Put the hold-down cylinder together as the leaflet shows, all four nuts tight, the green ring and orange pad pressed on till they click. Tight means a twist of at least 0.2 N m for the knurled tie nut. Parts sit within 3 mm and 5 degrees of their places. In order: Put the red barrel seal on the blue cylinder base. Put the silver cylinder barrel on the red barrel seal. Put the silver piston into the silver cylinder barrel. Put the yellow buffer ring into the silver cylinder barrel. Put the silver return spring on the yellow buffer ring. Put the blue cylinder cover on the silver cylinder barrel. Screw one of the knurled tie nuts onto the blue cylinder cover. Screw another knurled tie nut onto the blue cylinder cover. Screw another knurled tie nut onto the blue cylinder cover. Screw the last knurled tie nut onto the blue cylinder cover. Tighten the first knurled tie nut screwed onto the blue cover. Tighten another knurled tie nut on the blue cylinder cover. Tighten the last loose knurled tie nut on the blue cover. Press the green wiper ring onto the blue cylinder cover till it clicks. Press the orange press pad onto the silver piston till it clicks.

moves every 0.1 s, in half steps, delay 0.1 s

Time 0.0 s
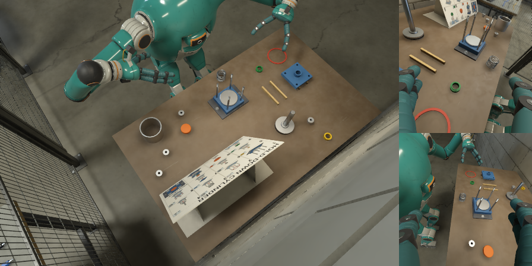C568 R458695394573551546562480424126t500425646i512574647m488574647e376726388 L568735455454552428412483544126t500575645i512426647m488426647e591762544

hold
R500494500e509502493 L500494500
R498482502e519500488 L500480500e501478506
R498464502498500498500e526490485 L500464500498500498500e497460508
R497450504e530476484 L498450502e497446510
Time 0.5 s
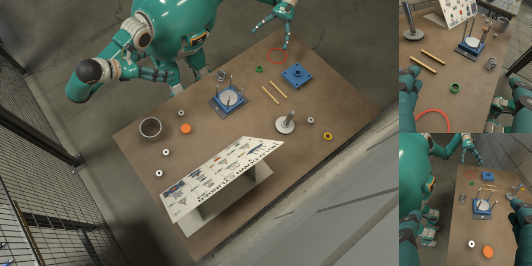C568 R458692394573551546561480424126t500425646i512574647m488574647e378726387 L568732455454552428412484544126t500575645i512426647m488426647e591760545

R499442504e532466484 L498440502e501438506
R498444502498500500500e527462489 L500442502500500498500e499440506
R498450502e520462496 L500450500e493444509
R498454502500500498500e518466500 L498454500498500500500e489448511
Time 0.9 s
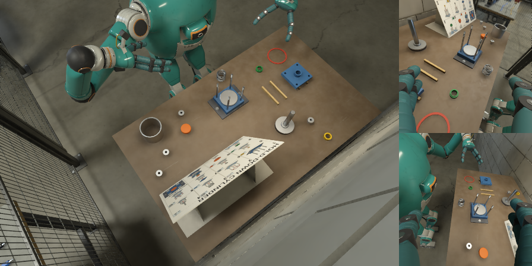C568 R457682395574551545561478424126t500425646i512574647m488574647e384719384 L568721455455551427412485544126t500575645i512426647m488426647e591748546

R498456502e518466502 L498454500e489448511
R500460502e517466504 L500460502e487450512
R500462500e519466506 L500462500e487448512
R501470496500500502500e521470509 L500470500502500500500e486450514
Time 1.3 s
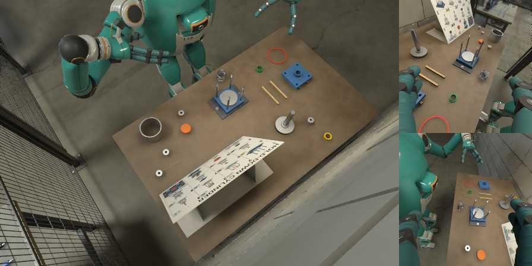C568 R457671396574550545561478424126t500425646i512574647m488574647e388711384 L568710455455551427412486545126t500575645i512426647m488426647e589736548

R505482493502500504500e520478516 L502484498504500501500e482456516
R507498493e519494510 L503500496e486472516
R505508493502500502500 L504510498502498502500
hold
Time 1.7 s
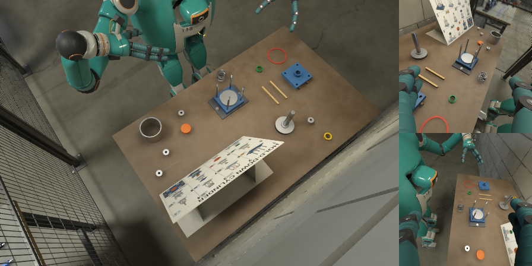C568 R458668394573551546562480424126t500425646i512574647m488574647e392707386 L568707455454552428412484544126t500575645i512426647m488426647e586727551

L500494500500500500500
hold
hold
B501502497
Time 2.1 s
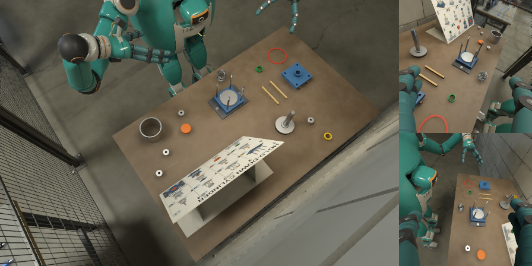C568 R458668394573551546562480424126t500425646i512574647m488574647e393708386 L568708455454552428412483544126t500575645i512426647m488426647e586727552

B502506491
B503512483
B505518475
B507522467
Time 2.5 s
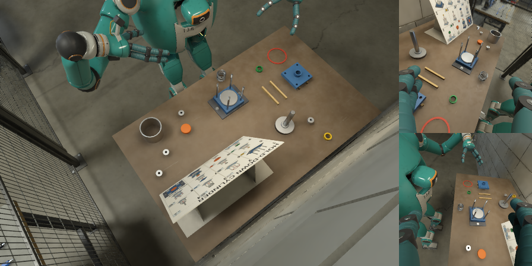C568 R457668395575550543559480422126t500425646i512574647m488574647e392708389 L570708452452552430413483547126t500575645i512426647m488426647e589727549

R504498501 B508526461
B509530457
B510532453
B511534449
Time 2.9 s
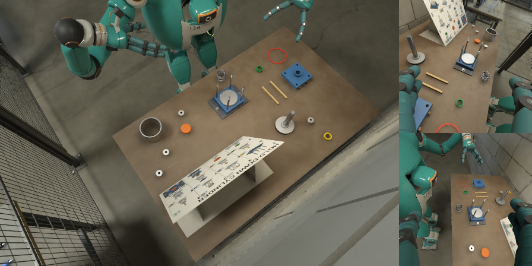C568 R457668401579550534549480415126t500425646i512574647m488574647e391708402 L575708444443552436420483557126t500575645i512426647m488426647e605727539

B511536448
B511537447
B512536447
B511534449
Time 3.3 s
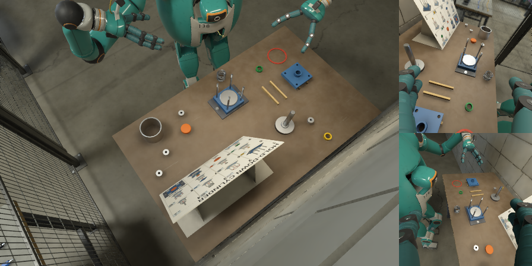C568 R457668409584550521535480409126t500425646i512574647m488574647e392708419 L581708433434552446430483569126t500575645i512426647m488426647e625727522

B510532452
B509530456
B509526461
B507522467
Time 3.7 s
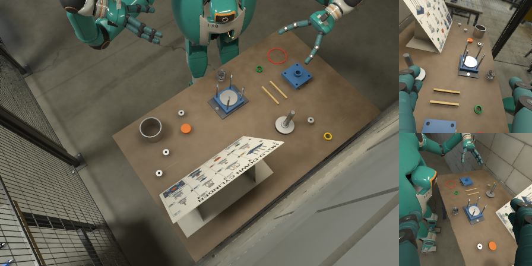C568 R458668416586550509522480405126t500425646i512574647m488574647e395708436 L584708422427552455440483578126t500575645i512426647m488426647e640727504

B505518474
B503513482
B502507489
hold
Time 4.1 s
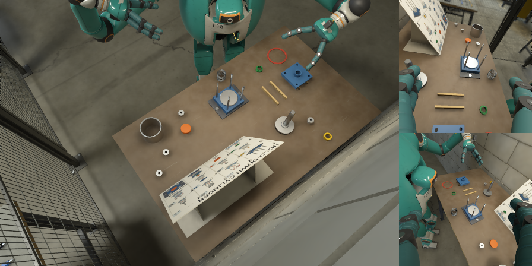C568 R459668419586551503515480403126t500425646i512574647m488574647e398708445 L585708417424552461446483582126t500575645i512426647m488426647e648727492

hold
hold
hold
hold
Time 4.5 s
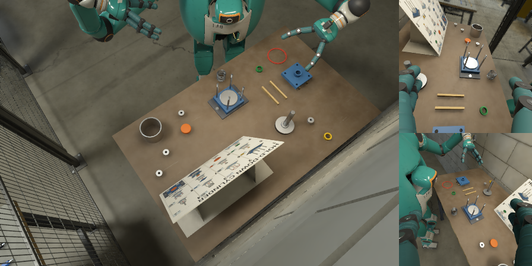C568 R458668419586550503515480403126t500425646i512574647m488574647e398708445 L584708416424552461446483582126t500575645i512426647m488426647e648727491

hold
hold
R522508501499502506500t500502500i500498500m500498500e486486514 L498486498494494487500
R551518502496502513500t500511500i500489500m500489500e471470526 L495470493490488471500
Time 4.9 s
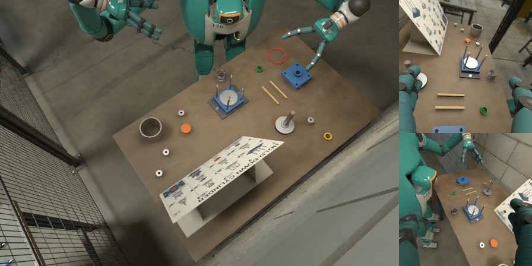C568 R459668419586551503515480403126t500425646i512574647m488574647e398707445 L585708416425552460445484582126t500575645i512426647m488426647e648727491

R571528505494502517500t500512500i500488500m500488500e474462521 L491458477489484461500
R583538506492504519500t500510499i500489499m500489499e494468499 L491456457489484457500
R594544507493504523500t500501500i500499500m500499500e509468479 L495446442494488468500
R600548508493504523500t500512503i500491502m500491502 L500448436504496483500
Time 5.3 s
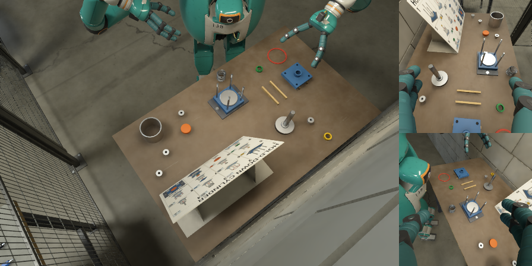C568 R475675420578562498516478404105t500438646i512560647m488560647e394701448 L583699410447567448436508576126t500575645i512426647m488426647e653711483

R604548511493504523500t500500499i500499500m500499500 L503458439512502499500
R602548514495504523500t500500499 L502470451513506508500
R603548516497502523500t500502500i500498500m500498500 L501486472509506509500
R603548518497502523500t500518501i500486501m500486501
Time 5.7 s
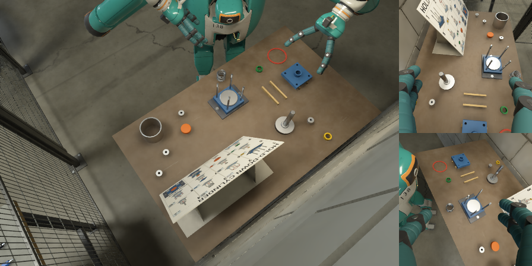C568 R496686422566575494517477404101t500440646i512558647m488558647e401693438 L584691398446571455437501578126t500575645i512426647m488426647e649700469

R601548522497502523500t500500499i500501499m500501499 L500500500
R600548524496502521500i500505499m500505499
R600550526496502521500
R598550528498502520500
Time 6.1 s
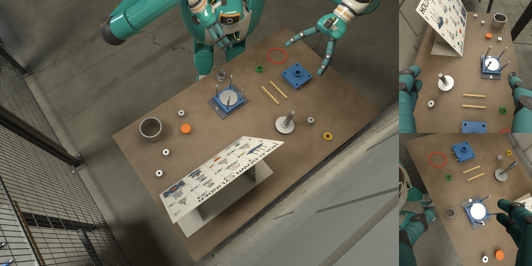C568 R517697426552585492520479404097t500442646i512557647m488557647e420686423 L583691398445571456438500578126t500575645i512426647m488426647e648700467

R596550530498502520500
R597550532500502520500
R595552537500500520500
R593554537500500518500
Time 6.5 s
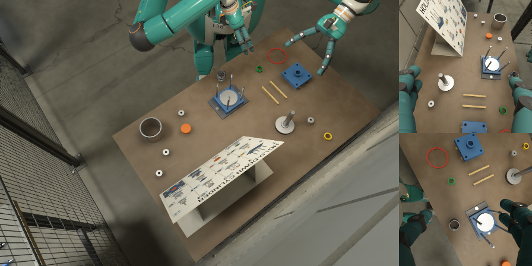C568 R538708433538592492522483404101t500440645i512559647m488559647e447682413 L583691398445571456437500578126t500575645i512426647m488426647e648700467

R589554539500500518500
R588556542502500518500
R584558544502500516500
R582560546502500516500
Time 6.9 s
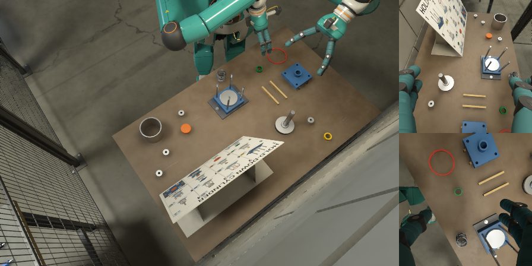C568 R557720441525597493524487404101t500440645i512559647m488559647e474681412 L583691398445571456437500578126t500575645i512426647m488426647e648700467

R581562548504502516500
R577564549504502516500
R572568547504500514500
R566572546504500514500
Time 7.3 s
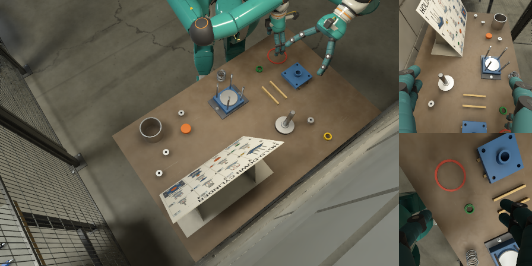C568 R573733451512599496524493403101t500440645i512559647m488559647e497684419 L583691398445571456437500578126t500575645i512426647m488426647e648700467

R555572540504500514500
R544570533503500512500
R529564521503500508500
R516552512503500506500
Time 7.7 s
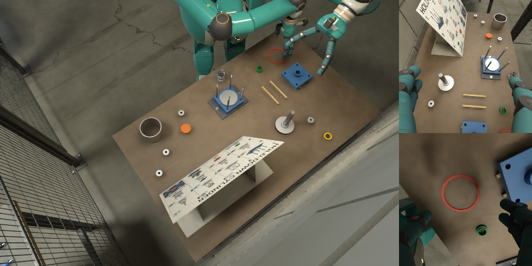C568 R585749459502600499525499403101t500440645i512559647m488559647e513690430 L584691398445571456437500578126t500575645i512426647m488426647e648700467

R507530505
hold
hold
hold
R496518502
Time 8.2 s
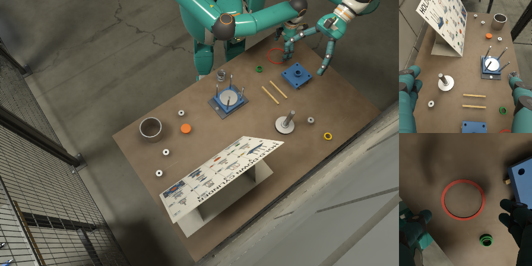C568 R586754460500600500525500403101t500440645i512559647m488559647e516694433 L583691398445571456437500578126t500575645i512426647m488426647e648700467

R493536507
R495546507
R498544502500498498500
R500536500
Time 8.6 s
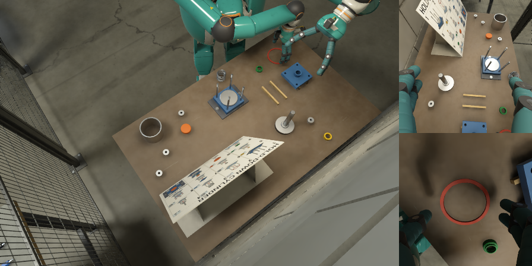C568 R585761461500600500525500403101t500440645i512559647m488559647e516697433 L583691398445571456437500578126t500575645i512426647m488426647e648700467

R500524500500500500500
R500514500
hold
hold
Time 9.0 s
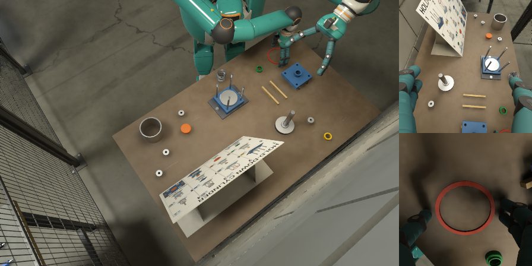C568 R585766461500600500525500403102t500440645i512559647m488559647e516700434 L583691398445571456437500578126t500575645i512426647m488426647e648700467

Rt500508501i500496500m500496500
Rt500516500i500488500m500488500
Rt500514500
Rt500508500i500488500m500488500
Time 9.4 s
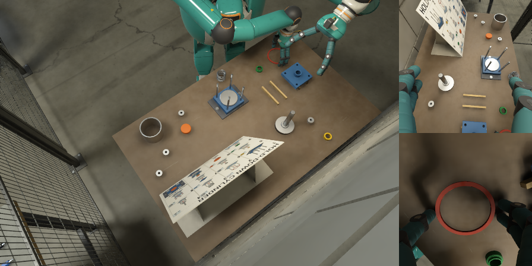C568 R585766461500600500525500403087t500449645i512553647m488553647e516700434 L583691398445571456437500578126t500575645i512426647m488426647e648700467

Rt500493500i500499500m500499500
Rt500498501i500497501m500497501
Rt500500501
Rt500506500i500494500m500494500
hold
Ri500494500m500494500
hold
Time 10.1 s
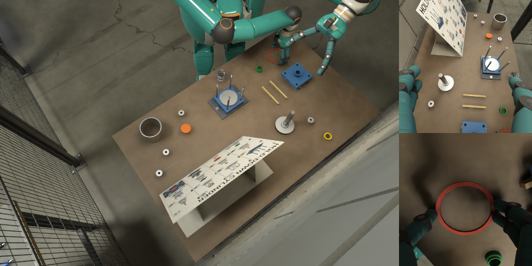C568 R585766461501600499525499403082t500449646i512548647m488548647e516699434 L583691398445571456437500578126t500575645i512426647m488426647e648700467

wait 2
R498500502
hold
Rt500505500i500494500m500494500
R500502500t500506500i500494500m500494500
Rt500507500i500493500m500493500
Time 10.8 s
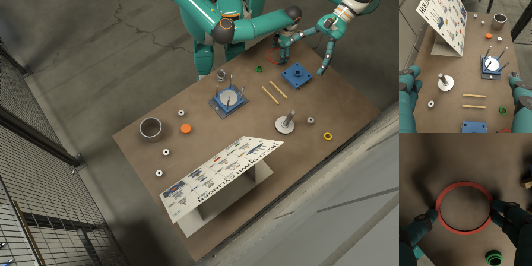C568 R585766461500600500525499403079t500450645i512546647m488546647e516699434 L583691398445571456437500578126t500575645i512426647m488426647e648700467

R500502500t500508500i500492500m500492500
R500502500t500508500i500492500m500492500
Rt500507500i500493500m500493500
Rt500508499i500492499m500492499
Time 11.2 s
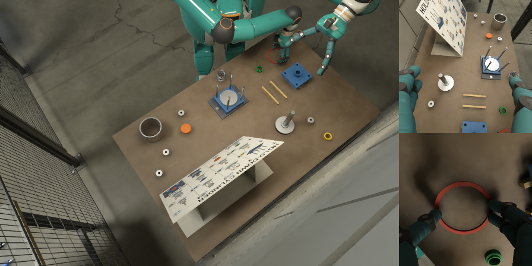C568 R585766461500600499525499403069t500455646i512541647m488541647e516699434 L583691398445571456437500578126t500575645i512426647m488426647e648700467

Rt500509499
R500500502t500510499i500491499m500491499
Rt500512499i500490499m500490499
R500500500t500513499
hold
Rt500514499i500489499m500489499
hold
R498498500
R498490498
R496478497e493496495
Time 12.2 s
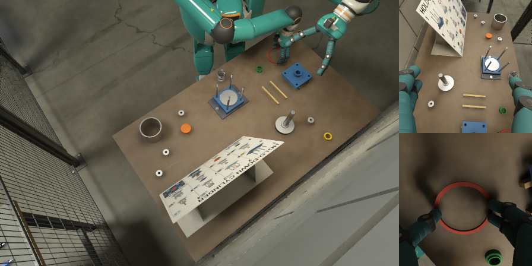C568 R585765461500600500525500403069t500455645i512541646m488541646e516699434 L583691398445571456437500578126t500575645i512426647m488426647e648700467

R489468493500498498500
R482464488497496494500
R475462481495494493500
R469460476495494493500
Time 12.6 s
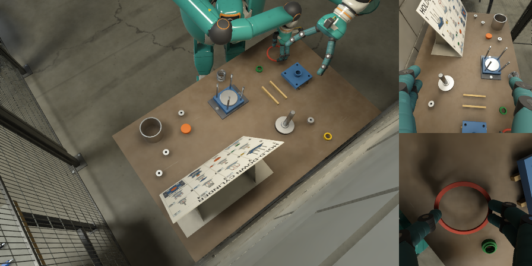C568 R583759460502600499526498404069t500455645i512541646m488541646e513697431 L583691398445571456437500578126t500575645i512426647m488426647e648700467

R460458469495492491500
R451458464495492491500
R444458457495490493500
R438456451495490495500
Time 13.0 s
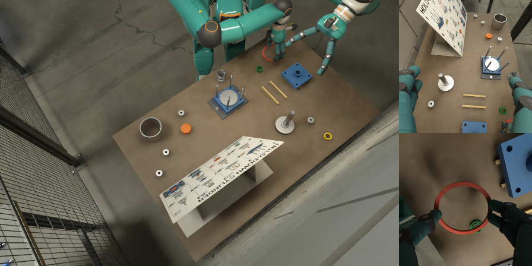C568 R576751454509599495531493405069t500455645i512541646m488541646e502692422 L584691398445571456438500578126t500575645i512426647m488426647e648700467

R435454448495488495500
R432450442496488497500
R434448438496488499500
R438448435498488502500e421478482
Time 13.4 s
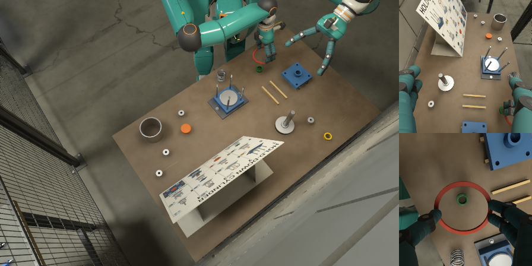C568 R561740442515599492539486409069t500455645i512541646m488541646e484686415 L583691398445571456438500578126t500575645i512426647m488426647e648700467

R445448430500488504500
R451448427500490504500
R450456422501490506500
R447468416503488510500
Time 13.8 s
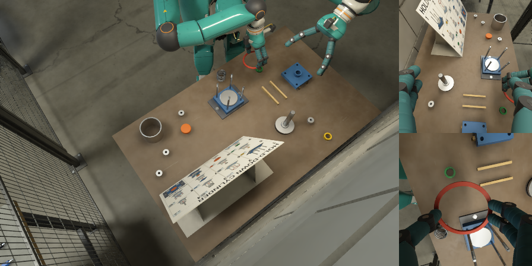C568 R550730429515599492546486412069t500455645i512541646m488541646e468681412 L583691398445571456437500578126t500575645i512426647m488426647e648700467

R443484416503488512500
R442492419503490512500
R442500425505490511500
R450508436505490511500
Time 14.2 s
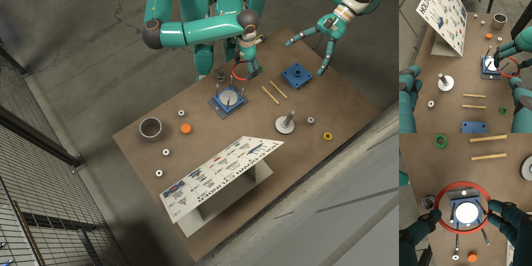C568 R536724410508600496555492417069t500455645i512541646m488541646e457678412 L583691398445571456437500578126t500575645i512426647m488426647e648700467

R460518451505492511500
R472522465503494508500
R484516482
R495506495500500502500
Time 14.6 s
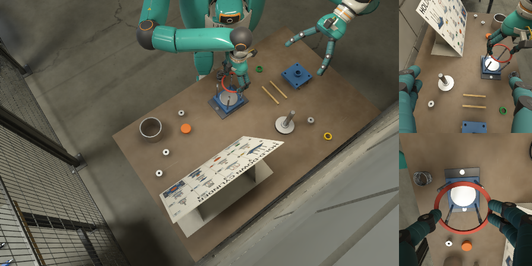C568 R527727399501600500560500420069t500455645i512541646m488541646e453680412 L583691398445571456437500578126t500575645i512426647m488426647e648700467

hold
hold
R499504504
R497508508
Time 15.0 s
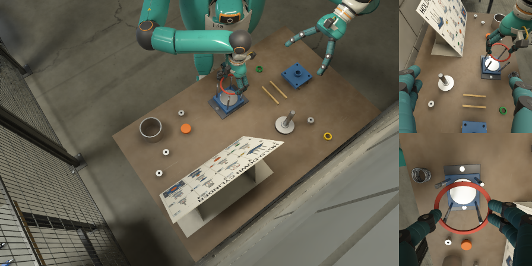C568 R526728398500600500560500420069t500455645i512541646m488541646e453680412 L583691398445571456437500578126t500575645i512426647m488426647e648700467

R497508506
R499506504
R500514500
R500526500
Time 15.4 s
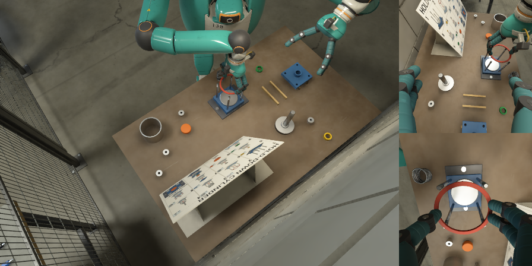C568 R526729399500600500560500420069t500455645i512541646m488541646e452681412 L583691398445571456437500578126t500575645i512426647m488426647e648700467

R500544500
R500556500
R498566500
R500566500
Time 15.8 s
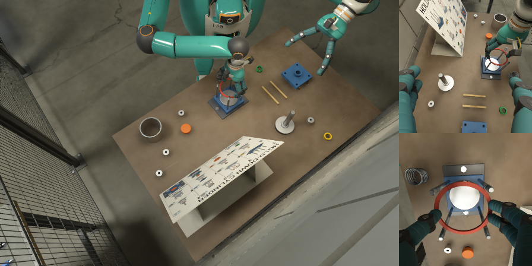C568 R526738399500600501560500420069t500455645i512541646m488541646e452685412 L583691398445571456437500578126t500575645i512426647m488426647e648700467

R500564500
R500558500
R498546502
R498532502
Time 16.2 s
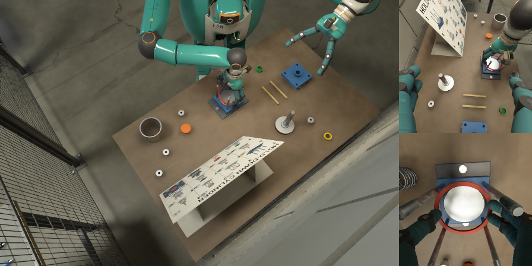C568 R526750399500600501560500420069t500455645i512541646m488541646e452693412 L583691398445571456437500578126t500575645i512426647m488426647e648700467

R500524500
R500518500
R500510500
R500504500
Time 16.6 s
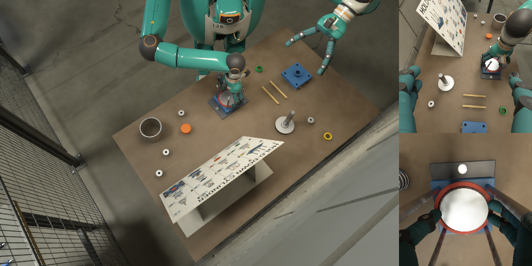C568 R526757399500600500560500420069t500455645i512541646m488541646e452696413 L583691398445571456437500578126t500575645i512426647m488426647e648700467

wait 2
Rt500512499i500491499m500491499
Rt500503500i500499500m500499500
Rt500493500i500509500m500509500
Rt500490500i500513500m500513500
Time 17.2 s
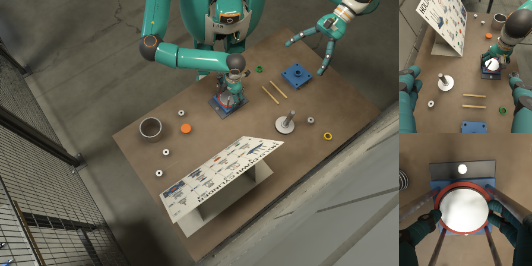C568 R526757399500600501560500420069t500455645i512541646m488542646e452696413 L583691398445571456437500578126t500575645i512426647m488426647e648700467

Rt500489500i500512500m500512500
L500498500
Rt500498500m500502500
hold
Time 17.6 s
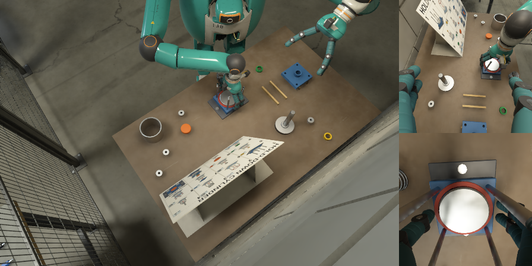C568 R526758399500600500560500420093t500444645i512554647m488554647e452696413 L583690398445571456438500578126t500575645i512426647m488426647e648700467

hold
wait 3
R500476500
R500450500
R502426500
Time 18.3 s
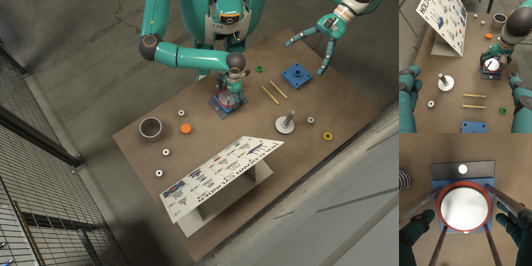C568 R526754399500600500560500420092t500445646i512554647m488554647e452695412 L583691398445571456437500578126t500575645i512426647m488426647e648700467

R500416500
R493408495498502500500
R482412488492506501500t500497500i500503500m500503500
R463432478482518498500t500494500i500506500m500506500
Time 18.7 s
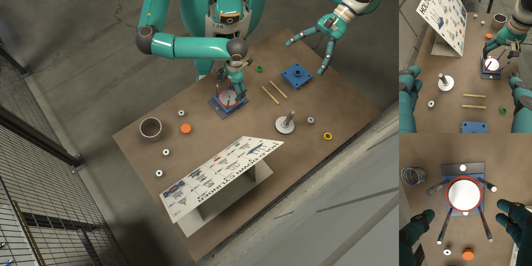C568 R525736398500600499559499419093t500445646i512554647m488554647e451686412 L583690398445571456437500578126t500575645i512426647m488426647e648700467

R442456467469530496500
R422478457461538493500
R412488452458544487500
R407498451459546481500
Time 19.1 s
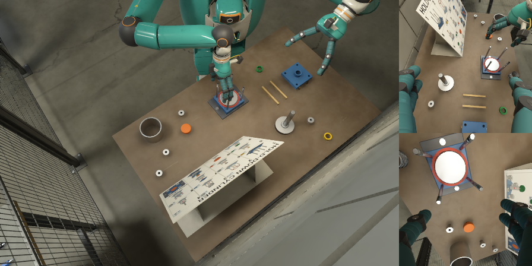C568 R511727390502597475539476411103t500439646i512560647m488559647e439678415 L583691398445571456438500578126t500575645i512426647m488426647e648700467

R406504453461546477500
R404508457464548472500
R404510459468548468500
R401514462473548461500
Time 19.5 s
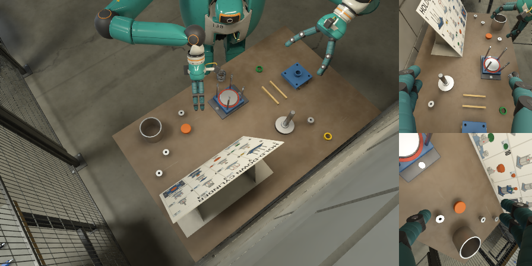C568 R491728380505585448499448415104t500439646i512560647m488560647e417680425 L583690398445571456438500578126t500575645i512426647m488426647e648700467

R399516466476546457500
R399514468484546452500
R399514464490546449500
R400514460499546446500
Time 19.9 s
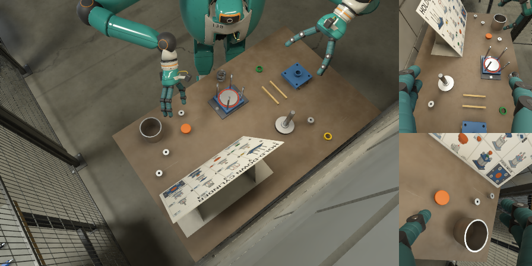C568 R469730372511574433453445431104t500439646i512560647m488560647e398683442 L583690398445571456438500578126t500575645i512426647m488426647e648700467

R402516458505546441500
R414522460511542444500
R429532466518536449500
R453540476521532457500
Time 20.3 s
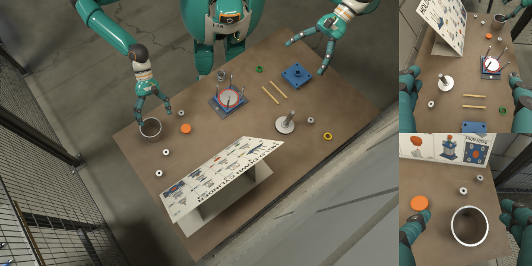C568 R450735364519572433417476451104t500439646i512560647m488560647e389681456 L583690398445571456438500578126t500575645i512426647m488426647e648700467

R472540485520526465500
R489526495512514480500
R496510499
hold
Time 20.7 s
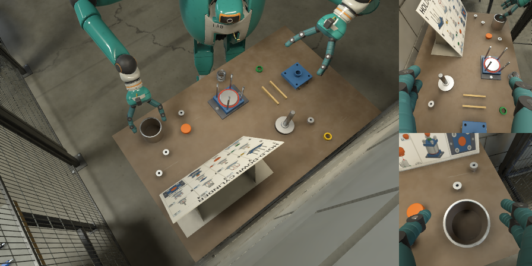C568 R445741361525574438407500463104t500439646i512560647m488560647e388683457 L583691398445571456437500578126t500575645i512426647m488426647e648700467

hold
R499522506
R497544510502500500500
R497552510
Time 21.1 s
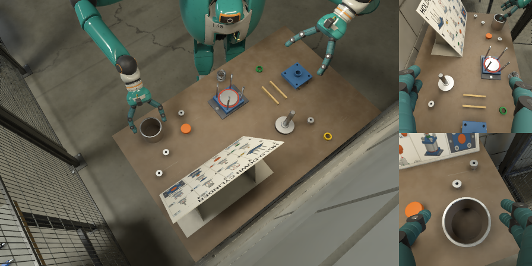C568 R445743361525574438407499463104t500439646i512560647m488560647e388684457 L583690398445571456437500578126t500575645i512426647m488426647e648700467

R499546504
R498536500e503512494
R500526500
R500512500
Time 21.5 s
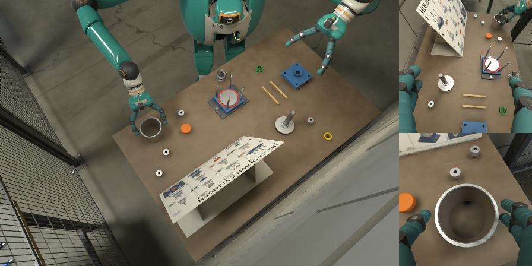C568 R444754362525575438407500463104t500439646i512560647m488560647e388688457 L583691398445571456437500578126t500575645i512426647m488426647e648700467

hold
hold
Rt500507500i500496500m500496500
Rt500515500i500488500m500488500
Rt500513500i500488500m500488500
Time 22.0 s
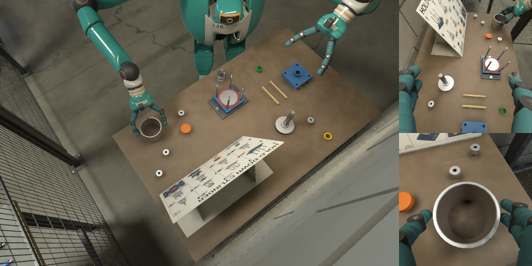C568 R445755362525575438407500463098t500442646i512558647m488558647e388688457 L583690398445571456437500578126t500575645i512426647m488426647e648700467

Rt500507500i500488500m500488500
Rt500495500i500498500m500499500
Rt500503501i500494501m500495501
Rt500512500i500491500m500491500
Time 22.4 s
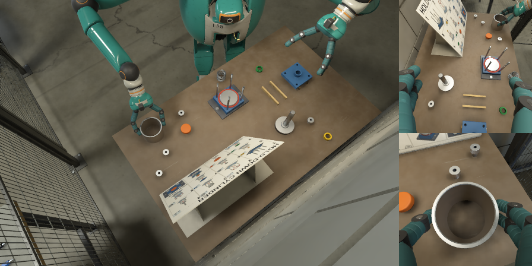C568 R444755362525575438407500463087t500446646i512550647m488550647e388688457 L583690398445571456437500578126t500575645i512426647m488426647e648700467

Rt500516500i500490500m500490500
Rt500518499i500485499m500486499
Rt500518499m500486499
Rt500518499
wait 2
R508476503498500502500
R521452507497500504500
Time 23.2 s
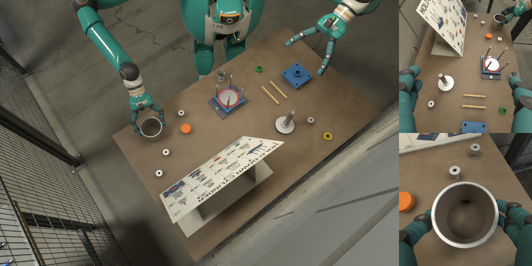C568 R444755362525575438407500463083t500449646i512549647m488548647e388688457 L583690398445571456437500578126t500575645i512426647m488426647e648700467

R544436515493498509500
R565436524491498511500
R584438530491496511500
R592446531493496511500
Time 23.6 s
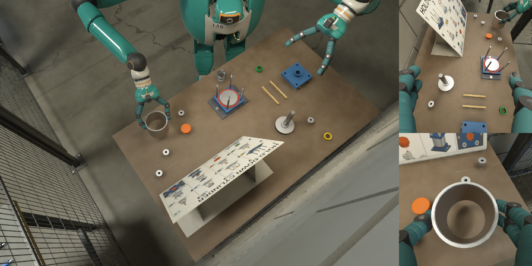C568 R453743366521573435408493462083t500449646i512549647m488548647e389685456 L583690398445571456437500578126t500575645i512426647m488426647e648700467

R598452530495496509500
R600452526497494506500e541512439
R599450522499492504500e550506433
R597448518500492502500e558504434
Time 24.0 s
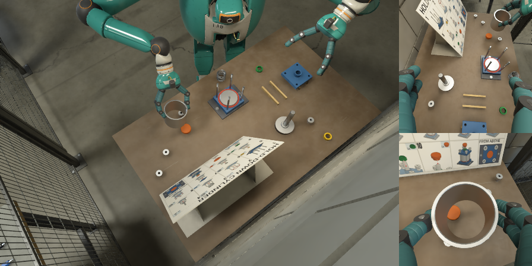C568 R473732372518572433410485459083t500448646i512549647m488548647e396688445 L583691398445571456437500578126t500575645i512426647m488426647e648700467

R599444516502492500500e563498436
R597444518502490498500e567492439
R593454533504490498500e564492446
R588460548505490495500e561492454
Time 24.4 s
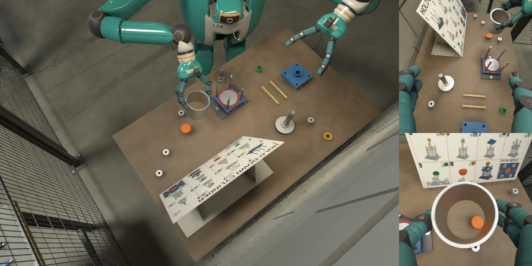C568 R494721376522572435413485454083t500448646i512549647m488548647e409688431 L583690398445571456438500578126t500575645i512426647m488426647e648700467

R586466562505488491500e558492461
R581480571507488491500e554496467
R571492570507488491500
R562494565507488491500
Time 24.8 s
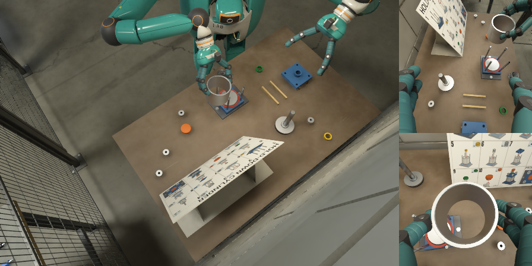C568 R513715389531574440416491446083t500448646i512549647m488548647e421687422 L583691398445571456437500578126t500575645i512426647m488426647e648700467

R545512553507490491500
R531520538505492491500
R515516520
R505506507
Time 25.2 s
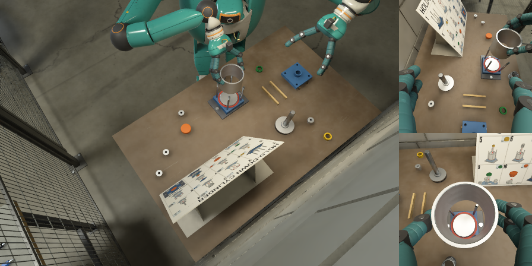C568 R524716400540574446420499440083t500448646i512549647m488548647e428689419 L584691398445571456437500578126t500575645i512426647m488426647e648700467

hold
hold
R498502500
R496508499
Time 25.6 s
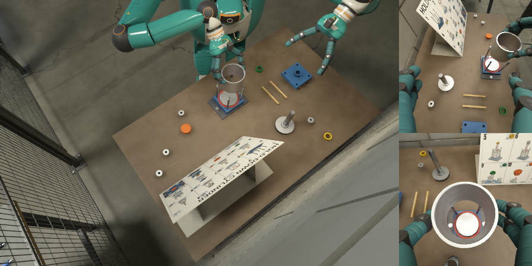C568 R524717401540574446420500440083t500448646i512549647m488548647e429690418 L583690398445571456437500578126t500575645i512426647m488426647e648700467

R496520500
R498530500
R500544502
R500556502
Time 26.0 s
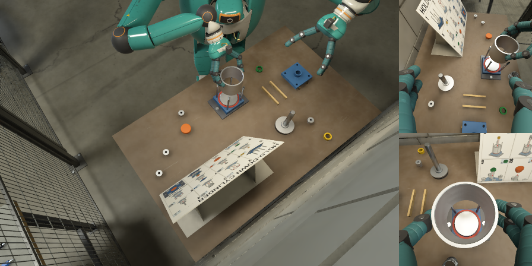C568 R524722401540574446420500440083t500448646i512549647m488548647e428693419 L583691398445571456437500578126t500575645i512426647m488426647e648700467

R498564502
R498566502
R498560502
R500554502
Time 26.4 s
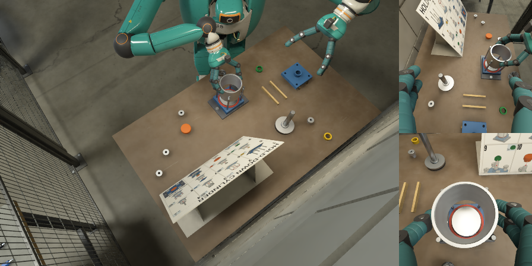C568 R524736401540574446420500440083t500448646i512549647m488548647e427702421 L583691398445571456437500578126t500575645i512426647m488426647e648700467

R500542502
R500530500
R498522500
R498516500
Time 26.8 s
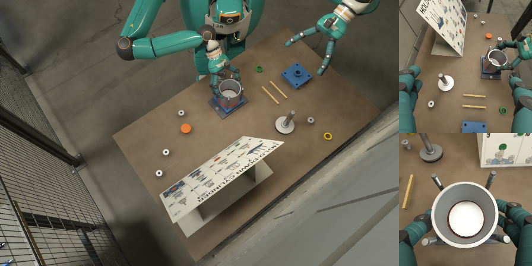C568 R524744401540574446420500440083t500448646i512549647m488548647e426708423 L583690398445571456437500578126t500575645i512426647m488426647e648700467

R498510500
hold
hold
R500502502t500514500i500489500m500490500
Rt500505500i500496500m500497500
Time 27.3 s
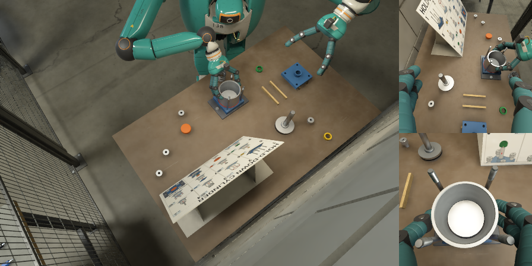C568 R524746401541574446420500440083t500448646i512549647m488548647e426710424 L583691398445571456437500578126t500575645i512426647m488426647e648700467

Rt500499500i500501500m500501500
Rt500498500i500502500m500502500
Rt500497500i500503500m500503500
Rt500496500i500504500m500504500
Rt500494500i500507500m500507500
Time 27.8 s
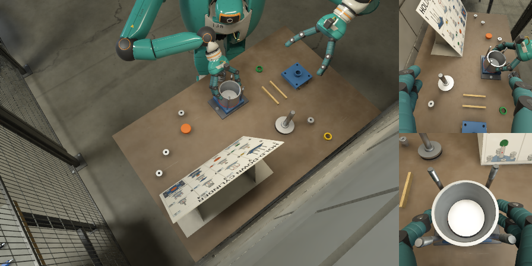C568 R524746401540574446420500440088t500446646i512552647m488551646e426710424 L583691398445571456437500578126t500575645i512426647m488426647e648700467

hold
hold
Ri500501500m500502500
hold
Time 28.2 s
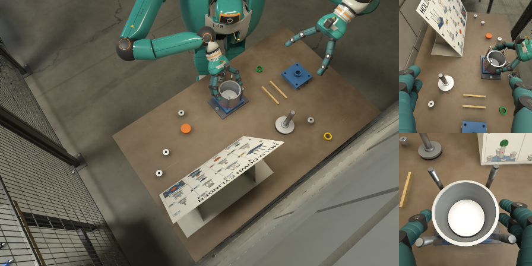C568 R524746401540574446420500440100t500441646i512558647m488557647e426710424 L583691398445571456437500578126t500575645i512426647m488426647e648700467

hold
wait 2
Le507488507
Le519462524
L500500500e527442537
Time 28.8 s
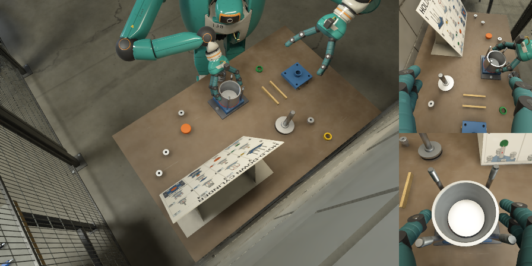C568 R524746401540574446420500440101t500440646i512558647m488558647e426710423 L583691398445571456438500578126t500575645i512426647m488426647e649699468

Le525436539
Le519438538
Le512440533
Le508440531
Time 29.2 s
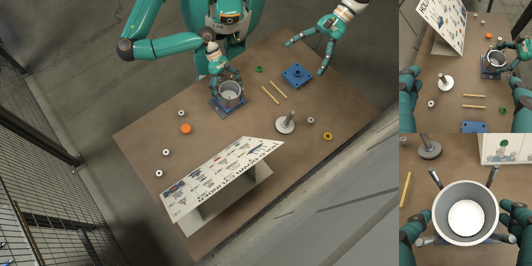C568 R524746401540574446420500440101t500440646i512558647m488558647e426710423 L583690398445571456437501578126t500575645i512426647m488426647e654687476

Le505446528
Le503450524
L502502502e501454522
Le498456520
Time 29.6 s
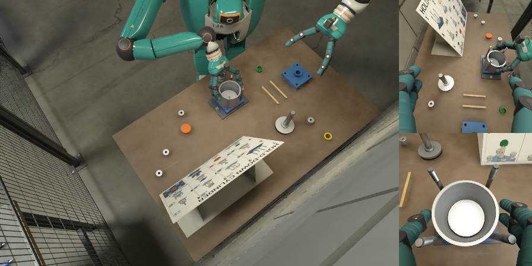C568 R524747401540574446420500440101t500440646i512558647m488558647e426710424 L583691398445571456438501578126t500575645i512426647m488426647e655675481

Le496458517
Le496464515
Le496468513
Le493466511
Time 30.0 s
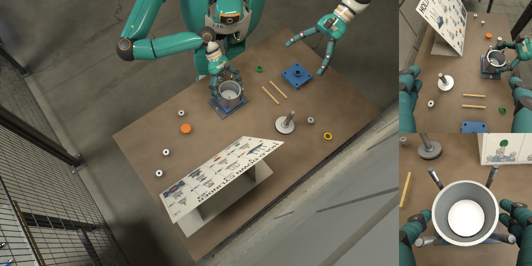C568 R524746401540574446420500440101t500440646i512558647m488558647e426710423 L583691398445571455438501578126t500575645i512426647m488426647e654666485

L500502500502500500500e493470505
Le493472505
Le493472507
Le493472509
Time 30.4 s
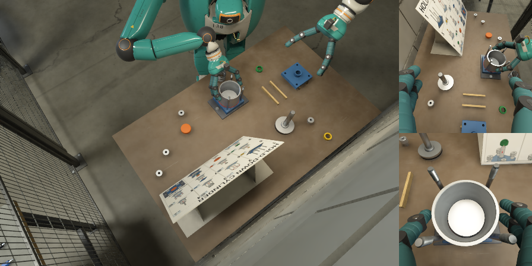C568 R524746401540574446420500440101t500440646i512558647m488558647e426710423 L583691398445571456438500578126t500575645i512426647m488426647e653660487

Le493474507
Le495476507
Le493474505
Le493474505
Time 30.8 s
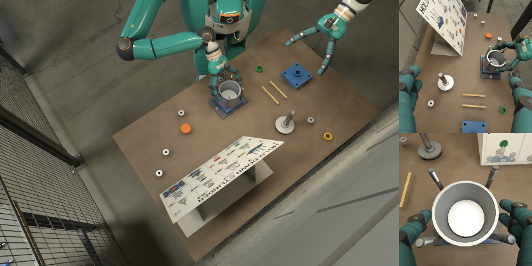C568 R524746401540574446420500440101t500440646i512558647m488558647e426710424 L583691398445571456438500578126t500575645i512426647m488426647e651654489

Re500496500 Le491474507
Re500500496 L500502500500498500500e489474505
Le489476505
Le487474506
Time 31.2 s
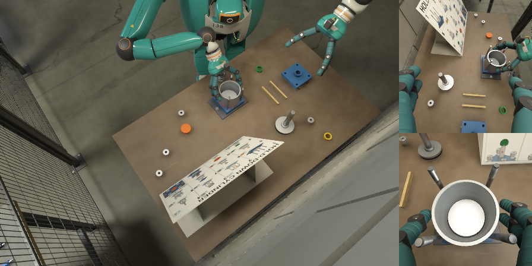C568 R524747401540574446420500440101t500440646i512558647m488558647e426710423 L583691398445571456437500578126t500575645i512426647m488426647e649648490

L502498500e489476505
Le494488501
hold
hold
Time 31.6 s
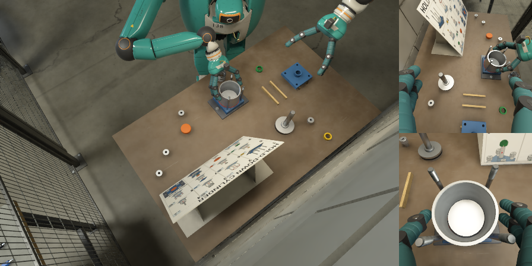C568 R524746401540574446420500440101t500440646i512558647m488558647e426709423 L583690398445571455437500578126t500575645i512426647m488426647e648644491

hold
R500496500 L500500496500500498500t500499500i500501500m500501500
R500474500 L493496479496496486500t500491500i500509500m500509500
R500448496500500502500 L489496457495492472500t500488500i500512500m500512500
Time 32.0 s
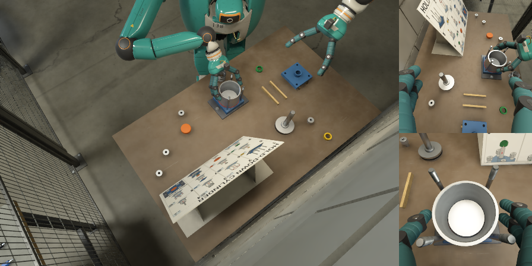C568 R524746401540574446420500440101t500440646i512558647m488558647e426709423 L583691397446571455437501578126t500574646i512427647m488427647e647644491

R495426489499502506500 L486508435495488462500t500489500i500511500m500511500e448452436
R485420480497504508500 L487530425499488458500t500492500i500511500m500511500
R466436456496506513500 L495558430509490457500t500493500i500511500m500511500e430470408
R447460434494506515500 L505576439517492458500t500494500i500511500m500511500
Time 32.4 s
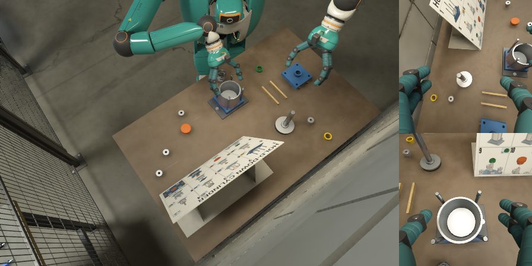C568 R521730398536575444419495441101t500440646i512558647m488558647e427699420 L581695383471582451435521573101t500560646i512442647m488442647e637635478

R432484424494504513500 L511588444528494464500t500494500i500511500m500511500
R424492423493502507500 L512582448535496472500t500494500i500511500m500511500
R416506428496502500500 L509584459544498478500t500493500i500511500m500511500
R417510432499500494500e426486555 L504578469545498486500t500492500i500511500m500511500
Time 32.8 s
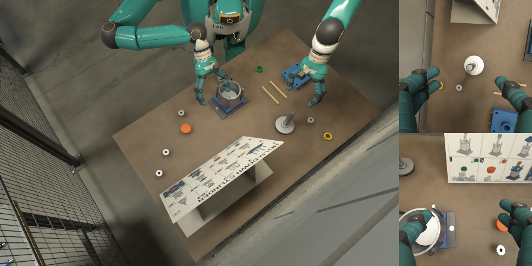C568 R506727382529575440418486444101t500440646i512558647m488558647e418692424 L584713372495596471437519575080t500553646i512456647m488456647e621636456

R424512439502496488500 L502564480541500493500t500491500i500512500m500512500
R431512444502494486500 L501552490536500496500t500491500i500512500m500512500
R442514455504494483500 L500534498520500498500t500491500i500512500m500512500
R455508463502494484500 L500510498506500499500t500490500i500506500m500506500
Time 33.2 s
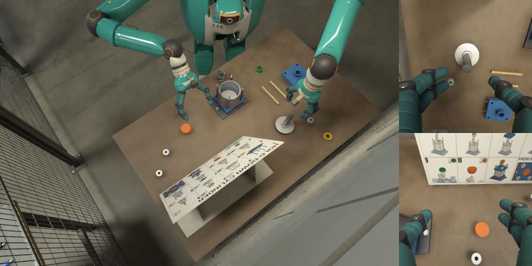C568 R491730369536573442419494442101t500440646i512558647m488558647e404690436 L584727369500600500437500578056t500543646i512469647m488469647e608650439

R473504479501496490500 L502498500t500489500i500505500m500505500
Lt500488500
Lt500496499i500505499m500505499
Lt500487496i500511497m500511497
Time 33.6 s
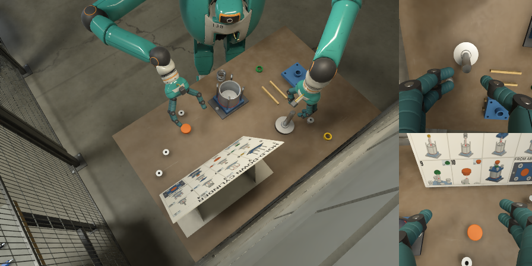C568 R486730365543571444420500439101t500440646i512558647m488558647e399690440 L584727369500600501438499578037t500530646i512475647m488475647e606651438

L500502498t500496499i500502499m500502499
L494516497t500489497i500505498m500505498
L490534497498500500500t500502501i500494501m500494501
L492546497
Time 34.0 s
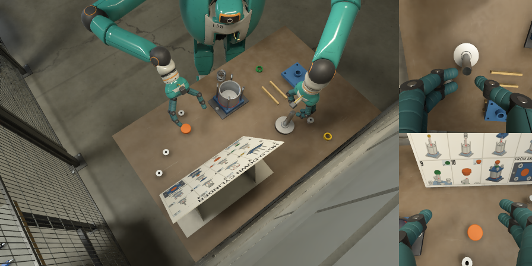C568 R486730365542571444420500440101t500440646i512558647m488558647e399690440 L583729369500600500437500578022t500521643i512482645m488482645e606652438

L498546498t500505502
L500538500t500502501i500498501m500498501
L500524500
L500512502
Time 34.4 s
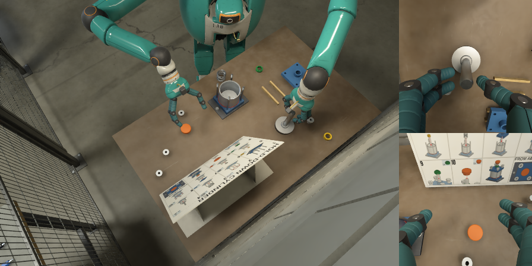C568 R486730365542571444420500440101t500440646i512558647m488558647e399690440 L583738368500600500438500578032t500525645i512476646m488476646e606656436

hold
L500500500
Lt500496500i500504500m500504500
Li500505500m500505500
Lt500496500i500505500m500505500
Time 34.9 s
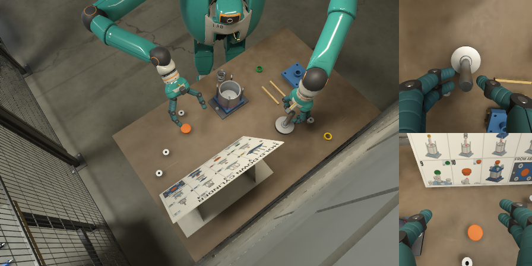C568 R486730365542571444420500440101t500440646i512558647m488558647e399690440 L583739368500600500438500578030t500524645i512477647m488477647e606657436

Lt500496500i500505500m500505500
Lt500496500i500505500m500505500
Lt500496500i500505500m500505500
Lt500496500i500505500m500505500
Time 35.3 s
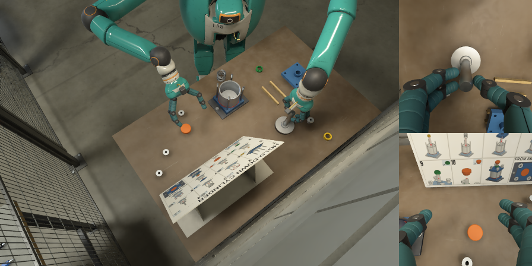C568 R486730365542571444420500440101t500440646i512558647m488558647e399690440 L583739368500600500438500578019t500519645i512483647m488483647e606657436

Lt500501500i500505500m500505500
Li500505500m500505500
Li500505500m500500499
Li500505500
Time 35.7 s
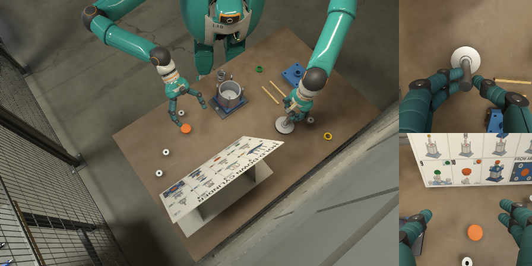C568 R486730365542571444420500440101t500440646i512558647m488558647e399690440 L583739368500600500438500578014t500519646i512489647m488487647e606657436

Lt500499500i500501500m500502500
Lt500492497i500506497m500508498
Lt500487495i500509495m500511496
Lt500486495i500510495m500512495
Lt500486495m500512495
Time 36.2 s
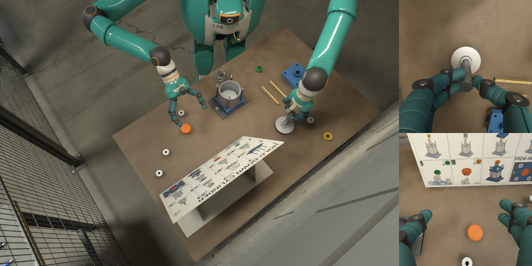C568 R486730365542571444420500440101t500440646i512558647m488558647e399690440 L583739368500600500438500578009t500517645i512493646m488489646e606657436

hold
Li500509496m500513495
hold
L500498500
L500488500
L498474502
L493460505t500486494m500514494
L487452508t500484493i500510496m500516493e491470509
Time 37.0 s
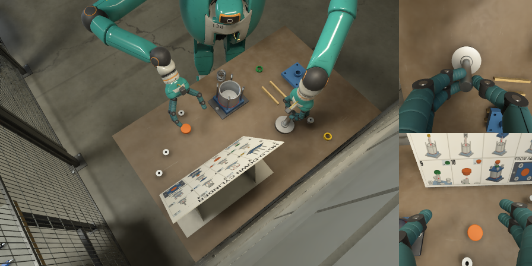C568 R486730365542571444420500440101t500440646i512558647m488558647e399690440 L583737369500600500438500578009t500517645i512493646m488489647e606656436

L479446511t500482492i500512495m500517492
L472442516t500481491m500518492
L464440521
L457436524
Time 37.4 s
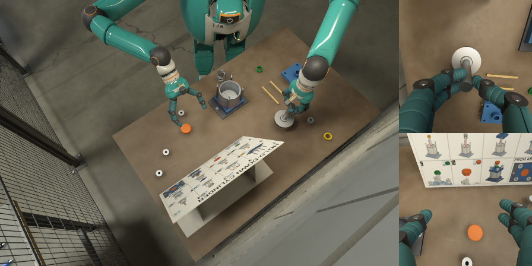C568 R486730365542571444420500440101t500440646i512558647m488558647e399690440 L579726371500600499438500578008t500517645i512494646m488489647e605649439

L449434528
L445436531
L439438532502502500500e472460516
L437442530e467462514
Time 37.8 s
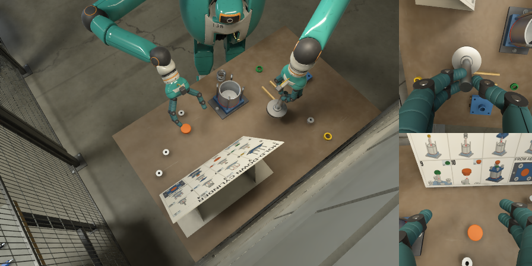C568 R486730365542571444420500440101t500440646i512558647m488558647e399690440 L568713377500600499438501578008t500517645i512493646m488489647e602641442

L433446530e465466512
L431454529e465472510
L427462529
L423472532
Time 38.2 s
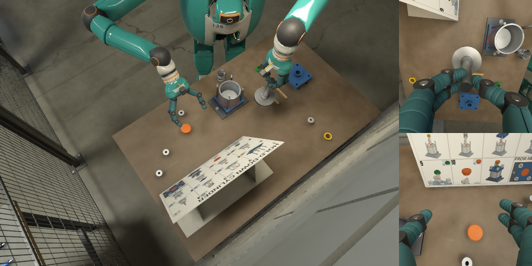C568 R486730365542571444420500440101t500440646i512558647m488558647e399690440 L554702383500600500438500579008t500516645i512493646m488489647e595633445

L420480536500502500500i500511495m500519491
L422488540
L427496543
L433500543e463484509
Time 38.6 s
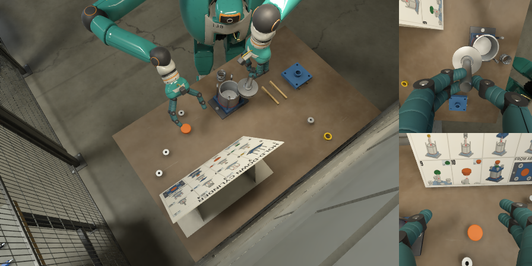C568 R486730365542571444420500440101t500440646i512558647m488558647e399690440 L538698391500600500439500579008t500516645i512493646m488489647e587630446

L444508537e467488506
L461518527e480496502
L480512515e490500499
L495502505e498500500
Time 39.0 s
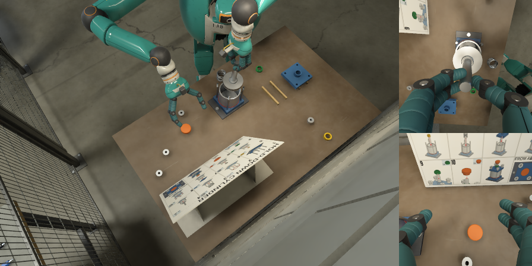C568 R486730365542571444420500440101t500440646i512558647m488558647e399690440 L525701399500600500439500579008t500516645i512493646m488489647e580628447

hold
L502496500500502500500
hold
hold
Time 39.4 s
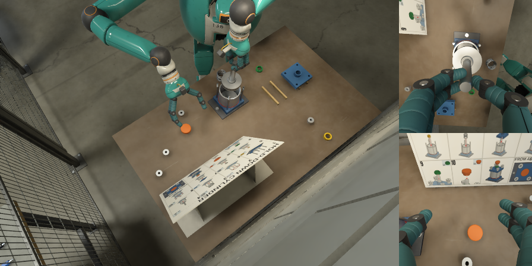C568 R486730365542571444420500440101t500440646i512558647m488558647e399690440 L525701399500600500440500580008t500516645i512493646m488489647e580628447

L499500494
L499502488i500510496m500519490
L499504492
L500504496
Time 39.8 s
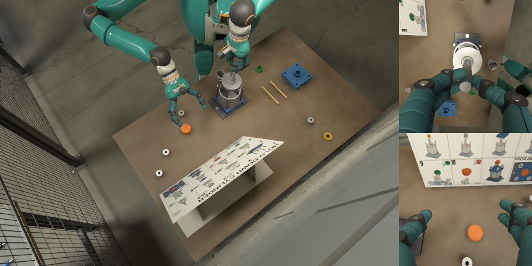C568 R486730365542571444420500440101t500440646i512558647m488558647e399690440 L525702398500600500440500580008t500516645i512493646m488489647e579629446

L500510500
L500516502
L500522502
L500524500
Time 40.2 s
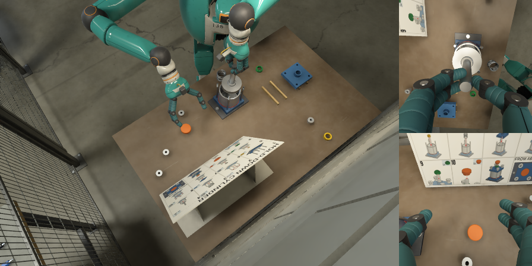C568 R486730365542571444420500440101t500440646i512558647m488558647e399690440 L525705398500600500440500580008t500516645i512493646m488489647e579630446

L500522500
L500516500
L500508502e496500499
L500502502e496496502
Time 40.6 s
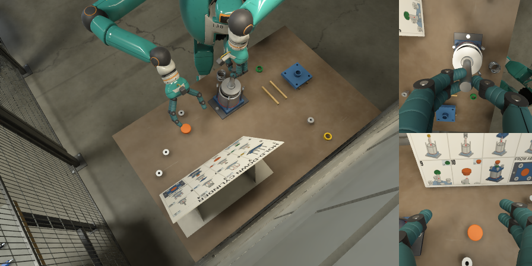C568 R486730365542571444420500440101t500440646i512558647m488558647e399690440 L524710397500600500440500580008t500516645i512493646m488489647e579632444

hold
hold
hold
L500496500
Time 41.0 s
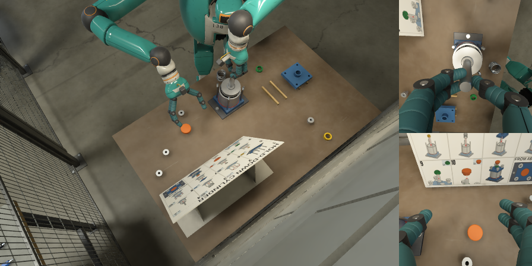C568 R486730365542571444420500440101t500440646i512558647m488558647e399690440 L524711398500600500440500580008t500516645i512493646m488489647e579631444

L500498500
L498500500
L498504500i500509496m500520489
L498506500
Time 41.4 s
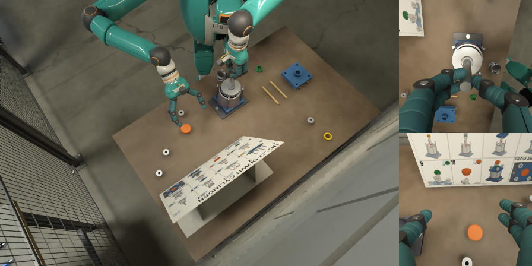C568 R486730365542571444420500440101t500440646i512558647m488558647e399690440 L524711398500600500440500580008t500516645i512493646m488489647e579631444

R500500500 L500508500
L500508500
L500512502
L500514504
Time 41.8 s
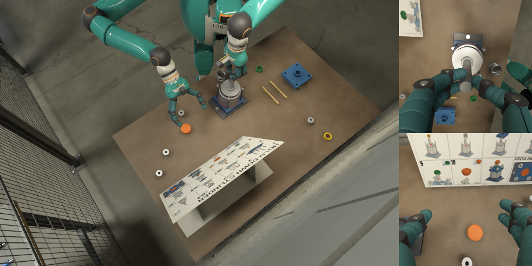C568 R486730365542571444420500440101t500440646i512558647m488558647e399690440 L524713397500600500440500580008t500516645i512493646m488489646e579632443

L499520504
L499526504
L499530506
L499530504
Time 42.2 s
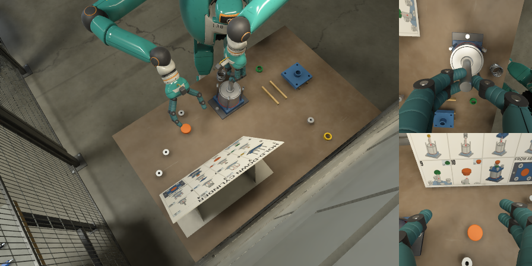C568 R486730365542571444420500440101t500440646i512558647m488558647e399690440 L524718398500600500440500580008t500516645i512493646m488489646e578634442

L498530502
L500530500e493510493
L500524500e493508495
L500518502e495508495
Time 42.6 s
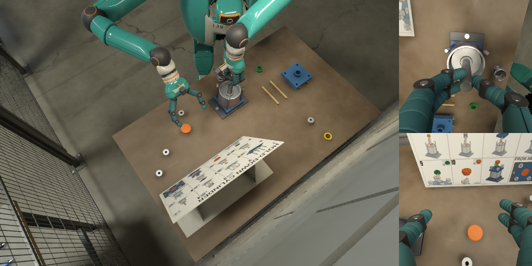C568 R486731365542571444420500440101t500440646i512558647m488558647e399690440 L524725398500600500440500580008t500516645i512493646m488489646e577637440

L500510502e498506496
Le498502498
L500498500
hold
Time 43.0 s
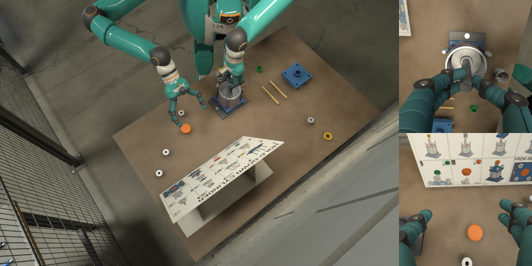C568 R486730365542571444420500440101t500440646i512558647m488558647e399690440 L524729399500600500440500580008t500516645i512493646m488489646e577638440

hold
L500500500t500490496i500504498m500511495
Lt500501500i500501500m500501500
Lt500501500i500498500m500499500
Lt500502500i500497500m500497500
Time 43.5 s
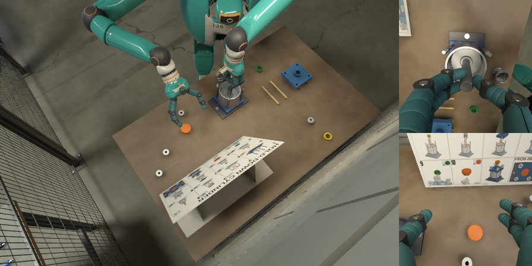C568 R486730365542571444420500440101t500440646i512558647m488558647e399690440 L524729399500600500440501580010t500518645i512493646m488488647e577638440

Lt500503500i500496500m500496500
Lt500508500i500487500m500490500
Lt500509500i500485500m500489500
Lt500504500m500492500
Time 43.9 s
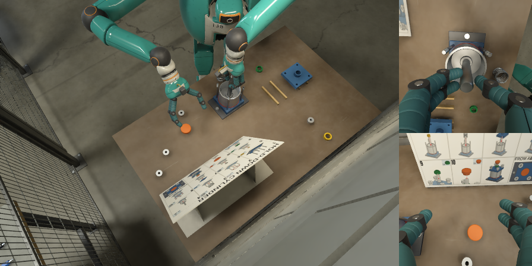C568 R486731365542571444420500440101t500440646i512558647m488558647e399690440 L524729399500600500440500580023t500524645i512485646m488482647e577638440

Lt500499500
Lm500499500
hold
hold
L506474497
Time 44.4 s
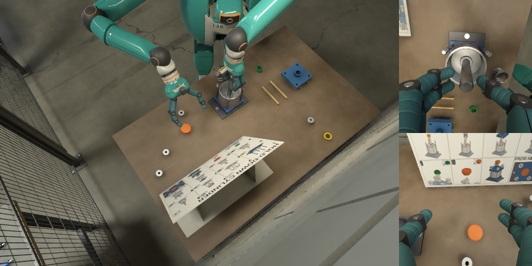C568 R486731365542571444420500440101t500440646i512558647m488558647e399690440 L524729399500600500440500580032t500525645i512476646m488476647e577638440

L515452492496498502500t500505500i500496501m500495500
L539452477485494508500t500506500i500494501m500494500
L568466465471490512500i500495500
L587482455465490514500e577466539
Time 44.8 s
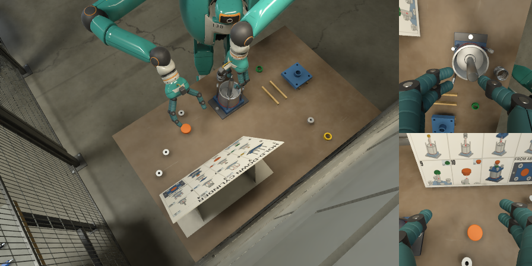C568 R486730365542571444420500440101t500440646i512558647m488558647e399690440 L528721396498600495438503579038t500528645i512473647m488473647e582634443

L595496452468488516500e579478537
L595510452472488516500e576494529
L595516452474488515500e579510522
L595520454478488515500e585528516
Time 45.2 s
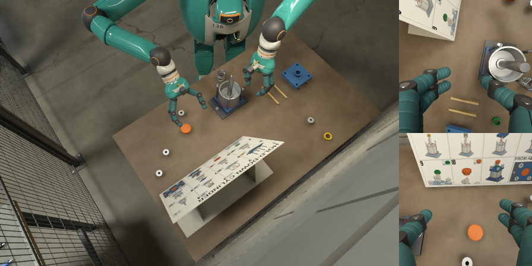C568 R486731365542571444420500440101t500440646i512558647m488558647e399690440 L547720385488595471431513571043t500531645i512470646m488470647e599629450

L597526456481488512500e590546511
L596530458487488512500e582552510
L596534458489488511500e576558511
L594534462493488509500e564556510
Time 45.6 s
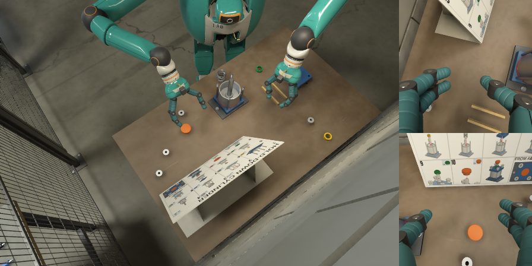C568 R486730365542571444420500440101t500440646i512558647m488558647e399690440 L568725375482589457423514562043t500531645i512470646m488470647e618638452

L597538466499488506500
L599536468503488506500
L599536470506488503500
L599536472512486502500
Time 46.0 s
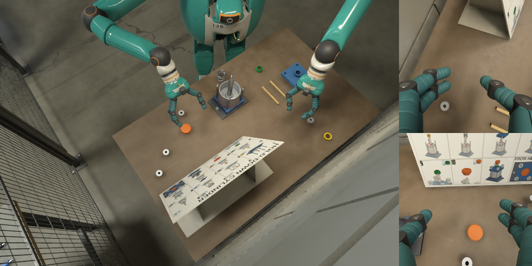C568 R486731365542571444420500440101t500440646i512558647m488558647e399690440 L589733367481587454417511555043t500531645i512470646m488470647e630650454

L600534474518486500500
L601536473522488497500
L595538472526488495500
L588540475527488493500
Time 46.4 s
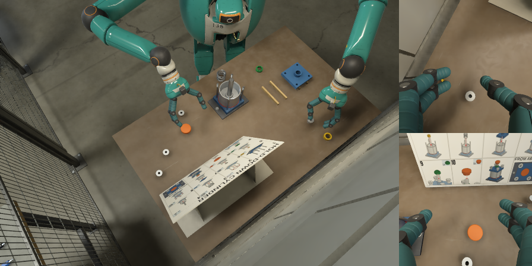C568 R486730365542571444420500440101t500440646i512558647m488558647e399690440 L610741361485592464412504548043t500531645i512470646m488470647e633661451

L572542479527488491500
L552544483525490491500
L533542488519492492500
L515524494511494495500
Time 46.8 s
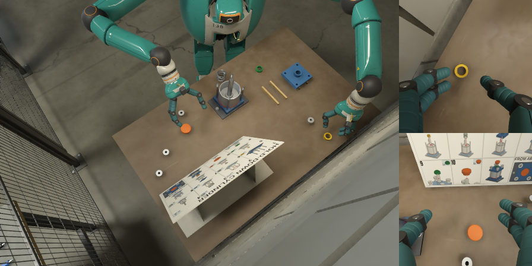C568 R486730365542571444420500440101t500440646i512558647m488558647e399690440 L626750358491598483409499541043t500531645i512470646m488470647e623675440

hold
L500498500500500498500
L500500500
L500504498
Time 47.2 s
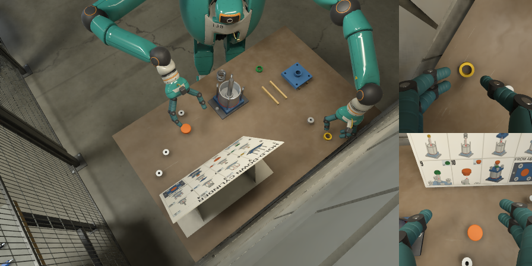C568 R486730365542571444420500440101t500440646i512558647m488558647e399690440 L628753357494599488408499539043t500531645i512470646m488470647e618681436

L498520496498500498500
L494538497
L496546499
L498546498
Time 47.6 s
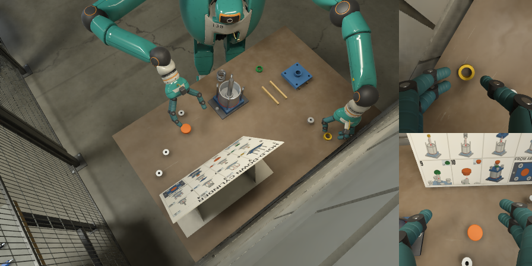C568 R486730365542571444420500440101t500440646i512558647m488558647e399690440 L627758357495599487408500539043t500531645i512470646m488470647e618683436

L500536498
L500526500
L500512500
hold
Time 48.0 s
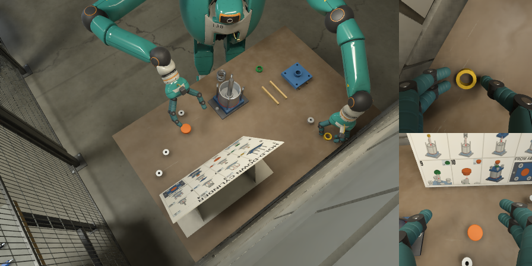C568 R486731365542571444420500440101t500440646i512558647m488558647e399690440 L627765357495599487408500539043t500531645i512470646m488470647e616688435

hold
Lt500496500i500504500m500505500
Lt500488500i500512500m500513500
L500500500
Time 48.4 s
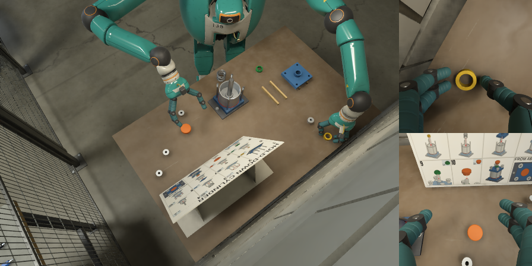C568 R486730365542571444420500440101t500440646i512558647m488558647e399690440 L627766357495599487408500539039t500529645i512472646m488472647e616689435

Lt500490500i500511500m500506500
Lt500501500i500505500m500501499
Lt500497498i500501499m500504498
Lt500493497i500503498m500507498
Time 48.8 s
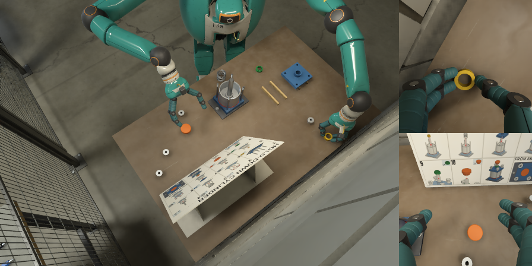C568 R486730365542571444420500440101t500440646i512558647m488558647e399690440 L627766357495599487408501539026t500523646i512481647m488479647e616689435

hold
hold
Lt500493498
Li500504499
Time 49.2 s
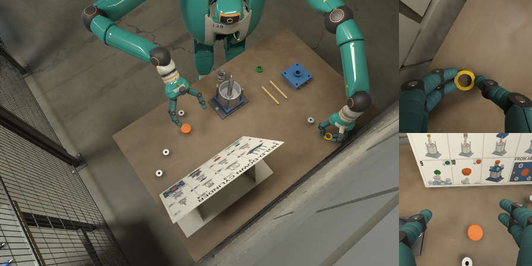C568 R486730365542571444420500440101t500440646i512558647m488558647e399690440 L627766357495599487408501539024t500521645i512480646m488479647e616689435

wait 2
L498474500496500499500
L493450505490502497500t500493498e541426525
L485440510482502498500t500492498m500507498e553406540
L476450517476504499500i500505499e552414546
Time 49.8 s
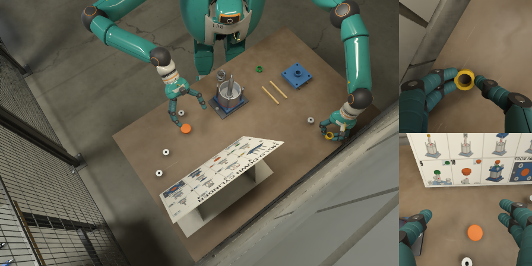C568 R486730365542571444420500440101t500440646i512558647m488558647e399690440 L627761357496598483408503540024t500521645i512480646m488479647e620681438

L470452518474504499500m500508498
L454448522471504497500t500492497i500506498
L433456532469506496500e522422548
L420460538467508496500e511430541
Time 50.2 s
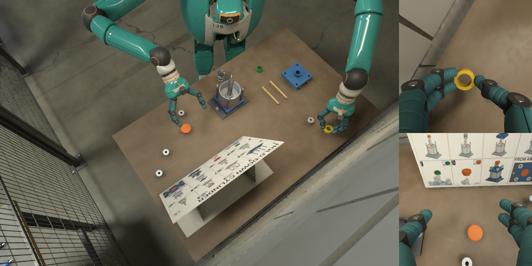C568 R486730365542571444420500440101t500440646i512558647m488558647e399690440 L620750360497593464409513540024t500521645i512480646m488479647e630663448

L418466538471508497500e495438529
L418468536477506497500e488450518
L412468537481506496500e504480516
L407458534481508494500e520508516
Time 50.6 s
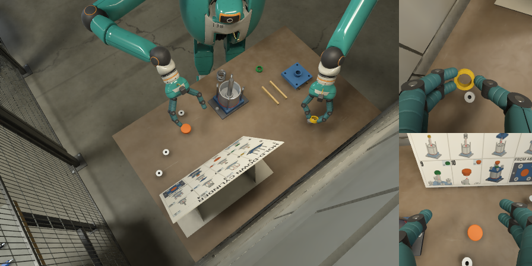C568 R486730365542571444420500440101t500440646i512558647m488558647e399690440 L603741367498583445412525541024t500521645i512481646m488479647e630649455

L407446530481508494500
L409444529487508496500
L403448532495508495500
L405454532501508494500
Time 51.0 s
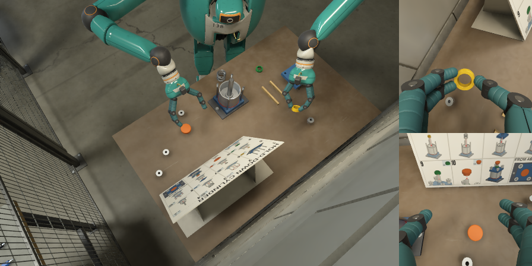C568 R486730365542571444420500440101t500440646i512558647m488558647e399690440 L583730374498576435416534542024t500521645i512481646m488479647e631648456

L403460534507508495500e443458479
L402466536514508496500e435456478
L400470541520510496500e431460478
L400474541526510497500e431466480
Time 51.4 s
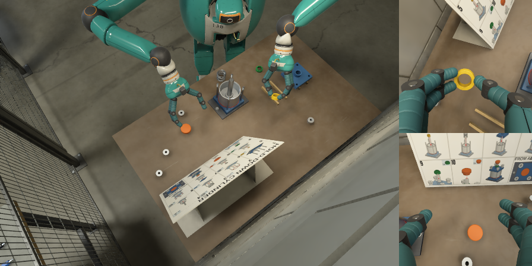C568 R486731365542571444420500440101t500440646i512558647m488558647e399690440 L565722381497578437419535547024t500521645i512481646m488479647e619640452

L400478539534510498500
L402482538538510499500
L406490538542512501500
L415496533543512503500
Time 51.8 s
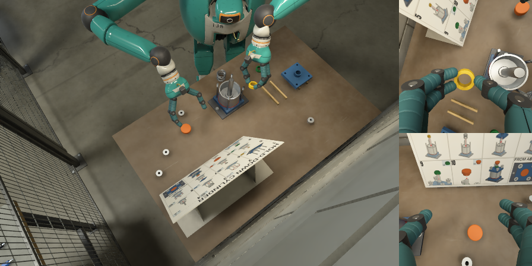C568 R486730365542571444420500440101t500440646i512558647m488558647e399690440 L540717391495591458425524561024t500521645i512481646m488479647e604635447

L431502527541510503500
L448510523535506504500
L469508512521504504500
L488504503
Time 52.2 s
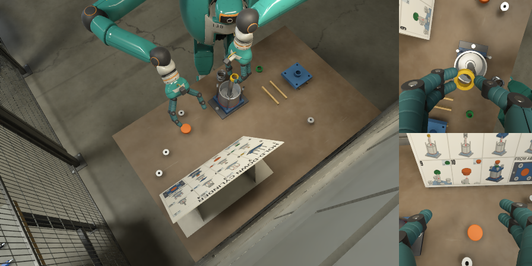C568 R486730365542571444420500440101t500440646i512558647m488558647e399690440 L525717398491599487429503570024t500521645i512481646m488479647e594641440

hold
hold
hold
hold
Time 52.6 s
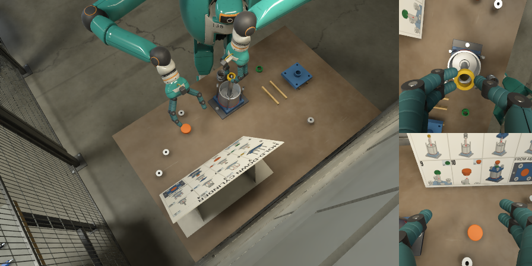C568 R486730365542571444420500440101t500440646i512558647m488558647e399690440 L524718399490599490430500571024t500521645i512481646m488479647e593642439

L504508500
L506516499
L504518500
L502516502
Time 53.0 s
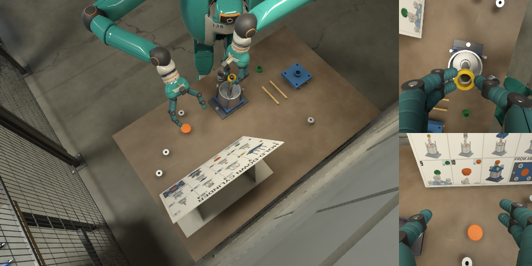C568 R486730365542571444420500440101t500440646i512558647m488558647e399690440 L524720399490599490430500571024t500521645i512481646m488479647e594643438

L500516502
L500518500
L500524500e494504497
L502532500
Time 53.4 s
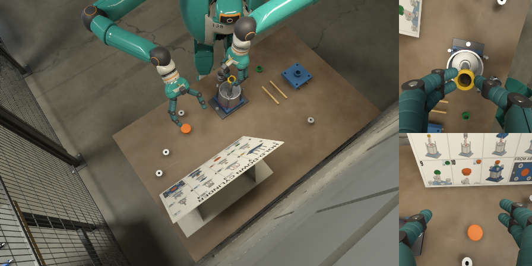C568 R486730365542571444420500440101t500440646i512558647m488558647e399690440 L524724399490599490430500571021t500520645i512483645m488480647e594644438

L502546500t500494499i500502500
L502568500t500492498m500507498
L500584502
L500564498i500505499
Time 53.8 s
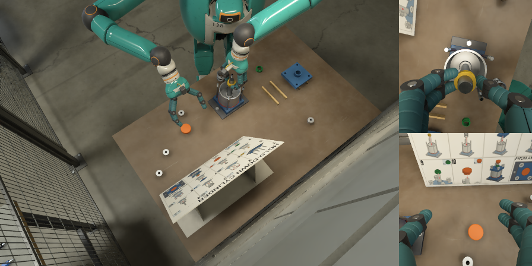C568 R486731366542571444420500440101t500440646i512558647m488558647e400690440 L525734399490599490430500571023t500522645i512481645m488481647e593647436

L500538502
L500532502t500493498i500503499m500505498
L500520500i500504499m500506498
Lt500494498
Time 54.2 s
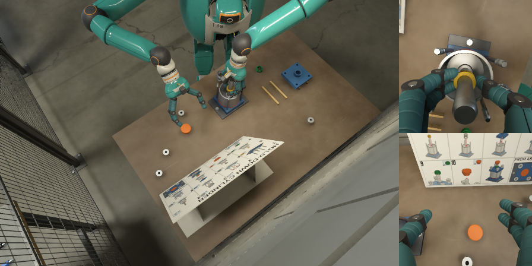C568 R486730366542571444420500440101t500440646i512558647m488558647e399690440 L524742399490599490430500571024t500522645i512481646m488480647e591652433

hold
hold
Lt500495499i500503499m500504499
L500500500t500498500i500501500m500501500
Lt500501500i500499500m500499500
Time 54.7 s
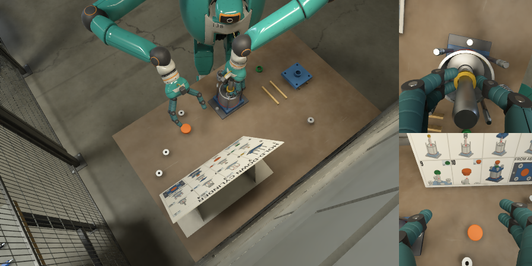C568 R486730365542571444420500440101t500440646i512558647m488558647e399690440 L524742399490599490430500571024t500522646i512482646m488480647e591653433

Lt500502500i500498500m500498500
Lt500503500i500496500m500497500
Lm500497500
Lm500497500
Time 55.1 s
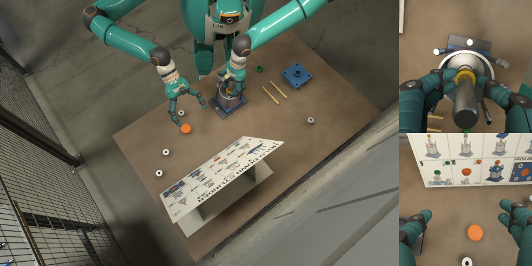C568 R486730365542571444420500440101t500440646i512558647m488558647e399690440 L524742399490599490430500571029t500525646i512479646m488478647e591653433

Li500498501
Li500498501
hold
Li500499500
Li500499500
hold
L500496500
L500478500
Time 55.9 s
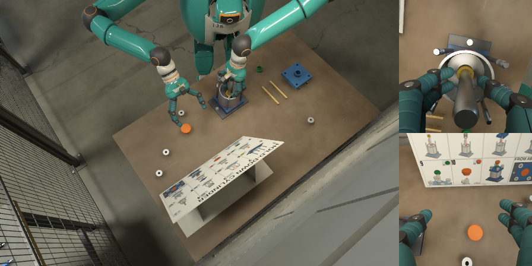C568 R486730365542571444420500440101t500440646i512558647m488558647e399690440 L524742399490599490430500571033t500526646i512475647m488475647e591653433

L500454500
L500430500e504462518
L498420502
L496420515495500507500
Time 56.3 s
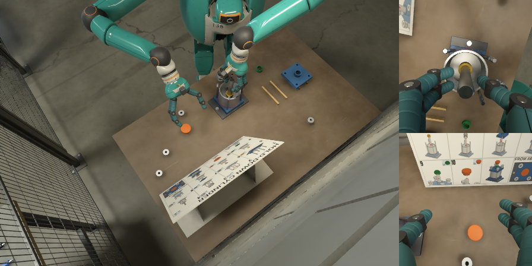C568 R486730365542571444420500440101t500440646i512558647m488558647e399690440 L524731399490599490430500571033t500526646i512475647m488475647e592648436

L492432531490500515500t500503500i500497500m500497500
L485466558485500524500t500510500i500490500m500490500
L478504581483500526500
L475534592487500522500e513474523
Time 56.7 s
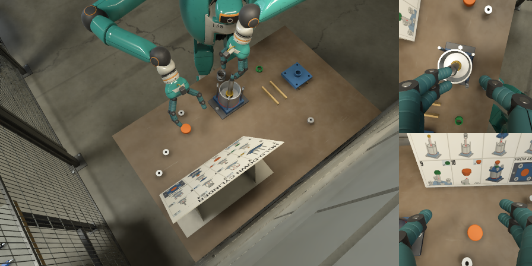C568 R486730365542571444420500440101t500440646i512558647m488558647e399690440 L522720408478596481430498571044t500531646i512470647m488470647e599640442

L477550590492500515500e487480510
L482562583499502504500e467494492
L490570570505500495500e453508480
L502574546510500487500
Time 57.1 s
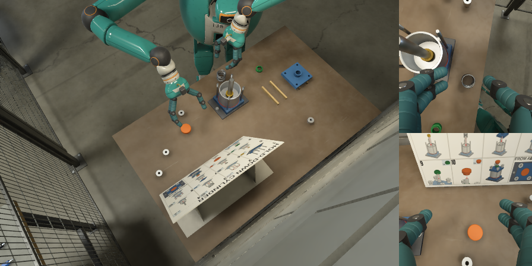C568 R486731365542571444420500440101t500440646i512558647m488558647e399690440 L517731426470593477431496572053t500535646i512466647m488466647e598636444

L511572521514500480500
L511566507515498476500
L506550499513498478500
L502528498508500487500
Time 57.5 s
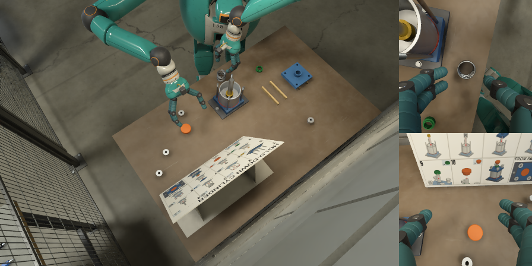C568 R486731365542571444420500440101t500440646i512558647m488558647e399690440 L519745430482597484430499571053t500536646i512465647m488466647e588642438

hold
hold
hold
L490520499e483508494
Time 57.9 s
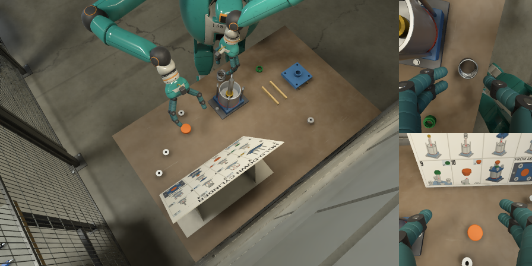C568 R486730365542571444420500440101t500440646i512558647m488558647e399690440 L519748430488599488430500571053t500536646i512465647m488466647e584644436

L484540498e470524486
L488548498e474530483
L496546499e482530486
L500536500e489522489
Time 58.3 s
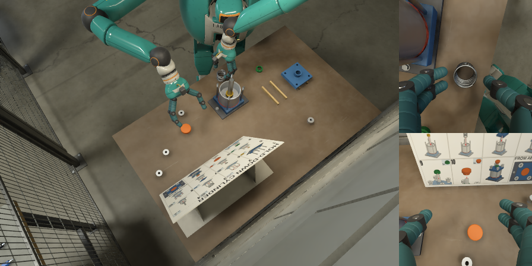C568 R486731365542571444420500440101t500440646i512558647m488558647e399690440 L517756430488599488430500571053t500536646i512465647m488465647e580648434

L500524500e493516493
L500514500e498510496
hold
hold
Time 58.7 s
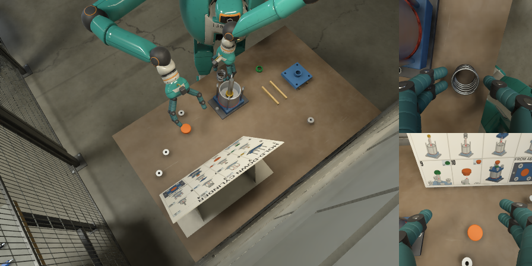C568 R486730365542571444420500440101t500440646i512558647m488558647e399690440 L517761430488599488430500571053t500536646i512465647m488465647e578652432

Lt500495500i500504500m500505500
Lt500487500i500512500m500513500
Li500512500
Lt500494500i500512500m500508500
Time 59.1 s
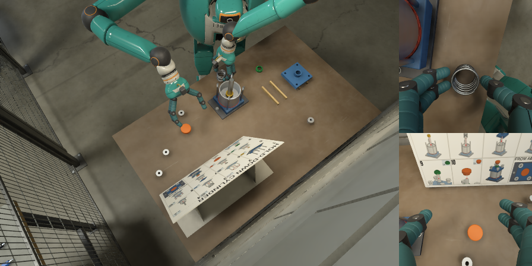C568 R486730365542571444420500440101t500440646i512558647m488558647e399690440 L517761430488599488430500571038t500528646i512472647m488473647e578652432

Lt500497499i500501500m500502499
Lt500494498i500502499m500504499
Lt500490497i500504498m500506498
Lm500507498
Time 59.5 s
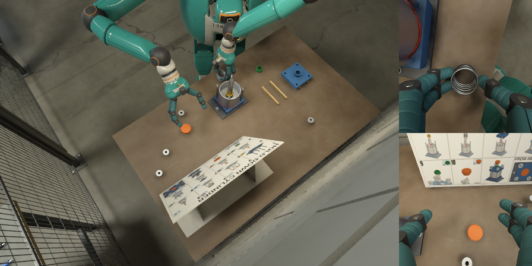C568 R486730365542571444420500440101t500440646i512558647m488558647e399690440 L517761430488599488430500571035t500526646i512475647m488474647e578652432

hold
hold
L498476500499500504500
L494452501497500508500
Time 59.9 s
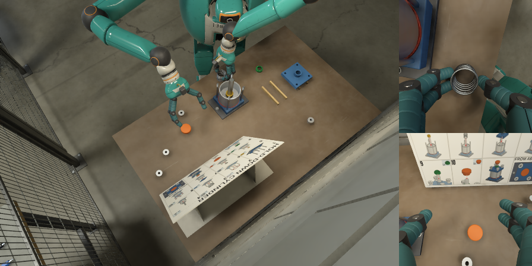C568 R486730365542571444420500440101t500440646i512558647m488558647e399690440 L517761430488599488430500571034t500526646i512475647m488474647e578652432

L486432498492500515500
L477424497491502521500e533456524
L469416492491502521500
L466412484490500519500
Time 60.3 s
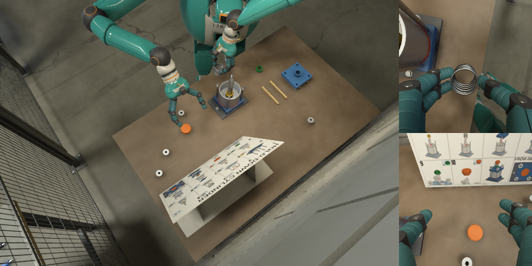C568 R486731365542571444420500440101t500440646i512558647m488558647e399690440 L513746429476595482430495572034t500526646i512475647m488474647e584644436

L474408471494500515500
L491410461497500508500
L512416450
L527424442501500496500
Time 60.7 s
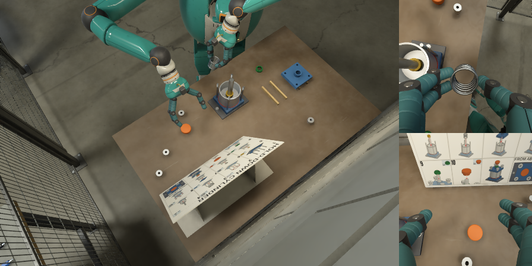C568 R486730365542571444420500440101t500440646i512558647m488558647e399690440 L509726423467592478431492572034t500526646i512475647m488474647e592637442

L538436435505500489500
L544446430506500485500
L546462434508500483500e506504499
L543476438508500481500
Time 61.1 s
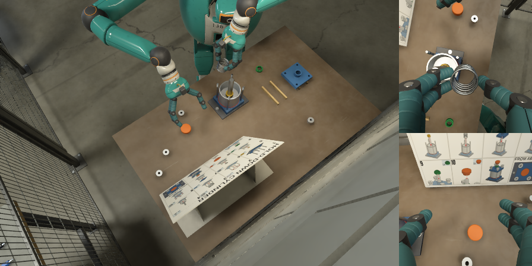C568 R486730365542571444420500440101t500440646i512558647m488558647e399690440 L518713409475595482430495572034t500526646i512475647m488474647e600637444

L534498451508500481500
L524514465508500485500
L514512480
L505504493500498496500
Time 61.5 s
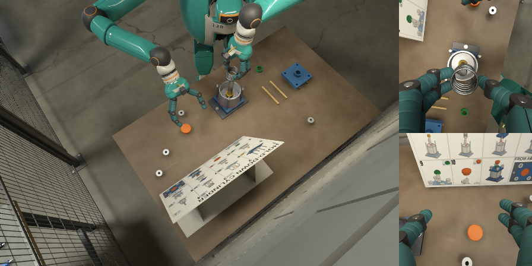C568 R486731365542571444420500440101t500440646i512558647m488558647e399690440 L524713399486598488430499572034t500526646i512475647m488474647e597639441

hold
hold
L498508500
L496516500
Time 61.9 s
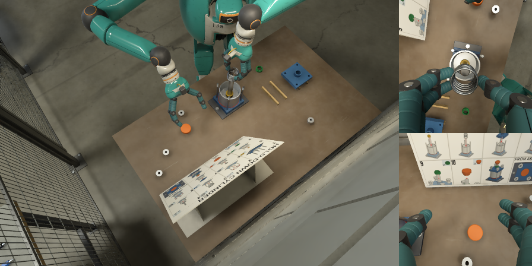C568 R486730365542571444420500440101t500440646i512558647m488558647e399690440 L525713399487598488430500571034t500526646i512475647m488474647e596640441

L498522500
L498528502
L500538502
L500548500
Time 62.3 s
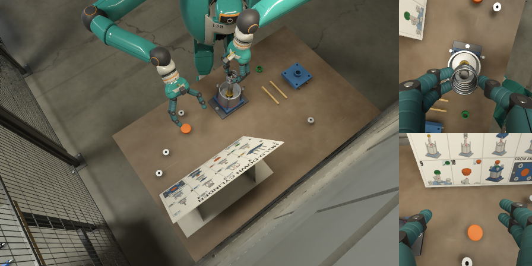C568 R486730365542571444420500440101t500440646i512558647m488558647e399690440 L524719400487598488430500571034t500526646i512475647m488474647e596641440

L500556498e494520487
L500564500e492522485
L500564502e492524485
L500556502e492524487
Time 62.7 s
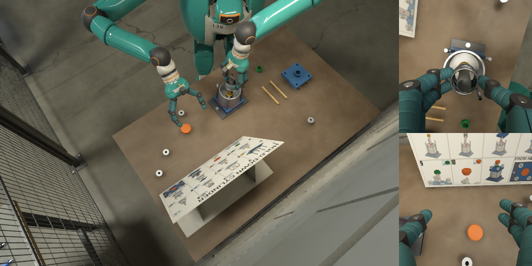C568 R486731365542571444420500440101t500440646i512558647m488558647e399690440 L524731399487598488430500571034t500526646i512475647m488474647e595646437

L500544500e495520491
L500530500e495514493
L502516500e500508496
Le500502500
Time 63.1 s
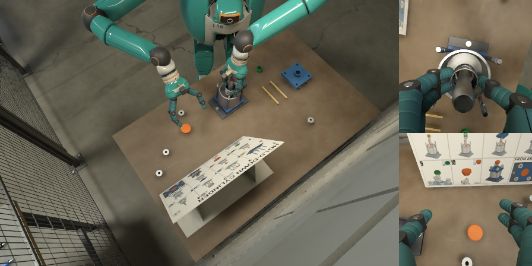C568 R486731365542571444420500440101t500440646i512558647m488558647e399690440 L524740399487598487430500571034t500526646i512475647m488474647e593650435

hold
hold
L500508500
L500512498
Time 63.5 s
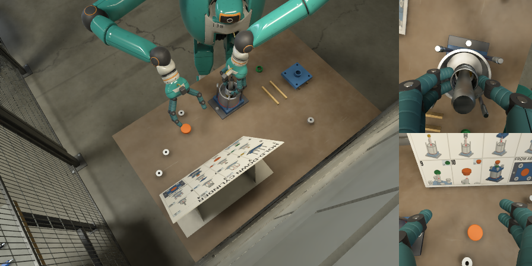C568 R486730365542571444420500440101t500440646i512558647m488558647e399690440 L524740399487598487430500571034t500526646i512475647m488474647e593650435

L500514498
L500512500
hold
Lt500494499i500504499m500505499
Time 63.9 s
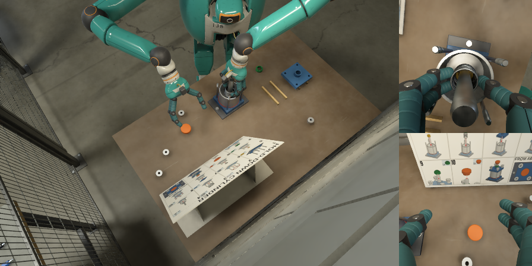C568 R486730365542571444420500440101t500440646i512558647m488558647e399690440 L524743399487598487430500571034t500526646i512475647m488474647e593652434

Lt500498500i500501500m500502500
Lt500501500i500499500m500499500
Lt500502500i500498500m500498500
Lt500503500i500496500m500497500
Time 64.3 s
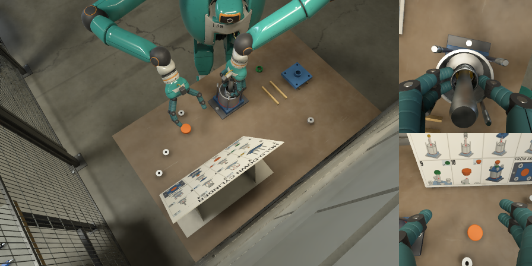C568 R486730365542571444420500440101t500440646i512558647m488558647e399690440 L524743399487598487430500571036t500527646i512474647m488473647e593652434

Lt500504500i500496500m500496500
hold
Lt500503500
Lt500504500m500497500
Lm500496500
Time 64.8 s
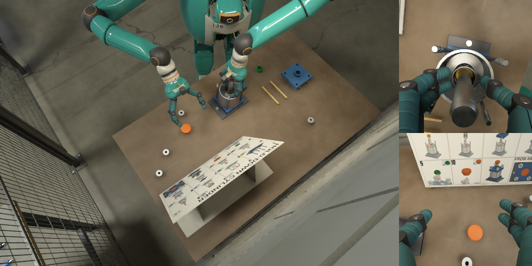C568 R486730365542571444420500440101t500440646i512558647m488558647e399690440 L524743399487598487430500571042t500530646i512470647m488471647e593652434

Lt500504500
Lt500504500m500495500
Lt500505500m500495500
Lm500494500
Lt500505500
Lm500494501
Lt500506501m500494501
L500498500
L500476500m500493501
L500450500t500506501m500493502
L500422500t500502501m500499501
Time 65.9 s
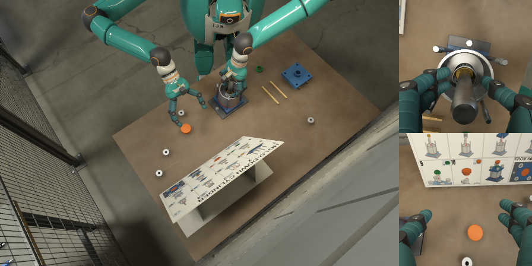C568 R486731365542571444420500440101t500440646i512558647m488558647e399690440 L524741399488598488429500571047t500533646i512470647m488468647e593651434

L504412500498502502500t500497500m500504500
L525422507491502507500t500496500m500505499e545456537
L550444516482502514500t500503499i500494500m500497499
L579480522474502517500t500513499i500485499m500487499
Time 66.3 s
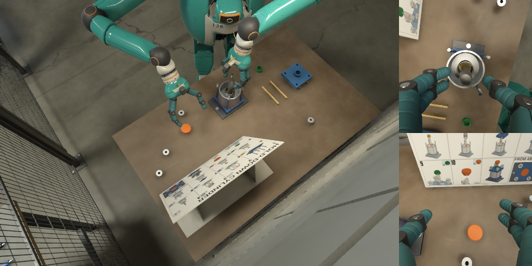C568 R486730365542571444420500440101t500440646i512558647m488558647e399690440 L526724400485598484430501572047t500533646i512470647m488468647e599643440

L598512524472504520500t500521500i500478500m500479500
L601534522478506515500t500525500i500474500m500475500e613520565
L601540516485506508500t500517500i500479500m500479500e596528561
L600544510t500512499e579532555
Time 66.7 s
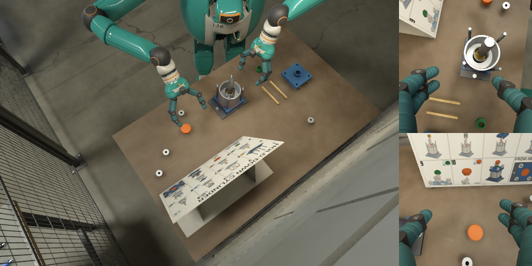C568 R486730365542571444420500439101t500440646i512558647m488558647e399690440 L545724404472590467432506573087t500553646i512449647m488449647e623642453

L600544510500504498500e567532552
L599538516505504491500
L598536526511504489500
L595530537516504486500
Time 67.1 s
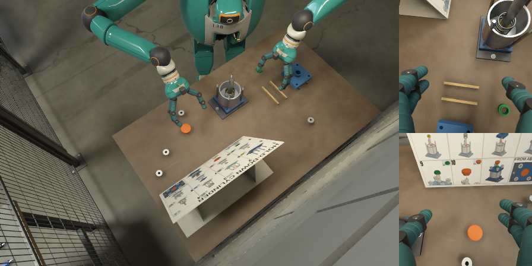C568 R486730365542571444420500440101t500440646i512558647m488558647e399690440 L567733406473590466434508575111t500564645i512436647m488436647e638649465

L592526547520504481500
L589526555522504479500e521502542
L584526558524504479500
L573526555526504479500
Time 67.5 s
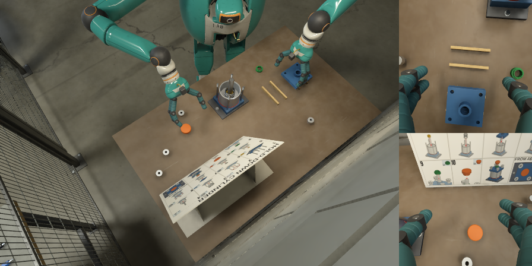C568 R486730365542571444420500440101t500440646i512558647m488558647e399690440 L588740416483596479437506578111t500565645i512436647m488436647e646652476

L562532549526502481500
L545538537520502483500
L527538523516502486500
L513524510
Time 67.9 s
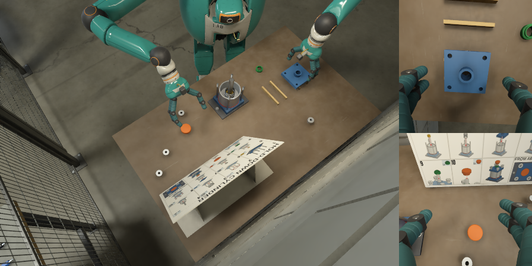C568 R486730365542571444420500440101t500440646i512558647m488558647e399690440 L601747427496600496440501580111t500565645i512436647m488436647e648653478

hold
hold
L498500500
L498504500
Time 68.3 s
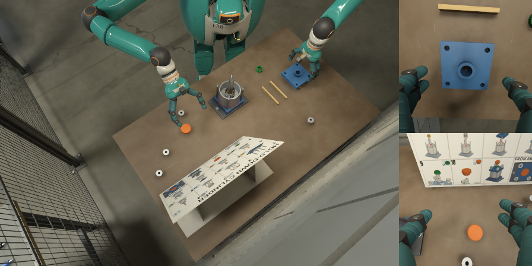C568 R486730365542571444420500440101t500440646i512558647m488558647e399690440 L603750428500600500440500580111t500565645i512436647m488436647e647654476

L496520499
L494538499
L496548499
L498546500
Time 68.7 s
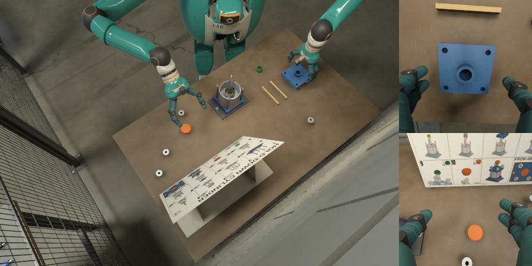C568 R486730365542571444420500440101t500440646i512558647m488558647e399690440 L602754428500600500440500580111t500565645i512436647m488436647e646655473

L500536500
L500524500e501516492
L500512500e501516496
L500504500
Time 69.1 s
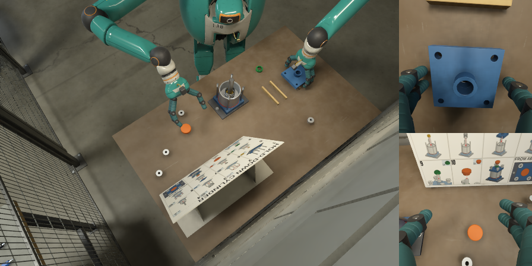C568 R486730365542571444420500440101t500440646i512558647m488558647e399690440 L602762428500600500440500580111t500565645i512436647m488436647e646659470

hold
L500500500t500494501i500503500m500503500
Lt500486501i500511500m500511500
Lt500488500i500511500
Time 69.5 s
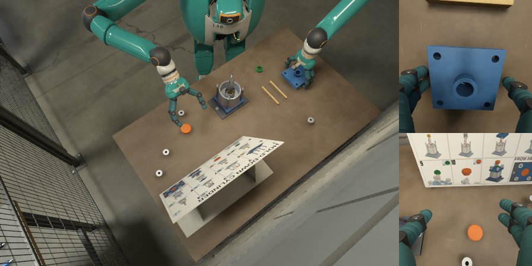C568 R486730365542571444420500440101t500440646i512558647m488558647e399690440 L602763428500600500440500580110t500564645i512437647m488437647e646660470

Li500511500m500511500
Lt500503500i500501500m500501500
Lt500493502i500507501m500507501
Lt500482501i500513501m500513501
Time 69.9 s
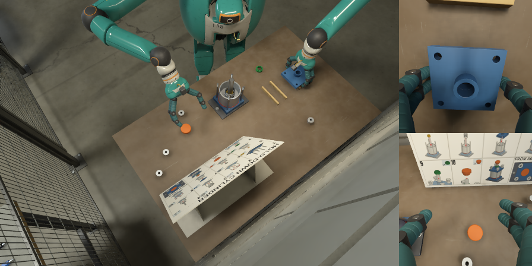C568 R486730365542571444420500440101t500440646i512558647m488558647e399690440 L602763428500600500440500580096t500558646i512444647m488444647e646660470

Lt500479501i500516501m500515501
Lt500477499i500520500m500519500
Lt500477499
hold
Lm500519500
hold
L500496498
L496476497498500498500
L487454492496500499500
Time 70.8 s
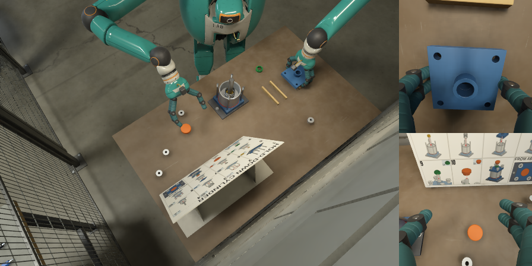C568 R486730365542571444420500440101t500440646i512558647m488558647e399690440 L602763428500600500440500580092t500555646i512445647m488445647e646660470

L469440480490500501500
L452436470486500502500
L437438461484500502500
L424442459484500502500e463468464
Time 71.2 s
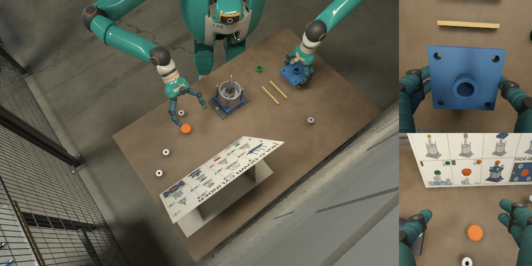C568 R486730365542571444420500440101t500440646i512558647m488558647e399690440 L596751424499600493440505580092t500555646i512445647m488445647e645656471

L419448462486500502500e456466457
L415446464488500501500e450468454
L415446468492500501500e446470454
L416446472494500501500e443468459
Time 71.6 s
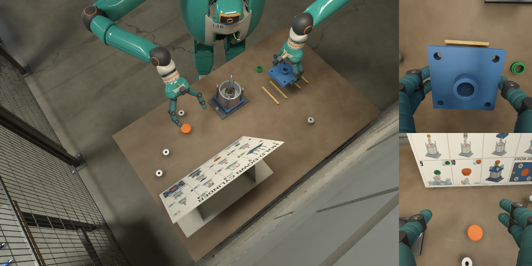C568 R486731365542571444420500440101t500440646i512558647m488558647e399690440 L579740416498599483440512579092t500555646i512446647m488446647e636649462

L414444474496500500500
L415446478
L414446476502500500500
L410448475506500499500
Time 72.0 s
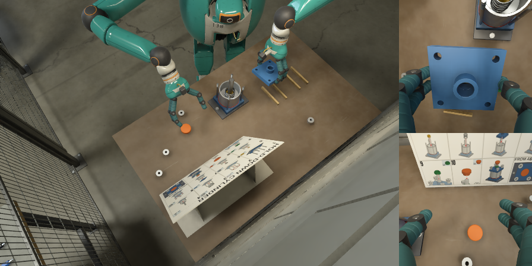C568 R486730365542571444420500440101t500440646i512558647m488558647e399690440 L561728410498598480440514578092t500555646i512446647m488446647e623643453

L410452475510500499500e416482460
L408458473514500498500e410490459
L414468472514500498500e414502460
L424480473516500498500e419512464
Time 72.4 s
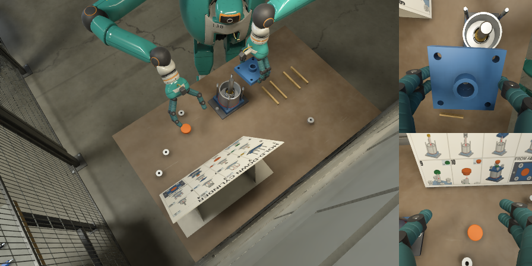C568 R486731365542571444420500440101t500440646i512558647m488558647e399690440 L541719405499599488440509579092t500555646i512446647m488446647e606640444

L441498479514500498500e432520468
L456510483512500501500e446524474
L477512493508500501500e472516485
hold
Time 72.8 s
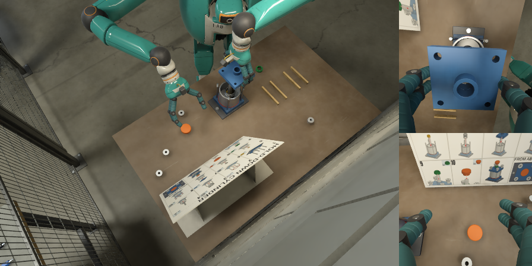C568 R486730365542571444420500440101t500440646i512558647m488558647e399690440 L527718401501600499440501580092t500555646i512446647m488446647e591644437

hold
hold
hold
hold
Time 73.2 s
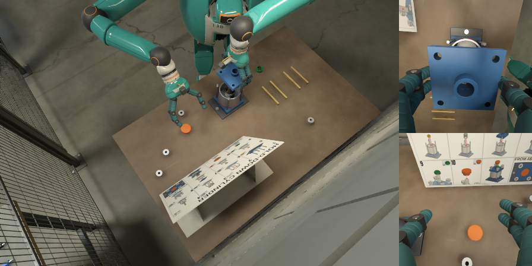C568 R486730365542571444420500440101t500440646i512558647m488558647e399690440 L527718401500600500440500580092t500555646i512446647m488446647e590644437

L491500491
L482504486500502500500
L487504490
L496504497
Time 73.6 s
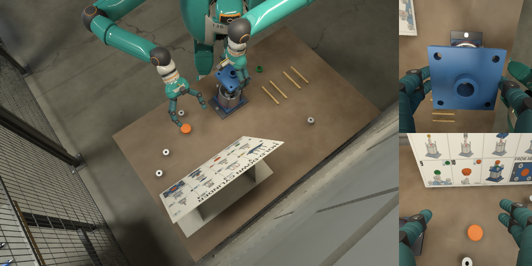C568 R486730365542571444420500440101t500440646i512558647m488558647e399690440 L524719399500600501440500580092t500555646i512446647m488446647e587645436

L500506500
L500512502
L500514500
L500516500
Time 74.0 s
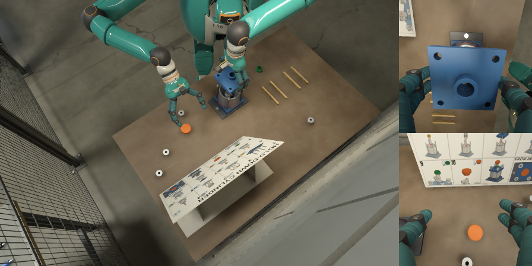C568 R486730365542571444420500440101t500440646i512558647m488558647e399690440 L524722399500600500441500580092t500555646i512446647m488446647e587647435

L500524500
L500532500
L500530500
L500524500
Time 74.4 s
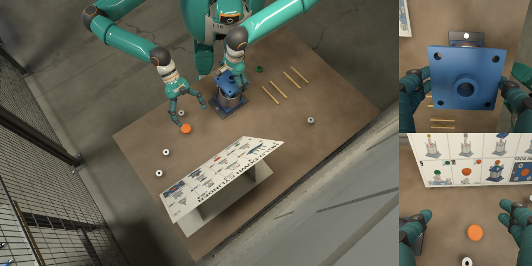C568 R486730365542571444420500440101t500440646i512558647m488558647e399690440 L524728399500600501441500580092t500555646i512446647m488446647e587649434

L500518500
L500514500
L500510500
L500512500
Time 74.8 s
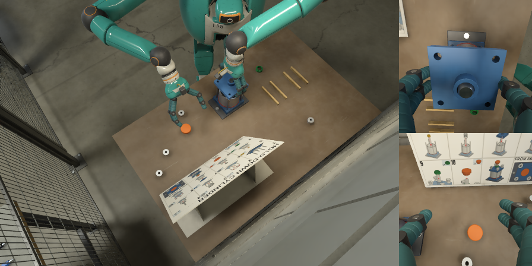C568 R486730365542571444420500440101t500440646i512558647m488558647e399690440 L524732398500600500440500580092t500555646i512446647m488446647e586652433

L500518500
L500522500
L500524500
L500520500
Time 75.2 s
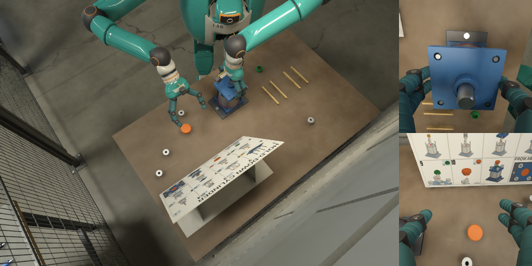C568 R486730365542571444420500440101t500440646i512558647m488558647e399690440 L524737398500600500441500580092t500555646i512446647m488446647e586654432

L500516500
L500514500
hold
Le494494503
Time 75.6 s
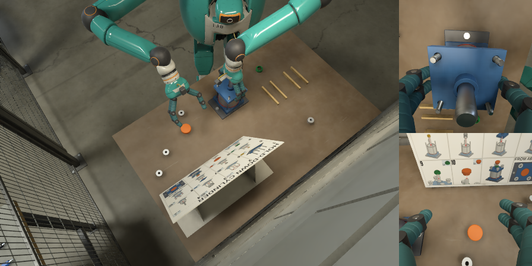C568 R486730365542571444420500440101t500440646i512558647m488558647e399690440 L524741398500600500440500580092t500555646i512446647m488446647e586656431

hold
hold
L500502500t500483499i500515500m500514500
Lt500494500i500505500m500505500
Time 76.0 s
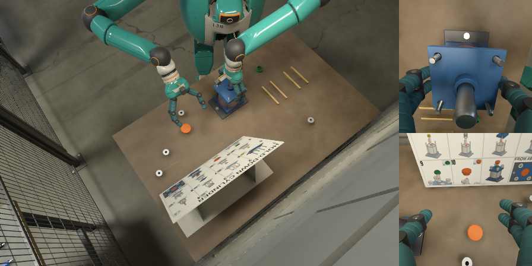C568 R486731365542571444420500440101t500440646i512558647m488558647e399690440 L524741398500600500441500580092t500555646i512446647m488446647e585656431

Lt500501500i500499500m500499500
Lt500502500i500498500m500498500
Lt500503500i500497500m500497500
Lt500503500i500496500m500496500
Lt500506500i500494500m500494500
Lt500504500i500496500m500496500
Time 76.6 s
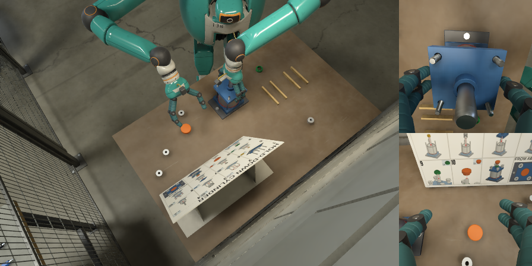C568 R486730365542571444420500440101t500440646i512558647m488558647e399690440 L524741398500600500440500580099t500559646i512442647m488442647e585656431

hold
hold
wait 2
R495492523499504512500t500505500i500496500m500496500 L500474500
R485488544499508526500t500513500i500488500m500488500 L500444500
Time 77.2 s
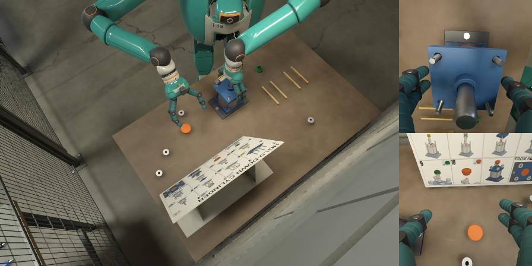C568 R486730365542571444420500440101t500440646i512558647m488558647e399690440 L524741398500600500441500580107t500563646i512439647m488439647e585656431

R473504558504510536500i500488500m500488500 L500418500
R463534559517510540500i500488500m500488500 L502412502496500500500
R461554547535508538500t500504500i500488500m500488500 L508426501484500504500
R468564532550504532500t500503500i500488500m500488500 L516446500469500510500
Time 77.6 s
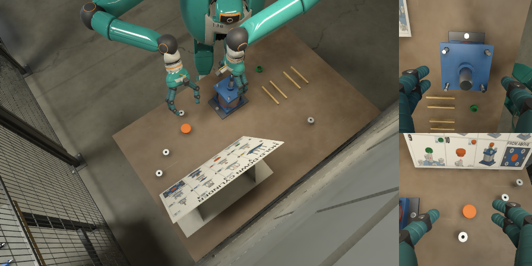C568 R480733376521581445419483444077t500452646i512546647m488546647e400686439 L524726399500600499441501580107t500563646i512439647m488439647e587649435

R480562519558502525500t500505500i500488500m500488500 L534460500456500520500e579444551
R491554509557500517500t500508500i500488500m500488500 L554464499449500528500
R498544502550500510500t500509500i500495500m500495500 L578474498452502536500
R500532498541500507500t500512500i500495500m500495500 L595482498457504544500
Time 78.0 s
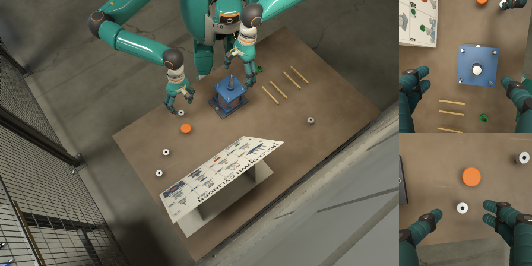C568 R475746382503598481420491440057t500458646i512532647m488532647e408689431 L531716397487594469439517577107t500563646i512439647m488439647e603638445

R500518498525500503500t500505500i500499500m500499500 L598488498474508548500
Rt500504499i500494499m500494499 L592488495490510546500
R500500500t500504500i500499500m500499500 L577488490501510538500
Rt500505499i500497499m500497499 L561490490508510531500e559542555
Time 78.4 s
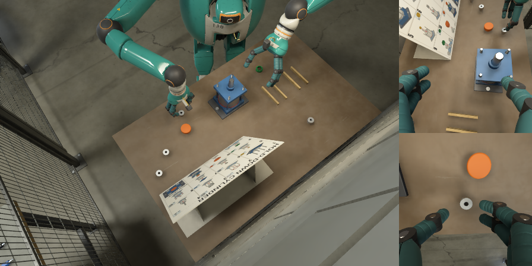C568 R475751382501600500421501439044t500467646i512528647m488528647e414691427 L551712396457577453437512577107t500563646i512439647m488439647e636646463

Rt500511497i500493498m500493498 L535494492506506519500
Rt500502500i500501500m500501500 L511496495
hold
hold
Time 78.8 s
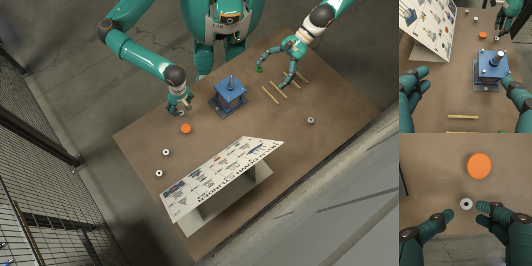C568 R475751382501600500420500439031t500475644i512523645m488523645e414691427 L559710395443571457440500580107t500563646i512439647m488439647e644652471

R496522502500500502500
R493542505
R495550505
R498546502
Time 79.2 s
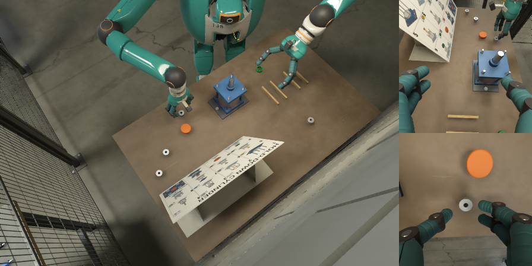C568 R474755383500600500420500439038t500472645i512527646m488527646e414693427 L559710395444571457440500580107t500563646i512439647m488439647e644652471

R500536500
R498524500
R500514500
R500506500
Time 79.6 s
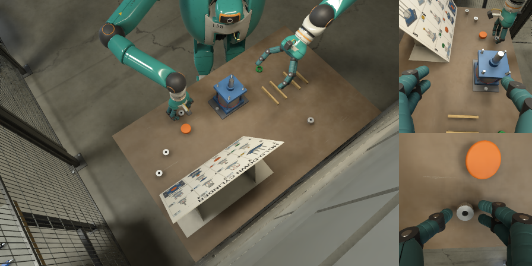C568 R474763383500600500420500439038t500472645i512527646m488527646e414697427 L559710395444571457440500580107t500563646i512439647m488439647e644652471

hold
Rt500504500i500497500m500497500
Rt500512500i500489500m500489500
Rt500512500i500489500m500489500
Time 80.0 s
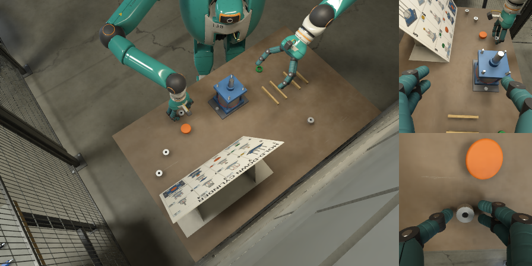C568 R474764383500600500420500439034t500474646i512525646m488525646e414697427 L559710395444571457440500580107t500563646i512439647m488439647e644652471

Rt500501500i500499500m500499500
Rt500505498i500497499m500497499
Rt500509496i500494498m500494498
Rt500512496i500491498m500491498
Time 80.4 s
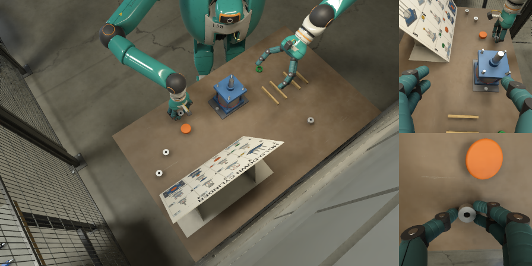C568 R474764383500600500420500439020t500482645i512519646m488518646e414697427 L559710395444571457440500580107t500563646i512439647m488439647e644652471

hold
hold
Ri500492497
hold
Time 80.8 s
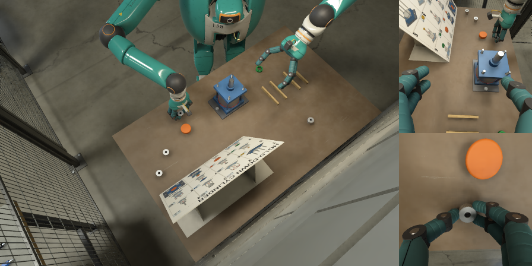C568 R474764383500600500420500439017t500484645i512518646m488517646e414697427 L559710395444571457440500580107t500563646i512439647m488439647e644652471

R500496500
R502478500496500499500
R502456502489498495500
R506440503475496491500
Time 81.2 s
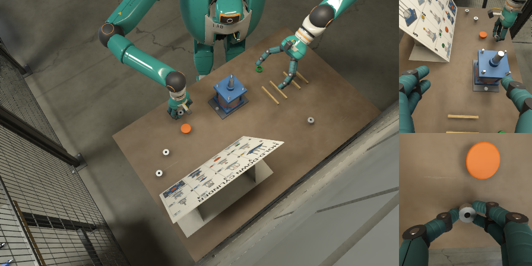C568 R474760383501600498421499439017t500484645i512518646m488517646e414697428 L559710395444571458440500580107t500563646i512439647m488439647e644652470

R513432504462494487500
R527424507454490486500
R543418507450488486500
R565420506456486489500
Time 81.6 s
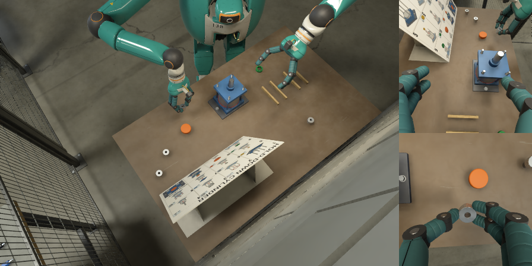C568 R478745383510595469424488437017t500484645i512518646m488517646e406690433 L559710395444571457440500580107t500563646i512439647m488439647e644652471

R580432508467486494500e527484474
R592440509482486500500
R594446509497486506500
R597452506516486512500
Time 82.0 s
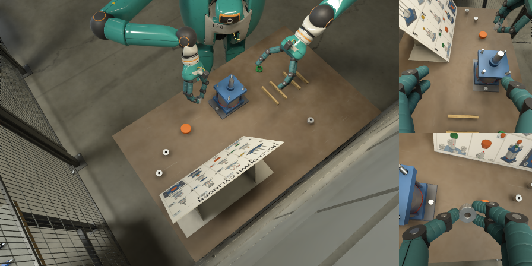C568 R496730385517586452430476433017t500484645i512518646m488517646e410686429 L559710395444571458440500580107t500563646i512439647m488439647e644652470

R597460504530486518500
R589468501543486521500
R579476500549486522500
R559490501547490518500
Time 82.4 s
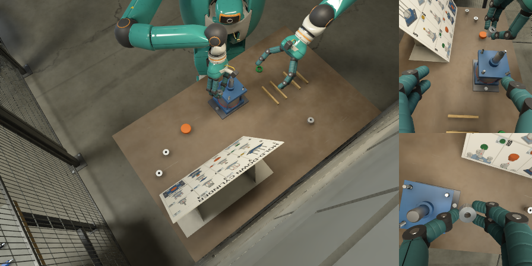C568 R515723386508597476440486421016t500484645i512518646m488517646e435681416 L559710395444571457440500580107t500563646i512439647m488439647e644652470

R542502499540492513500
R520506498523496507500
R506502499
hold
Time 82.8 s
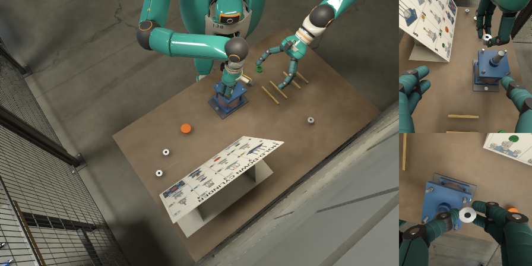C568 R523723386500600501445501417016t500484645i512518646m488517646e453679412 L559710395444571458440500580107t500563646i512439647m488439647e644652470

hold
hold
hold
R500500498
R500500498
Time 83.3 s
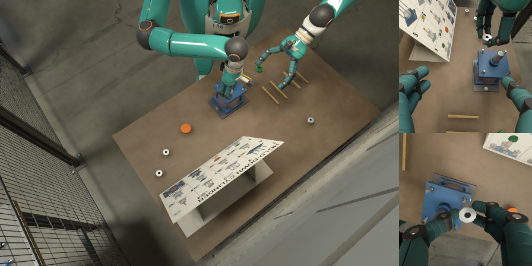C568 R523723386500600500445500417016t500484645i512518646m488517646e453679412 L559710395444571457440500580107t500563646i512439647m488439647e644652471

hold
R500500500500500502500
hold
R500500500
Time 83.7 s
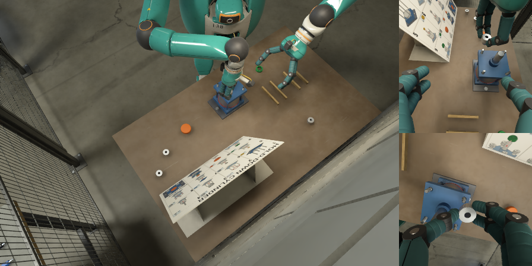C568 R523723386500600500445500417016t500484645i512518646m488517646e454679412 L559710395444571457440500580107t500563646i512439647m488439647e644652471

R502508502
R507520505
R507522507
R502514504
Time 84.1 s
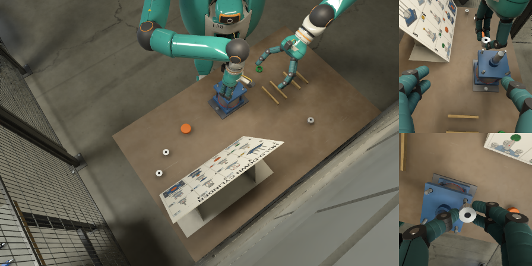C568 R523725387500600500445500417016t500484645i512518646m488517646e454680412 L559710395444571457440500580107t500563646i512439647m488439647e644652471

R500510500
R500512500
R500514500
R500512500
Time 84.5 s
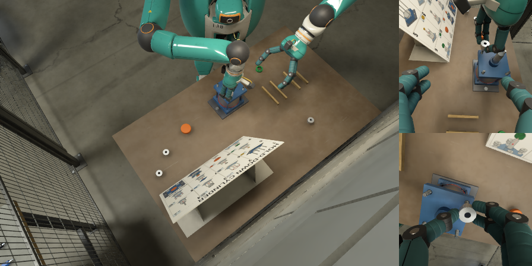C568 R524728387500600500445500417016t500484645i512518646m488517646e454682412 L559710395444571457440500580107t500563646i512439647m488439647e644652471

R500508500
R500506500
R500508500
R500510500
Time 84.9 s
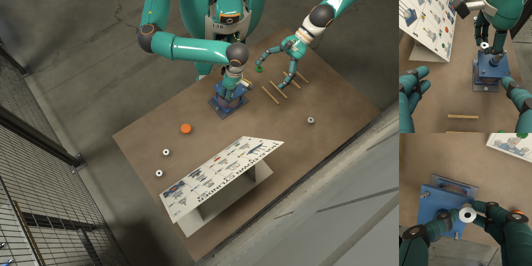C568 R524730387500600500445500417016t500484645i512518646m488517646e454683412 L559710395444571457440500580107t500563646i512439647m488439647e644652471

R500508500t500508497m500493497
hold
hold
hold
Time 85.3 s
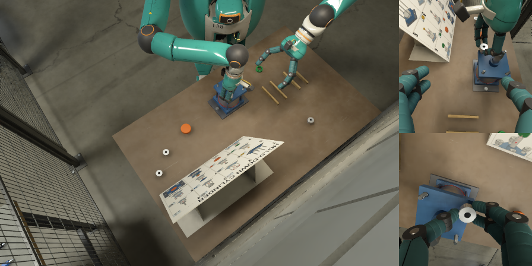C568 R524731387500600500445500417016t500484645i512518646m488516646e454684412 L559710395444571457440500580107t500563646i512439647m488439647e644652471

hold
hold
R500498502
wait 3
R500504500
R500510500
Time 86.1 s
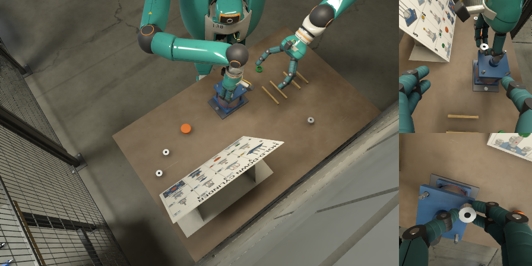C568 R524731387500600500445500417016t500484645i512518646m488516646e454684412 L559710395444571457440500580107t500563646i512439647m488439647e644652471

R500512500
R500510500500508500500
R500504500500546500500
R502502500500586500500
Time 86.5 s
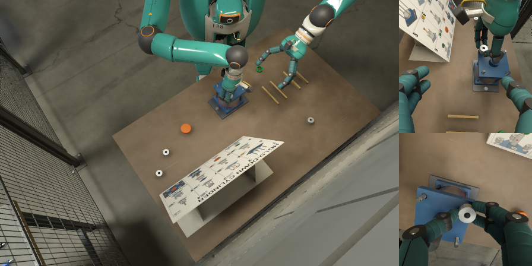C568 R524733387500600500440500420016t500483645i512517646m488516645e454685412 L559710395444571457440500580107t500563646i512439647m488439647e644652471

R502502500500606500500t500510497i500492498m500493498
R500502500498602500500t500507497i500494498m500494498
R492502499500566500500t500502499i500498499m500498499
R486502498t500499500i500501500m500501500
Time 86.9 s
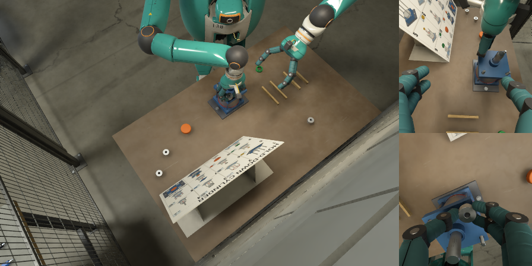C568 R524733387500600500402500479017t500483645i512517646m488516645e454685412 L559710395444571458440500580107t500563646i512439647m488439647e644652470

Rt500499500i500503500m500503500
R490502499t500499499i500504500m500505500
Rt500500499m500504500
hold
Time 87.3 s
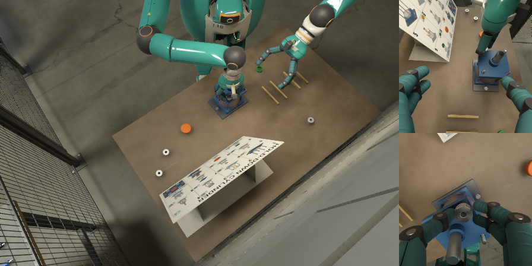C568 R522733387501600500401501483025t500477646i512520646m488519645e452685412 L559710395444571457440500580107t500563646i512439647m488439647e644652470

R498500496
R494500485t500503499
R491500475
R480502472t500505498
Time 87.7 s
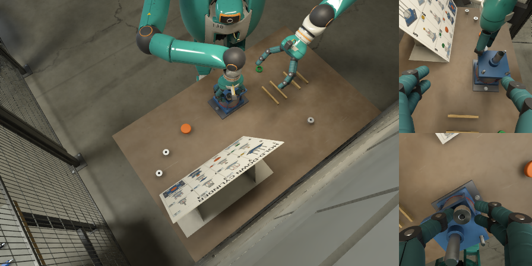C568 R522733385501600501401501483028t500475646i512521645m488521645e452685412 L559710395444571457440500580107t500563646i512439647m488439647e644652471

R473502477
R464500488498500502500t500507498
R462500503t500509498
R466500518t500510498
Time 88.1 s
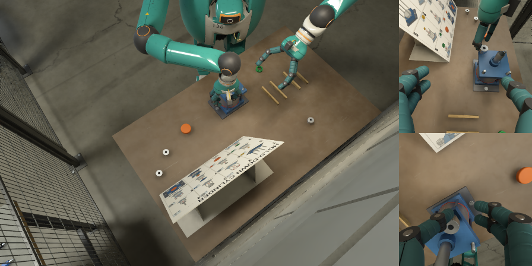C568 R517733381500600500401500484028t500476645i512521645m488521645e450685412 L559710394444571458440500580107t500563646i512439647m488439647e644652471

R473500529t500506499
R490500535t500501500
R506500533t500497501
R519500526t500494502i500501501m500501501
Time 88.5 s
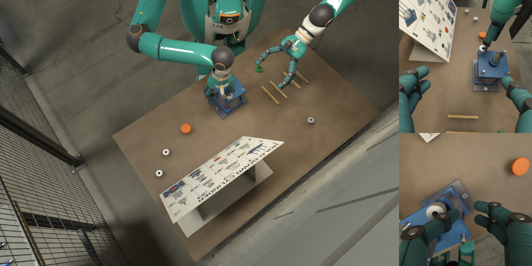C568 R513733387500600499401500484020t500484643i512521645m488521645e444685413 L559710395444571457440500580107t500563646i512439647m488439647e644652471

R526500517t500493502
R533500506t500491502
R533500494t500490502
R530500482t500491502
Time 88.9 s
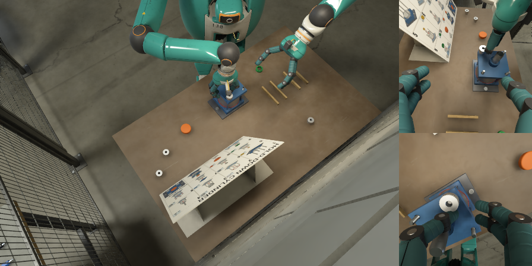C568 R518733391500600500401500483025t500480644i512522646m488522646e447685413 L559710395444571457440500580107t500563646i512439647m488439647e644652470

R521500471t500494501
R506500467
R494500470t500502500
R485500476t500504500
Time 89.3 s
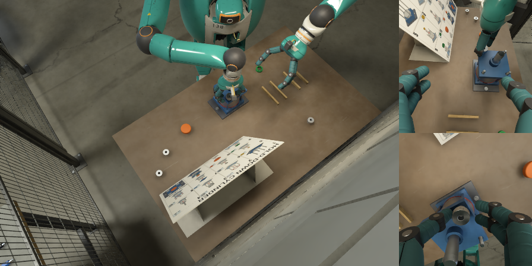C568 R522733385500600500401500483033t500472646i512522646m488522646e452685412 L559710395444571457440500580107t500563646i512439647m488439647e644652470

R477500481t500505499
R469500492t500506499
R464500500t500508498
R466502516t500509498
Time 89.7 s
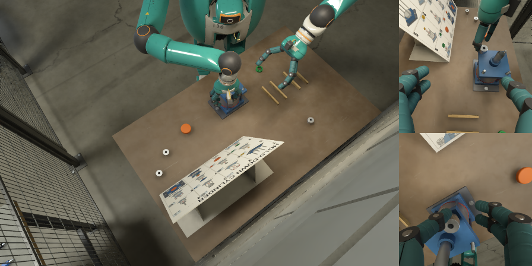C568 R517733381500600499401500484034t500471647i512522646m488522646e450685412 L559710394444571457440500580107t500563646i512439647m488439647e644652471

R472502532t500509498
R487500544t500508498
R505500542t500501500
R522500528t500499500
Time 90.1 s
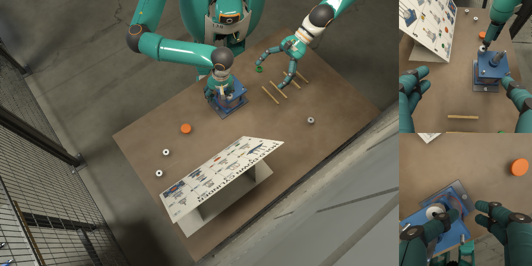C568 R513733387500600499401500484023t500482644i512522646m488522646e444685413 L558710395444571457440501580107t500563646i512439647m488439647e644652470

R528502517t500497501
R533500506t500494502
R534500496t500491503
R530500482t500490503
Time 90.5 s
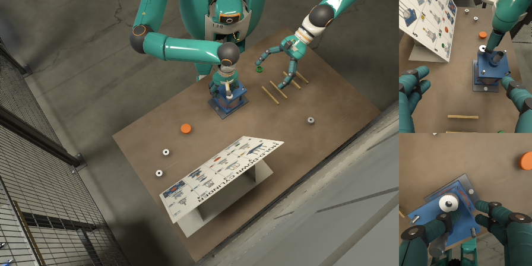C568 R518733390499600500402499483021t500484643i512522646m488522646e447685413 L558710395444571457440500580107t500563646i512439647m488439647e644652470

R521500471t500491502
R509500477t500495501
Rt500498500
Rt500501499
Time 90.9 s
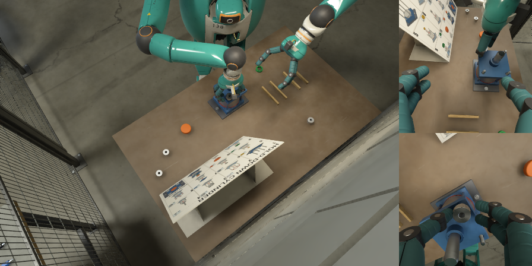C568 R522733386500600500401500483031t500473646i512522646m488522646e452685412 L559710394444571458440500580107t500563646i512439647m488439647e644652470

Rt500503499i500501500m500501500
R500500498
R498502486t500503500
R493502477t500503500
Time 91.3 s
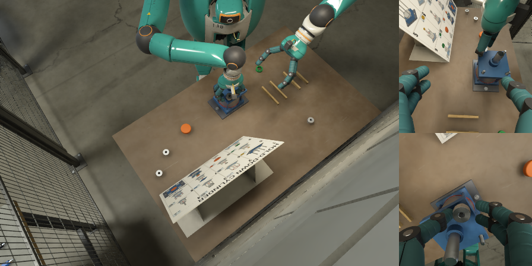C568 R522733386500600500401500483031t500474646i512523646m488522646e452685412 L559710395444571457440500580107t500563646i512439647m488439647e644652471

R483500476
R473500481t500505499
R469500492
R464500502t500507498
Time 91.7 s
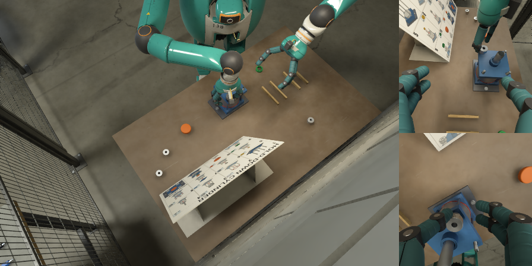C568 R519733382500600500401500483034t500472646i512523646m488523646e451685412 L559710395444571457440500580107t500563646i512439647m488439647e644652471

R466502516t500508498
R474502531t500507498
R489500544t500506498
R505500540
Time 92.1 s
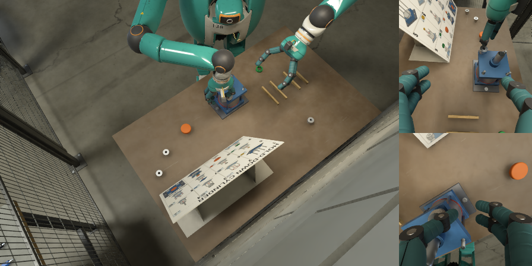C568 R513733385500600499401500484024t500482644i512523646m488523646e445685413 L559710394444571458440500580107t500563646i512439647m488439647e644652470

R520500528t500498501
R528502517t500497501
R533500506t500494502
R534500496t500492503
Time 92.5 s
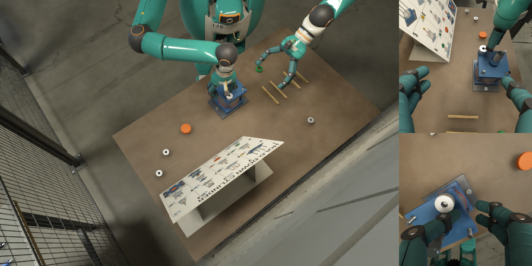C568 R516733390499600500401499483021t500484643i512523646m488523646e445685413 L559710395444571458440500580107t500563646i512439647m488439647e644652470

R530500482t500490503
R522500469t500491502
R508500465t500495501
R494500468
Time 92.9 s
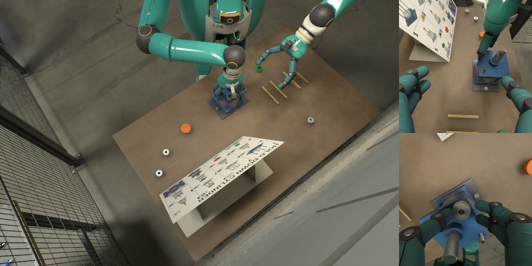C568 R522733387500600500402500483032t500474646i512523646m488523646e451685412 L559710395444571457440500580107t500563646i512439647m488439647e644652471

R485500476t500501500
R476500483t500503499
R471500492t500505499
R466502500t500507498
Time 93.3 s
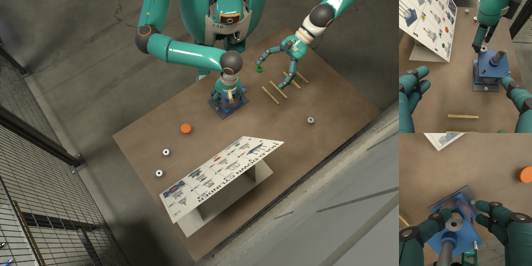C568 R519733382500600500401500483036t500470647i512523646m488523646e451685412 L559710395444571457440500580107t500563646i512439647m488439647e644652471

R466502516t500509498
R472502532t500511498
R486500546t500511498
R504498550
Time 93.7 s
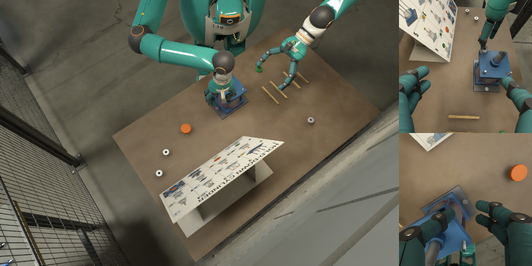C568 R513734383500600499401500485026t500480644i512523646m488523646e445685413 L559710394444571458440500580107t500563646i512439647m488439647e644652470

R520500534
R528502517t500496501
R533502506t500494501
R534500496t500490502
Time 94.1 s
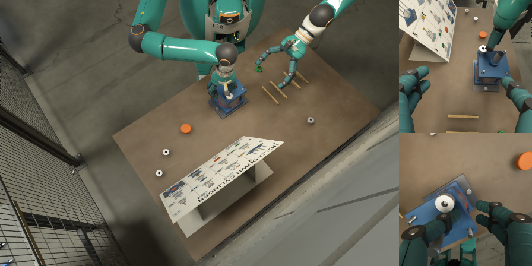C568 R516733390499600500401499483021t500485643i512523646m488523646e445685413 L559710395444571458440500580107t500563646i512439647m488439647e644652471

R530500482t500489503
R520500469t500490502
R508502467t500495501
R496500468t500499500
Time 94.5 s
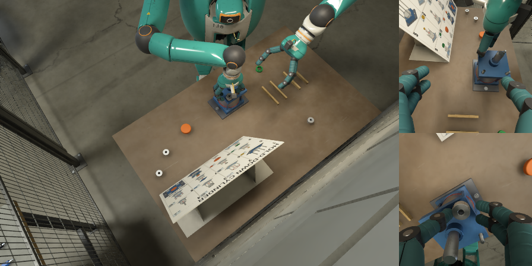C568 R522733386500600500402500483033t500473646i512523646m488523646e451685412 L559710395444571457440500580107t500563646i512439647m488439647e644652471

R485498476t500503500
R476500483
R471502492t500505499
R466502500t500507499
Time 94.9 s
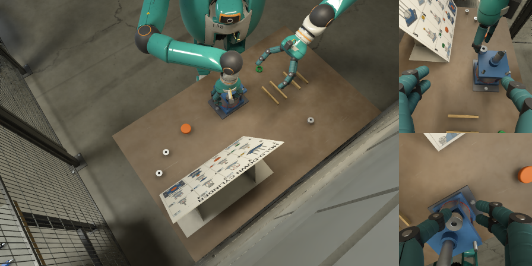C568 R519733382500600500401500483035t500470647i512523646m488523646e451684412 L559710395444571457440500580107t500563646i512439647m488439647e644652471

R466502516t500509498
R472502532t500510498
R486500546t500510498
R504498546502496500500
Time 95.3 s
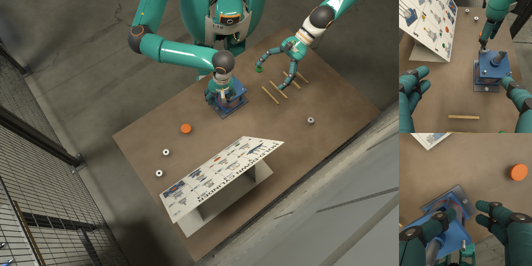C568 R513733384500600499401500484025t500480644i512523646m488523646e445685413 L559710394444571458440500580107t500563646i512439647m488439647e644652470

R520500532t500499500
R528502517t500497501
R533502504t500495501
R533500494t500492502
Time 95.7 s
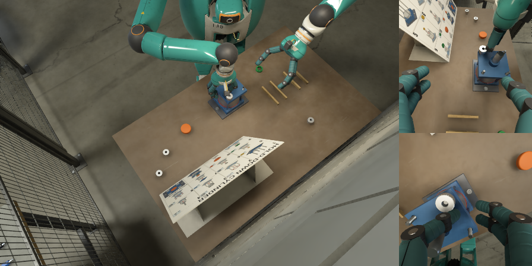C568 R516733390500600500401500483022t500484643i512523646m488523646e445685413 L559710395444571458440500580107t500563646i512439647m488439647e644652471

R530500482t500490502
R521500473t500490502
R509502479
hold
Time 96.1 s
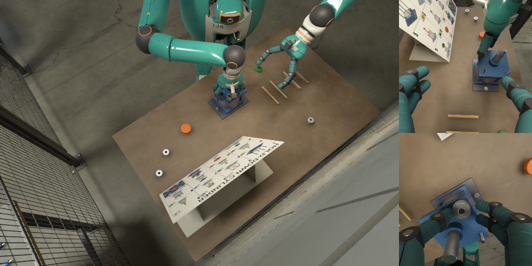C568 R522733387500600500401500483032t500473646i512523646m488523646e451685412 L559710395444571457440500580107t500563646i512439647m488439647e644652471

R500498500t500502500
Rt500503500
hold
Rt500502500
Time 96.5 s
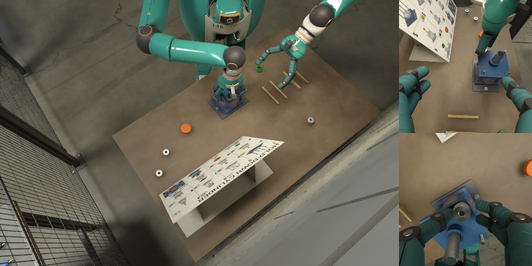C568 R522733387500600500401500483031t500474646i512523646m488523646e452685412 L559710395444571457440500580107t500563646i512439647m488439647e644652471

R504502500
R510502503t500502499
R512502502500478500500t500503499i500498500m500499500
R506500501500440500500t500507498i500495499m500496499
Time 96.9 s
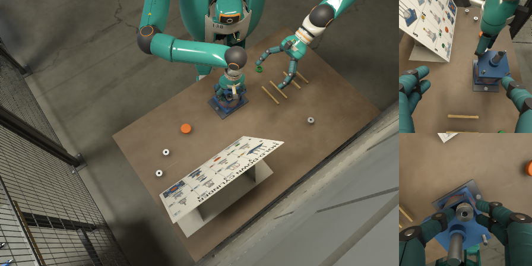C568 R523734387500600500402500481029t500476645i512523646m488523646e453685412 L559710395444571457440500580107t500563646i512439647m488439647e644652471

R500500502500412500500t500503500i500497500m500497500
R498500502502402500500t500503501i500496501m500496501
R500500500502448500500t500502501i500497501m500497501
R502500500500532500500t500508497i500493498m500494498
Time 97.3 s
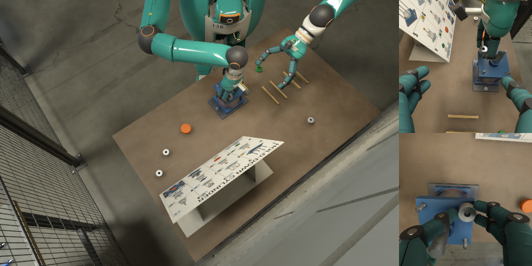C568 R524734387500600500430500429022t500481645i512520647m488519647e454685412 L559710395444571457440500580107t500563646i512439647m488439647e644652471

R502500500498590500500t500517492i500486494m500487495
R500500500498610500500t500500501i500498499m500499500
R500498498500614500500t500500501i500497499m500499500
R500498498500614500500t500505499i500494499m500496499
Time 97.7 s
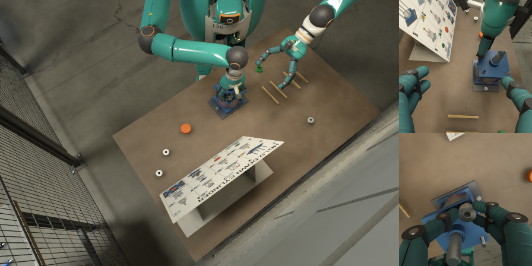C568 R524734387500600500401500484019t500482645i512518646m488517646e454685411 L559710395444571457440500580107t500563646i512439647m488439647e644652470

R500500498498614500500t500512495i500491497m500491497
R500502498498612500500t500510496i500493498m500493498
R500500500500612500500t500504498i500497499m500497499
R498500500500612502500t500499500i500501500m500501500
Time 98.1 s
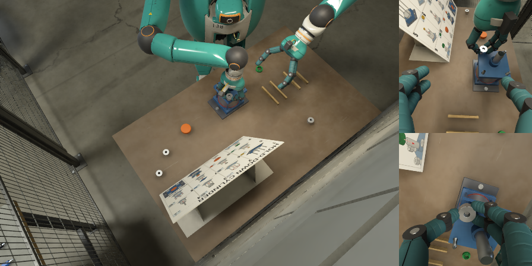C568 R524734386500600500422500562016t500483645i512516646m488516646e453685412 L559710395444571457440500580107t500563646i512439647m488439647e644652471

Rt500497500i500502500m500503500
R502500502500476500500t500497500i500504500m500504500
R502500502500410498500t500497500i500504500m500504500
R502500502500388498500
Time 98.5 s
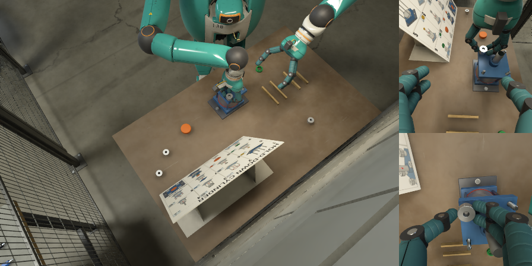C568 R524734387500600500434500575022t500480645i512519646m488519646e454685412 L559710395444571457440500580107t500563646i512439647m488439647e644652471

R500500500502388500500t500498500
R500500500502388500500
R500500502500386500500
R500500502500388500500
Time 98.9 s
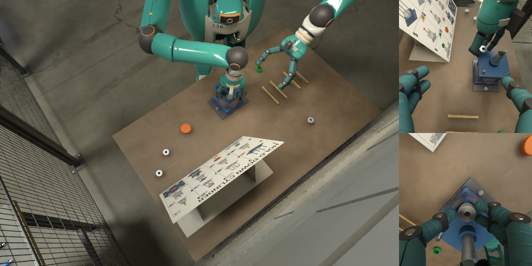C568 R524734387500600500400500502026t500478645i512521646m488521646e454684411 L559710395444571457440500580107t500563646i512439647m488439647e644652471

R498500502500388500500t500504500i500496500m500496500
R498500502502388498500
R498500500502436498500t500502500i500499500m500499500
R500500500500526500500t500506498i500495499m500496499
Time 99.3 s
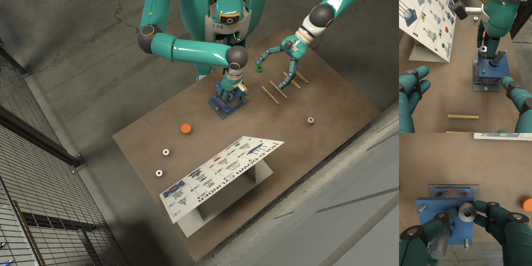C568 R524734387500600500429500430021t500481645i512519647m488518646e453684412 L559710395444571457440500580107t500563646i512439647m488439647e644652471

R502500500498590500500t500513494i500489496m500490496
R502500498498610502500t500516493i500487495m500487495
R500500498500612500500t500515494i500487495
R500498498500614500500t500509497i500492497m500494498
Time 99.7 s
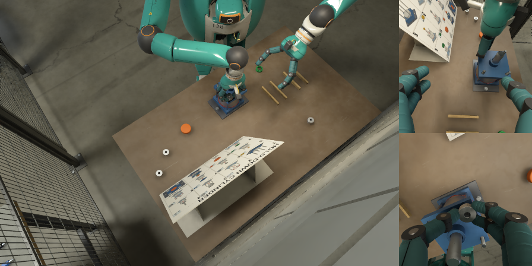C568 R524734387500600500404500474015t500484644i512517646m488516645e454684412 L559710395444571458440500580107t500563646i512439647m488439647e644652470

R500498498500614500500t500508497
R500498500500612502500t500508497i500493498e502506502
R500498500498612502500
R498498500498614500500t500510496i500492497m500493498
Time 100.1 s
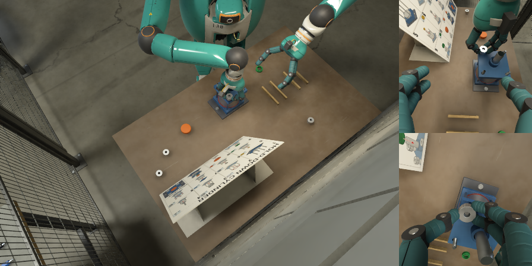C568 R524734386500600500421500562016t500483644i512516646m488516645e454685412 L559710395444571457440500580107t500563646i512439647m488439647e644652471

R498500500498590500500t500513495i500490496m500492497
R496500499500546500500t500513494i500489496m500494498
Ri500491497
Rt500512495i500493497
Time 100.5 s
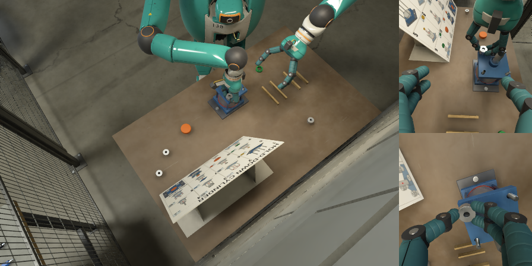C568 R523734386501600500462500592015t500483644i512515645m488515645e453685412 L559710395444571458440500580107t500563646i512439647m488439647e644652471

hold
Rt500506498i500496499m500497499
Rt500500499i500499500m500499500
Rt500499500i500501500m500501500
Rt500498500i500503500m500503500
Rt500497500i500503500m500504500
Rt500498500
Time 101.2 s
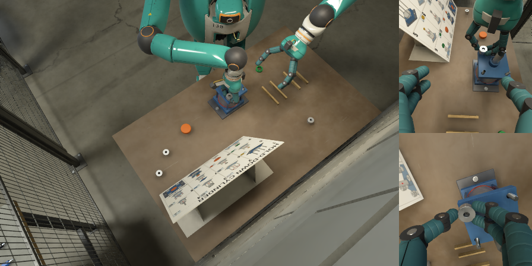C568 R523734386501600500462500592019t500481644i512518646m488516645e453685412 L559710395444571457440500580107t500563646i512439647m488439647e644652471

Rm500504500
Ri500501500
Rm500503500
hold
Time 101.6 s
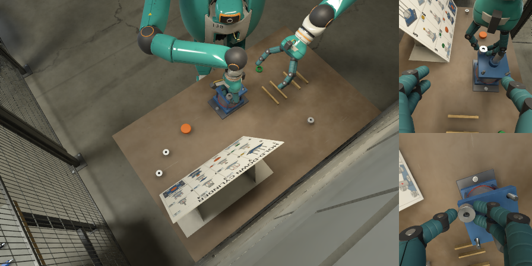C568 R523734386500600500462500593023t500479644i512519646m488519645e453685412 L559710395444571457440500580107t500563646i512439647m488439647e644652471

hold
Rm500502501
hold
R500488500 L510502499499496494500t500490500i500508500m500507500
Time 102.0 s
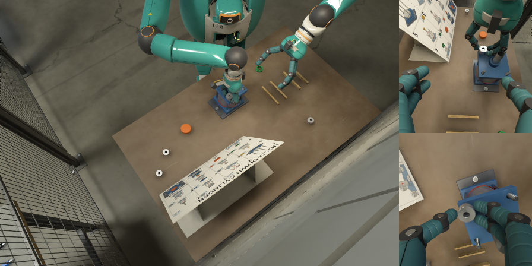C568 R523734386500600500462500592024t500479644i512520646m488521645e453685412 L559710395444571457440500580107t500563646i512439647m488439647e644652471

R498464500498500500500 L528508497498490482500t500487500i500511500m500511500
R488450498487496496500 L545514492494482470500i500511500m500511500
R473454495472490489500m500500499 L561524488493474461500t500494500i500511500m500511500
R450472488460482487500t500499500i500502500m500500501 L571534485495468458500t500497500i500511500m500511500
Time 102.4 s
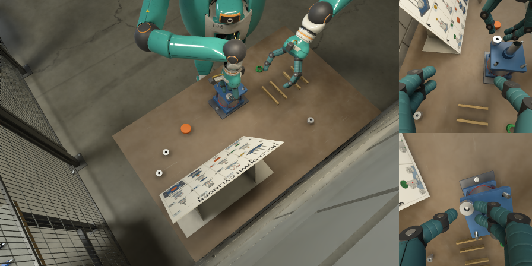C568 R522726386503600493460507591024t500479644i512520646m488521646e451682412 L567713393460577451433513574085t500551646i512449647m488449647e643649472

R429486481450476486500t500498501m500501501 L578542482499466458500t500496500i500512500m500511500
R412496473442474491500t500497501i500503501 L580550480504468463500t500494500i500512500m500511500e481492474
R401504468439472499500m500501500 L578560478508470471500t500492500i500512500m500512500
R399510464445472513500 L575562473516472480500t500491500i500512500m500512500
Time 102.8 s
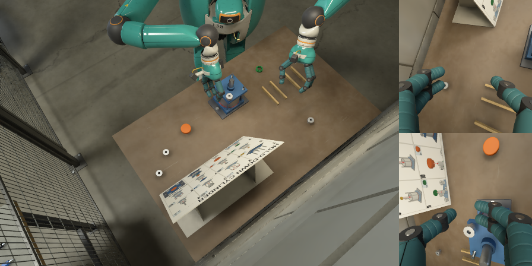C568 R506723380514589457447543573028t500477645i512522646m488522646e428681419 L584723389495584446424532557066t500546646i512463647m488462647e639646468

R398514460453474526500 L574562463523474487500t500491500i500505500m500505500
R402514458464478539500 L575560454528476495500t500489500i500505500m500505500
R402514456476482549500 L573558453534478502500t500499499i500502499m500502499
R406516459487486556500 L569558455539480509500t500495499i500507499m500508499
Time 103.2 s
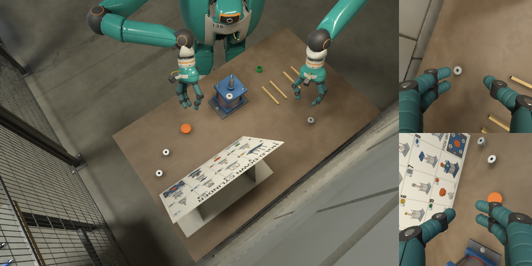C568 R484725371507574433425548546029t500477645i512523647m488523646e409681430 L600736381510592462417529547046t500534646i512472647m488471647e635650459

R413518464499492561500 L556556461540482513500t500496500i500501500m500502500
R426518471507496560500 L542556469538484513500
R439516477511498553500 L526552479534488514500t500496500
R460510487509500537500 L513538488524492511500t500497500
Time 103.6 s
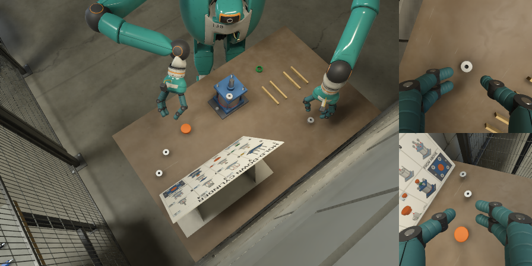C568 R466729364479572433409512540029t500477645i512523647m488523646e408680431 L611749374504600492409507542039t500531646i512474647m488474647e629662448

R481504494
hold
hold
L502500500500500500500
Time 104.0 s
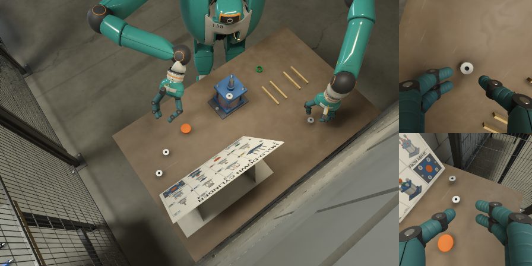C568 R462730363471570435409500541029t500477645i512523647m488523646e410679430 L611752374500600500408500540037t500528646i512473647m488474647e626669443

hold
hold
L496520499
L492540499500498500500
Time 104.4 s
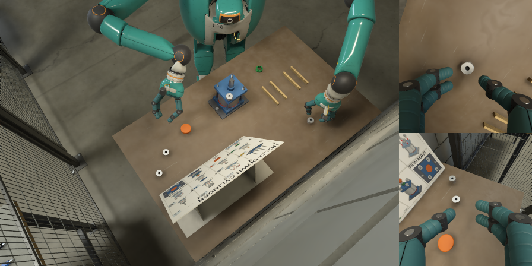C568 R462730363471570435409500541029t500477645i512523647m488523646e410679430 L612752374500600500408500540037t500528646i512473647m488474647e626669443

L494550499
R500500500500500502500 L498546498
R500498500 L500536500
L500524500e496506497
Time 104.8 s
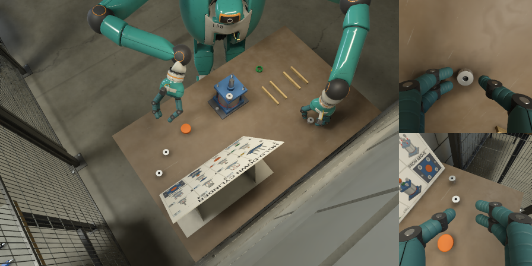C568 R462730363470570435409499541029t500477645i512523647m488523646e411679429 L611762373500600500408500539037t500528646i512473647m488474647e624674441

Re502492500 L500512500
hold
hold
Lt500496500i500504500m500505500
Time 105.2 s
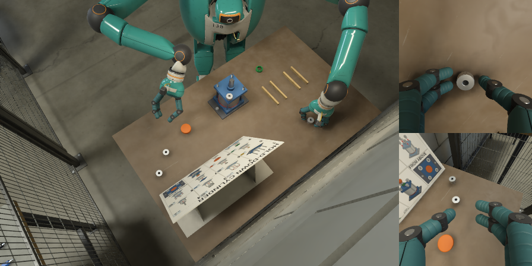C568 R462730363470570435409499541029t500477645i512523647m488523646e411678429 L611764373500600500408500539037t500528646i512473647m488474647e624675440

Lt500488500i500512500m500512500
L500500500t500488500i500512500m500512500
Lt500496499i500503499m500503499
Lt500494497i500504498m500505498
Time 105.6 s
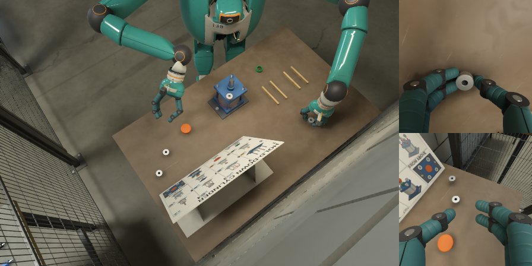C568 R462730363470570435409499541029t500477645i512523647m488523646e411678429 L611765373500600500408500539019t500519646i512483647m488482647e624675440

Lt500491496i500506498m500508497
Li500506498
Lt500491497i500506498m500509497
Lm500509497
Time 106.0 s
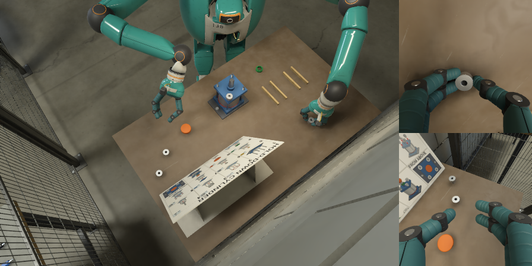C568 R462730363470570435409499541029t500477645i512523647m488523646e411678429 L611765374500600500408500539016t500517644i512485646m488482646e624675440

Lt500495498i500503499m500507498
Lt500495499
L500496500
L496478502496498500500m500506498
L491456505490494501500
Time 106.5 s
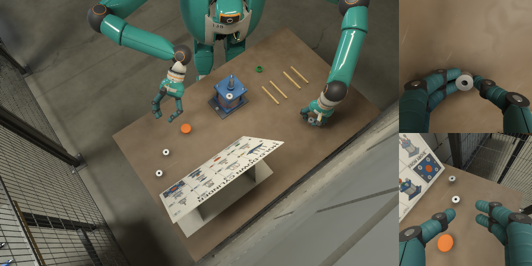C568 R462730363470570435409499541029t500477645i512523647m488523646e411678429 L611764374500600500408500539017t500518645i512485645m488483646e624675440

L479440509476484501500
L464434517466476504500
L443432525461470509500
L427436529459466513500
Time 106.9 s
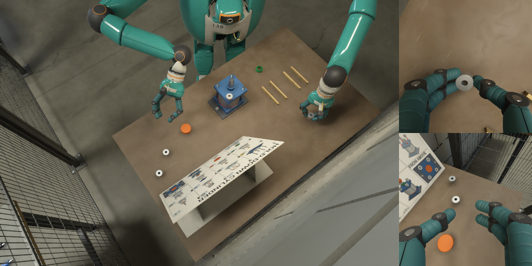C568 R462730363470570435409499541029t500477645i512523647m488523646e411678429 L606753375500599484404504529017t500518645i512485645m488483646e630664448

L416444535464464517500
L410450537468464518500
L410456537476464519500
L410458537480464521500e482472498
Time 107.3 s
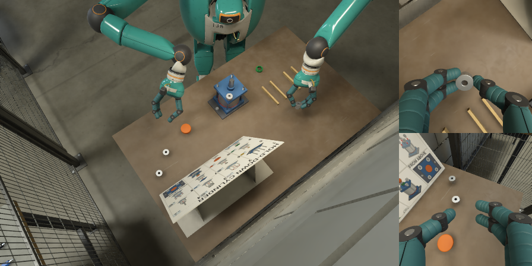C568 R462730363470570435409499541029t500477645i512523647m488523646e411679429 L589740381497590457400499503017t500518645i512485645m488483646e633651456

L415458543488464520500
L420456550495466521500
L420458554501464522500
L418466556509462521500t500493497i500504499m500507498
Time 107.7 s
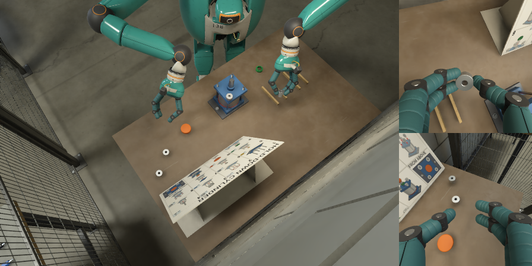C568 R462730363470570435409499541029t500477645i512523647m488523646e411679429 L571731390497585447404483479017t500518645i512485645m488483646e629646456

L414474551517462520500t500492497e440472471
L409478544523462519500t500491496i500505498m500508497e430470468
L406482538532462516500t500491497m500509497
L407486534540460513500i500506498
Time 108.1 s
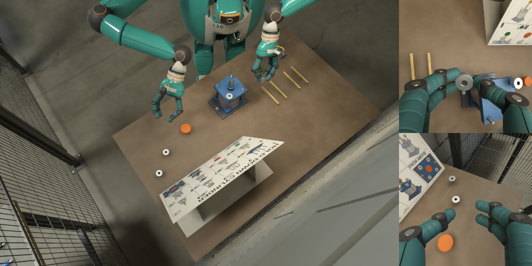C568 R462730363470570435409499541029t500477645i512523647m488523646e411678429 L552724402498589455417473451016t500517645i512485646m488483647e617640450

L413490529541462509500
L421494528543466507500
L436504522541472503500
L453512514534476502500
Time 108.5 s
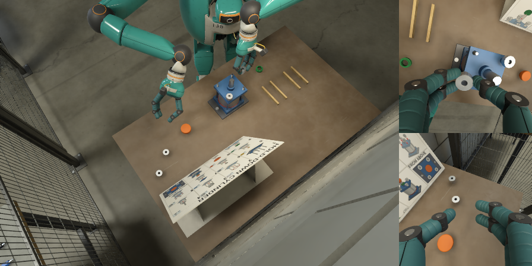C568 R462730363470570435409499541029t500477645i512523647m488523646e411679429 L533722410500599483436487424016t500517645i512485645m488483646e600640442

L475510507520486502500t500493498i500505499m500508498
Lt500494498i500503499m500507498
hold
hold
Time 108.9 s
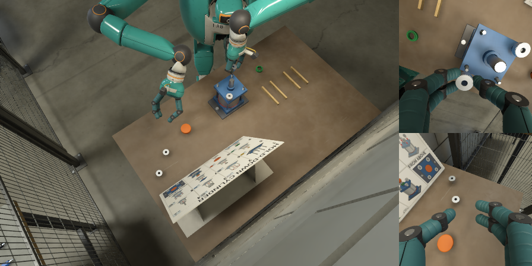C568 R462730363470570435409499541029t500477645i512523647m488523646e411679429 L527724412500600500445500416016t500518645i512485646m488483647e593644438

hold
hold
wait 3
L500510496
L497520494
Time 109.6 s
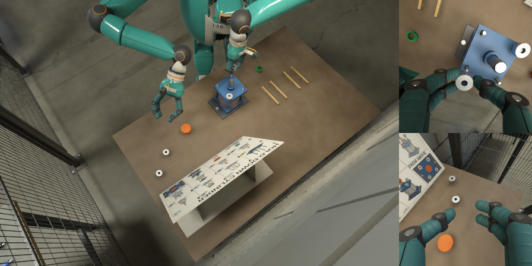C568 R462730363470570435409499541029t500477645i512523647m488523646e411679429 L527724412500600500445500416016t500518645i512485646m488483647e594644438

L498524496
L500520498
L500516500
L500512500
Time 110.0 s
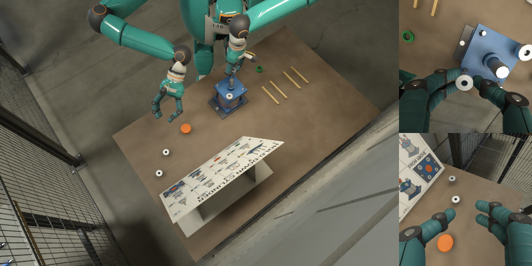C568 R462730363470570435409499541029t500477645i512523647m488523646e411679429 L527728411500600500445500416016t500518645i512485646m488483647e593646436

L500508500
L500508500
L500508500
L500508500
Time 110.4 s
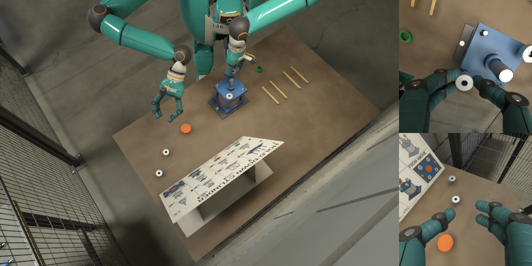C568 R462730363470570435409499541029t500477645i512523647m488523646e411678429 L527731411500600500445500416016t500518645i512485646m488483647e593647436

hold
L500502500
hold
hold
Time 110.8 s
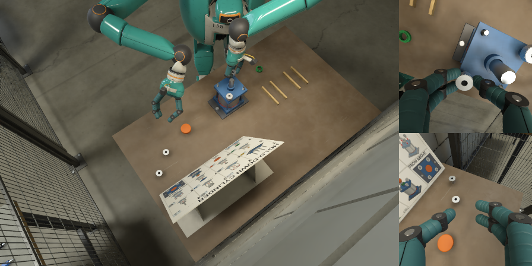C568 R462730363470570435409499541029t500477645i512523647m488523646e411679429 L527732411500600500445500416016t500518645i512485646m488483647e593648436

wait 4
L498504500t500497499i500502499m500503499
L498508500t500499500i500501500m500501500
L498510500t500499500
L500508500500508500500i500501500m500501500
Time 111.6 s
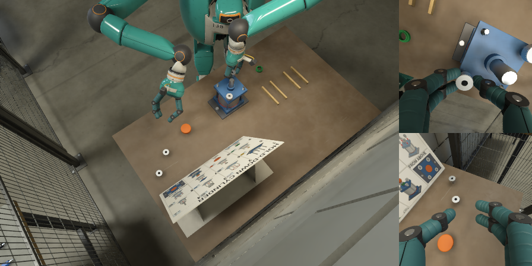C568 R462730363470570435409499541029t500477645i512523647m488523646e411679429 L526733411500600500445500416017t500518645i512485646m488482647e592648435

L500504500500546500500e500506496
L498502502500586500500
L498502502500606500500
L500500502500604500500t500502499i500497499m500497499
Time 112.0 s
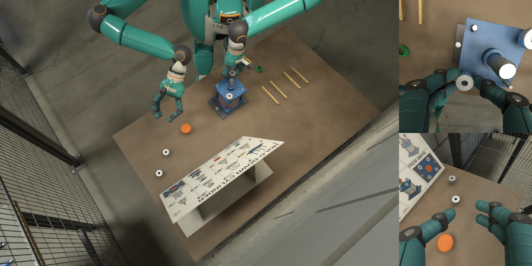C568 R462730363470570435409499541029t500477645i512523647m488523646e411679429 L526734411500600500421500438018t500519646i512484646m488482647e593650434

L506500503500566500500t500505499i500494499m500494499
L513500504500524500500t500505499i500494500
L511500505t500503499i500497500m500497500
hold
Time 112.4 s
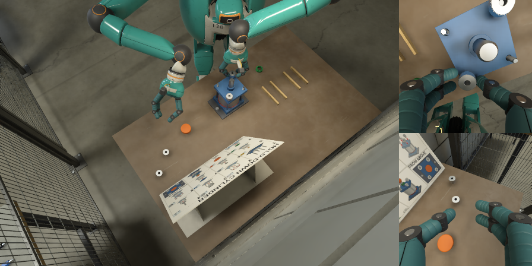C568 R462730363470570435409499541029t500477645i512523647m488523646e411679429 L527734412500600499401500483029t500525645i512480645m488478646e596654433

hold
Lt500497499
L502500502t500497500
L505500511t500496500
L509500523t500495500
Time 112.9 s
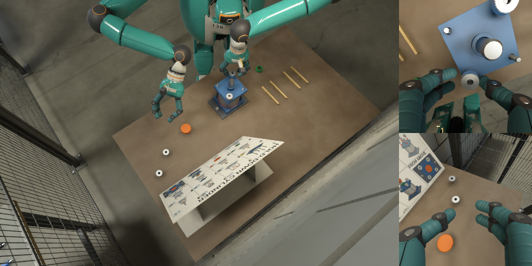C568 R462730363470570435409499541029t500477645i512523647m488523646e411679429 L528734412500600500401500483032t500527645i512479645m488477646e596654434

L517500524
L525500519t500493499
L531500508
L536500498t500492498e526494513
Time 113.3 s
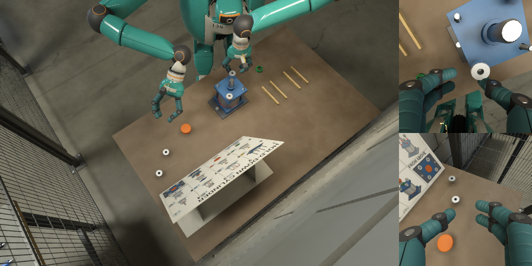C568 R462730363470570435409499541029t500477645i512523647m488523646e411679429 L531734417500600499401499483031t500527646i512479645m488477646e599653435

L532500482t500493498
L523500471500500500500t500496499
L510502467
L494500467t500502501
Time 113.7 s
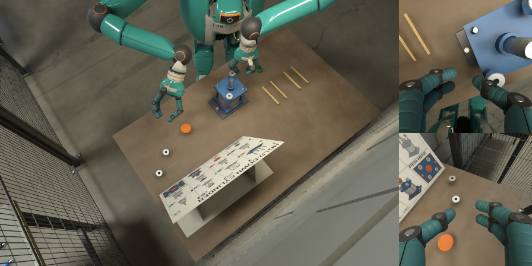C568 R462730363470570435409499541029t500477645i512523647m488523646e411678429 L537734413500600500401500484023t500518644i512479645m488477646e604652437

L481500474t500504501
L474500485t500505501
L467500494
L465500506t500508502
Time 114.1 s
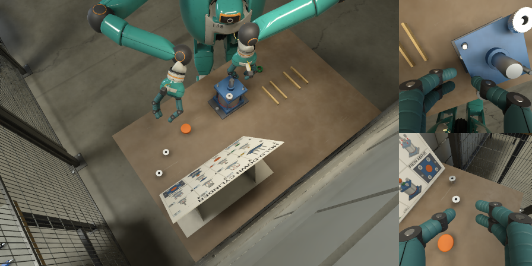C568 R462730363470570435409499541029t500477645i512523647m488523646e411678429 L534734408500600500401500483022t500517643i512479645m488477646e601654435

L468502520t500509502
L476502531t500509502
L489500540t500505501
L502498536
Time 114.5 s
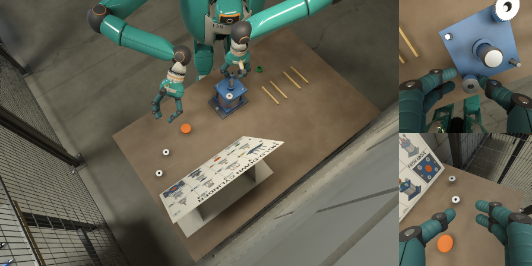C568 R462730363470570435409499541029t500477645i512523647m488523646e411678429 L528734411500600500401500483033t500528646i512479645m488477646e596654434

L515500524t500499500
L524500517t500497500
L529500508t500495499
L534500498t500494499
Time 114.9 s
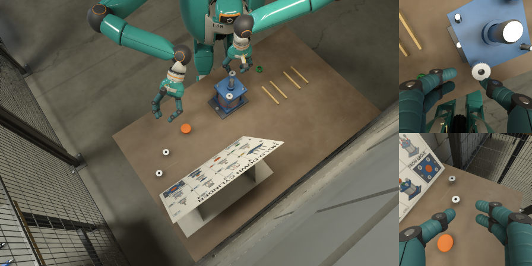C568 R462730363470570435409499541029t500477645i512523647m488523646e411678429 L531734417499600500401499484035t500530647i512479645m488477646e600653435

L532500484t500492499
L525500471t500493499i500500501e511498505
L513500458
L495500460
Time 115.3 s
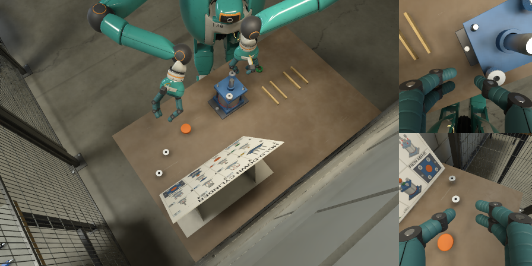C568 R462730363470570435409499541029t500477645i512523647m488523646e411678429 L537734415500600500401500484026t500521645i512479645m488477646e604653437

L480502472
L472500483t500503500
L467500496t500505501
L465500506t500507501
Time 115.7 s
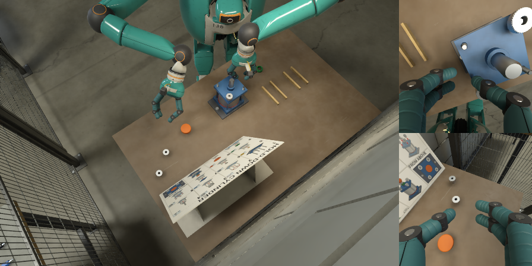C568 R462730363470570435409499541029t500477645i512523647m488523646e411678429 L534734408500600500401500483021t500517643i512479646m488477646e601654435

L468502518t500509502
L473500529t500510502
L483500528
L496500515
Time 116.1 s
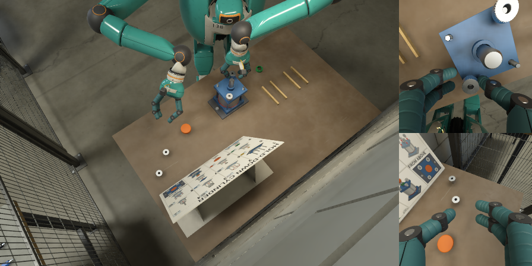C568 R462730363470570435409499541029t500477645i512523647m488523646e411678429 L528734411500600500401500483032t500527646i512479646m488477646e596654434

hold
Lt500497500
Lt500496500
Lt500495500
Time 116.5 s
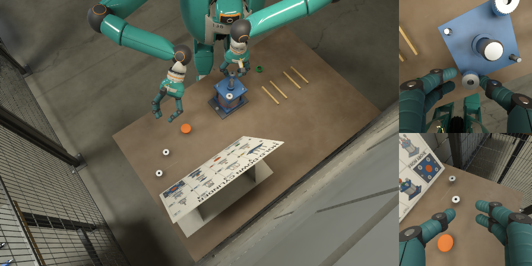C568 R462730363470570435409499541029t500477645i512523647m488523646e411678429 L528734412500600500401500484032t500527646i512479646m488477646e596653434

L503500506t500495499
L506500517t500495499
L513500525
L521500524t500494498
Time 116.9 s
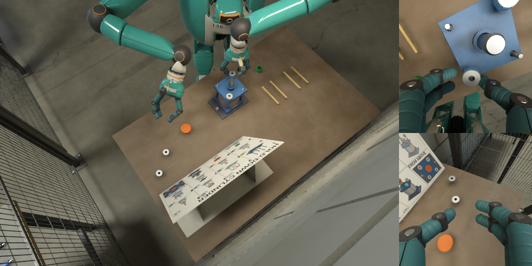C568 R462730363470570435409499541029t500477645i512523647m488523646e411678429 L528734414499600500401499484031t500526646i512479646m488477646e597653434

L530500516t500493498
L535500504t500492498
L535500490
L529500476
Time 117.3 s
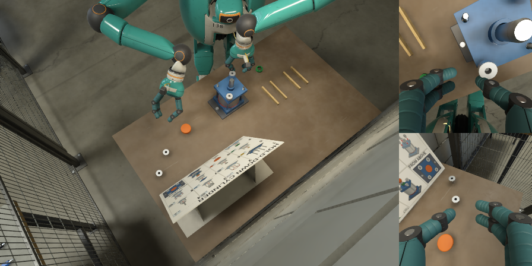C568 R462730363470570435409499541029t500477645i512523647m488523646e411678429 L534734417500600500401500484026t500522645i512479646m488477646e602652436

L516502468
L502502468t500502501
L488500471t500504501i500499500
L475500479t500506501
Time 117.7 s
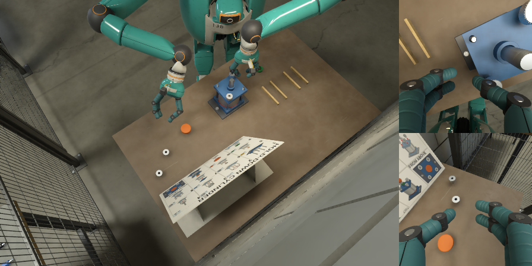C568 R462730363470570435409499541029t500477645i512523647m488523646e411678429 L537734410500600500401500484024t500519644i512479646m488477646e604654436

L469500490t500506501
L466500500t500508502
L465500514t500509502e471492495
L471500526t500509502
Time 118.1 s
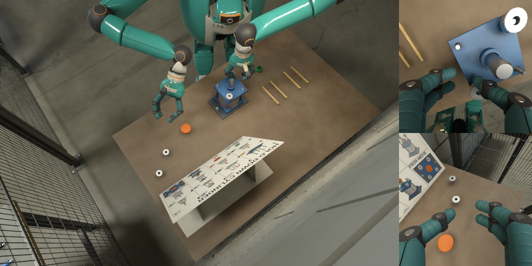C568 R462730362470570435409499541029t500477645i512523647m488523646e411678429 L531734408500600499401500483026t500521644i512478646m488477646e599655434

L482500534t500506501
L498500534
L512500529t500498500
L521500522t500496500
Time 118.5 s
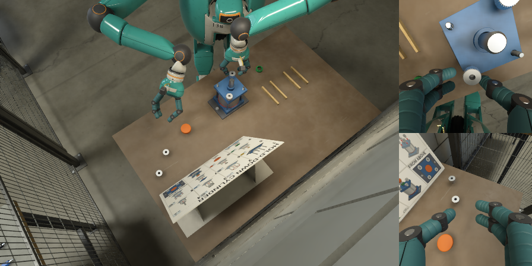C568 R462730363470570435409499541029t500477645i512523647m488523646e411678429 L529734415500600500401500484034t500529646i512478646m488477646e596653434

L526500513t500494499
L531500504t500493499
L533502490t500492498
L531502476t500492498
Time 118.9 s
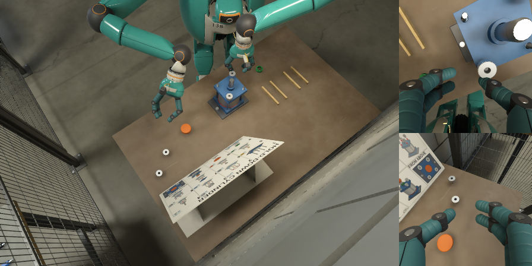C568 R462730363470570435409499541029t500477645i512523647m488523646e411678429 L534734417500600500401500484032t500527646i512478646m488477646e601652436

L520500463
L501500462
L486500469t500502500
L475500479t500504501
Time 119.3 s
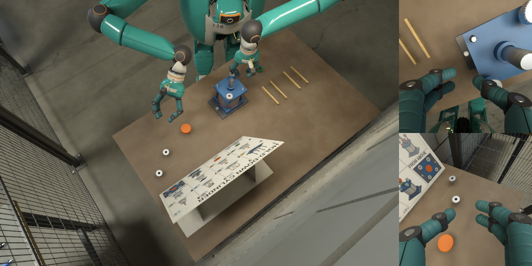C568 R462730363470570435409499541029t500477645i512523647m488523646e411678429 L537734411500600500401500484024t500518644i512478646m488477646e604653436

L470502490t500506502
L466502500t500508502
L465500512t500510503
L471500526t500510503
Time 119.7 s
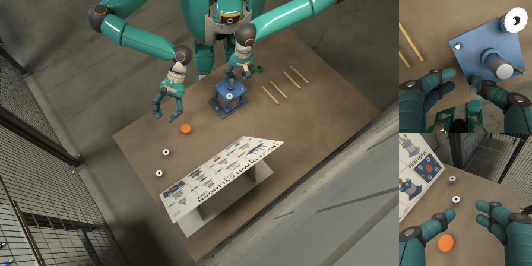C568 R462730362470570435409499541029t500477645i512523647m488523646e411678429 L532734408500600499401500483024t500519644i512478646m488477646e599654434

L482500530t500508502
L494500517
Lt500499500
Lt500496499i500499500
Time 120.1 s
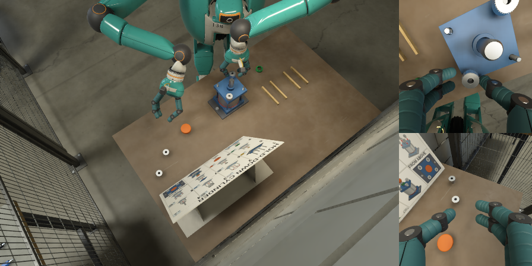C568 R462730363470570435409499541029t500477645i512523647m488523646e411678429 L528734412500600500401500484034t500529646i512478646m488477646e596654434

hold
Lt500496499
Lt500496499
Lt500496499
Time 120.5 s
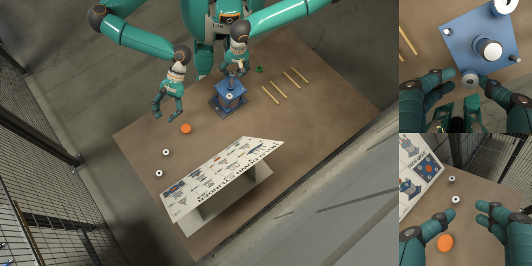C568 R462730363470570435409499541029t500477645i512523647m488523646e411678429 L528734412500600500401500484032t500527646i512477646m488477646e596654434

Lt500495499
hold
Lt500495499
L496500499t500495499
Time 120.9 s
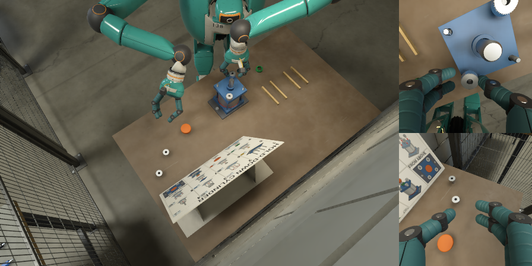C568 R462730363470570435409499541029t500477645i512523647m488523646e411678429 L528734412500600500401500484031t500526646i512477646m488477646e596654434

L488502498500498498500t500496499i500501500m500501500
L490502497500470500500t500496499i500502500m500502500e482488500
L496500499500432500500t500492498i500506499m500506499
L500498498500408500500t500485494i500513496m500512496
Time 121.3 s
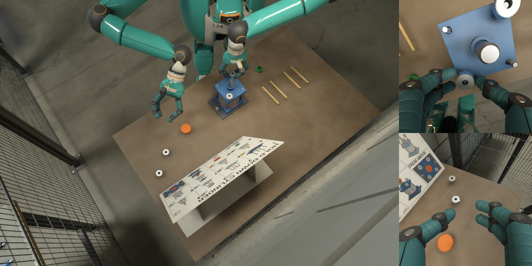C568 R462730363470570435409499541029t500477645i512523647m488523646e411678429 L526734411500600500405500468026t500521645i512479646m488478646e594653434

L500500500500406500500t500502501i500503501m500503501
L502502500500464500500t500496499i500502500m500503500
L500500502500546500500t500485494i500509497m500511496
L500500502500598500500t500475488i500516492m500518492
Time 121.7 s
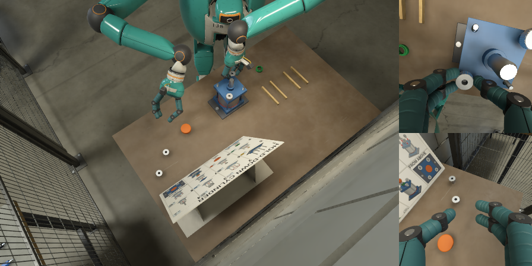C568 R462730363470570435409499541029t500477645i512523647m488523646e411678429 L526734411500600500425500434018t500518644i512484646m488482646e592650435

L500500502500612500500t500483492i500511495m500512495e509520493
L500498504500614500500t500482493m500513496
L500498504500614500500t500482492i500511496m500514495
L502498504500614500500t500481492i500512496
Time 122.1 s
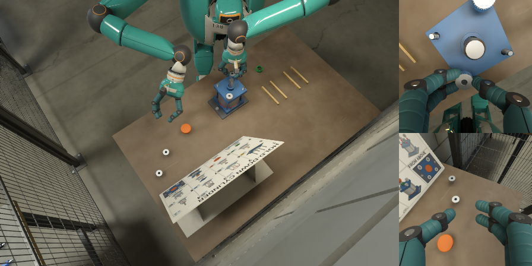C568 R462730363470570435409499541029t500477645i512523647m488523646e411679429 L526734411500600500400500509015t500516644i512485645m488483645e594655433

L502500504500614500500t500483493i500511496m500513495e508518497
L502500502500612500500t500492497i500505498m500506498
L502498502502610500500t500501500i500500499m500499500
L502500502502546500500t500502500i500498500m500498500
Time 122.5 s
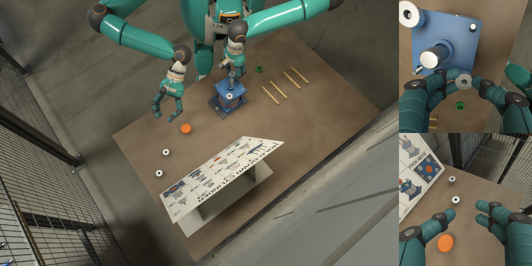C568 R462730363470570435409499541029t500477645i512523647m488523646e411678429 L526734412500600499432501574015t500517644i512485645m488483646e596659432

L502500500500458500500t500502500m500498500
L500500500498404500500i500499500m500499500e493476505
L500500500500388500500
L500500498500388500500
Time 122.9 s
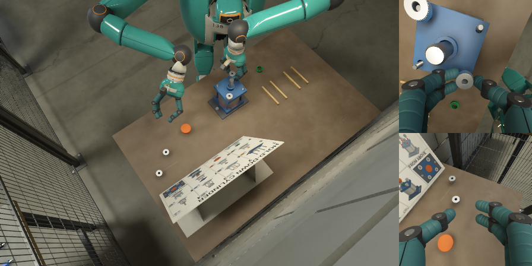C568 R462730363470570435409499541029t500477645i512523647m488523646e411678429 L526734412500600500424500565020t500519644i512482645m488481646e596658432

L500498496500386500500
L500500498500386500500t500499499e489474507
L500500498500388500500t500500501i500499501m500500501
L502500498500388500500t500495499i500503500m500504499
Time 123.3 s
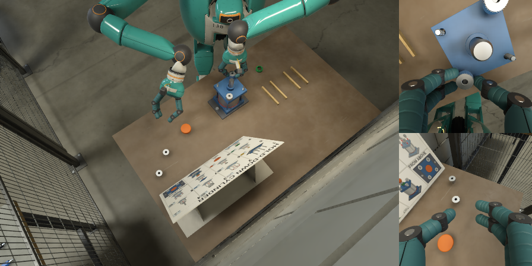C568 R462730363470570435409499541029t500477645i512523647m488523646e411678429 L526734411500600500403500478021t500520644i512482645m488481646e594654433

L502500498500390500500t500483493i500512496m500513495
L500498500500454498500t500473486i500520491m500521491
L500500502500542498500t500476488i500517493m500517493
L500498502500598500500t500478489m500516494e509516495
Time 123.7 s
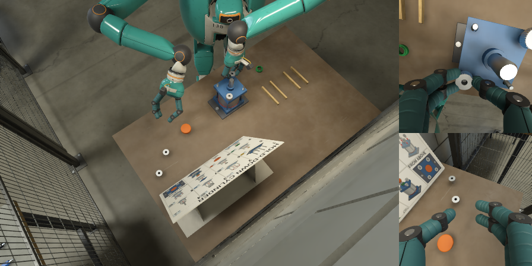C568 R462730363470570435409499541029t500477645i512523647m488523646e411679429 L526734411500600500425500434014t500516644i512485645m488485645e592650434

L500498502500612502500t500480491i500514495m500515495
L500498502500614500500t500481491i500513495m500513495
L502498504500614500500t500482492m500513495
L502498502500612500500t500483493i500512496m500512496e510518497
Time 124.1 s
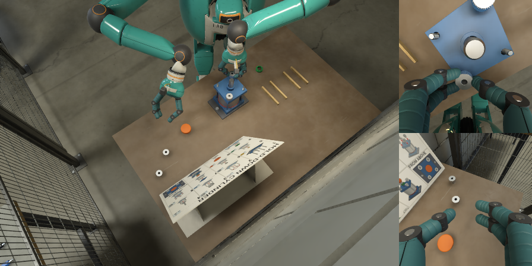C568 R462730363470570435409499541029t500477645i512523647m488523646e411679429 L526734412500600500401500510014t500516644i512485645m488485645e594655433

L502498502500612500500t500484493i500511496m500511496
L502498502500614500500t500485494i500510497m500510497
L502500502502610500500t500486495i500509497m500509497
L502498502502580500500t500487495i500508497m500508497e506508497
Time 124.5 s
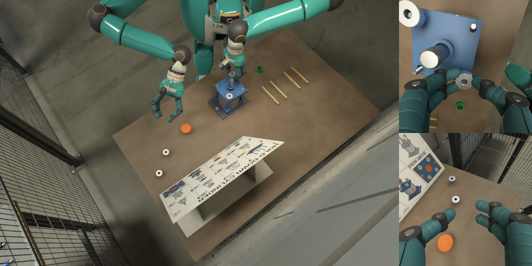C568 R462730363470570435409499541029t500477645i512523647m488523646e411678429 L526734412500600499440500580014t500516644i512485645m488485645e596660432

L502498502500536500500t500488495m500507497
Lt500490496i500507498m500506498
Lt500491497i500506498
Lt500492497m500505499
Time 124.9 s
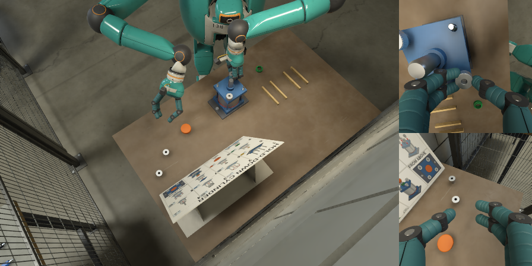C568 R462730363470570435409499541029t500477645i512523647m488523646e411679429 L526734412500600499463501593015t500517644i512484646m488484646e597661431

Lt500493498i500505499m500504499
Lt500497499i500502499m500502499
Lt500501500i500499500m500499500
Lt500502500i500498500m500498500
Lt500503500i500497500m500497500
L500500500t500503500i500496500m500497500
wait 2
Li500498500
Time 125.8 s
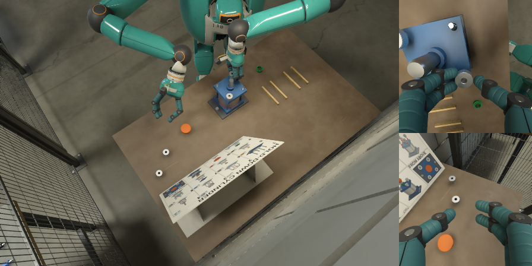C568 R462730363470570435409499541029t500477645i512523647m488523646e411679429 L526734412500600499462501593024t500521645i512480646m488480646e597661432

Li500498500
hold
Li500498500
Li500498500
hold
Li500498500
hold
R499498494500498496500t500495500i500504500m500504500 L500492498
R499494478494494485500 L502470498
R497496458488488471500 L506452497496500502500
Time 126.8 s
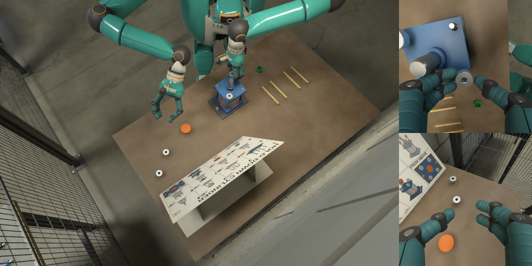C568 R462730362473571435408502540033t500474645i512524647m488524646e410679430 L527733412500600500462500593025t500521645i512479646m488480646e597660432

R498512438491484463500m500502500 L514452498481500508500
R499530426505484461500 L530462494466500516500t500501500m500499500
R494542422526490469500 L553472485457498525500t500502500m500498500
R491546427542494479500 L572484477458498533500
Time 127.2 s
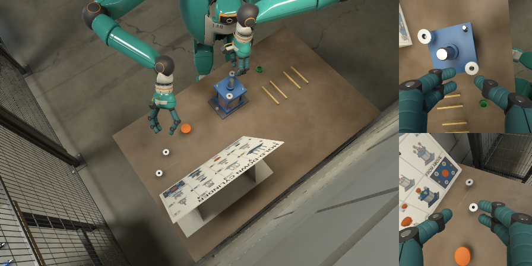C568 R462733348498574433409525531038t500472645i512527647m488527646e405681434 L531723410491598482462514591026t500522645i512478646m488479646e605655436

R495546442551496488500 L583498468467500542500
R496546464554498495500 L584508461478502547500i500499501e637552594
R498540480551498502500 L574518461490504546500t500501501e606552588
R499532488545498505500 L560526464499506540500m500499501
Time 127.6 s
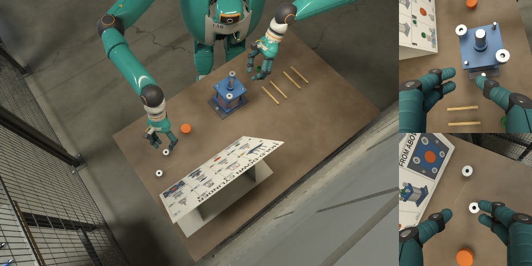C568 R461744338505594466409519538038t500472645i512527647m488527646e417685424 L547723402463584461456520587028t500523645i512477646m488478646e634661452

R499530494539500507500 L548530466504508536500t500501500
R498518496529500506500 L533522474507506527500
R498512496521500505500 L524518481506504519500
R498510496517502504500 L518516486506504515500
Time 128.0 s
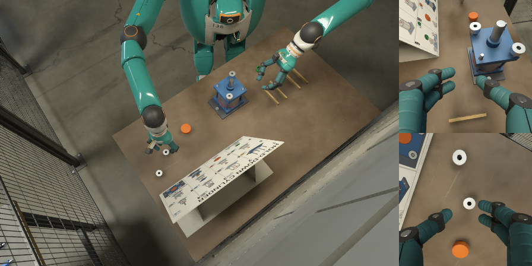C568 R461749338503600491409506540038t500472645i512527647m488527646e437688415 L556728396442575467457506590030t500524645i512477647m488477647e645670463

R500510498515502504500 L517516488506504515500
R500504500508500503500
L504502498
hold
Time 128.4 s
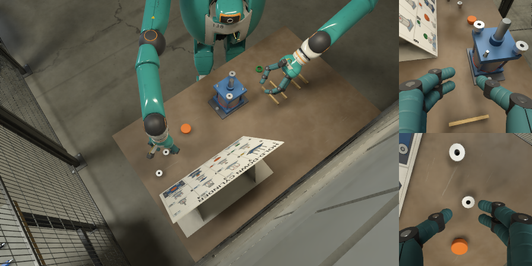C568 R461751338501600500409501540038t500472645i512527647m488527646e453689412 L559731394436571470458500591030t500524645i512477647m488477647e647676465

hold
L500502500502500500500
hold
R502500498
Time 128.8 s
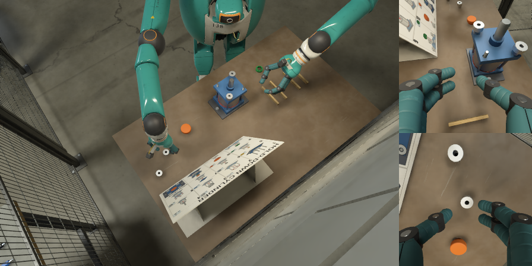C568 R461751338500600500409500541038t500472645i512527647m488527646e453689412 L559731394436571471458500591030t500524645i512477647m488477647e647676465

hold
hold
hold
R496520502
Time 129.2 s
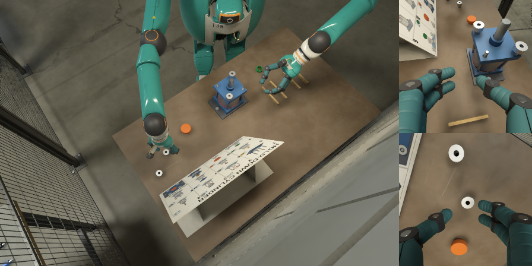C568 R461751337500600500409500541038t500472645i512527647m488527646e454689412 L559731394436571471458500591030t500524645i512477647m488477647e647676464

R495538505500500502500
R495550505
R498546502
R498536500
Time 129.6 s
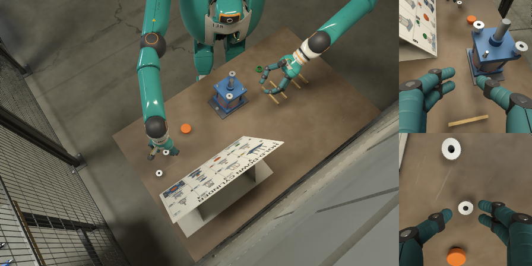C568 R460759338500600500409500541038t500472645i512527647m488527646e454693412 L559731394436571471458500591030t500524645i512477647m488477647e647676464

R500524500
R502512500
hold
hold
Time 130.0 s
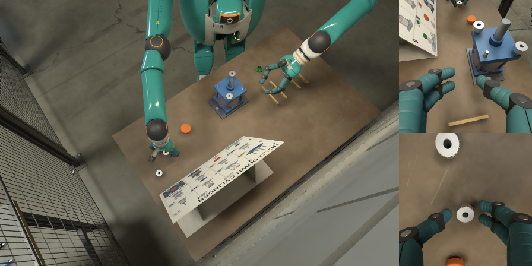C568 R460764338500600500409500541038t500472645i512527647m488527646e457696412 L559731394436571471458500591030t500524645i512477647m488477647e647676464

Rt500504500i500495500m500496500
Rt500511500i500487500m500488500
Rt500511500
Rt500507500i500494499m500495500
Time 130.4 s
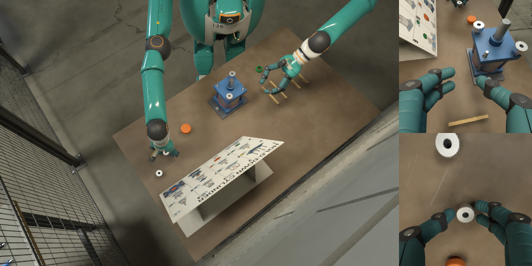C568 R460764338500600500409500541025t500478645i512519647m488521647e457696412 L559731394436571471458500591030t500524645i512477647m488477647e647676464

Rt500505500i500497499m500495500
Rt500503499i500497499m500497499
Rt500507497i500493498m500494498
Rt500510496i500491497m500491497
Rt500510496m500492497
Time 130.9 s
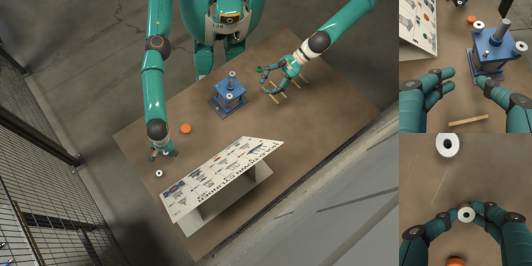C568 R460764338500600500409500541018t500482646i512515647m488517647e457696412 L559731394436571471458500591030t500524645i512477647m488477647e647676464

Rt500510496i500491497m500491497
hold
hold
hold
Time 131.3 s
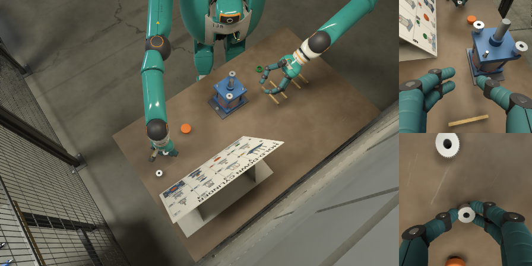C568 R460764338500600500409500541016t500482645i512514646m488517647e457696412 L559731394436571471458500591030t500524645i512477647m488477647e647676464

hold
Re494500499
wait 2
R500498500
hold
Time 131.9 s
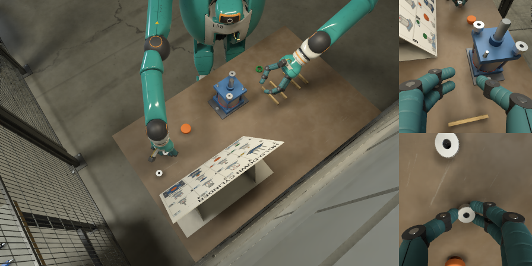C568 R460764338500600500409500541016t500482645i512514646m488517647e457696412 L559731394436571471458500591030t500524645i512477647m488477647e647676464

R500496500
R502480502498500498500
R502462504
R501452508494502497500
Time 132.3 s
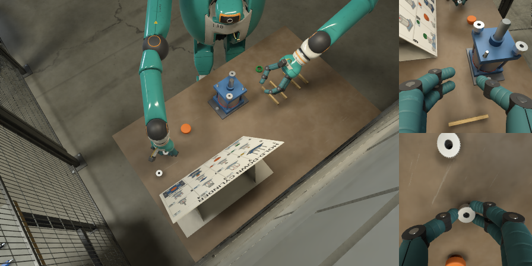C568 R461762338500600500409500541016t500482645i512514646m488517647e452695412 L559731394436571471458500591030t500524645i512477647m488477647e647676464

R510448513487502496500
R510446519483502494500
R515448524483500492500
R523448536481502492500
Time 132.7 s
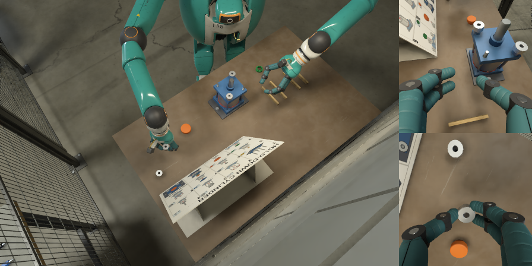C568 R462751340502600491409506541016t500482645i512514646m488517647e434688416 L559731394436571471458500591030t500524645i512477647m488477647e647676464

R532446546477502491500t500510496i500493498
R540446560474502489500
R549448573472502487500
R558450579472502487500
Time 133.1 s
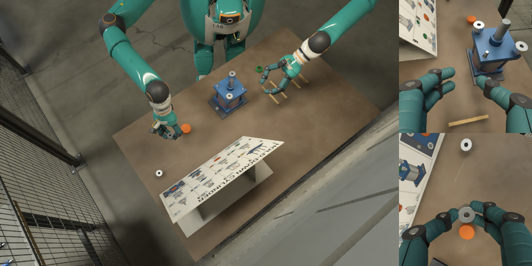C568 R468739350508596474411518541016t500483645i512515647m488517647e418681424 L559731394436571471458500591030t500524645i512477647m488477647e647676464

R562452581474502489500
R566454580481504490500
R568456580487504492500e497476506
R568464578495504495500e513476492
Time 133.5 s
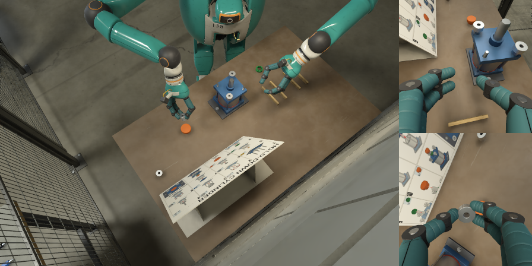C568 R481728366514588455414533538016t500483645i512515647m488517647e409676431 L559731394436571471458500591030t500524645i512477647m488477647e647676464

R570470578503506496500
R574474577516506500500
R574478574527506507500
R571486570540506511500
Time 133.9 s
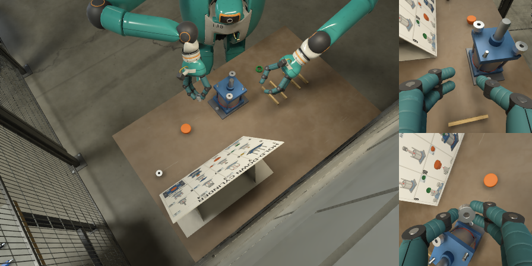C568 R496722383514589456416534542016t500483645i512515647m488517647e415672427 L559731394436571471458500591030t500524645i512477647m488477647e647676464

R564494563548506512500
R552502548548504512500
R538512534544504513500
R523512519531502510500
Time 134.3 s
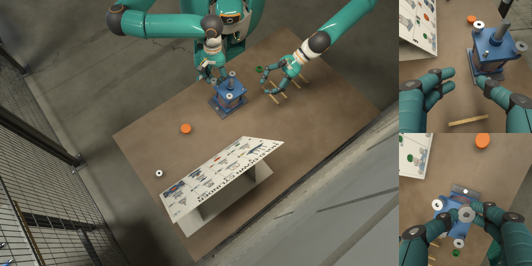C568 R509720397505599485416512553016t500483645i512515647m488517647e432670418 L559731394436571471458500591030t500524645i512477647m488477647e647676464

R509506509515500504500
hold
hold
R500502500500500500500
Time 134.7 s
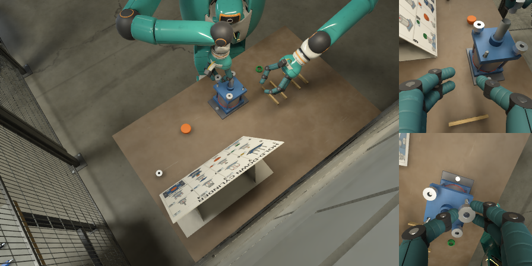C568 R512722400500600500416500554016t500483645i512515647m488517647e439671416 L559731394436571471458500591030t500524645i512477647m488477647e647676464

hold
R500504500
R500516504
R503528508
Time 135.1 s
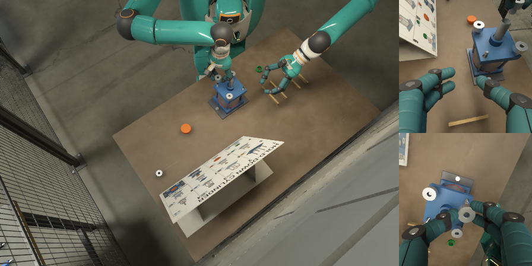C568 R512722400500600500416500554016t500483645i512515647m488517647e439672416 L559731394436571471458500591030t500524645i512477647m488477647e647676464

R503530506
R500522502
R500514500
R500510500e500498500
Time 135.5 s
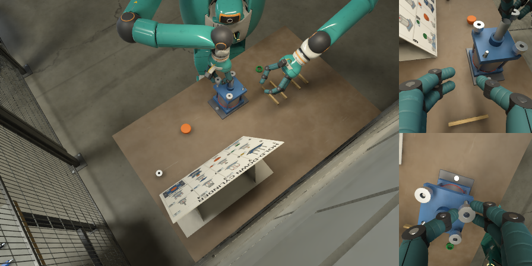C568 R512728401500600500416500554016t500483645i512515647m488517647e439675415 L559731394436571471458500591030t500524645i512477647m488477647e647676464

R500508500
R500508500
R500508500
R500508500
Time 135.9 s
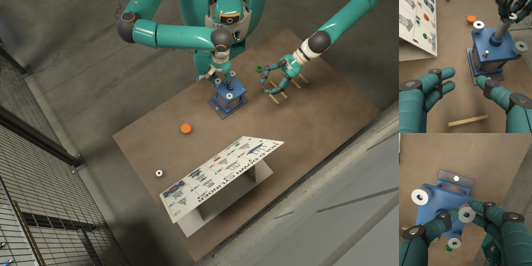C568 R512730401500600500416500554016t500483645i512515647m488517647e438675415 L559731394436571471458500591030t500524645i512477647m488477647e647676464

Rm500490496
R500502500
hold
hold
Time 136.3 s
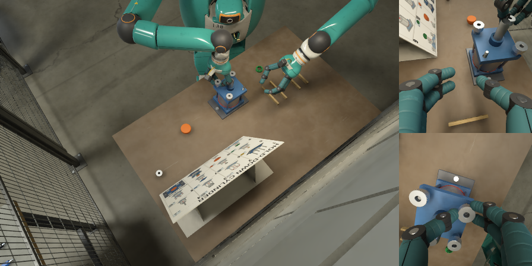C568 R512731401500600500416500554016t500483645i512515647m488516646e438675415 L559731394436571471458500591030t500524645i512477647m488477647e647676464

R500504500t500507498i500495499m500493498
R502510498t500502499i500498499m500498499
R502512498t500500499i500500499m500500501
R502508498500508500500t500501500i500499500m500499500
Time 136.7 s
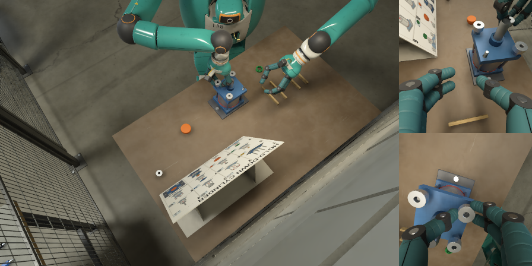C568 R512732401500600500416500554017t500482645i512515647m488517646e438676415 L559731394436571471458500591030t500524645i512477647m488477647e647676464

R500506498500546500500t500501500i500499500m500499500
R500504498500586500500m500498499
R498502498500606502500 L500500500
R498500500500602502500t500496500i500503500m500502499
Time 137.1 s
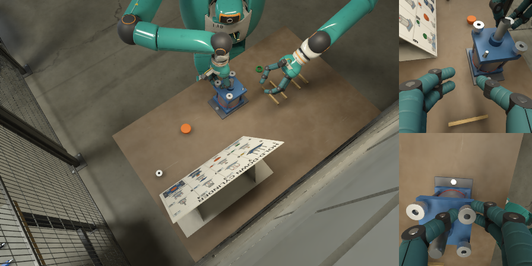C568 R512734401500600500438500579018t500482645i512516647m488518647e438676415 L559731394436571471458500591030t500524645i512477647m488477647e647676464

R499498508498564500500t500493500i500509499m500505499
R500498514500524500500t500492500i500510499m500505499
R499500510500504500500t500496500i500506500m500503500
Ri500501500
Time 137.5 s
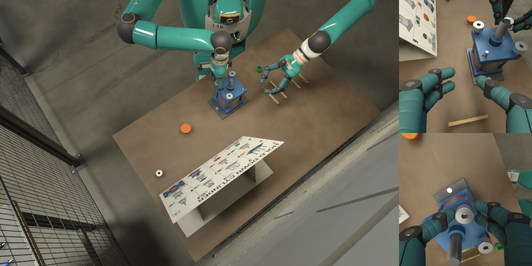C568 R512733402500600500482500598030t500476645i512522646m488522646e438675415 L559731394436571471458500591030t500524645i512477647m488477647e647676464

hold
hold
R486500504
R475500507
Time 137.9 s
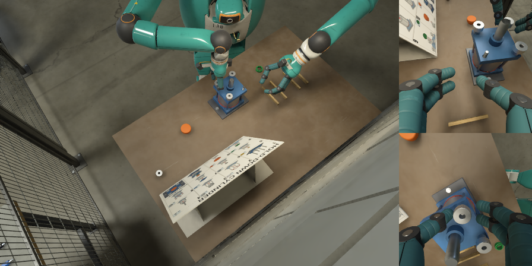C568 R512734403500600500482500598033t500474645i512524646m488523646e438675415 L559731394436571471458500591030t500524645i512477647m488477647e647676464

R476500515t500501500
R481498523
R492500529t500502500
R502500532t500503500
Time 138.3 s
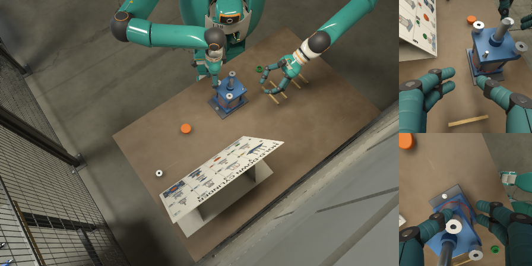C568 R507733406500600500482500598034t500473646i512523646m488523646e433675417 L559731394436571471458500591030t500524645i512477647m488477647e647676464

R516500530t500504499
R529500525t500504499
R542500515t500505499e535494490
R553498502
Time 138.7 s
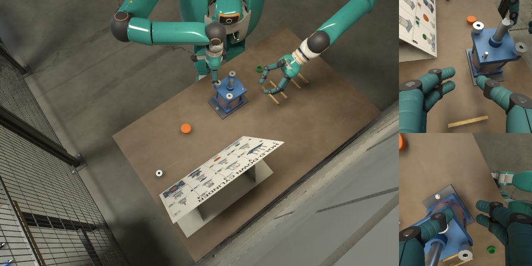C568 R508734411500600500484500599028t500478644i512523646m488523646e433675417 L558730394436571471458500591030t500524645i512477647m488477647e647676464

R538500479
R520504467t500493502
R504504465t500492502
R492502465t500490502
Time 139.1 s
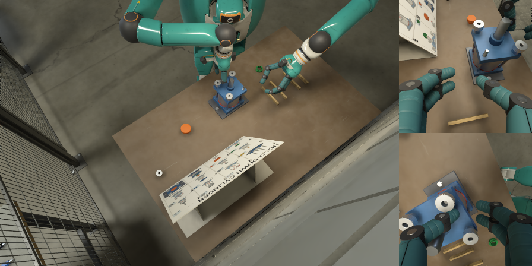C568 R516733408500600500482500598025t500481644i512523646m488523646e440674415 L559731394436571471458499591030t500524645i512477647m488477647e647676465

R480502470t500491502
R471502477t500493501
R469502490t500497501
R470500502t500502500
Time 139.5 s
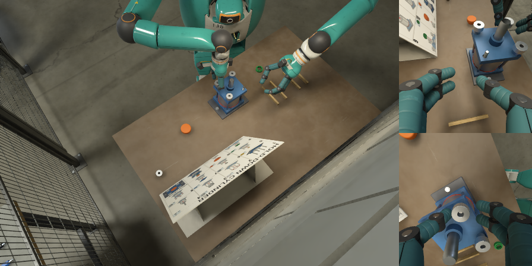C568 R512734403500600500482500598035t500471646i512523646m488523646e438675415 L559731394436571471458500591030t500524645i512477647m488477647e647676464

R476498515t500505499
R483498522t500505499
R491500527
R502500532t500505499
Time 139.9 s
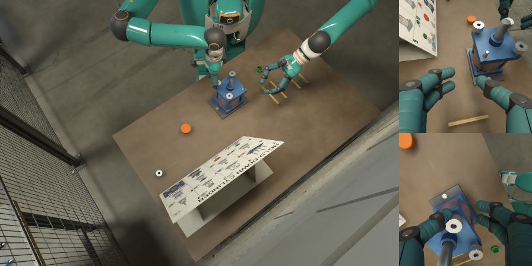C568 R507733406500600500483500598034t500473646i512523646m488523646e433674417 L559731394436571471458500591030t500524645i512477647m488477647e647676464

R518500530
R531500526t500505499
R542498513
R544500495
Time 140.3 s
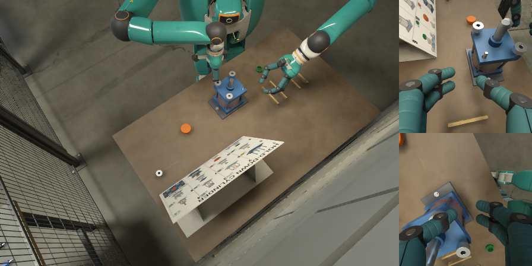C568 R509733412500600500483500599026t500480644i512523646m488523646e434674417 L558730394436571471458500591030t500524645i512477647m488477647e647676464

R532502480t500496501
R518502470t500494502
R506502465t500492502
R493502463t500489503
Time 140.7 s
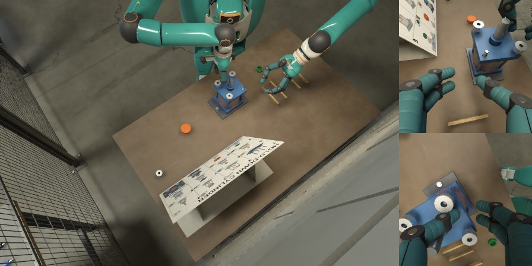C568 R516733409500600500482500598023t500483643i512523646m488523646e440675415 L559731395436571471458500591030t500524645i512477647m488477647e647676464

R480502468t500489503
R469502476t500491502
R467502490
R472500501t500501500
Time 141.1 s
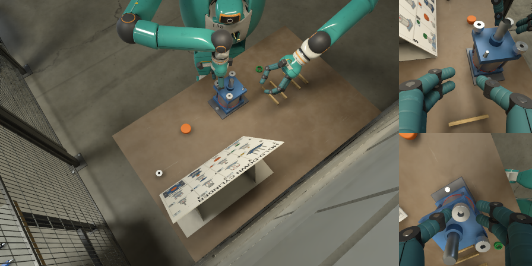C568 R511734403500600500482500598035t500471646i512523646m488523646e438675415 L559731394436571471458500591030t500524645i512477647m488477647e647676464

R478500515t500504499
R483500522t500505499
R491500527
R502500532t500505499
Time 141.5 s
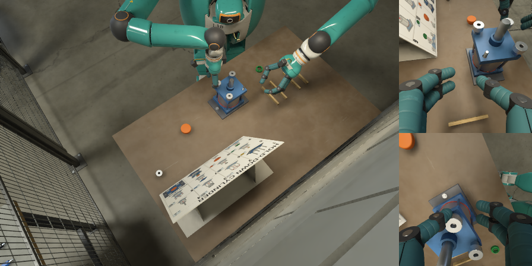C568 R507733405500600500482500598035t500472646i512523646m488523646e433675417 L559731394436571471458500591030t500524645i512477647m488477647e647676464

R516500532t500506498
R529500527t500506498
R542498513t500505499
R544500495t500500501
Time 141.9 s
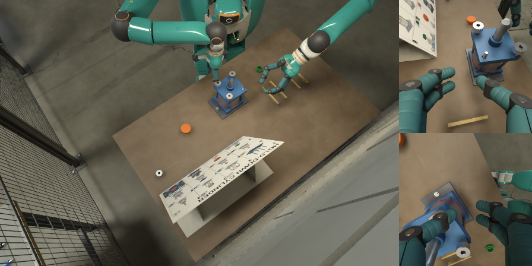C568 R508734411500600500483500599027t500479644i512523646m488523646e434675417 L558730394436571471458500591030t500524645i512477647m488477647e647676464

R532502480t500497501
R519502471t500494502
R506502465t500492502
R493502463t500490503
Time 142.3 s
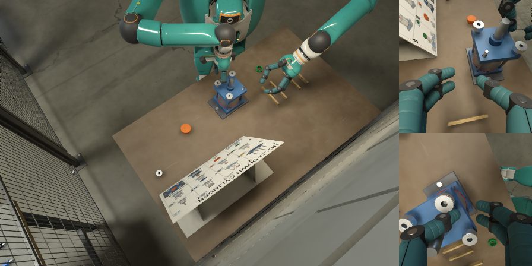C568 R516733409500600500482500598023t500484643i512523646m488523646e440675415 L559731395436571471458500591030t500524645i512477647m488477647e647676464

R480502468t500489503
R471502475t500491502
R478502489t500496501
R494500497t500501500
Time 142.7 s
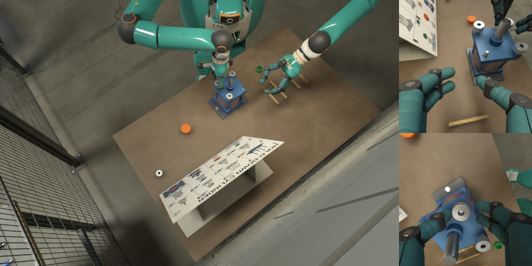C568 R512734403500600500482500598034t500472646i512523646m488523646e438676415 L559731394436571471458500591030t500524645i512477647m488477647e647676464

Rt500503499
Rt500504499
R498500498
R486500502
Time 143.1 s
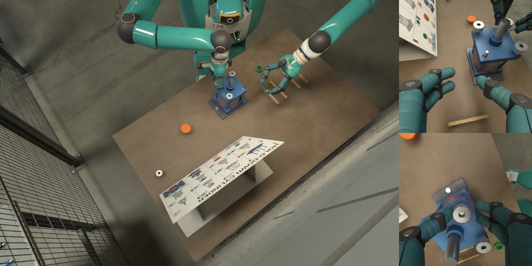C568 R512733403500600500482500598032t500474646i512523646m488523646e438676415 L559731394436571471458500591030t500524645i512477647m488477647e647676464

R477500507e477492509
R476500515t500502499
R481500525
R492500531t500503499
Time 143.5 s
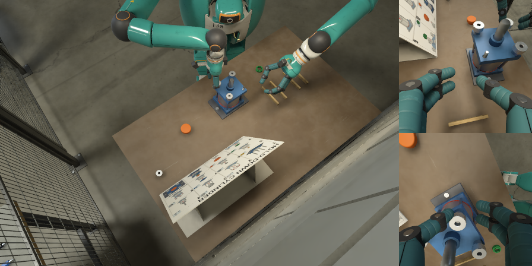C568 R507733405500600500482500598033t500474646i512523646m488523646e434674417 L559730394436571471458500591030t500524645i512477647m488477647e647676464

R502500534
R516500530t500505499
R531498524t500505499
R542498513t500503500
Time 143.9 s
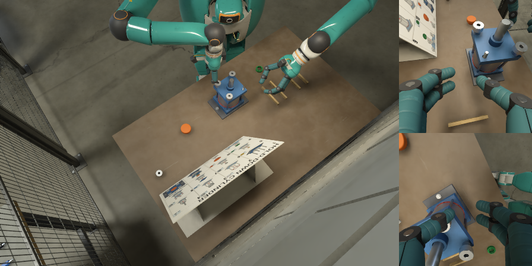C568 R507734411500600500483500599029t500478645i512523646m488523646e433674417 L558731394436571471458500591030t500524645i512477647m488477647e647676464

R540500495
R530502480t500497501
R519502471t500494502
R506502465t500492502
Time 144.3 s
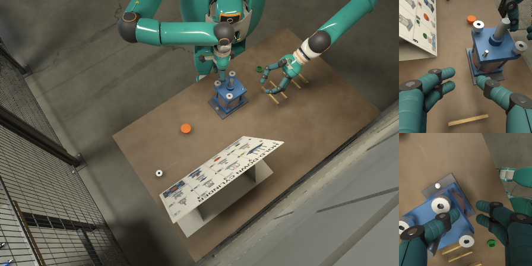C568 R515733410500600500482500598023t500483643i512523646m488523646e439675415 L559731394436571471458500591030t500524645i512477647m488477647e647676464

R493502463t500490503
R480502466t500489503
R471502473t500491502
R478502489t500496501
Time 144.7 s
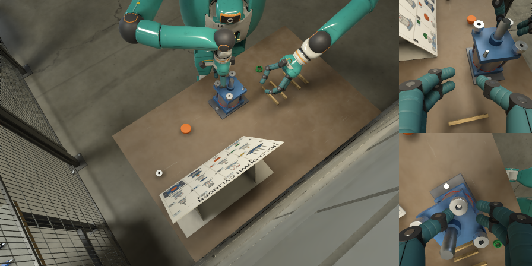C568 R513733403500600500482500598033t500473646i512523646m488523646e440675415 L559731394436571471458500591030t500524645i512477647m488477647e647676464

Rt500501500
Rt500503499
Rt500504499
R500500496
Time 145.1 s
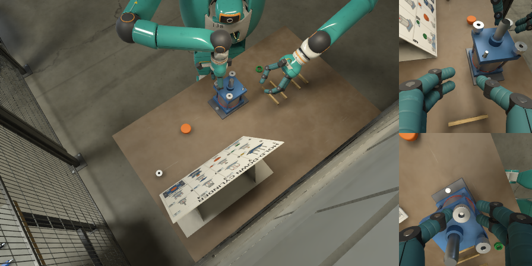C568 R512734403500600500482500598033t500474646i512523646m488523646e438675416 L559731394436571471458500591030t500524645i512477647m488477647e647676464

R501500492
R502502488500494500500
R503502490500460500500t500505498i500497499m500497499
R501502496500422500500t500504500i500497500m500497500
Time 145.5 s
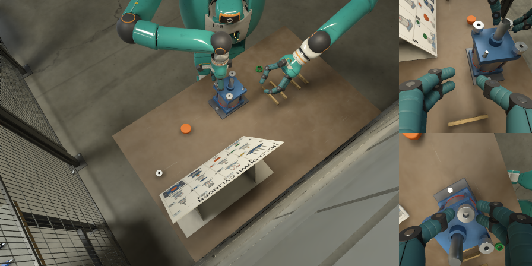C568 R512734401500600500477500597031t500476646i512523646m488523646e438675415 L559731394436571471458500591030t500524645i512477647m488477647e647676464

R502500500500404500500t500505500i500496500m500496500
R502500502500416500500i500497501m500497501
R500500500500488500500t500503500i500496500m500496500
R498500500500566500500t500509497i500494498m500494498e498490500
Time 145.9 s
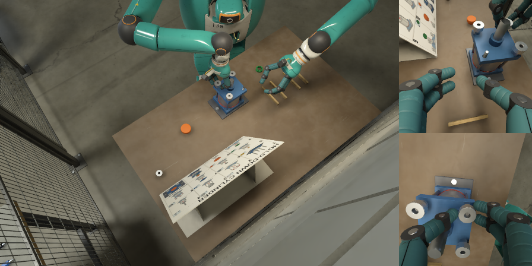C568 R512734401500600500428500569021t500481645i512519647m488519647e439677415 L559731394436571471458500591030t500524645i512477647m488477647e647676464

R498500498500606500500t500517493i500488495m500487495
R498500498500614500500t500515494i500490496m500488496
R500498500500614500500t500513495i500492498
R500498500500614500500t500512495
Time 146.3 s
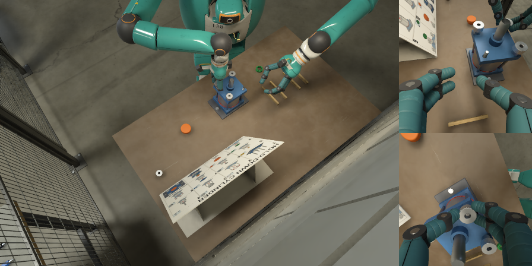C568 R512734401500600500494500600016t500484644i512516645m488518646e438675415 L559730394436571471458500591030t500524645i512477647m488477647e647676464

R500498500500614500500t500511496
R500498500498614502500t500510496i500493498m500489497
R500498500498614502500t500509497i500494498m500490497e502484502
R500500498500604500500i500495498m500491497
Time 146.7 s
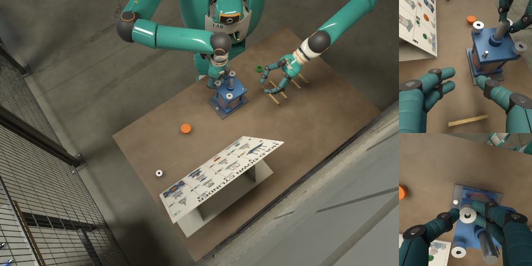C568 R511734401500600500570500571016t500484645i512516646m488518646e438674415 L559730394436571471458500591030t500524645i512477647m488477647e647676464

R502500498500566500500t500508497
R502498498500526500500t500507498i500496499m500492498
Rt500506498i500497499m500494498
hold
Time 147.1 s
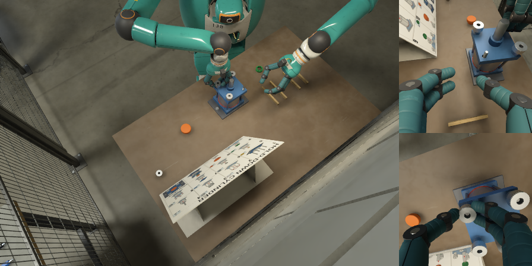C568 R511734401500600500592500538017t500484645i512516646m488518646e438672416 L559731394436571471458500591030t500524645i512477647m488477647e647676464

Rt500504499i500498500m500496499
Rt500501500i500499500m500499500
R501500496t500499500i500501500m500501500
Rt500498500i500502500m500502500
Rt500497500i500503500m500503500
Rt500496500i500504500m500505500
hold
Ri500501500m500505500
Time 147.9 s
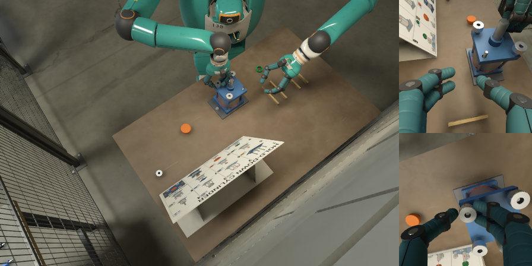C568 R511734401500600500592500538023t500480646i512520646m488520647e438672416 L559731394436571471458500591030t500524645i512477647m488477647e647676464

Rm500505500
Rm500505500
Rm500505500
Rm500505500
hold
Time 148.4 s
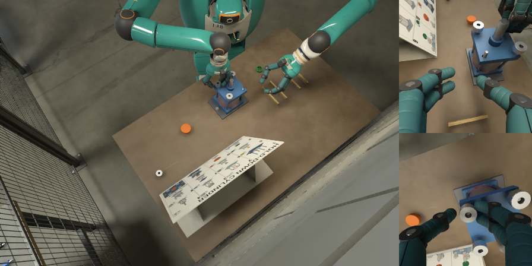C568 R511734401500600500592499538027t500478646i512521646m488524646e438672416 L559731394436571471458500591030t500524645i512477647m488477647e647676464

hold
R498474496 L498476500495498493500t500504500i500496500m500496500
R489450493496496500500 L496454499492496485500
R468438488486482500500 L498440498498498496500
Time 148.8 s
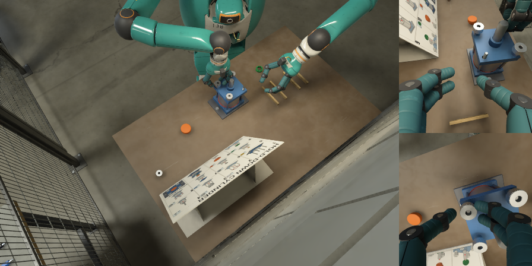C568 R511731401500600500592500539029t500478646i512521646m488526646e437672416 L559727394439572468458503590034t500526645i512475647m488475647e647675464

R445444483476468501500m500500501 L502446502505504511500e503486510
R425448477468458504500t500498500i500501500m500497500 L506466501505504511500
R412454473465454508500m500496500
R406460471467452512500i500502500 L498498500
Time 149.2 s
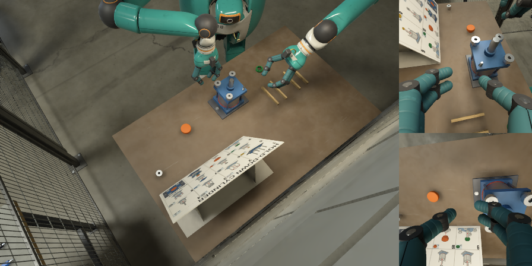C568 R498719396501598481580511559029t500477646i512521646m488526647e426665422 L559718394436571470459500591038t500528645i512473647m488473647e647670466

R402466470470452518500
R404472470473454524500e427484565
R404474470473454527500
R400478470478452533500
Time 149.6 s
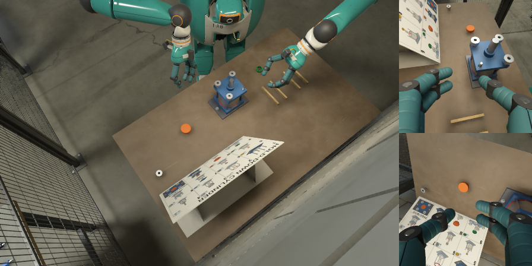C568 R477711389498591459552536577030t500476646i512523646m488523647e409662435 L559718394436571470459500591038t500528645i512473647m488473647e647670466

R398486472485454538500 L500504500
R398490472487456544500
R400496474492456547500
R396504477498458551500
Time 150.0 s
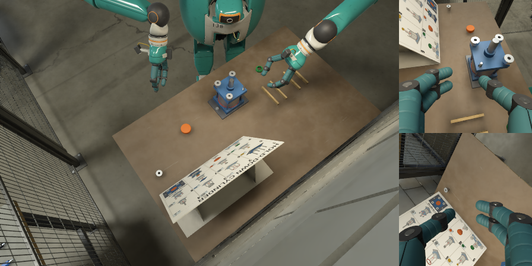C568 R455708383489584446511555583030t500476646i512523646m488523647e397661449 L559718394436571471459500591038t500528645i512473647m488473647e647670466

R397508479503460554500
R397512482509460559500
R398512486516462561500
R400508486522464562500
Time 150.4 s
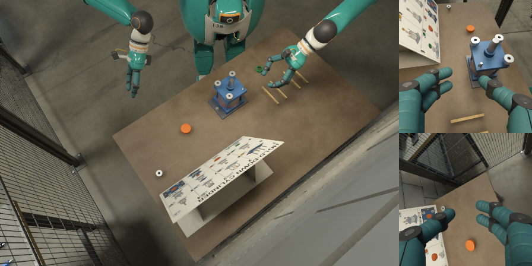C568 R435710379474579444470549582030t500476646i512523646m488523647e392662458 L559718394436571471459500591038t500528645i512473647m488473647e647670466

R408502487528468561500
R422498487529474555500e503496494
R438496489525480543500
R465496494515490526500
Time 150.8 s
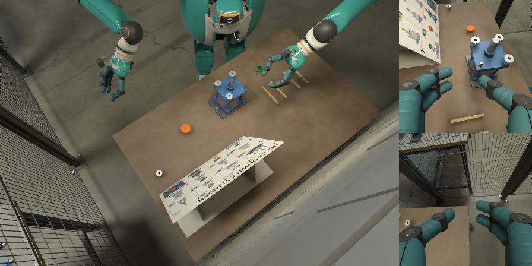C568 R413710376452572451435508576030t500476646i512523646m488523647e391662460 L559718394436571471459500591038t500528645i512473647m488473647e647670466

hold
hold
hold
hold
R500500500 B500498501
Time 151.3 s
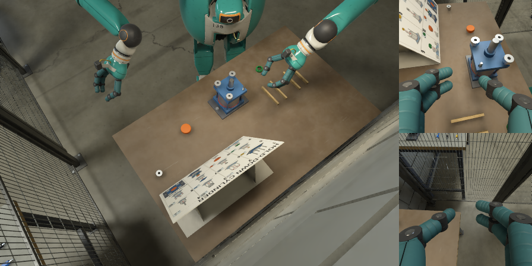C568 R410710376447571453433500574030t500476646i512523646m488523647e391662459 L559718394436571471459500591038t500528645i512473647m488473647e647670466

B501496503
B502493505
B503490506
B504487508
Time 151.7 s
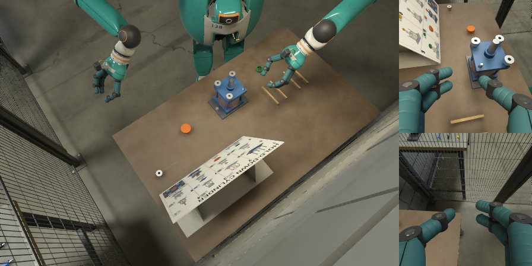C568 R410710374448571452432500573030t500476646i512523646m488523647e390662458 L558718394436570470458500591038t500528645i512473647m488473647e646670466

B504484510
B505482512
B506479513
B506477515
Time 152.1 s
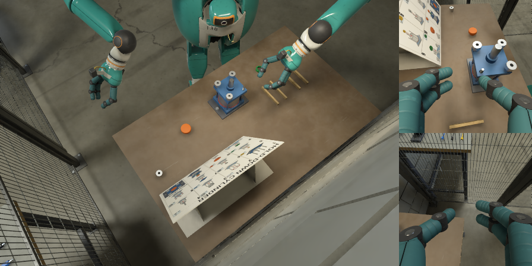C568 R407710368449571450430500571030t500476646i512523646m488523647e385662451 L555718393437571468455500589038t500528645i512473647m488473647e641670467

B507474517
B508472518
B508470519
B509468520
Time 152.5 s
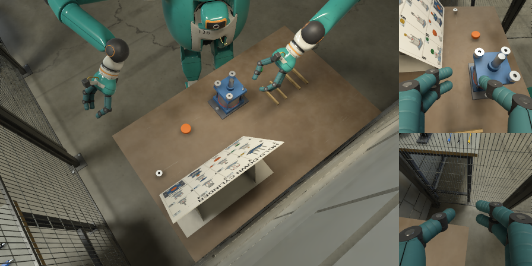C568 R403710358452571448426500568030t500476646i512523646m488523647e378662440 L550718390439570465450500587038t500528645i512473647m488473647e632670469

B509467521
B510465523
B510464524
B511463524
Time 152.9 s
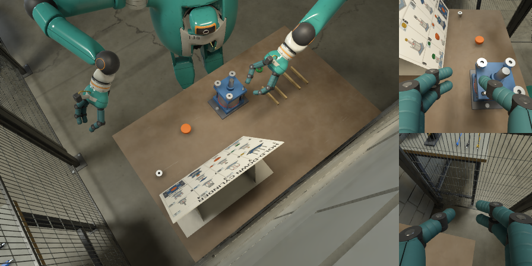C568 R400710344456571445422500563030t500476646i512523646m488523647e369662426 L543718386441571461445500583038t500528645i512473647m488473647e621670470

B511462524
B511460525
B511460526
B512460526
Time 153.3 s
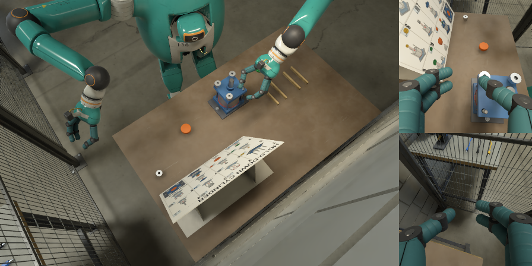C568 R396710329460571442418500557030t500476646i512523646m488523647e359662408 L536718381444571456439500579038t500528645i512473647m488473647e607670471

B512461526
B511460526
B511460525
B511461524
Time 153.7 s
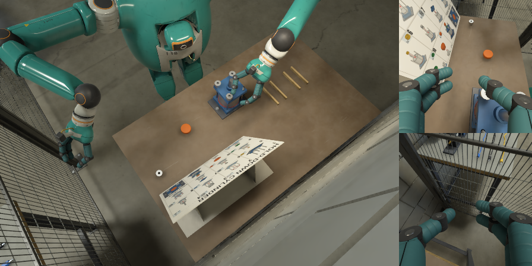C568 R394710312464571439413500550030t500476646i512523646m488523647e351662388 L530718375448571452433500574038t500528645i512473647m488473647e594670471

B511462525
B511463524
B510464523
B510466522
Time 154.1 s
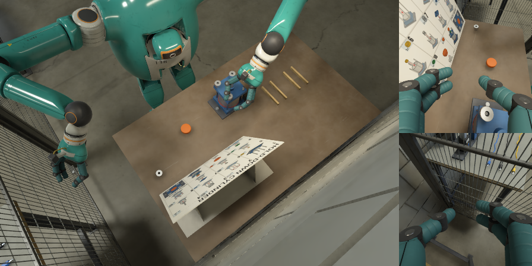C568 R393710297469571436410500544030t500476646i512523646m488523647e345662369 L524718370451571449428500569038t500528645i512473647m488473647e580670469

B509468521
B508469520
B508471519
B508473518
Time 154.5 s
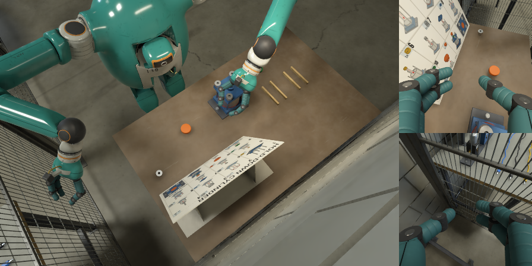C568 R393710284473571435407500538030t500476646i512523646m488523647e340662352 L519718364455571446423500564038t500528645i512473647m488473647e569670467

B507475516
B506477514
B505480513
B505482512
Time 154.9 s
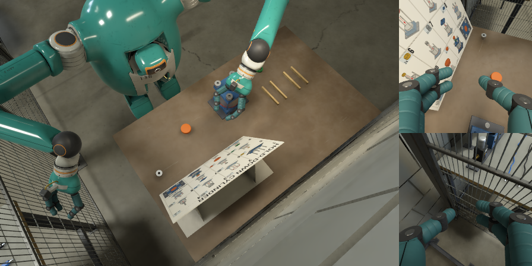C568 R394710274476571433406500534030t500476646i512523646m488523647e338662339 L516718360457571444420500561038t500528645i512473647m488473647e560670465

B504485510
B503488507
B502491505
B502494504
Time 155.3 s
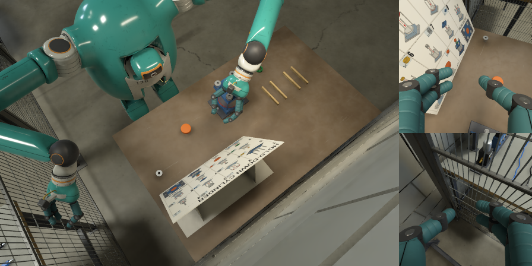C568 R394710268478571433405500531030t500476646i512523646m488523647e336662331 L514718358459571443419500558038t500528645i512473647m488473647e555670464

hold
hold
hold
hold
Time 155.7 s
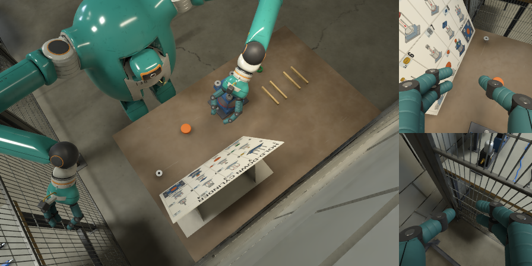C568 R394710267478571433405500531030t500476646i512523646m488523647e336662329 L514718357459571442419500558038t500528645i512473647m488473647e554670464

hold
hold
hold
hold
L484504486501494494500
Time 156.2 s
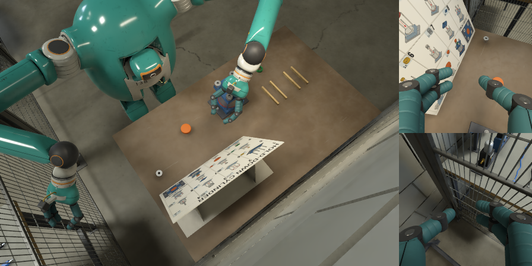C568 R394710267478571433405500531030t500476646i512523646m488523647e336662329 L514718357459571442419500558038t500528645i512473647m488473647e554670464

L466510468502488486500
L448516452502484480500
L439524447504480479500
L432528440505478479500
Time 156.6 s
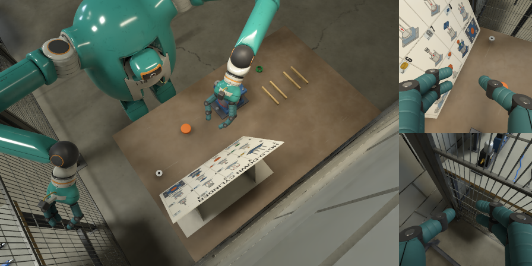C568 R394710267478571433405500531030t500476646i512523646m488523647e336662329 L508720351470574441415507552038t500528645i512473647m488473647e553666455

L430532436507476479500
L428532436510476481500
L426532439512476484500e430492372
L422532441517476488500e416494377
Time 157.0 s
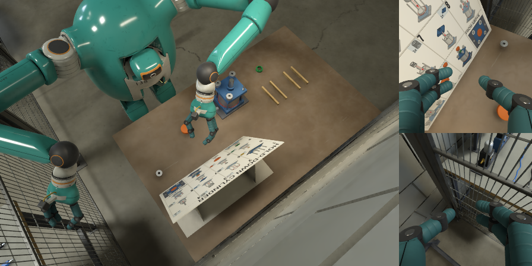C568 R394710267478571433405500531030t500476646i512523646m488523647e336662329 L493727338491581442409517538038t500528645i512473647m488473647e544663429

L419530446521478491500e405500385
L417530450526480497500e401508399
L415530452528480501500
L416532454532480502500
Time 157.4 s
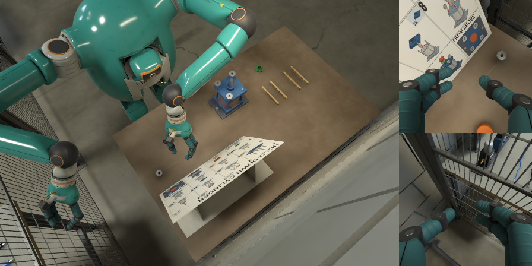C568 R394710267478571433405500531030t500476646i512523646m488523647e336662329 L476734326505589455405518526038t500528645i512473647m488473647e524663404

L418536456535482506500
L431542462535484510500
L450548470533486510500
L471550479531488508500
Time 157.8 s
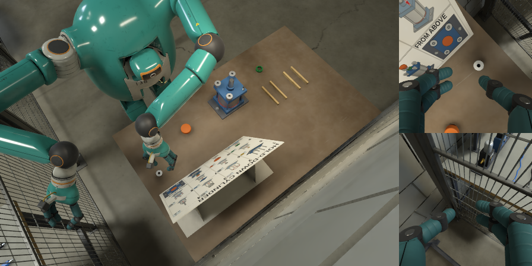C568 R394710267478571433405500531030t500476646i512523646m488523647e336662329 L459742318505598480402509516038t500528645i512473647m488473647e500672389

L486546488525490509500
L497530494515492506500
hold
hold
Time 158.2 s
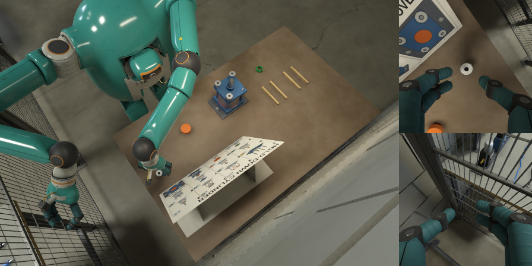C568 R394710267478571433405500531030t500476646i512523646m488523647e336662329 L454751316500600499401500510038t500528645i512473647m488473647e483683384

hold
hold
hold
L498520500
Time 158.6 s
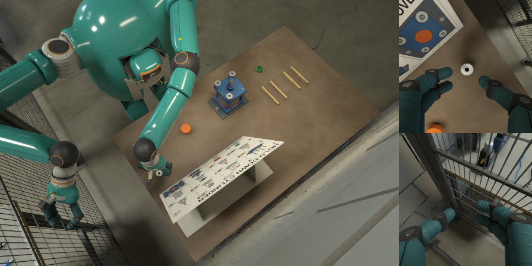C568 R394710267478571433405500531030t500476646i512523646m488523647e336662329 L454752316500600500400500509038t500528645i512473647m488473647e483683384

L494538501
L494548501
L498546500
L500538500
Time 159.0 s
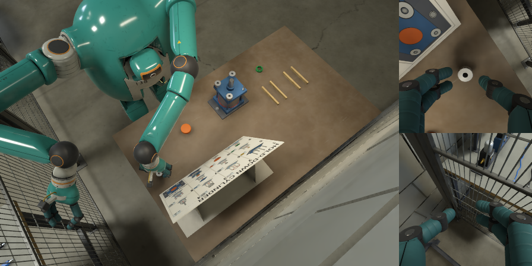C568 R394710267478571433405500531030t500476646i512523646m488523647e336662329 L453760316500600500400500509038t500528645i512473647m488473647e482687384

L500526500
L500512500
hold
hold
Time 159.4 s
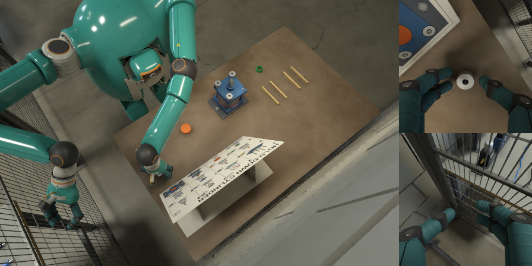C568 R394710267478571433405500531030t500476646i512523646m488523647e336662329 L454764316500600500400500509038t500528645i512473647m488473647e481691384

Lt500492500i500509499m500510499
Lt500488500i500512499m500513499
Lt500488500i500512500
Lt500498499i500502499m500502499
Lt500495498i500503499m500505499
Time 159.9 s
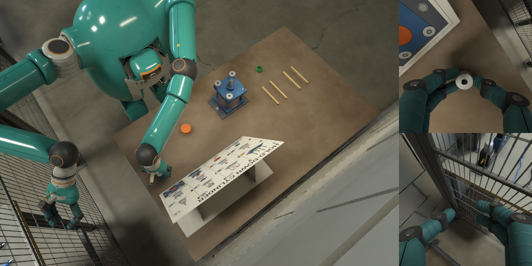C568 R394710267478571433405500531030t500476646i512523646m488523647e336662329 L453764316500600500400500509019t500519646i512483646m488483647e481691384

Lt500491496i500506498m500508497
Lt500492497i500505498m500507498
Lt500494498i500504499
hold
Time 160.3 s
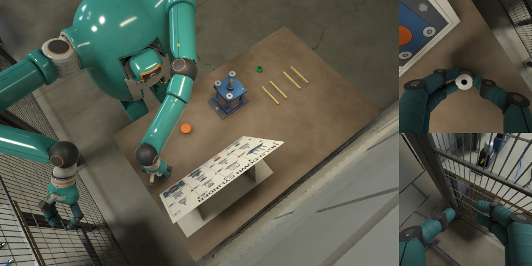C568 R394710267478571433405500531030t500476646i512523646m488523647e336662329 L454764316500600500400500509017t500518645i512484646m488483646e481691384

hold
L504478503498496498500
L509458507494492497500
L518450514484482498500
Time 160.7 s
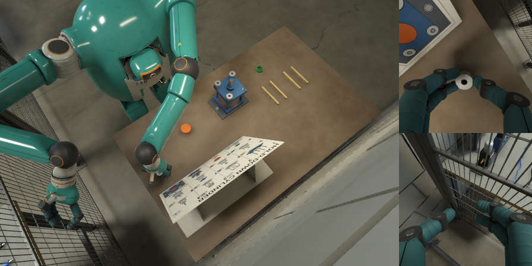C568 R394710267478571433405500531030t500476646i512523646m488523647e336662329 L454761317501600498400501507017t500518645i512484646m488483646e482690384

L525456523478474499500
L534456532472466501500
L545456541468460504500
L557458551467454506500
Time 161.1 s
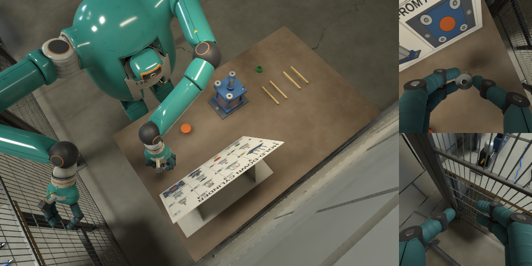C568 R394710267478571433405500530030t500476646i512523646m488523647e336662329 L460751321504598480401501486017t500518645i512484646m488483646e500677388

L566458560467450510500
L571460566468446516500
L575460567470444520500
L577464567475446523500t500493498i500505499m500507498
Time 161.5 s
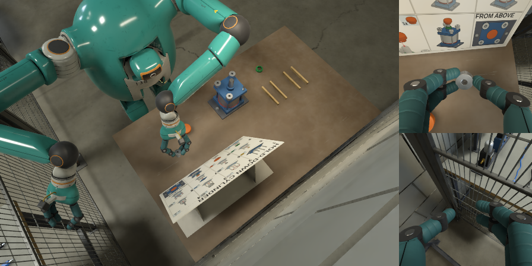C568 R394710267478571433405500530030t500476646i512523646m488523647e336662329 L475741333508590458414485452017t500518645i512484646m488483646e522665402

L577462565479448525500t500492497i500506498m500508497
L574458563483448526500t500493498i500505499m500507498e568488594
L574452561488448530500t500492497i500505498m500508497e559484600
L574450561492450531500t500494498i500504499m500506498e549482603
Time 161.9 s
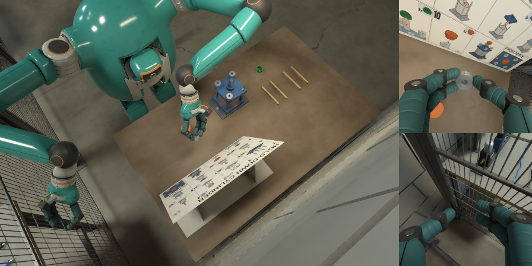C568 R394710267478571433405500530030t500476646i512523646m488523647e336662329 L492732347510584447443461428017t500518645i512484646m488483646e539662421

L572452562498450531500
L570452562502450530500t500493498m500507498
L571456566508450531500t500492498i500505498m500508498
L571462570512448531500t500491497i500506497m500509497
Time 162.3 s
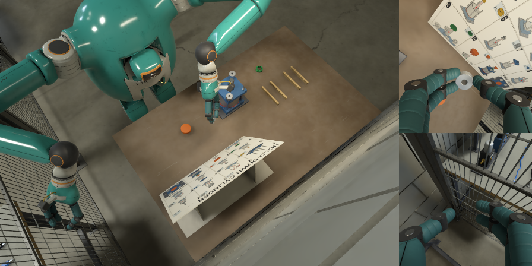C568 R394710267478571433405500530030t500476646i512523646m488523647e336662329 L508722360510586449483451414017t500518645i512484646m488483646e548658444

L571474572518448530500e505484586
L572482576522446528500t500490497i500507498m500510497
L570492578527444525500
L568500578533446524500
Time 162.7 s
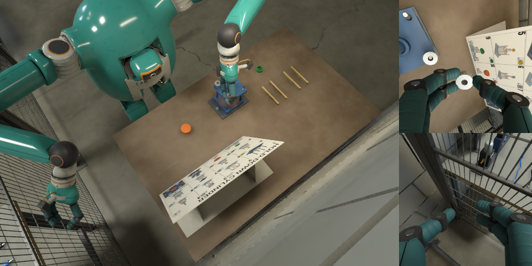C568 R394710267478571433405500530030t500476646i512523646m488523647e336662329 L523717377507593464528464411017t500518645i512485646m488483646e550656463

L565508573535448520500
L558512563534452514500
L544520549531460510500
L530524535527468507500
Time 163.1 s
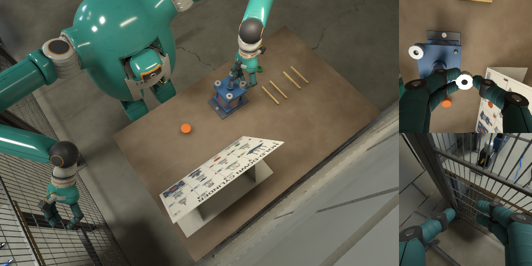C568 R394710267478571433405500530030t500476646i512523646m488523647e336662329 L536719392502599490563491423016t500518646i512485646m488484647e550656471

L516518518519482504500t500492496i500505498m500508497
L507508505t500493498i500503499m500507498
hold
Lt500493498
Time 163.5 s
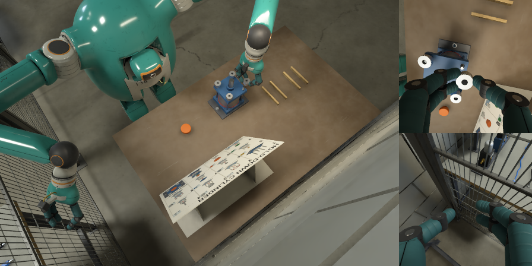C568 R394710267478571433405500531030t500476646i512523646m488523647e336662329 L539722396500600501571500430017t500518645i512485646m488484647e551657469

L498500500i500504499
L497514504e499496504
L493526509
L495522509
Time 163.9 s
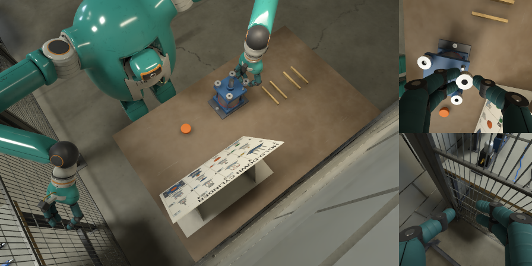C568 R394710267478571433405500531030t500476646i512523646m488523647e336662329 L539724397500600501571500430017t500518646i512484646m488483647e551657469

L497514504
L500510502
L500512500
L500512500
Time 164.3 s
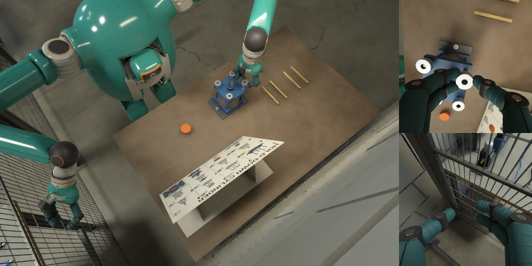C568 R394710267478571433405500531030t500476646i512523646m488523647e336662329 L538727398500600501571500430017t500518646i512484646m488483647e551658470

L500510500
L500508500
L500508500
L500508500
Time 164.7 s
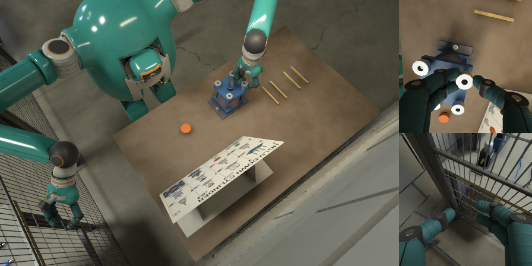C568 R394710267478571433405500531030t500476646i512523646m488523647e336662329 L538730397500600500571500430017t500518646i512484646m488483647e551659470

L500510500
hold
hold
hold
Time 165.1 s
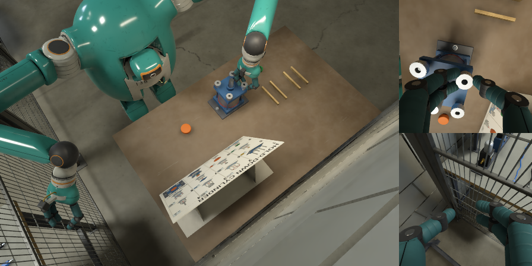C568 R394710267478571433405500531030t500476646i512523646m488523647e336662329 L538731397500600501571500430017t500518646i512484646m488483647e551660469

L500506498t500496499i500502500m500504499
L498512498t500499500i500501500m500501500
L500514498t500501500i500500499m500500499
L500510500500506500500t500499500i500500499m500501500
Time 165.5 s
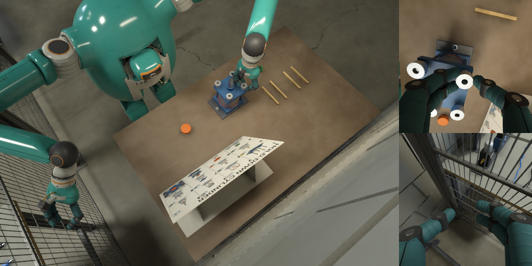C568 R394710267478571433405500531030t500476646i512523646m488523647e336662329 L538733397500600501571500430019t500520646i512484647m488483647e552660469

L498508500500546500500
L498504498500588500500i500501500m500501500
L498502498500608502500e500500498
L498500500500610502500
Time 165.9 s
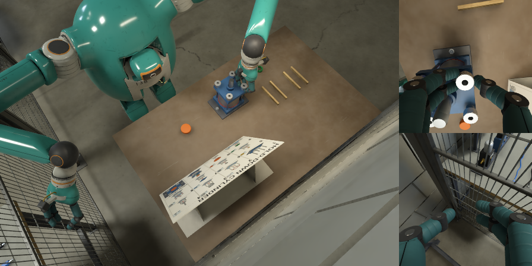C568 R394710267478571433405500531030t500476646i512523646m488523647e336662329 L538734397501600501535500406019t500519646i512483646m488483647e552661468

L498498500500612500500t500499499i500502500
L498500502500604500500t500502499i500498500m500496500
L503500508500566500500t500505499i500495500m500493500
L505500511500524500500t500506499i500494500m500494500
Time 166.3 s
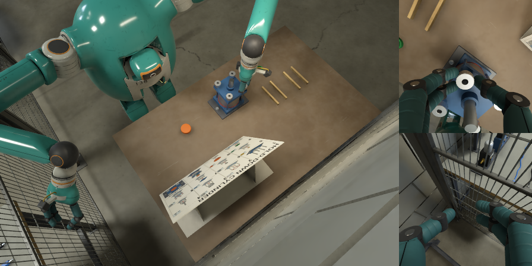C568 R394710267478571433405500531030t500476646i512523646m488523647e336662329 L538734397501600501461501408022t500520646i512482647m488482647e552662469

L505500509i500496500
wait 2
Lt500498500
L498500502
L491500511
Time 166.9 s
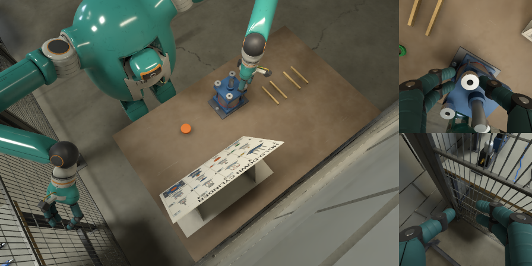C568 R394710267478571433405500531030t500476646i512523646m488523647e336662329 L539734399501600501457501410032t500527645i512477646m488477647e552662470

L486500520t500497500
L489500528
L498500531t500495499
L510500531t500495499
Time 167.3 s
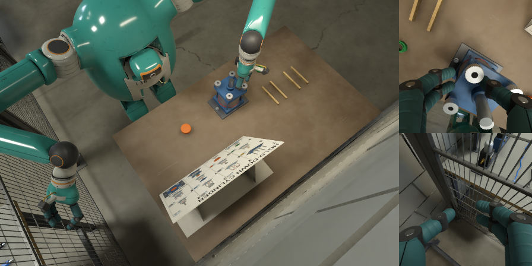C568 R394710267478571433405500531030t500476646i512523646m488523647e336662329 L536734402501600501457501410033t500527646i512477646m488477647e552662473

L522500528
L532500516500500500500t500494499
L538500501
L535500486
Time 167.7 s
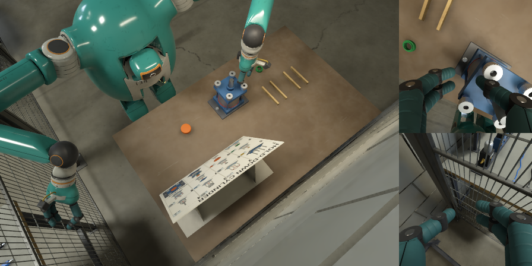C568 R394710267478571433405500530030t500476646i512523646m488523647e336662329 L539734408500600501456501410028t500523645i512477646m488477647e551662479

L527500474t500501500
L512502468t500504501
L498502466t500506501e504494467
L484502468t500508502
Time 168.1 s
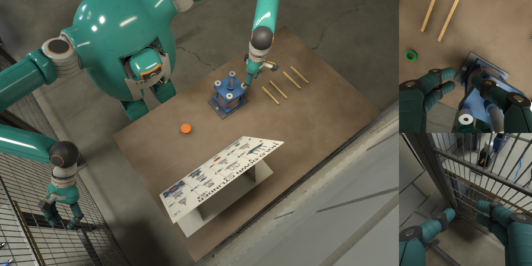C568 R394710267478571433405500531030t500476646i512523646m488523647e336662329 L545734404500600501456501410023t500517643i512477646m488477647e552663477

L474500473t500511503
L464500484t500513503
L457500497t500512503
L463500513t500506501
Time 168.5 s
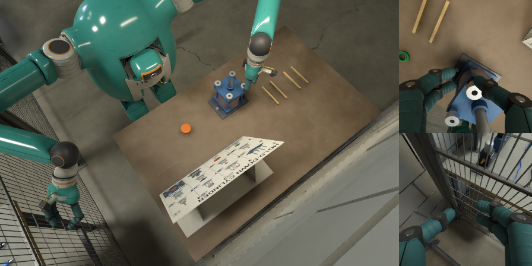C568 R395710267478571433405500531030t500476646i512523646m488523647e336662329 L542734398501600500457501410030t500525645i512477646m488477647e552662471

L474500521t500501500
L489500526t500496500
L499500528t500495499
L509500527t500495499
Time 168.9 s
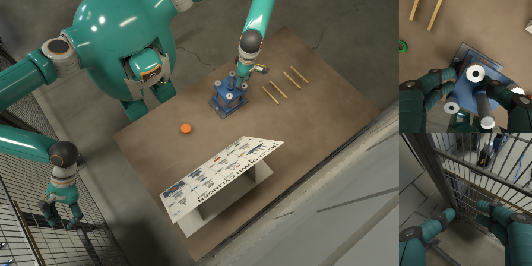C568 R394710267478571433405500531030t500476646i512523646m488523647e336662329 L536734402501600501456501410035t500529646i512477646m488477647e552662474

L519500526t500494499
L532500516t500493499
L539500503t500493499
L538500485t500496499
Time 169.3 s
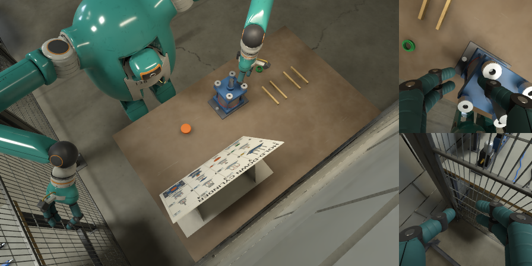C568 R394710267478571433405500531030t500476646i512523646m488523647e336662329 L538734407500600501456501410032t500527646i512477646m488477647e551662479

L529502472
L514502466t500503500
L498500466t500505501
L486500469t500508502
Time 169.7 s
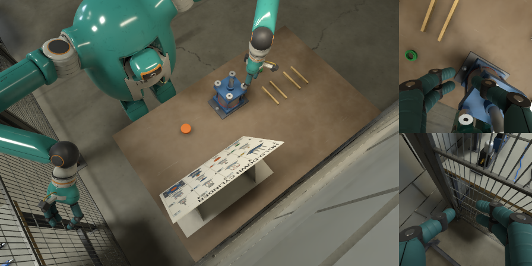C568 R395710267478571433405500531030t500476646i512523646m488523647e336662329 L545734404500600501456501410023t500517643i512477646m488477647e552663476

L474500473t500511503
L464500482t500513504
L457500495t500513504
L459502513t500508502
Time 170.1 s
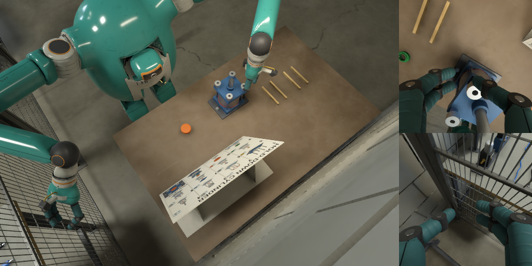C568 R395710267478571433405500531030t500476646i512523646m488523647e336662329 L543734398501600500457500410029t500523645i512477646m488477647e552663471

L475500523t500502500
L491500527t500497499
L499500528t500495499
L509500525t500494499
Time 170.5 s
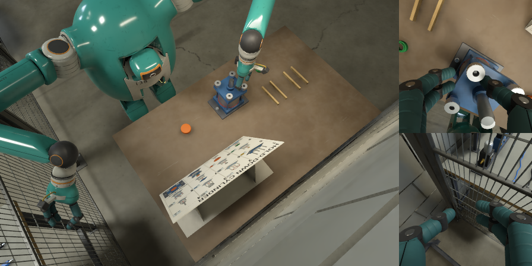C568 R394710267478571433405500531030t500476646i512523646m488523647e336662329 L537734403501600500456501410035t500530647i512477646m488477647e552662474

L519500524t500493499
L532500516t500493498
L539500503t500493498e497494508
L538500485
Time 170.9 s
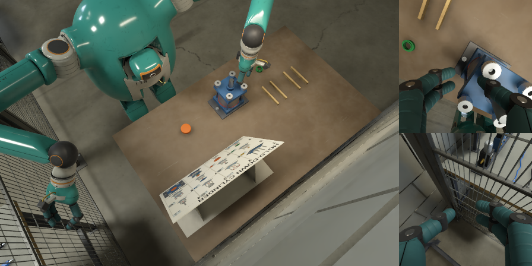C568 R394710267478571433405500530030t500476646i512523646m488523647e336662329 L539734408500600501456501410030t500524646i512477646m488477647e551662479

L529500472
L512502466t500503501
L498502466t500504501
L486500469t500507502
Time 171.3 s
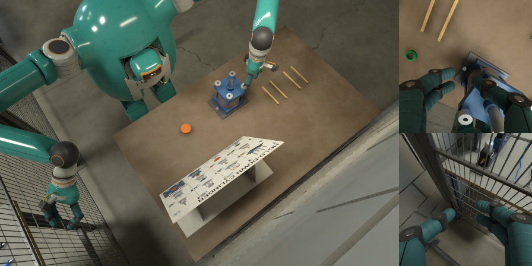C568 R395710267478571433405500530030t500476646i512523646m488523647e336662329 L545734404500600501456501410024t500518644i512477646m488477647e551662476

L475500475t500510503
L464502484t500512504
L459502495t500512503
L468500504t500507502
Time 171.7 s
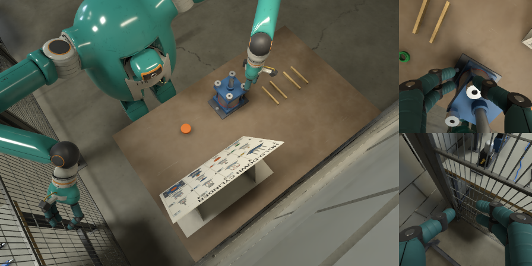C568 R395710267478571433405500531030t500476646i512523646m488523647e336662329 L543734398501600500457500410028t500523645i512477646m488477647e552662471

Lt500502500
Lt500497499
Lt500496499
Lt500496499
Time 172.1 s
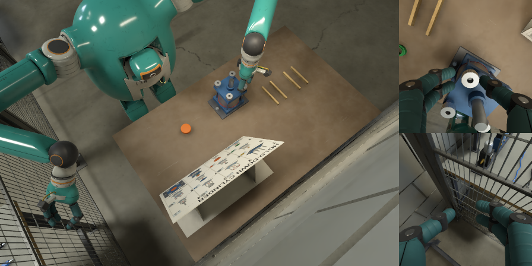C568 R394710267478571433405500531030t500476646i512523646m488523647e336662329 L538734399501600501456501410034t500529646i512477646m488477647e552662471

L500500500t500497499
L498500498t500497499
L495502491
L497502488500480500500t500497499i500502499m500503499
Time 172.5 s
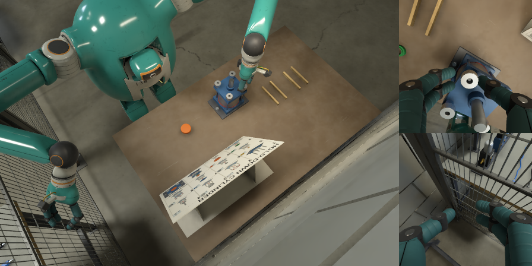C568 R394710267478571433405500531030t500476646i512523646m488523647e336662329 L538734399501600501456501410031t500526646i512477646m488477647e552662470

L499502492500444500500t500492498i500506498m500507498
L500500498500418500500t500487496i500510497m500511497e498492498
L500500500500408500500t500499500i500500501m500501500
L502500502500408498500t500504502i500496502m500496502
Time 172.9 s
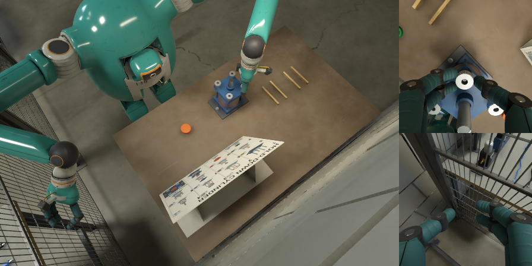C568 R394710267478571433405500531030t500476646i512523646m488523647e336662329 L538734397500600501490501401019t500519644i512482645m488483645e552662468

L502502502500408500500t500506502i500495502m500494502
L502500502500408500500t500492497i500507498m500507498
L502500502500408500500t500478491i500517494m500518494e498492500
L500500500500452500500t500498500i500502500m500503500
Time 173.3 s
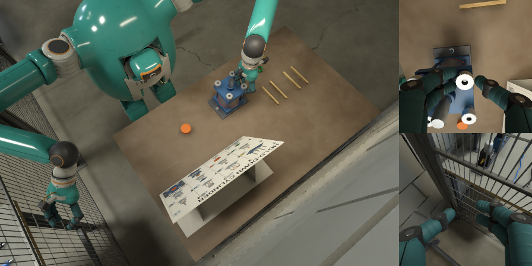C568 R394710267478571433405500531030t500476646i512523646m488523647e336662329 L538734397500600500555500416024t500521645i512480646m488480646e552661469

L498498500500534500500t500495499i500502500m500505499
L498498500500592500500t500484493i500510496m500513495
L498502500500612500500t500476488i500517493m500518492
L496500500500614500500t500479490i500514494m500515493e500502498
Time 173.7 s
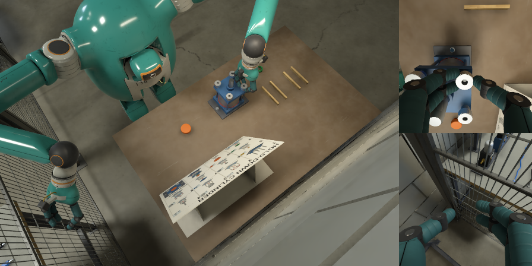C568 R394710267478571433405500530030t500476646i512523646m488523647e336662329 L538734397500600500546500411017t500518644i512484645m488484646e552661469

L496500500500612500500t500480491i500513495m500515494
L496500500500614502500t500481492i500512496
L496500500500614502500t500482492i500511496m500514495
L496500502500612500500t500491497i500506498m500507498e500502500
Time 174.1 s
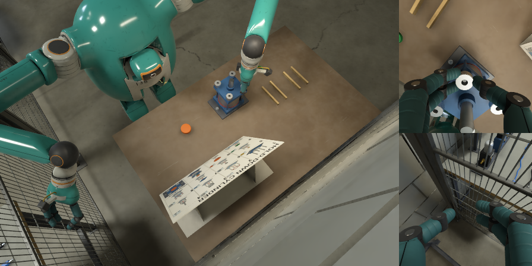C568 R394710267478571433405500531030t500476646i512523646m488523647e336662329 L538734397500600500465501406015t500517644i512485645m488484646e552662469

L496500502500614500500t500501500i500501500m500501500
L496500502500564500500t500502500i500499500m500499500
L498500502500474500500i500499500m500498500
L500500500500410500500i500500499
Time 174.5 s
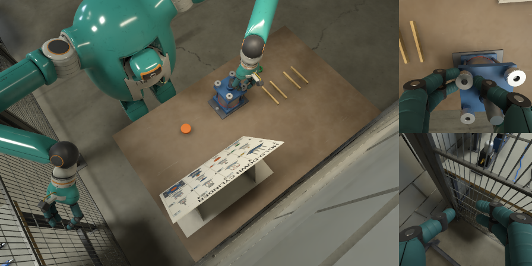C568 R394710267478571433405500531030t500476646i512523646m488523647e336662329 L538734397501600500413501451019t500519644i512483646m488483646e552663469

L502500498500390500500e498492498
L502500498500386500500
L502498500500386500500
L502500500500388500500
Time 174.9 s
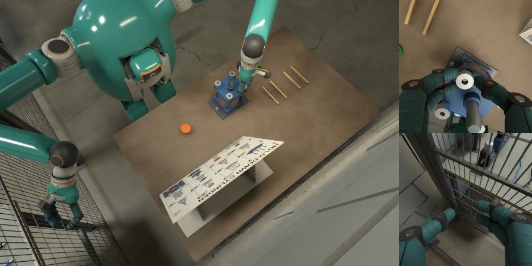C568 R394710267478571433405500531030t500476646i512523646m488523647e336662329 L538734397500600500468501405021t500520644i512482645m488482646e552662469

L502500500500388498500e498490498
L502500500500386498500t500498500i500500501m500503500
L500500502500388500500t500486495i500509497m500512496
L500500502500438500500t500476489i500518493m500520492
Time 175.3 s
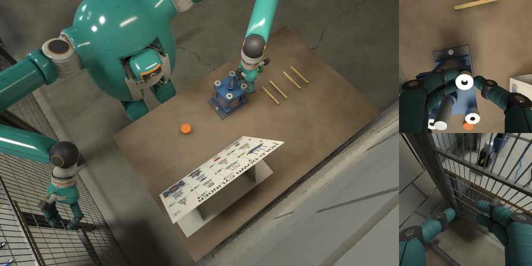C568 R394710267478571433405500531030t500476646i512523646m488523647e336662329 L538734397501600500549500413020t500520644i512482645m488482646e552661468

L500500500500526500500t500474487i500519492m500521490
L498498500500588500500t500476488i500517493m500519492e500500498
L498498500500610500500t500479490i500515494m500517493
L498498500500614500500t500480491i500514495m500516494
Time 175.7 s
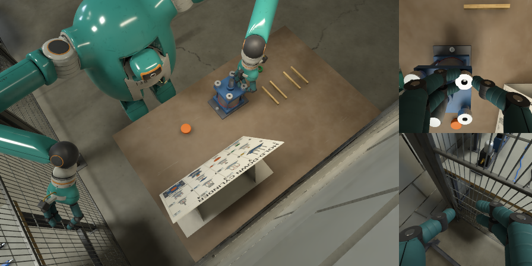C568 R394710267478571433405500531030t500476646i512523646m488523647e336662329 L538734397500600500547500411014t500516644i512486645m488485645e552661469

L498498500500614500500t500482492i500513496m500514495
L498500502500614500500e500502500
L498500502500614502500t500484493i500512496m500513495
L498500502500612502500t500485494i500511496m500512496
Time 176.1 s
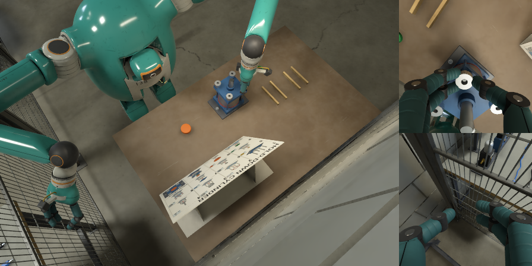C568 R394710267478571433405500531030t500476646i512523646m488523647e336662329 L538734397501600500465501406014t500517644i512485645m488485646e552662469

L498500502500612500500t500486494i500510496m500511496
L498500502500588500500t500487495i500509497m500510496
L498500502500544500500t500488495e498494500
Li500508497m500509497
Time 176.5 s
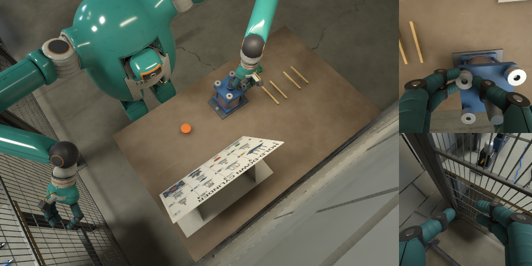C568 R394710267478571433405500531030t500476646i512523646m488523647e336662329 L538734397501600500410501456015t500517644i512485645m488485646e553664469

Lt500489496
L498500500m500508497
Lt500494498i500504498m500504498
L498500500500498502500t500500499i500501500m500501500
L498500500500472500500t500502500i500499500m500499500
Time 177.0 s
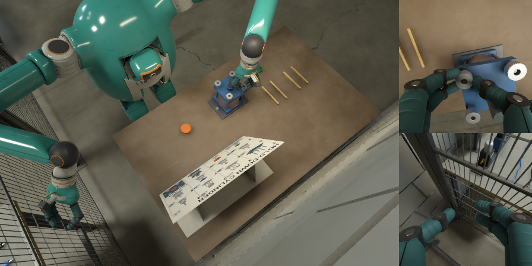C568 R394710267478571433405500531030t500476646i512523646m488523647e336662329 L538734397501600500408501462015t500517644i512485645m488485646e552663469

L500500500500430500500t500503500i500498500m500498500
L500500500500400500500i500498500
L500500500500390500500
L502500500500390498500
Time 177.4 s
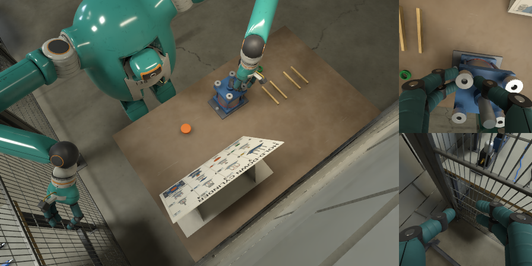C568 R394710267478571433405500531030t500476646i512523646m488523647e336662329 L538734397500600500433501426021t500520644i512481646m488482646e552663469

L502500498500388498500e498490498
L502500500500388500500i500498500m500497500
L502498500500388500500
L502500502500390500500
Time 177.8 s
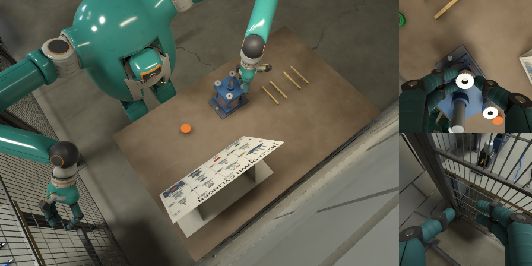C568 R394710267478571433405500531030t500476646i512523646m488523647e336662329 L538734397500600500508500400022t500521644i512481646m488481646e552662469

L502500502500390498500e498492500
L502500500500414500500t500498502i500503501m500504501
L500500500500458500500
L500500500t500497501i500504501m500505500
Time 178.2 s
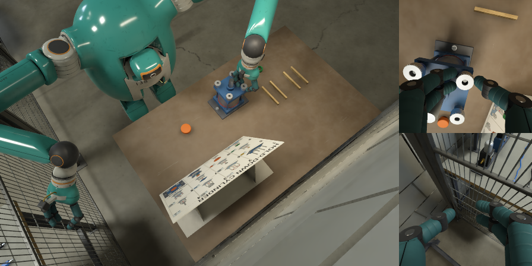C568 R394710267478571433405500531030t500476646i512523646m488523647e336662329 L538734397500600500574500433023t500521645i512480646m488480646e552661469

L500500500500502500500t500500499i500505500m500505500
L498500498500528500500t500488495i500508497m500509497
L498500498500568500500t500477489i500515493m500517493
L498500498500598500500t500474488i500517492m500518492e500500498
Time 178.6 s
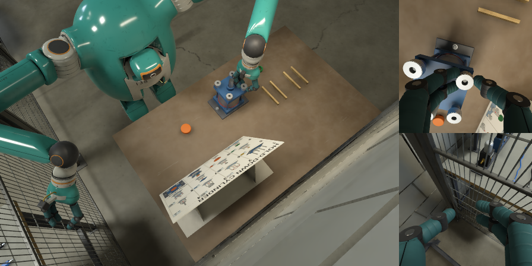C568 R394710267478571433405500531030t500476646i512523646m488523646e336662329 L538734397500600500572500430018t500519645i512484647m488484647e552661469

L498498500500608500500t500479491i500514494m500514494
L498498500500610500500
L496498500500612500500t500477489i500516493m500517492
L496498500500610500500t500475487i500518492m500519491
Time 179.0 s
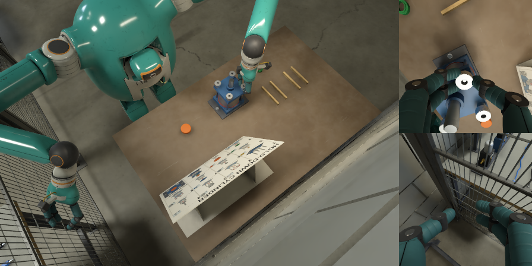C568 R394710267478571433405500531030t500476646i512523646m488523647e336662329 L538735397500600500504500400014t500517645i512485646m488486646e552662469

L496498502500610502500t500474487i500519492e500500500
L496498502500612502500
L496498502500610500500
L498498502500586500500
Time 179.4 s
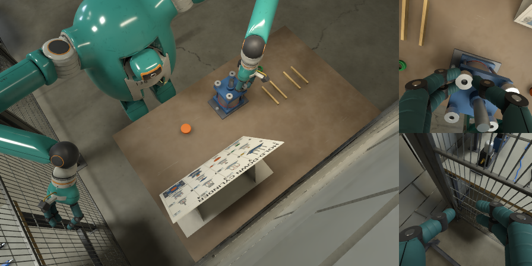C568 R394710267478571433405500531030t500476646i512523646m488523647e336662329 L538735397500600500430500429013t500516644i512485646m488486646e552663469

L498498502500542500500t500476488i500519491
hold
hold
Lt500482492i500514494m500514494
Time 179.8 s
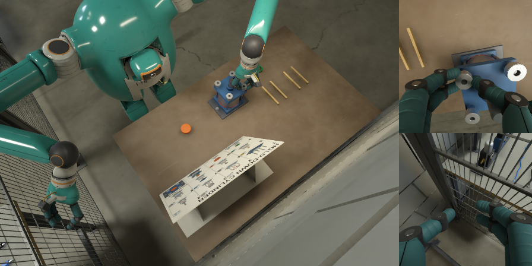C568 R394710267478571433405500531030t500476646i512523646m488523647e336662329 L538735397501600500408501461013t500516644i512485646m488485646e553664469

Lt500494497i500505498m500505498
L498498502500496500500t500501500i500499500m500499500
L500498502500488500500t500502500i500498500m500498500
L500498500500452500500t500503500i500498500m500497500
L500500500500412500500t500503500i500497500m500497500e498490498
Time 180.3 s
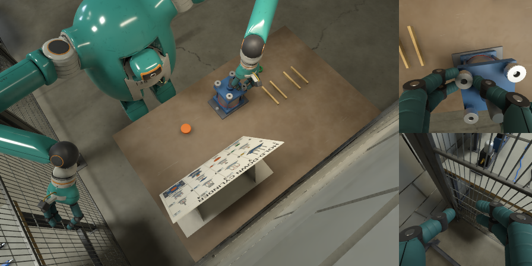C568 R394710267478571433405500531030t500476646i512523646m488523647e336662329 L538734397501600500411501454019t500518645i512482646m488483647e553664469

L502500500500392500500
L502500500500388500500
L502498498500390500500t500501500i500499500m500498500
L502500500500388498500t500502500i500499500m500498500e498492498
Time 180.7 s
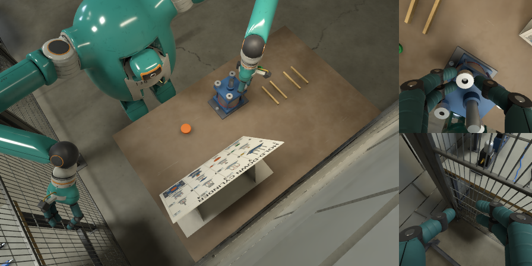C568 R394710267478571433405500531030t500476646i512523646m488523647e336662329 L538734397500600500469500405024t500521645i512480646m488480647e552662469

L502500500500390498500i500499500
L502500500500390500500t500501501i500499500
L502500502500388500500m500499500
L502500502500396500500t500497500i500504500m500504500e498494500
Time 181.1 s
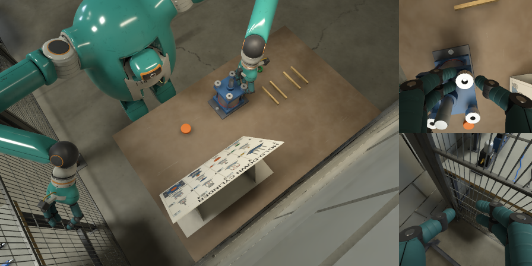C568 R394710267478571433405500531030t500476646i512523646m488523647e336662329 L538734397500600500549500413027t500523645i512479646m488479647e552661469

L500500500500438500500t500495500m500505500
L500500500500478500500t500495500i500505500m500505500
L500500500500498500500t500495500i500505500m500505500
L500500500500510500500t500499500i500501500m500501500
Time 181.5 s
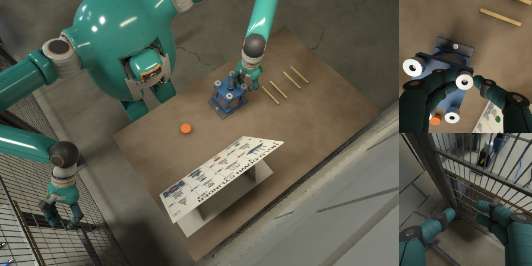C568 R394710267478571433405500531030t500476646i512523646m488523647e336662329 L538734397500600500578500437019t500519646i512483646m488482647e552661469

L498500498502546500500t500488495i500508497m500510496
L498500498502586500500t500478489i500516493m500518492
L498500498500606500500i500515494m500517493e500502498
L496498500500610502500t500479490m500517493
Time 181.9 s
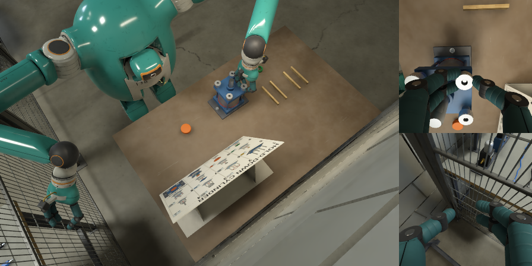C568 R394710267478571433405500531030t500476646i512523646m488523647e336662329 L538735397500600501544501410015t500517645i512486646m488484646e552661468

L496498500500610502500t500481491i500512495m500516494
L496498500500610502500t500478489i500515494m500518493
L496498500498610500500t500475487i500517492m500521491e500500502
L494498503498610500500t500472485i500520491m500523490
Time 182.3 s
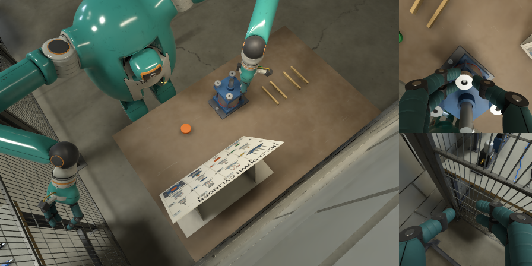C568 R394710267478571433405500531030t500476646i512523646m488523647e336662329 L538735397500600501466501406015t500517645i512486646m488484646e552663468

L494498503500612500500
L496498502500604502500
L497498504500566502500
L497498506500526500500t500473485i500516493
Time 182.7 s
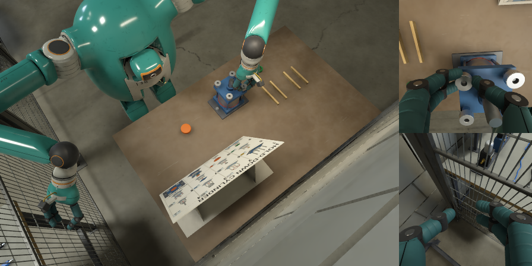C568 R395710267478571433405500531030t500476646i512523646m488523647e336662329 L538735396500600500411500454013t500516645i512488645m488484646e553664469

hold
Lt500475486m500521490
Lt500481491i500513494m500516493
L499498504502498500500t500493497i500505498m500506498
L499498504502496500500t500501500i500499500m500499500
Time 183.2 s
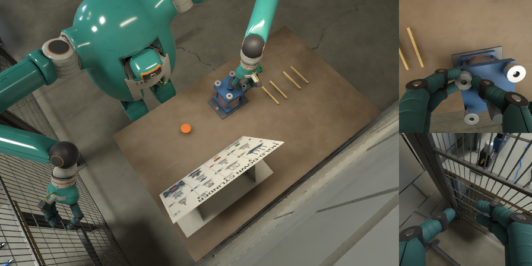C568 R394710267478571433405500531030t500476646i512523646m488523647e336662329 L538735397501600500408500460013t500516644i512486646m488484646e553664469

Lt500502500i500498500m500498500
L499500504500490500500t500503500i500497500m500497500
L500500502500452500500t500503500i500497500m500497500e498492500
L500500502500410500500
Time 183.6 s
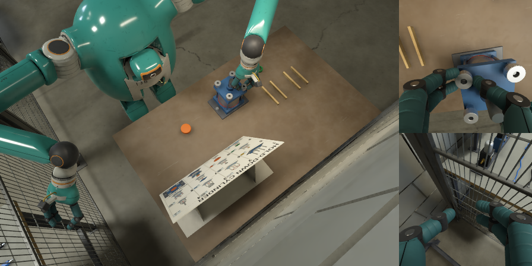C568 R394710267478571433405500531030t500476646i512523646m488523647e336662329 L538734397501600500410501457019t500519645i512483646m488482647e553664469

L502498498500392500500
L502500500500388500500i500499500m500499500
L502500500500388500500t500501500i500498500m500499500e498492498
L502500500500396498500t500498501i500503501m500504500
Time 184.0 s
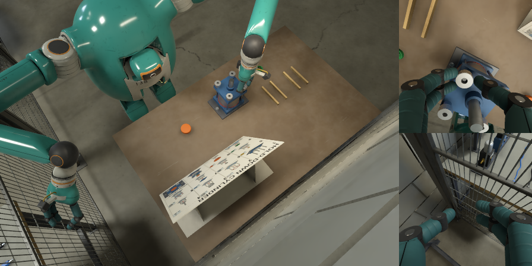C568 R394710267478571433405500531030t500476646i512523646m488523647e336662329 L538734397500600500461500408023t500521645i512481646m488479647e552663469

L502500500500434498500t500497501m500505500
L500500500500478500500m500505500
Lt500499500i500501500m500501500
L500500500500510500500t500489496i500509497m500508497
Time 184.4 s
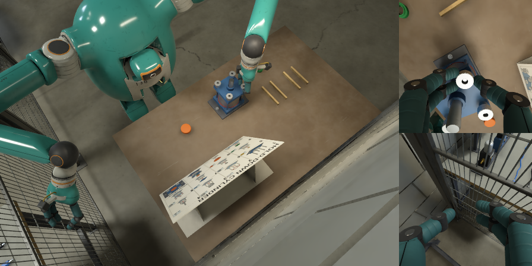C568 R394710267478571433405500531030t500476646i512523646m488523647e336662329 L538734397501600500509500400019t500519646i512483647m488483647e552662469

L498500500500548500500t500478489i500517492m500517492
L498500500500588500500t500471484i500522489m500522489
L498500500500606502500t500473485i500521490m500521491e500502500
L502498500500610500500t500472485i500525489
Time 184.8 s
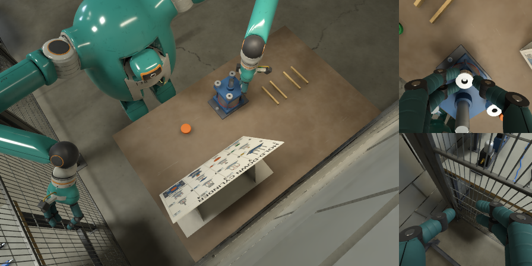C568 R394710267478571433405500531030t500476646i512523646m488523647e336662329 L537735397500600501476501403014t500517644i512483646m488487645e552663469

L502498500500612500500i500527488m500516493
L502498500500602500500
L506498497498566500500
Lt500476487i500529487m500507497
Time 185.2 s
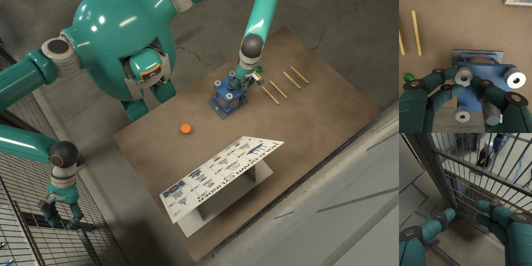C568 R394710267478571433405500531030t500476646i512523646m488523647e336662329 L537735398500600501419501441010t500514644i512482647m488493644e552664469

Lt500477488m500504498
Lt500478489i500528487m500502499
Lt500483492i500522491m500502499
Lt500494498i500508498m500501500
Lt500501500i500499500m500499500
Lt500502500i500498500m500498500
L505498493t500503500i500497500m500497500
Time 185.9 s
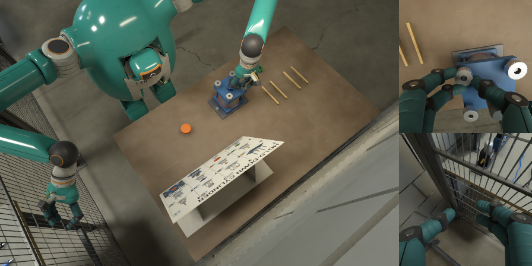C568 R394710267478571433405500531030t500476646i512523646m488523647e336662329 L537735398500600501409501458012t500516644i512479647m488494644e553664469

Lt500504500i500497500m500495500
Lt500507501i500497500m500485502
Lt500505501i500499499m500481503
Lm500480503
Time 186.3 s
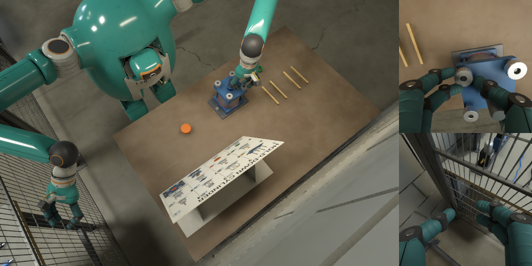C568 R394710267478571433405500531030t500476646i512523646m488523647e336662329 L537735398500600501409501458023t500522645i512476647m488487644e553664469

L501500496500500500500m500488502
Lm500499501
Lt500501500m500504500
hold
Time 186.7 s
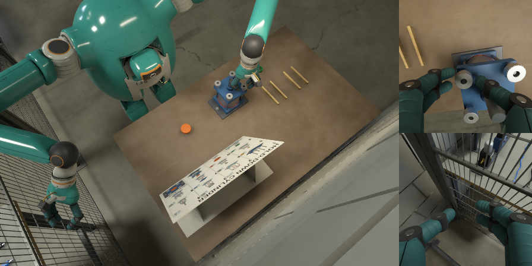C568 R394710267478571433405500531030t500476646i512523646m488523647e336662329 L537734397500600500409501458031t500523645i512477646m488474647e553664469

hold
L500476500m500501500
L498454498498498498500t500501500m500499500e493476507
L494450497489494491500m500499500
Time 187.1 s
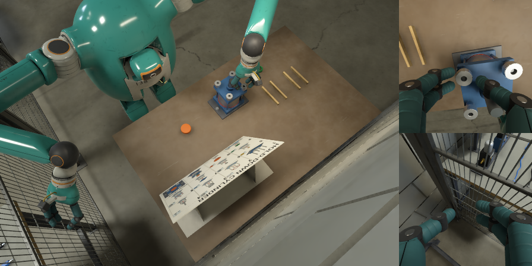C568 R394710267478571433405500531030t500476646i512523646m488523647e336662329 L537731397501600500409501458030t500524645i512477646m488477646e552663469

L485460492478486487500
L467472476472476485500
L453480460472468487500
L446496454490466501500
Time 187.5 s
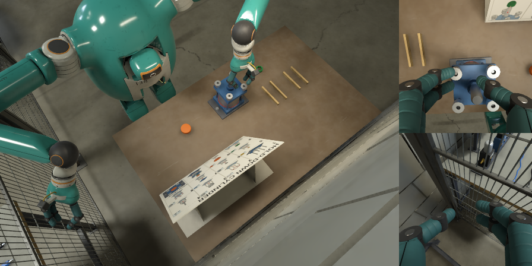C568 R394710267478571433405500531030t500476646i512523646m488523647e336662329 L533723393511598485416501446031t500525645i512477646m488476646e551659473

L452510458510468515500
L468524472523472521500
L482530486527480521500
L494522497518490514500
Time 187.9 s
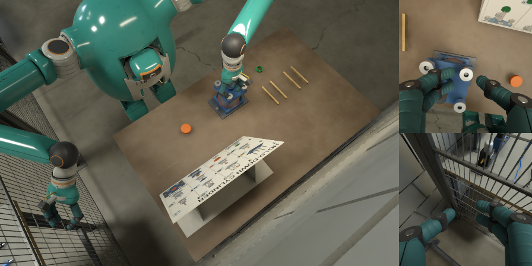C568 R394710267478571433405500531030t500476646i512523646m488523647e336662329 L524726386504600495430499429031t500525645i512477646m488476646e551659458

hold
hold
hold
L500512500e500498500
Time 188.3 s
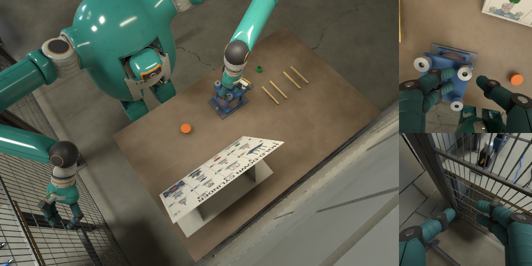C568 R394710267478571433405500531030t500476646i512523646m488523647e336662329 L523728386500600500432500427031t500525645i512477646m488476646e551661454

L500524500
L500526500
L500522500t500501500
L500518500t500495499i500504499m500504499
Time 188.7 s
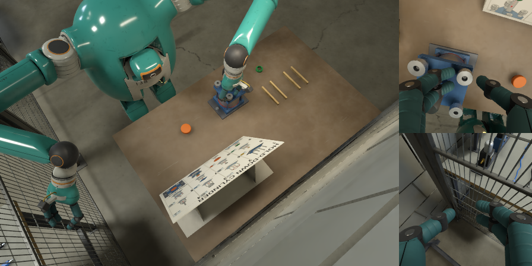C568 R394710267478571433405500531030t500476646i512523646m488523647e336662329 L523732386500600500432500427031t500525645i512477646m488476646e551662454

L500512500t500498500i500501500m500502500
Lt500493498i500505499m500506499
Lt500501501i500499501m500499501
Li500499501m500499501
hold
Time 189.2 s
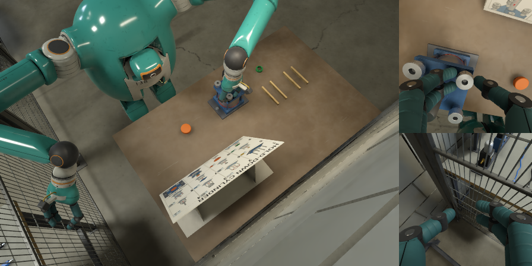C568 R394710267478571433405500531030t500476646i512523646m488523647e336662329 L523735386500600500432500427025t500521645i512479646m488479646e552663453

Lt500497500i500504500m500504500
Lt500495500i500505500m500505500
L500500500500502500500i500505500m500506500
Lt500496500i500505500m500505500
L500500500500510500500t500495498i500504498m500505498
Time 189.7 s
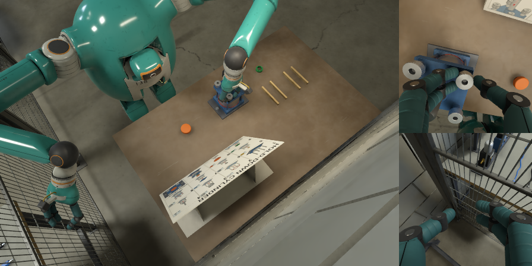C568 R394710267478571433405500531030t500476646i512523646m488523647e336662329 L523735386500600500431500427020t500519646i512482647m488482647e552663453

L498500500500546500500t500483493i500512495m500513495
L498500500500586500500t500473486i500519491m500521490
L498500502500606500500t500475487i500518492m500519491e502504502
L500500502500610500500t500481491i500513495m500515494
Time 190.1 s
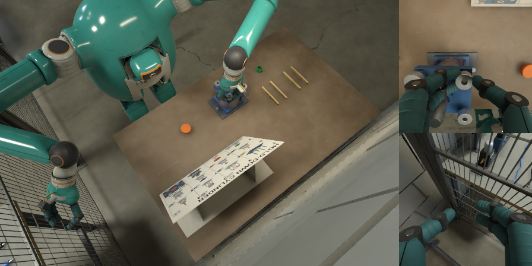C568 R394710267478571433405500531030t500476646i512523646m488523647e336662329 L523735386500600500412500453015t500517645i512485646m488484646e552664453

L500498504500612502500t500478489i500516493m500518492
L500498504500612502500t500475487i500519492m500520491e503506508
L502500504500612500500t500472485i500520491m500523490
L502498500498610500500t500478489i500518493m500515494
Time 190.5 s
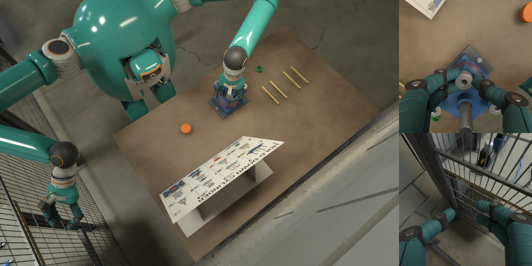C568 R394710267478571433405500530030t500476646i512523646m488523647e336662329 L523735386500600501405500532013t500516644i512485646m488486645e552665454

L500498500498610502500m500512494e500504502
L500498498500604500500t500476487i500521490m500514493
L498498496500566500500t500473485i500525488m500515492
Lt500475486i500527487m500511495
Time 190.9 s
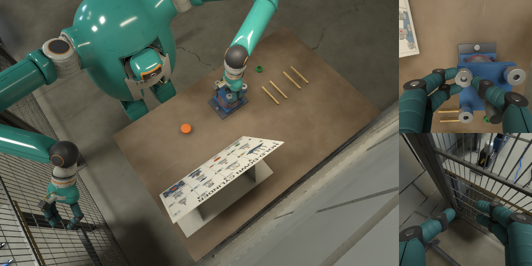C568 R395710267478571433405500530030t500476646i512523646m488523647e336662329 L524735387500600500456500590011t500515644i512482646m488491644e553666455

L493498495500506502500t500474486i500530487
Lm500509496
hold
Lt500480490i500523490m500506497
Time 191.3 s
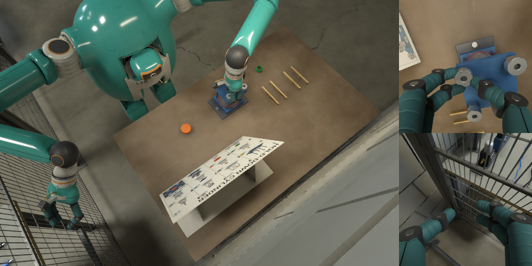C568 R395710267478571433405500531030t500476646i512523646m488523647e336662329 L524735387500600501466499594012t500515644i512481646m488492644e553667455

Lt500493497i500508497m500502499
Lt500501500i500499500m500499500
Lt500502500i500498500m500498500
Lt500503500i500497500m500497500
L491498495498500500500t500503500i500496500m500495500
Lt500503500i500497500
Li500499500m500495500
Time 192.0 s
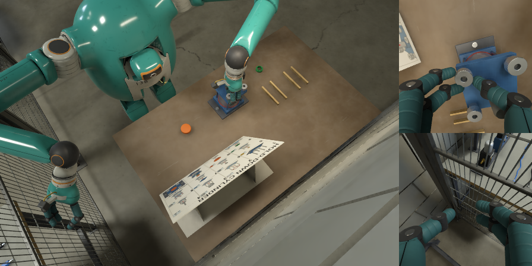C568 R395710267478571433405500531030t500476646i512523646m488523647e336662329 L524735387500600500466500594018t500519644i512477647m488491643e553667455

Li500501500m500495501
Lm500495501
Lt500499500m500495501
hold
hold
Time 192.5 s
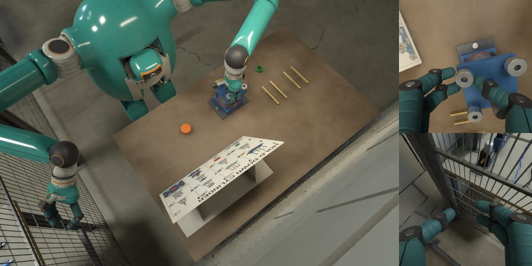C568 R395710267478571433405500531030t500476646i512523646m488523647e336662329 L524735387500600500466500594021t500520644i512477647m488486644e553667455

Lm500501500
hold
L500496500m500503500
L500476502m500503499
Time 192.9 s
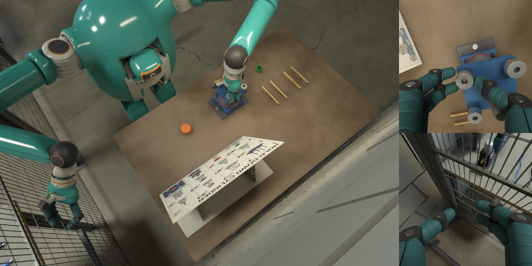C568 R394710267478571433405500531030t500476646i512523646m488523647e336662329 L523735386500600500466500594022t500520644i512477647m488483644e553667454

L500456502500496500500t500502500i500499500m500498500
L500456504498480498500t500503501m500495501
L501468506494462497500t500504501m500493502
L499472510492442497500t500503501m500494502
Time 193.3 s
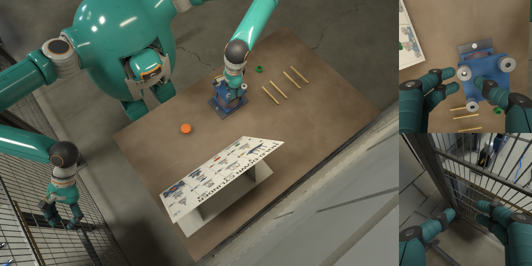C568 R394710267478571433405500531030t500476646i512523646m488523647e336662329 L523728387500600499461501592024t500521644i512477647m488483644e552664456

L500472516490430497500t500503501e496476531
L501474524490422499500e495476539
L504480532490418503500e496484547
L509486537493414505500m500499500e496488553
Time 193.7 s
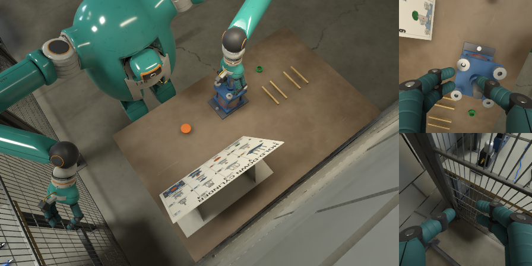C568 R394710267478571433405500531030t500476646i512523646m488523647e336662329 L523722390504600493422508563030t500525645i512476647m488477646e551660462

L511492541495414507500e494490551
L513494541495414507500
L513498541497416508500
L509508543501416510500
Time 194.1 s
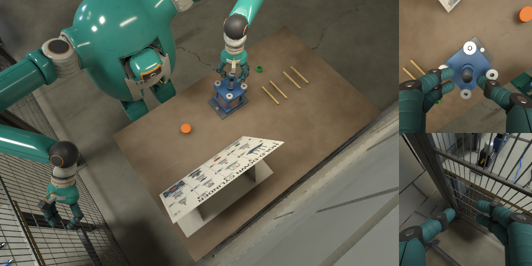C568 R394710267478571433405500531030t500476646i512523646m488523647e336662329 L526719398505599490400506504031t500525646i512476647m488476646e550657473

L505516544503414510500
L501522540505418509500
L500526534507422509500
L499530526509432507500
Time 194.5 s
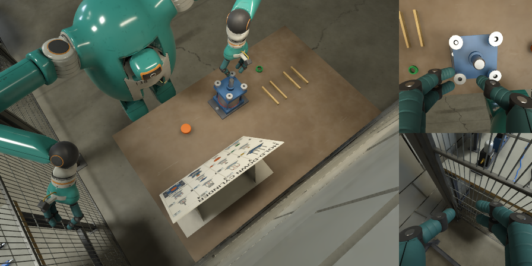C568 R394710267478571433405500531030t500476646i512523646m488523647e336662329 L527722408503600494417499445031t500525646i512476647m488476646e549659481

L498530516509444505500e502502498
L499518506506468503500e501498494
hold
L500500500
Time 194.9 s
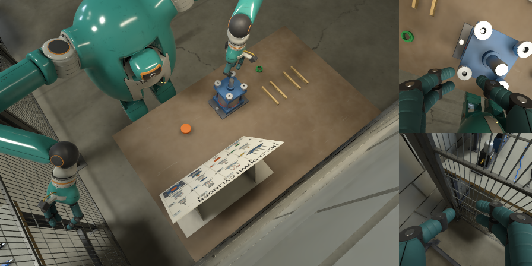C568 R394710267478571433405500531030t500476646i512523646m488523647e336662329 L527728412500600500444500417031t500525646i512476647m488476646e549659482

hold
hold
hold
L502510500
L502522500
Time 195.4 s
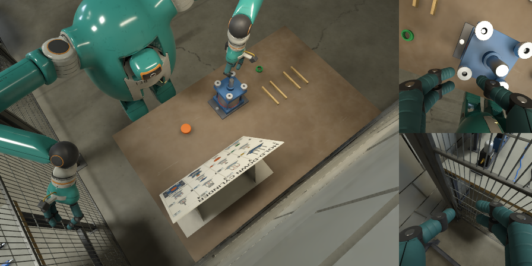C568 R394710267478571433405500531030t500476646i512523646m488523647e336662329 L527728412500600500445500417031t500525646i512476647m488476646e549659482

L500528500
L500524498t500499500
L500518500t500495499i500503499m500503499
L500512500t500498500i500502500m500502500
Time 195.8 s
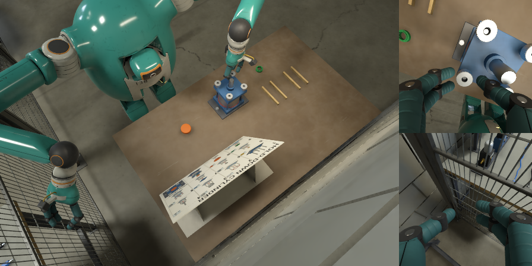C568 R394710267478571433405500531030t500476646i512523646m488523647e336662329 L527733411500600501445500417031t500525646i512476647m488476646e550661481

Lt500495498i500504499m500504499
Lt500501500i500500501m500500501
hold
hold
Lt500497501i500505500m500505500
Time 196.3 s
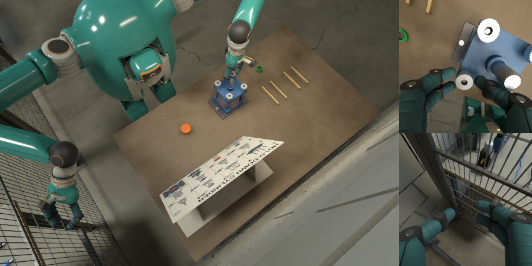C568 R394710267478571433405500531030t500476646i512523646m488523647e336662329 L527734411500600500445500417027t500522645i512478647m488478647e550662481

Li500506500
L500500500500502500500t500496501i500506500m500506500
L500500500500510500500t500495500i500505500m500505500
L498500500500548500500t500495498i500504498m500504498
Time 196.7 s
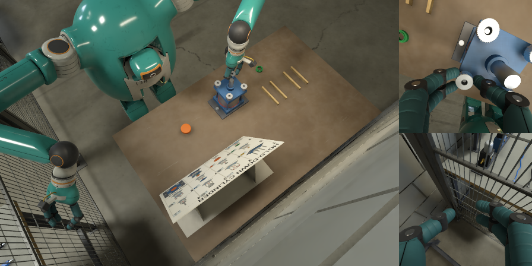C568 R394710267478571433405500531030t500476646i512523646m488523647e336662329 L527734412500600500444500417019t500519646i512483647m488482647e550662481

L498500500498586500500t500487494i500510496m500510496
L498500502498606500500t500481491i500514494m500515494e499498504
L498500502500610500500
L500498502500610500500t500480490i500515493m500516493
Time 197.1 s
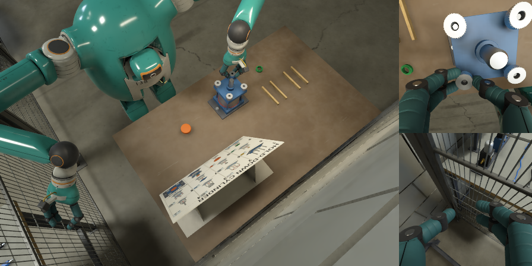C568 R394710267478571433405500531030t500476646i512523646m488523647e336662329 L527735412500600500406500466015t500517645i512485646m488483646e550662481

L500498502500610500500t500478488i500517492m500518492
L500498502500610500500t500475487i500518491m500520491
L502498502500610500500t500474486i500519491m500521491e498496502
L502498502500610502500t500473485i500520490m500522490
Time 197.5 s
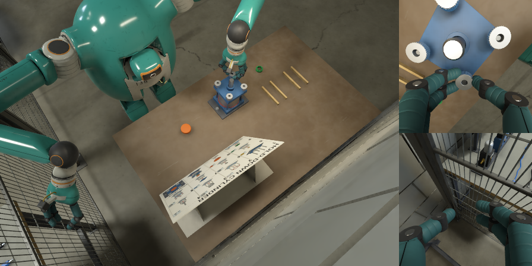C568 R394710267478571433405500531030t500476646i512523646m488523647e336662329 L527735412501600500411500545014t500516645i512486646m488484646e551663481

L502498502500602502500i500520491
L502498502500566500500
hold
L502498502500504500500i500521490
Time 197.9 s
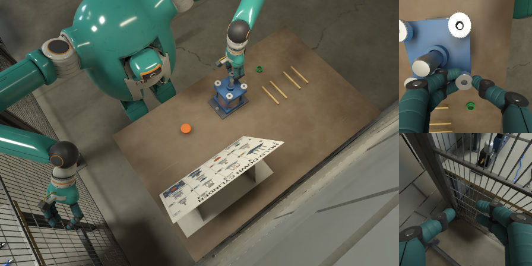C568 R394710267478571433405500531030t500476646i512523646m488523647e336662329 L527735412500600500450500586014t500516645i512486646m488484646e551663481

hold
hold
L502498500500498500500t500479490i500516493m500517493
Lt500493497i500506498m500506498
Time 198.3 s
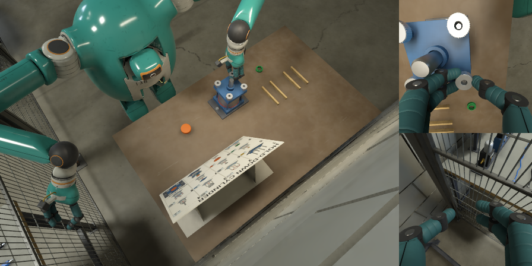C568 R394710267478571433405500531030t500476646i512523646m488523647e336662329 L527735412500600500451500587014t500516644i512486646m488484646e551663482

L502498500500498500500t500501500i500499500m500499500
L502498500500490500500t500502500i500498500m500498500
L502498500500452500500t500502500i500497500m500497500
L500498500500412500500t500502500i500497500m500497500
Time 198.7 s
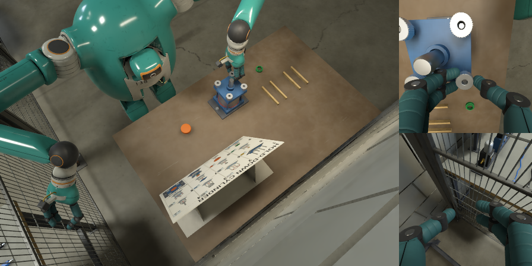C568 R394710267478571433405500531030t500476646i512523646m488523647e336662329 L527735412500600500445500583020t500519645i512484646m488482646e551663482

L498500500500394500500m500498500e498492498
L498500498502390500500
L500500498500390500500i500499500
L500500498500396500500t500497500i500503500m500503500
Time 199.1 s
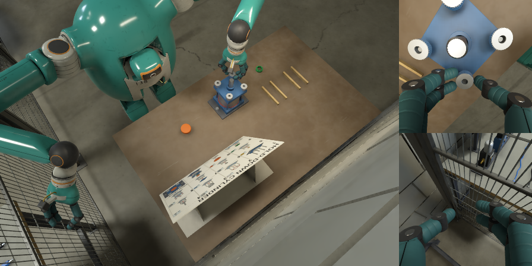C568 R394710267478571433405500531030t500476646i512523646m488523647e336662329 L527734412500600500402500521023t500521645i512481646m488480646e550662481

L500500500500434500500t500496500i500504500m500504500
Li500504500m500504500
Lt500501500i500499500m500504500
L500500500500510500500t500495499i500504499m500503499
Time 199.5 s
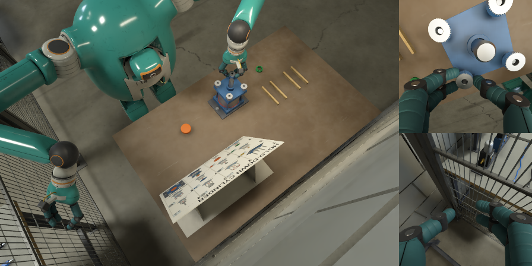C568 R394710267478571433405500531030t500476646i512523646m488523647e336662329 L527734412500600500402500482019t500519645i512483647m488483646e551662481

L500500500500548500500t500483493i500513495m500511496
L500500502500588500500t500477490i500518493m500515494e500500502
L500500502500606500500m500515494
L502500500500610500500t500478489i500517493m500515494
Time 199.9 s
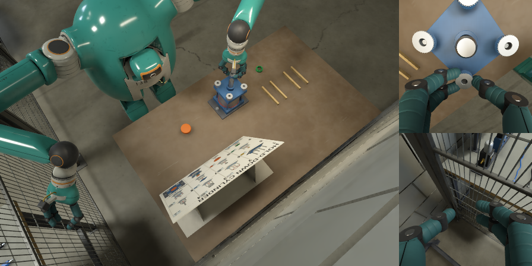C568 R394710267478571433405500531030t500476646i512523646m488523647e336662329 L527734412500600500403500525014t500516645i512485646m488486646e551662481

L502500500500610500500t500476487i500519491m500517492e500500502
L502500500498604500500t500473485i500521490m500518491
L502500500500568502500m500517492
L498498496500526502500i500525489m500515493
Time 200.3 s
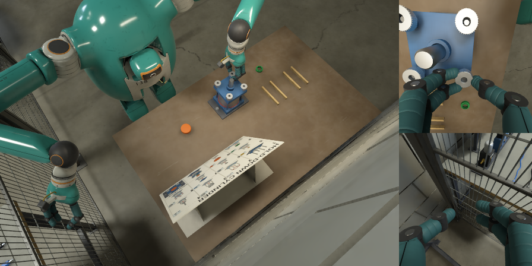C568 R395710267478571433405500530030t500476646i512523646m488523647e336662329 L528735413501600500446500584012t500515644i512483646m488489644e550663482

Li500527488m500512495
hold
Lt500480490i500521492m500509496
Lt500493497i500507498m500503499
Lt500501500i500499500m500499500
Lt500502500i500498500m500498500
Lt500502500i500497500m500497500
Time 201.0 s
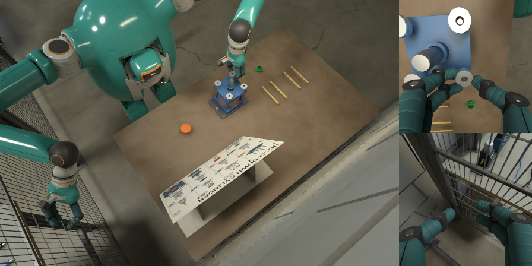C568 R395710267478571433405500531030t500476646i512523646m488523647e336662329 L528734413500600500450500587015t500517644i512481646m488489645e551663482

Lt500503500i500496500m500496500
Li500497500m500496500
Li500499500m500497499
L498500500500500500500
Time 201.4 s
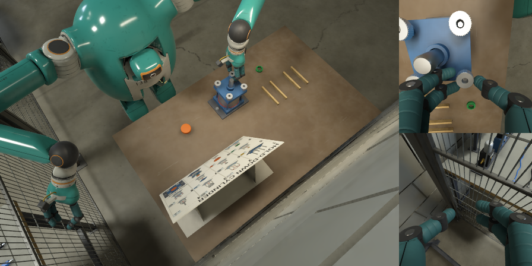C568 R394710267478571433405500531030t500476646i512523646m488523647e336662329 L527734412500600500450500587023t500521645i512477646m488484645e551663482

hold
hold
Lm500501500
Lm500502500
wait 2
L500476500m500502499
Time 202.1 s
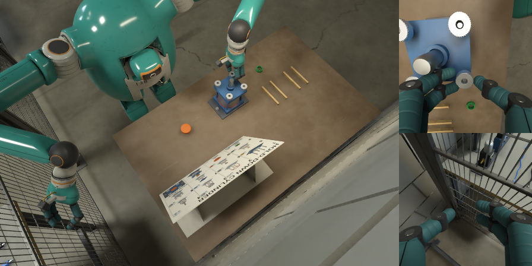C568 R394710267478571433405500531030t500476646i512523646m488523647e336662329 L527734412500600500450500587023t500521644i512478646m488483644e551663482

L500454498500496500500t500501500i500499500m500498500
L498458496500478498500t500503500m500495501
L498474496500458498500t500503501m500493502
L498482496500440498500t500503501i500499500e497490492
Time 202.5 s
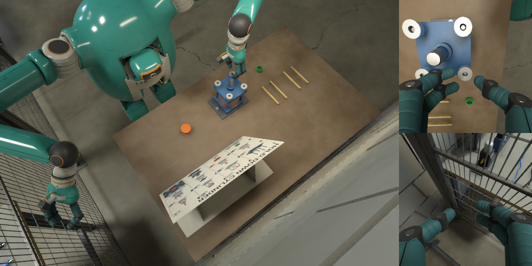C568 R394710267478571433405500531030t500476646i512523646m488523647e336662329 L527727412501600500444500583025t500522644i512477647m488482644e550661482

L497482494502426498500m500496501e499488490
L493482493500418498500m500498501e499488488
L491484489500414498500t500501500e501488488
L490486487500412498500e500488480
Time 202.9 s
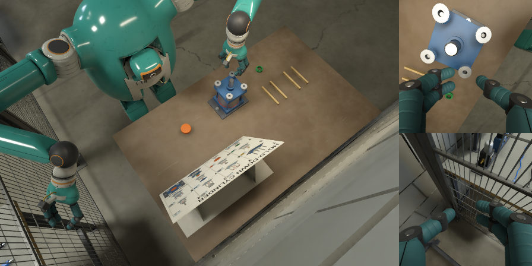C568 R394710267478571433405500531030t500476646i512523646m488523647e336662329 L526723411502600501411501545031t500524645i512476647m488477646e550659481

L490486485500412496500
L488490485498412496500
L486494484498412498500
L486496484498412498500
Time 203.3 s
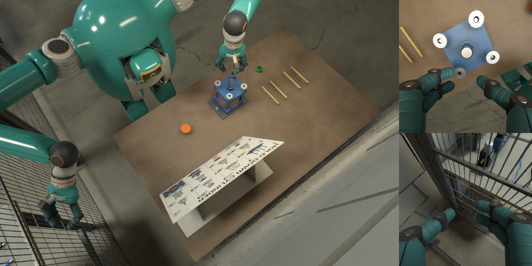C568 R394710267478571433405500531030t500476646i512523646m488523647e336662329 L524721408503600501402503482032t500525645i512476647m488476647e550657476

L486498484498412498500e499488476
L486500484498412498500e500488480
L484502486498412498500e500490480
L484506488496410500500e498494482
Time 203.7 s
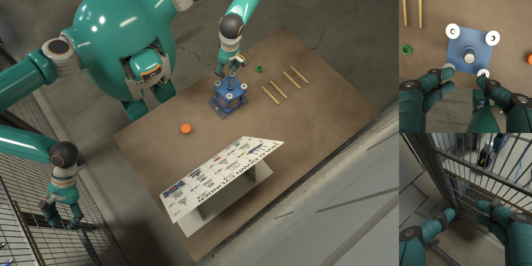C568 R394710267478571433405500531030t500476646i512523646m488523647e336662329 L520720404503600501433503426032t500525645i512476647m488476647e550655471

L483512492496412500500e498496482
L483512494498412500500e500498484
L485514494498412500500e498494484
L485512494498412500500
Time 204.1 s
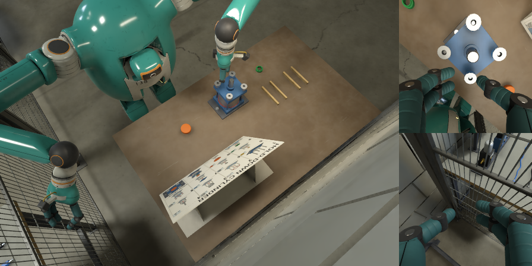C568 R394710267478571433405500531030t500476646i512523646m488523647e336662329 L517722402502600501492501400032t500525645i512476647m488476647e549654467

L485514494498412500500
L487516496498414502500
L489516495498418502500
L494516497498430500500
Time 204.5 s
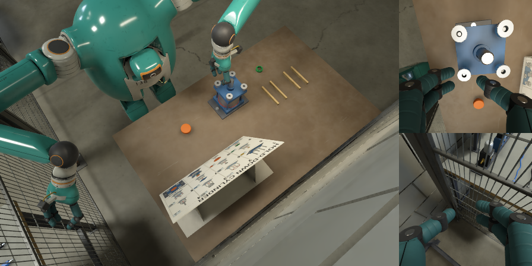C568 R394710267478571433405500531030t500476646i512523646m488523647e336662329 L514725401501600501554500416032t500525645i512476647m488476647e549653465

L496514499498442500500
L498508500500464502500
hold
hold
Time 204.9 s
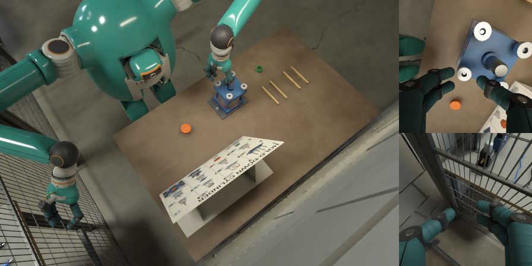C568 R394710267478571433405500531030t500476646i512523646m488523647e336662329 L513728401500600500583500445032t500525645i512476647m488476647e549654463

hold
L500510500e500496500
L500522498
L500526500
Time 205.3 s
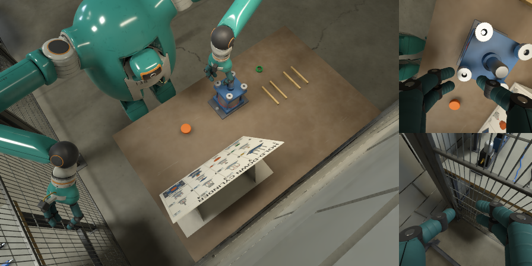C568 R394710267478571433405500531030t500476646i512523646m488523647e336662329 L513729401500600500584500445032t500525645i512476647m488476647e549654463

L500522500
L500516500t500495499i500504499m500504499
L500512500t500498500i500502500m500502500
Lt500494499i500505499m500505499
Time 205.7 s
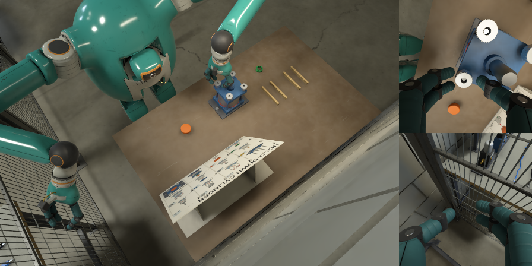C568 R394710267478571433405500531030t500476646i512523646m488523647e336662329 L513734400500600500584500445030t500524645i512477646m488477646e550655462

Lt500501500i500500501m500500501
Lm500499500
Lt500502501
Lt500497501i500504500m500504500
Li500506499
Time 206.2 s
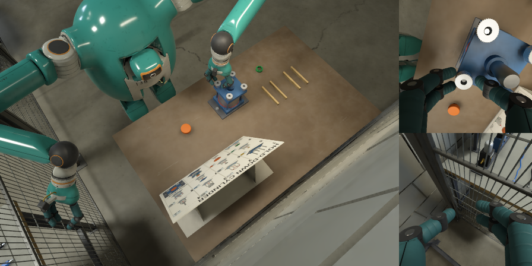C568 R394710267478571433405500531030t500476646i512523646m488523647e336662329 L513734401500600500584500445027t500523645i512478647m488478646e550656462

L500500500500502500500t500495500i500506500
Lt500494500i500505500m500505500
L500500500500510500500t500496498i500502499m500503499
L500500498498546500500t500486494i500511496m500511496
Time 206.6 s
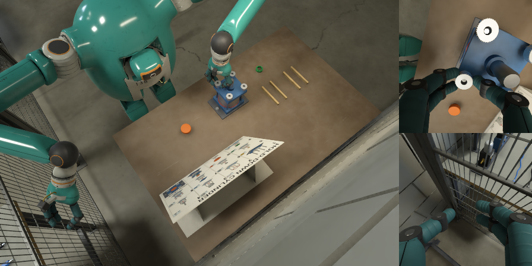C568 R394710267478571433405500531030t500476646i512523646m488523647e336662329 L513734401500600500583500444018t500518646i512483647m488482647e550656462

L500500498498586500500t500477488i500518492m500519492
L498500498500606500500t500476487i500519491m500519491e502504498
L498500500500610500500t500475487i500520491m500521491
L498498500500610500500
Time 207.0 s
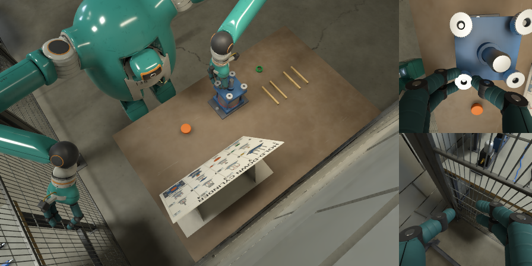C568 R394710267478571433405500530030t500476646i512523646m488523647e336662329 L512735400500600500544500410014t500516644i512485646m488484646e551657461

L498498500500610500500t500474487i500521491m500521491e502504500
L498498500498610500500
L498498502498612500500
L500498502500612500500e502504502
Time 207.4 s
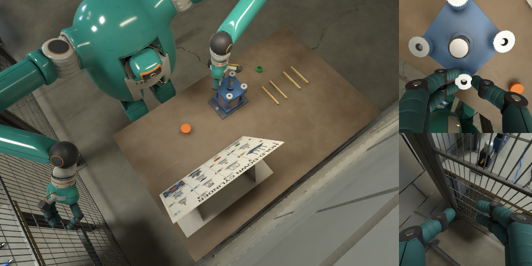C568 R394710267478571433405500531030t500476646i512523646m488523647e336662329 L512735400500600500465500406014t500516644i512485646m488485646e551658461

L500500502500604500500t500474486m500519492
L502500500500568500500t500475487i500522490m500516493
L505498495498526500500t500477488m500511495
Lt500478489m500508496
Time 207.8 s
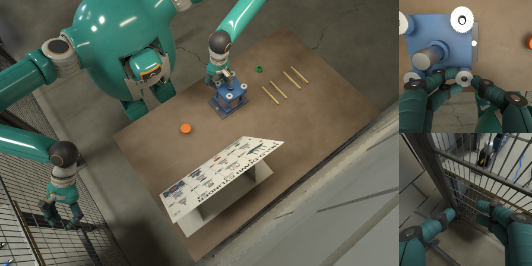C568 R394710267478571433405500530030t500476646i512523646m488523647e336662329 L511735401500600500414500449012t500515645i512482647m488490645e551660462

Lt500479490m500507497
Lt500484493i500518494m500505498
Lt500494498i500506498m500502499
Lt500501500i500499500m500500499
Lt500502500i500498500m500498500
Lt500503500i500497500m500498500
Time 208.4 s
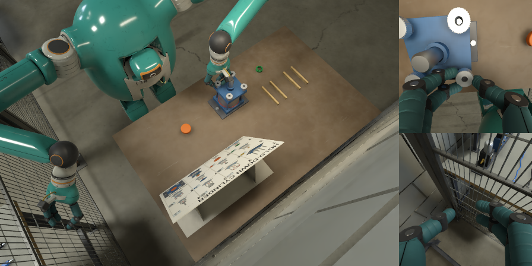C568 R394710267478571433405500531030t500476646i512523646m488523647e336662329 L511734401500600500413500451016t500518645i512480647m488487645e551660462

Lt500503500i500496500m500497500
Lt500505500m500492500
Lm500491501
Lm500492501
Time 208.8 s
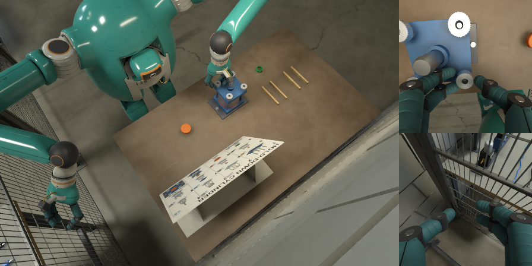C568 R394710267478571433405500531030t500476646i512523646m488523647e336662329 L512734401500600500413500451026t500522645i512477647m488482646e551660462

Li500500499m500497500
hold
Lm500501500
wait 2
L502476500
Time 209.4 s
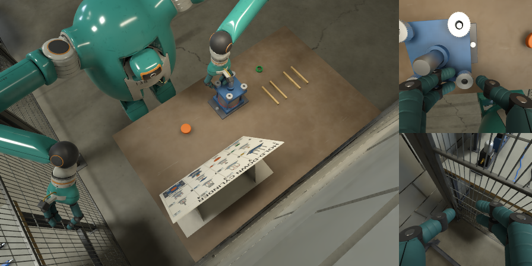C568 R394710267478571433405500531030t500476646i512523646m488523647e336662329 L512734401500600500413500451030t500524645i512477646m488477646e551660462

L508450503t500505500i500496500m500495500
L532440512499500494500t500508500i500493500m500492500
L555446523499500488500
L577464533497500488500e489488574
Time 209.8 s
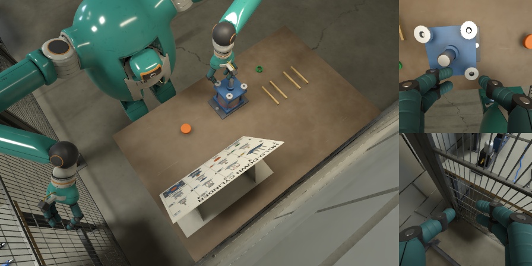C568 R394710267478571433405500531030t500476646i512523646m488523647e336662329 L516724402503600499413502451040t500530645i512472646m488472646e550657466

L591482539497500488500t500501500
L598500542497500488500
L594514543499500488500
L588530546499500490500
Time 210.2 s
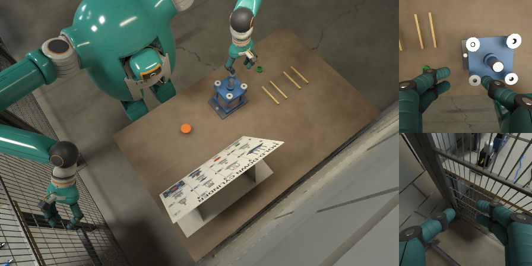C568 R394710267478571433405500531030t500476646i512523646m488523647e336662329 L536722411511599496413508451045t500532645i512470646m488469646e548656483

L579546551499500494500
L565558556
L558562563
L551564566500500504500
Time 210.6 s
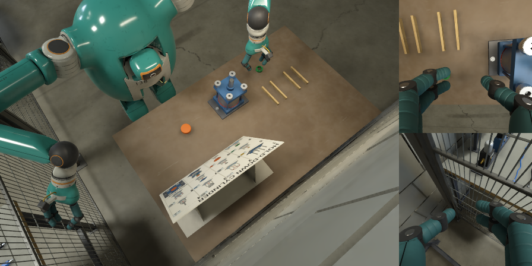C568 R394710267478571433405500530030t500476646i512523646m488523647e336662329 L552732422514599496414511451045t500532645i512470646m488469646e545660496

L549564567501500508500
L542564559503500512500
L534560548504500514500
L524556533504500514500
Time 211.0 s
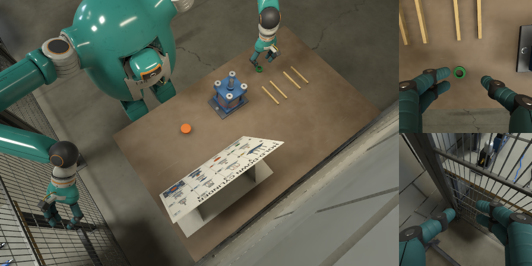C568 R394710267478571433405500530030t500476646i512523646m488523647e336662329 L562746436507600498413506451045t500532645i512470646m488469646e541662505

L513548521503500512500
L505530507503500508500
hold
L500500500
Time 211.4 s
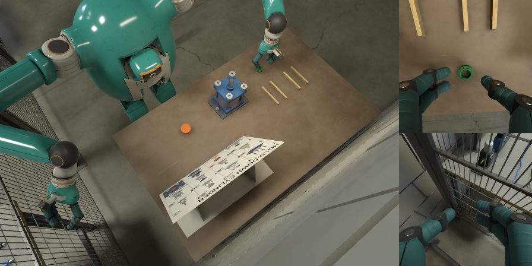C568 R394710267478571433405500531030t500476646i512523646m488523647e336662329 L565754439500600500413500451045t500532645i512470646m488469646e543664503

hold
L498502502
L493518509
L488536518
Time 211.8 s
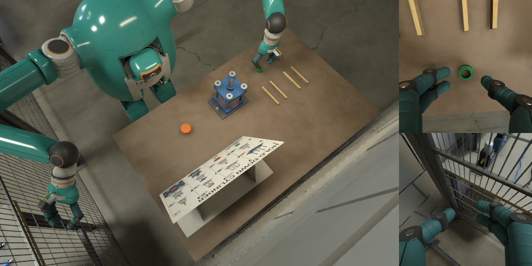C568 R394710267478571433405500531030t500476646i512523646m488523647e336662329 L564755440500600500413500451045t500532645i512470646m488469646e543664503

L492546513
L497548504
L500538500
L500524500
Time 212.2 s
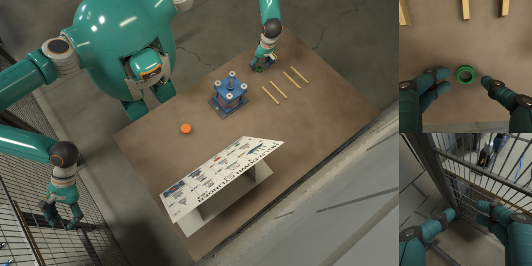C568 R394710267478571433405500531030t500476646i512523646m488523647e336662329 L563764442500600501413500451045t500532645i512470646m488469646e544666502

L500512500
hold
hold
Lt500496500i500504500m500504500
Lt500488500i500511500m500512500
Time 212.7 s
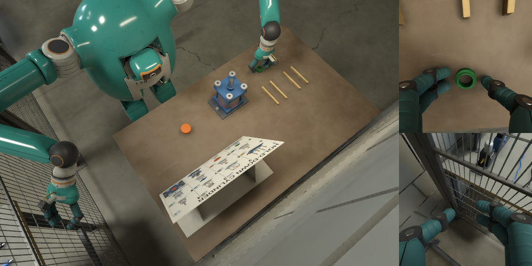C568 R394710267478571433405500531030t500476646i512523646m488523647e336662329 L563767442500600500413500451045t500532645i512470646m488469646e545667501

Lt500488500i500511500
Lt500489500i500511500m500512500
Lt500497499i500502499m500502499
Lt500495498i500503499m500503499
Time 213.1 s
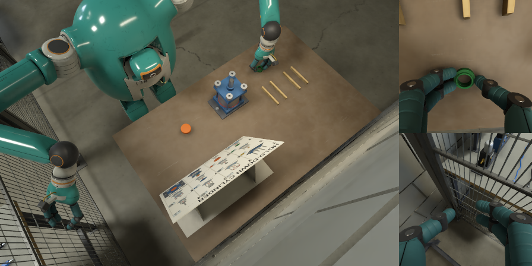C568 R394710267478571433405500531030t500476646i512523646m488523647e336662329 L563767442500600500413500451025t500522646i512479647m488479647e545667501

Lt500492497i500505498m500505498
Lt500492497
Lt500491497i500507498m500507498
hold
hold
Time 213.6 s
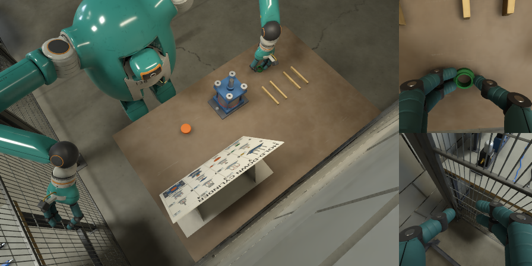C568 R394710267478571433405500531030t500476646i512523646m488523647e336662329 L563767442500600500413500451024t500520645i512479646m488479647e545667501

L498478498496500499500m500507498
L497454494494500497500
L492434485489500493500
L485428474485500492500
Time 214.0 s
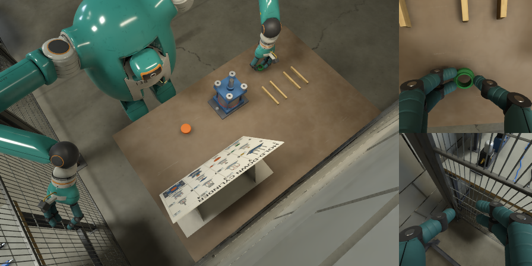C568 R394710267478571433405500530030t500476646i512523646m488523647e336662329 L563762441502600498413500451024t500520645i512479646m488479647e543665504

L478426456483500490500
L471428443485500492500
L466432436489500495500
L463438432494500497500
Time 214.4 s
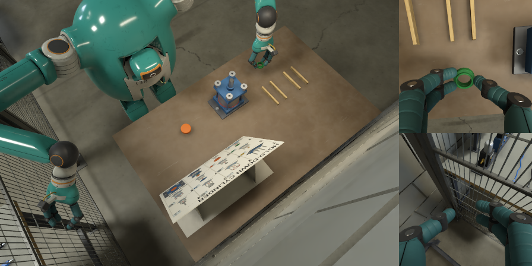C568 R394710267478571433405500531030t500476646i512523646m488523647e336662329 L559748434508599488413501451024t500520645i512479646m488479647e539662509

L459438432
Re500500498 L454436435502500502500e526490448
L449436444507500505500e525484440
L445436448509502505500e522482437
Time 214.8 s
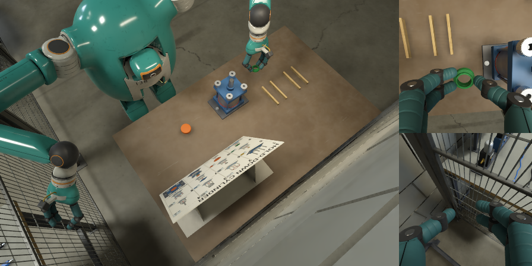C568 R394710267478571433405500531030t500476646i512523646m488523647e336662329 L549732418509598484413500451024t500520645i512479646m488479647e543661501

L439440449511502507500e523482429
L437448449511500507500e520480421
L438458451511500507500e514476422
L442468455511500509500
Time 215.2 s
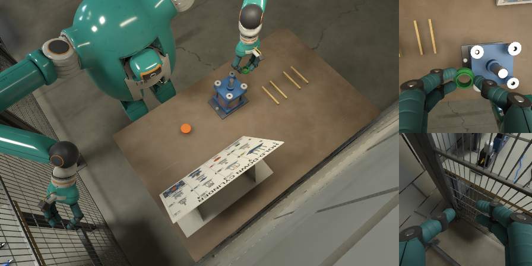C568 R394710267478571433405500531030t500476646i512523646m488523647e336662329 L538721409506599490412500452024t500520645i512479646m488479647e548657486

L455486463511500507500
L466502472509500505500
L482506484504500503500
hold
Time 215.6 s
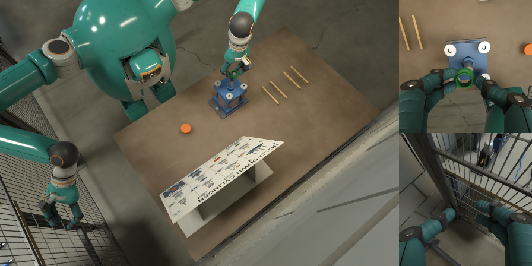C568 R394710267478571433405500531030t500476646i512523646m488523647e336662329 L526716399501600499412500452024t500520645i512479646m488479647e549654471

hold
hold
L498514500
L496528500
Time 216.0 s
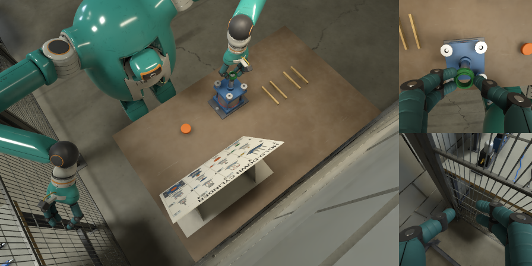C568 R394710267478571433405500531030t500476646i512523646m488523647e336662329 L525716399500600499412499452024t500520645i512479646m488479647e549654470

L498528502
L500522502
L500516500
L500514500
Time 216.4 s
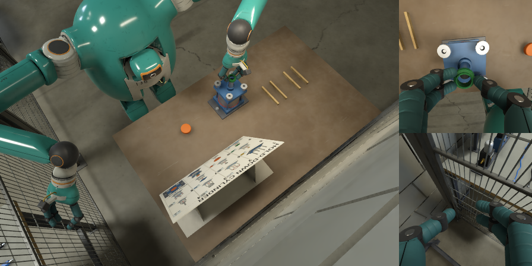C568 R394710267478571433405500531030t500476646i512523646m488523647e336662329 L525721399500600499413499452024t500520645i512479646m488479647e550656469

L500514500
L500518500
L500524500
L500528500
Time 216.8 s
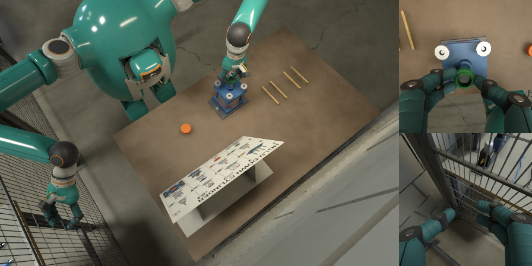C568 R394710267478571433405500531030t500476646i512523646m488523647e336662329 L525725399500600499412499452024t500520645i512480646m488479647e551657469

L500528500
L500526500
L500520500
L500514500
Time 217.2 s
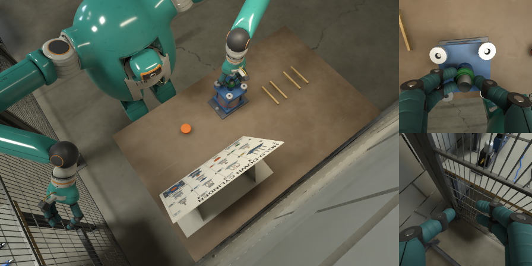C568 R394710267478571433405500531030t500476646i512523646m488523647e336662329 L525730399500600500412500452024t500520645i512480646m488479647e551659468

L500510500
L500508500
hold
hold
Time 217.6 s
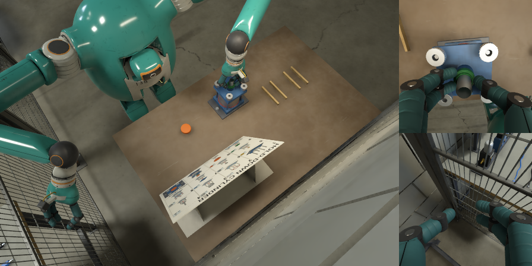C568 R394710267478571433405500531030t500476646i512523646m488523647e336662329 L525733399500600499412500452024t500521645i512480646m488480646e552660467

L500506502t500485494i500513496m500513496
L500508502t500475488i500520492m500521492
L500512502t500470485i500524490m500524490
L500518502m500524490
L500522502
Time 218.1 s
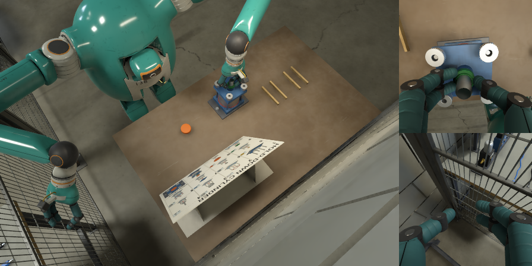C568 R394710267478571433405500531030t500476646i512523646m488523647e336662329 L525733399500600499412500452022t500519645i512480646m488480646e552660467

L500526502t500471485m500523491e501504494
L500528502e501504494
L500526502
L500524502
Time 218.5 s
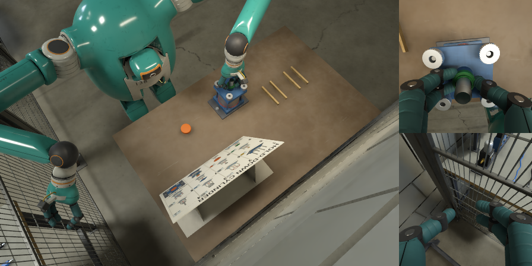C568 R394710267478571433405500531030t500476646i512523646m488523647e336662329 L525735399500600499412500452021t500519644i512480645m488480646e552660467

L502526502
hold
hold
hold
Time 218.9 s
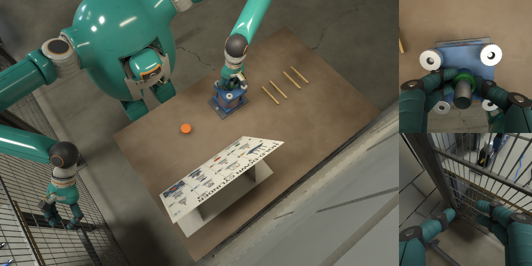C568 R394711267478571433405500531030t500476646i512523646m488523647e336662329 L525737398500600499412500452021t500519644i512481645m488480646e552661466

L500510504
Lt500474487i500520493m500522492
L500508502t500479491i500515495m500517494
L500506502t500484494i500511497m500513496
L500504502t500487496i500509498m500511497
L500502504t500489497i500508499m500509498
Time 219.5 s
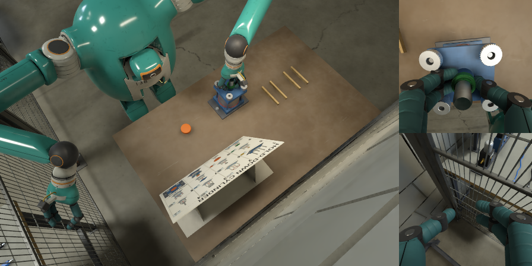C568 R394710267478571433405500531030t500476646i512523646m488523647e336662329 L525737399500600499412500452022t500519644i512481645m488480646e552661466

L500500502t500491497i500507499m500508498
L500498502t500491497i500506498m500507498
L500496502t500492498i500505499
L500494502m500506499
L500494502t500493498i500504499
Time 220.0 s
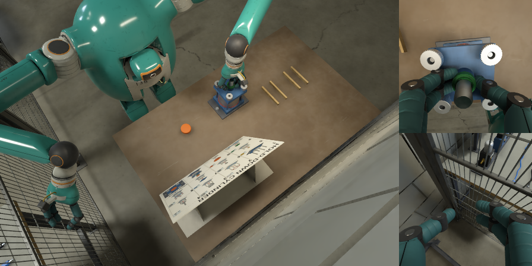C568 R394710267478571433405500531030t500476646i512523646m488523647e336662329 L525736399500600499412500452023t500520645i512481646m488480646e552661466

Lm500505499
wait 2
Lt500496498i500502499m500502499
Lt500499500i500501500m500501500
Lt500501500i500499500m500498500
Lt500503500i500497500m500497500
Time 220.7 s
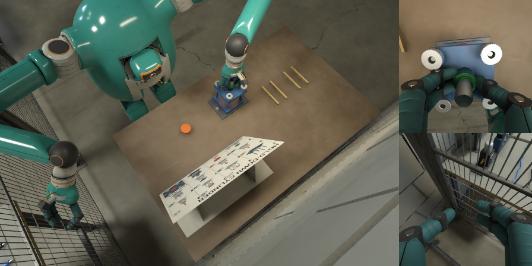C568 R394710267478571433405500531030t500476646i512523646m488523647e336662329 L525736399500600499412500452025t500522646i512480647m488479647e552661467

Lt500504500i500496500m500496500
Lt500506500i500494500m500495500
Lt500504500i500496500
hold
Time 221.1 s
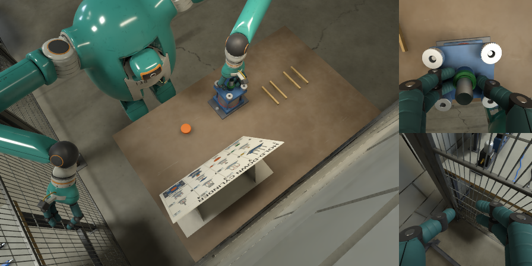C568 R394710267478571433405500531030t500476646i512523646m488523647e336662329 L525735399500600499412500452033t500526646i512475647m488475647e552661467

hold
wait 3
L500492500
L500486500t500495500i500505500m500505500
Lt500488500i500512500m500512500
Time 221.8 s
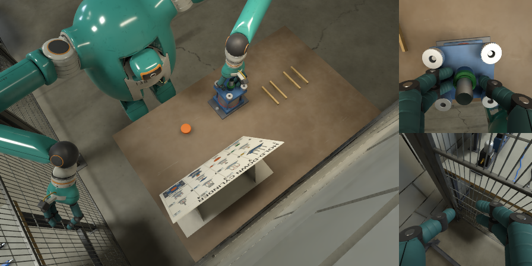C568 R394710267478571433405500531030t500476646i512523646m488523647e336662329 L525735399500600499412500452038t500528646i512473647m488473647e552660467

L500496500t500496499i500503499m500503499
Lt500497500i500503500m500503500
Lt500496498i500503499m500502499
Lt500492498i500506499m500506499
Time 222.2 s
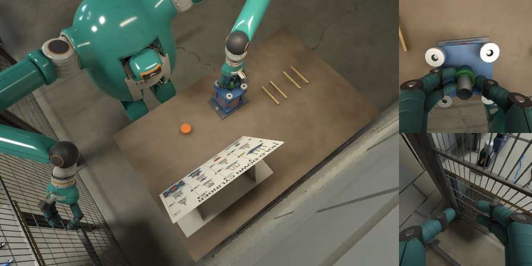C568 R394710267478571433405500531030t500476646i512523646m488523647e336662329 L525733399500600499412500452026t500522646i512479647m488479647e552660467

Lt500491497i500507498m500506498
L500498500
L500494500
L500492500
L500492500
L500492500
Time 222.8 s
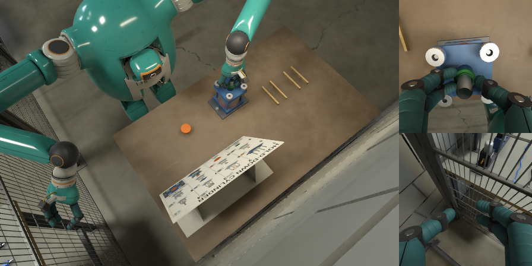C568 R394710267478571433405500531030t500476646i512523646m488523647e336662329 L525733399500600499412500452024t500522646i512480647m488480646e552660467

hold
hold
Lt500496499i500504499
hold
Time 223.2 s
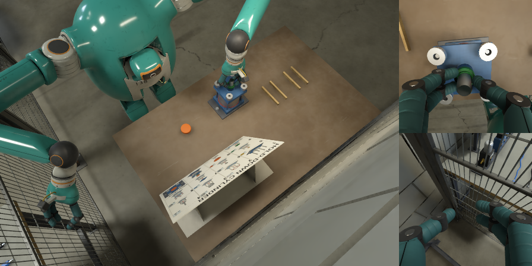C568 R394710267478571433405500531030t500476646i512523646m488523647e336662329 L525732399500600499412500452019t500518645i512482646m488482646e551659468

L500504500m500502500
hold
L500508500
L500512500
L500516500
L500520500
L500524500
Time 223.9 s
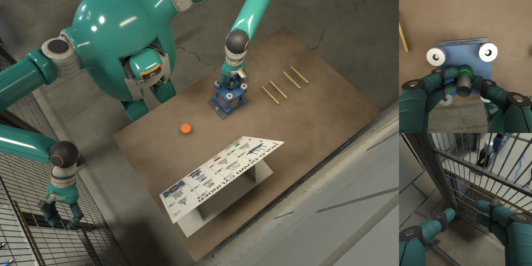C568 R394710267478571433405500531030t500476646i512523646m488523647e336662329 L525732399500600499412500452020t500519645i512481646m488482646e551660467

L500526502
L500528502
hold
hold
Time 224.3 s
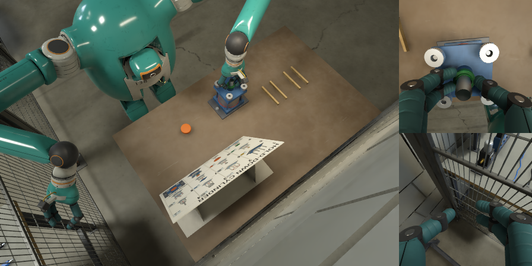C568 R394711267478571433405500531030t500476646i512523646m488523647e336662329 L525735399500600499413500452024t500521645i512480646m488479646e552660467

L500506500t500492498m500506499
hold
Lt500490497i500507498m500508498
hold
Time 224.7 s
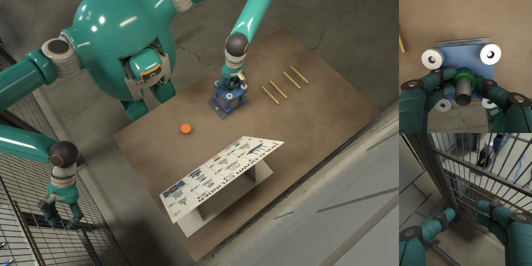C568 R394710267478571433405500531030t500476646i512523646m488523647e336662329 L525735399500600499412500452024t500520645i512480647m488479647e552661467

L500504502t500489496i500509497m500509497
L500502502t500488496m500510497
L500500502t500487496i500510497
L500496502t500487495m500511497
L500494500t500488496m500510497
L500492500t500489497i500508498m500508498
Lt500490497
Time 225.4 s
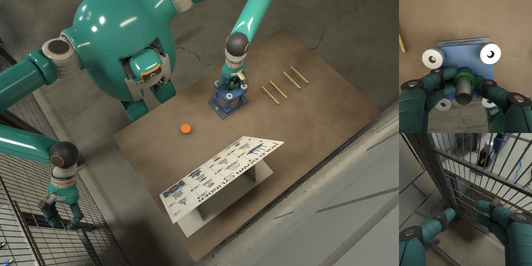C568 R394710267478571433405500531030t500476646i512523646m488523647e336662329 L525735399500600499412499452023t500520645i512480646m488480647e552661467

Lt500491497i500507498m500507498
hold
Lt500491497m500506498
Li500506498
Lt500495499i500503499m500503499
Lt500499500i500501500m500501500
L500496500t500501500i500499500m500499500
Lt500502500i500497500m500497500
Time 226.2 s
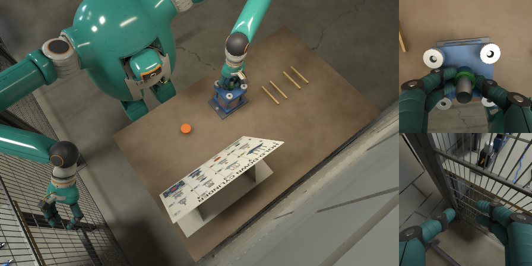C568 R394710267478571433405500531030t500476646i512523646m488523647e336662329 L525734399500600499412500452025t500522646i512479647m488479647e552661467

Lt500504500i500496500m500496500
Lt500506499i500494499m500494499
Li500496499m500496499
Li500498500
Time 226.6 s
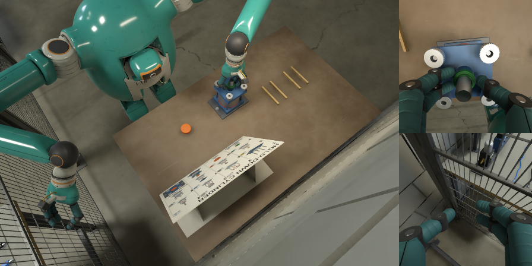C568 R394710267478571433405500531030t500476646i512523646m488523647e336662329 L525734399500600499412500452033t500526646i512475647m488475647e552660467

Lt500501500
hold
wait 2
L500476502
L500452500
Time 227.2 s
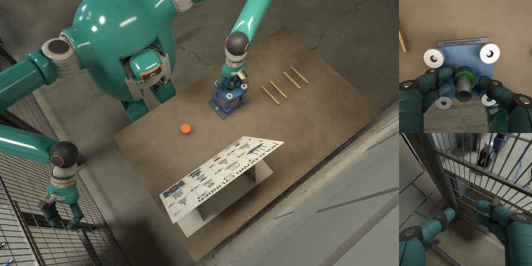C568 R394710267478571433405500531030t500476646i512523646m488523647e336662329 L525734399500600500412500452039t500529646i512473647m488473646e552660467

L493434491496500499500
L481432478490500497500t500504500i500496500m500496501e490470499
L462452456481500494500t500508500i500491500m500491501e491474479
L444484436475500493500t500508500m500492500e494484454
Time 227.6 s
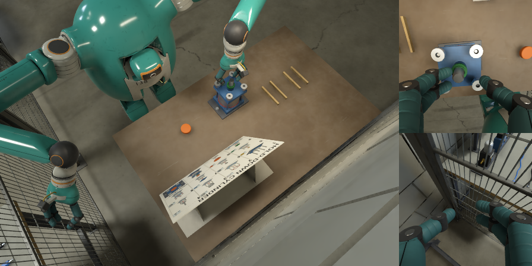C568 R394710267478571433405500531030t500476646i512523646m488523647e336662329 L522720396501600494413498452042t500530646i512471647m488471647e550656468

L433512428477500495500e495492430
L433528430481500496500
L434540436487500496500
L432546442492500497500
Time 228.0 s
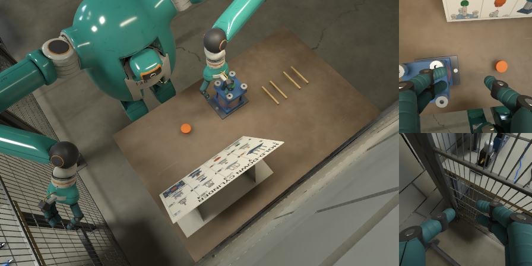C568 R394710267478571433405500531030t500476646i512523646m488523647e336662329 L508723380506598479412495452055t500537646i512465647m488464647e549654454

L431554450498500500500
L428558456502500502500
L427558463508500503500e464526402
L427558467515500504500e456526405
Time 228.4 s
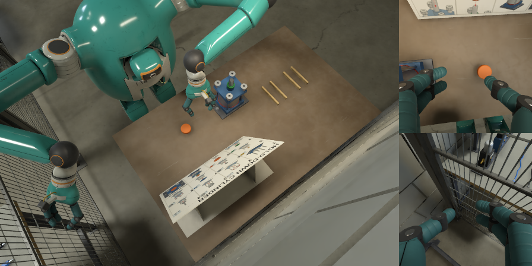C568 R394710267478571433405500531030t500476646i512523646m488523647e336662329 L493735370506598479412495452055t500537646i512464647m488464647e544659433

L436558474519500506500
L449558482521500505500
L466554488521500505500
L483544494519500506500
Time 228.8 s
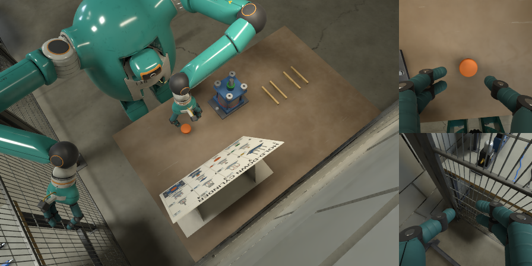C568 R394710267478571433405500531030t500476646i512523646m488523647e336662329 L480747365502600493413499452055t500537646i512464647m488464647e535666415

L494526497
L498510500
hold
hold
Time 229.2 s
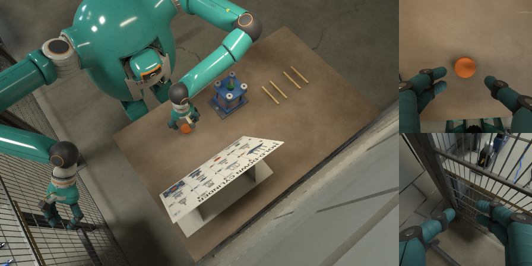C568 R394710267478571433405500531030t500476646i512523646m488523647e336662329 L478752365500600500413500451055t500537646i512464647m488464647e532671410

L504518498500502502500
L506538497
L502548500
L500546500
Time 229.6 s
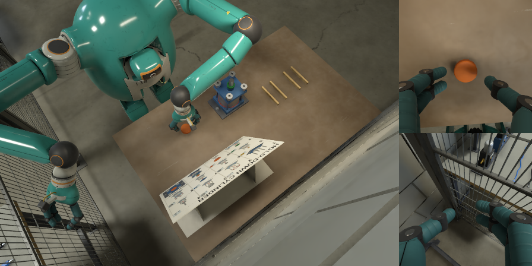C568 R394710267478571433405500531030t500476646i512523646m488523647e336662329 L479758364499600500412500452055t500537646i512464647m488464647e533673410

L500536500
L500524500
L500512500
hold
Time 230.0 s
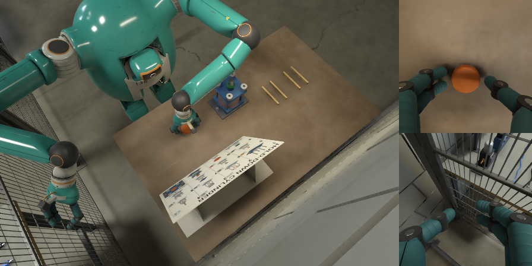C568 R394710267478571433405500531030t500476646i512523646m488523647e336662329 L479765364499600500412500452055t500537646i512464647m488464647e533678409

hold
Lt500496500i500505500m500504500
Lt500488500i500512500m500512500
Lt500488500i500512500m500512500
Lt500489500i500511500m500512500
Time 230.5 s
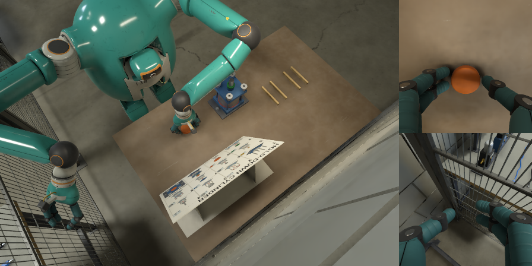C568 R394710267478571433405500531030t500476646i512523646m488523647e336662329 L479765364499600500412500452047t500533646i512469647m488468647e532679409

Lt500497499i500503499m500502499
Lt500493497i500505498m500504498
Lt500489496i500507497m500507497
Lm500507498
Lt500489497i500509498m500508498
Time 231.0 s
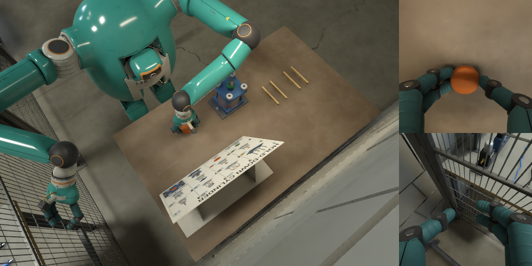C568 R394710267478571433405500531030t500476646i512523646m488523647e336662329 L479765364499600500412500452035t500527645i512475647m488474646e533679409

hold
hold
L502476500496500499500
L506450501492498499500
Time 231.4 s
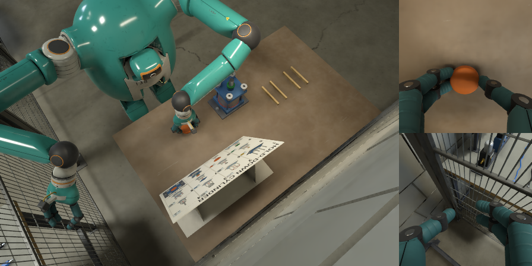C568 R394710267478571433405500531030t500476646i512523646m488523647e336662329 L479765364499600500412500452035t500526645i512475647m488474646e533679409

L519430506480498498500e525446539
L531422510469496498500e538440560
L546418514468496498500e544444581
L558420515469496498500e546454593
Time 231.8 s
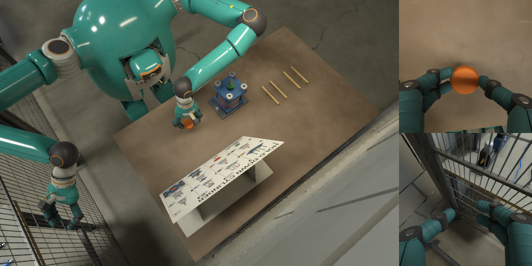C568 R394710267478571433405500531030t500476646i512523646m488523647e336662329 L483751365501599486413494451035t500526645i512475647m488474646e538669417

L570422515474494499500e541458604
L575430519480494500500
L575430521488496501500
L576432527494496501500
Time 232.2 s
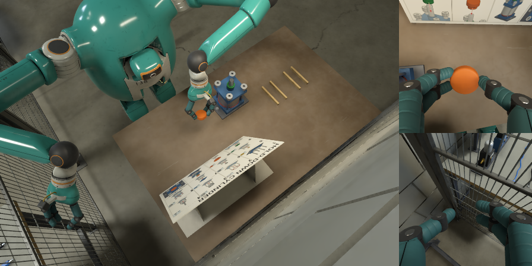C568 R394710267478571433405500530030t500476646i512523646m488523647e336662329 L497734368503594466415485450035t500526645i512475647m488474646e547660438

L567432540502494502500
L557436557510494501500
L551444568518496502500
L548452575525496503500
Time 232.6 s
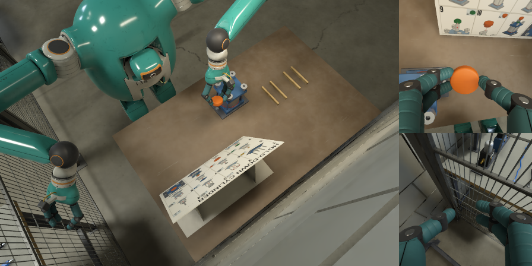C568 R394710267478571433405500530030t500476646i512523646m488523647e336662329 L512720377503594467417484447035t500526645i512475647m488474646e550655459

L545464573531494504500e492482545
L540474566535494504500
L533490552532496502500
L525504539529498503500
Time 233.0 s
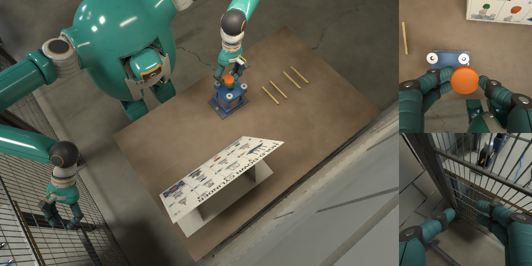C568 R394710267478571433405500530030t500476646i512523646m488523647e336662329 L521712391501599483419491442035t500526645i512475647m488474646e548652470

L513508523518498502500
hold
hold
hold
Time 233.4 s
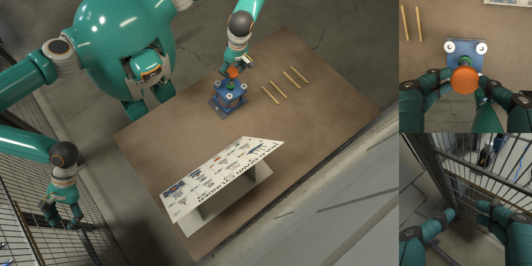C568 R394710267478571433405500531030t500476646i512523646m488523647e336662329 L525712399500600500420500440035t500526645i512475647m488474646e549652470

L502516498
L502532498
L500534500
L500528502
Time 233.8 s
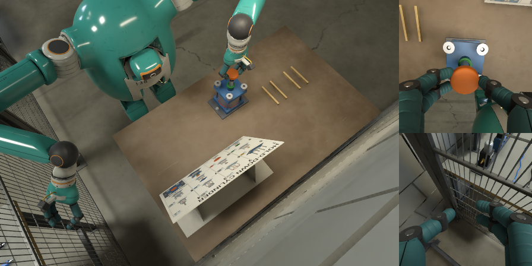C568 R394710267478571433405500531030t500476646i512523646m488523647e336662329 L525715398500600500420500440035t500526645i512475647m488474646e549653469

L500520500
L500514500
L500512500
L500510500
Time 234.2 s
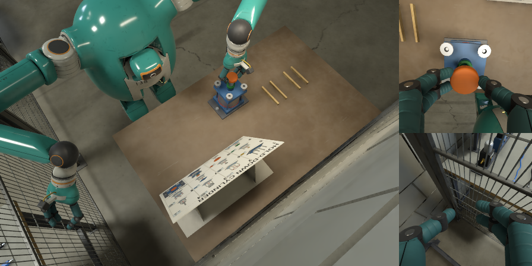C568 R394710267478571433405500531030t500476646i512523646m488523647e336662329 L525720398500600500420500440035t500526645i512475647m488474646e550655468

L500510500
L500510500
L500510500
L500510500
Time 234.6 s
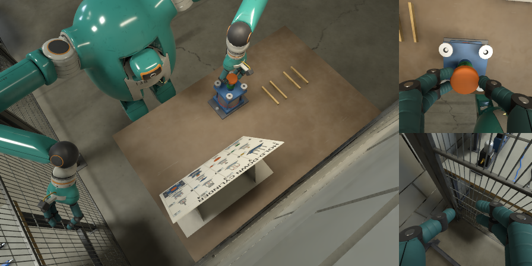C568 R394710267478571433405500531030t500476646i512523646m488523647e336662329 L525722399500600500420500440035t500526645i512475647m488474646e550656468

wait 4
L500506500t500486496i500511497m500511498
L500508500t500477492i500519494m500518495
L500510500t500470487i500525491m500524492
L500512500t500470487
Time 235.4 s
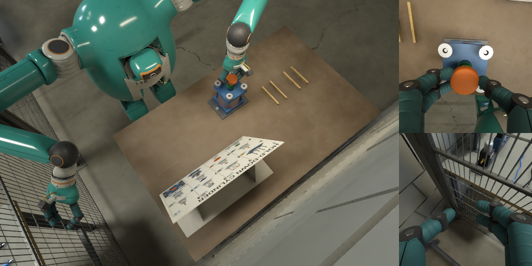C568 R394710267478571433405500531030t500476646i512523646m488523647e336662329 L525723398500600500420500440034t500526645i512475646m488474646e550656468

L500516500i500525491m500525492
L500518500
L500518500
L500520500
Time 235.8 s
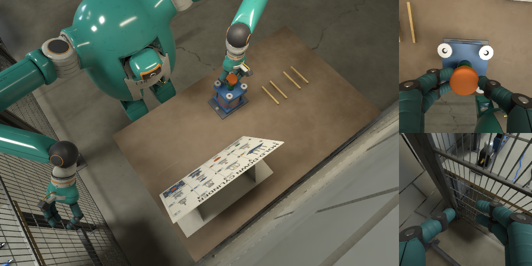C568 R394710267478571433405500531030t500476646i512523646m488523647e336662329 L525724398501600500420500440033t500525644i512475646m488474646e550656468

L500522500
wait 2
L502516502t500476490i500521493m500521494
L502510502t500482494i500516496m500516496
L500506500t500486496i500512497m500512497
L500502500t500488497i500510498m500510498
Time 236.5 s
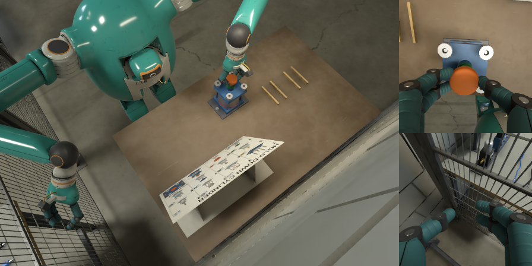C568 R394710267478571433405500531030t500476646i512523646m488523647e336662329 L525724398501600500420500440033t500525644i512475646m488474646e550656468

L500500500t500490497i500508498m500508498
L500496500t500491498i500507498m500507499
L500494500t500492498m500506499
L500494500t500493498i500506499
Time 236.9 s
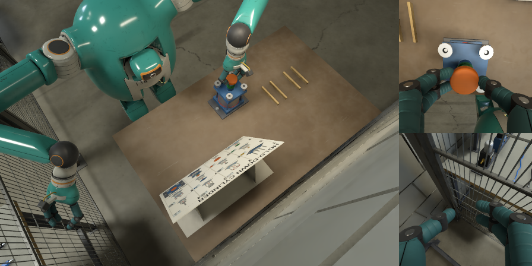C568 R394710267478571433405500531030t500476646i512523646m488523647e336662329 L525723399500600500420500440035t500526645i512475646m488474646e550656468

L500494500m500505499
Lt500493499i500505499
Lt500494499
hold
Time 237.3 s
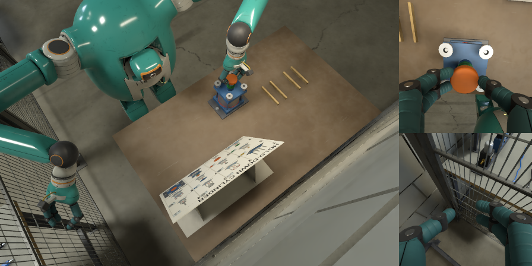C568 R394710267478571432405500531030t500476646i512523646m488523647e336662329 L525723399500600500420500440035t500526645i512475647m488474646e550656468

Lt500495498i500504499m500503499
Lt500498500i500501500m500501500
Lt500501500i500499500m500499500
Lt500502500i500498500m500498500
Lt500503500i500497500m500497500
Lt500504500i500496500m500496500
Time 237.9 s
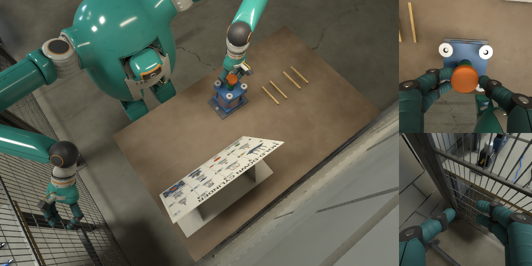C568 R394710267478571433405500531030t500476646i512523646m488523647e336662329 L525722399500600500420500440037t500528646i512474647m488472647e550656468

Lt500506500i500493500m500495500
Lt500505500
Lm500497500
hold
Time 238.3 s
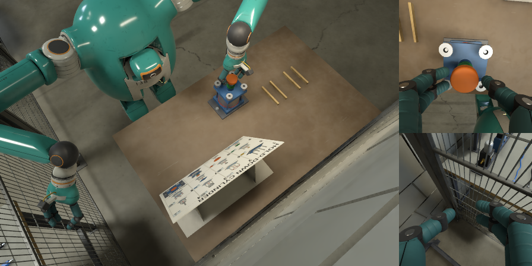C568 R394710267478571433405500531030t500476646i512523646m488523647e336662329 L525722399500600500420500440049t500533646i512467647m488468647e550656468

hold
hold
L498478498e496488502
L495456495496500497500t500504500i500497500m500496500e491476505
L482442484483500492500t500513500i500488500m500488500
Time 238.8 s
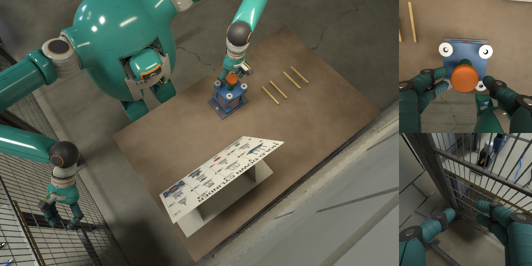C568 R394710267478571433405500531030t500476646i512523646m488523647e336662329 L525721399500600500420500440051t500535646i512466647m488466647e550655468

L467444474474500489500t500519500i500482500m500481500
L448454458474500489500m500485500
L435466446481500492500
L426472441
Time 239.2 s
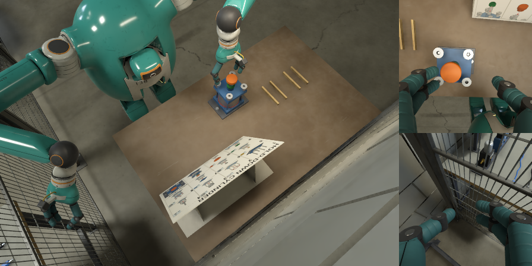C568 R394710267478571433405500531030t500476646i512523646m488523647e336662329 L518709393507599485420496440083t500551646i512451647m488450647e548650468

L424476443502500502500e477468408
L429482450515500506500
L436486456521500509500
L447494462524500511500
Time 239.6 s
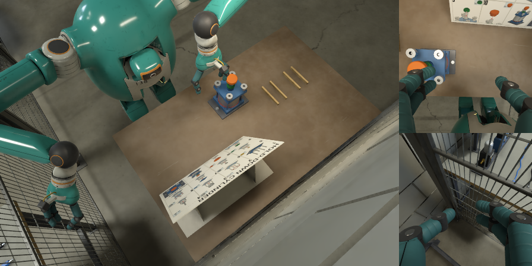C568 R394710267478571433405500531030t500476646i512523646m488523647e336662329 L502704381507599485420497440089t500554646i512448647m488448647e543644449

L460498471521500509500
L478500485513500506500
L492500497
hold
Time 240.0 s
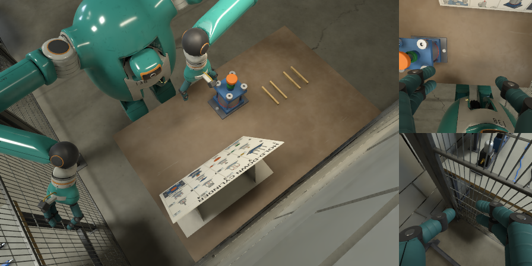C568 R394710267478571433405500531030t500476646i512523646m488523647e336662329 L493703375500600500420500440089t500554646i512448647m488448647e538643435

hold
hold
hold
hold
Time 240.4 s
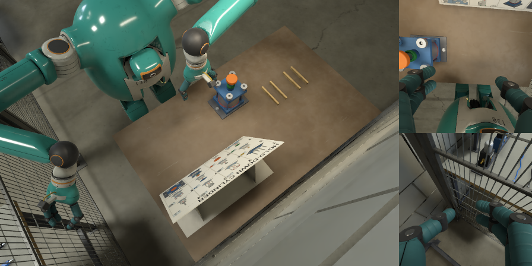C568 R394710267478571433405500531030t500476646i512523646m488523647e336662329 L493703375500600500420500440089t500554646i512448647m488448647e538643435

hold
hold
hold
hold
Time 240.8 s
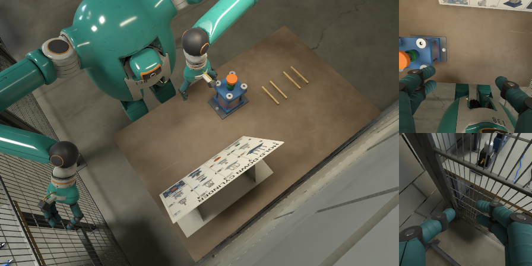C568 R394710267478571433405500531030t500476646i512523646m488523647e336662329 L493703375500600500420500440089t500554646i512448647m488448647e538643435

hold
hold
hold
hold
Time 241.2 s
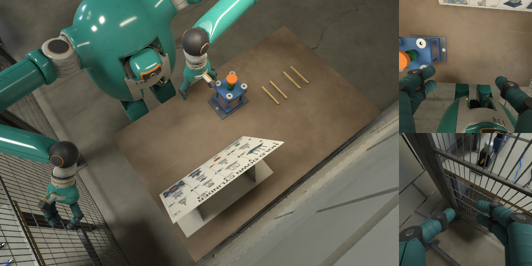C568 R394710267478571433405500531030t500476646i512523646m488523647e336662329 L493703375500600500420500440089t500554646i512448647m488448647e538643435

done
